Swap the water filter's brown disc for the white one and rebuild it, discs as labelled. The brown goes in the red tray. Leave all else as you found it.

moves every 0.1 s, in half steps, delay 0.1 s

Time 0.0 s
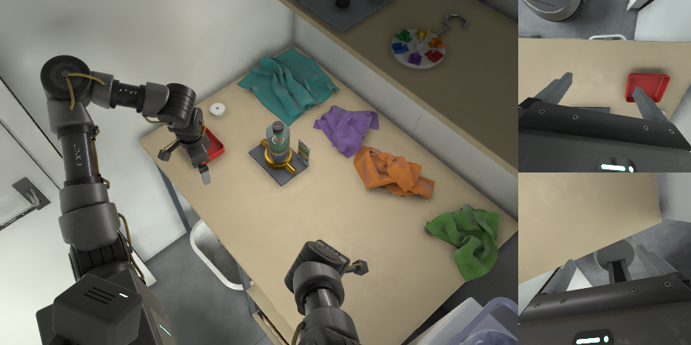C559 R515757322500600500546500411110e511650267 L437770421500600500454500589110e382674414

hold
R500496500 L500496500
R500486500e500486500 L500486500e500486500
R500472500e500472500 L500472500e500472500
R499458498e500458500 L499458498e500458500
R499448498e499452498 L499448498e499452498
R499444498e499448496 L499444498e499450498
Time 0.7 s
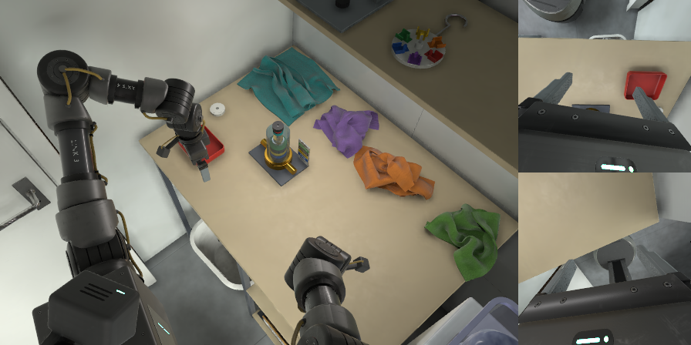C559 R515752322500600500546500411110e510645267 L437765421500600500454500589110e382669414

R502446499e499450496 L500446500e499450498
R502452499e499454498 L500452500e499454498
R500458500e500458500 L500458500e500456500
R500460500e500458500 L500458500e500458500
R499458498e500458500 L499456498e500456500
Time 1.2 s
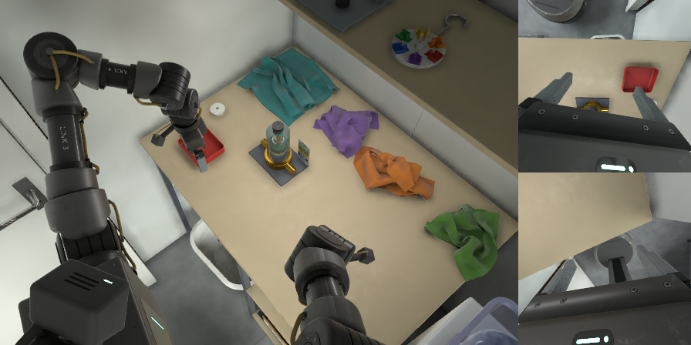C559 R515739322500600500546500411110e510633267 L437752421500600500454500589110e382657414

R499458498e500458500 L500458500e501458502
R499456498e500456500 L499458498e501458502
R500456500e500456500 L500456500e501456502
R500456500e501456502 L502454499e500454500
R500458500e501456502 L500456500e500454500
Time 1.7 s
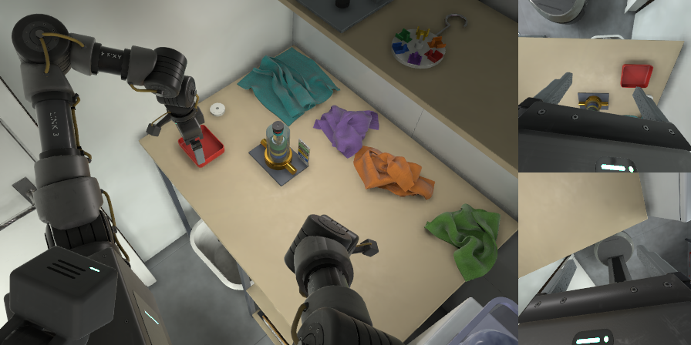C559 R515728322500600500546500411110e510622267 L437741421500600500454500589110e382646414

R500460500e501458502 L499460498e501458502
R500466500e503460503 L499466498e501462504
R499478498e503474503 L500478500e503474503
L500492500
hold
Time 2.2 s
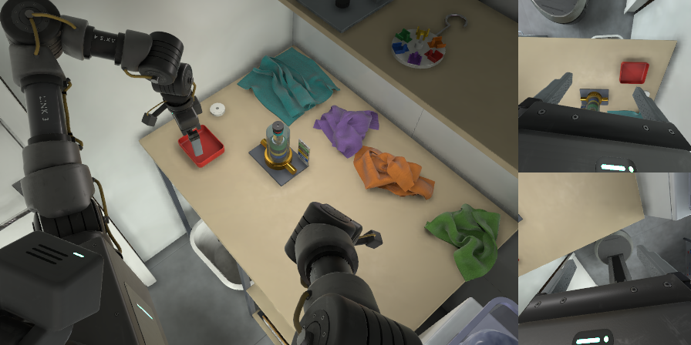C559 R515719322500600500546500411110e511612267 L437732421500600500454500589110e382636414

hold
hold
hold
B502500496
B508500483
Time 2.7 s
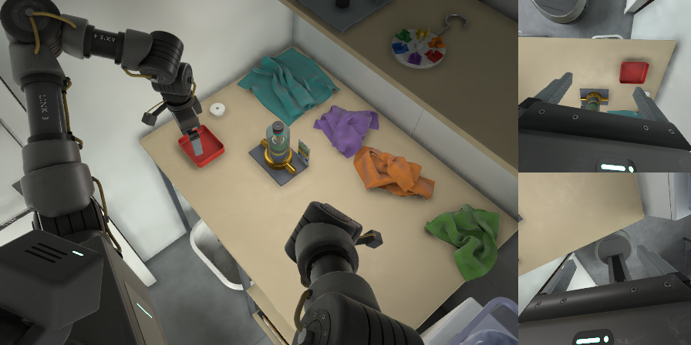C559 R515719322500600500546500411110e511612267 L437732421500600500454500589110e382636414

B518499465
R511502500 L511500500 B526499449
R517506499 B531498441
L515500499 B531498440
B526499449
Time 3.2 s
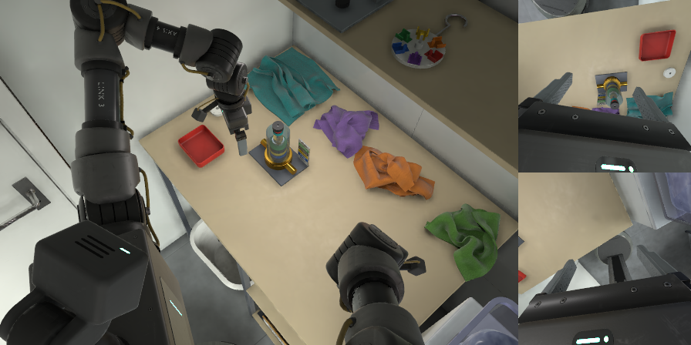C559 R535719310500600500531500405110e519612258 L474733420500600500469500595110e412636422

B519499465
B509500482
L483496500
R488496504 L487498502
R495498504
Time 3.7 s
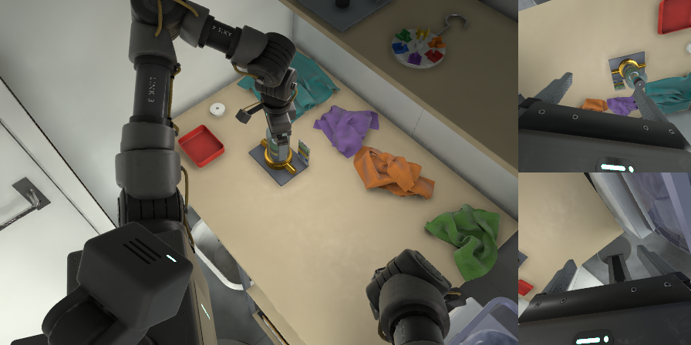C559 R544719302500600500522500402110e526612250 L493732417500600500478500598110e439636424

hold
hold
L503500498
hold
hold
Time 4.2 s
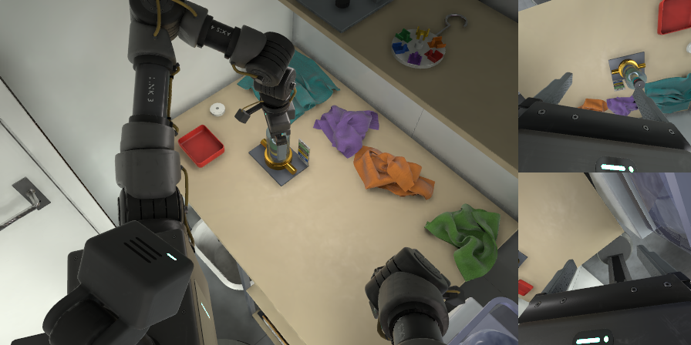C559 R544719302500600500522500402110e526612250 L493732417500600500478500598110e438636425

hold
hold
hold
hold
L497500500
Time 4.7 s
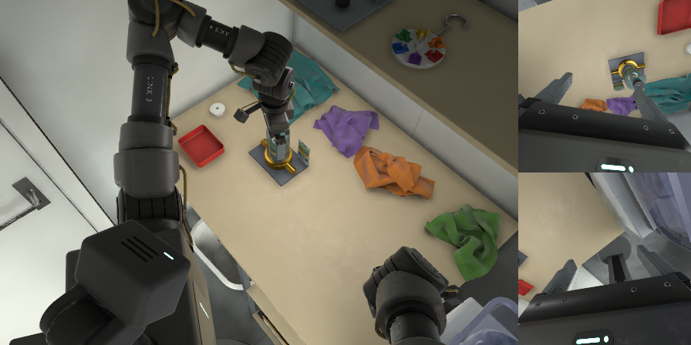C559 R544719302500600500522500402110e526612250 L493732417500600500478500598110e438636425

L491502504499502498500
L487504507499504498500
L485506510499506498500
L483510510498508497500e475512503
L481512511497510495500
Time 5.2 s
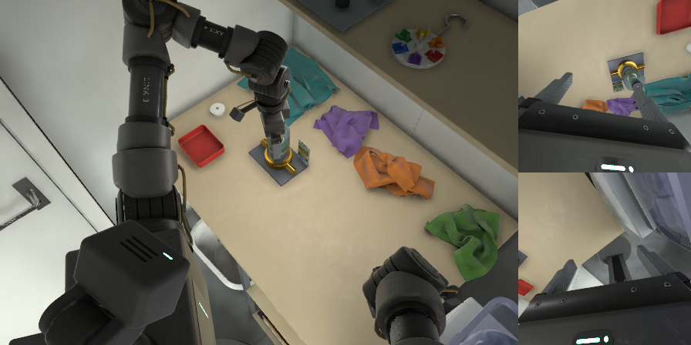C559 R544719302500600500522500402110e526612250 L490733419501600499481501598110e435638425

L477516509495512496500
L476520507495516496500
L475526503495518496500
L478532501494520495500e464540508
L481538494493524493500e467548509
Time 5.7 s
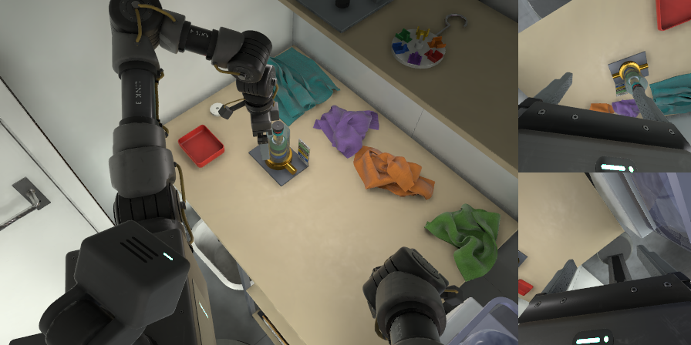C559 R544719302500600500522500402110e526612250 L485739420504600494494506600110e426645427

L486540488491528491500e470556509
L490544480491530491500e477560509
L496548474490534493500e485568510
L504550468490540490500e490568510
L512548462490544490500e500568510
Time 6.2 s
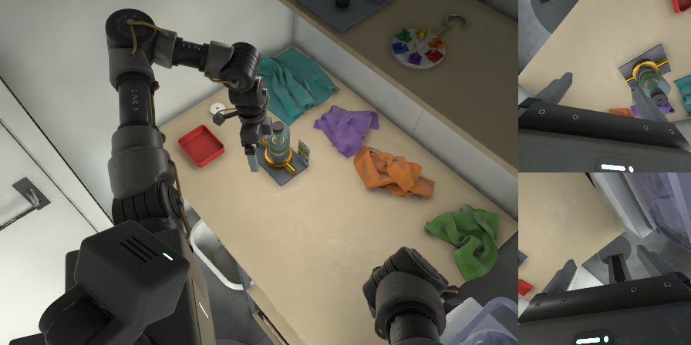C559 R544719302500600500522500402110e526612250 L482750416509598484520514597110e419659429

L519548454492548489500e514570510
L526548447492550489500e523566508
L534542444494554485500
L535538443495558486500e539558506
L541532444497560485500e551550505
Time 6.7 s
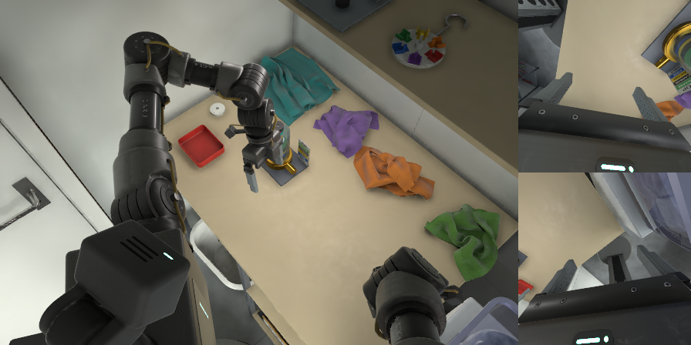C559 R544719302500600500522500402110e526612250 L488761404510596473561516578110e423675431

L545526446498562484500e561540503
L545520450501564484500e563528502
L545514453504564485500e569518500
L545508460507564485500e575508498
L542504465510564486500e574496496
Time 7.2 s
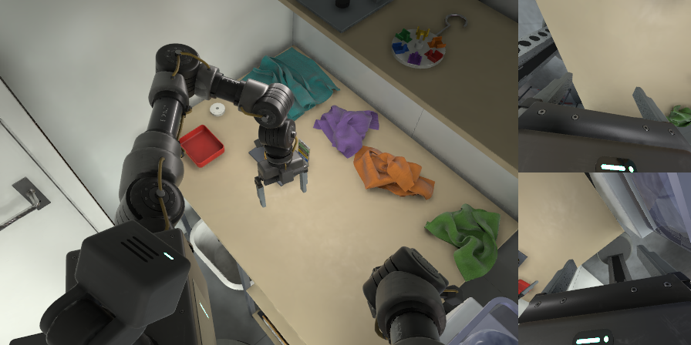C559 R544719302500600500522500402110e526612250 L499767392506595469594505534110e438684432

L540498474512562486500e570492494
L537494483513558488500e569484493
L533490491515556490500e563478492
L530488498516554491500e562470490
L530484503517552493500e556464489
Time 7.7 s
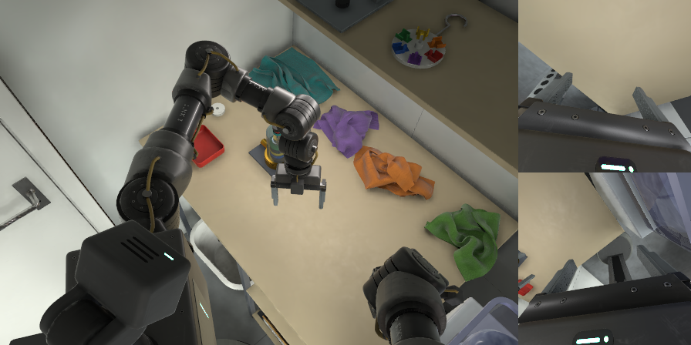C559 R544719302500600500522500402110e526612250 L508766387502597477598494483110e455682430

L527484510518546494500e551460488
Re499500498 L522482514516540496500e542462490
L520480515515536497500e535462490
L517480517515532497500e529468489
L514482517513528498500e525472490
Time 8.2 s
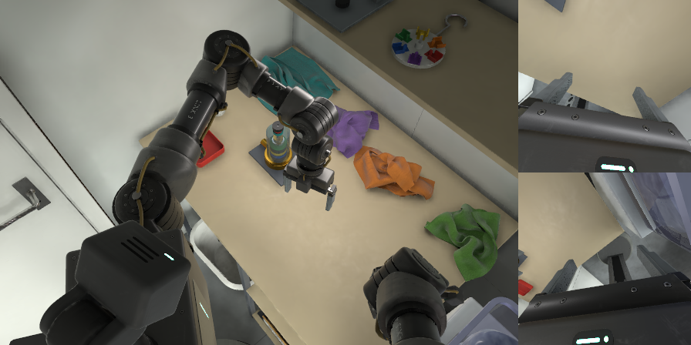C559 R544719302500600500522500402110e526612250 L515762390500600491585495447110e467673428

L512484516512522499500e522474489
L509488513510518500500e517476493
L507488510507512500500e511482495
L505494507504508499500e508488494
Le505494497
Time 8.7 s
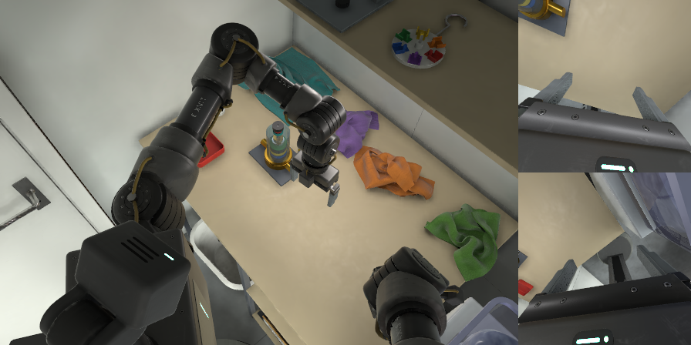C559 R544719302500600500522500402110e526612250 L517758393500600499575500434110e471666426

L500498500
hold
hold
hold
B500500502
B500500511
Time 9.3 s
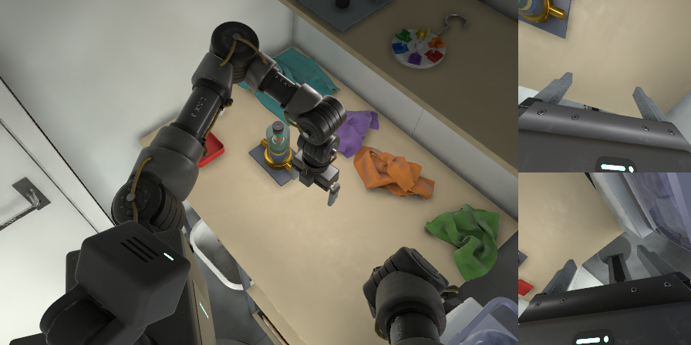C559 R544719302500600500522500402110e526612250 L517758394500600500574500433110e472665425

B500500527
L497500502 B500500545
R496500505 B500500558
B500500566
R496498505 L497500502 B500500569
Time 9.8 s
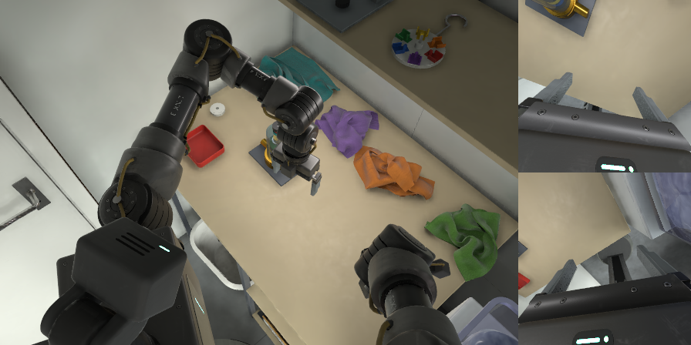C559 R540719314500600500533500406110e527612261 L502758402500600500582500442110e453665429

L497500499 B500500568
B500500561
B500500550
L503498497 B500500536
B500500519
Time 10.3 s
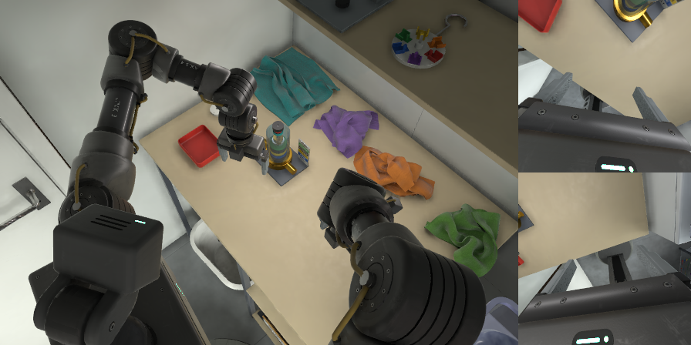C559 R526719338500600500554500416110e527612283 L469758415500600500593500462110e415666429

R505502497 L506498499
hold
L505498497
L501500498
hold
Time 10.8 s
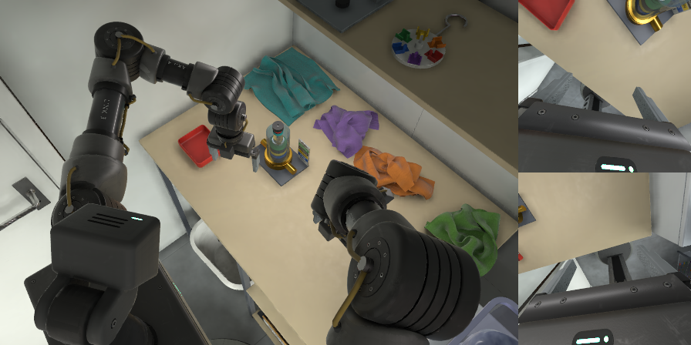C559 R524719341500600500557500418110e526612286 L465758416500600500594500466110e411665428

hold
hold
hold
L504498501500502500500
L514492513500514500500
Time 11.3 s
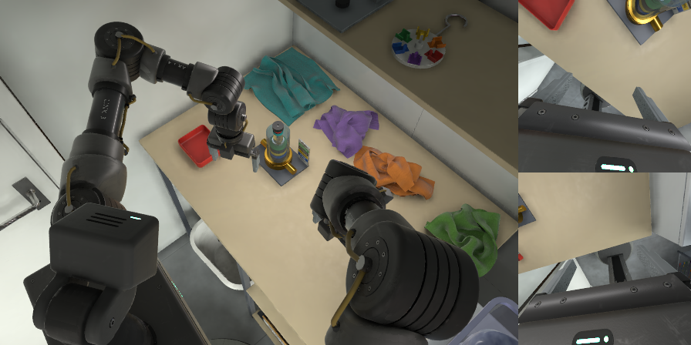C559 R524719341500600500557500418110e526612286 L465758416500600500594500466110e411665428

L526488529500530500488
L540482548500546500500
L551480558500556500476
L556478562502560500500
L556482562502562500489
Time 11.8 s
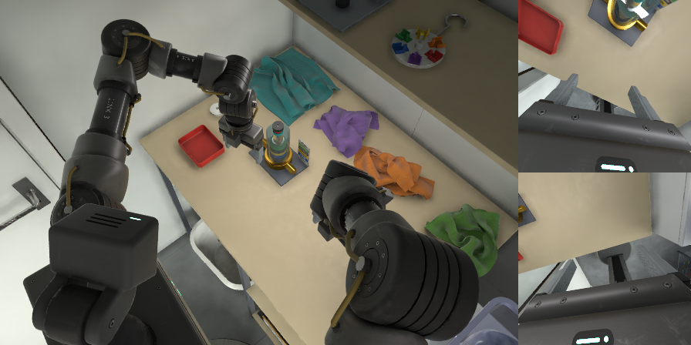C559 R524719341500600500557500418110e526612286 L473755424500600499580500441086e417663428

L556484562502562500500e559478490
L557486564500564500489
L557490564500564500500
L556492562502562500486
L548496554502554500500
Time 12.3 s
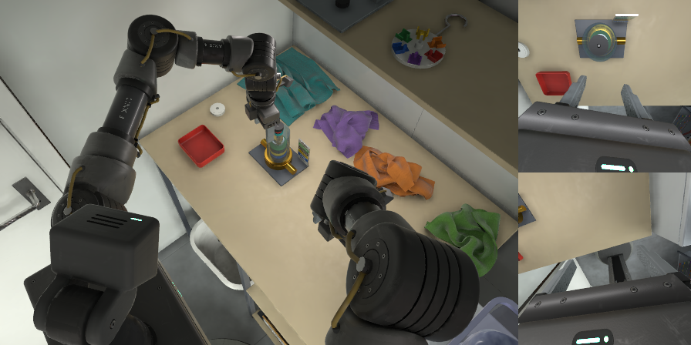C559 R524719341500600500557500418110e526612286 L487751440500600499539499408064e432659425

L537496542502542500500
L520498524502524500500
hold
hold
L498500499500500500500
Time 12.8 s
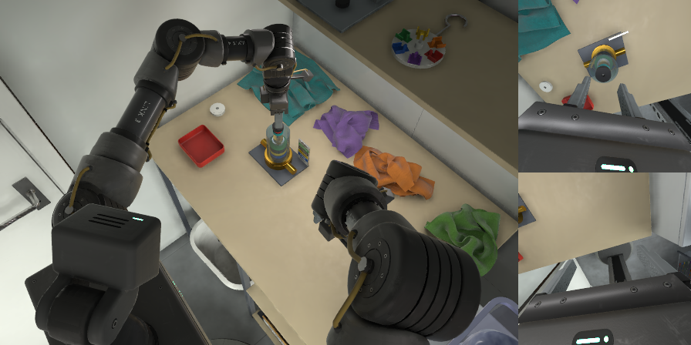C559 R524719341500600500557500418110e526612286 L495751449500600500509500400050e443659422

hold
hold
L503524503500500500496
L506546507
L503558505e515546501
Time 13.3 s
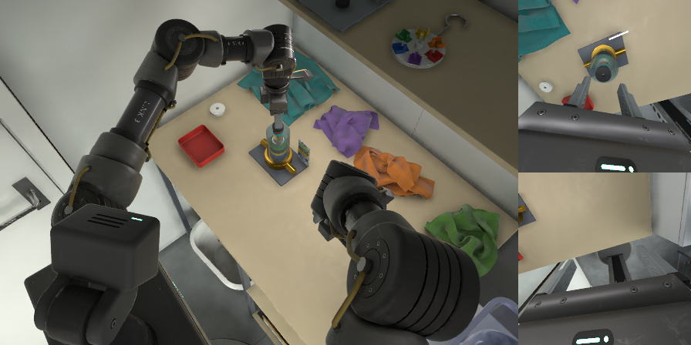C559 R524719341500600500557500418110e526612286 L495752449500600500509500400050e443660422

L503552503e507544502
L500538500
L500524500500500500476
hold
L500502500500498500500
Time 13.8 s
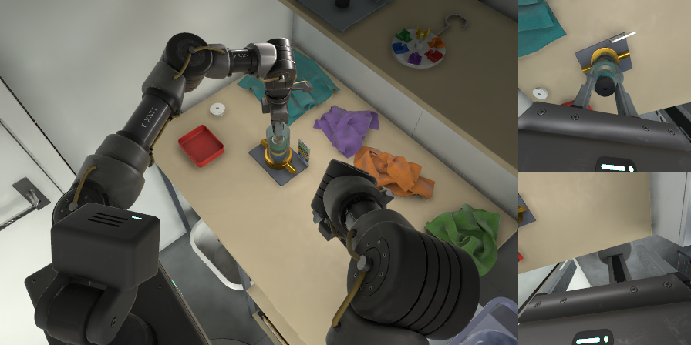C559 R524719341500600500557500418110e526612286 L495763450500600500509500400033e446669422

hold
hold
hold
hold
L500502500500456500500
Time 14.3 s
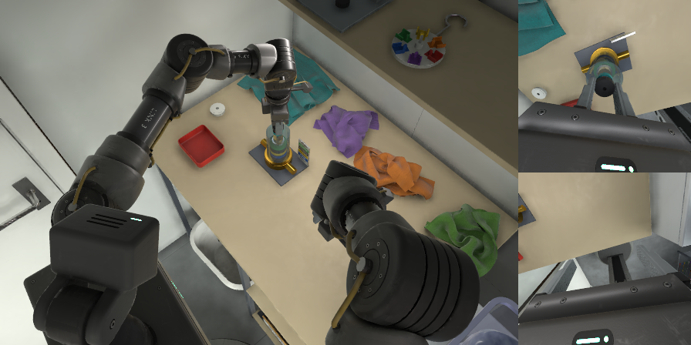C559 R524719341500600500557500418110e526612286 L495763450500600500510500400032e446669422

L500502500500412500500
L500502500500386500500
L500502500500384500500
L500502500500384500500
L500502500500384500500e496510499
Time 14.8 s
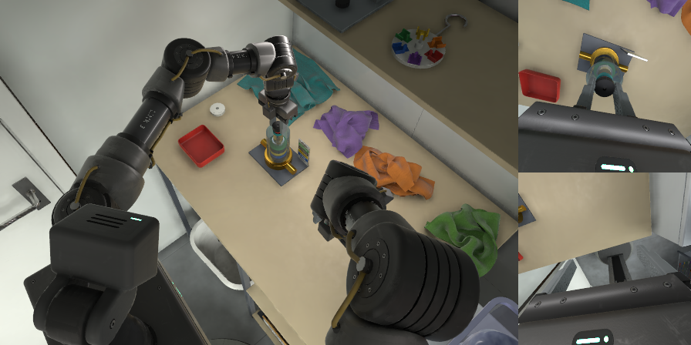C559 R524719341500600500557500418110e526612286 L495763450500600500576500435032e445673422

L500502500500384500500
L500502500500384500500e498500500
L500502500500384500500e500496502
L500502500500384500500
L500502500500384500500e500500502
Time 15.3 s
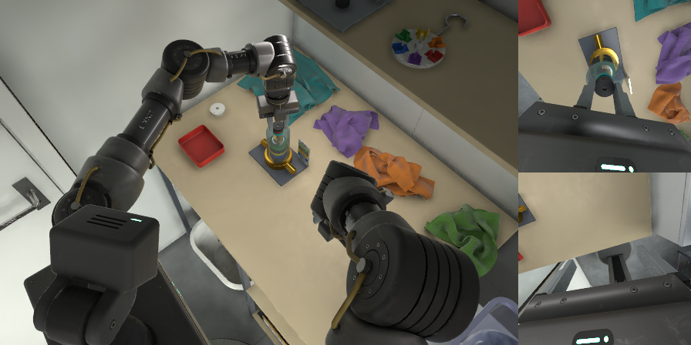C559 R524719341500600500557500418110e526613286 L495763450500600500596500528032e444674423

L500502500500386500500
L500502500500386500500e500496502
L500502500500386500500e500496500
L500502500500386500500e502496501
L500502500500384500500
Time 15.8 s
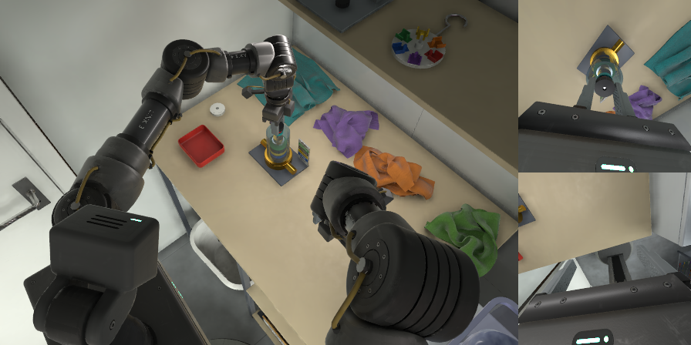C559 R524719341500600500557500418110e526613286 L495763450500600500531500595032e444674423

L500502500500384500500e500502498
L500502500500386500500e502496501
L500502500500386500500
L500502500500386500500e502496500
L500502500500386500500
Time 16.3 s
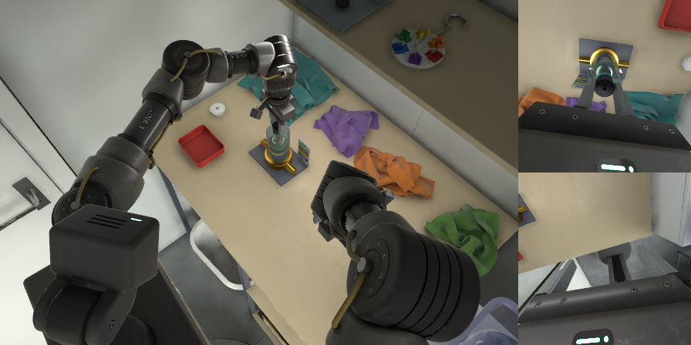C559 R524719341500600500557500418110e526612286 L495763450500600500438499578032e445674423

L500502500500392500500
L500502500500428498500
L500502500500468498500
hold
hold
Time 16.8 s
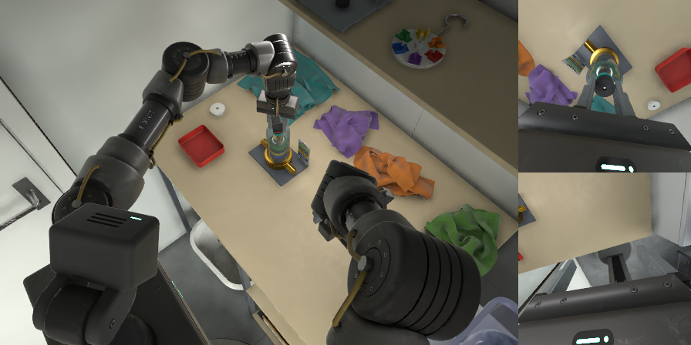C559 R524719341500600500557500418110e527612286 L495763449500600500404500528032e444675423

L500502500500504500514
L500502500500506500500
hold
L500500500500510498500
L502498500500548500500
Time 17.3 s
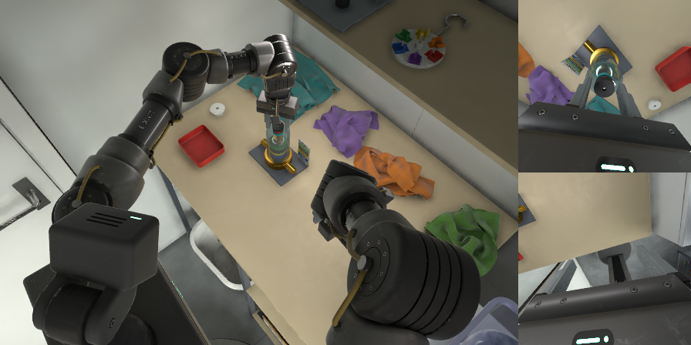C559 R524719341500600500557500418110e527612286 L495763450500600500405500530046e444676423

L500498500500590500500e504480499
L502498500500614500500
L500498500500620500500
L500500500500620500500
L500500500500622500500e504476499
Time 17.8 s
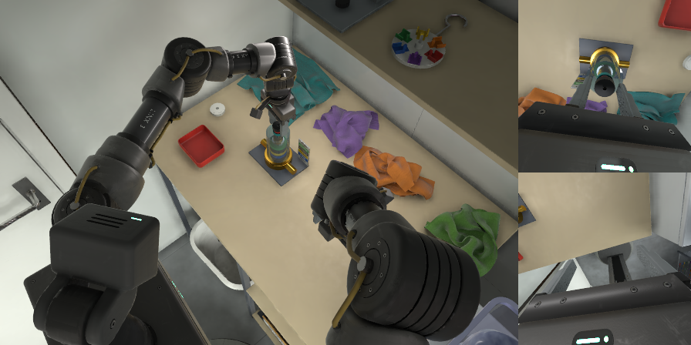C559 R524719341500600500557500418110e526612286 L495763450500600500456500590046e445672422

L500500500500622500500
L500498498500622500500e505486497
L500498498500620500500e500498500
L500500498500620500500e497504503
L500502500500620500500
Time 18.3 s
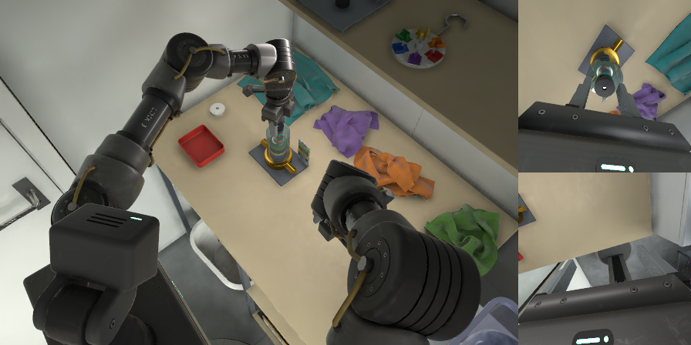C559 R524719341500600500557500418110e527612286 L495763450500600500555500583046e446668422

L500500502500620500500e502502500
L500498500502620500500e496506501
L500500498500622500500
L502498500500622500500e500496502
L500498500500622500500e502498500
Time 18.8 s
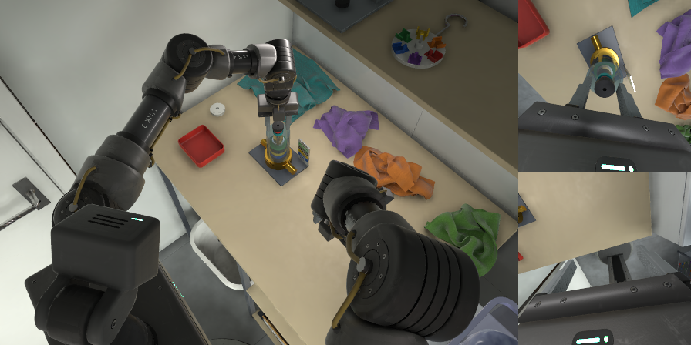C559 R524719341500600500557500418110e526613286 L495763450500600500600500495046e446669422

L500500500500620500500
L500502500500620500500e497500503
L500500500500620500500e497504503
L498500499500622500500
L500498500500622500500e502496500
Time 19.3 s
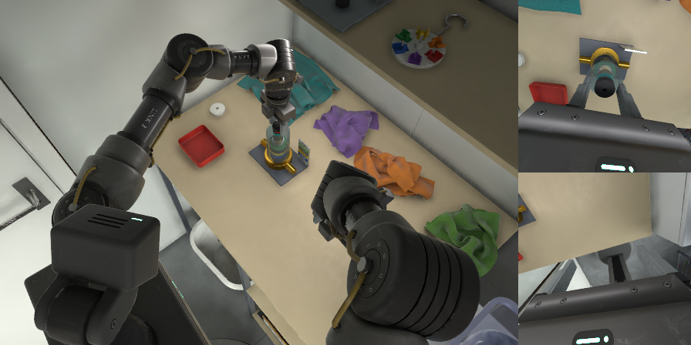C559 R524719341500600500557500418110e526613286 L495763450500600500546500411046e446669422

L501498498500622500500e500504500
L501500498500622500500
L500502500500620500500e500498500
L500498500500622500500
L500500500500614500476
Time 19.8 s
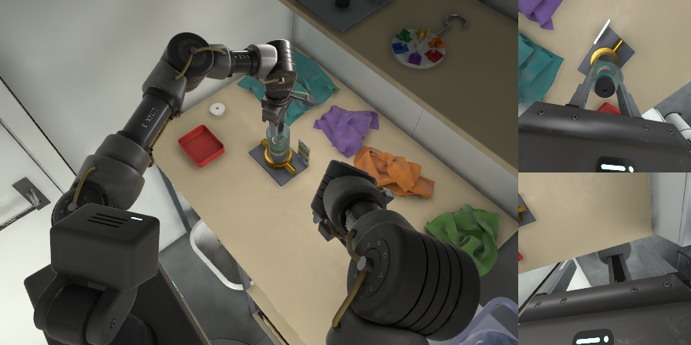C559 R524719341500600500557500418110e526612286 L495763450500600500447500415046e446668422

L500498500500578500500
L500498500500534500500
hold
L502500500500494500500
L502500500500454500500
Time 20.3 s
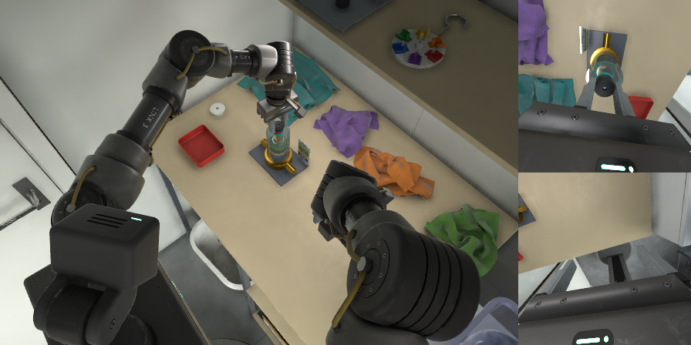C559 R524719341500600500557500418110e526612286 L495763450500600500415500447032e447666421

L500500500500410500500
L500500500500382498500
L500500500500378498500
L502500500500378500500
L502500500500378500500
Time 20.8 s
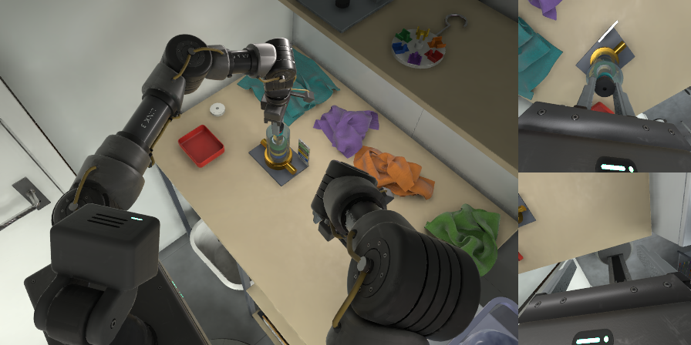C559 R524719341500600500557500418110e526612286 L495763450500600500480500402032e445670422

L502500500500378500500
L502500500500378500500e497512503
Re500500500 L500500500500378500500
L500500500500378500500e499502502
L500498502500378500500e500500500
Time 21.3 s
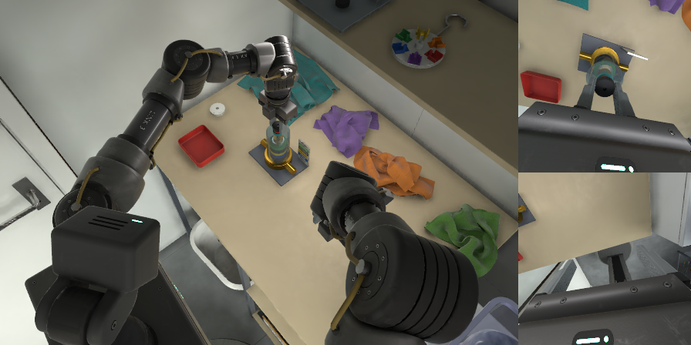C559 R524719341500600500557500418110e526613286 L495763449500600500575500434032e445674423

L500498502500378500500e500502500
L500498502500378500500e500498500
L500498502500378500500e500498498
L500498502500378500500e500496500
L500498502502378500500e499496502
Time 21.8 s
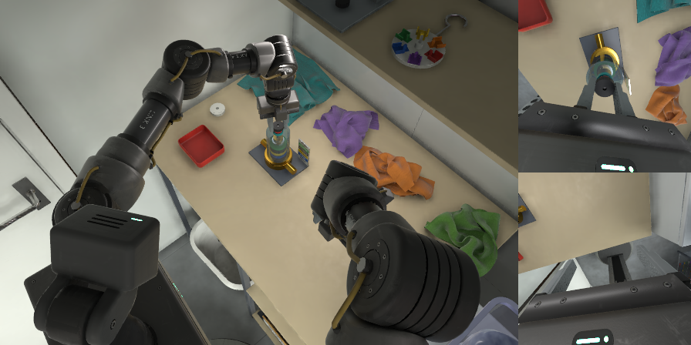C559 R524719341500600500557500418110e526612286 L495763449500600499595500531032e445674423

L500498502500378500500
L500498500500378500500e498500500
L500498500500378500500e500496502
L500498500500378500500e500494502
L500498500500378500500e500498502
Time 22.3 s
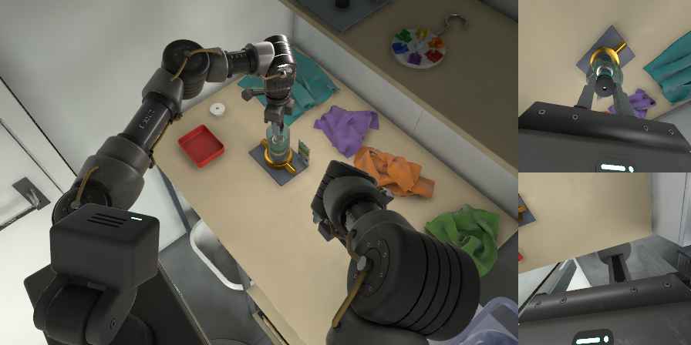C559 R524719341500600500557500418110e527612286 L495763450500600500520500598032e444674423

L500498500500378500500e500496500
L500498500500378500500e500496500
L500498500500378500500e500498502
L500498500500378500500
L500498500500386500500e500508502
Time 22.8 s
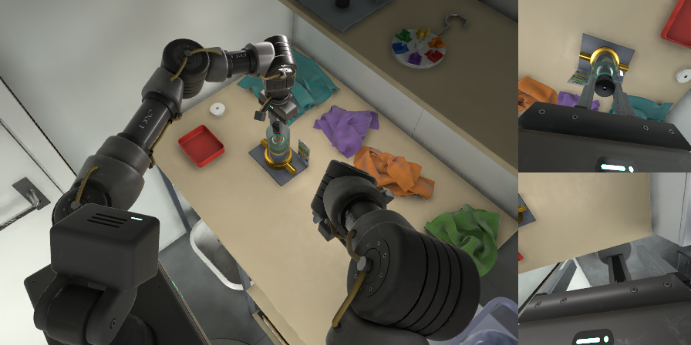C559 R524719341500600500557500418110e526612286 L495763450500600500426500567032e444673423

L500498500500424500500
L500498500500466500500
hold
hold
L500498500500504500515
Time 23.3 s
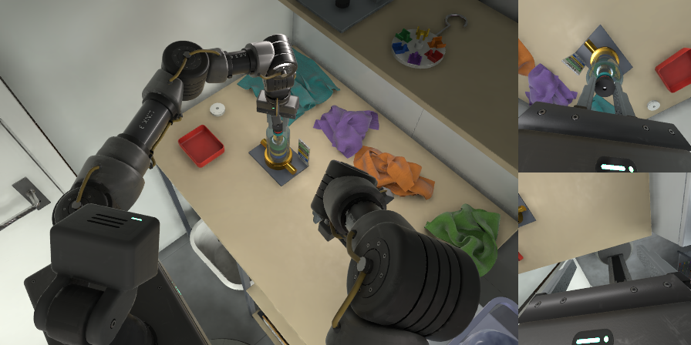C559 R524719341500600500557500418110e526612286 L495763450500600500404500528031e444675423

hold
L500498500500504500500
L500500498500510500500
L500500498500548500500
L500500498500590500500
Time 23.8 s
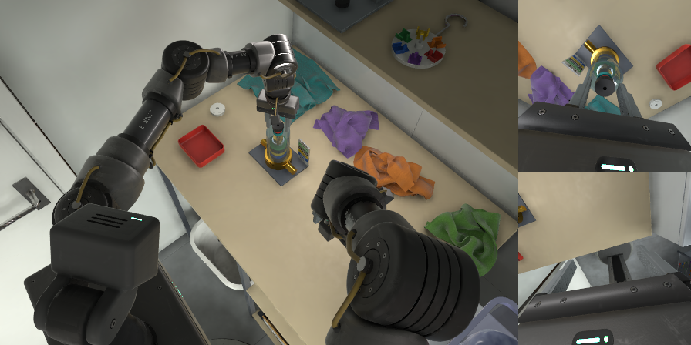C559 R524719341500600500557500418110e526612286 L495763450500600500406500534046e444675423

L500500498500614500500
L500500500500620500500e507474496
L500500500500622500500
L500498500500622500500
L500500498500620500500
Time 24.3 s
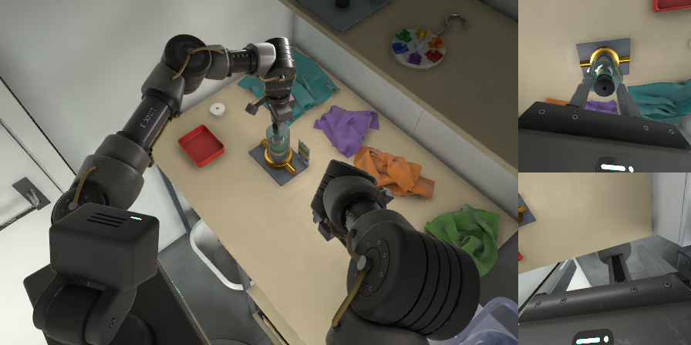C559 R524719341500600500557500418110e527612286 L495763450500600500476500597046e445670422

L500498500500620500500e502494500
L500500500502622500500
L500500500502622500500e498502500
L500500500500620500500e500508500
L500500498500620500500
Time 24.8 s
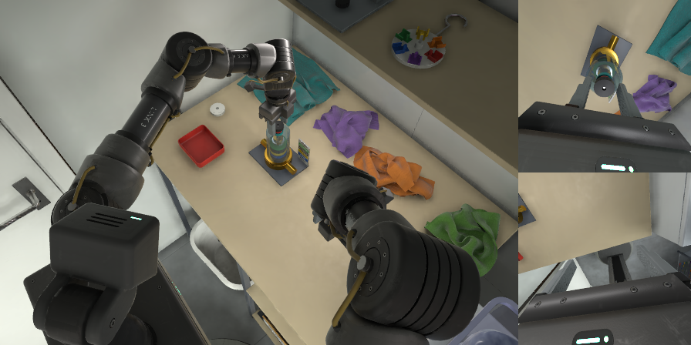C559 R524719341500600500557500418110e527612286 L496763450501600500571500570046e446668422

L500500498500620500500e500502500
L502498500502622500500
L500500500500622500500e504500499
L500498500500620500500e502500500
L500500498500620500500e500502500
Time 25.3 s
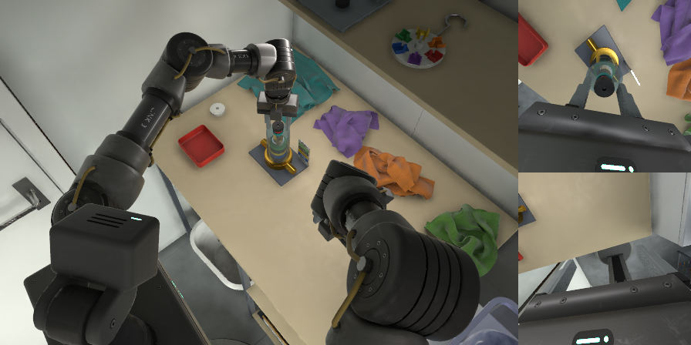C559 R524719341500600500557500418110e526612286 L495763450500600500597500474046e446668422

L500500500502622500500e498500500
L500500500500622500500e499502502
L500498500500620500500e497502503
L500500498500620500500
L500498500500622500500e500500500
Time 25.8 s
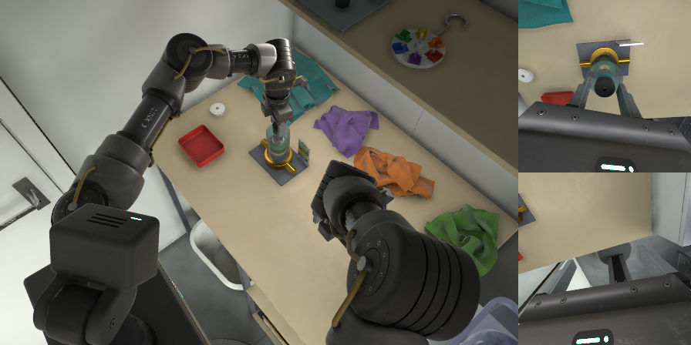C559 R524719341500600500557500418110e526612286 L495763450500600500528500404046e446669422

L500500500500622500500
L500500500500620500500e502498500
L500500500500620500500e502498500
L500498498500614500476
L500500498500576500500
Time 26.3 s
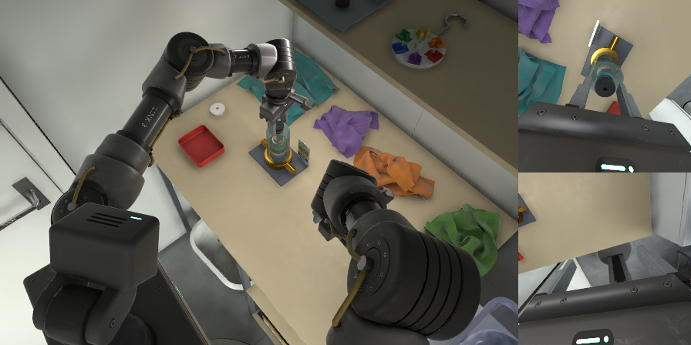C559 R524719341500600500557500418110e527612286 L495763450500600500431500427046e446668422

L502498500500536500500
L500500500500510500500
L500500500500494500500
L500500500500454500500
L500500500500410500500
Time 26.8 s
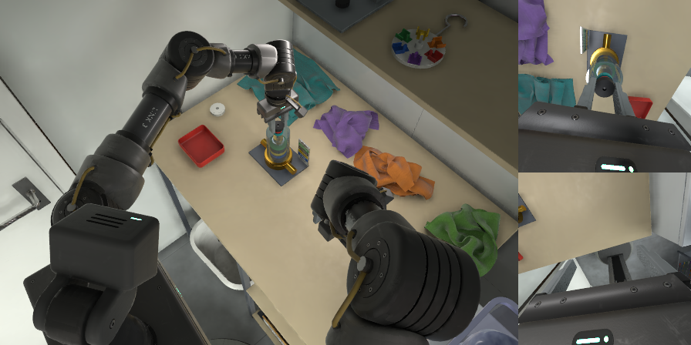C559 R524719341500600500557500418110e527612286 L495763450500600500417500444031e447667422

L500500500500384500500
L500500500500378500500
L500500500500378500500
L500498500500378500500
L500498500500378500500
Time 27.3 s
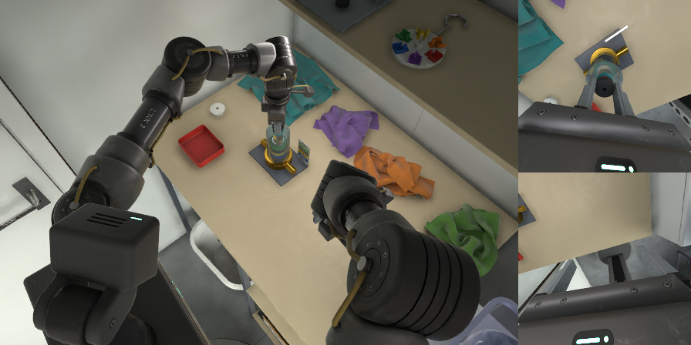C559 R524719341500600500557500418110e527612286 L495763450500600500501500400031e445672422

L500498500500378500500e498510500
L500498500500378500500e500500500
L500498500500378500500e502494500
L500498500500378500500e500498502
L500498500500378500500e500498500
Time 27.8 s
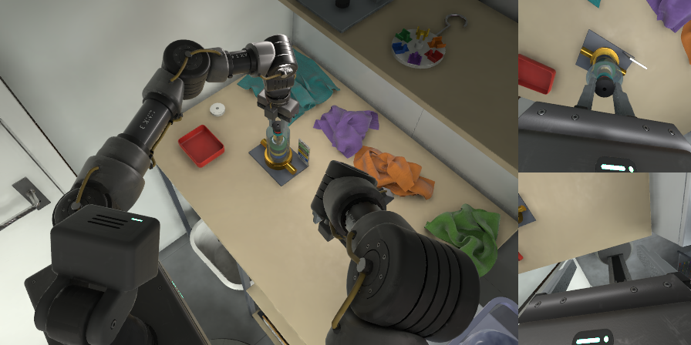C559 R524719341500600500557500418110e526613286 L495763450500600500587500451031e445674423

L500498500500380500500e500498500
L500498500500380500500e500496502
L500498500500378500500e500498500
L500498500500376500500e500500502
L500498500500376500500e500496500
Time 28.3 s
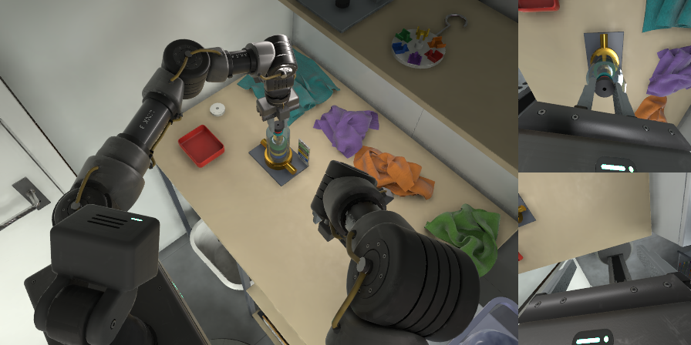C559 R524719341500600500557500418110e526613286 L495763450500600500586500550031e445674423

L500498500500378500500
L500498500500378500500e498504499
L500498500500378500500e500494502
L500498500500378500500
L500498500500378500500e500498502
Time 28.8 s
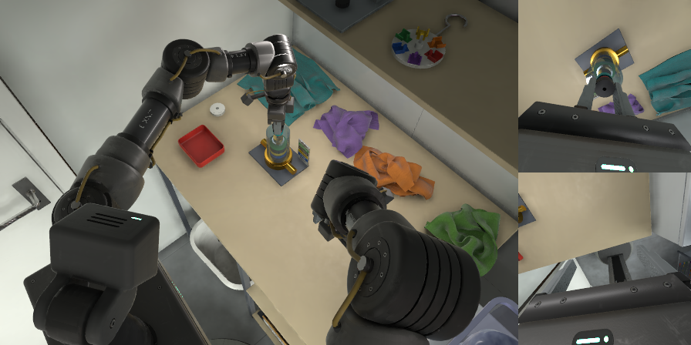C559 R524719341500600500557500418110e527612286 L495763450500600500500500600031e444674423

L500498500500376500500e500496502
L500498500500378500500
L500498500500380500500e500496500
L500498500500386500500
L500498500500424500500
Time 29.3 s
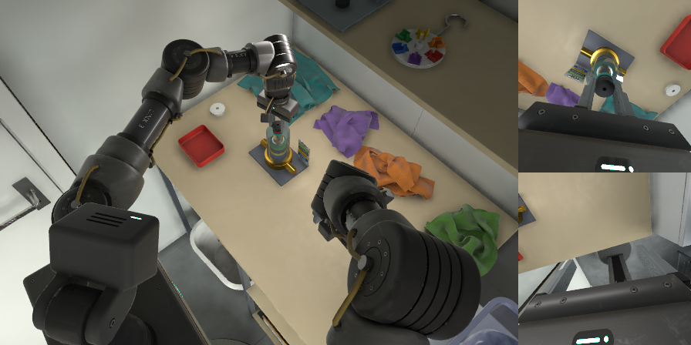C559 R524719341500600500557500418110e527612286 L495763449500600500413500550031e444674423

hold
hold
L500498502500500500500
hold
hold
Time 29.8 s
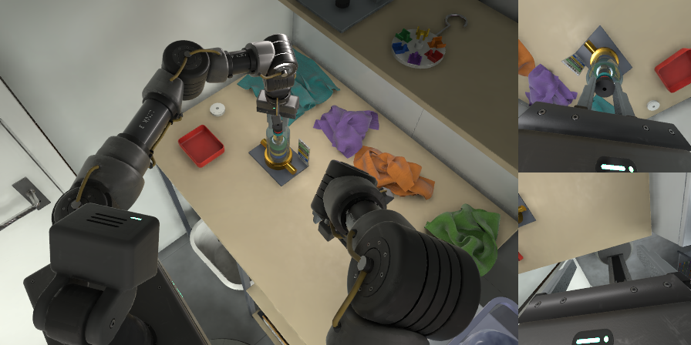C559 R524719341500600500557500418110e527612286 L495763449500600500404500528031e444674423

hold
L500498500500504500515
hold
L500498500500504500500
L500498502500510500500
L500500500500548500500
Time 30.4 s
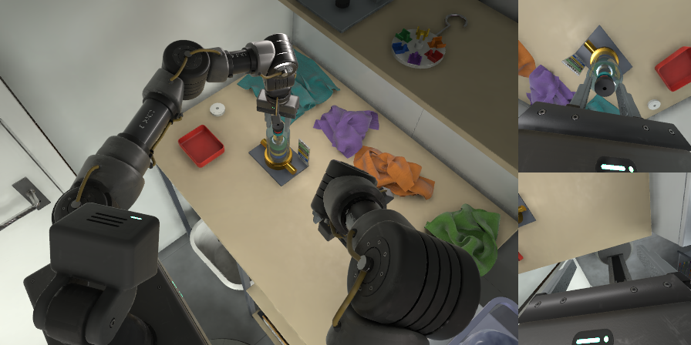C559 R524719341500600500557500418110e527612286 L495762450500600500405500530046e445674423

L500500498500590498500
L500500498500614498500e498476500
L500500500500620500500
L500498500502620500500
L501498498500622500500
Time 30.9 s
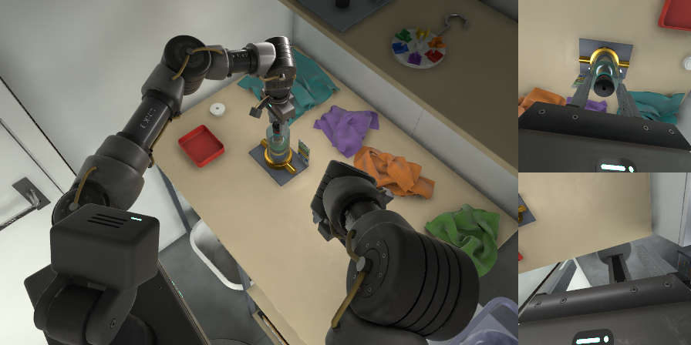C559 R524719341500600500557500418110e526613286 L495763450500600500456500590046e445671422

L500500498500622500500
L500500500500622500500e502496500
L500500500502622500500e498504500
L500500500500620500500
L500500500500620500500e502500500
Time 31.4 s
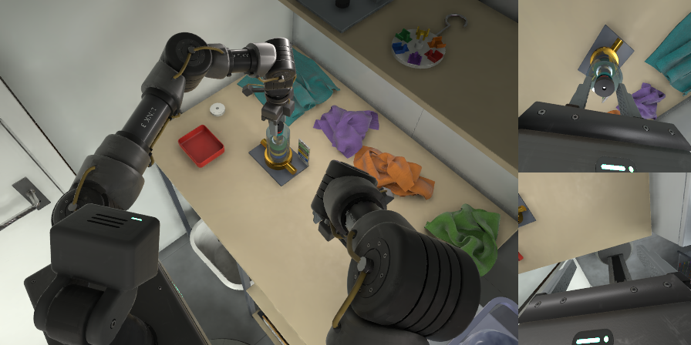C559 R524719341500600500557500418110e527612286 L495763450500600500555500583046e445668422

L500498500500620500500e497504503
L500500498502622500500
L500500498502622500500e498498500
L500498500500620500500e502500500
L500500500500620500500
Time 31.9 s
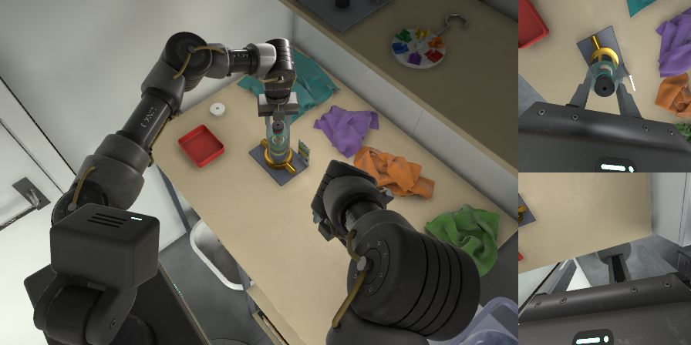C559 R524719341500600500557500418110e526612286 L495762450500600500600500495046e445668422

L502500500500620500500e502502500
L502498500500620500500e499504502
L500500500500622500500
L498500500500622500500e500500500
L500498498500622500500e500500500
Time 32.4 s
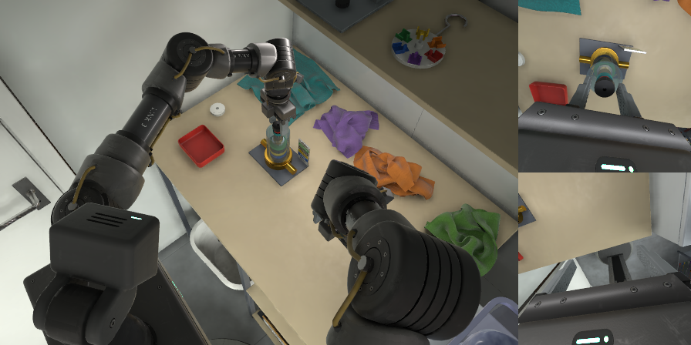C559 R524719341500600500557500418110e527612286 L495763450500600500546500411046e446668422

L500500498500620500500e500502500
L502500500500620500500e499498502
L500500500500620500500e497502503
L500500500500620500500
L500498500500614500476
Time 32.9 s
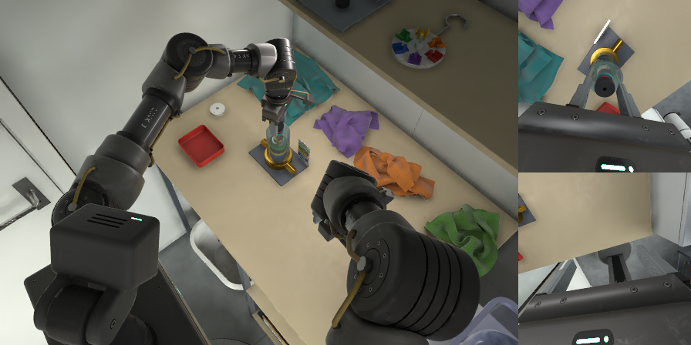C559 R524719341500600500557500418110e526612286 L495763450500600500447500415046e446668422

L500498500500578500500
L500498498500536500500
hold
L500500500500494500500
L500500500500454500500
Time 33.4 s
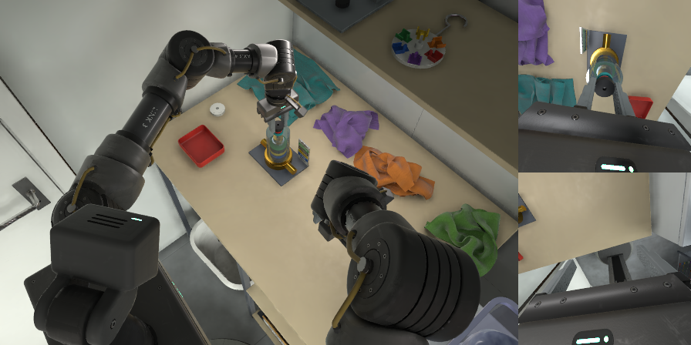C559 R524719341500600500557500418110e526612286 L495763450500600500415500447031e447666421

L500500500500410500500
L500500500500384500500
L500500500500378500500
L500500500500378500500
L500500500500378500500
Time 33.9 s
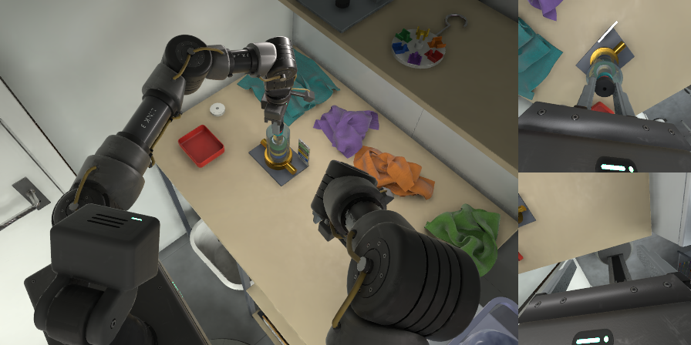C559 R524719341500600500557500418110e526612286 L495763450500600500480500402031e445670422

L500500500500378500500
L500500500500378500500e498506500
L500500500500378500500
L500498500500378500500e499500502
L500498500500378500500e499500502
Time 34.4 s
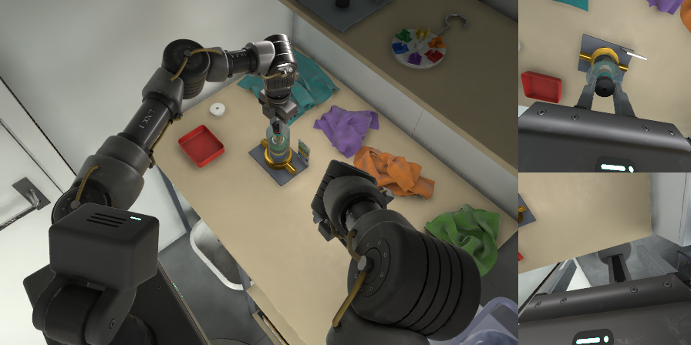C559 R524719341500600500557500418110e527612286 L495762450500600500575500434031e445673423

L500498500500378500500e500492498
L500498500500378500500
L500498500500380500500e500496500
L500498500500378500500
L500498500500378500500e500496502
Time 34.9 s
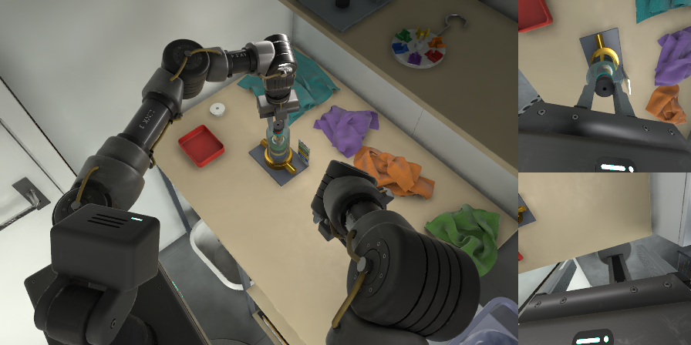C559 R524719341500600500557500418110e526612286 L495762450500600500595500531031e444674423

L500498500500376500500e500496498
L500498500500378500500e500494498
L500498500500378500500e499498502
L500498500500378500500e499498502
L500498500500376500500
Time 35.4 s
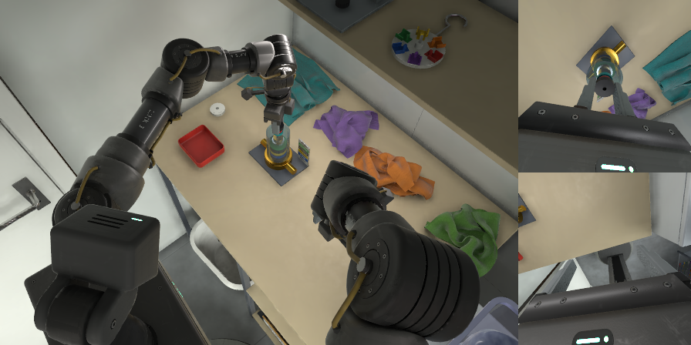C559 R524719341500600500557500418110e526613286 L495762450500600500521500598031e444673423

L500498500500378500500e500498500
L500498500500378500500
L500498500500378500500e502496501
L500498500500376500500
L500498500500386500500e502498501
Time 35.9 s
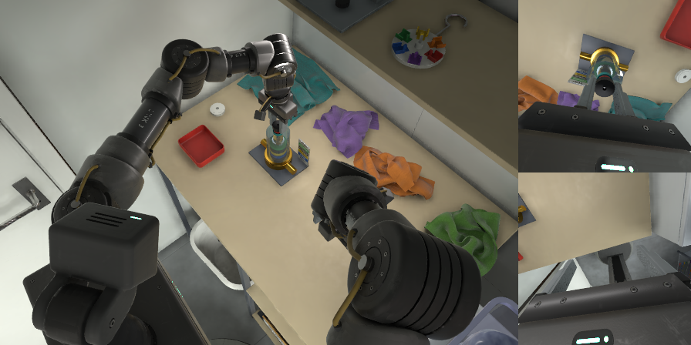C559 R524719341500600500557500418110e527612286 L495762450500600500425500566031e444674423

Re497506497 L500498500500426500500
L500498500500468500500e502494501
Re499504496
hold
hold
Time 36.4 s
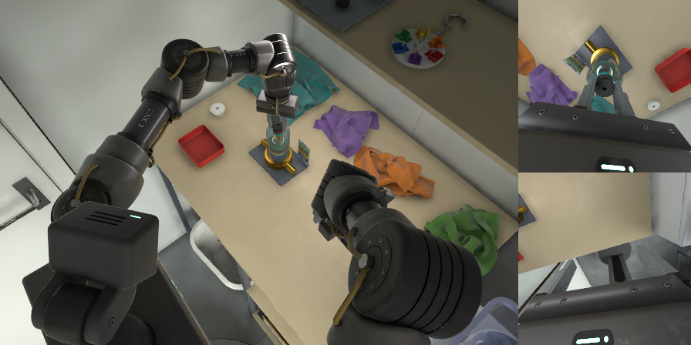C559 R524719341500600500557500418110e527612286 L495762450500600500404500528031e444674423

hold
L500498500500502500515
L500498500500504500500
hold
L500500500500510502500
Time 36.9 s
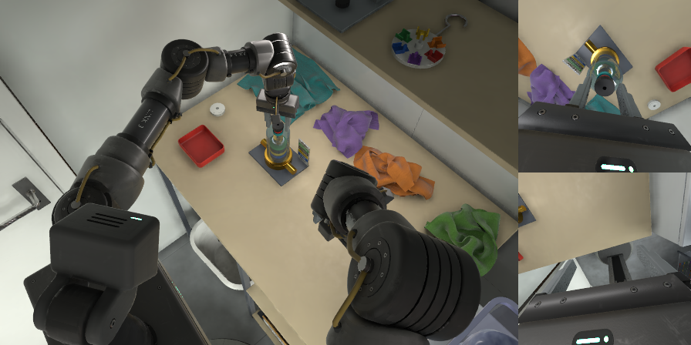C559 R524719341500600500557500418110e527612286 L495762450500600500404500529046e444674423

L500502500500548502500e508486500
L501500498500590500500
L500500498500614500500
L500498500500620500500
L500498500500620500500
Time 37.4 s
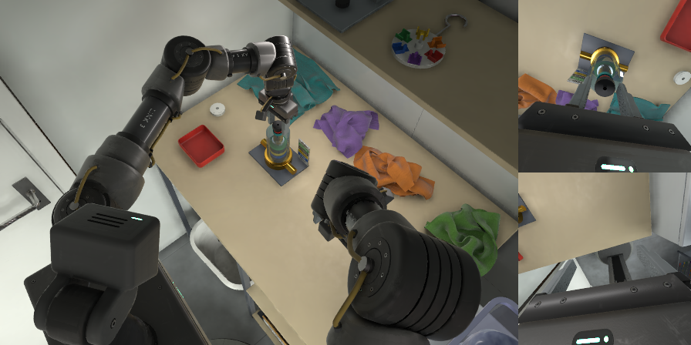C559 R524719341500600500557500418110e527612286 L495762450500600500438500579046e445671422

L500500500500620500500
L498500500500620500500e500492500
L500500500500622500500
L500500498500620500500e500498500
L500500498500620500500e500500500
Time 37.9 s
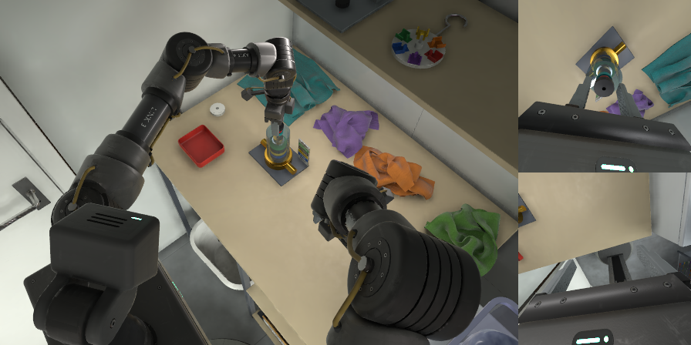C559 R524719341500600500557500418110e527612286 L495762450500600500537500593046e446668422

L500498500500622500500
L500498500500622500500e497500503
L502498500500620500500e499506502
L500500498500620500500
L500500500500622500500e502498500
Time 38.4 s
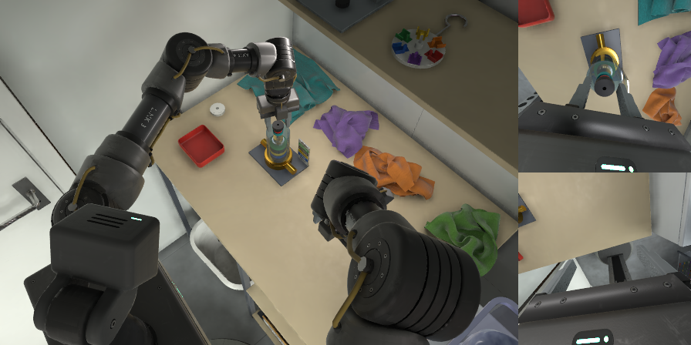C559 R524719341500600500557500418110e527612286 L495762450500600500599500516046e446668422

L500500500500620500500e497500503
L500500500500620500500
L500500500500620500500e497500503
L500498498500620498500e496504501
L500500498500620498500
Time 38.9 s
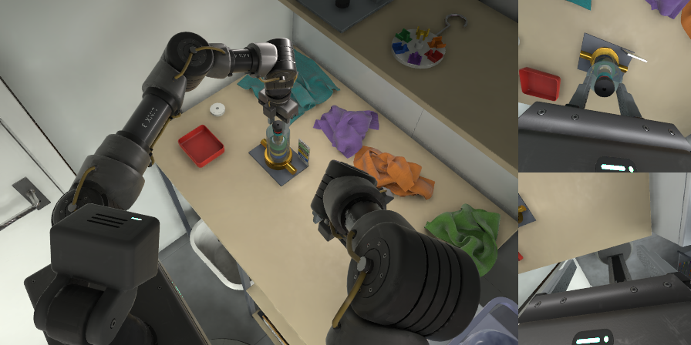C559 R524719341500600500557500418110e527612286 L495762450500600500564500423046e446667422

L500500500500622500500e502498500
L500500500502622500500e498506500
L500500500500620500500
L500500500500620500500e500500500
L502498500500622500500
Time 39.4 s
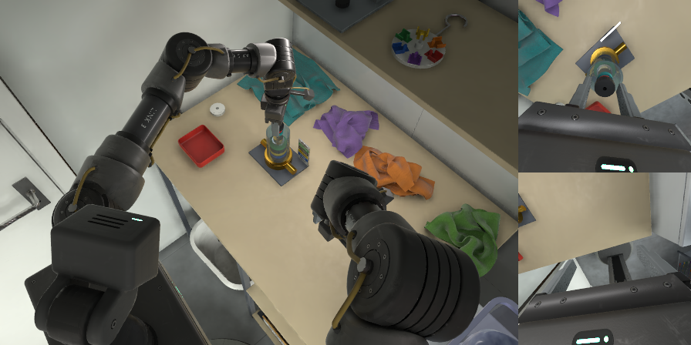C559 R524719341500600500557500418110e527613286 L495762450500600500466500406046e446668422

L500498498500614500476
L500498498500578500500
L500500500500536500500
L500500500
L500500500500494500500
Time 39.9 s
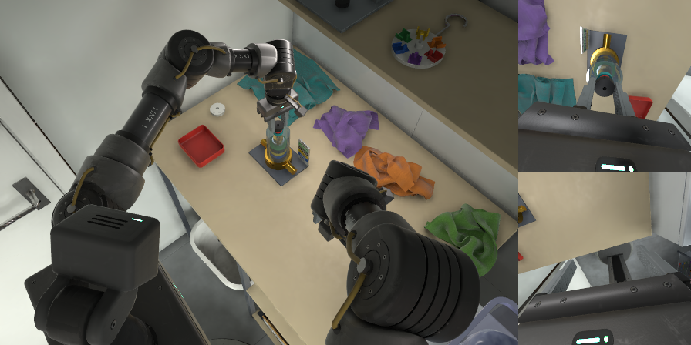C559 R524719341500600500557500418110e526613286 L495762450500600500415500447032e447666421

L500500500500454500500
L500500500500412500500
L500500500500388500500
L500500500500384500500
L500500500500382500500
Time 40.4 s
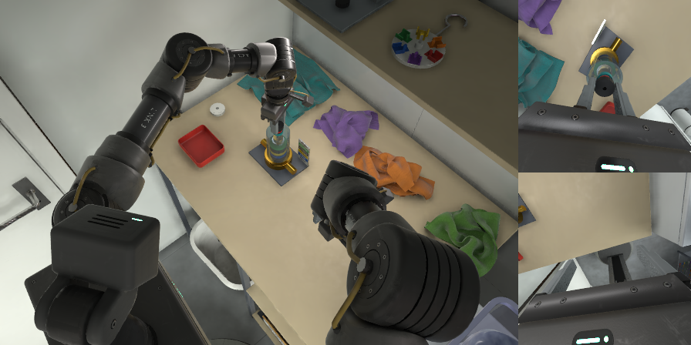C559 R524719341500600500557500418110e526613286 L495762450500600500458500409032e446668422

L500500500500382500500
L500500500500382500500
L500500500500382500500e498510500
L500500500500384500500
L500500500500384500500e500496500
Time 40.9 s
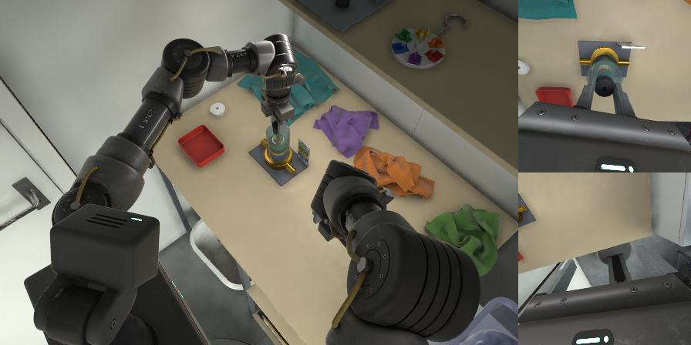C559 R524719341500600500557500418110e527613286 L495762450500600500555500416032e444673423

L500500500500382500500
L500500500500382500500e500496498
L500500500500382500500e500496500
L500500500500382500500
L500500500500384500500e500498500
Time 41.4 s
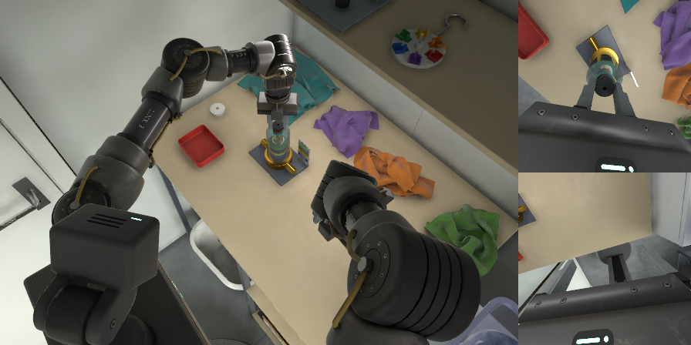C559 R524719341500600500557500418110e527612286 L495762450500600500600500501032e444673423

L500498500500382500500
L500498500500382500500e500496500
L500498500500382500500e500498500
L500496500500382500500
L500496500500382500500e500498502
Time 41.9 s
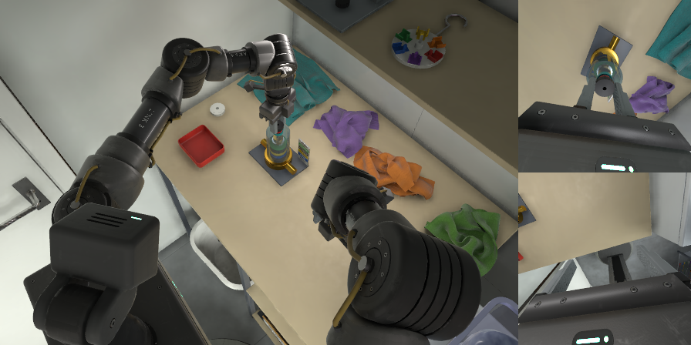C559 R524719341500600500557500418110e527612286 L495762450500600500552500585032e444673423

L500494500500382500500e500494502
L500494500500382500500e502490500
L500494500500382500500e502492500
L500492500500384500500
L500492500500384500500e500494502
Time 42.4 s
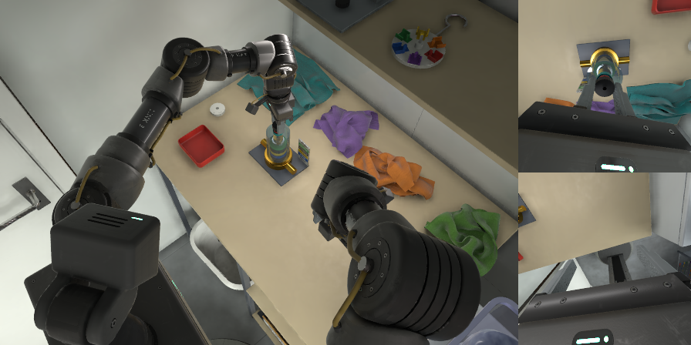C559 R524719341500600500557500418110e527612286 L495762450500600500455500590032e444672423

L500490500500390500500e500494502
L500496498500428500500
L500500498500468500500
L500502500
hold
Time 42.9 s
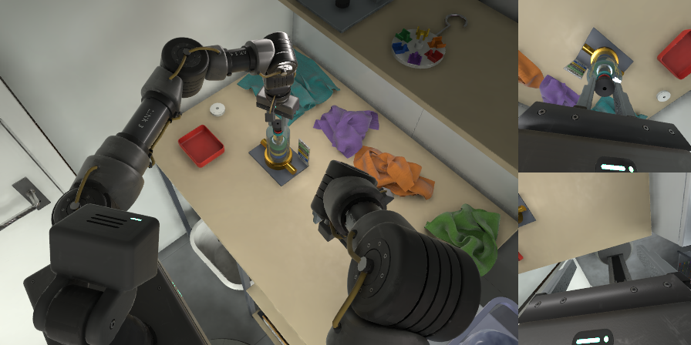C559 R524719341500600500557500418110e527612286 L495761450500600500411500546032e444672423

hold
L500478498500502500500
L497458497500506500500e490464502
L484458485500518500500e475458506
L466480471500532500500
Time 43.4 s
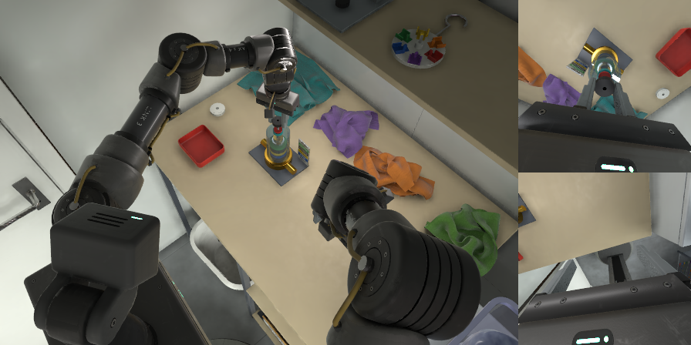C559 R524719341500600500557500418110e527612286 L495756449500600500413500549032e443670423

L449510459500548500500
L439532453500558500500
L437554452498564500500
L439564451498564500500
L445576454500564500500
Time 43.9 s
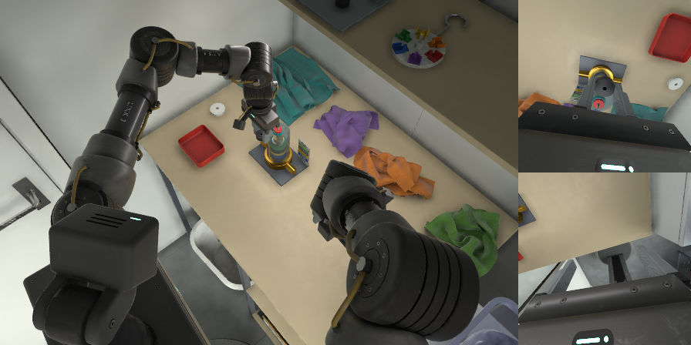C559 R524719341500600500557500418110e527612286 L482762439500600500443500582032e429668427

L448586457500562500500
L454594462500560500500
L457598465500556500500
L461602468500554500500
L466602471500554500500e499548496
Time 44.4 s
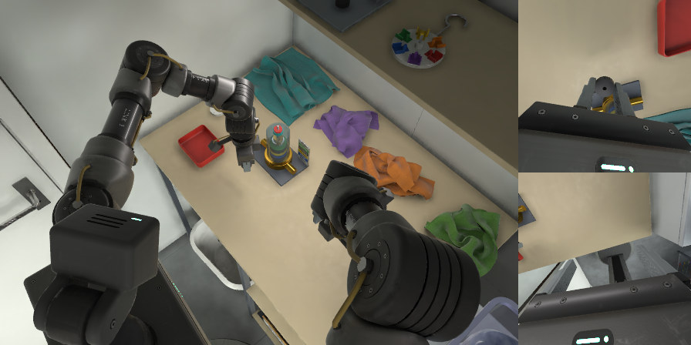C559 R524719341500600500557500418110e527612286 L470785429500600500491500600032e420678428

L477590481500546500500e507546494
L487576489500534498500
L495554495500518498500
L498532499
L502512500
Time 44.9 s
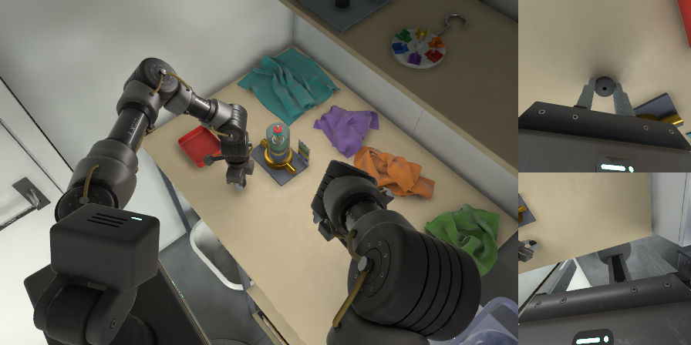C559 R524719341500600500557500418110e527612286 L465804425500600500521500598032e422690427

L500504500
hold
hold
hold
L500498500500498500514
hold
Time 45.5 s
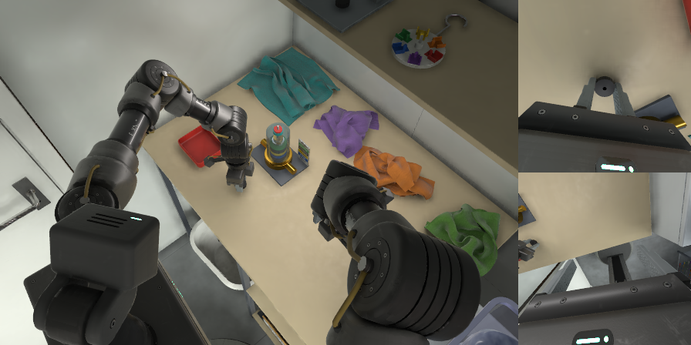C559 R524719341500600500557500418110e527612286 L465805426500600500521500598032e422691426

hold
L500496500
L500476500
L502448500500506500540
L504418501500524500540
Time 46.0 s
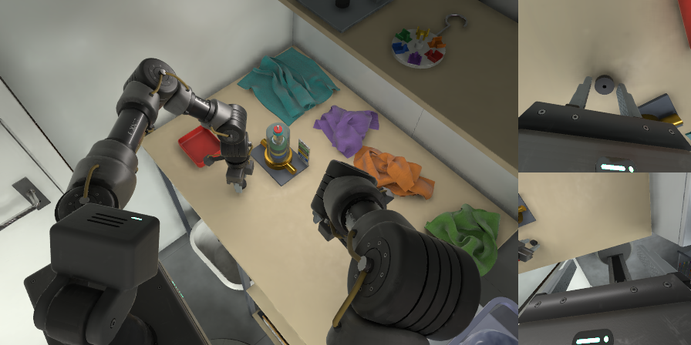C559 R524719341500600500557500418110e527612286 L465802426500600500520500598053e421690427

L505400505500542502532
L513392509500550502500
L520392514500550500500e492428502
L528394520500550500500
L533398527500550500500
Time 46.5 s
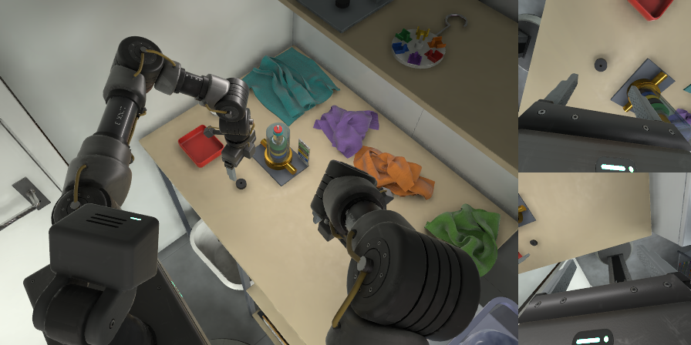C559 R524719341500600500557500418110e527612286 L468777428501600500554500584092e417676428

L545406534500552502500
L554418544500556502500
L566436550500560500500
L569458553500560500500
L571482557500562500500
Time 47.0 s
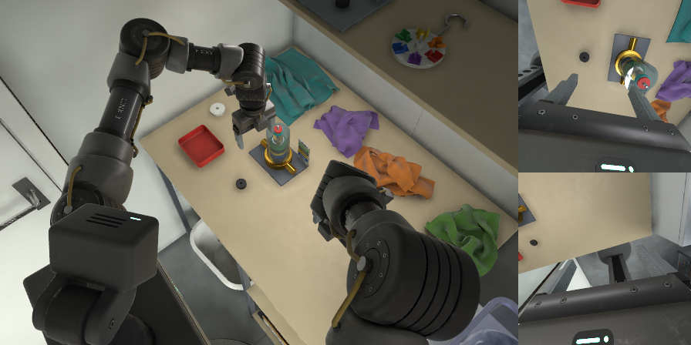C559 R524719341500600500557500418110e527612286 L481757438500600500587500550092e425663427

L567502556502562500500
L556512546502554500500
L541514533502542500500e558522484
L523510517502524500500e533518490
L508504506502510500500e510512498
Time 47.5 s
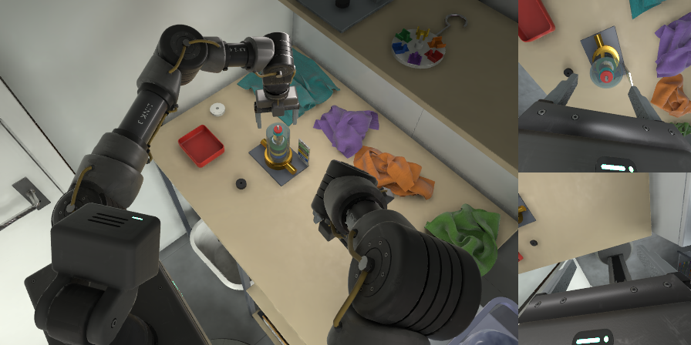C559 R524719341500600500557500418110e527612286 L495758449500600500600500508092e444663422

hold
L498500499500500500500
hold
L500500500
L500514500
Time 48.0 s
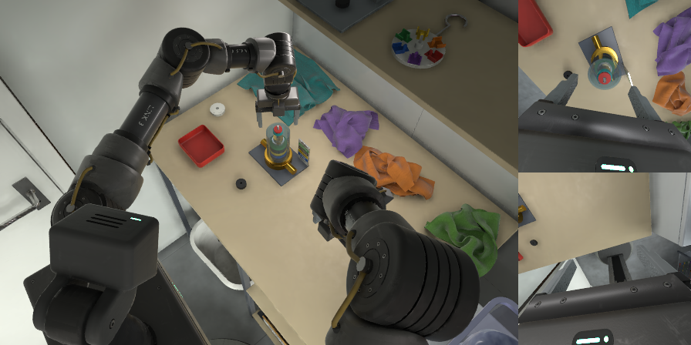C559 R524719341500600500557500418110e527612286 L495758450500600500600500506092e445665422

L500542500
L498564499
L498570500
L500558500
L500540500
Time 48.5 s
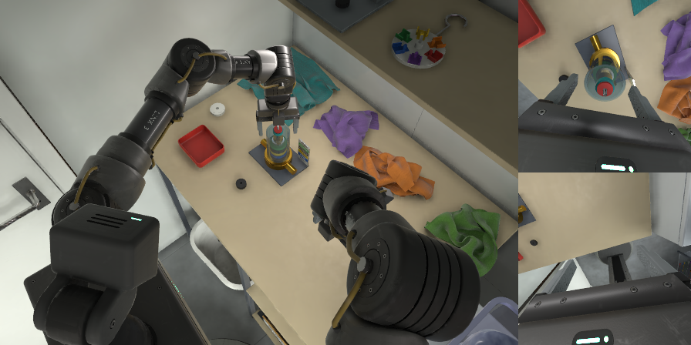C559 R524719341500600500557500418110e527612286 L495770450500600500600500506092e447672422

L500520500500498500472e502526500
L500506500e500514500
L500500498500498500500
hold
hold
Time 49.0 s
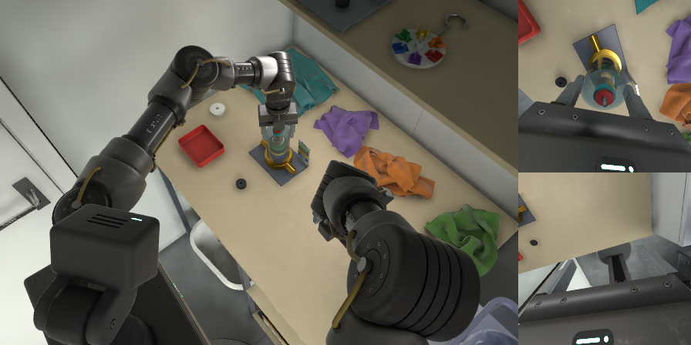C559 R524719341500600500557500418110e527613286 L495774450500600500600500507072e448677421

hold
L500498500500500500492
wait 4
L500498498
hold
hold
hold
L500482500
L500462500
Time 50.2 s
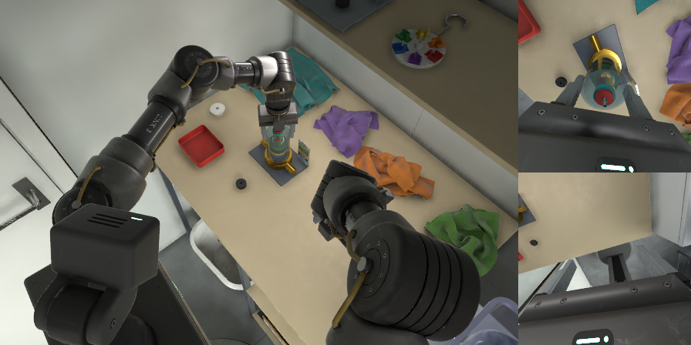C559 R524719341500600500557500418110e527613286 L495774450500600500600500507072e448676421

L502432500
L500410498
L500390498
L500382498
L500384498
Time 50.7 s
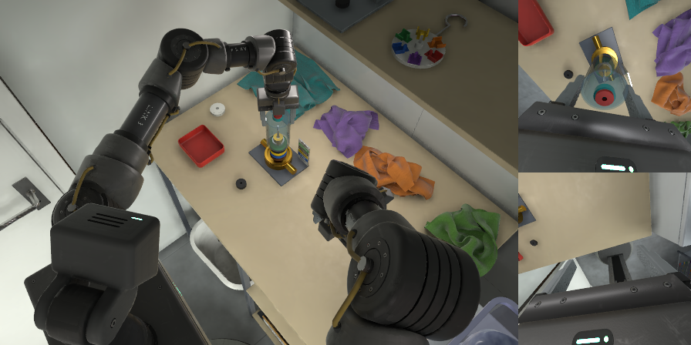C559 R524719341500600500557500418110e527613286 L495754450500600500600500507072e444666422

L499396496e493430489
L494420493500506500500e489436490
L488444486500514500500
L481470465500526500500
L481490441500538500500
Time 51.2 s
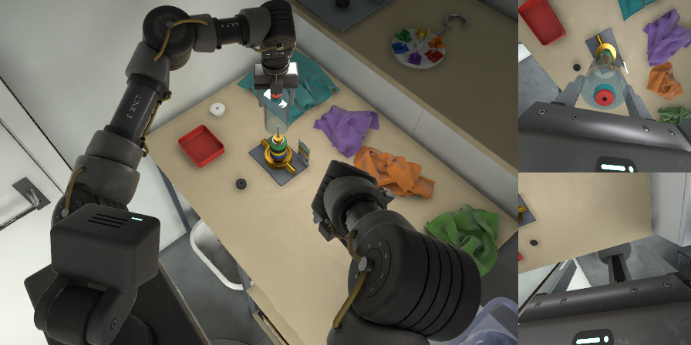C559 R524719341500600500557500418110e527612286 L494733448500600500600500501072e441650421

L495516419500554500500
L513536408500564500500
L525560409498568500500
L533572418498566500500
L536586429498562500500
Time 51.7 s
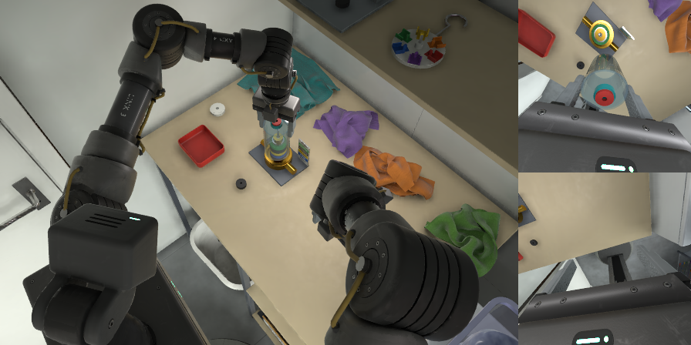C559 R524719341500600500557500418110e527612286 L495741428500600500588500453072e437650422

L537592440500560500500
L535598448500556500500
L537598456500554498500
L541598467500552498500
L542592479500548498500
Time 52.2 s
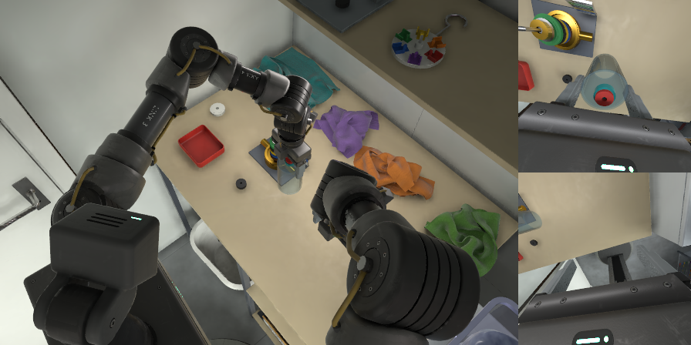C559 R524719341500600500557500418110e527612286 L504765414500600500555500416072e450662419

L536576489500538500500
L524554498502526500500
L513536503
L502524501
L498514500
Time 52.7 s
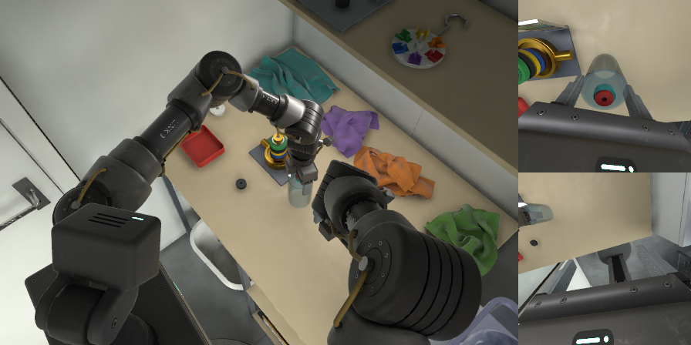C559 R524719341500600500557500418110e527612286 L511781413500600500532500405072e461674415

hold
hold
hold
L500498500500498500520
hold
L500498498500498500500
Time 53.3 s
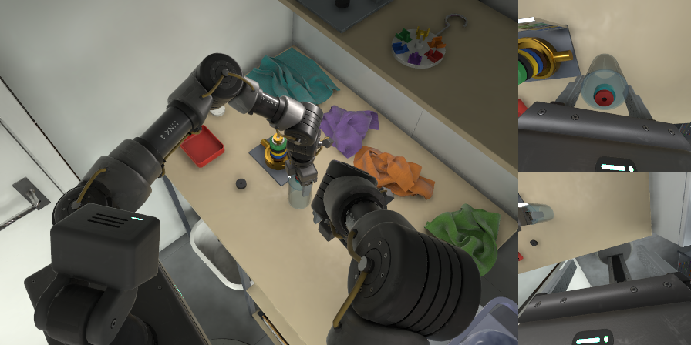C559 R524719341500600500557500418110e527612286 L511782413500600500533500406072e461675415

L500496498
L500476500
L500454500500502500500
L499440504500514500500
L494440510500528500500
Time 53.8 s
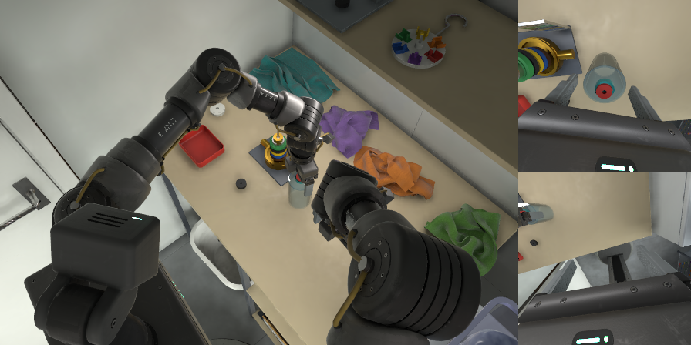C559 R524719341500600500557500418110e527612286 L511776413500600500533500406092e460672415

L488442526500544500500e478462510
L481448542500556500500e465476517
L475458558500562500500e460490520
L473468566498562500460
L471476569500562500460e474488511
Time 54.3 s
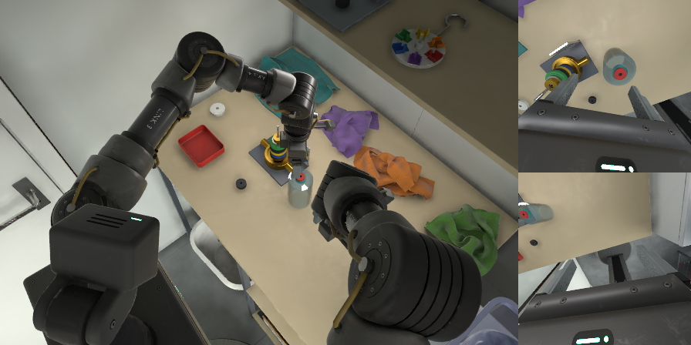C559 R524719341500600500557500418110e527612286 L507763422500600500491500400092e453665418

L471478569500562500460e474494511
L471480567500562500463e474498511
L471482567500564500500e476500510
L471484567502564500500e482506509
L471488567502562501500e489504505
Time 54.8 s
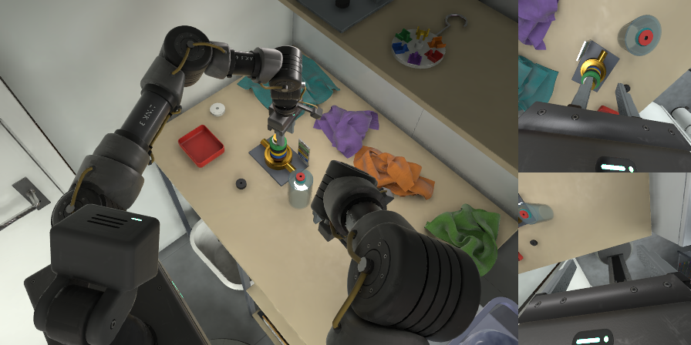C559 R524719341500600500557500418110e527612286 L500758439500600500441500419042e447663421

L476496555500552502500e498502500
L483504541500540500500
L493504520500522500500
L498502507
hold
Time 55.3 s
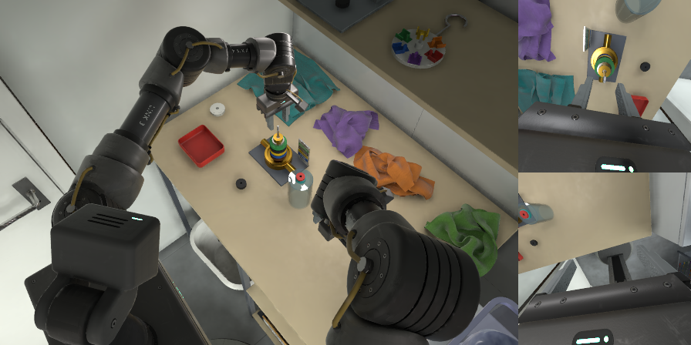C559 R524719341500600500557500418110e527613286 L495758450500600500417500444042e445664422

hold
hold
hold
L500502500
hold
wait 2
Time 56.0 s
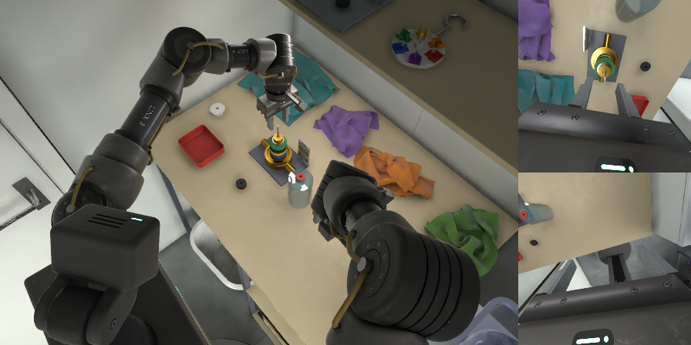C559 R524719341500600500557500418110e527613286 L495758450500600500417500444042e446664422

L500530498
L500564498
L500584500
L500580502
L500560500
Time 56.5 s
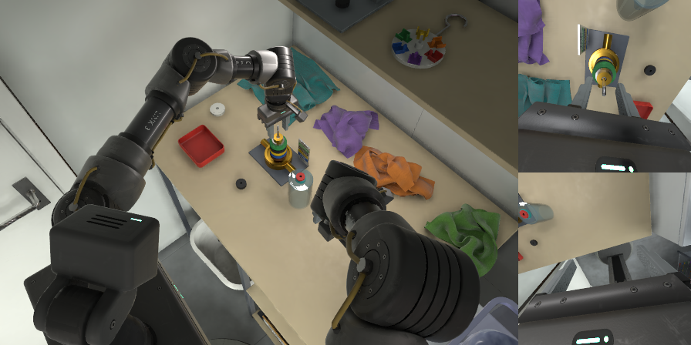C559 R524719341500600500557500418110e527613286 L495770450500600500417499444042e448671421

L500536498502500500477
L500512500
L500504498
L500500498500498500500
hold
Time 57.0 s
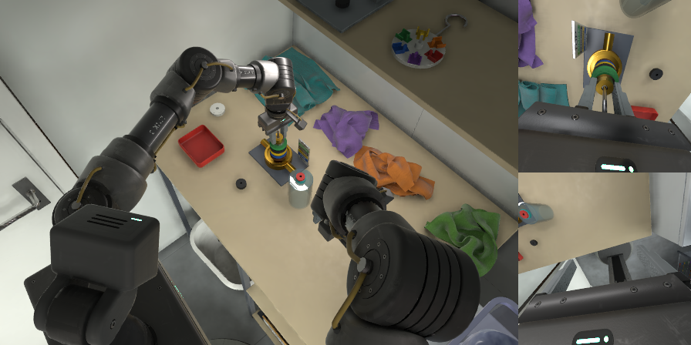C559 R524719341500600500557500418110e527613286 L495777450500600500417500444029e449677421

hold
hold
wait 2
L500500498500454498500
L500500498500408498500
L500500498500380500500
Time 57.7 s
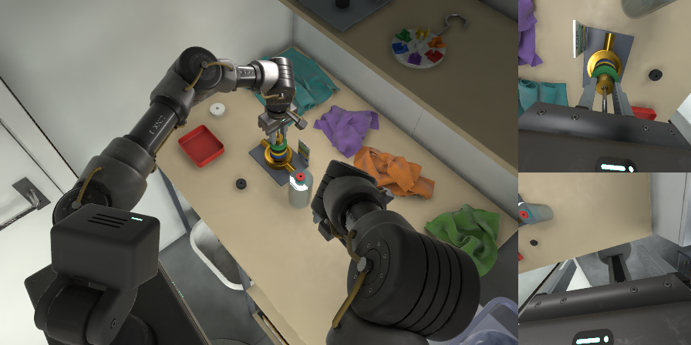C559 R524719341500600500557500418110e527613286 L495777450500600500423500436029e449677421

L500500500500378500500
L500500500500380500500
L500500500500380500500
L500500500500378500500
L500500500500380500500
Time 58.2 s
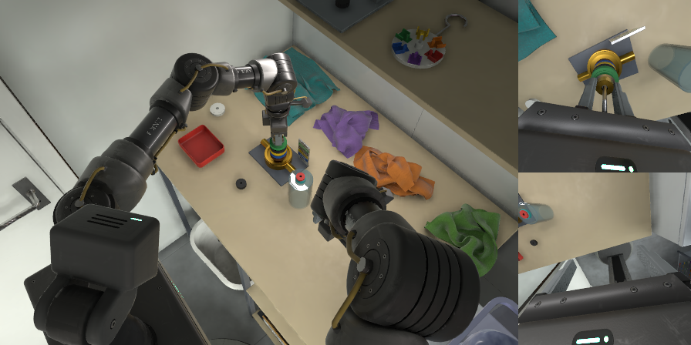C559 R524719341500600500557500418110e527613286 L495777450500600500514500401029e447683421

L500500500500380500500
L500500500500380500500e498508499
L500500500500378500500e498500499
L500500500500380500500
L500500500500380500500e496500499
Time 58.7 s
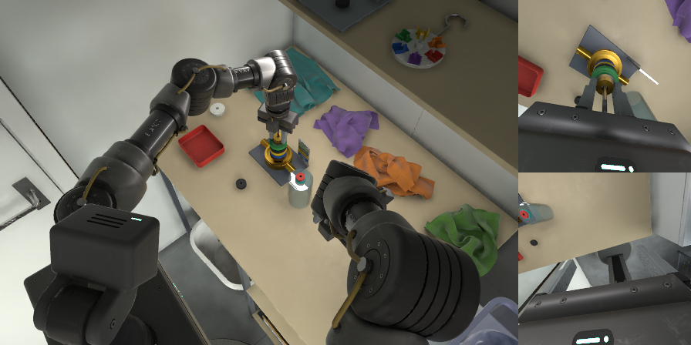C559 R524719341500600500557500418110e527612286 L495777449500600500592500461029e447686421

L500500500500380500500
L500500500500380500500e496498499
L500500500500380500500e496498499
L500500500500380500500e502496501
L500500500500380500500e496498499
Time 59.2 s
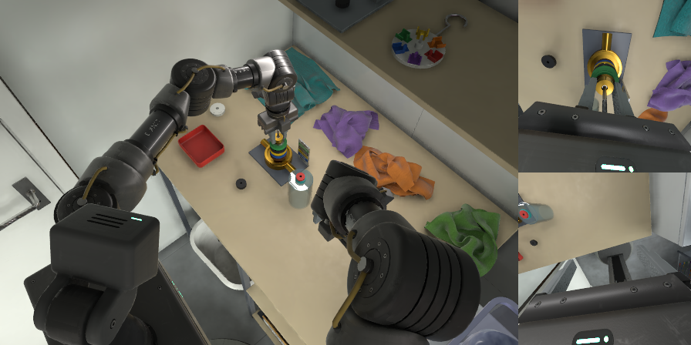C559 R524719341500600500557500418110e527612286 L495777449500600500581500559029e446686421

L500500500500380500500e496498499
L500500500500380500500
L500500500500380500500e500500500
L498500500500380500500
L498500500500380500500e498498500
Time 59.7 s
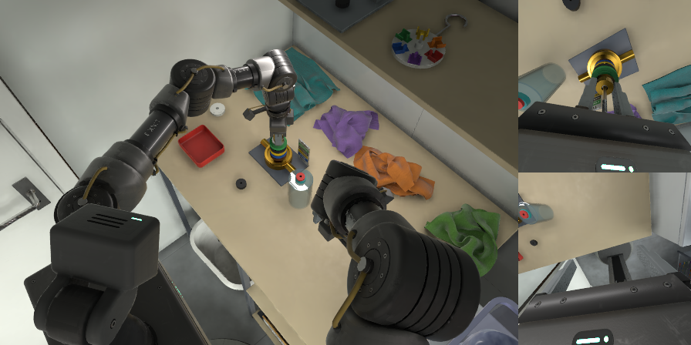C559 R524719341500600500557500418110e527612286 L495777450500600500491500600029e446686421

L500500500500380500500e498496499
L500500500500380500500
L500500498500388500500
L500500498500424500500
hold
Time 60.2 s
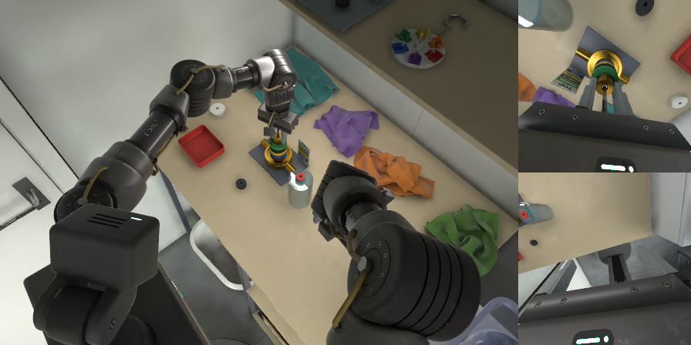C559 R524719341500600500557500418110e527612286 L495777450500600500411500545029e446687421

hold
L500500498500500500500
hold
L500500498500502500513
L500500498500504500500
hold
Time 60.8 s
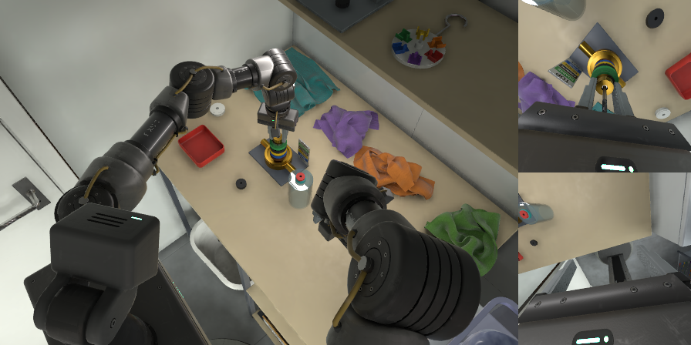C559 R524719341500600500557500418110e527612286 L495777450500600500405500532029e446688421

hold
L500498500500526500500
L500500500500570500500e502482501
L500500500500606500500
L500500500500620500500
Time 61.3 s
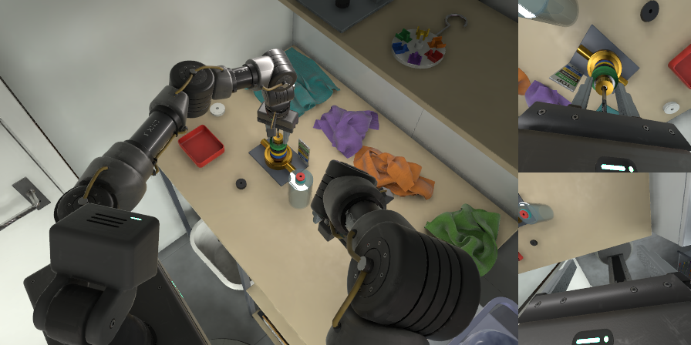C559 R524719341500600500557500418110e527612286 L495777449500600500414500551042e446687421

L500498500500622500500
L500498500500620500500
L500498500500622500500e508472500
L500500498500620500500
L500498500500620500500
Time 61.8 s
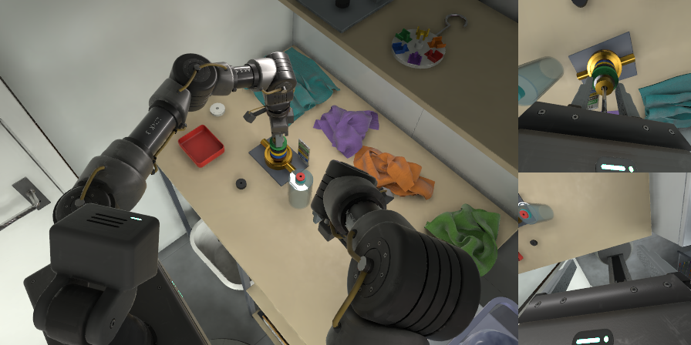C559 R524719341500600500557500418110e527612286 L495777450500600500500500600042e447682421

L500500500500622500500
L500500500500620500500
L500500500500620500500e501496498
L500500498500620500500
L500500500500622500500e498504500
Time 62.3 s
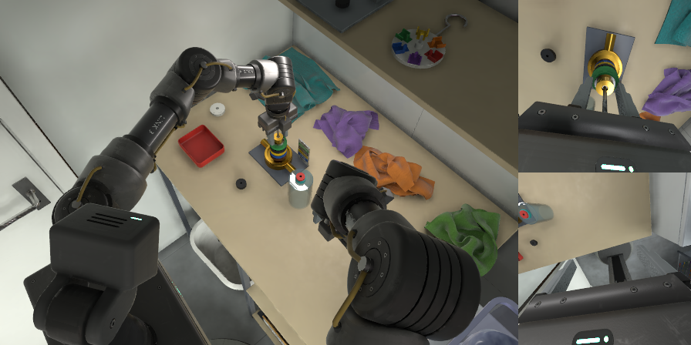C559 R524719341500600500557500418110e527612286 L495777449500600499586501551042e449677421

Re500498500 L502498500500622500500
L500498500500620500500e498504499
L502496500500620498500
L496504499500620500500e492512502
L500498500501622498500
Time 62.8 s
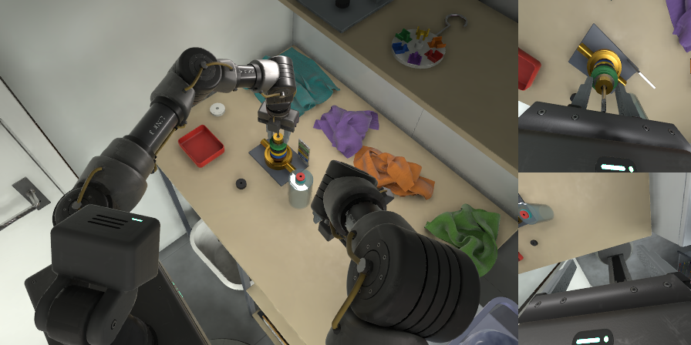C559 R524719341500600500557500418110e526613286 L495777449499600500588500452042e449677421

L498500500500622500500e496506499
L500500500500622500500
L501500498500622500500e502502501
L501500498500622500500e500502500
L500500500500622500500e500502500
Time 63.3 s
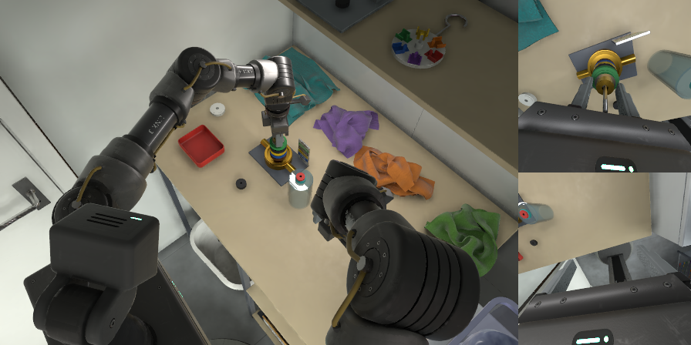C559 R524719341500600500557500418110e527612286 L495777450500600500503500400042e449677421

L500500500500620500500
L500498500500620500500
L500498500500596500477
L500498498500556500500
L500498498500520500500
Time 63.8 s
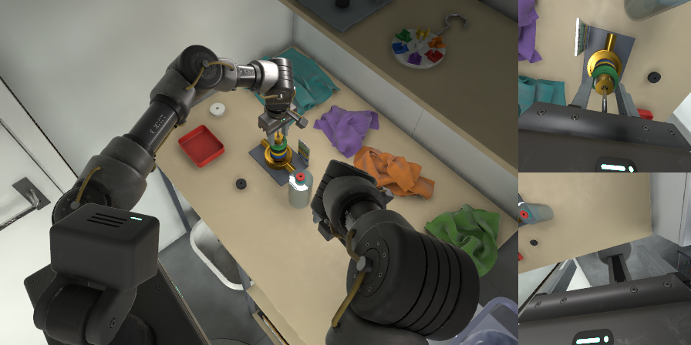C559 R524719341500600500557500418110e526612286 L495777450500600500418500443042e450675421

L500500500
L500500500500476500500
L500500500500430500500
L500500500500394500500
L498500500500380500500
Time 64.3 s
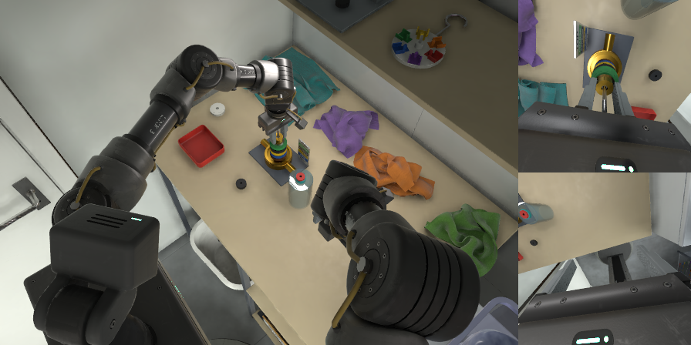C559 R524719341500600500557500418110e526612286 L495777449500600500424500435029e449675421

L498500500500376500500
L498500500500378500500
L498500500500378500500
L498500500500378500500
L500500498500378500500
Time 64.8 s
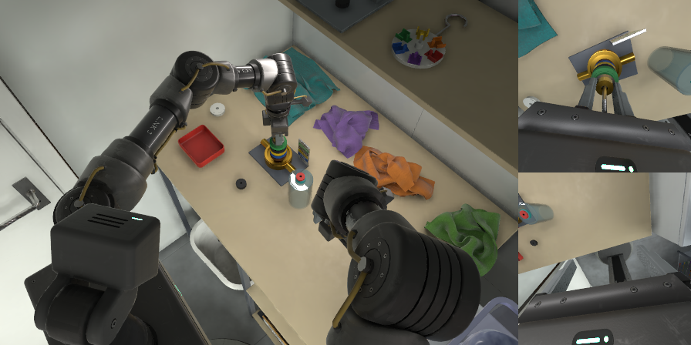C559 R524719341500600500557500418110e527612286 L495776450500600500518500402029e447681421

L500500498500378500500
L500500498500378500500
L500500498500378500500e498510499
L500500498500378500500e500500500
L500500498500378500500
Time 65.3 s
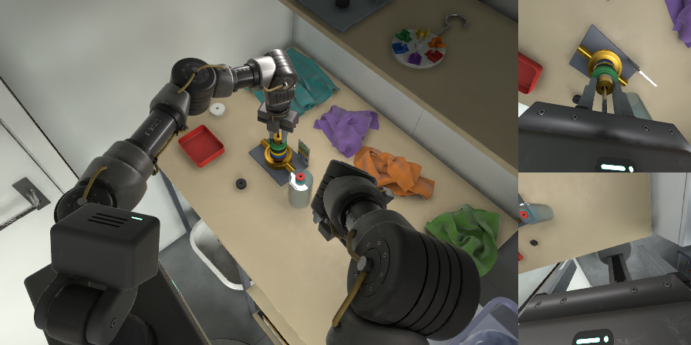C559 R524719341500600500557500418110e527612286 L495776450500600500594500466029e446686421

L500500498500378500500e498502500
L500500498500378500500e498498500
L500500498500378500500e496496499
L500500498500378500500e498500500
L500500498500378500500e498500500
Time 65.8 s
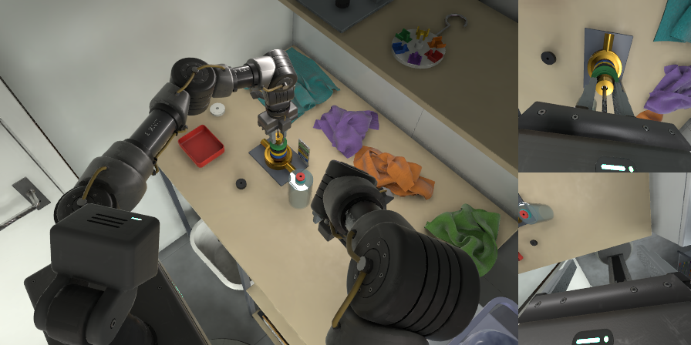C559 R524719341500600500557500418110e527612286 L495776450500600500577500564029e446686421

L500500498500378500500
L500500500500378500500e498502499
L500500500500378500500e500496500
L500500500500378500500
L500500500500378500500e496500499
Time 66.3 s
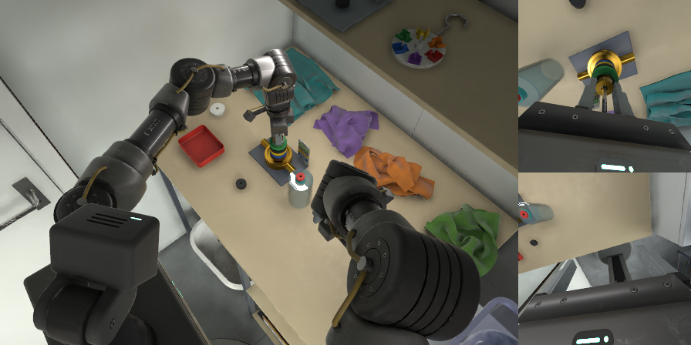C559 R524719341500600500557500418110e527612286 L495776450500600500482500598029e446686421

L500500500500378500500e496498499
L500500500500378500500e500498500
L500500500500402500500
L500500500500446500500
hold
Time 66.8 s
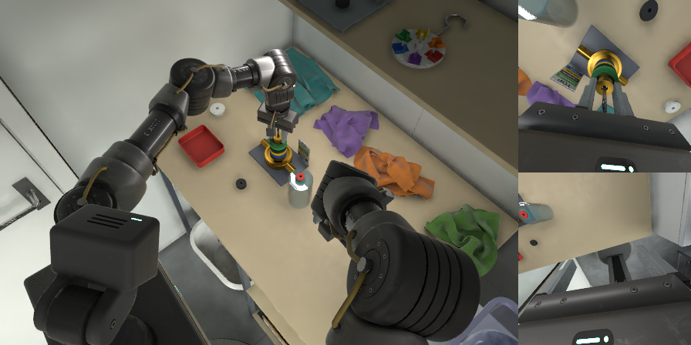C559 R524719341500600500557500418110e526613286 L495776449500600500408500539029e446686421

hold
hold
L500500500500502500513
L500500500500504500500
L500500500500504500500
L500500500500510500500
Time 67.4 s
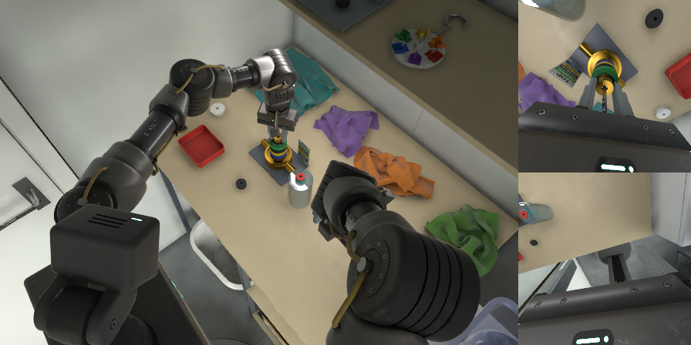C559 R524719341500600500557500418110e526612286 L495776449500600500406500533034e446687421

L500500500500548500500
L500500500500590500500
L501500498500614500500e506478501
L500500498500618500500
L500498500500620500500
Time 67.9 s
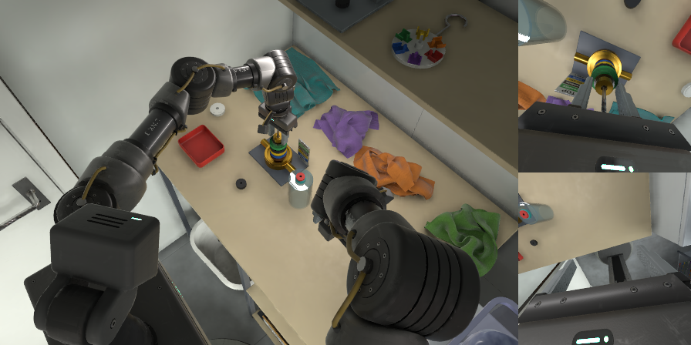C559 R524719341500600500557500418110e527612286 L495777450500600500434500575042e446684421

L500500500500620500500
L500498500500622500500
L500500498500620500500e505474497
L500500500500620500500
L500500500500620500500e505488497
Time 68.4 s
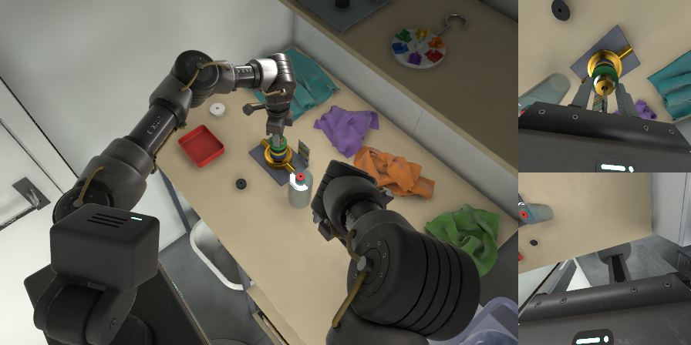C559 R524719341500600500557500418110e527612286 L495776450500600500531500595042e448679421

L500500498500622500500e500498498
L500500500500620500500e498502499
Re500500500 L500500500500620500500e498502500
L500498500500622500500
L500496500500620498500e498496500
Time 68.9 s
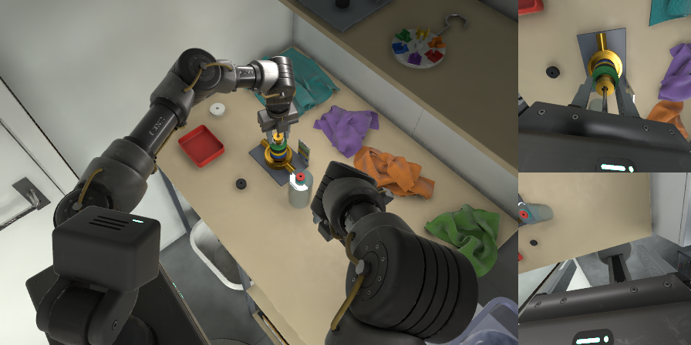C559 R524720341500600500557500418110e526613285 L495777449499600500598501522042e449678421

L500502498500620500500e498504499
L500500500502620500500e494504501
L500500500500622500500
L500500500500622500500e500500500
L500500500500622500500e498506500
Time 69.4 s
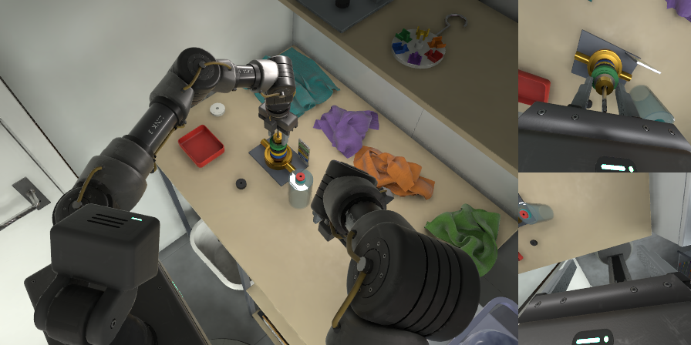C559 R524719341500600500557500418110e526612286 L495777450500600500569500427042e449677421

L500500500500622500500
L500500500500620500500e500500500
L500500498500620500500
L500500500500620500500e496504499
L500498500500620500500
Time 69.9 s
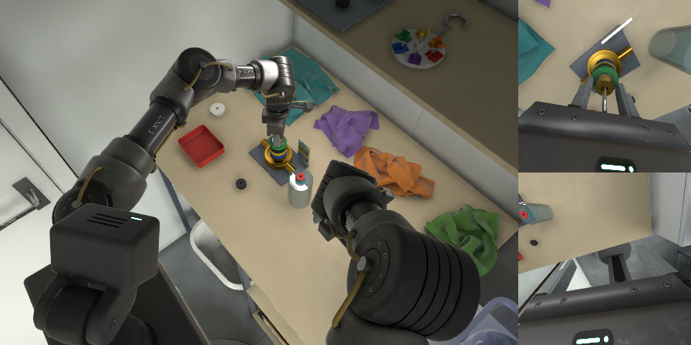C559 R524719341500600500557500418110e527612286 L495777450500600500472500404042e449677421

L500500500500614500477
L500498500500578500500
L501500498500536500500
hold
L500500498500494500500
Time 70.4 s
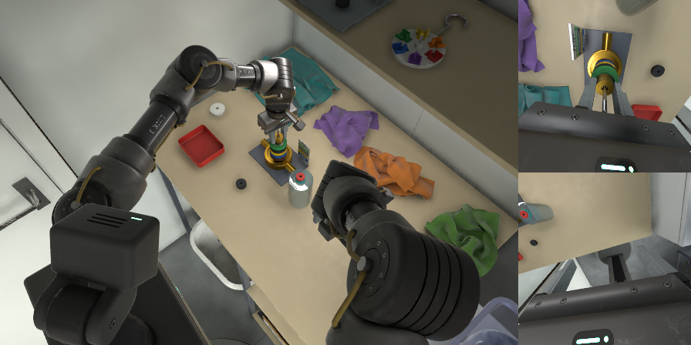C559 R524719341500600500557500418110e527612286 L495777450500600501414500450029e449675421

L500500498500454500500
L500500498500410500500
L500498498500384500500
L500498498500378500500
L500498498500378498500
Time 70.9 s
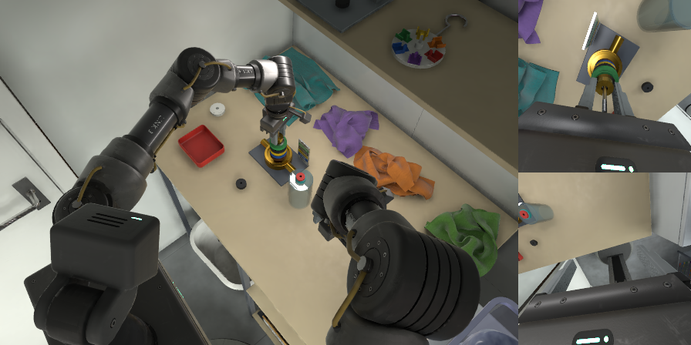C559 R524719341500600500557500418110e527612286 L495777450500600501447500415029e448678421

L500498500500380498500
L500498500500378500500
L500498500500376500500
L500498500500378500500
L500498500500380500500e498512499
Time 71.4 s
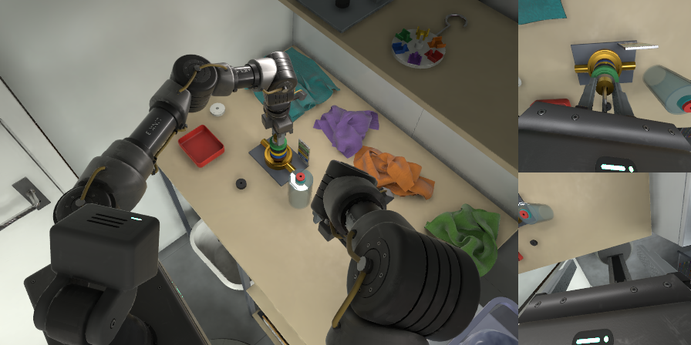C559 R524719341500600500557500418110e526612286 L495777449500600500548500412029e447684421

L500498500500378500500
L500498500500378500500e498500499
L500498500500378500500
L500498500500380500500e500496500
L500498500500378500500e500494500
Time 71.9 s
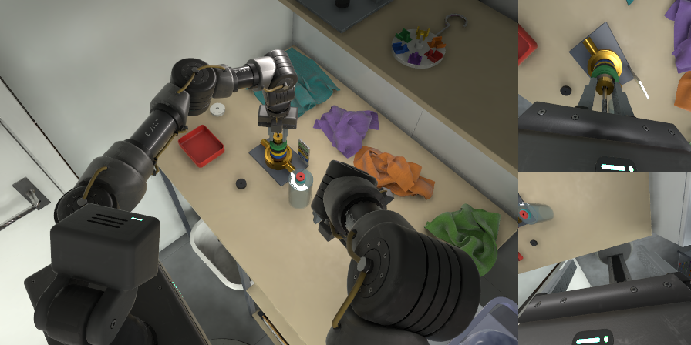C559 R524719341500600500557500418110e526612286 L495777449500600500600500497029e447686421

L500498500500378500500
L500498500500378500500e496500499
L498498500500378500500e496498501
L498498500500378500500e496496501
L498498500500378500500e496498501
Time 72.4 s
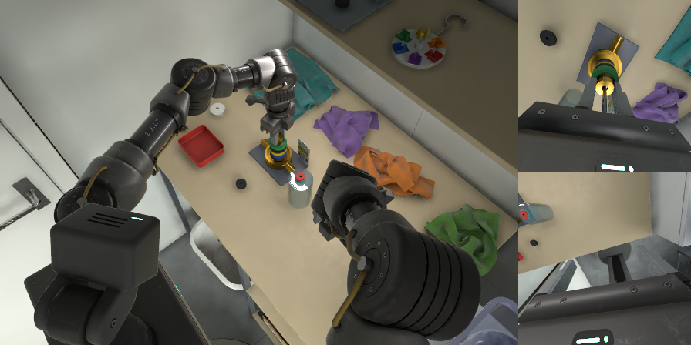C559 R524719341500600500557500418110e526612286 L495777449500600500553500585029e446686421

L498498500500378500500e500498502
L498498500500378500500
L498498500500378500500e500500502
L498498499500376500500e499496502
L498498499500378500500
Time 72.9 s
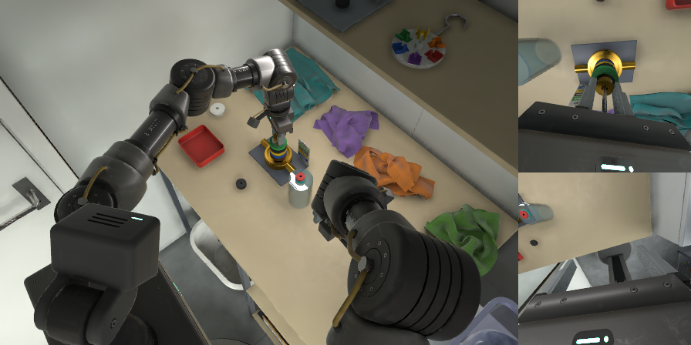C559 R524719341500600500557500418110e527612286 L495776450500600500453500588029e446686421

L500498498500386500500e498506500
L500498498500424500500
L500500498500468500500
hold
hold
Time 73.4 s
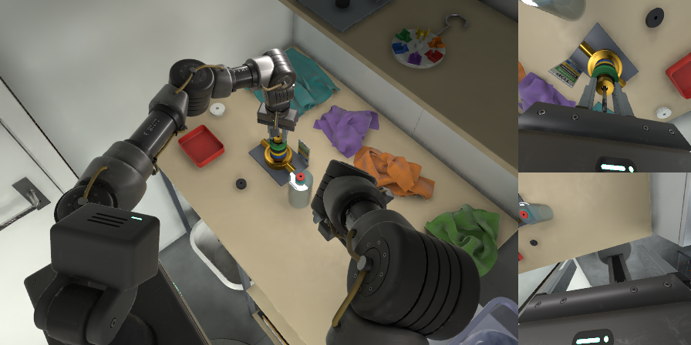C559 R524719341500600500557500418110e526612286 L495776450500600500405500532029e446687421

L500500498500502500513
L500500498500504500500
hold
L500498500500510500500
L500498500500546500500
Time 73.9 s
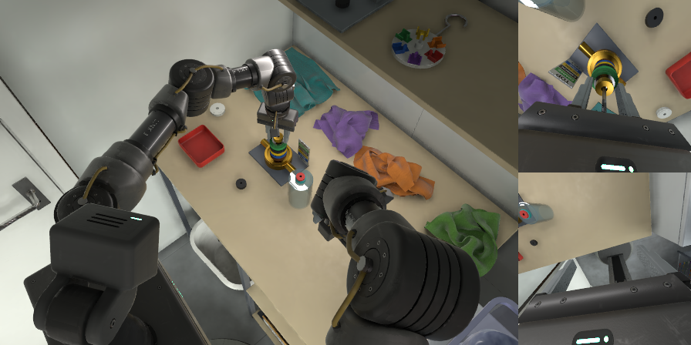C559 R524719341500600500557500418110e526612286 L495777449500600500406500534042e446687421

L500498500500590500500
L500500500500616500500
L500498500500620500500
L500498500500620500500e506474499
L500498500500620500500
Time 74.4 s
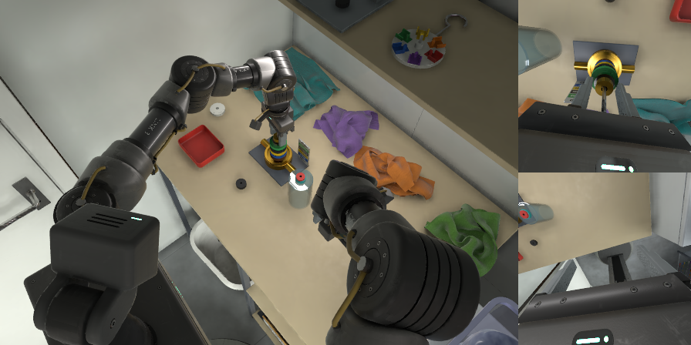C559 R524719341500600500557500418110e527612286 L495776450500600500460500591042e446684421

L500500498500620500500
L500500498502620500500
L500498500502620500500
L500498500500622500500
L500498500500622500500e504492499
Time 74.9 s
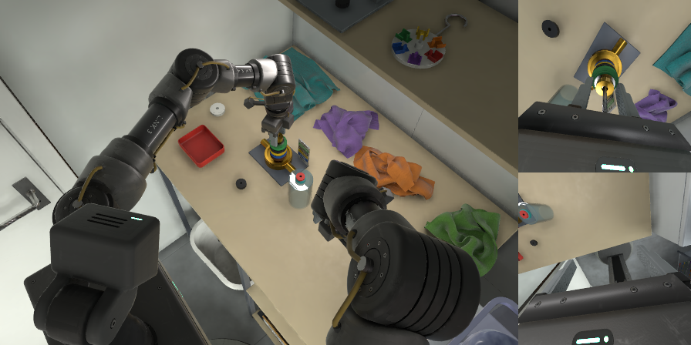C559 R524719341500600500557500418110e527612286 L495776450500600500558500581042e448679421

L500500500500620500500
L500500498500620500500e500498498
L500498500500620500500e500500498
L500500500502620500500e499502502
L500500500500622500500e502502500
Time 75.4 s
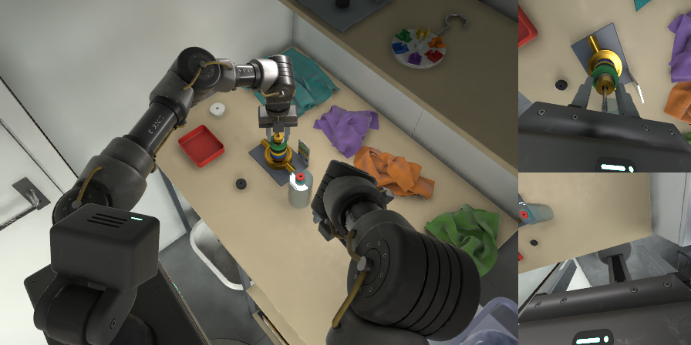C559 R524719341500600500557500418110e526612286 L495776450500600500600500492042e448677421

L502498500500622500500
L500500500500622500500e500502500
L500498500500620500500
L498500499500622500500e497504503
L502498500500622500500
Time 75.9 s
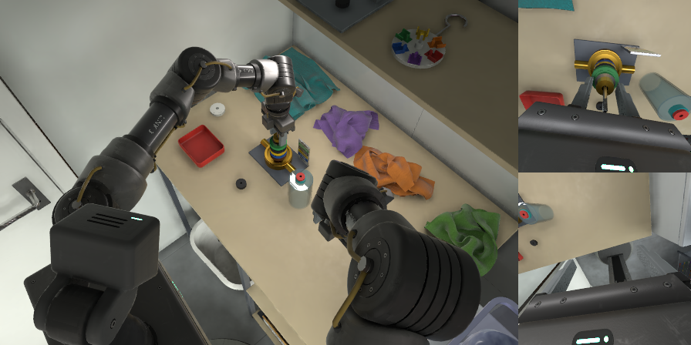C559 R524719341500600500557500418110e527612286 L495776450499600500543500410042e449677421

L500500500500622500500e496506499
L502498500500620500500
L498500499500620500500e497498503
L500498500500622500500e500496500
L500500498500614500477
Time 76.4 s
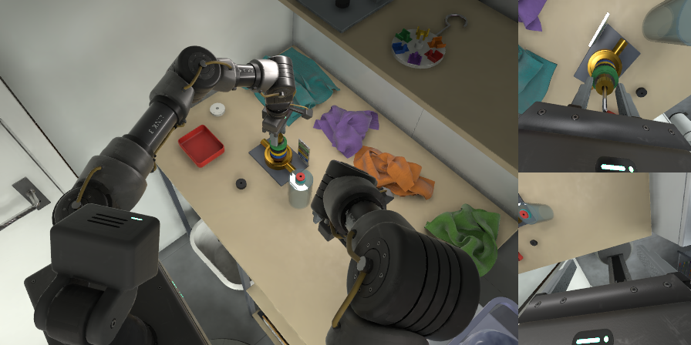C559 R524719341500600500557500418110e526612286 L495776450500600500444500417042e449676421

L500500498500576500500
L500500498500536500500
hold
L498500500500494500500
L500498500500458500500
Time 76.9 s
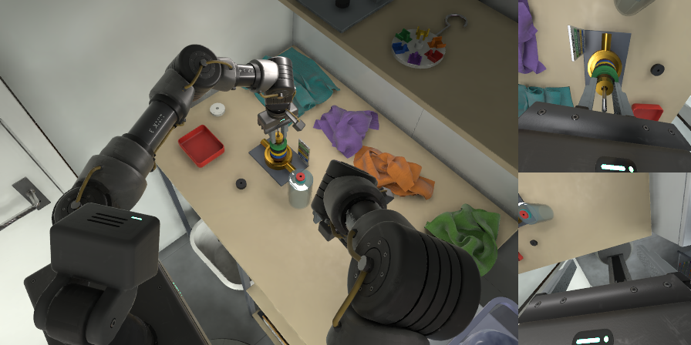C559 R524719341500600500557500418110e527612286 L495776449500600501413500451029e449675421

L500498500500420500500
L500498500500396500500
L498498500500390500500
L498498500500392500500
L498498500500390500500
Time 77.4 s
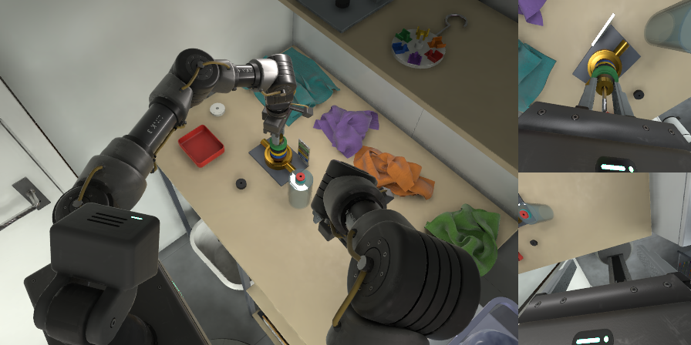C559 R524719341500600500557500418110e527612286 L495776450500600501468500405028e448679421

L498498500500390500500
L498498499500392498500
L498498499500392498500
L498498499500390500500
L498496499498390500500e502508500
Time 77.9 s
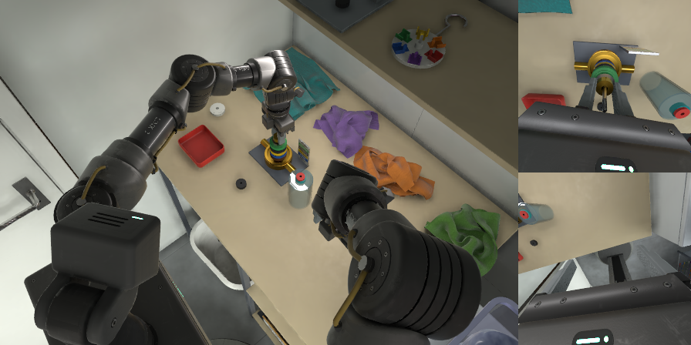C559 R524719341500600500557500418110e527612286 L495776450500600500558500418028e446684422

L500496498498392500500e501498498
L500494498500392500500
L500494498500392500500e502496501
L500494498500390500500
L500492498500390500500e498492500
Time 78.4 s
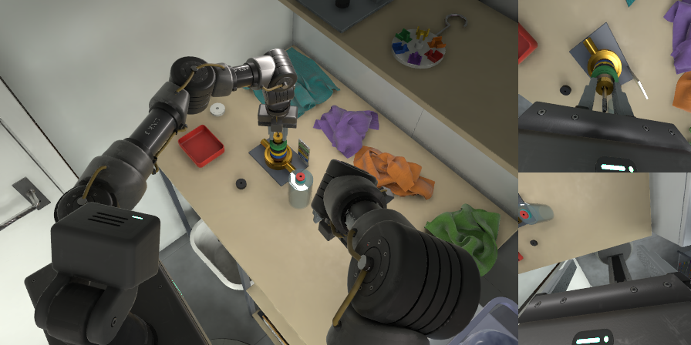C559 R524719341500600500557500418110e527612286 L495776450500600500600500497028e446685421

L500492498500390500500e500492502
L500490498500398500500e500492502
L500494498500434500500
L500498498500472500500
hold
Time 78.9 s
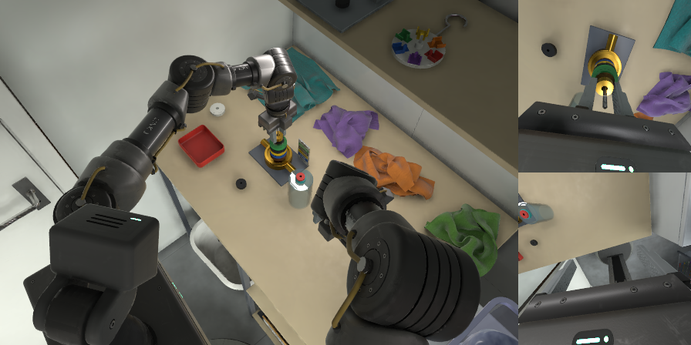C559 R524719341500600500557500418110e526612286 L495775449500600500574500567028e446684422

hold
hold
L500504498500500500500
L500508498500500500540
L500508500500498500540
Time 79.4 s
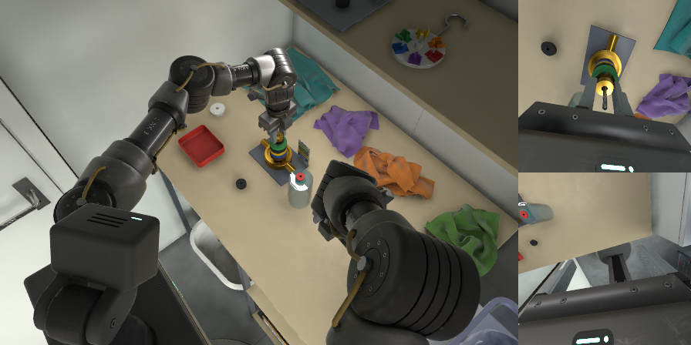C559 R524719341500600500557500418110e527612286 L495775449500600500573500568028e446684422

L500504500500496500540
L500502500500498500534
L500500498
L501500496500510500500
L502502491500520500500
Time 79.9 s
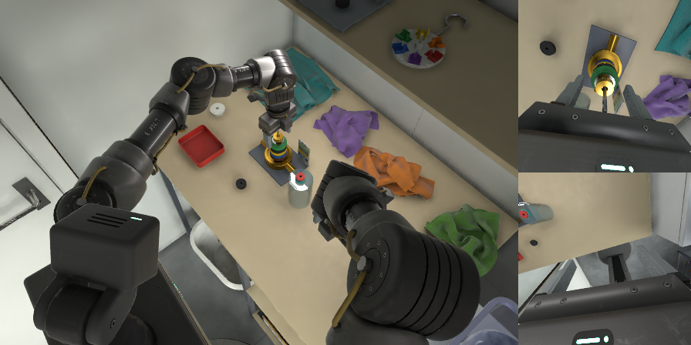C559 R524719341500600500557500418110e526612286 L495776449500600500573500569072e446685421

L503502487500530500500
L504502483500538500500
L504502483500542500500
L502502483500542500500
L500500484500540500500
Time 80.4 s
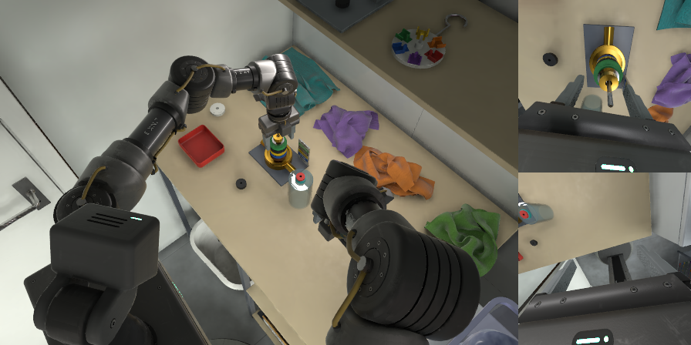C559 R524719341500600500557500418110e526612286 L496777446500600500590500544072e446684422

L500500482500540500500
L500498484500540500500
L500498484500540500500
L500500484500540500500
L498500482500542500500
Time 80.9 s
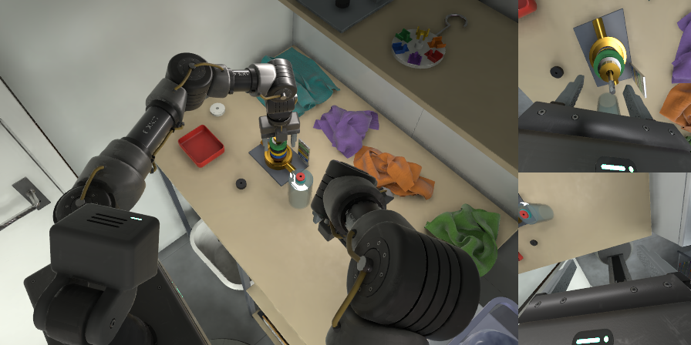C559 R524719341500600500557500418110e527612286 L496777442500600500599500511072e444683422

L496500484500540500500
L494500485500540500500e495486503
L492500485500540500500
L491500488500540500500
L492502492505538497500
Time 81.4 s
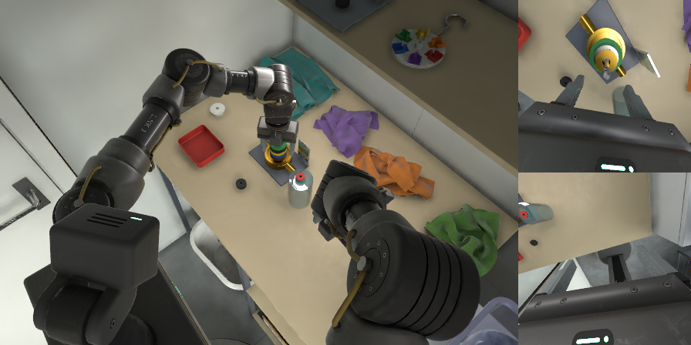C559 R524719341500600500557500418110e527612286 L495777438500600500597500476072e443680423

L491502496513536495500
L491502498520534491500
L494502501524532488500
L494502501523530486500
L493502504523530484500
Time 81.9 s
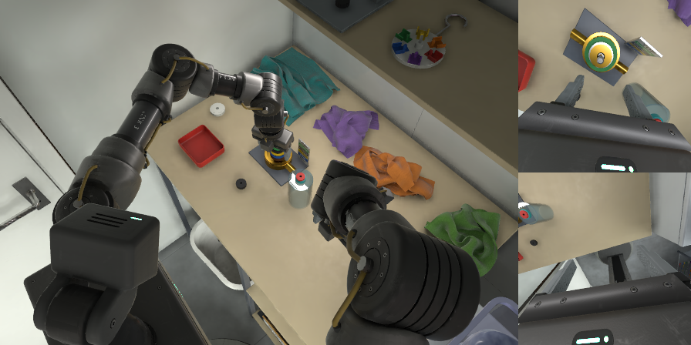C559 R524719341500600500557500418110e527612286 L493778438508599514585500448072e436679425

L493502504520530483500
L493504504520530483500
L495504503520530481500
L495504503520528481500
L493506506521522476500
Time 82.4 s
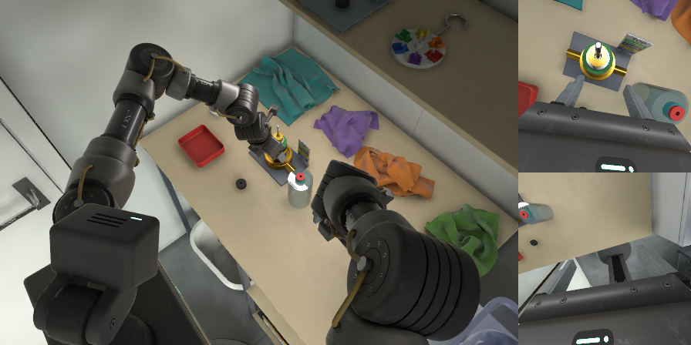C559 R524719341500600500557500418110e527612286 L491779439528592526569500428072e422680428

L494508508524514472500e432522500
L490510509525506469500e434528498
L488512509525502467500e441534494
L488518511525500467500e446546490
L489522513525500467500
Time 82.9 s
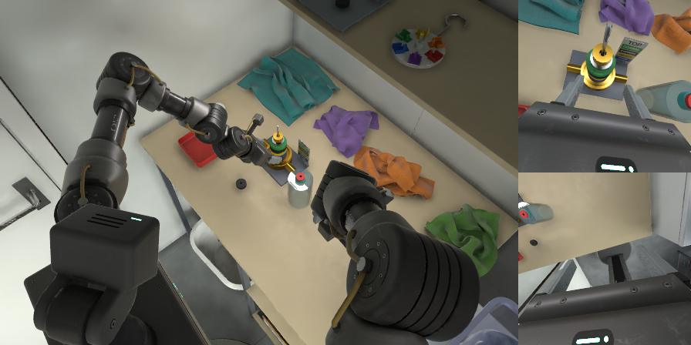C559 R524719341500600500557500418110e527613286 L489781441551576541563500422072e407686428

L488526511522500472500
L490524509519500477500e480560484
L495516505513500485500
hold
hold
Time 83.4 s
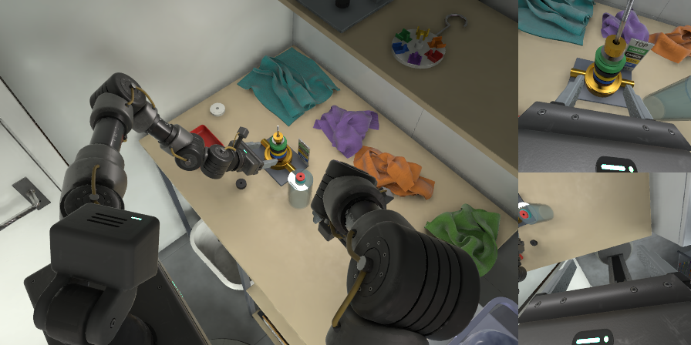C559 R524719341500600500557500418110e527612286 L487786443563558551563500422072e400699425

hold
hold
L518510514
L536520528
L545524534
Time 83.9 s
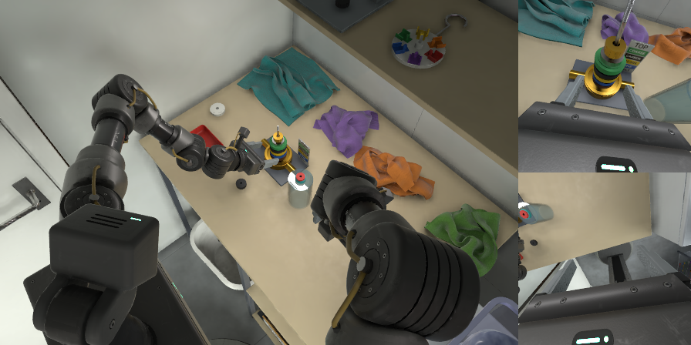C559 R524719341500600500557500418110e527612286 L489787445564558551563500422072e401700424

L541524531
L530518523
L518510514500500500470
L507504504500498500500
hold
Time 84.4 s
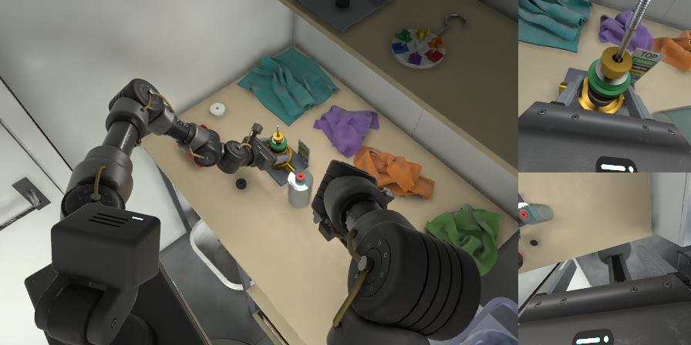C559 R524719341500600500557500418110e526612286 L497792451564558551563500422065e409703424

hold
hold
hold
hold
L500500500503500497500
L502498501506500492500
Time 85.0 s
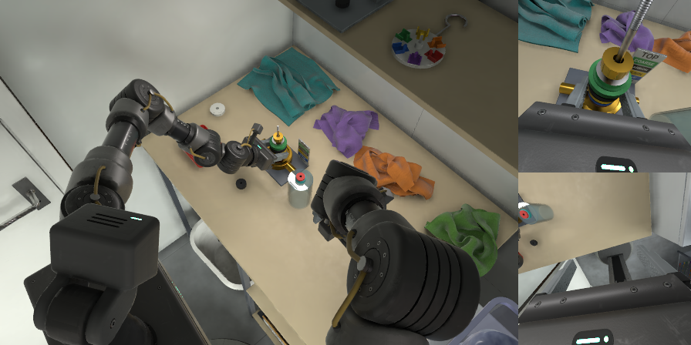C559 R524719341500600500557500418110e526612286 L497792451563558552563500423053e410704424

L502496501
L502492501
L502488500
L502484500
L500478500499500502500
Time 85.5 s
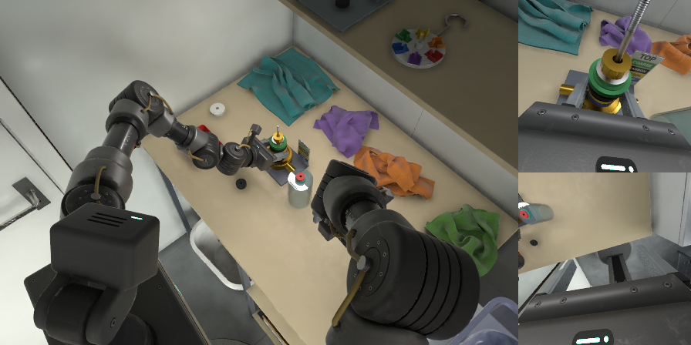C559 R524719341500600500557500418110e527612286 L497791451565555553563500423053e409704424

L500468500495500505500
L500456500497498503500
L499452496
L497476497
L500492498
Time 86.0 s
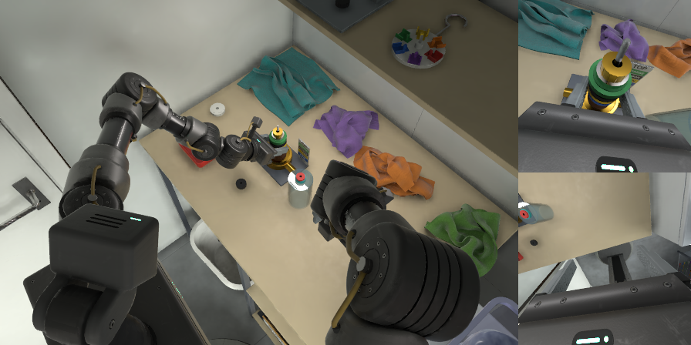C559 R524719341500600500557500418110e527612286 L497784451563558552564500423053e407699425

hold
hold
hold
L500496498
hold
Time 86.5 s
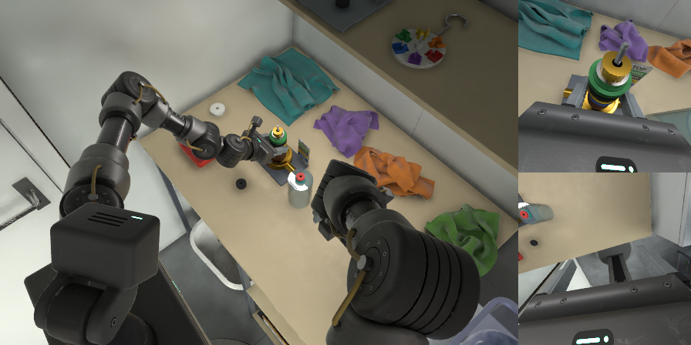C559 R524719341500600500557500418110e527612286 L497784451563558552564500423053e406699425

hold
L500488500
L500472498
L500450498e487466507
L500434498
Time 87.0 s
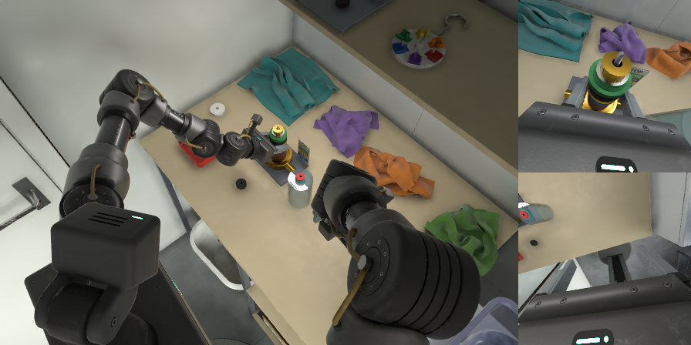C559 R524719341500600500557500418110e526612286 L497781451563558552564500423053e405697425

L500422498
L500418498
L500418498
L500418500
L497428505
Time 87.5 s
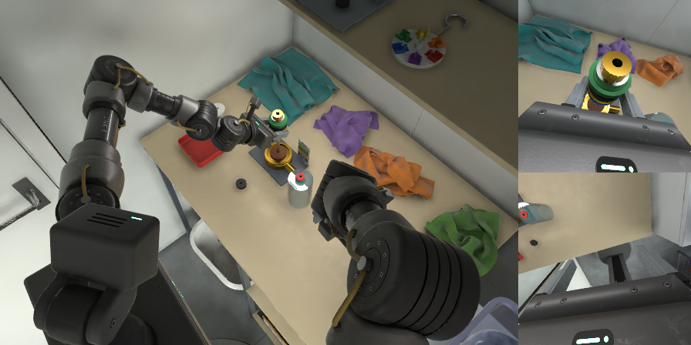C559 R524719341500600500557500418110e527612286 L497762451563558552564500423053e399687427

L495442512
L488468528
L478492546
L472516560
L470532563500502500500
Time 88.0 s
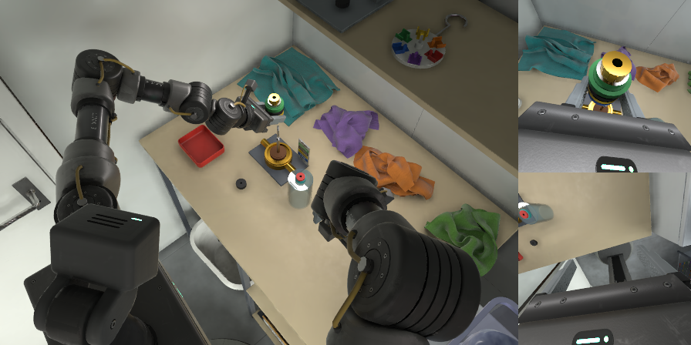C559 R524719341500600500557500418110e527612286 L494753457563558552564500423053e393682426

L472542560e498510499
L473548556e506510501
L475550551
L475554549
L476558547
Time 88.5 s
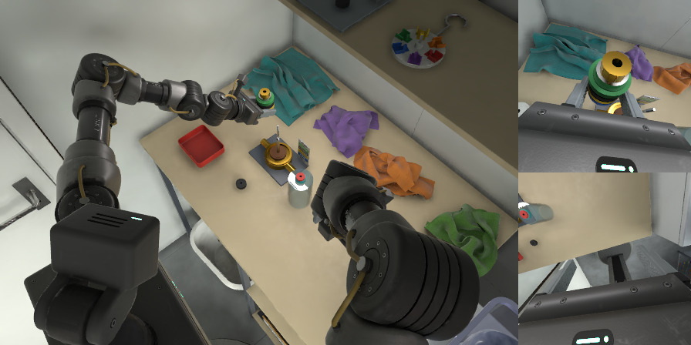C559 R524719341500600500557500418110e526613286 L487764472563558551563500422053e393685426

L478560544
L477562543
L479562542
L481564540
L482564537
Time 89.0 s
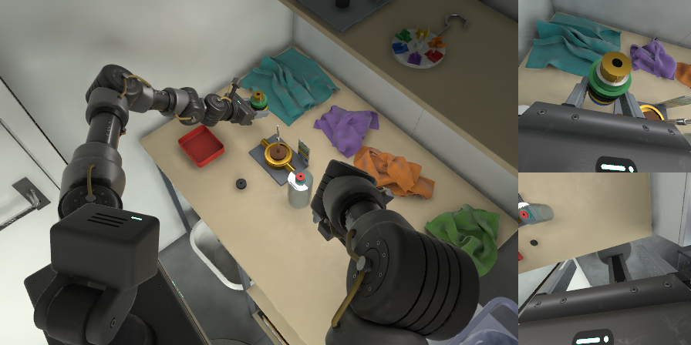C559 R524719341500600500557500418110e526612286 L482780484563558551563500422053e399693426

L481568533
L483568533
L487566524
L491564515
L495550505
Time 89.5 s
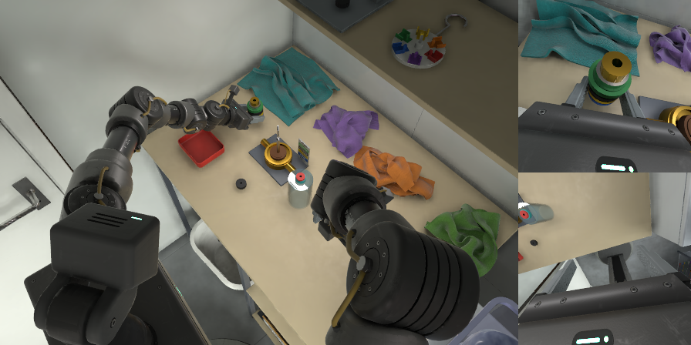C559 R524719341500600500557500418110e526612286 L478798491563559551563500422053e408708422

L498534500
L500516500502500500500
hold
hold
hold
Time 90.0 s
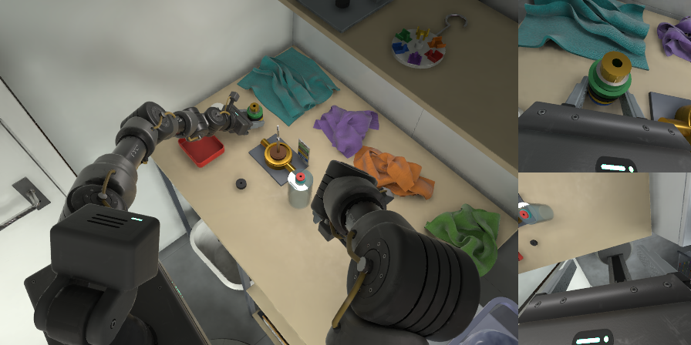C559 R524719341500600500557500418110e526612286 L478804492563558551563500422053e413717418

L500500500500498500519
hold
hold
L497500497
L479492482
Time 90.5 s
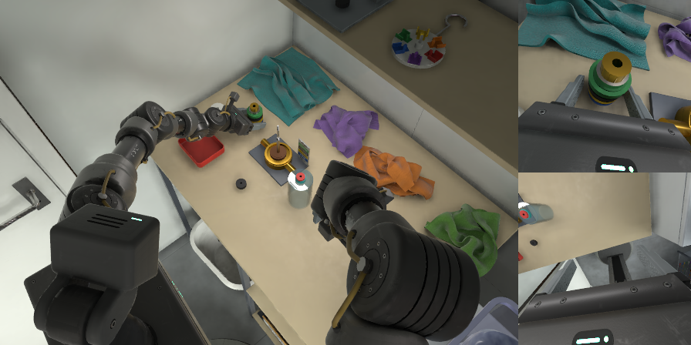C559 R524719341500600500557500418110e526612286 L478804492563558552564500423072e413717418

L458482465
L447470445e425434522
L452464423e422432517
L484460409
L519458401
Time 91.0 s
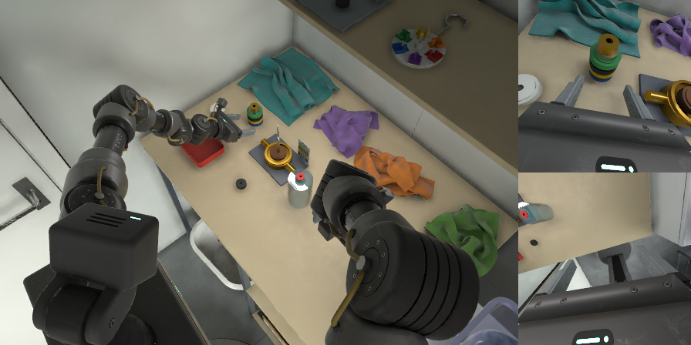C559 R524719341500600500557500418110e527612286 L468798480563558552564500423072e400706422

L550460399498502500500
L561464403
L567472401500502500500
L565482402
L555490413e532510503
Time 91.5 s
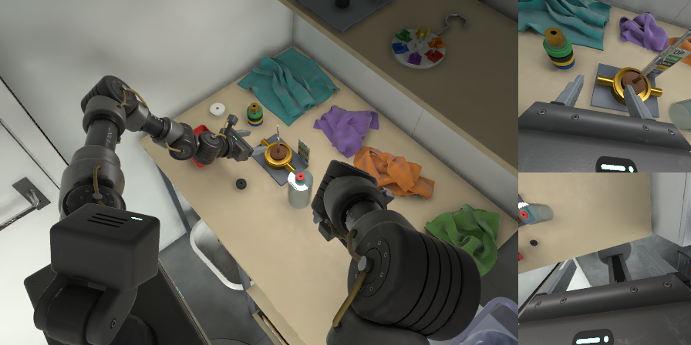C559 R524719341500600500557500418110e527612286 L480790455563558552563500423072e394700423

L541496430
L525500459500502500500
hold
L501500498
hold
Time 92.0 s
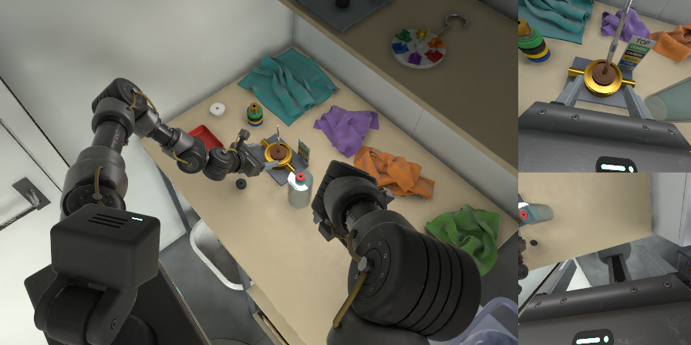C559 R524719341500600500557500418110e527612286 L488789443563558551563500422072e400702424

hold
L516508515
L534518529
L544524537
L541524533
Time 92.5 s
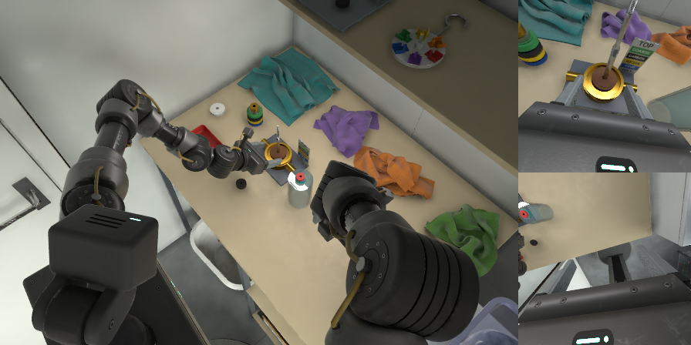C559 R524719341500600500557500418110e526612286 L492791447563558551562500422072e403703424

L528516524
L515510513500500500470
L505504505500498500500
hold
L502500500500498500500
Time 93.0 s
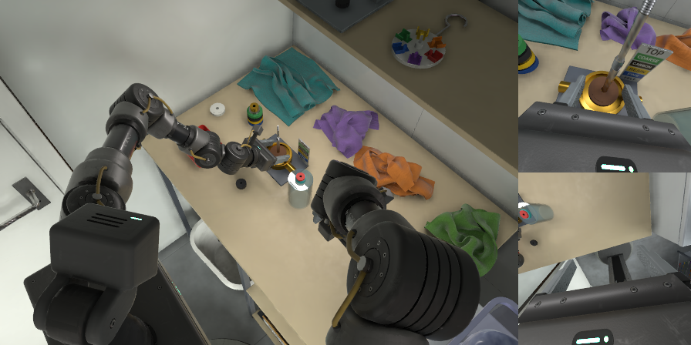C559 R524719341500600500557500418110e527612286 L497794451563558551563500422060e409706423

hold
hold
hold
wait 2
L500482498
L500464498
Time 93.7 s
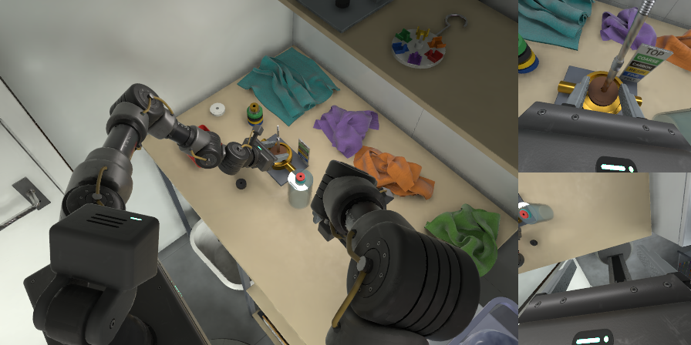C559 R524719341500600500557500418110e527612286 L497794451563558552563500423053e409706423

L500436500
L500418500e475448514
L500406500
L500404500
L500404500
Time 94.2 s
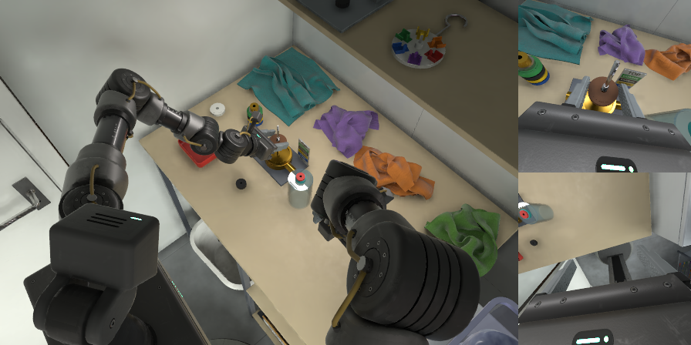C559 R524719341500600500557500418110e527612286 L497777451563558552563500423053e404696426

L500404500
L500406500500498500500
L496412501500496500500
L473436507500486500500
L443466512500476500500
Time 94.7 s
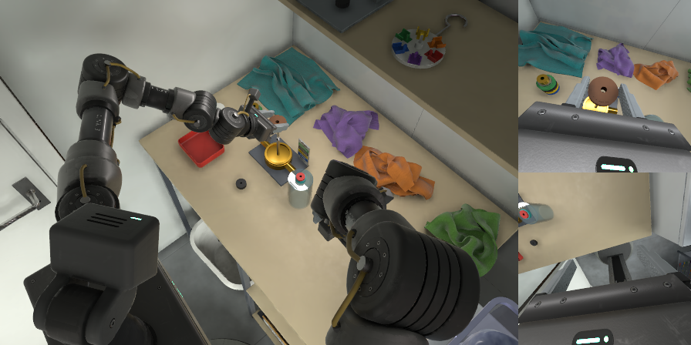C559 R524719341500600500557500418110e527612286 L496754451562558553565500424053e395685426

L416498518500466500500
L402522520500462500500e465498490
L396538521500460500500
L398544521500460500500
L399550518500460500500
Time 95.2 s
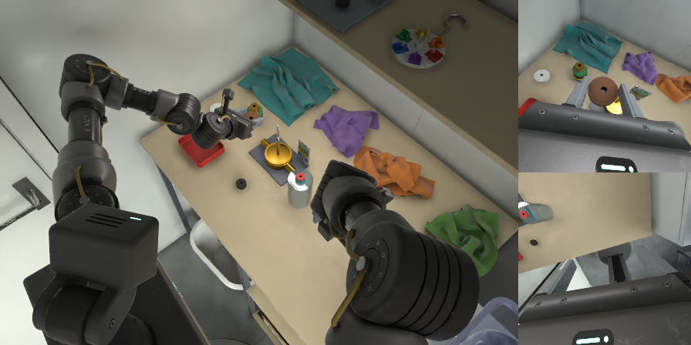C559 R524719341500600500557500418110e527612286 L474756456544558569585500447053e386683425

L403554515500460500500
L405556517500460500500
L405558517500460500500
L405562517500460502500
L409566514500460502500
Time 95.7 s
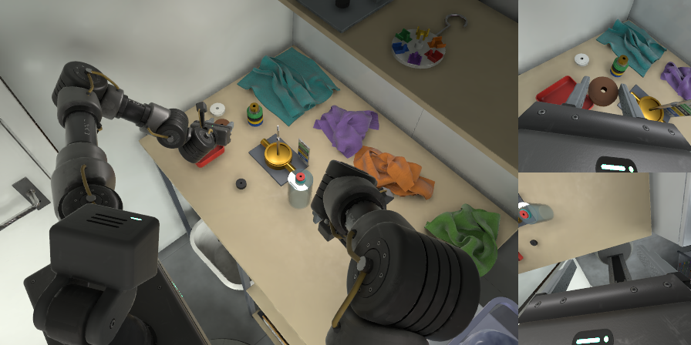C559 R524719341500600500557500418110e527612286 L450770460518558579598499478053e382687423

L413570513500458500500
L420572511500460500500
L436570507500464500500
L458560504500472500500e534552496
L480538501500484500500
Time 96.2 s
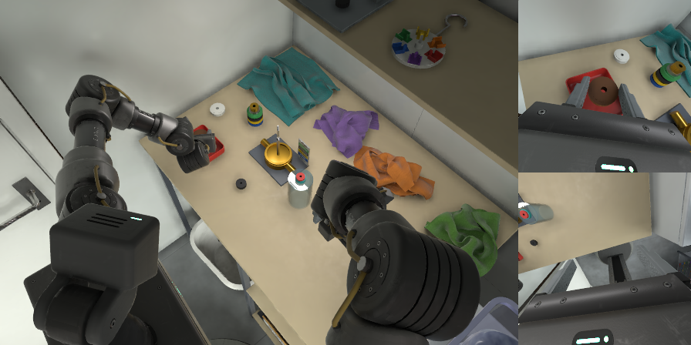C559 R524719341500600500557500418110e527612286 L431787463492558581599499510053e386697422

L494514499
hold
hold
hold
hold
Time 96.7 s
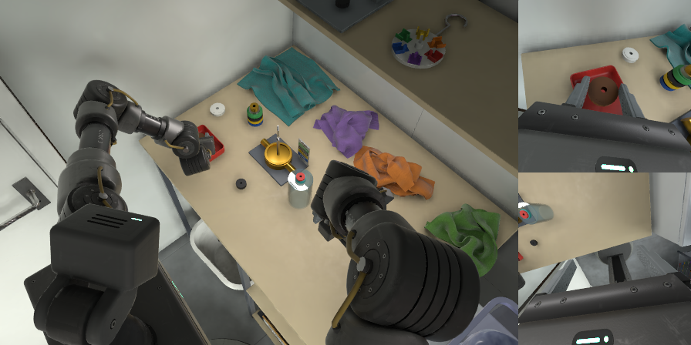C559 R524719341500600500557500418110e526612286 L430790463488558581599500515053e389701422

hold
L502498501
L502498501
hold
hold
L502518508
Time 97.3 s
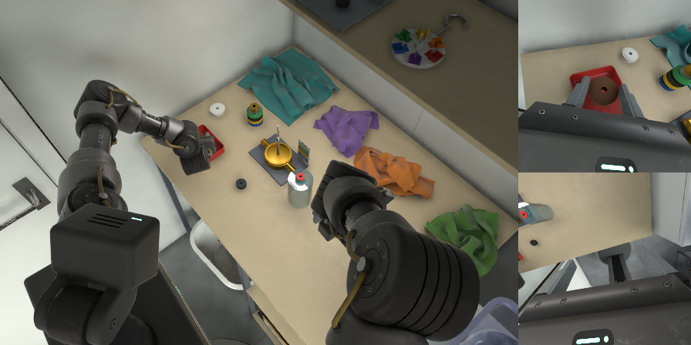C559 R524719341500600500557500418110e526612286 L430790464488558581599500515053e389701422

L503536514
L505546513
L503544505
L502534500
L500522498
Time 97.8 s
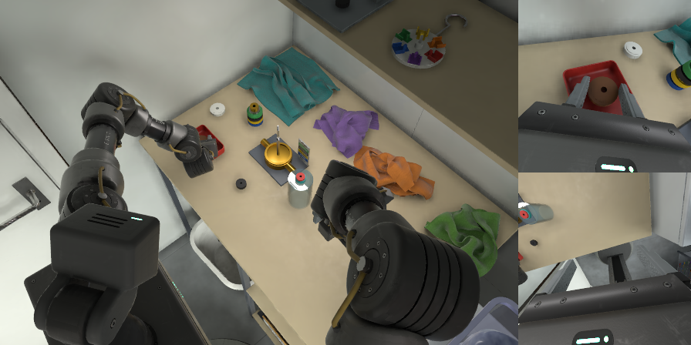C559 R524719341500600500557500418110e526612286 L431798466488558581599500515053e393704422

L500510498
hold
hold
hold
hold
hold
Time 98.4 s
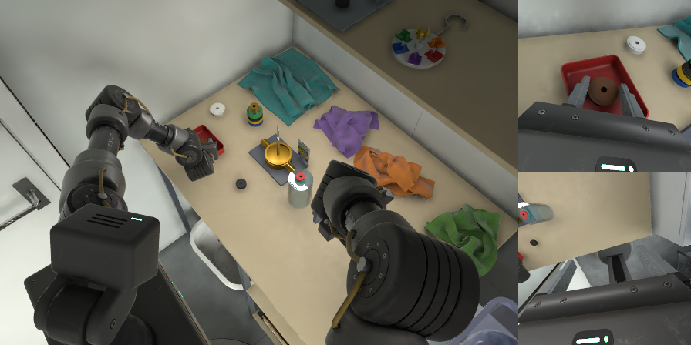C559 R524719341500600500557500418110e526612286 L431801466488558581599500515053e395706422

hold
L498500499
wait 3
L500500500498498500510
L500500500498496500508
hold
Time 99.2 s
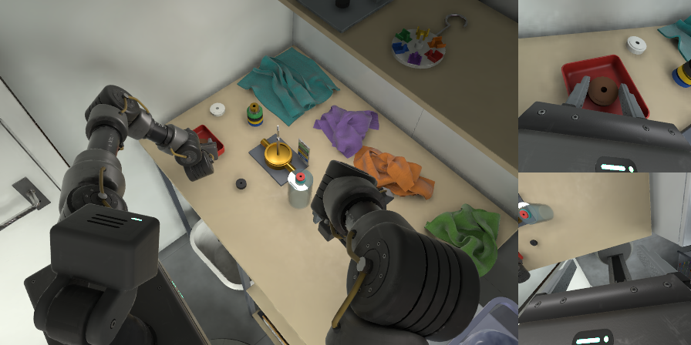C559 R524719341500600500557500418110e526612286 L430801466488558580599500515053e395706422

L500496498
L500474500
L500450502
L507440513
L515446529
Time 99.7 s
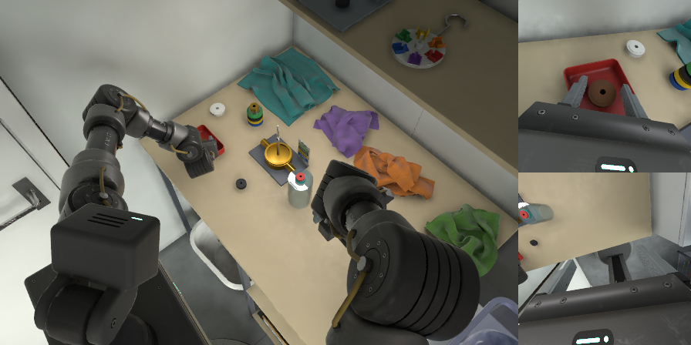C559 R524719341500600500557500418110e526612286 L430797466487559580599500517061e392704422

L529472559
L539498585500502500511
L546516598
L546524596
L539532577
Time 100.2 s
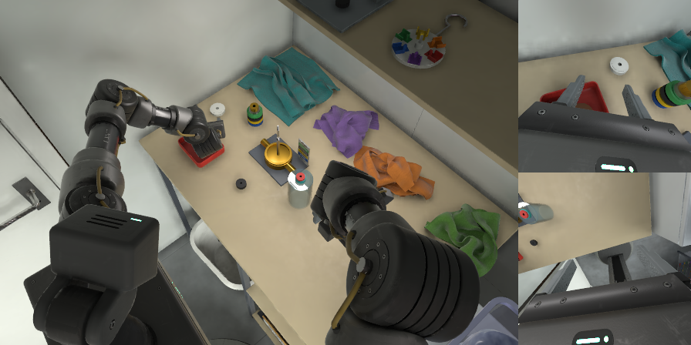C559 R524719341500600500557500418110e526612286 L438792481487559580599500516072e397702423

L530532554502502500500
L515522527
hold
hold
hold
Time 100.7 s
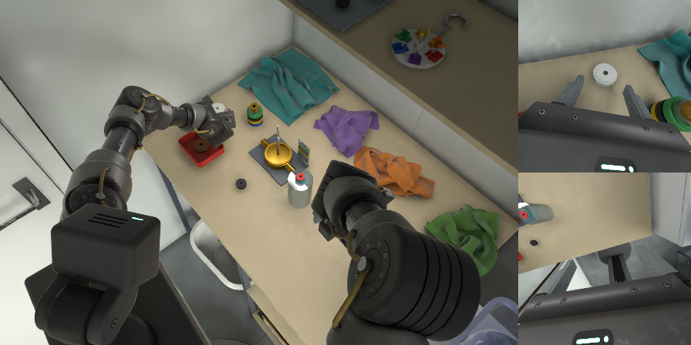C559 R524719341500600500557500418110e526612286 L444797493488558580599500515072e407708422

L500500500
L499506513
L496514534
L493522549
L492524553
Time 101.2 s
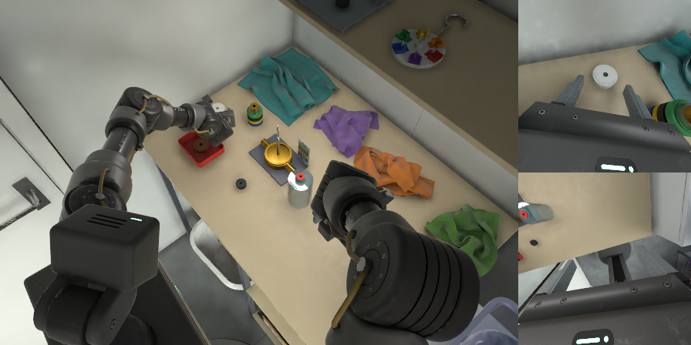C559 R524719341500600500557500418110e526612286 L443799496488558580599500515072e409709422

L494520543
L496512528
L499506513500500500470
L497502505500498500500
hold
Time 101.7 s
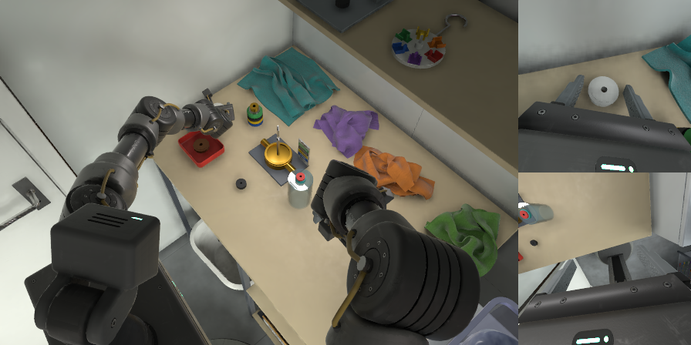C559 R524719341500600500557500418110e526612286 L442803506488558580599500515072e416715419

hold
hold
hold
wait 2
L502476500500502500500
L509452496500508500500e470452522
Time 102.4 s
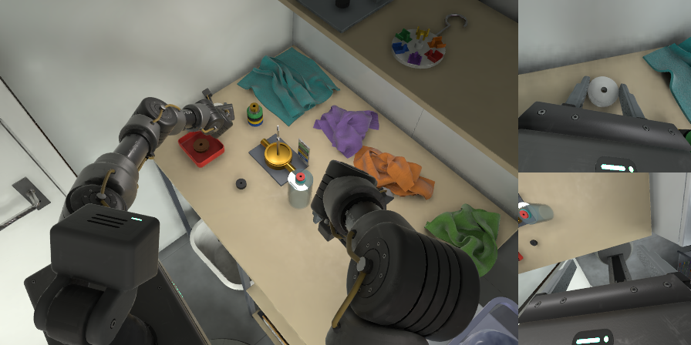C559 R524719341500600500557500418110e526612286 L442803506487558580599500516053e417715419

L526426479500520500500
L543416459500530500500
L558414443500536500500
L567418436500538500500
L572424433500538500500
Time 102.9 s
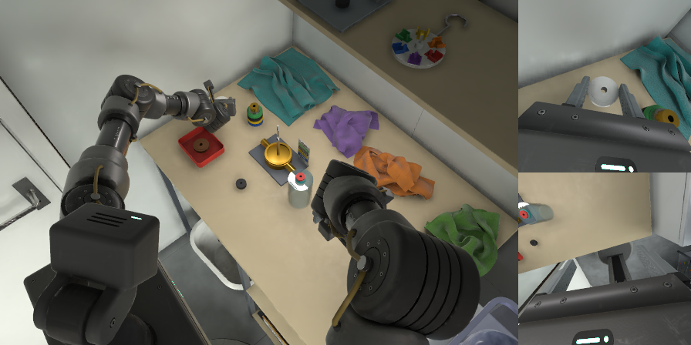C559 R524719341500600500557500418110e527612286 L449786499502558581600500498053e403699425

L576424432500538500500
L576428430500540500500
L575428428500540500500
L577432426500540500500
L580434425500540500500
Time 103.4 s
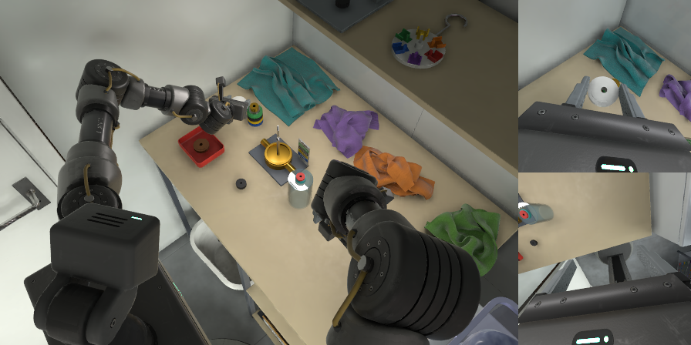C559 R524719341500600500557500418110e527612286 L467768482528558576594500466053e393688426

L582440422500540500500e492478502
L581446420500542498500e500478502
L580458421500542500500
L578470421500540500500
L568488432500534500500
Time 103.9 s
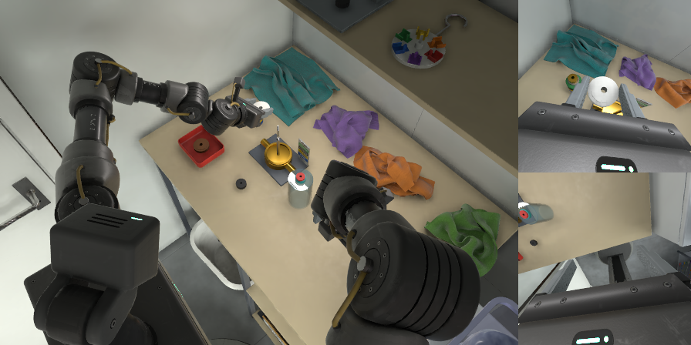C559 R524719341500600500557500418110e526612286 L486754462552558562577500436053e391683426

L553502446500528498500
L529508468500518498500
hold
hold
L498498500
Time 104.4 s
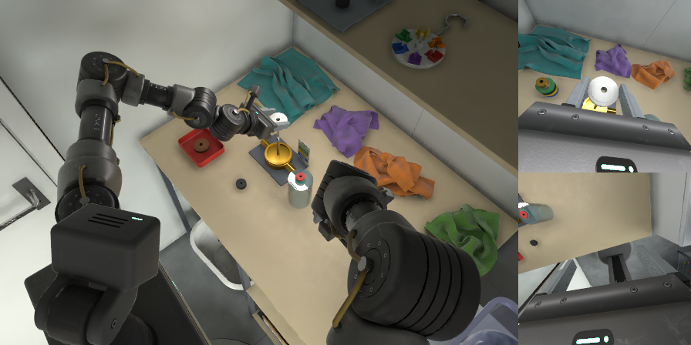C559 R524719341500600500557500418110e526612286 L498754451564558551562500422053e395684427

hold
L500506500
L500518500
L500528500
L500532500
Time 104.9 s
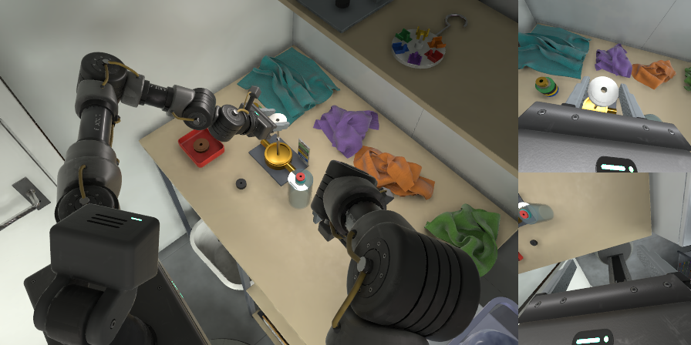C559 R524719341500600500557500418110e526612286 L497755451564558551562500422053e395685426

L500536498
L500542498
L501548498e523518501
L500552500
L500552500
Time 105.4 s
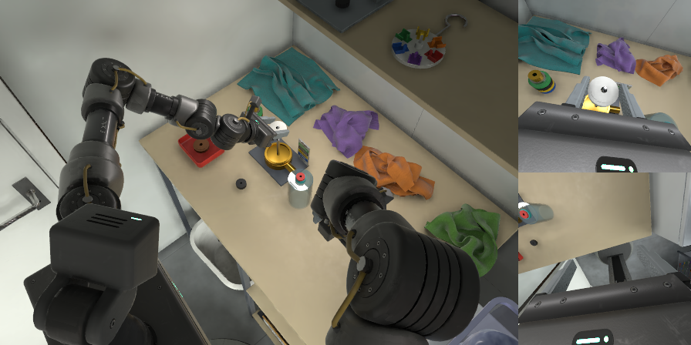C559 R524719341500600500557500418110e527612286 L497765451564558551563500422053e398689426

L498554500
L500554498
L498554499
L500556498
L500554500
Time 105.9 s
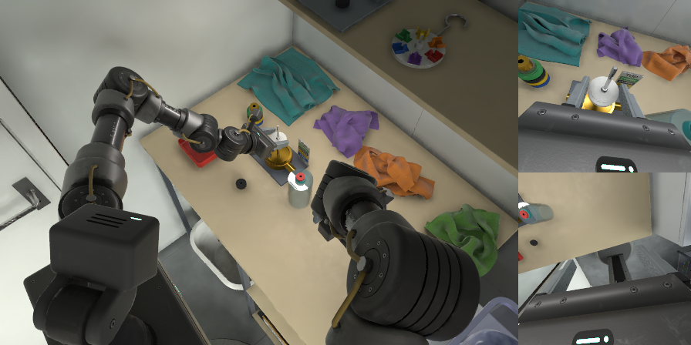C559 R524719341500600500557500418110e527612286 L497778451564558551562500422053e403696426

L500552500
L500550500
L500546498
L500536498
L500522498
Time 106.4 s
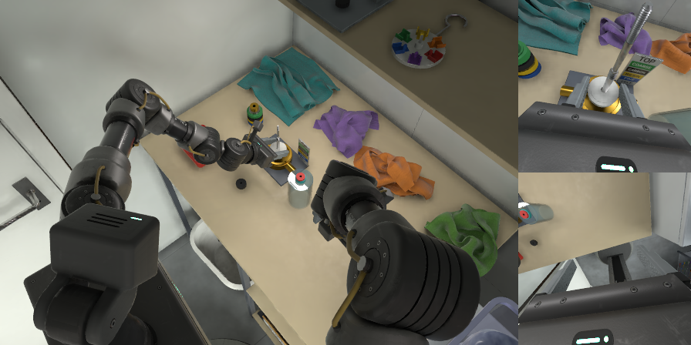C559 R524719341500600500557500418110e527612286 L497791451564558551562500422053e408704424

L500508500
hold
hold
L500500500500498502519
L500500500500496502500
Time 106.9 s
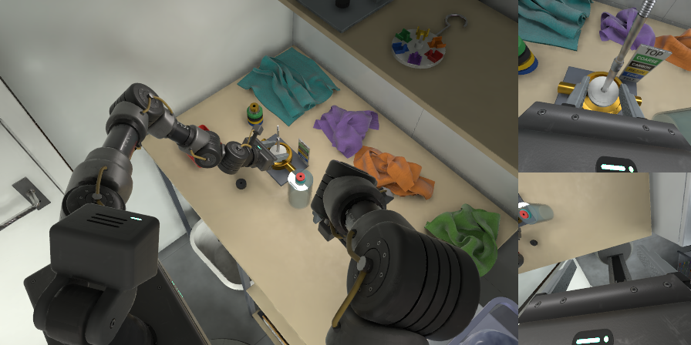C559 R524719341500600500557500418110e526612286 L497794451564558551563500422053e409706423

hold
L497498497
L477490483
L455482468e464482505
L436478464
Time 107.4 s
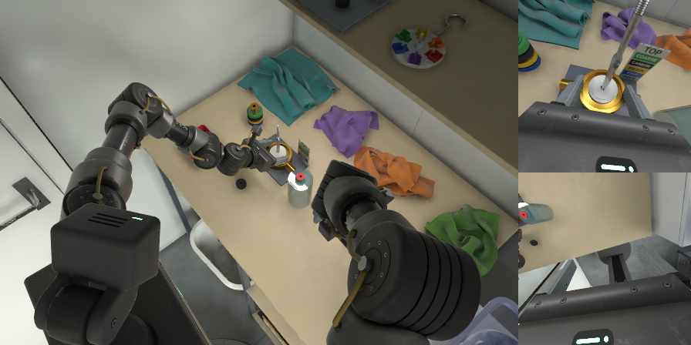C559 R524719341500600500557500418110e527612286 L495793449562559552564501423072e408706423

L429480480
L430488527
L438498575500502498500
L450504607
L458510613
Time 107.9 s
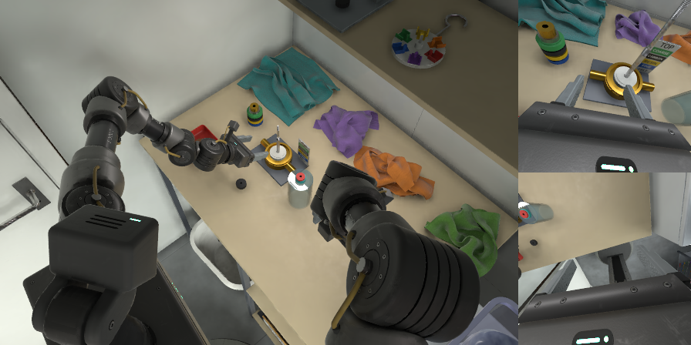C559 R524719341500600500557500418110e527612286 L478790455563558552563500423072e395700423

L462516616e511502502
L463526610
L467532592
L471536567500500502500
L482524537
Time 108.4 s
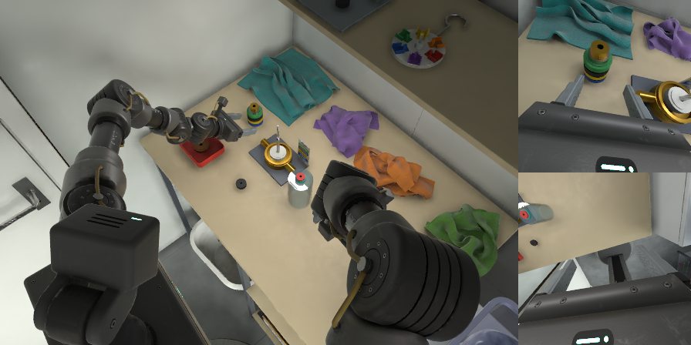C559 R524719341500600500557500418110e526612286 L470796481563558551563500422072e397703423

hold
L500500500
hold
hold
L518510514
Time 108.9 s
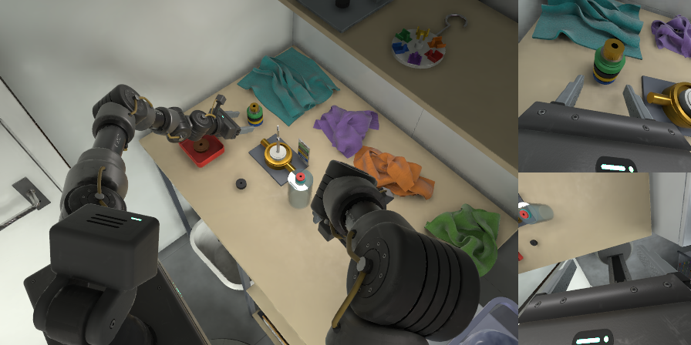C559 R524719341500600500557500418110e526612286 L468798484563558551563500422072e399706422

L536520528
L545526534
L541524531500500500500
L528516522
L518508514502500500470
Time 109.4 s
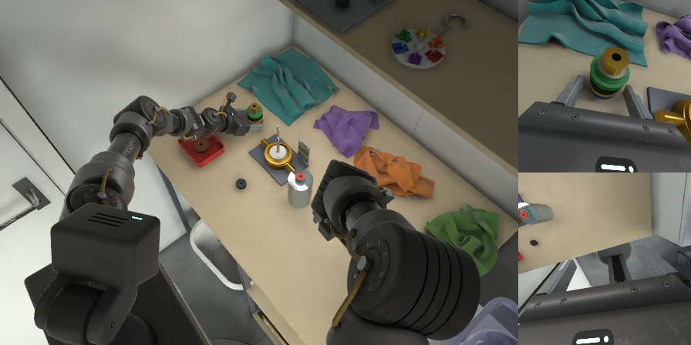C559 R524719341500600500557500418110e526612286 L477803491563558551563500422072e410714420

L506504507502498500500
hold
L500498500500498500500
hold
hold
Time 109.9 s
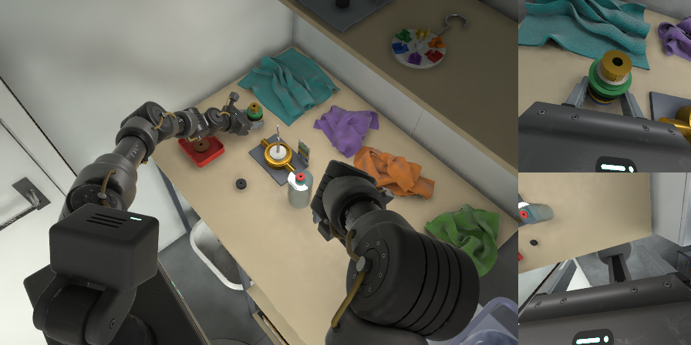C559 R524719341500600500557500418110e526612286 L478804492563558552563500423053e414717418

hold
hold
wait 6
L500480500
L501460498
L504438491
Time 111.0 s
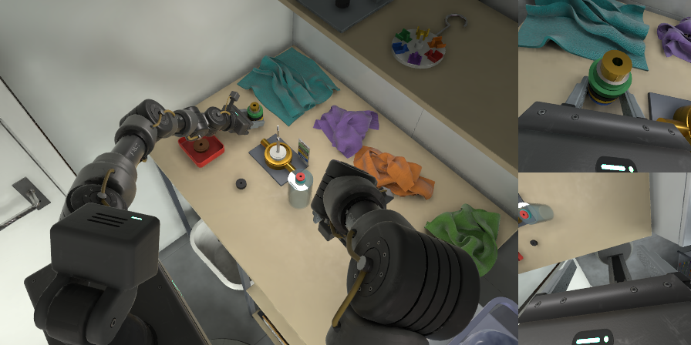C559 R524719341500600500557500418110e526612286 L478802492563558552563500423053e413716419

L509426477
L513422468
L517426461e461432518
L521428458e468440514
L521430458
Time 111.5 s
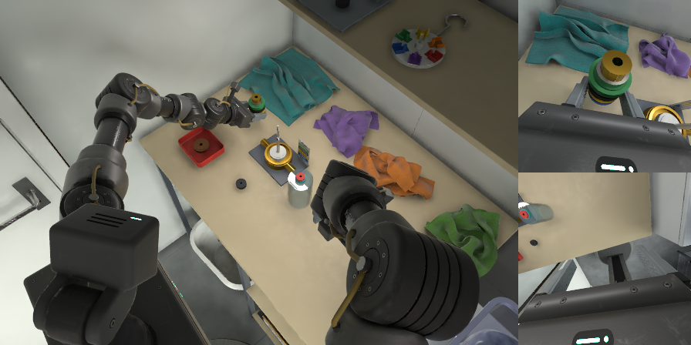C559 R524719341500600500557500418110e526612286 L481785485563558552564500423053e403699425

L520432456
L522434454
L523434451
L523436451500502500500
L523438451
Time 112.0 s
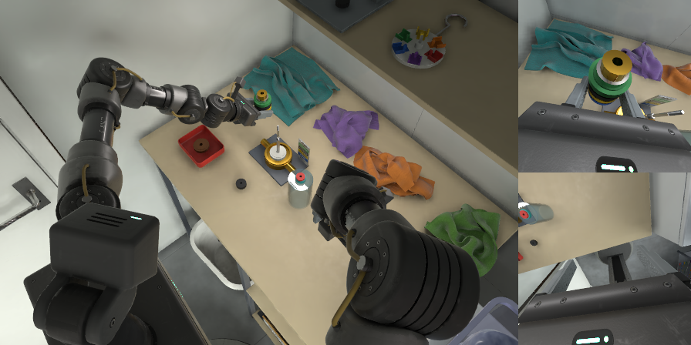C559 R524719341500600500557500418110e527612286 L486769474563558552564500423053e395688426

L525438449
L526442444
L527448442
L530458437
L531470435e515490504
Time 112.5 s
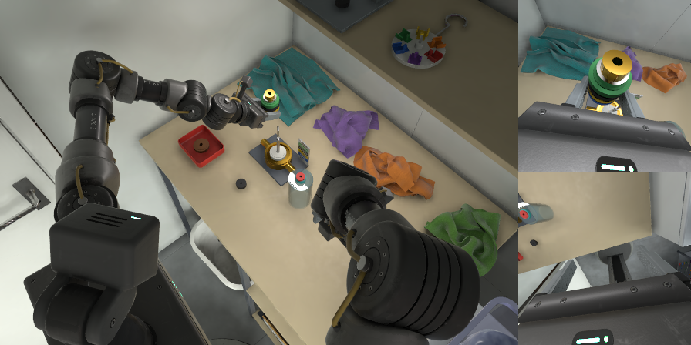C559 R524719341500600500557500418110e527612286 L492755461563558552563500422053e391682426

L527490444e522496505
L519510460500502500500e524500505
L509514479e515502503
L502506493e506502501
Le500500500
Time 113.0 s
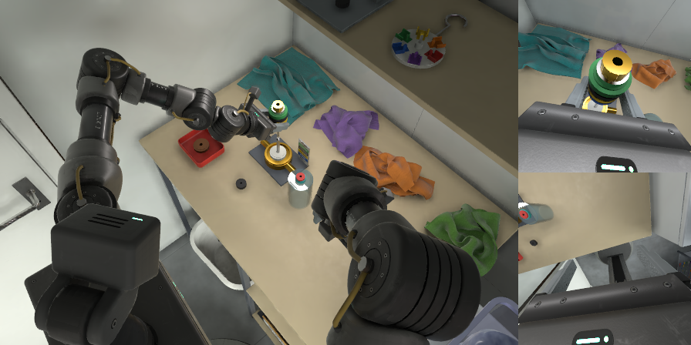C559 R524719341500600500557500418110e526612286 L497754451563558551562500422053e396682427

hold
hold
hold
L500510500
L500524500
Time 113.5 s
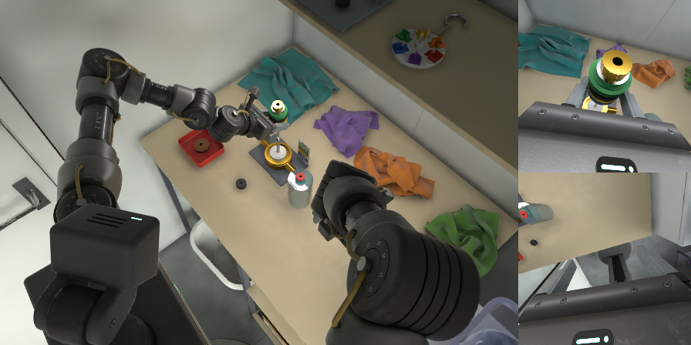C559 R524719341500600500557500418110e526612286 L497754451564558551562500422053e396682427

L498534499
L500536498
L500540498
L500548498
L500554498
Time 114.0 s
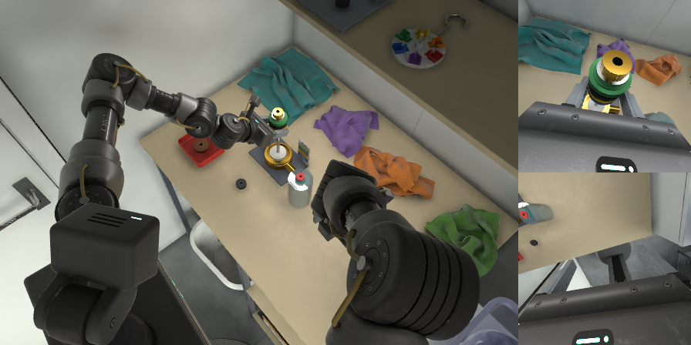C559 R524719341500600500557500418110e526612286 L497764451563558551562500422053e398686427

L500554498
L500554498
L500556498
L500556498
L500554498
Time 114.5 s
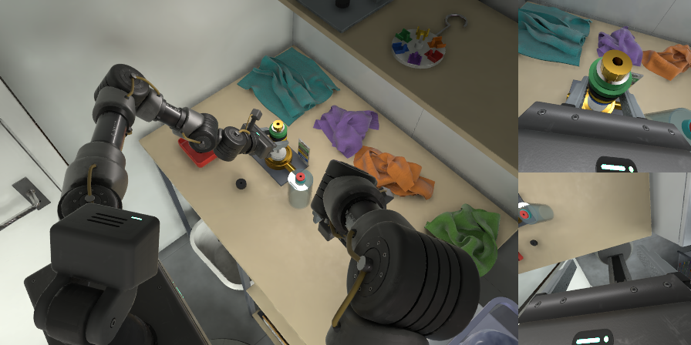C559 R524719341500600500557500418110e527612286 L497778451564558551562500422053e403694426

L500554498
L498554499e527530493
L498544499
L500530498
L500516498
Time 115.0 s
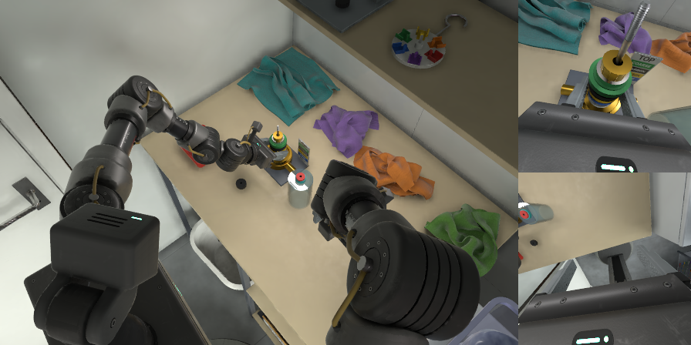C559 R524719341500600500557500418110e526612286 L497791451564558551562500422053e409701425

hold
hold
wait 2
L500498500500498500519
L500498500500496500500
hold
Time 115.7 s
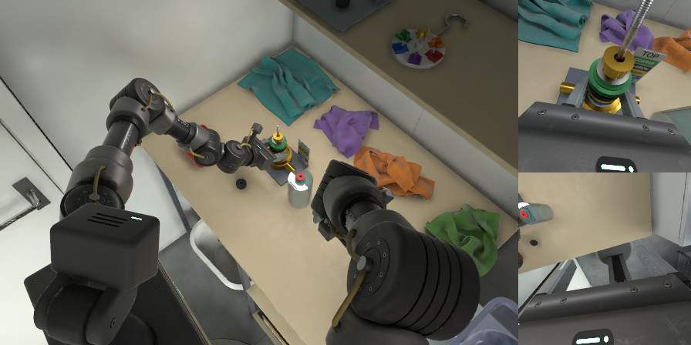C559 R524719341500600500557500418110e527612286 L497792451563558551563500422055e410703424

L497498497
L479492482
L461486468
L454482464497500505500
L461480468492500510500
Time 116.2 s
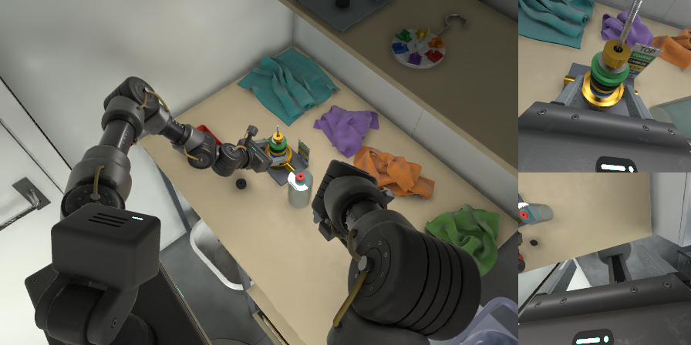C559 R524719341500600500557500418110e527612286 L492790447562558552564500423072e407702424

L474472478484500518500
L484466483478500526500
L491458490474500529500
L492454494473500531500e522432513
L493452498473496533500e534442512
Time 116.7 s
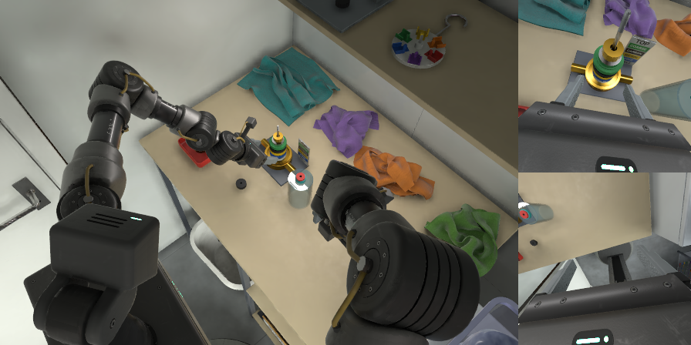C559 R524719341500600500557500418110e527612286 L487783442550576541563500423072e401691426

L496454499473492531500e549448509
L496462501476482528500
L499464504479474524500
L500468502479470522500
L500470502478468520500
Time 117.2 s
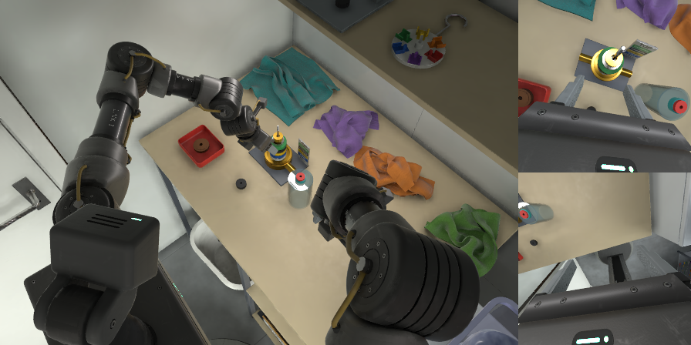C559 R524719341500600500557500418110e526612286 L485772442527592528573500431072e411679428

L500472502478468518500
L502474501477468516500
L504474499477468516500
L504474499477468514500
L504474499476468512500
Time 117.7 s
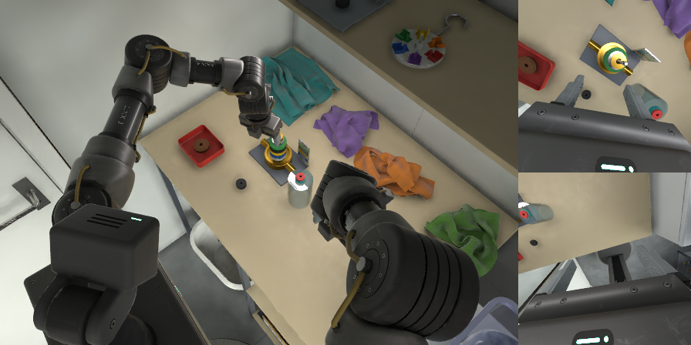C559 R524719341500600500557500418110e526612286 L486766442508599514589500454072e424674428

L504474499476468510500e541478492
L506476501483466506500e534472494
L507476504491464504500
L508476506496460501500e519480493
L510478506498460500470e515478494
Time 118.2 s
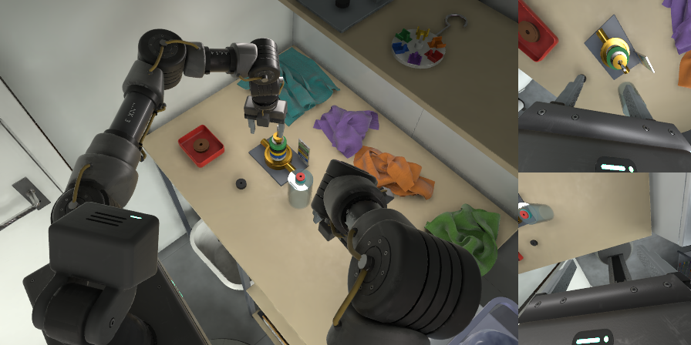C559 R524719341500600500557500418110e527612286 L487760443500600500598500482072e432669426

L510476508500460500500e508486498
L510478508500460500500e510492498
L508488508500458500500e510498498
L510490508500458500500e515488494
L512488507500460500500
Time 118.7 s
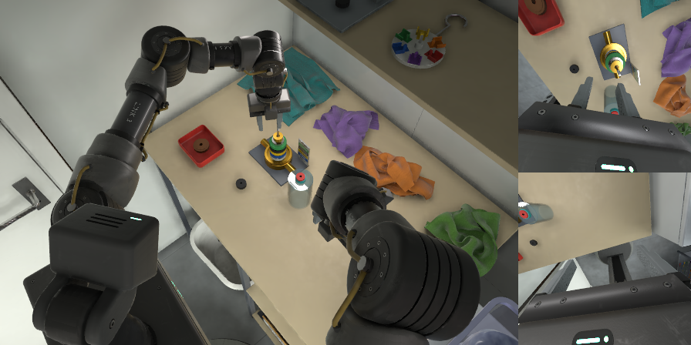C559 R524719341500600500557500418110e527612286 L490755445500600500598500518042e435666425

L510492508500460500500
L510496508500458500500
L508500506500460500500
L510504506500460500500
L510508508500460500500e514504497
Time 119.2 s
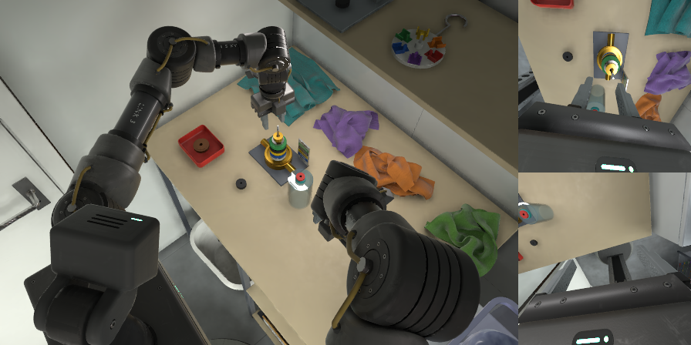C559 R524719341500600500557500418110e526612286 L492754447500600500586500551042e438666424

L510512508500458500500e521496493
L508516506500458500500e519502493
L507522504500460500500e514516497
L508530506500460500500
L506536507500466500500
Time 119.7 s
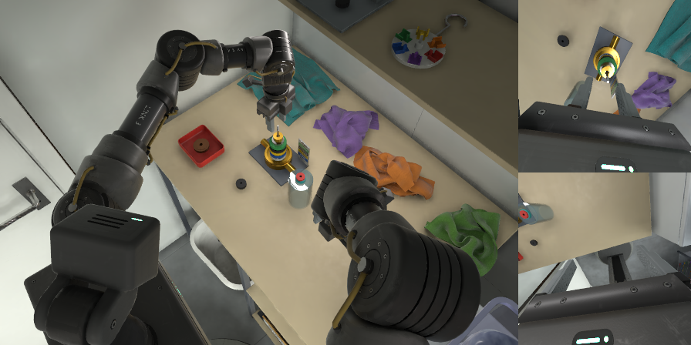C559 R524719341500600500557500418110e526612286 L495758449500600500563500578042e442668423

L505538505500472500500
L505522503500484500500
L502508500
hold
hold
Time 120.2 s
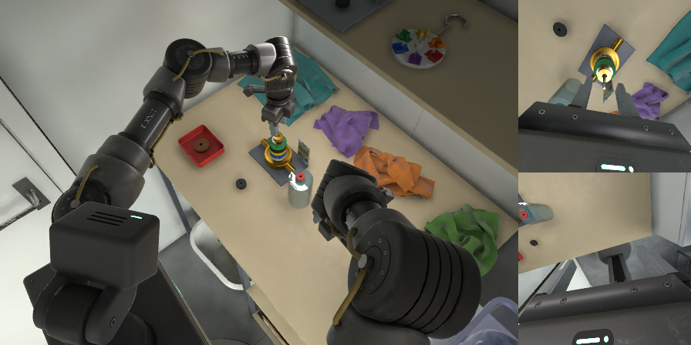C559 R524719341500600500557500418110e527612286 L496764450500600499549501587042e445673422

hold
L498522500
L498544500
L498556500
L500548502502500500500
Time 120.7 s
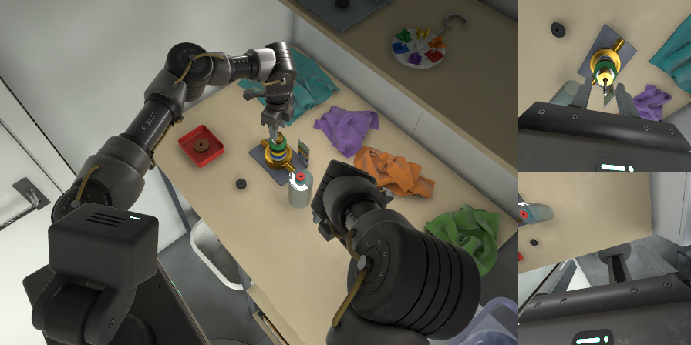C559 R524719341500600500557500418110e527612286 L495769449500600499549501587042e446675422

L500536500
L500522498502500500477
L501510498500498500500
hold
L500498500500498500500
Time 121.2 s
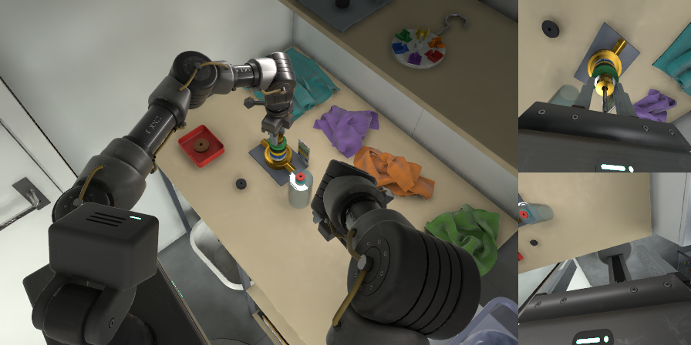C559 R524719341500600500557500418110e527612286 L495776450500600500549500587029e447681421

hold
hold
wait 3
L500500500500544500500
L500500500500588500500
L500502500500612500500
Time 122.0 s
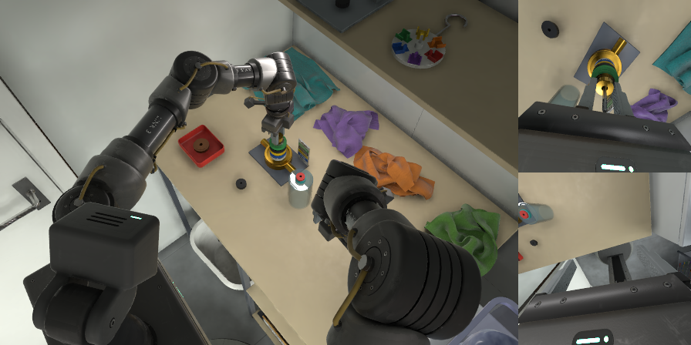C559 R524719341500600500557500418110e527612286 L495776450500600500556500583028e447680421

L500502500500614500500
L500502500500616500500
L500502500500616500500e502496500
L500502500500614500500e498504499
L500502500500614500500e498508500
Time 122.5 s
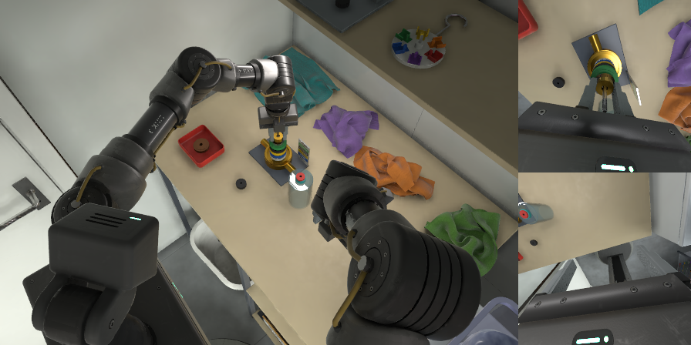C559 R524719341500600500557500418110e527612286 L495776450500600500600500500028e449677421

L500502500500614500500
L500502500500616500500e500502500
Re500498500 L500502500500616500500
L500502500500616500500e498504500
Re503494503 L500502500500616500500
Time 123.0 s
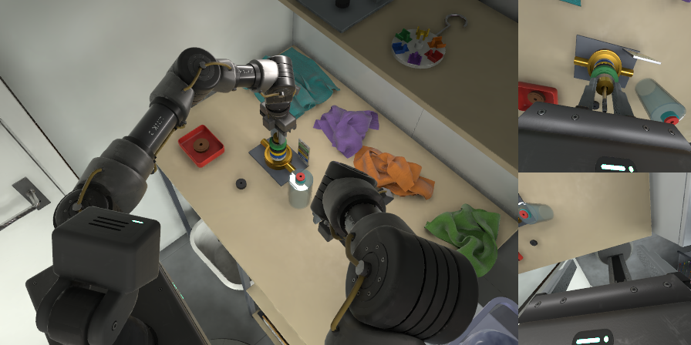C559 R524719341500600500557500418110e526613286 L495776450500600500555500417028e449677421

L500502498500616498500e495508503
L500502498500616500500e496508501
L500502498500616500500
L500502498500614500500e500500500
L501502498500608500500
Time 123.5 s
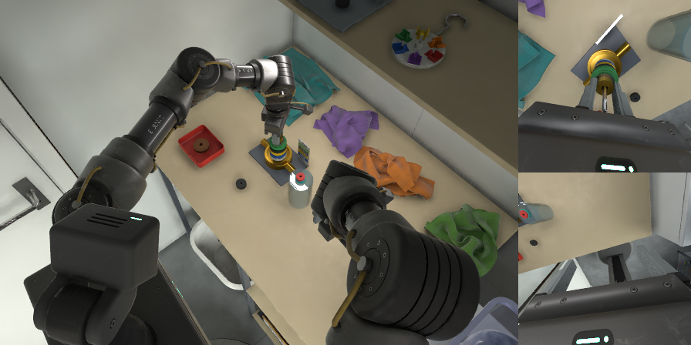C559 R524719341500600500557500418110e527613286 L495776450500600500460500408028e449677421

L501502498500570500500
L501502498500530500500
hold
hold
L500502498500498500515
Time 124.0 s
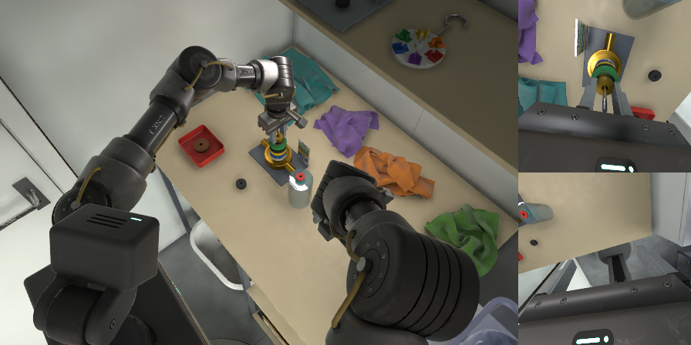C559 R524719341500600500557500418110e526612286 L495776450500600500420500440027e449676421

L500502498500496500500
hold
L502500500500490500500
L500498500500452500500
L500498500500410500500
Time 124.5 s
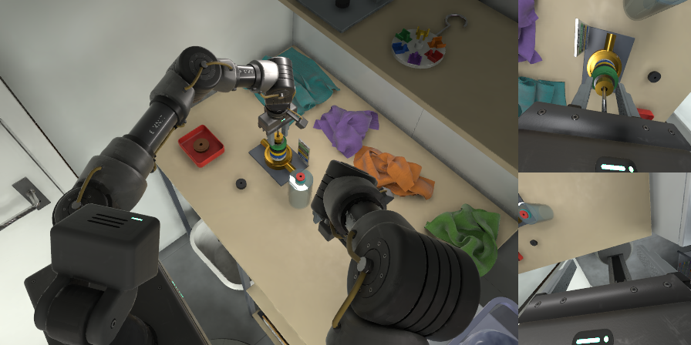C559 R524719341500600500557500418110e526612286 L495777450500600500422500437042e449676421

L498498500500384500500
L500500500500380500500
L500500500500380500500
L500500500500380500500
L500498498500380500500
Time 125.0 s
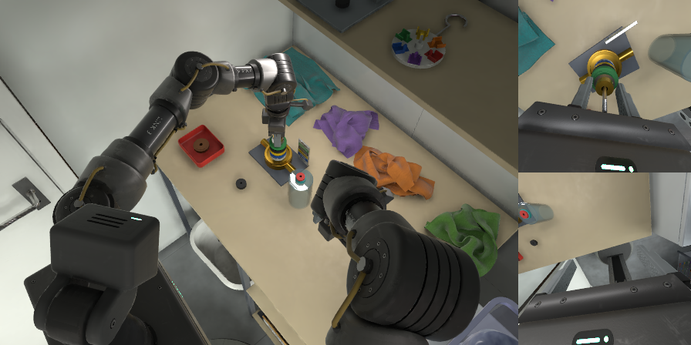C559 R524719341500600500557500418110e527612286 L495777450500600500501500400042e447681421

L500500498500380500500
L500500500500380500500
L500500500500378500500e500510500
L500500500500380500500e500500500
L500498498500380500500
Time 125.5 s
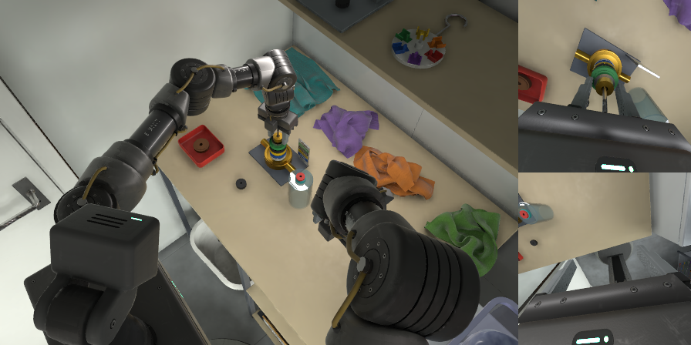C559 R524719341500600500557500418110e527612286 L495777450500600500586500450042e446686421

L500498498500380500500e500498502
L500500500500378500500
L500498500500378500500e502498501
L500500498500378500500e502498501
L500498500500378500500e500492500
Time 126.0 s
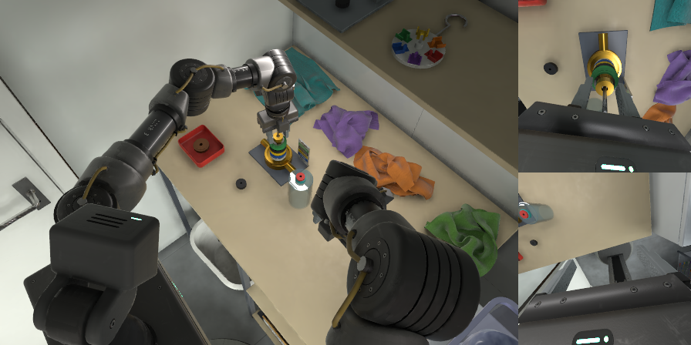C559 R524719341500600500557500418110e527612286 L495777450500600500587500549042e446686421

L500500500500378500500
L500500500500380500500e502500500
L500500498498380500500e504496499
L500498500500380500500
L500500500500378500500e502498500
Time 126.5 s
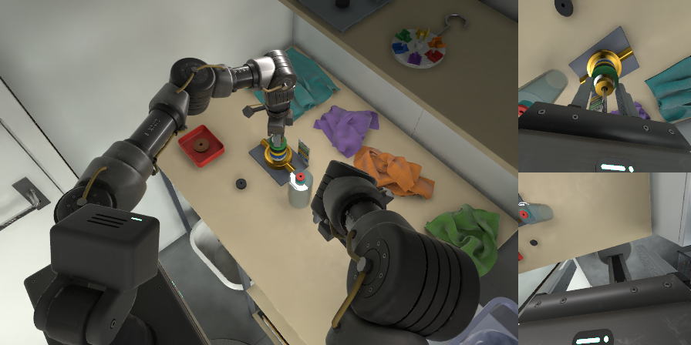C559 R524719341500600500557500418110e526613286 L495776450500600500503500600042e446685421

L500500498500378500500
L501498498500378500500e500498498
L498500499500380500500
L500498500500386500477
L500500500500422500500
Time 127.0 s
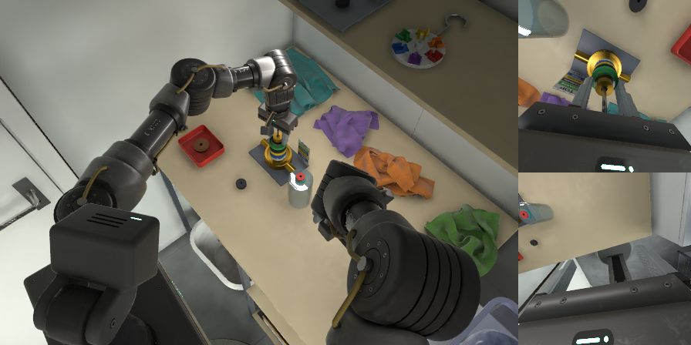C559 R524719341500600500557500418110e527612286 L495776449500600500415500553042e446686421

L500500500500464500500
hold
L500498500500506500500
L500498500500546500500e502486501
L500498500500590500500e502472501
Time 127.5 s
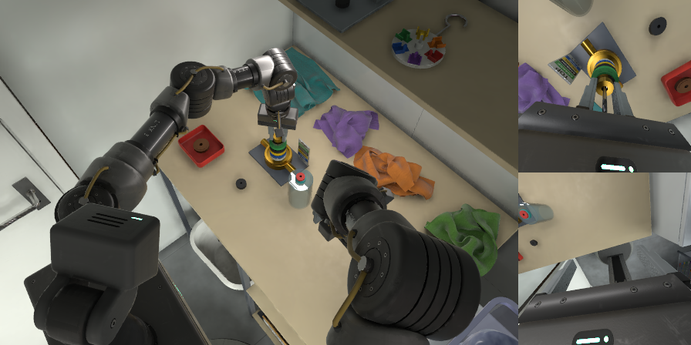C559 R524719341500600500557500418110e527612286 L495776450500600500402500521027e446688421

L500498498500616500500
L500498498500620500500
L500498498500622500500
L500498498500622500500
L500498498500622500500
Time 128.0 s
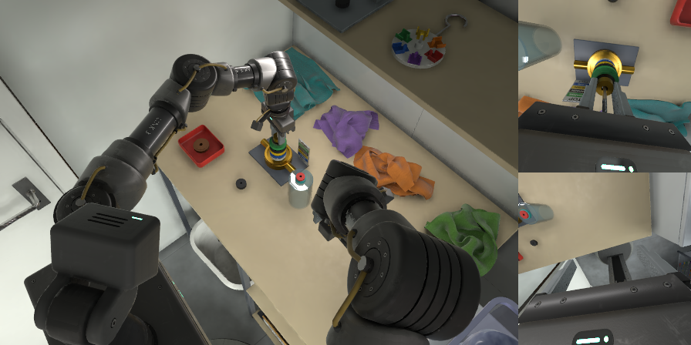C559 R524719341500600500557500418110e527612286 L495777450500600500456500590027e447683421

L500498498500622500500e506474499
L500498498500622500500
L500498498500622500500
L500498498500622500500e502494501
L500498498500622500500
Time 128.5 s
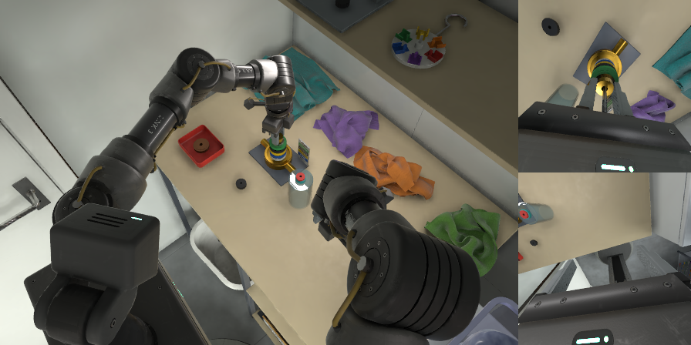C559 R524719341500600500557500418110e527612286 L495777450500600500556500583027e448677421

L500498500500622500500e500504500
L500498500500622500500
L500498498500622500500e498502500
L500498498500622500500e498502500
L500498498500622500500
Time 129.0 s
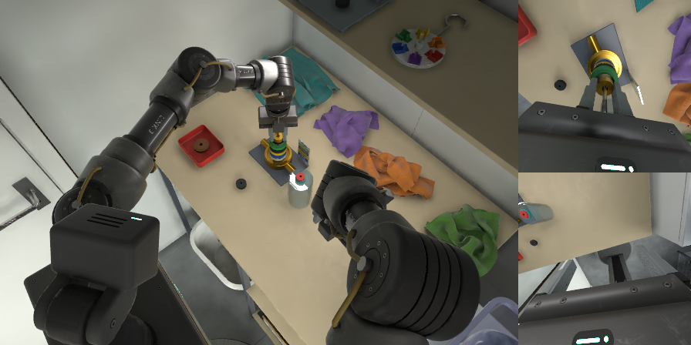C559 R524719341500600500557500418110e527612286 L495777450500600500600500493027e449677421

L500498498500622500500e500502500
L500498498500624500500e498504499
L500498498500620500500e498504500
L500498498500622500500e500500500
L500498498500622500500e498502499
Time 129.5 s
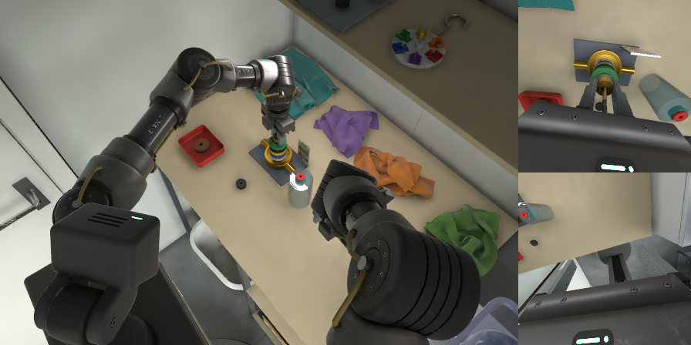C559 R524719341500600500557500418110e527612286 L495777450500600500544500410027e448678421

L500498498500622500500
L500498498500622500500e500500500
L500498498500622500500
L500498498500614500500
L500498498500576500500
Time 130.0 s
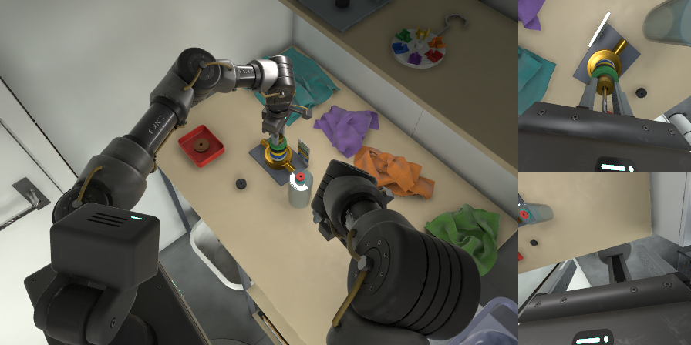C559 R524719341500600500557500418110e527612286 L495777450500600500445500417027e449677421

L500498498500534500500
hold
hold
L500498498500496500515
hold
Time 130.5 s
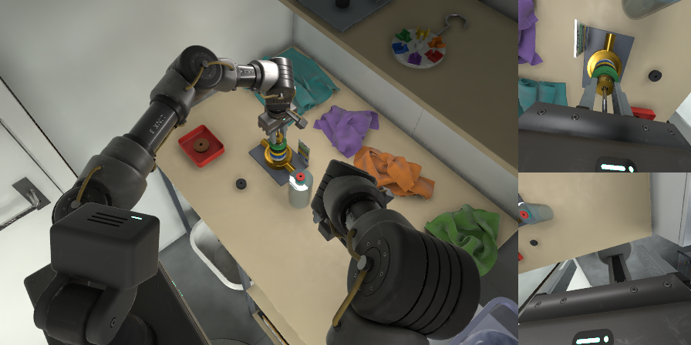C559 R524719341500600500557500418110e527612286 L495777450500600500420500440027e449676421

L500498498500496500500
L500498498500490500500
L500500500500452500500
L500500500500410500500
L500500500500386500500
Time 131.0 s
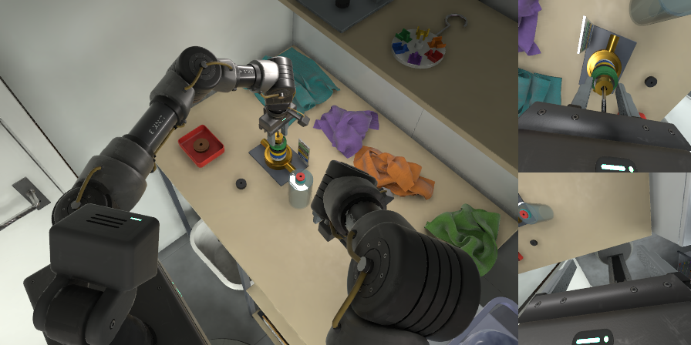C559 R524719341500600500557500418110e527612286 L495777449500600500435500424042e449676421

L500500502500380500500
L500500500500380500500
L500500500500378500500
L500500500500378500500
L500500500500378500500
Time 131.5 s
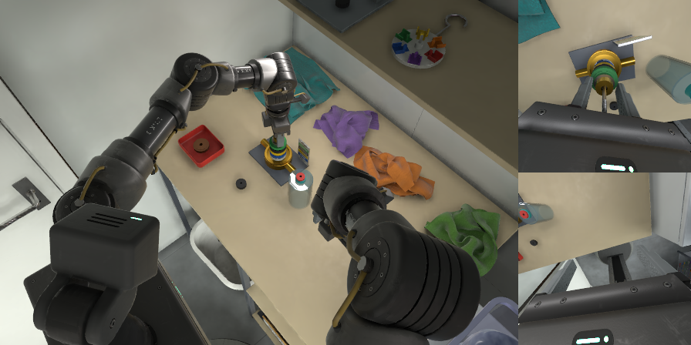C559 R524719341500600500557500418110e527612286 L495777450500600500531500405042e447682421

L500498500500380500500
L500500500500380500500e496512499
L500500498500380500500
L500500498500380500500e496500501
L500500498500378500500
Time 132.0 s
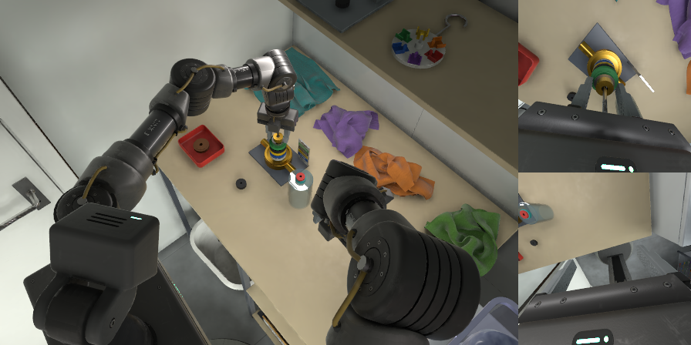C559 R524719341500600500557500418110e527612286 L495777450500600500598500478042e446686421

L500498500500378500500e500496502
L500498500500380500500e502494501
L500498500500380500500
L500500498500378500500e502500501
L498502499498378500500e502496500
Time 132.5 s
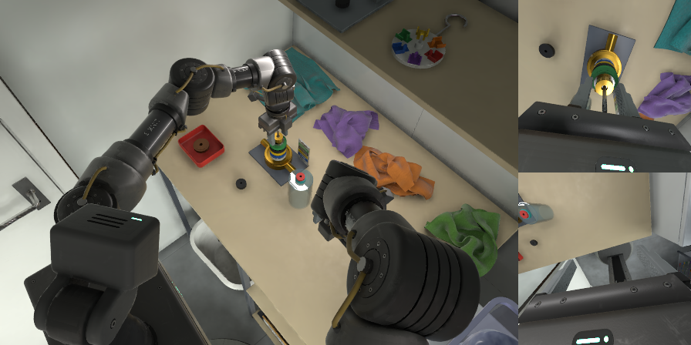C559 R524719341500600500557500418110e526612286 L495777450500600500568500573042e446686421

L500498500500378500500
L500500500500378500500e502500500
L500500500500378500500
L502498500500380500500e504498499
L500500498498380500500e504496499
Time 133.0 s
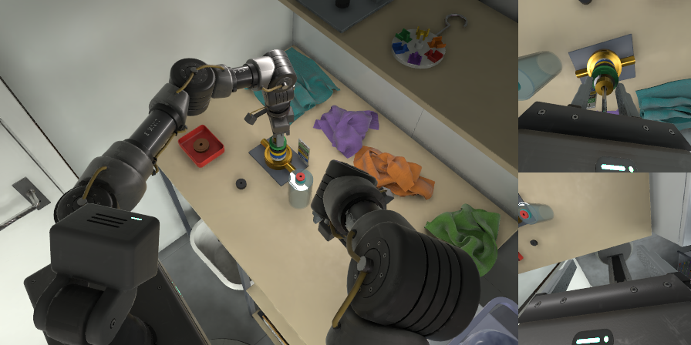C559 R524719341500600500557500418110e527612286 L495777450500600500471500596042e446686421

L502498500500380500500
L500500498500378500500e500500500
L500500498500386500477
L500498500500424500500
L498500500500464500500
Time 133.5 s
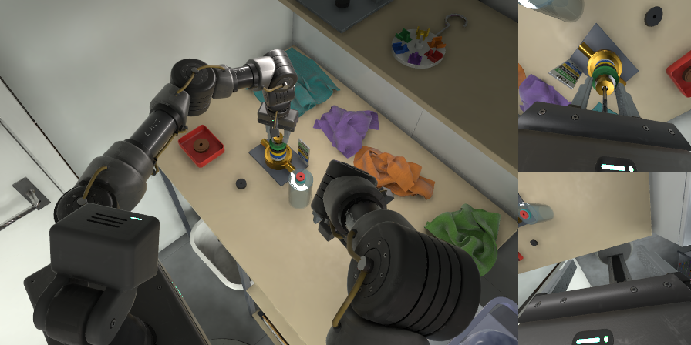C559 R524719341500600500557500418110e527612286 L495777449500600500404500528036e446686421

L500500500
L500500500500506500500
L500500500500548500500
L500500500500590500500
L500500500500616500500
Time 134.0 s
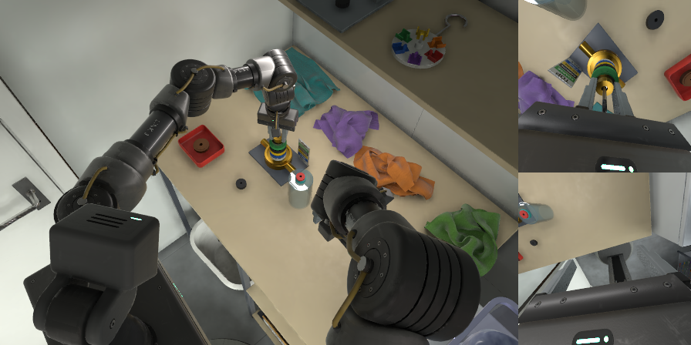C559 R524719341500600500557500418110e527612286 L495777450500600500408500539028e446687421

L500500500500622500500e504476501
L500500500500622500500
L500500500500622500500
L500500500500622500500
L500500500500622500500e508476500
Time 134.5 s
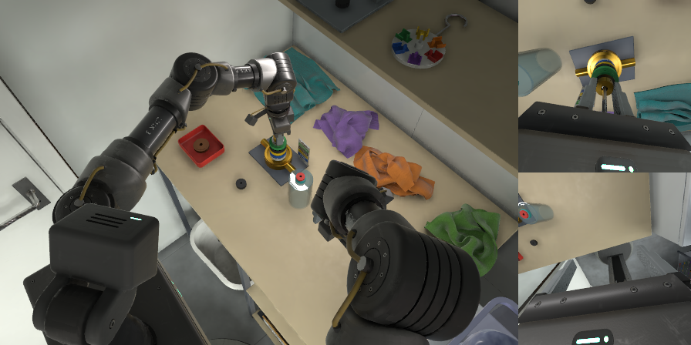C559 R524719341500600500557500418110e527612286 L495777450500600500486500599028e447682421

L500500500500622500500
L500500500500622500500
L500500498500622500500e500496500
L500500498500620500500
L500500498500622500500e500502500
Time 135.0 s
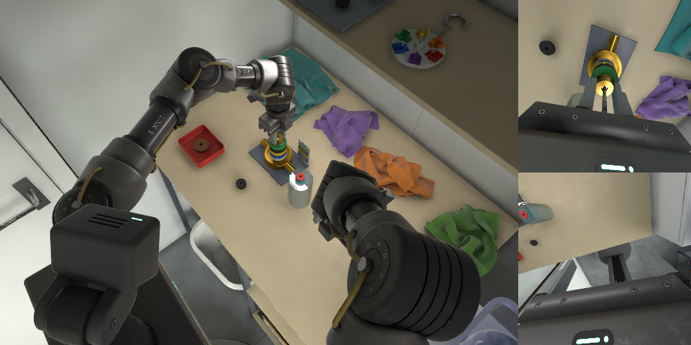C559 R524719341500600500557500418110e527612286 L495777450500600500579500562028e449677421

L500500498500624500500e500506500
L500500498500622500500
L500500498500620500500e500502500
L500500498500622500500
L500500498500622498500e497502503
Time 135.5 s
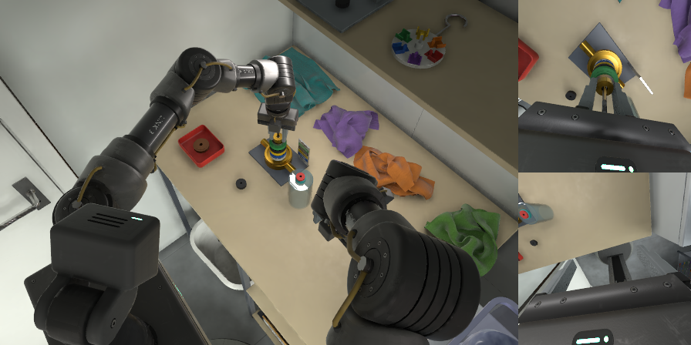C559 R524719341500600500557500418110e527612286 L495777450500600500593500463028e449677421

L500500498500622498500e497502503
L500500498500620500500e498506500
L500500498500622500500
L500500498500622500500e500500500
L500500498500622500500e498506500
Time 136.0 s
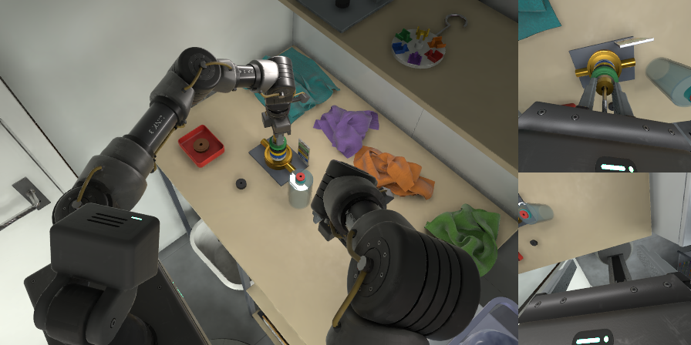C559 R524719341500600500557500418110e527612286 L495777450500600500514500401028e449677421

L500500498500622500500e499508502
L500500498500622500500
L500500498500614500500
L498500500500576500500
hold
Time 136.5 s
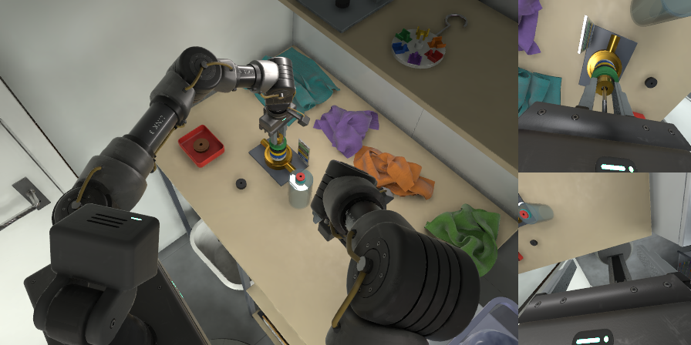C559 R524719341500600500557500418110e527612286 L495777450500600500424500435028e449676421

L500500500500506500500
hold
hold
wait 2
L498502500
hold
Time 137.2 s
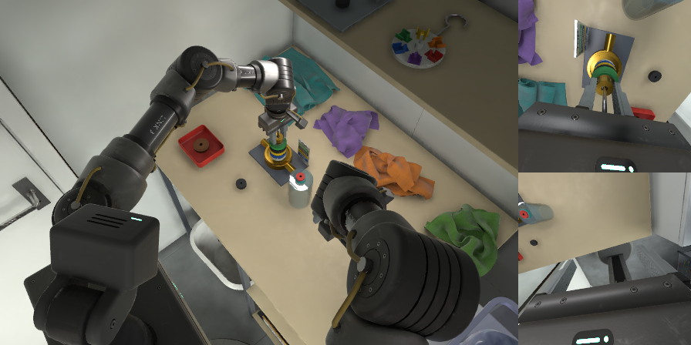C559 R524719341500600500557500418110e527612286 L495777450500600500420500440028e450676421

hold
L498502500500498500514
L498502500500496500500
hold
L500502500500490500500
L502500500500454500500
L502500500500412500500
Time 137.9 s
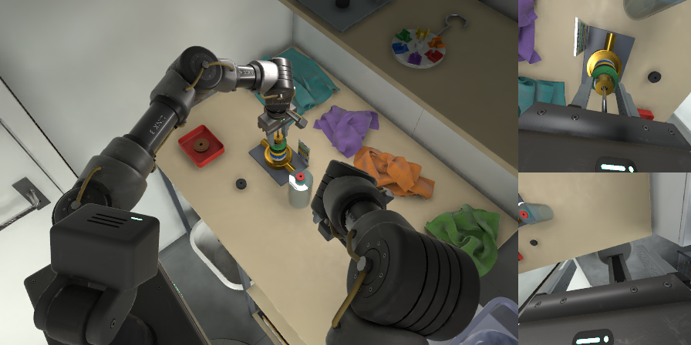C559 R524719341500600500557500418110e527612286 L495777450500600500422500437042e449676421

L500500500500386500500
L500498500500380500500
L500500498500378500500
L500500500500380500500
L500500500500380500500
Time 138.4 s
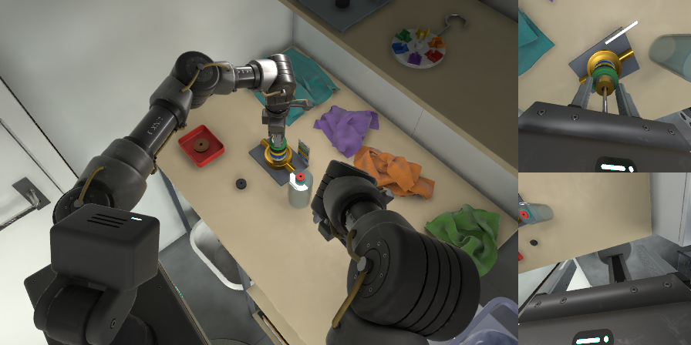C559 R524719341500600500557500418110e527612286 L495777450500600500501500400042e447681421

L500498500500378500500
L500498498500380500500
L500500498500380500500
L500500500500380500500e498508499
L500500500500380500500e504498501
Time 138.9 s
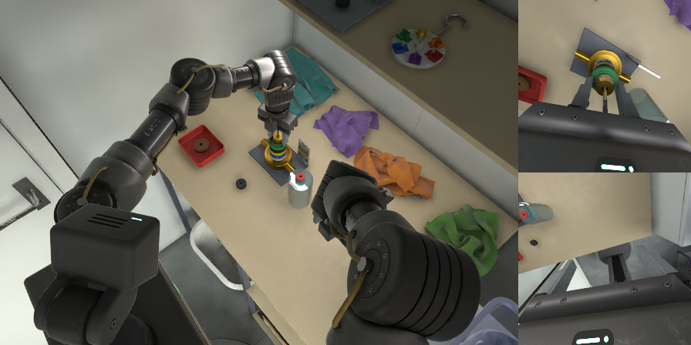C559 R524719341500600500557500418110e527612286 L495777450500600500586500450042e446686421

L500500500500380500500
L501500498500380500500e502500500
L500500498500378500500e500496500
L500498500500380500500
L500498500498380500500e503500497
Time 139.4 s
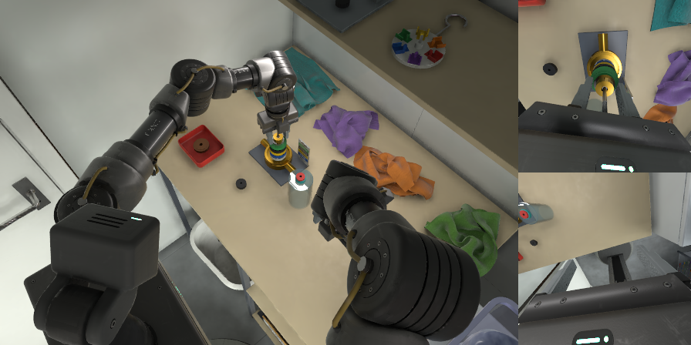C559 R524719341500600500557500418110e527612286 L495777450500600501587500549042e446686421

L500500500498380500500e503498497
L500500500500378500500e500496500
L500500498500378500500e498500500
L500498500500378500500e500500500
L500500498500380500500e500500500
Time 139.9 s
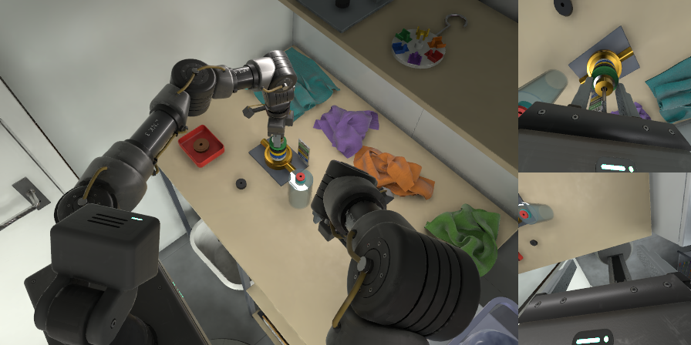C559 R524719341500600500557500418110e527612286 L495777450500600500502500600042e446686421

L500500500500380500500e500498500
L500498500500378500500e500498500
L500498500500378500500
L500500498500386500477e498508499
L500502498500422500500
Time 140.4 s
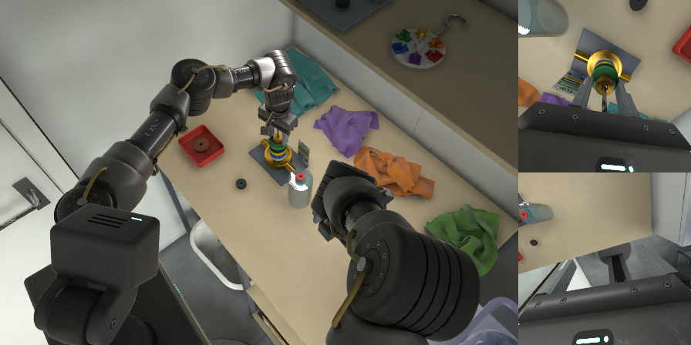C559 R524719341500600500557500418110e526612286 L495777450500600500415500553042e446687421

L500500500500464500500
hold
L500500500500506500500
L500500500500544500500
L500500500500586500500
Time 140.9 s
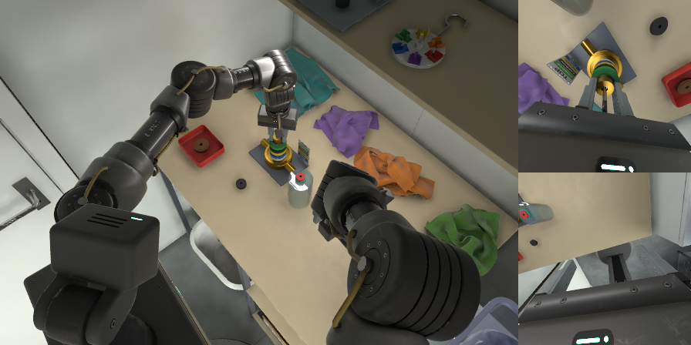C559 R524719341500600500557500418110e527612286 L495777450500600500402500521029e446688421

L500500500500610500500
L500500500500616500500
L500500500500616500500
L500500500500616500500e504476501
L500500500500616500500
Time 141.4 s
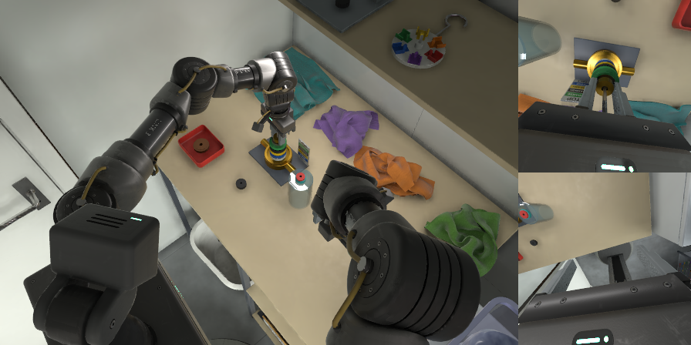C559 R524719341500600500557500418110e527612286 L495777450500600500452500588029e447685421

L500500500500614500500
L500500500500614500500
L500500500500614500500
L500500500500616500500
L500500500500616500500e501494498
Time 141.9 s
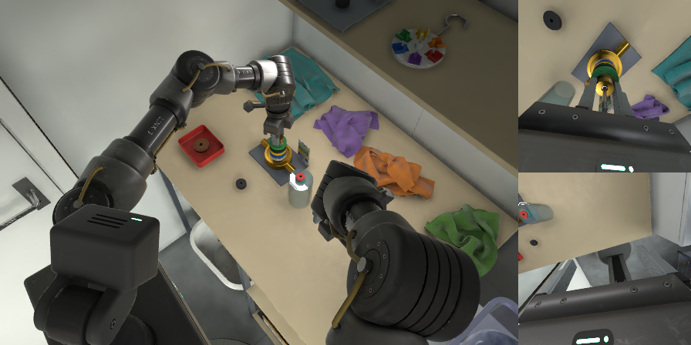C559 R524719341500600500557500418110e527612286 L495777450500600500547500588029e448679421

L500500500500616500500
L500500500500616500500e502500500
L500500500502616500500e499500502
L500500500502616500500e496500501
L500500500500614500500e500500498
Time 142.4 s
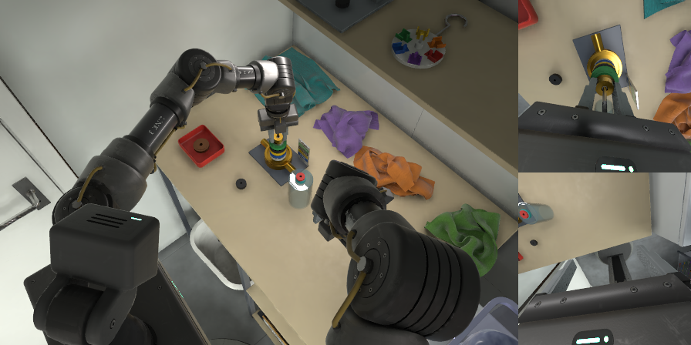C559 R524719341500600500557500418110e527612286 L495777450500600500600500508029e449678421

L500500500500614500500e500500498
L500500500500616500500e498504499
L500500500500616500500
L500500500500616500500e500502500
L500500500500616500500
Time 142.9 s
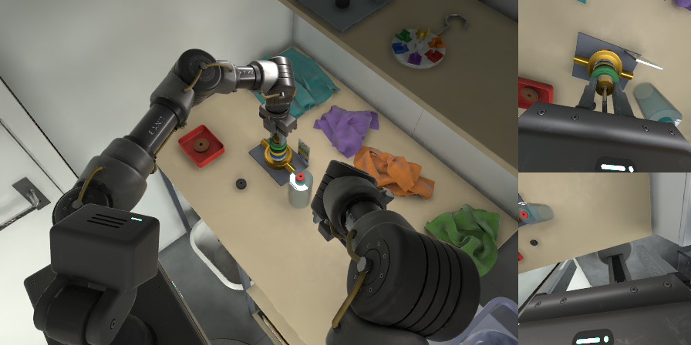C559 R524719341500600500557500418110e527612286 L495777450500600500562500422029e449678421

L500500500500616500500e498506500
L500500500500616500500
L500500500500614500500e500500500
L500500500500608500500e500500500
L500500500500574500500
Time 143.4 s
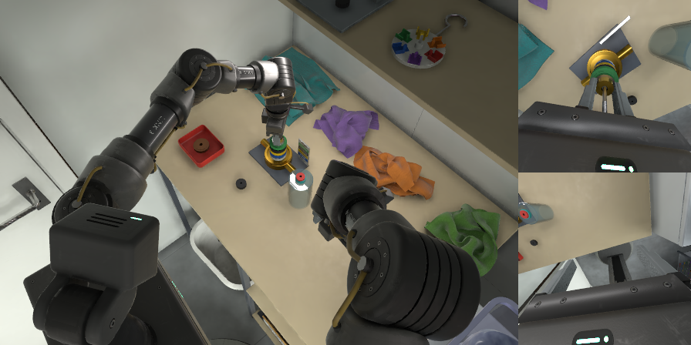C559 R524719341500600500557500418110e527612286 L495778450500600500469500405029e449678421

hold
hold
L500500500500502500500
hold
L500500500500518500500
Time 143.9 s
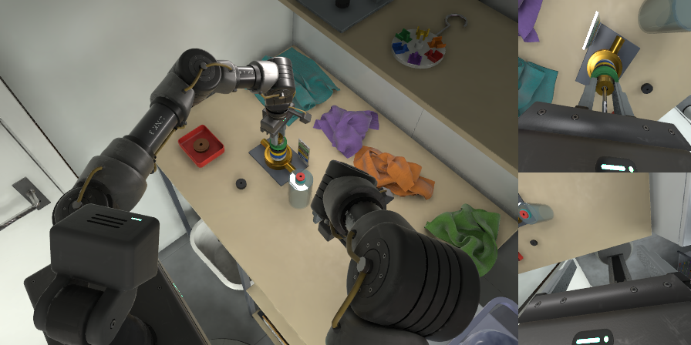C559 R524719341500600500557500418110e527612286 L495778450500600500441500420029e449678421

L500500500500546500500
L500500500500554500500
L500500500500532500500
L500500500500510500500
hold
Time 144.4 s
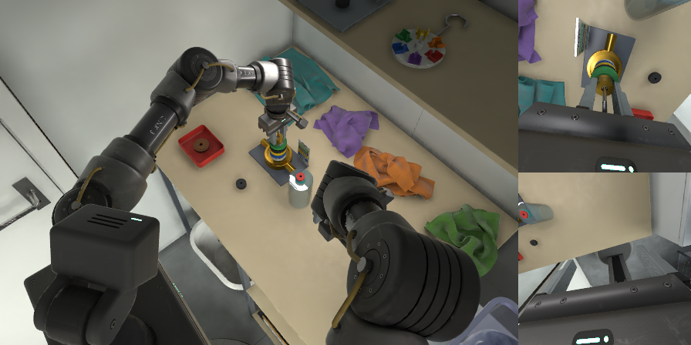C559 R524719341500600500557500418110e527612286 L495778450500600500422500438027e449677421

hold
L500500500500502500515
L500500500500500500500
hold
L500496500
L500474498
L500446498500498500540
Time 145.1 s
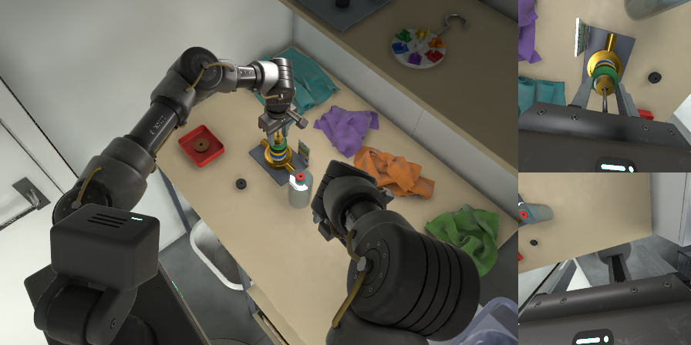C559 R524719341500600500557500418110e527612286 L495777450500600500422500438042e449676421

L501416496500492500540
L503404489500482500536
L513420470500466500500
L522452447498452500500
L532488428498442500500
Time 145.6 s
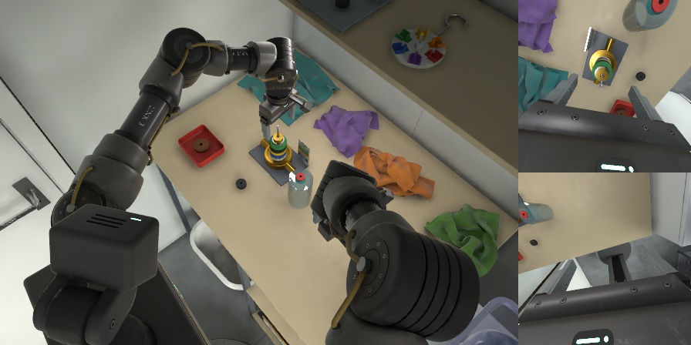C559 R524719341500600500557500418110e527612286 L497758446500600500433500426092e445665422

L534514420500438500500
L535530417500436500500
L535534417500436500500
L535534417498434500500
L532530418498436500500
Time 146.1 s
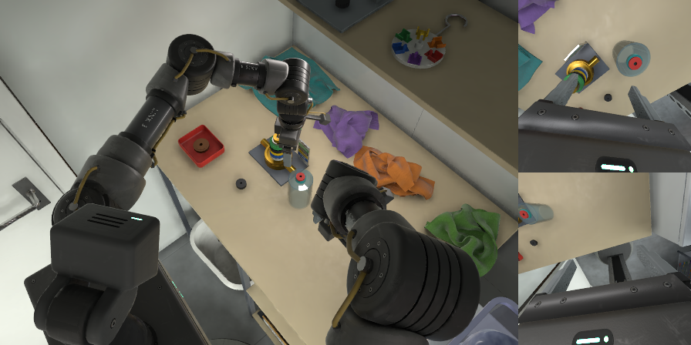C559 R524719341500600500557500418110e527612286 L505763426500600500480500402092e448669421

L530522429500444500500
L524512445500458500500
L513506468500476500500
L503502487
hold
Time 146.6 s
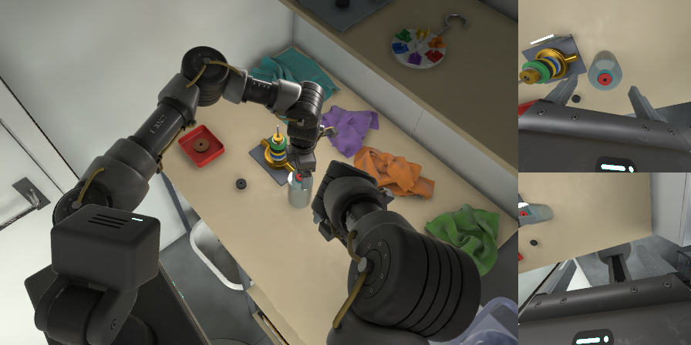C559 R524719341500600500557500418110e526612286 L511767413500600500517500401092e455675418

hold
hold
L502526500
L502554500
L500570500
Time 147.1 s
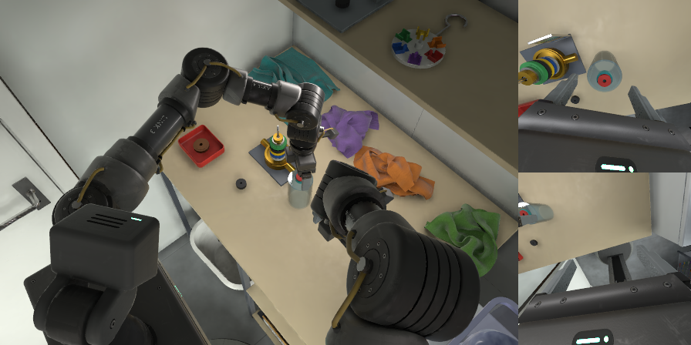C559 R524719341500600500557500418110e526612286 L511770413500600500517500401092e455675418

L499564502
L499546502
L500528500500498498472
L501510498
L500504498500498500500
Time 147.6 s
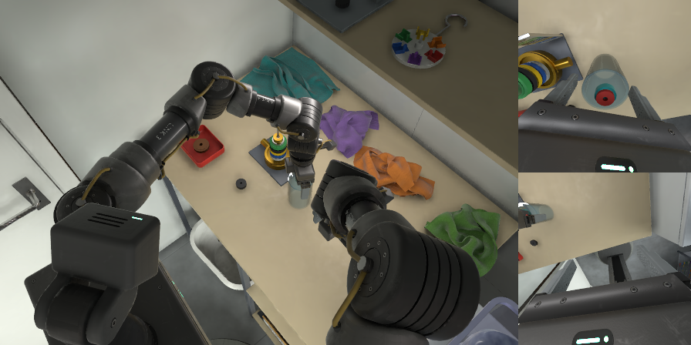C559 R524719341500600500557500418110e527612286 L511782413500600500517500402087e457684416

hold
L500500500500498500500
hold
hold
hold
hold
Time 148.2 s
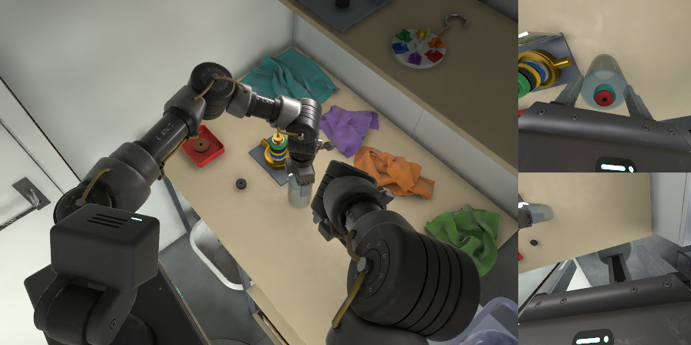C559 R524719341500600500557500418110e527612286 L511782413500600500519500402073e457685416

L500482500500498500500
L499460502500494500500
L497430511500480500500
Re502500500 L489412521500468502500e481438513
Re502500500 L485400530500462500500e478422512
L483398539500460500500e474416511
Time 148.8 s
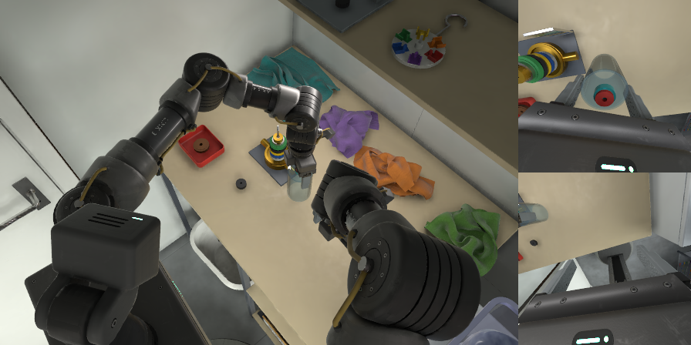C559 R524719341500600500557500418110e527612286 L510771415500600500530500405073e454677418

L480400544500462500500e473418507
L479404548500462502500e474422502
L478406553500460502500e477424497
L476410555500458500500e476430495
L474414564500452500500
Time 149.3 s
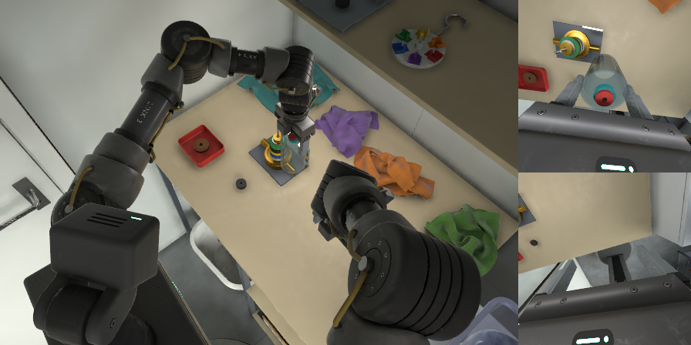C559 R524719341500600500557500418110e527613286 L505746426500600500560500420073e448658420

L470426571500448500500e479458497
L466454578500444500500e487476499
L466480578500444500500e492494502
L472502564500452502500e499508502
L482510545500464502500
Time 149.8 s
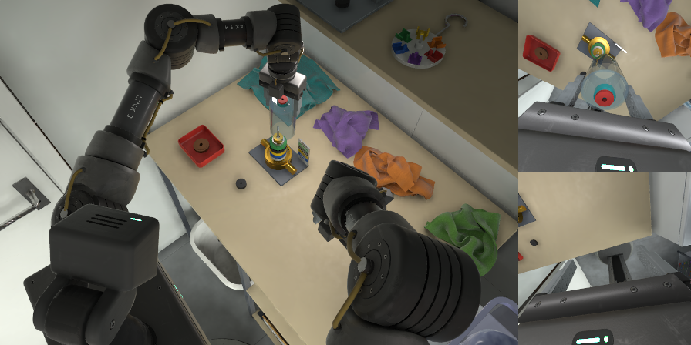C559 R524719341500600500557500418110e527613286 L498732444501600499589499455073e443649420

L491508523
L498502507502494500500
hold
hold
hold
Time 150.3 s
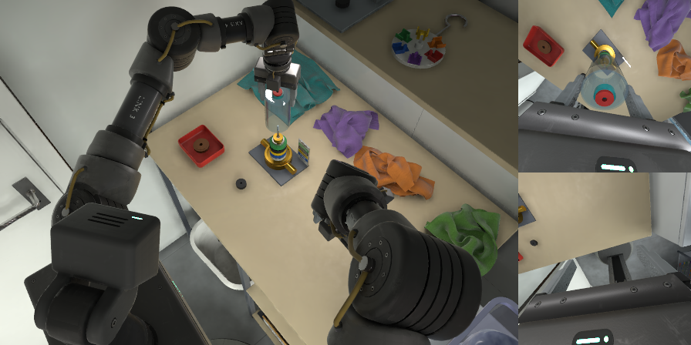C559 R524719341500600500557500418110e527612286 L495733450500600500595500470073e443650420

L501516498
L501538498
L500572498
L500594498
L500606498
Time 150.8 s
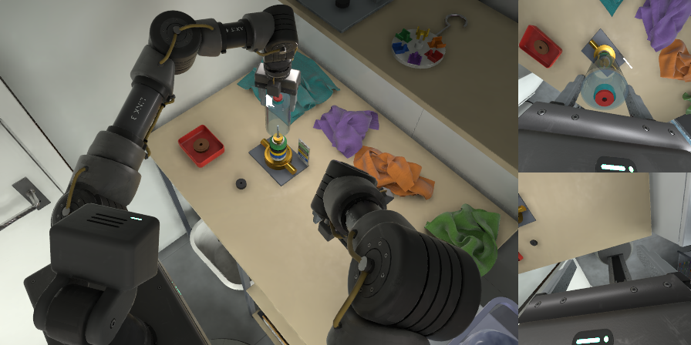C559 R524719341500600500557500418110e527612286 L495740450500600500595500470073e443655421

L500600500
L500592500
L500584498
L500564498
L500546500
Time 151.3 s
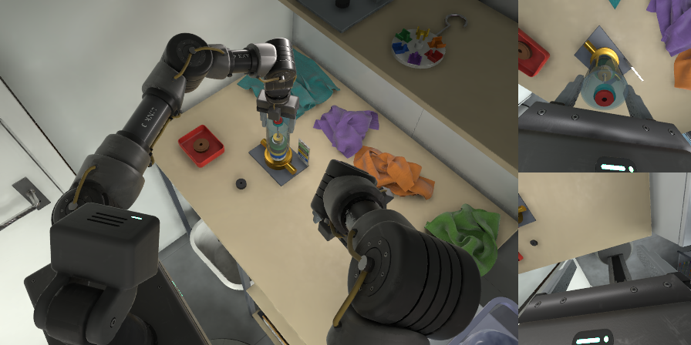C559 R524719341500600500557500418110e527612286 L495765450500600500595500470073e446670422

L500534500
L500528498
L500516498
L500506498
hold
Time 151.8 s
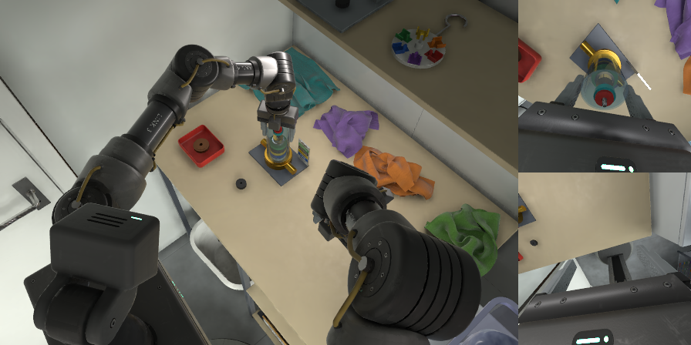C559 R524719341500600500557500418110e527612286 L495774450500600500595500470073e448676421

hold
hold
L500502500500498500519
L500502500500496500500
hold
L500498500
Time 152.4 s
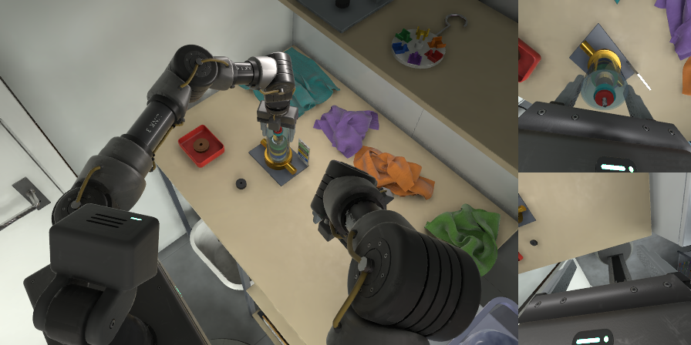C559 R524719341500600500557500418110e527612286 L495774450500600500596500471076e447676422

L500476500
L502452500
L504440491500492500500e492456502
L507442478500484500500
L499454453498470500500
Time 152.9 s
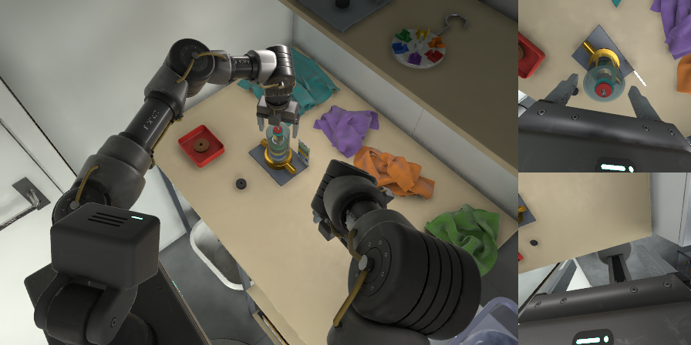C559 R524719341500600500557500418110e527612286 L496767449501600500596500473092e446671422

L486468433498458500500
L464496427500446500500
L446520431500440500460
L432546440498438500460
L428562452498438500460
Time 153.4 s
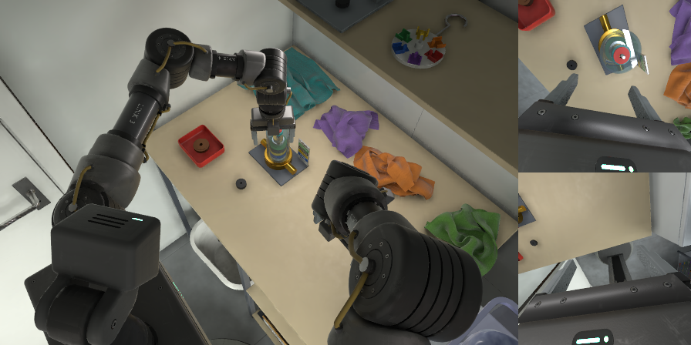C559 R524719341500600500557500418110e527613286 L490762435501600501600499510092e435668426

L429574462498442500464
L433582471500446500500e454544507
L438586480500450500500
L441588488500456500500
L452578497498466500500
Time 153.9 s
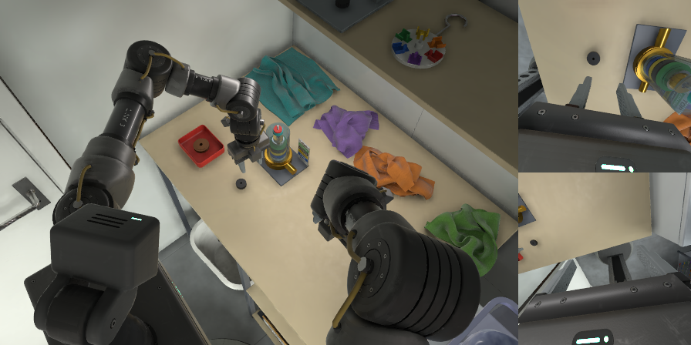C559 R524719341500600500557500418110e527613286 L473781426500600501583500556046e421679428

L463564501500476500500
L480536503500488500500
L492514500500496500500
hold
hold
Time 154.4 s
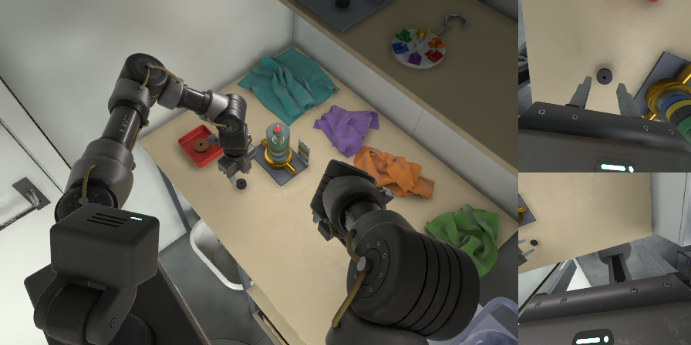C559 R524719341500600500557500418110e527613286 L465794426500600500571500570046e416687428

hold
hold
L502522500
L502544500
L500554498
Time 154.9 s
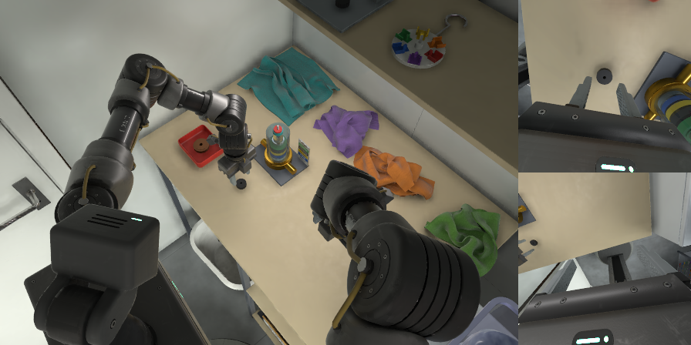C559 R524719341500600500557500418110e527613286 L465795426500600500571500570046e417688427

L500546500
L500534500
L500522500500500500476
L500510500500498500500
hold
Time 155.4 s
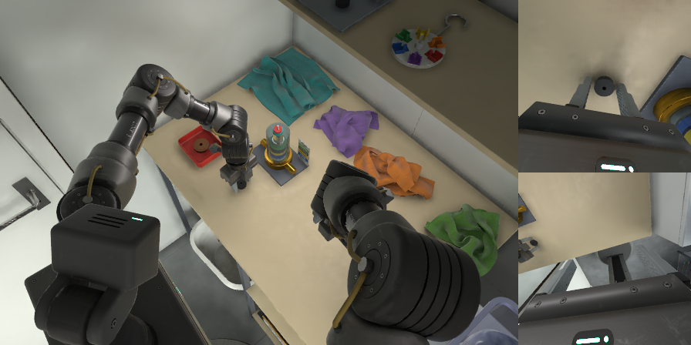C559 R524719341500600500557500418110e527613286 L465805426500600500571500570046e420694426

hold
hold
hold
hold
L500476500500496500500
L502450500500490500500e489468507
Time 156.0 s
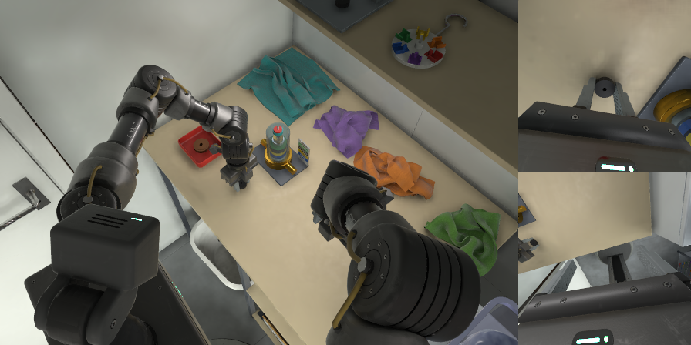C559 R524719341500600500557500418110e527613286 L465806426500600500571500571033e420695426

L510418508500478500500e488452509
L518402514500466500500e490446509
L530392523500460500500e498446507
L538392530500456500500e507446504
L546398536500454500500
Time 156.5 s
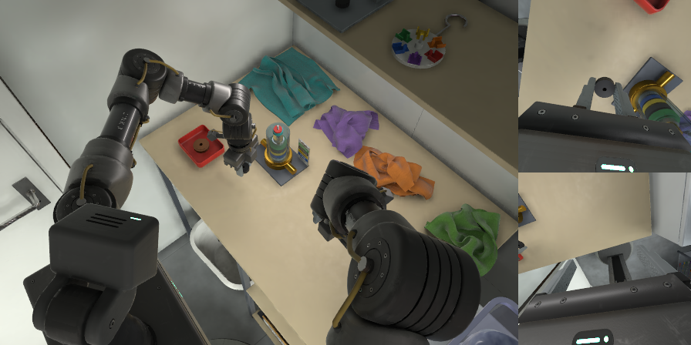C559 R524719341500600500557500418110e527612286 L470784429500600500551500586033e417684428

L551402541500452500500
L558408545500448502500e550452496
L563414548499444502500e564438493
L569428553500440500500e577442485
Re498500500 L571444557500438500500
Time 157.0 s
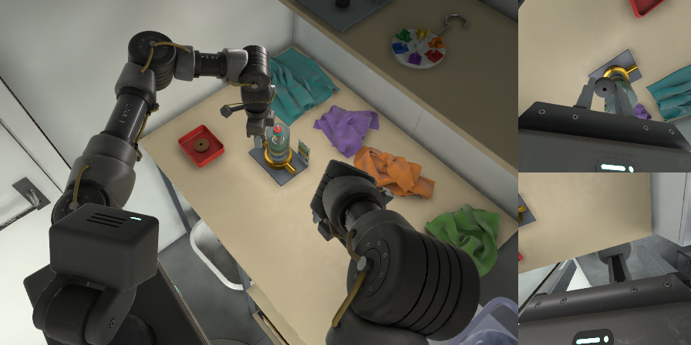C559 R524719341500600500557500418110e527612286 L483761440500600499509501600033e427671427

L562478551500446500500
L549500540502456500500
L527508524502474500500
hold
hold
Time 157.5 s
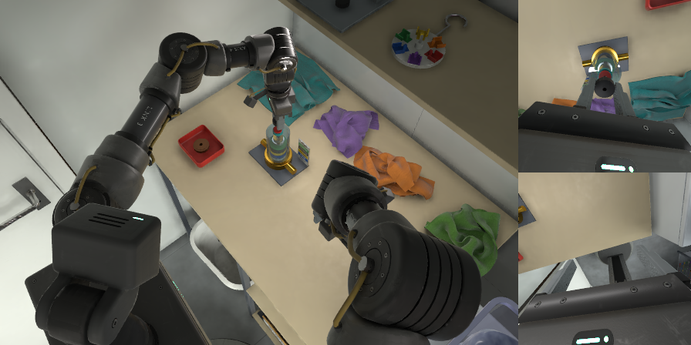C559 R524719341500600500557500418110e526612286 L496757450500600500472500596033e444669423

hold
hold
L500510498
L500520498
L500524498
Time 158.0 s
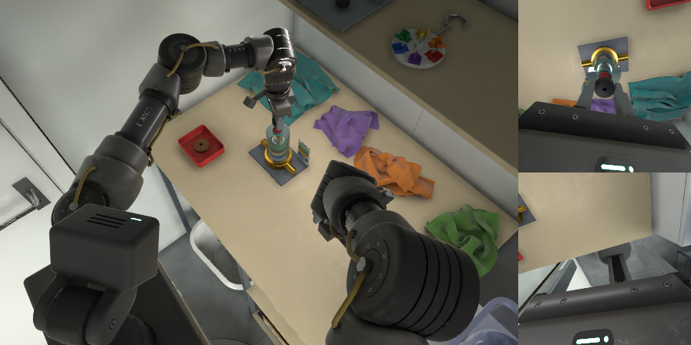C559 R524719341500600500557500418110e526612286 L495758450500600500472500596033e443670423

L500518500
L500510500
hold
hold
L500504498
L500508500500506500500
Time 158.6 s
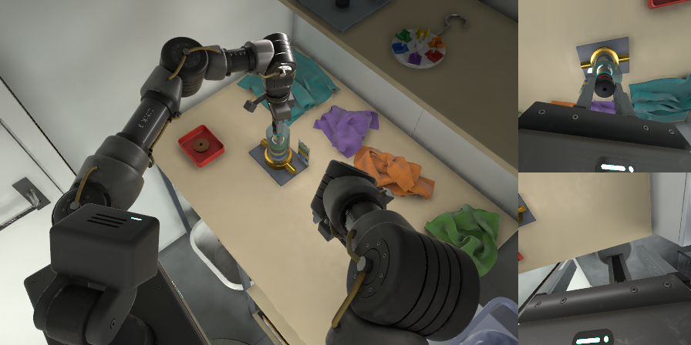C559 R524719341500600500557500418110e527612286 L495761450500600500472500596033e444672423

L500508500500542500500e505490497
L500504500500584502500
L500500498500610502500
L500502498500614500500
L500502498502616500500
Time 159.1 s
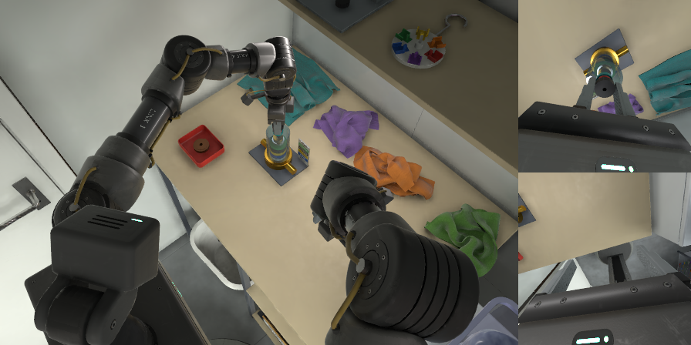C559 R524719341500600500557500418110e526613286 L495763450500600500519500598033e445670422

L500502498502616500500e500490500
L500502498502616500500e498502500
L500502498502616500500e498504500
L500502498502616500500
L500502498502616500500e498500500
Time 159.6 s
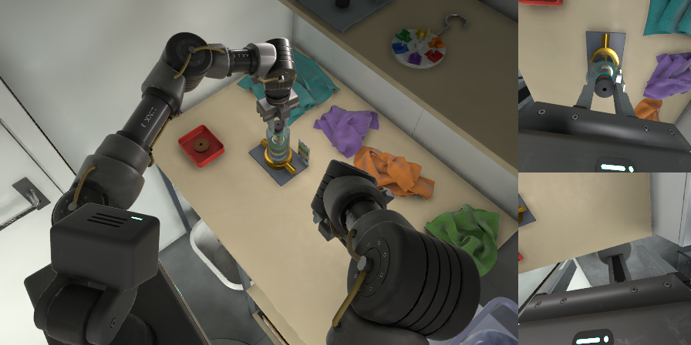C559 R524719341500600500557500418110e527612286 L495763450500600500592500539033e446668422

L500502498500616500500e497506503
L500502498500616500500
L500502498500618500500e497504503
L500502498500616500500
L500502498500616500500e498506500
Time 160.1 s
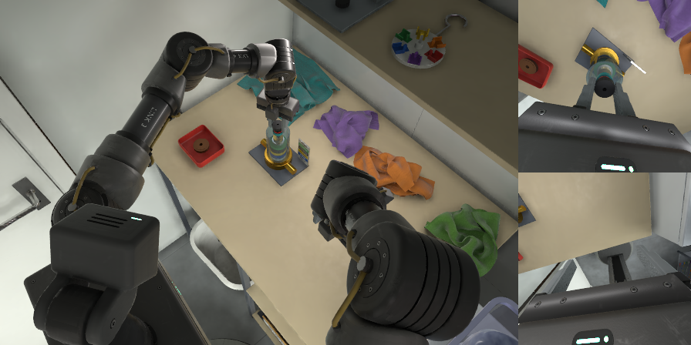C559 R524719341500600500557500418110e527612286 L495763450500600500582500443033e446668422

L500502498500614500500
L500502498500614500500e495506503
L500502498500616500500
L500502498500616500500e500504500
L500502498500616500500
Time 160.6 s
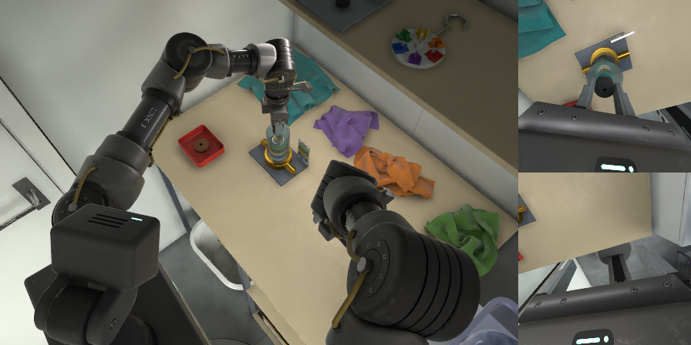C559 R524719341500600500557500418110e526612286 L495763450500600500498500400033e446668422

L500502498500616500500e500502500
L500502498500608500500
L500502498500570500500
L500502498500530500500
hold
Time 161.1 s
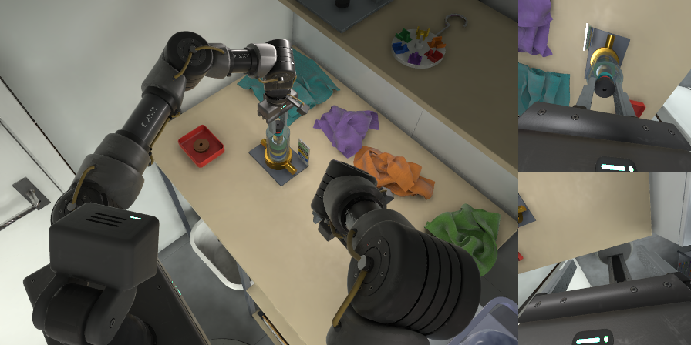C559 R524719341500600500557500418110e527612286 L495763450500600500421500438033e446667422

hold
L500502498500498500513
L500502498500496500500
L500502500
L500500500500490500500
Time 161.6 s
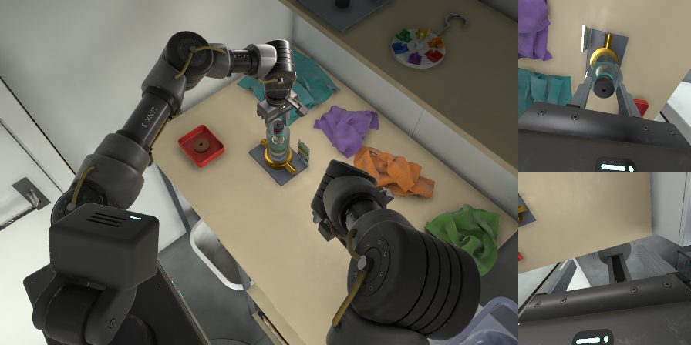C559 R524719341500600500557500418110e527612286 L495763449500600500420500440046e446667422

L500498500500452500500
L500498500500410500500
L500500500500386500500
L500500500500380500500
L500500500500380500500
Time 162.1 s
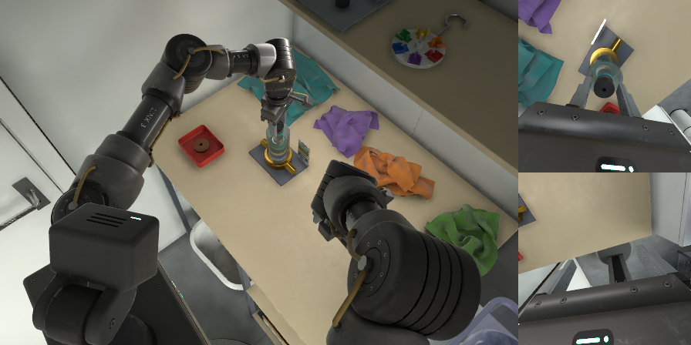C559 R524719341500600500557500418110e527612286 L495763449500600500460500409046e445670422

L500498500500378500500
L500500500500380500500e498510500
L500498500500380500500
L500500498500380500500e498500500
L500500498500378500500e499498502
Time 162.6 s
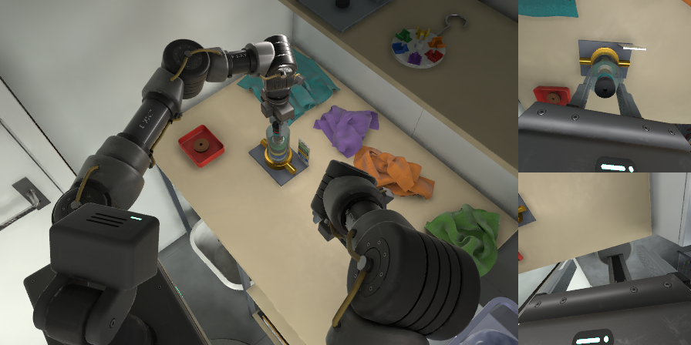C559 R524719341500600500557500418110e527612286 L495763450500600500558500418046e444674423

L500500500500380500500e500496500
L500498500500380500500e500498498
L500498500500378500500e500496500
L500500500500378500500
L500500498500380500500e500500502
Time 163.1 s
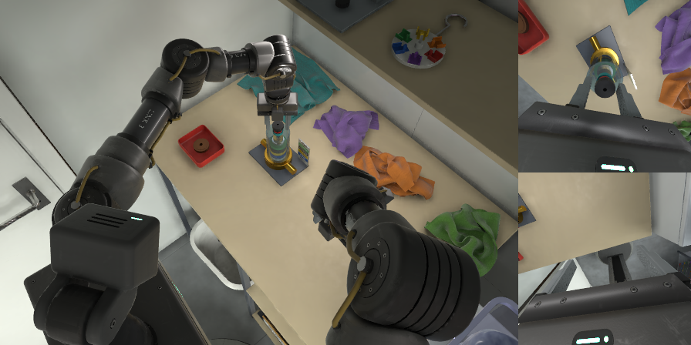C559 R524719341500600500557500418110e527612286 L495763450500600500600500509046e444673423

L500500500500378500500
L502498500500378500500e504494499
L500500498500380500500e500496502
L501498498500380500500
L500500498500380500500e500502500
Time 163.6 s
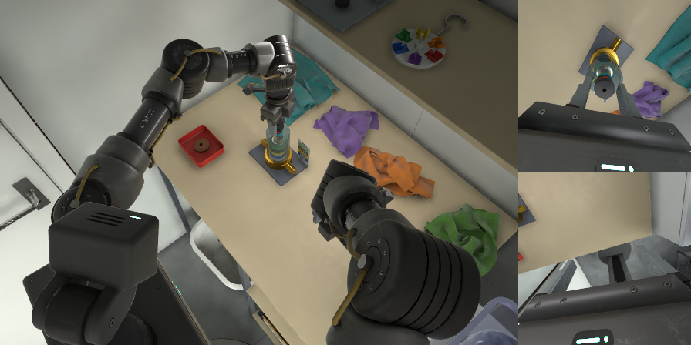C559 R524719341500600500557500418110e527612286 L495763450500600500543500590046e444673423

L498498500500378500500e502494500
L500498500500378500500e504492499
L500500500500378500500e502502501
L500500500500380500500e502502500
L500498500500380498500
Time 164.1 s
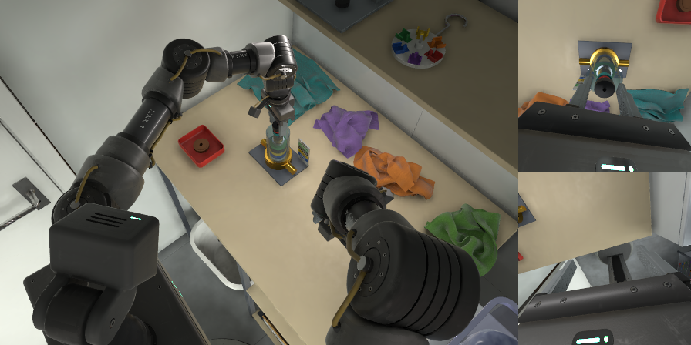C559 R524719341500600500557500418110e527612286 L495763450500600501444499583046e445673423

L500498500500386498476e496500501
L498502499498424500500
L500500498500464500500
L500500498500490500500
L500500500500506500500
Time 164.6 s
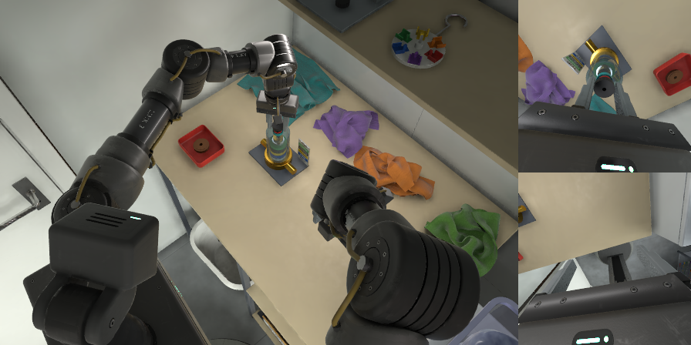C559 R524719341500600500557500418110e527612286 L495763450500600500402500522033e444674423

L500500500500548500500
L500500500500590500500
L500500500500616500500
L500500500500622500500e505476497
L500500500500622500500
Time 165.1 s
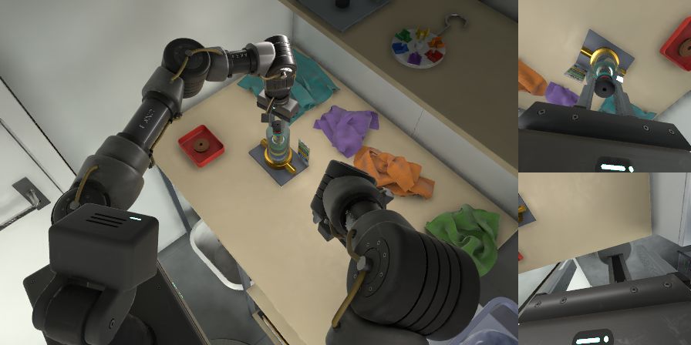C559 R524719341500600500557500418110e527612286 L495763450500600500424500565033e445672423

L500500500500622500500
L500500500500620500500
L500500500500622500500e497498503
L500500498500622500500
L500500498500622500500e495502503
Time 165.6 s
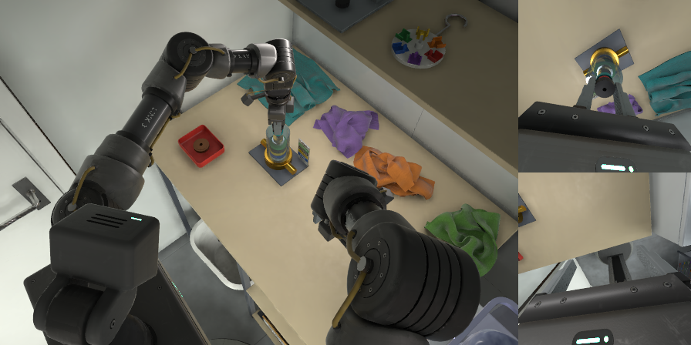C559 R524719341500600500557500418110e527612286 L495763450500600500518500598033e446668422

L500500498500622500500e497502503
L500500498500620500500e497504503
L500500498500622500500
L500500498500624500500e500500500
L500500498500624500500e495504503
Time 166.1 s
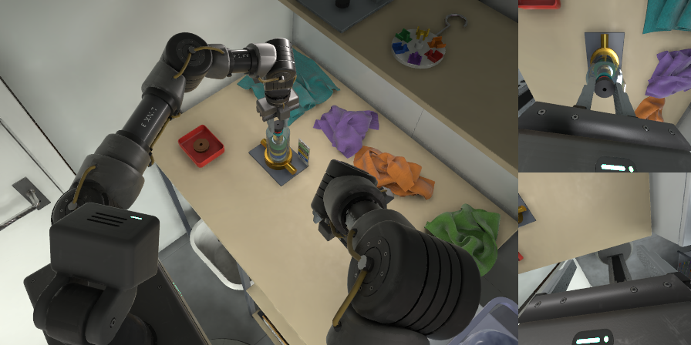C559 R524719341500600500557500418110e527612286 L495763450500600500594500534033e446668422

L500500498500622500500
L500500498500622500500e500500500
L500500498500622500500e497504503
L500500498500622500500
L500500498500622500500e500500500
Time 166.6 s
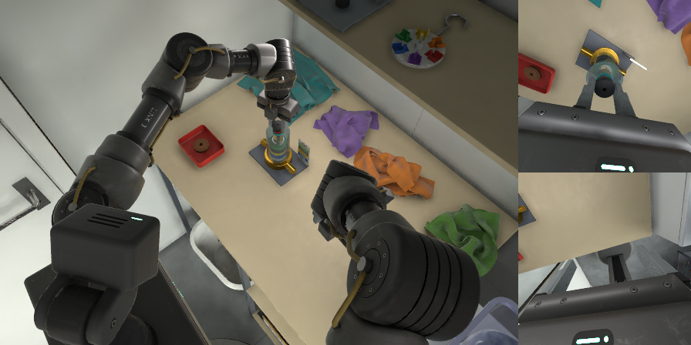C559 R524719341500600500557500418110e526612286 L495763450500600500576500435033e446668422

L500500498500622500500e500502500
L500500498500622500500e498506500
L498500499500622500500
L498500499500622500500e498504500
L498502499500622500500
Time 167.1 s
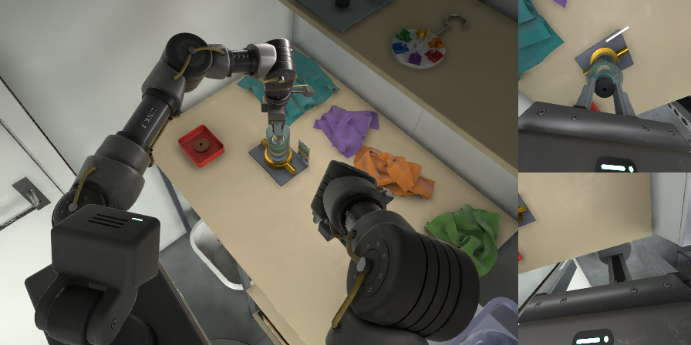C559 R524719341500600500557500418110e526613286 L495763450500600500482500402033e446668422

L500502498500614500500
L500502498500576500500
hold
L500500498500506500500
hold
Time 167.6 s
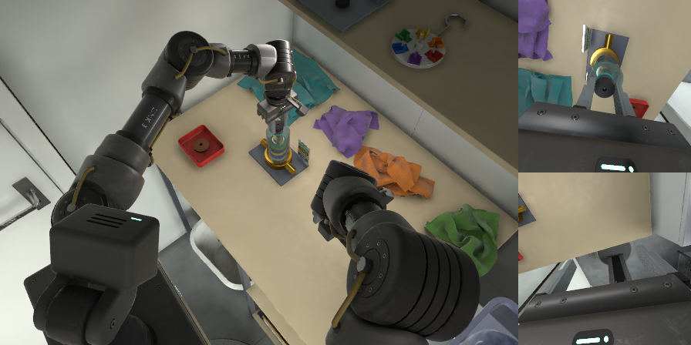C559 R524719341500600500557500418110e527612286 L495763450500600500419500441033e446667422

hold
L498500499500496500513
hold
L498500499500496500500
L500500500500490500500
L500500500500452500500
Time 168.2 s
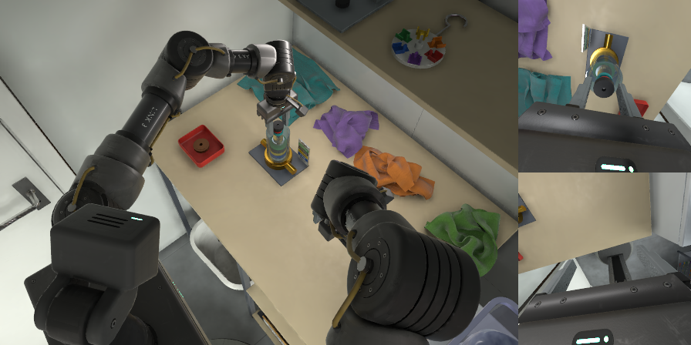C559 R524719341500600500557500418110e526612286 L495763449500600500420500440046e446667422

L502500500500410500500
L500498502500384500500
L500500500500380500500
L500500500500378500500
L500500500500378500500
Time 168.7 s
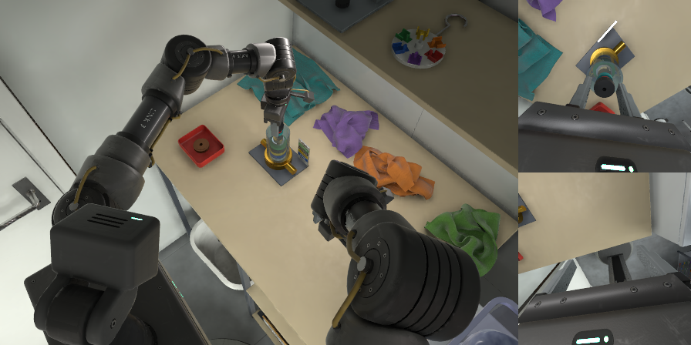C559 R524719341500600500557500418110e526612286 L495763450500600500479500402046e445671422

L500498500500380500500e497514503
L500500500500380500500e498506499
L500498498500380500500e498498500
L500498498500380500500
L500500498500380500500e498502500
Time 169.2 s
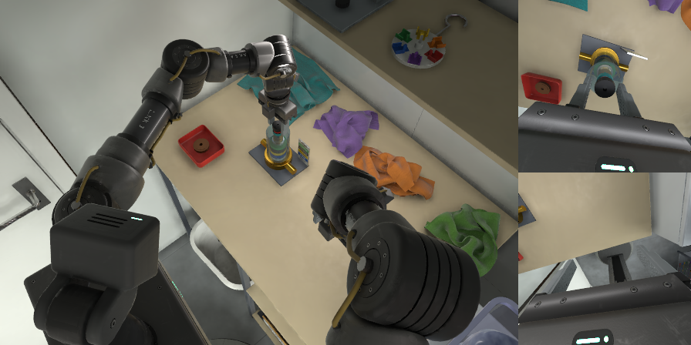C559 R524719341500600500557500418110e527612286 L495763450500600500574500432046e444674423

L500500500500380500500e502494501
L502498500500380500500
L500498500500378500500e500498500
L498502499500380500500
L500498500500380500500e502494501
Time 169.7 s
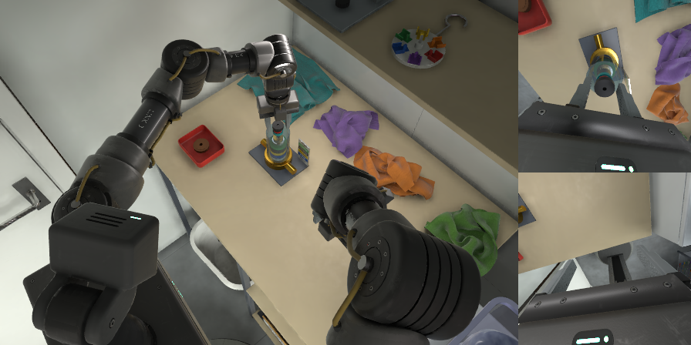C559 R524719341500600500557500418110e527612286 L495763450500600500596500529046e444674423

L500500500500378500500e504494499
L502498500500378500500
L500500498500380500500e500500500
L500500500500380500500
L500500500500378500500e504496499
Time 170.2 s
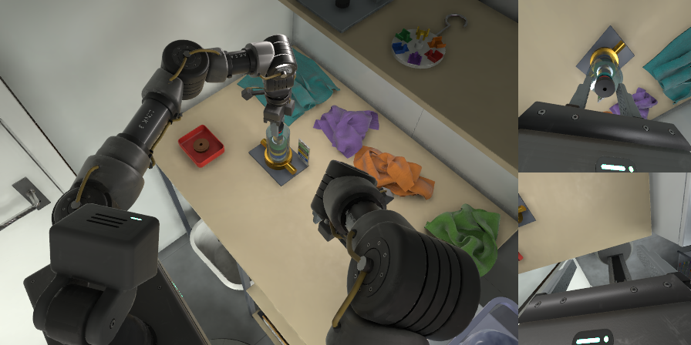C559 R524719341500600500557500418110e527612286 L495763450500600501524499597046e444674423

L500498500500378500500e504496499
L500498498500380498500
L500500498500380498500e497500503
L498500500500378500500
L500498500500386500476
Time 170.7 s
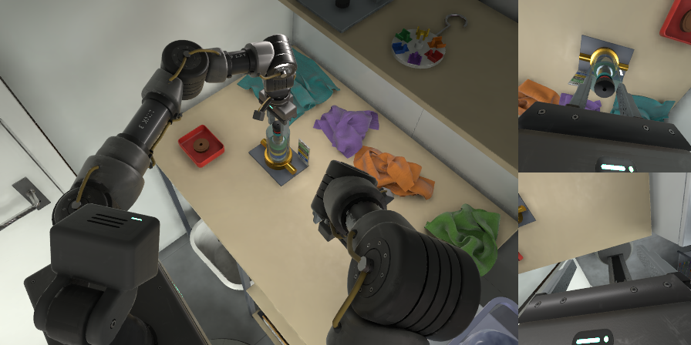C559 R524719341500600500557500418110e527612286 L495763450500600500428500570046e444674423

L500502498498424500500
L500500500500464500500
L502498500500490500500
L500498500500506500500
L500498500500546500500
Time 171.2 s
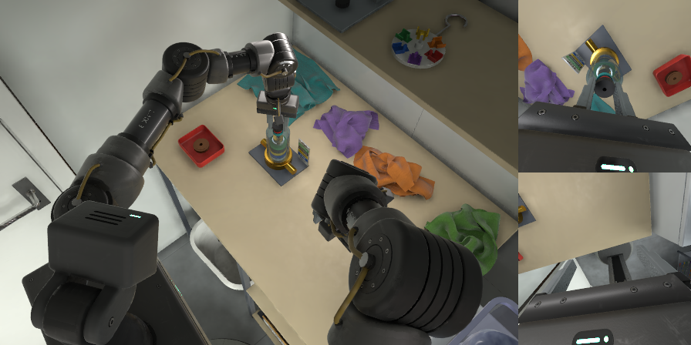C559 R524719341500600500557500418110e527612287 L495763450500600500402500521032e444676423

L500498500500590500500e502480501
L500498500500618500500
L500498500500622500500
L500498500500620500500
L500498500500622500500e507474496
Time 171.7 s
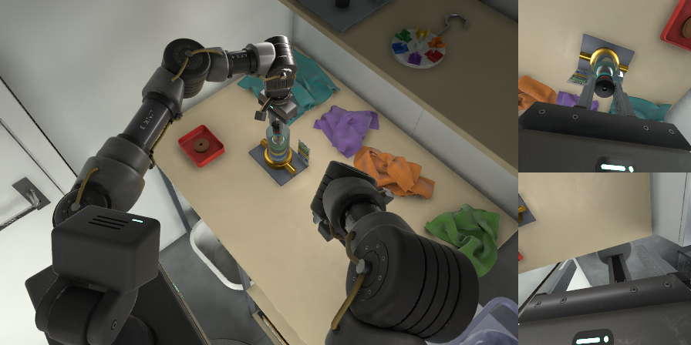C559 R524719341500600500557500418110e526613286 L495763450500600500439500580032e445672423

L500500500500622500500
L500500500500622500500
L500500498500622500500e497498503
L500500498500622500500
L500500498500622500500e495502503
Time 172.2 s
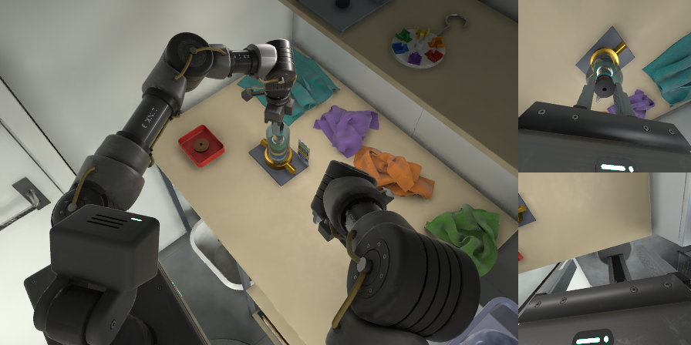C559 R524719341500600500557500418110e527612286 L495763450500600500538500592032e446668422

L500500498500622500500e497504503
L500500498500622500500
L500500498500622500500e500496500
L500500498500624500500e497502503
L500500498500624500500e495508503
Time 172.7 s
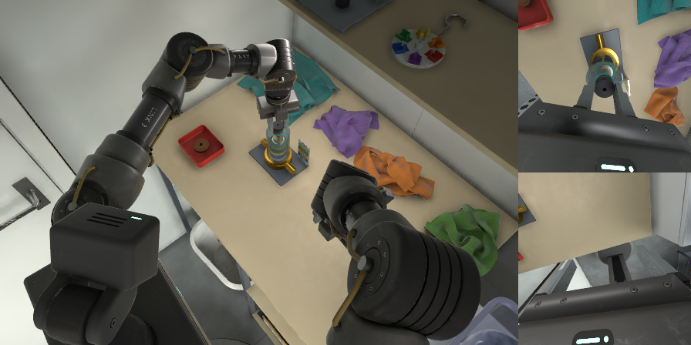C559 R524719341500600500557500418110e527612286 L495763450500600500599500514032e446668422

L500500498500622500500
L500500498500622498500e496502501
L500500498500622498500e496502501
L500500498500622500500
L500500498500622500500e500500500
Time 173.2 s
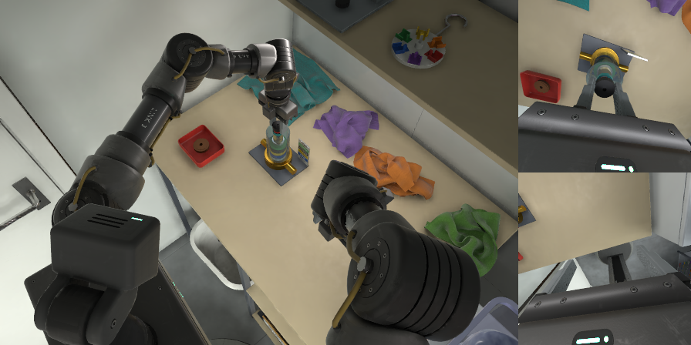C559 R524719341500600500557500418110e526612286 L495763450500600500561500420032e446669422

L500500498500622500500e495506503
L500500498500622500500
L498500499500622500500e498500500
L498500499500622500500
L498500499500614500500
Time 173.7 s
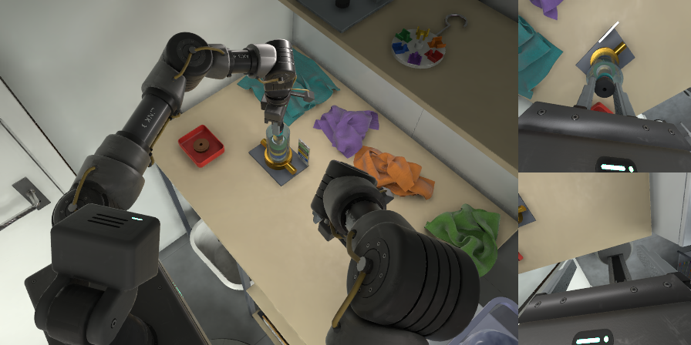C559 R524719341500600500557500418110e526612286 L495763450500600500462500408032e446668422

L498500499500574500500
L500500498500532500500
hold
hold
hold
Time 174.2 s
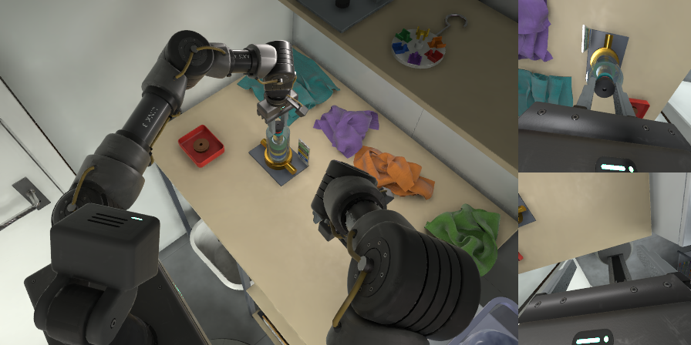C559 R524719341500600500557500418110e527612286 L495763450500600500419500441032e446666422

L498500499500496500514
L498500499500494500500
hold
L500498500500490500500
L500498500500454500500
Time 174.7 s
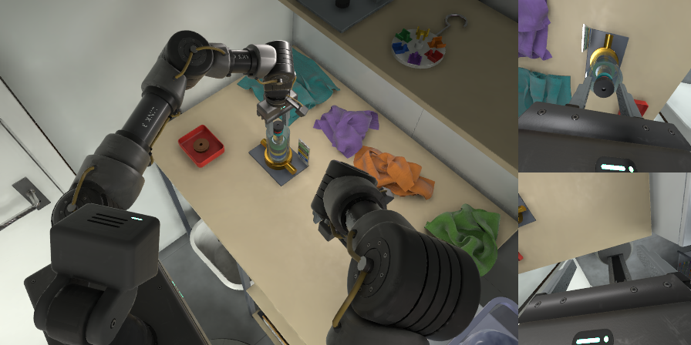C559 R524719341500600500557500418110e527612286 L495763449500600500421500439046e446666422

L502500500500410500500
L500500502500386500500
L500500502500380500500
L500500500500378500500
L500500498500378500500
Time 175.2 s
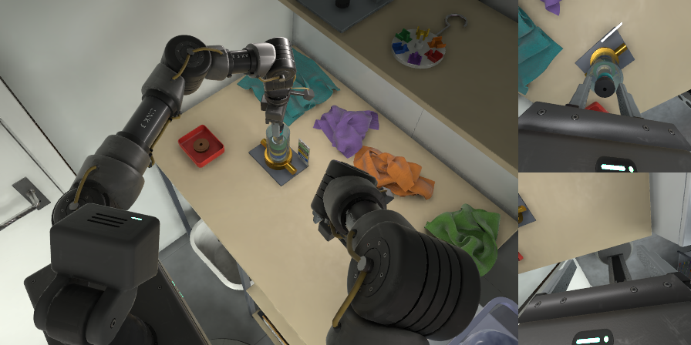C559 R524719341500600500557500418110e527612286 L495763450500600500489500401046e445670422

L500498498500378500500
L500500500500380500500e499510502
L500500500500380500500e500500502
L500500500500380500500
L500498498500378500500e498498499
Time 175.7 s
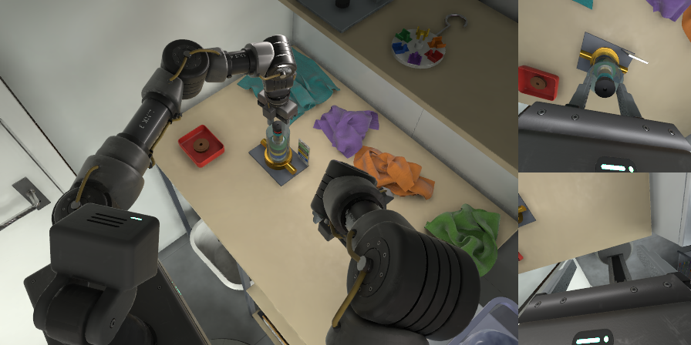C559 R524719341500600500557500418110e527612286 L495763450500600500580500440046e444674423

L500500498500378500500
L502498500500380500500e504494501
L500500500500378500500e502498500
L502498500500378500500e504494499
L500500498500378500500e500500502
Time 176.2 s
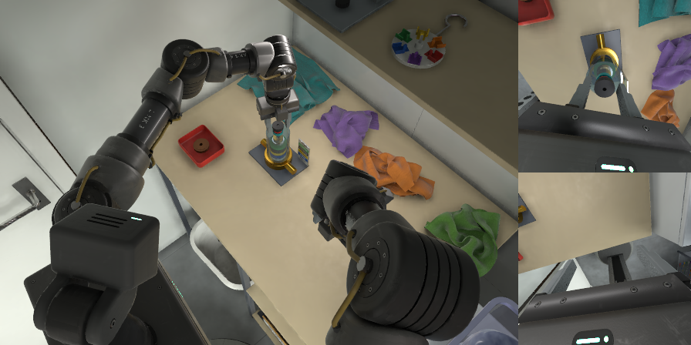C559 R524719341500600500557500418110e526612286 L495763450500600500592500538046e444674423

L500500500500378500500e502502500
L498500500500380500500e500502500
L498500500500378500500e502496501
L500500498500380500500
L501498498500378500500e502502500
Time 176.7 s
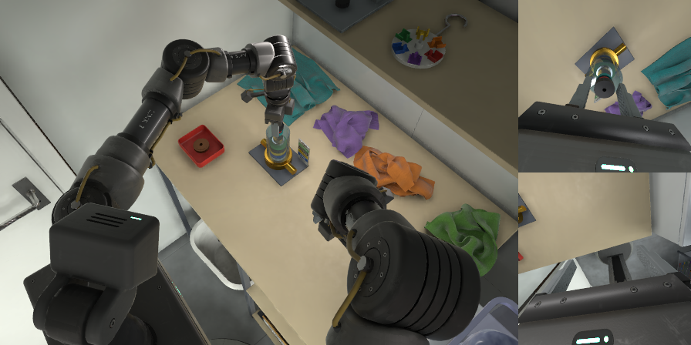C559 R524719341500600500557500418110e527612286 L495763450500600501513499599046e444674423

L500500498500380500500e502500501
L500498500500380498500e499496502
L500500500500378498500e499498502
L500500500500378500500
L500500500500386500476e500510502
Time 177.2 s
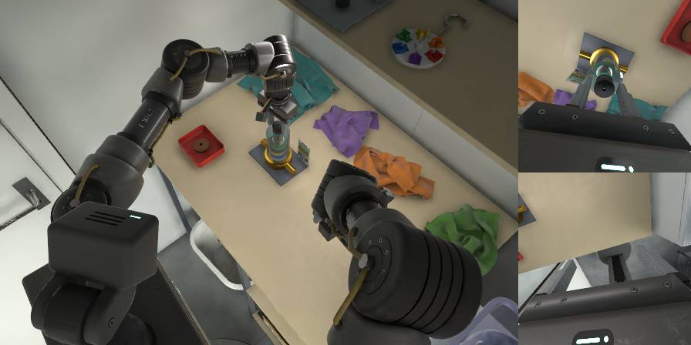C559 R524719341500600500557500418110e527612286 L495763450500600500422500562046e444674423

L500498500500422500500
L500500500500464500500
hold
L500500498500506500500
L500500498500546500500
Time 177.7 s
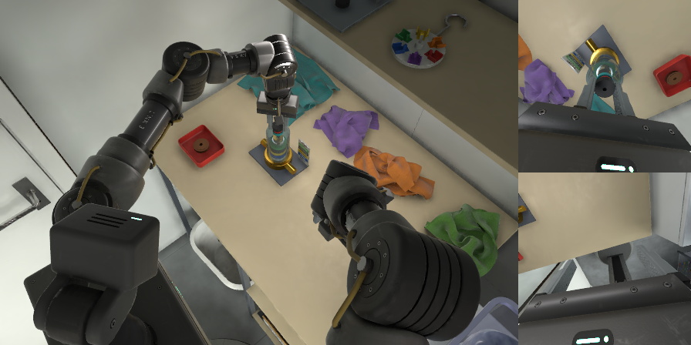C559 R524719341500600500557500418110e527612286 L495763450500600500402500521032e444675423

L500500498500590500500
L500500498500618500500e502480500
L500500498500622500500
L500500498500622500500
L500500498500622500500e505474497
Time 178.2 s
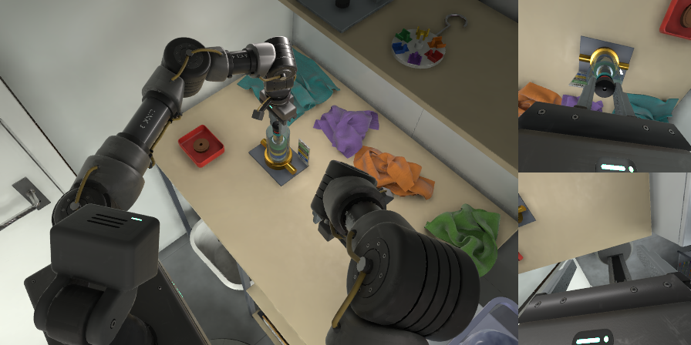C559 R524719341500600500557500418110e526613286 L495763450500600500448500585032e445672423

L500500498500622500500
L500500498500622500500e502488500
L500500498500622500500e498504500
L500500498500622500500
L500500498500622500500e500500500
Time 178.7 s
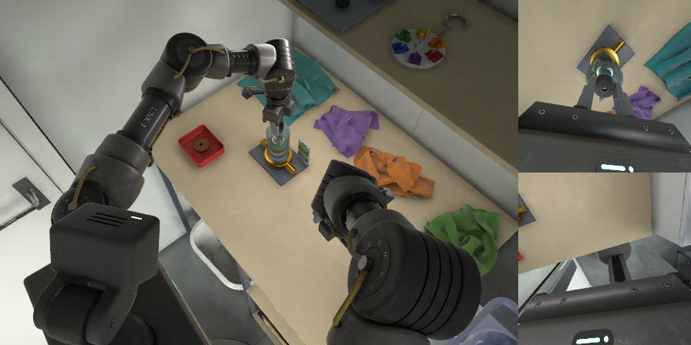C559 R524720341500600500557500418110e527612286 L495763450500600500548500588032e445668422

L500500498500622500500e500504500
L500500498500620500500
L500500498500620500500e502498500
L500500498502624500500e498502500
L500500500502624500500e495506503
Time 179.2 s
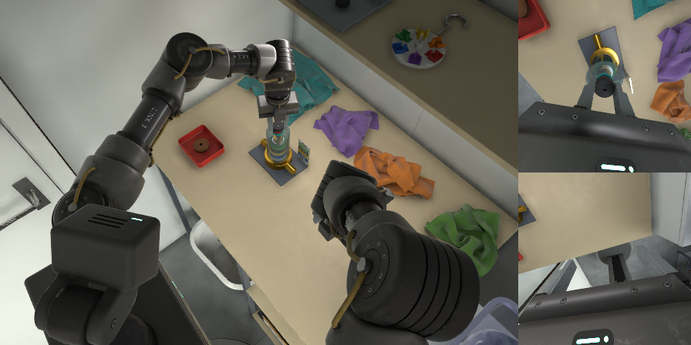C559 R524719341500600500557500418110e526613286 L495763450500600500600500503032e446668422

L500500498500622500500
L500500498500622500500e500502500
L500500498500622500500e497504503
L500500498500622500500
L500500498500622500500e500498500
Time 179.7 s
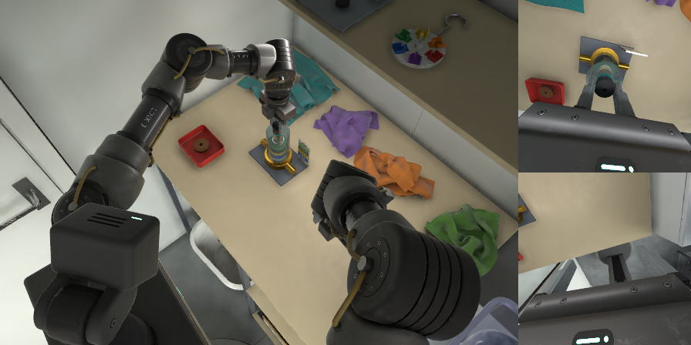C559 R524719341500600500557500418110e527612286 L495763450500600500552500415031e445669422

L500500498500622500500e500502500
L500500498500620500500
L500500498500620500500e500500500
L500500498500622500500e500506500
L500500498500616500500
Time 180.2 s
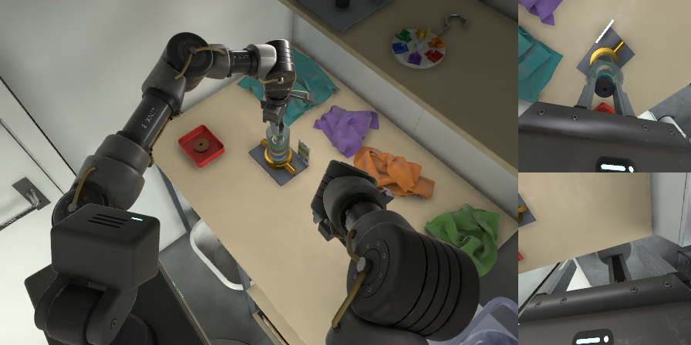C559 R524719341500600500557500418110e526613286 L495763450500600500453500412031e446668422

L500500498500576500500
L500500498500534500500
hold
hold
hold
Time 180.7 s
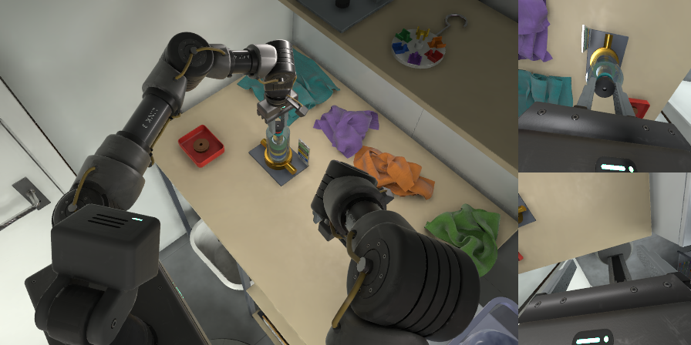C559 R524719341500600500557500418110e526613286 L495763450500600500419500442031e446668422

L500500498500496500515
L500500498500494500500
hold
L500500498500488500500
L500498500500452500500
L500498502500410500500
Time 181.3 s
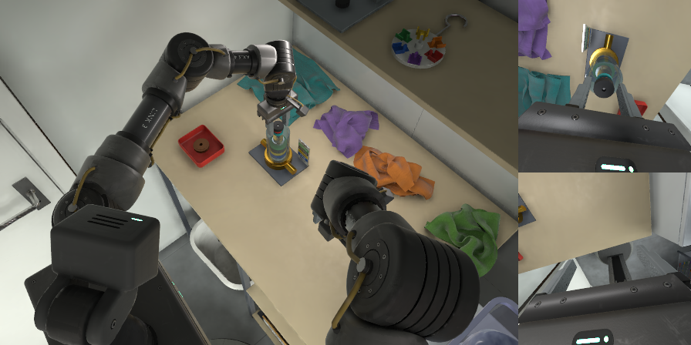C559 R524719341500600500557500418110e526613286 L495763449500600500423500436046e446668422

L500500500500384500500
L500500500500378500500
L500500500500380500500
L498500500500380500500
L500500500500380500500e499510502
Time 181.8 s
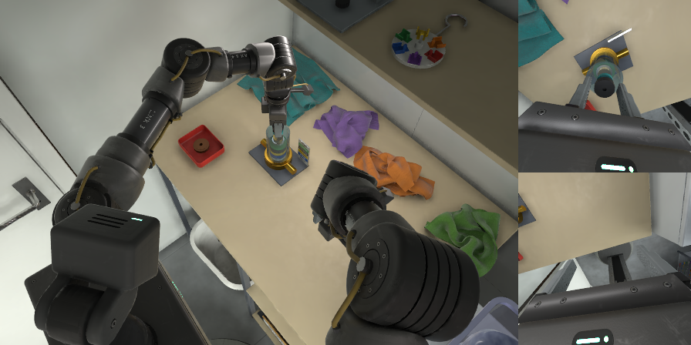C559 R524719341500600500557500418110e526613286 L495763450500600500510499400046e445673423

L500498500500380500500e498500499
L500498498500380500500
L500500498500378500500e499500502
L500500500500378500500e502492501
L502500500500380500500
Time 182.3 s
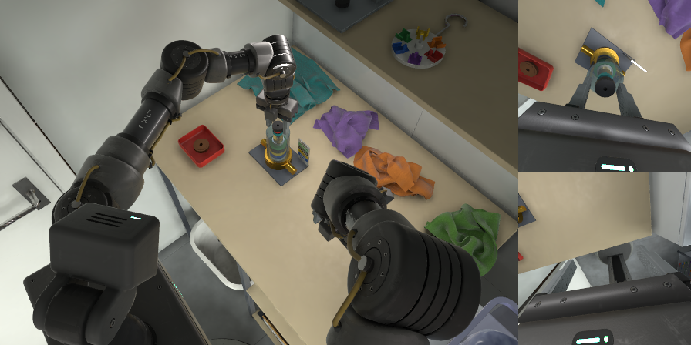C559 R524719341500600500557500418110e527612286 L495763450501600500591500458046e444675423

L500500498500380500500e500498502
L500498500500378500500
L500498500500378500500e502496501
L500500498498380500500e504496501
L500498498498380500500
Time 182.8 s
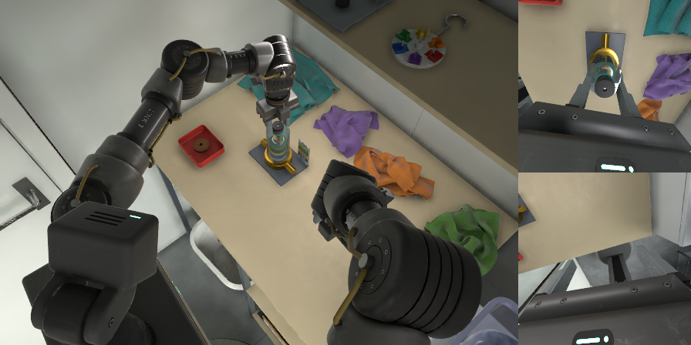C559 R524719341500600500557500418110e527612287 L495764450500600501582500557046e444674423

L500498500500380500500e500500500
L500500500500378500500e500498500
L500500500500380500500e502494501
L500498500500378500500
L500498500500378500500e500502500
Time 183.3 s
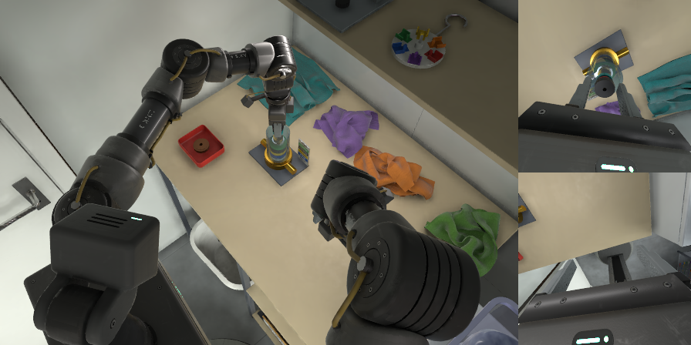C559 R524719341500600500557500418110e527612286 L495763450500600500493500600046e444673423

L500500498500378500500e500500500
L500500498500378500500e500500500
L500500498500380500500e502496501
L500500500498386500476
L500498500500422500500
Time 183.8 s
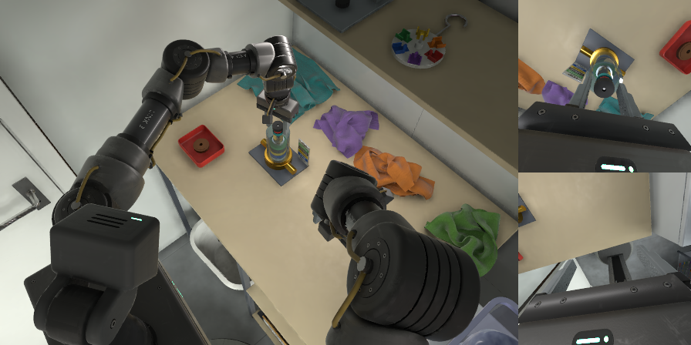C559 R524719341500600500557500418110e527613286 L495763450500600500411499545046e444674423

L500502500500462500500
L500500500
L500500500500506500500
L500500500500546500500
L500500500500586500500
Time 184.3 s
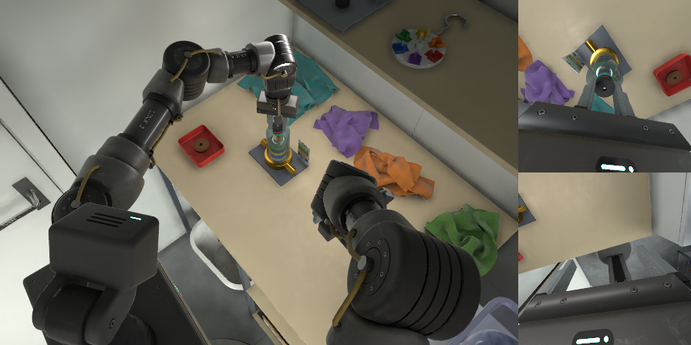C559 R524719341500600500557500418110e527612286 L495763450500600500403500525031e445675423

L500500500500610500500
L500500500500616500500e504474499
L500500500500616500500
L500500500500616500500
L500500500500616500500
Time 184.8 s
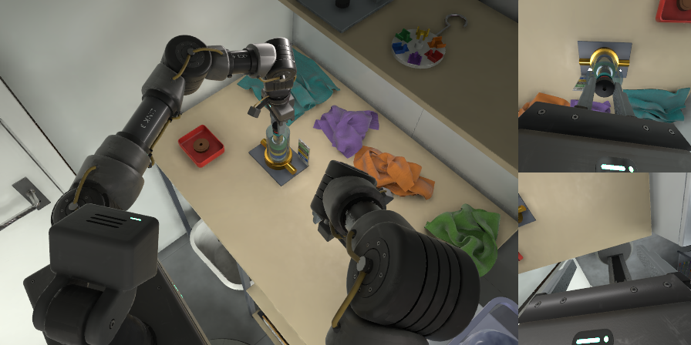C559 R524719341500600500557500418110e527612286 L495763450500600500462500593031e445670422

L500500500500618500500e500494500
L500500500500618500500
L500500498500616500500e498504500
L500500498500616500500
L500500498500616500500e498506500
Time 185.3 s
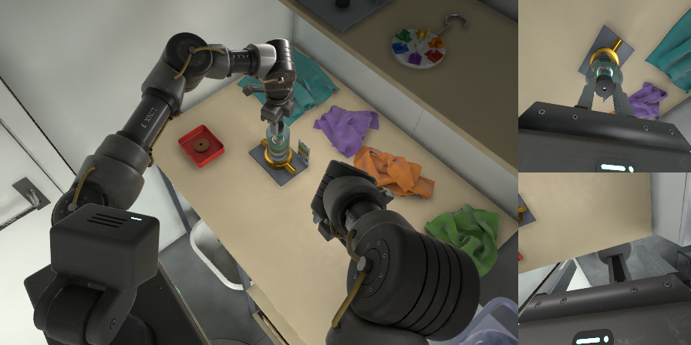C559 R524719341500600500557500418110e527612286 L495763450500600500558500582031e446668422

L500502498500618500500
L500502498500618500500e500504500
L500502498500616500500
L500502498500616500500e497504503
L500502498500618500500
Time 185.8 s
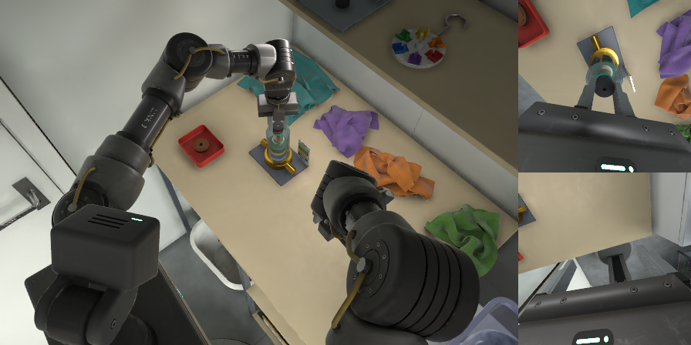C559 R524719341500600500557500418110e526613286 L495763450500600500600500496031e446668422

L500502498500616500500e500506500
L500502498500616500500e500508500
L500502498500616500500
L500502498500618500500e499500502
L498502499500616500500
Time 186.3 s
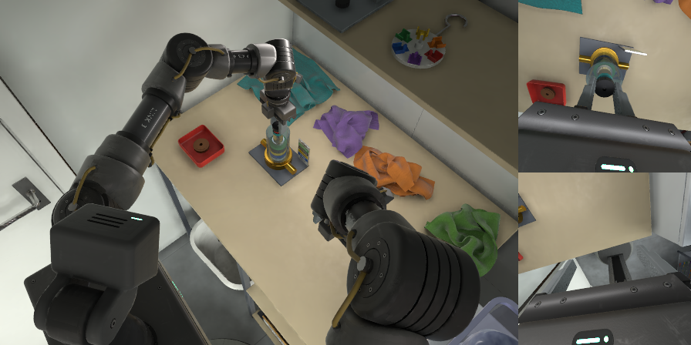C559 R524719341500600500557500418110e527612286 L495763450500600500550500413031e446668422

L498502499500616500500e497504503
L498502499500616500500e497504503
L498502499500618500500e500502500
L498502499500610500500e500502500
L498502499500574500500
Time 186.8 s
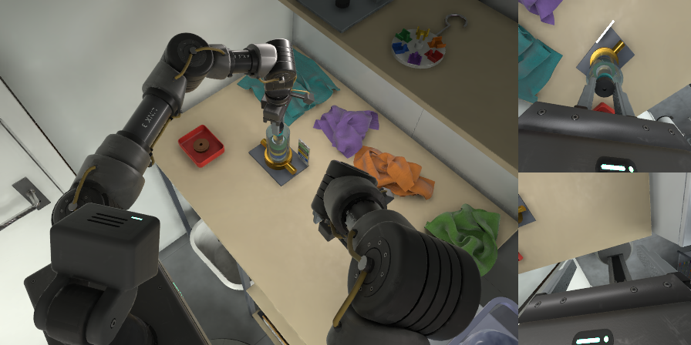C559 R524719341500600500557500418110e527612286 L495763450500600500455500411031e446668422

hold
hold
hold
L498502500500502500540
L498502500500500500540
L500502500500500500539
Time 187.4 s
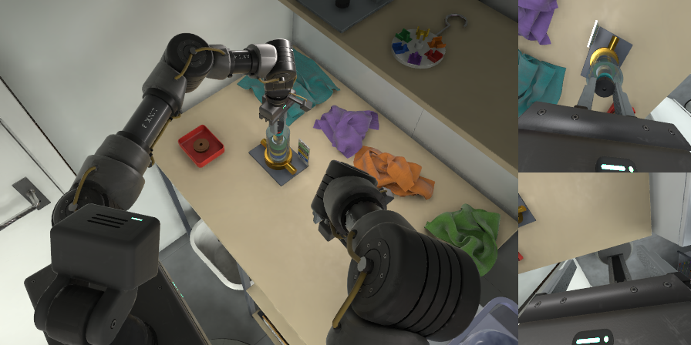C559 R524719341500600500557500418110e526612286 L495763450500600500437500423033e446668422

L500494500
L500472498
L499448496500496500500
L493436487500480500500
L481438474500462500500
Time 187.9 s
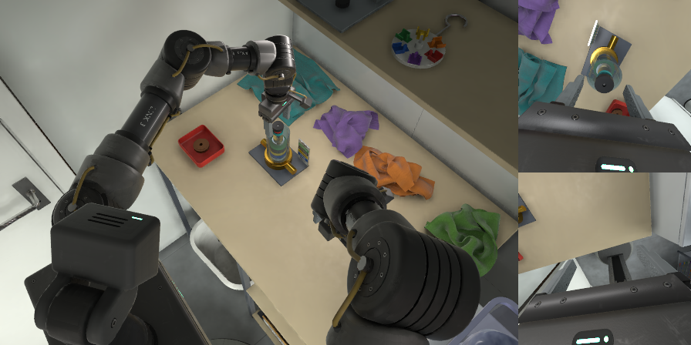C559 R524719341500600500557500418110e526612286 L495759449500600500437500422072e445666422

L466452453500446500500
L454468437500436500500
L446482429500434500500e428488516
L448484428500434500500e434482510
L455486435498442500500e450476504
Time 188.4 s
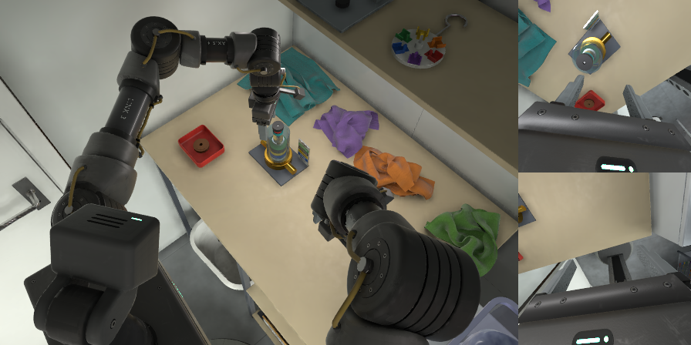C559 R524719341500600500557500418110e527612286 L486748438500600500477500403072e430660426

L464488447498454500500e463478501
L480492468498472500500e480490501
Le492496500
hold
hold
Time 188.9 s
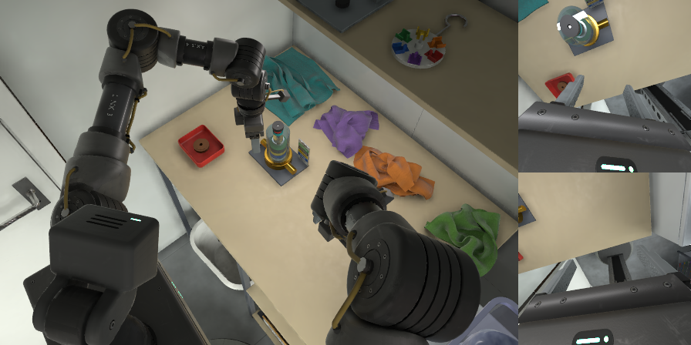C559 R524719341500600500557500418110e527612286 L479746427500600500510500401072e422656426

hold
hold
hold
hold
hold
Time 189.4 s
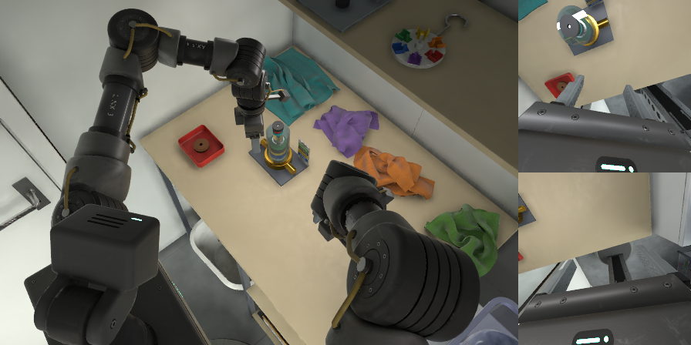C559 R524719341500600500557500418110e526613286 L479746427500600500510500401072e422656426

hold
hold
hold
hold
hold
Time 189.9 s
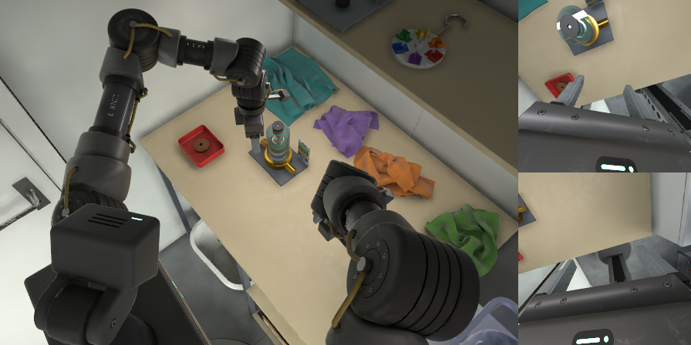C559 R524719341500600500557500418110e526613286 L479746427500600500510500400072e422656426

hold
hold
hold
hold
hold
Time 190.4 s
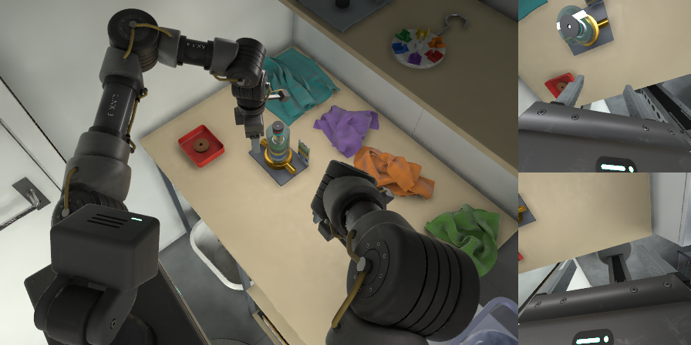C559 R524719341500600500557500418110e526613286 L479746427500600500510500400072e422656426

done
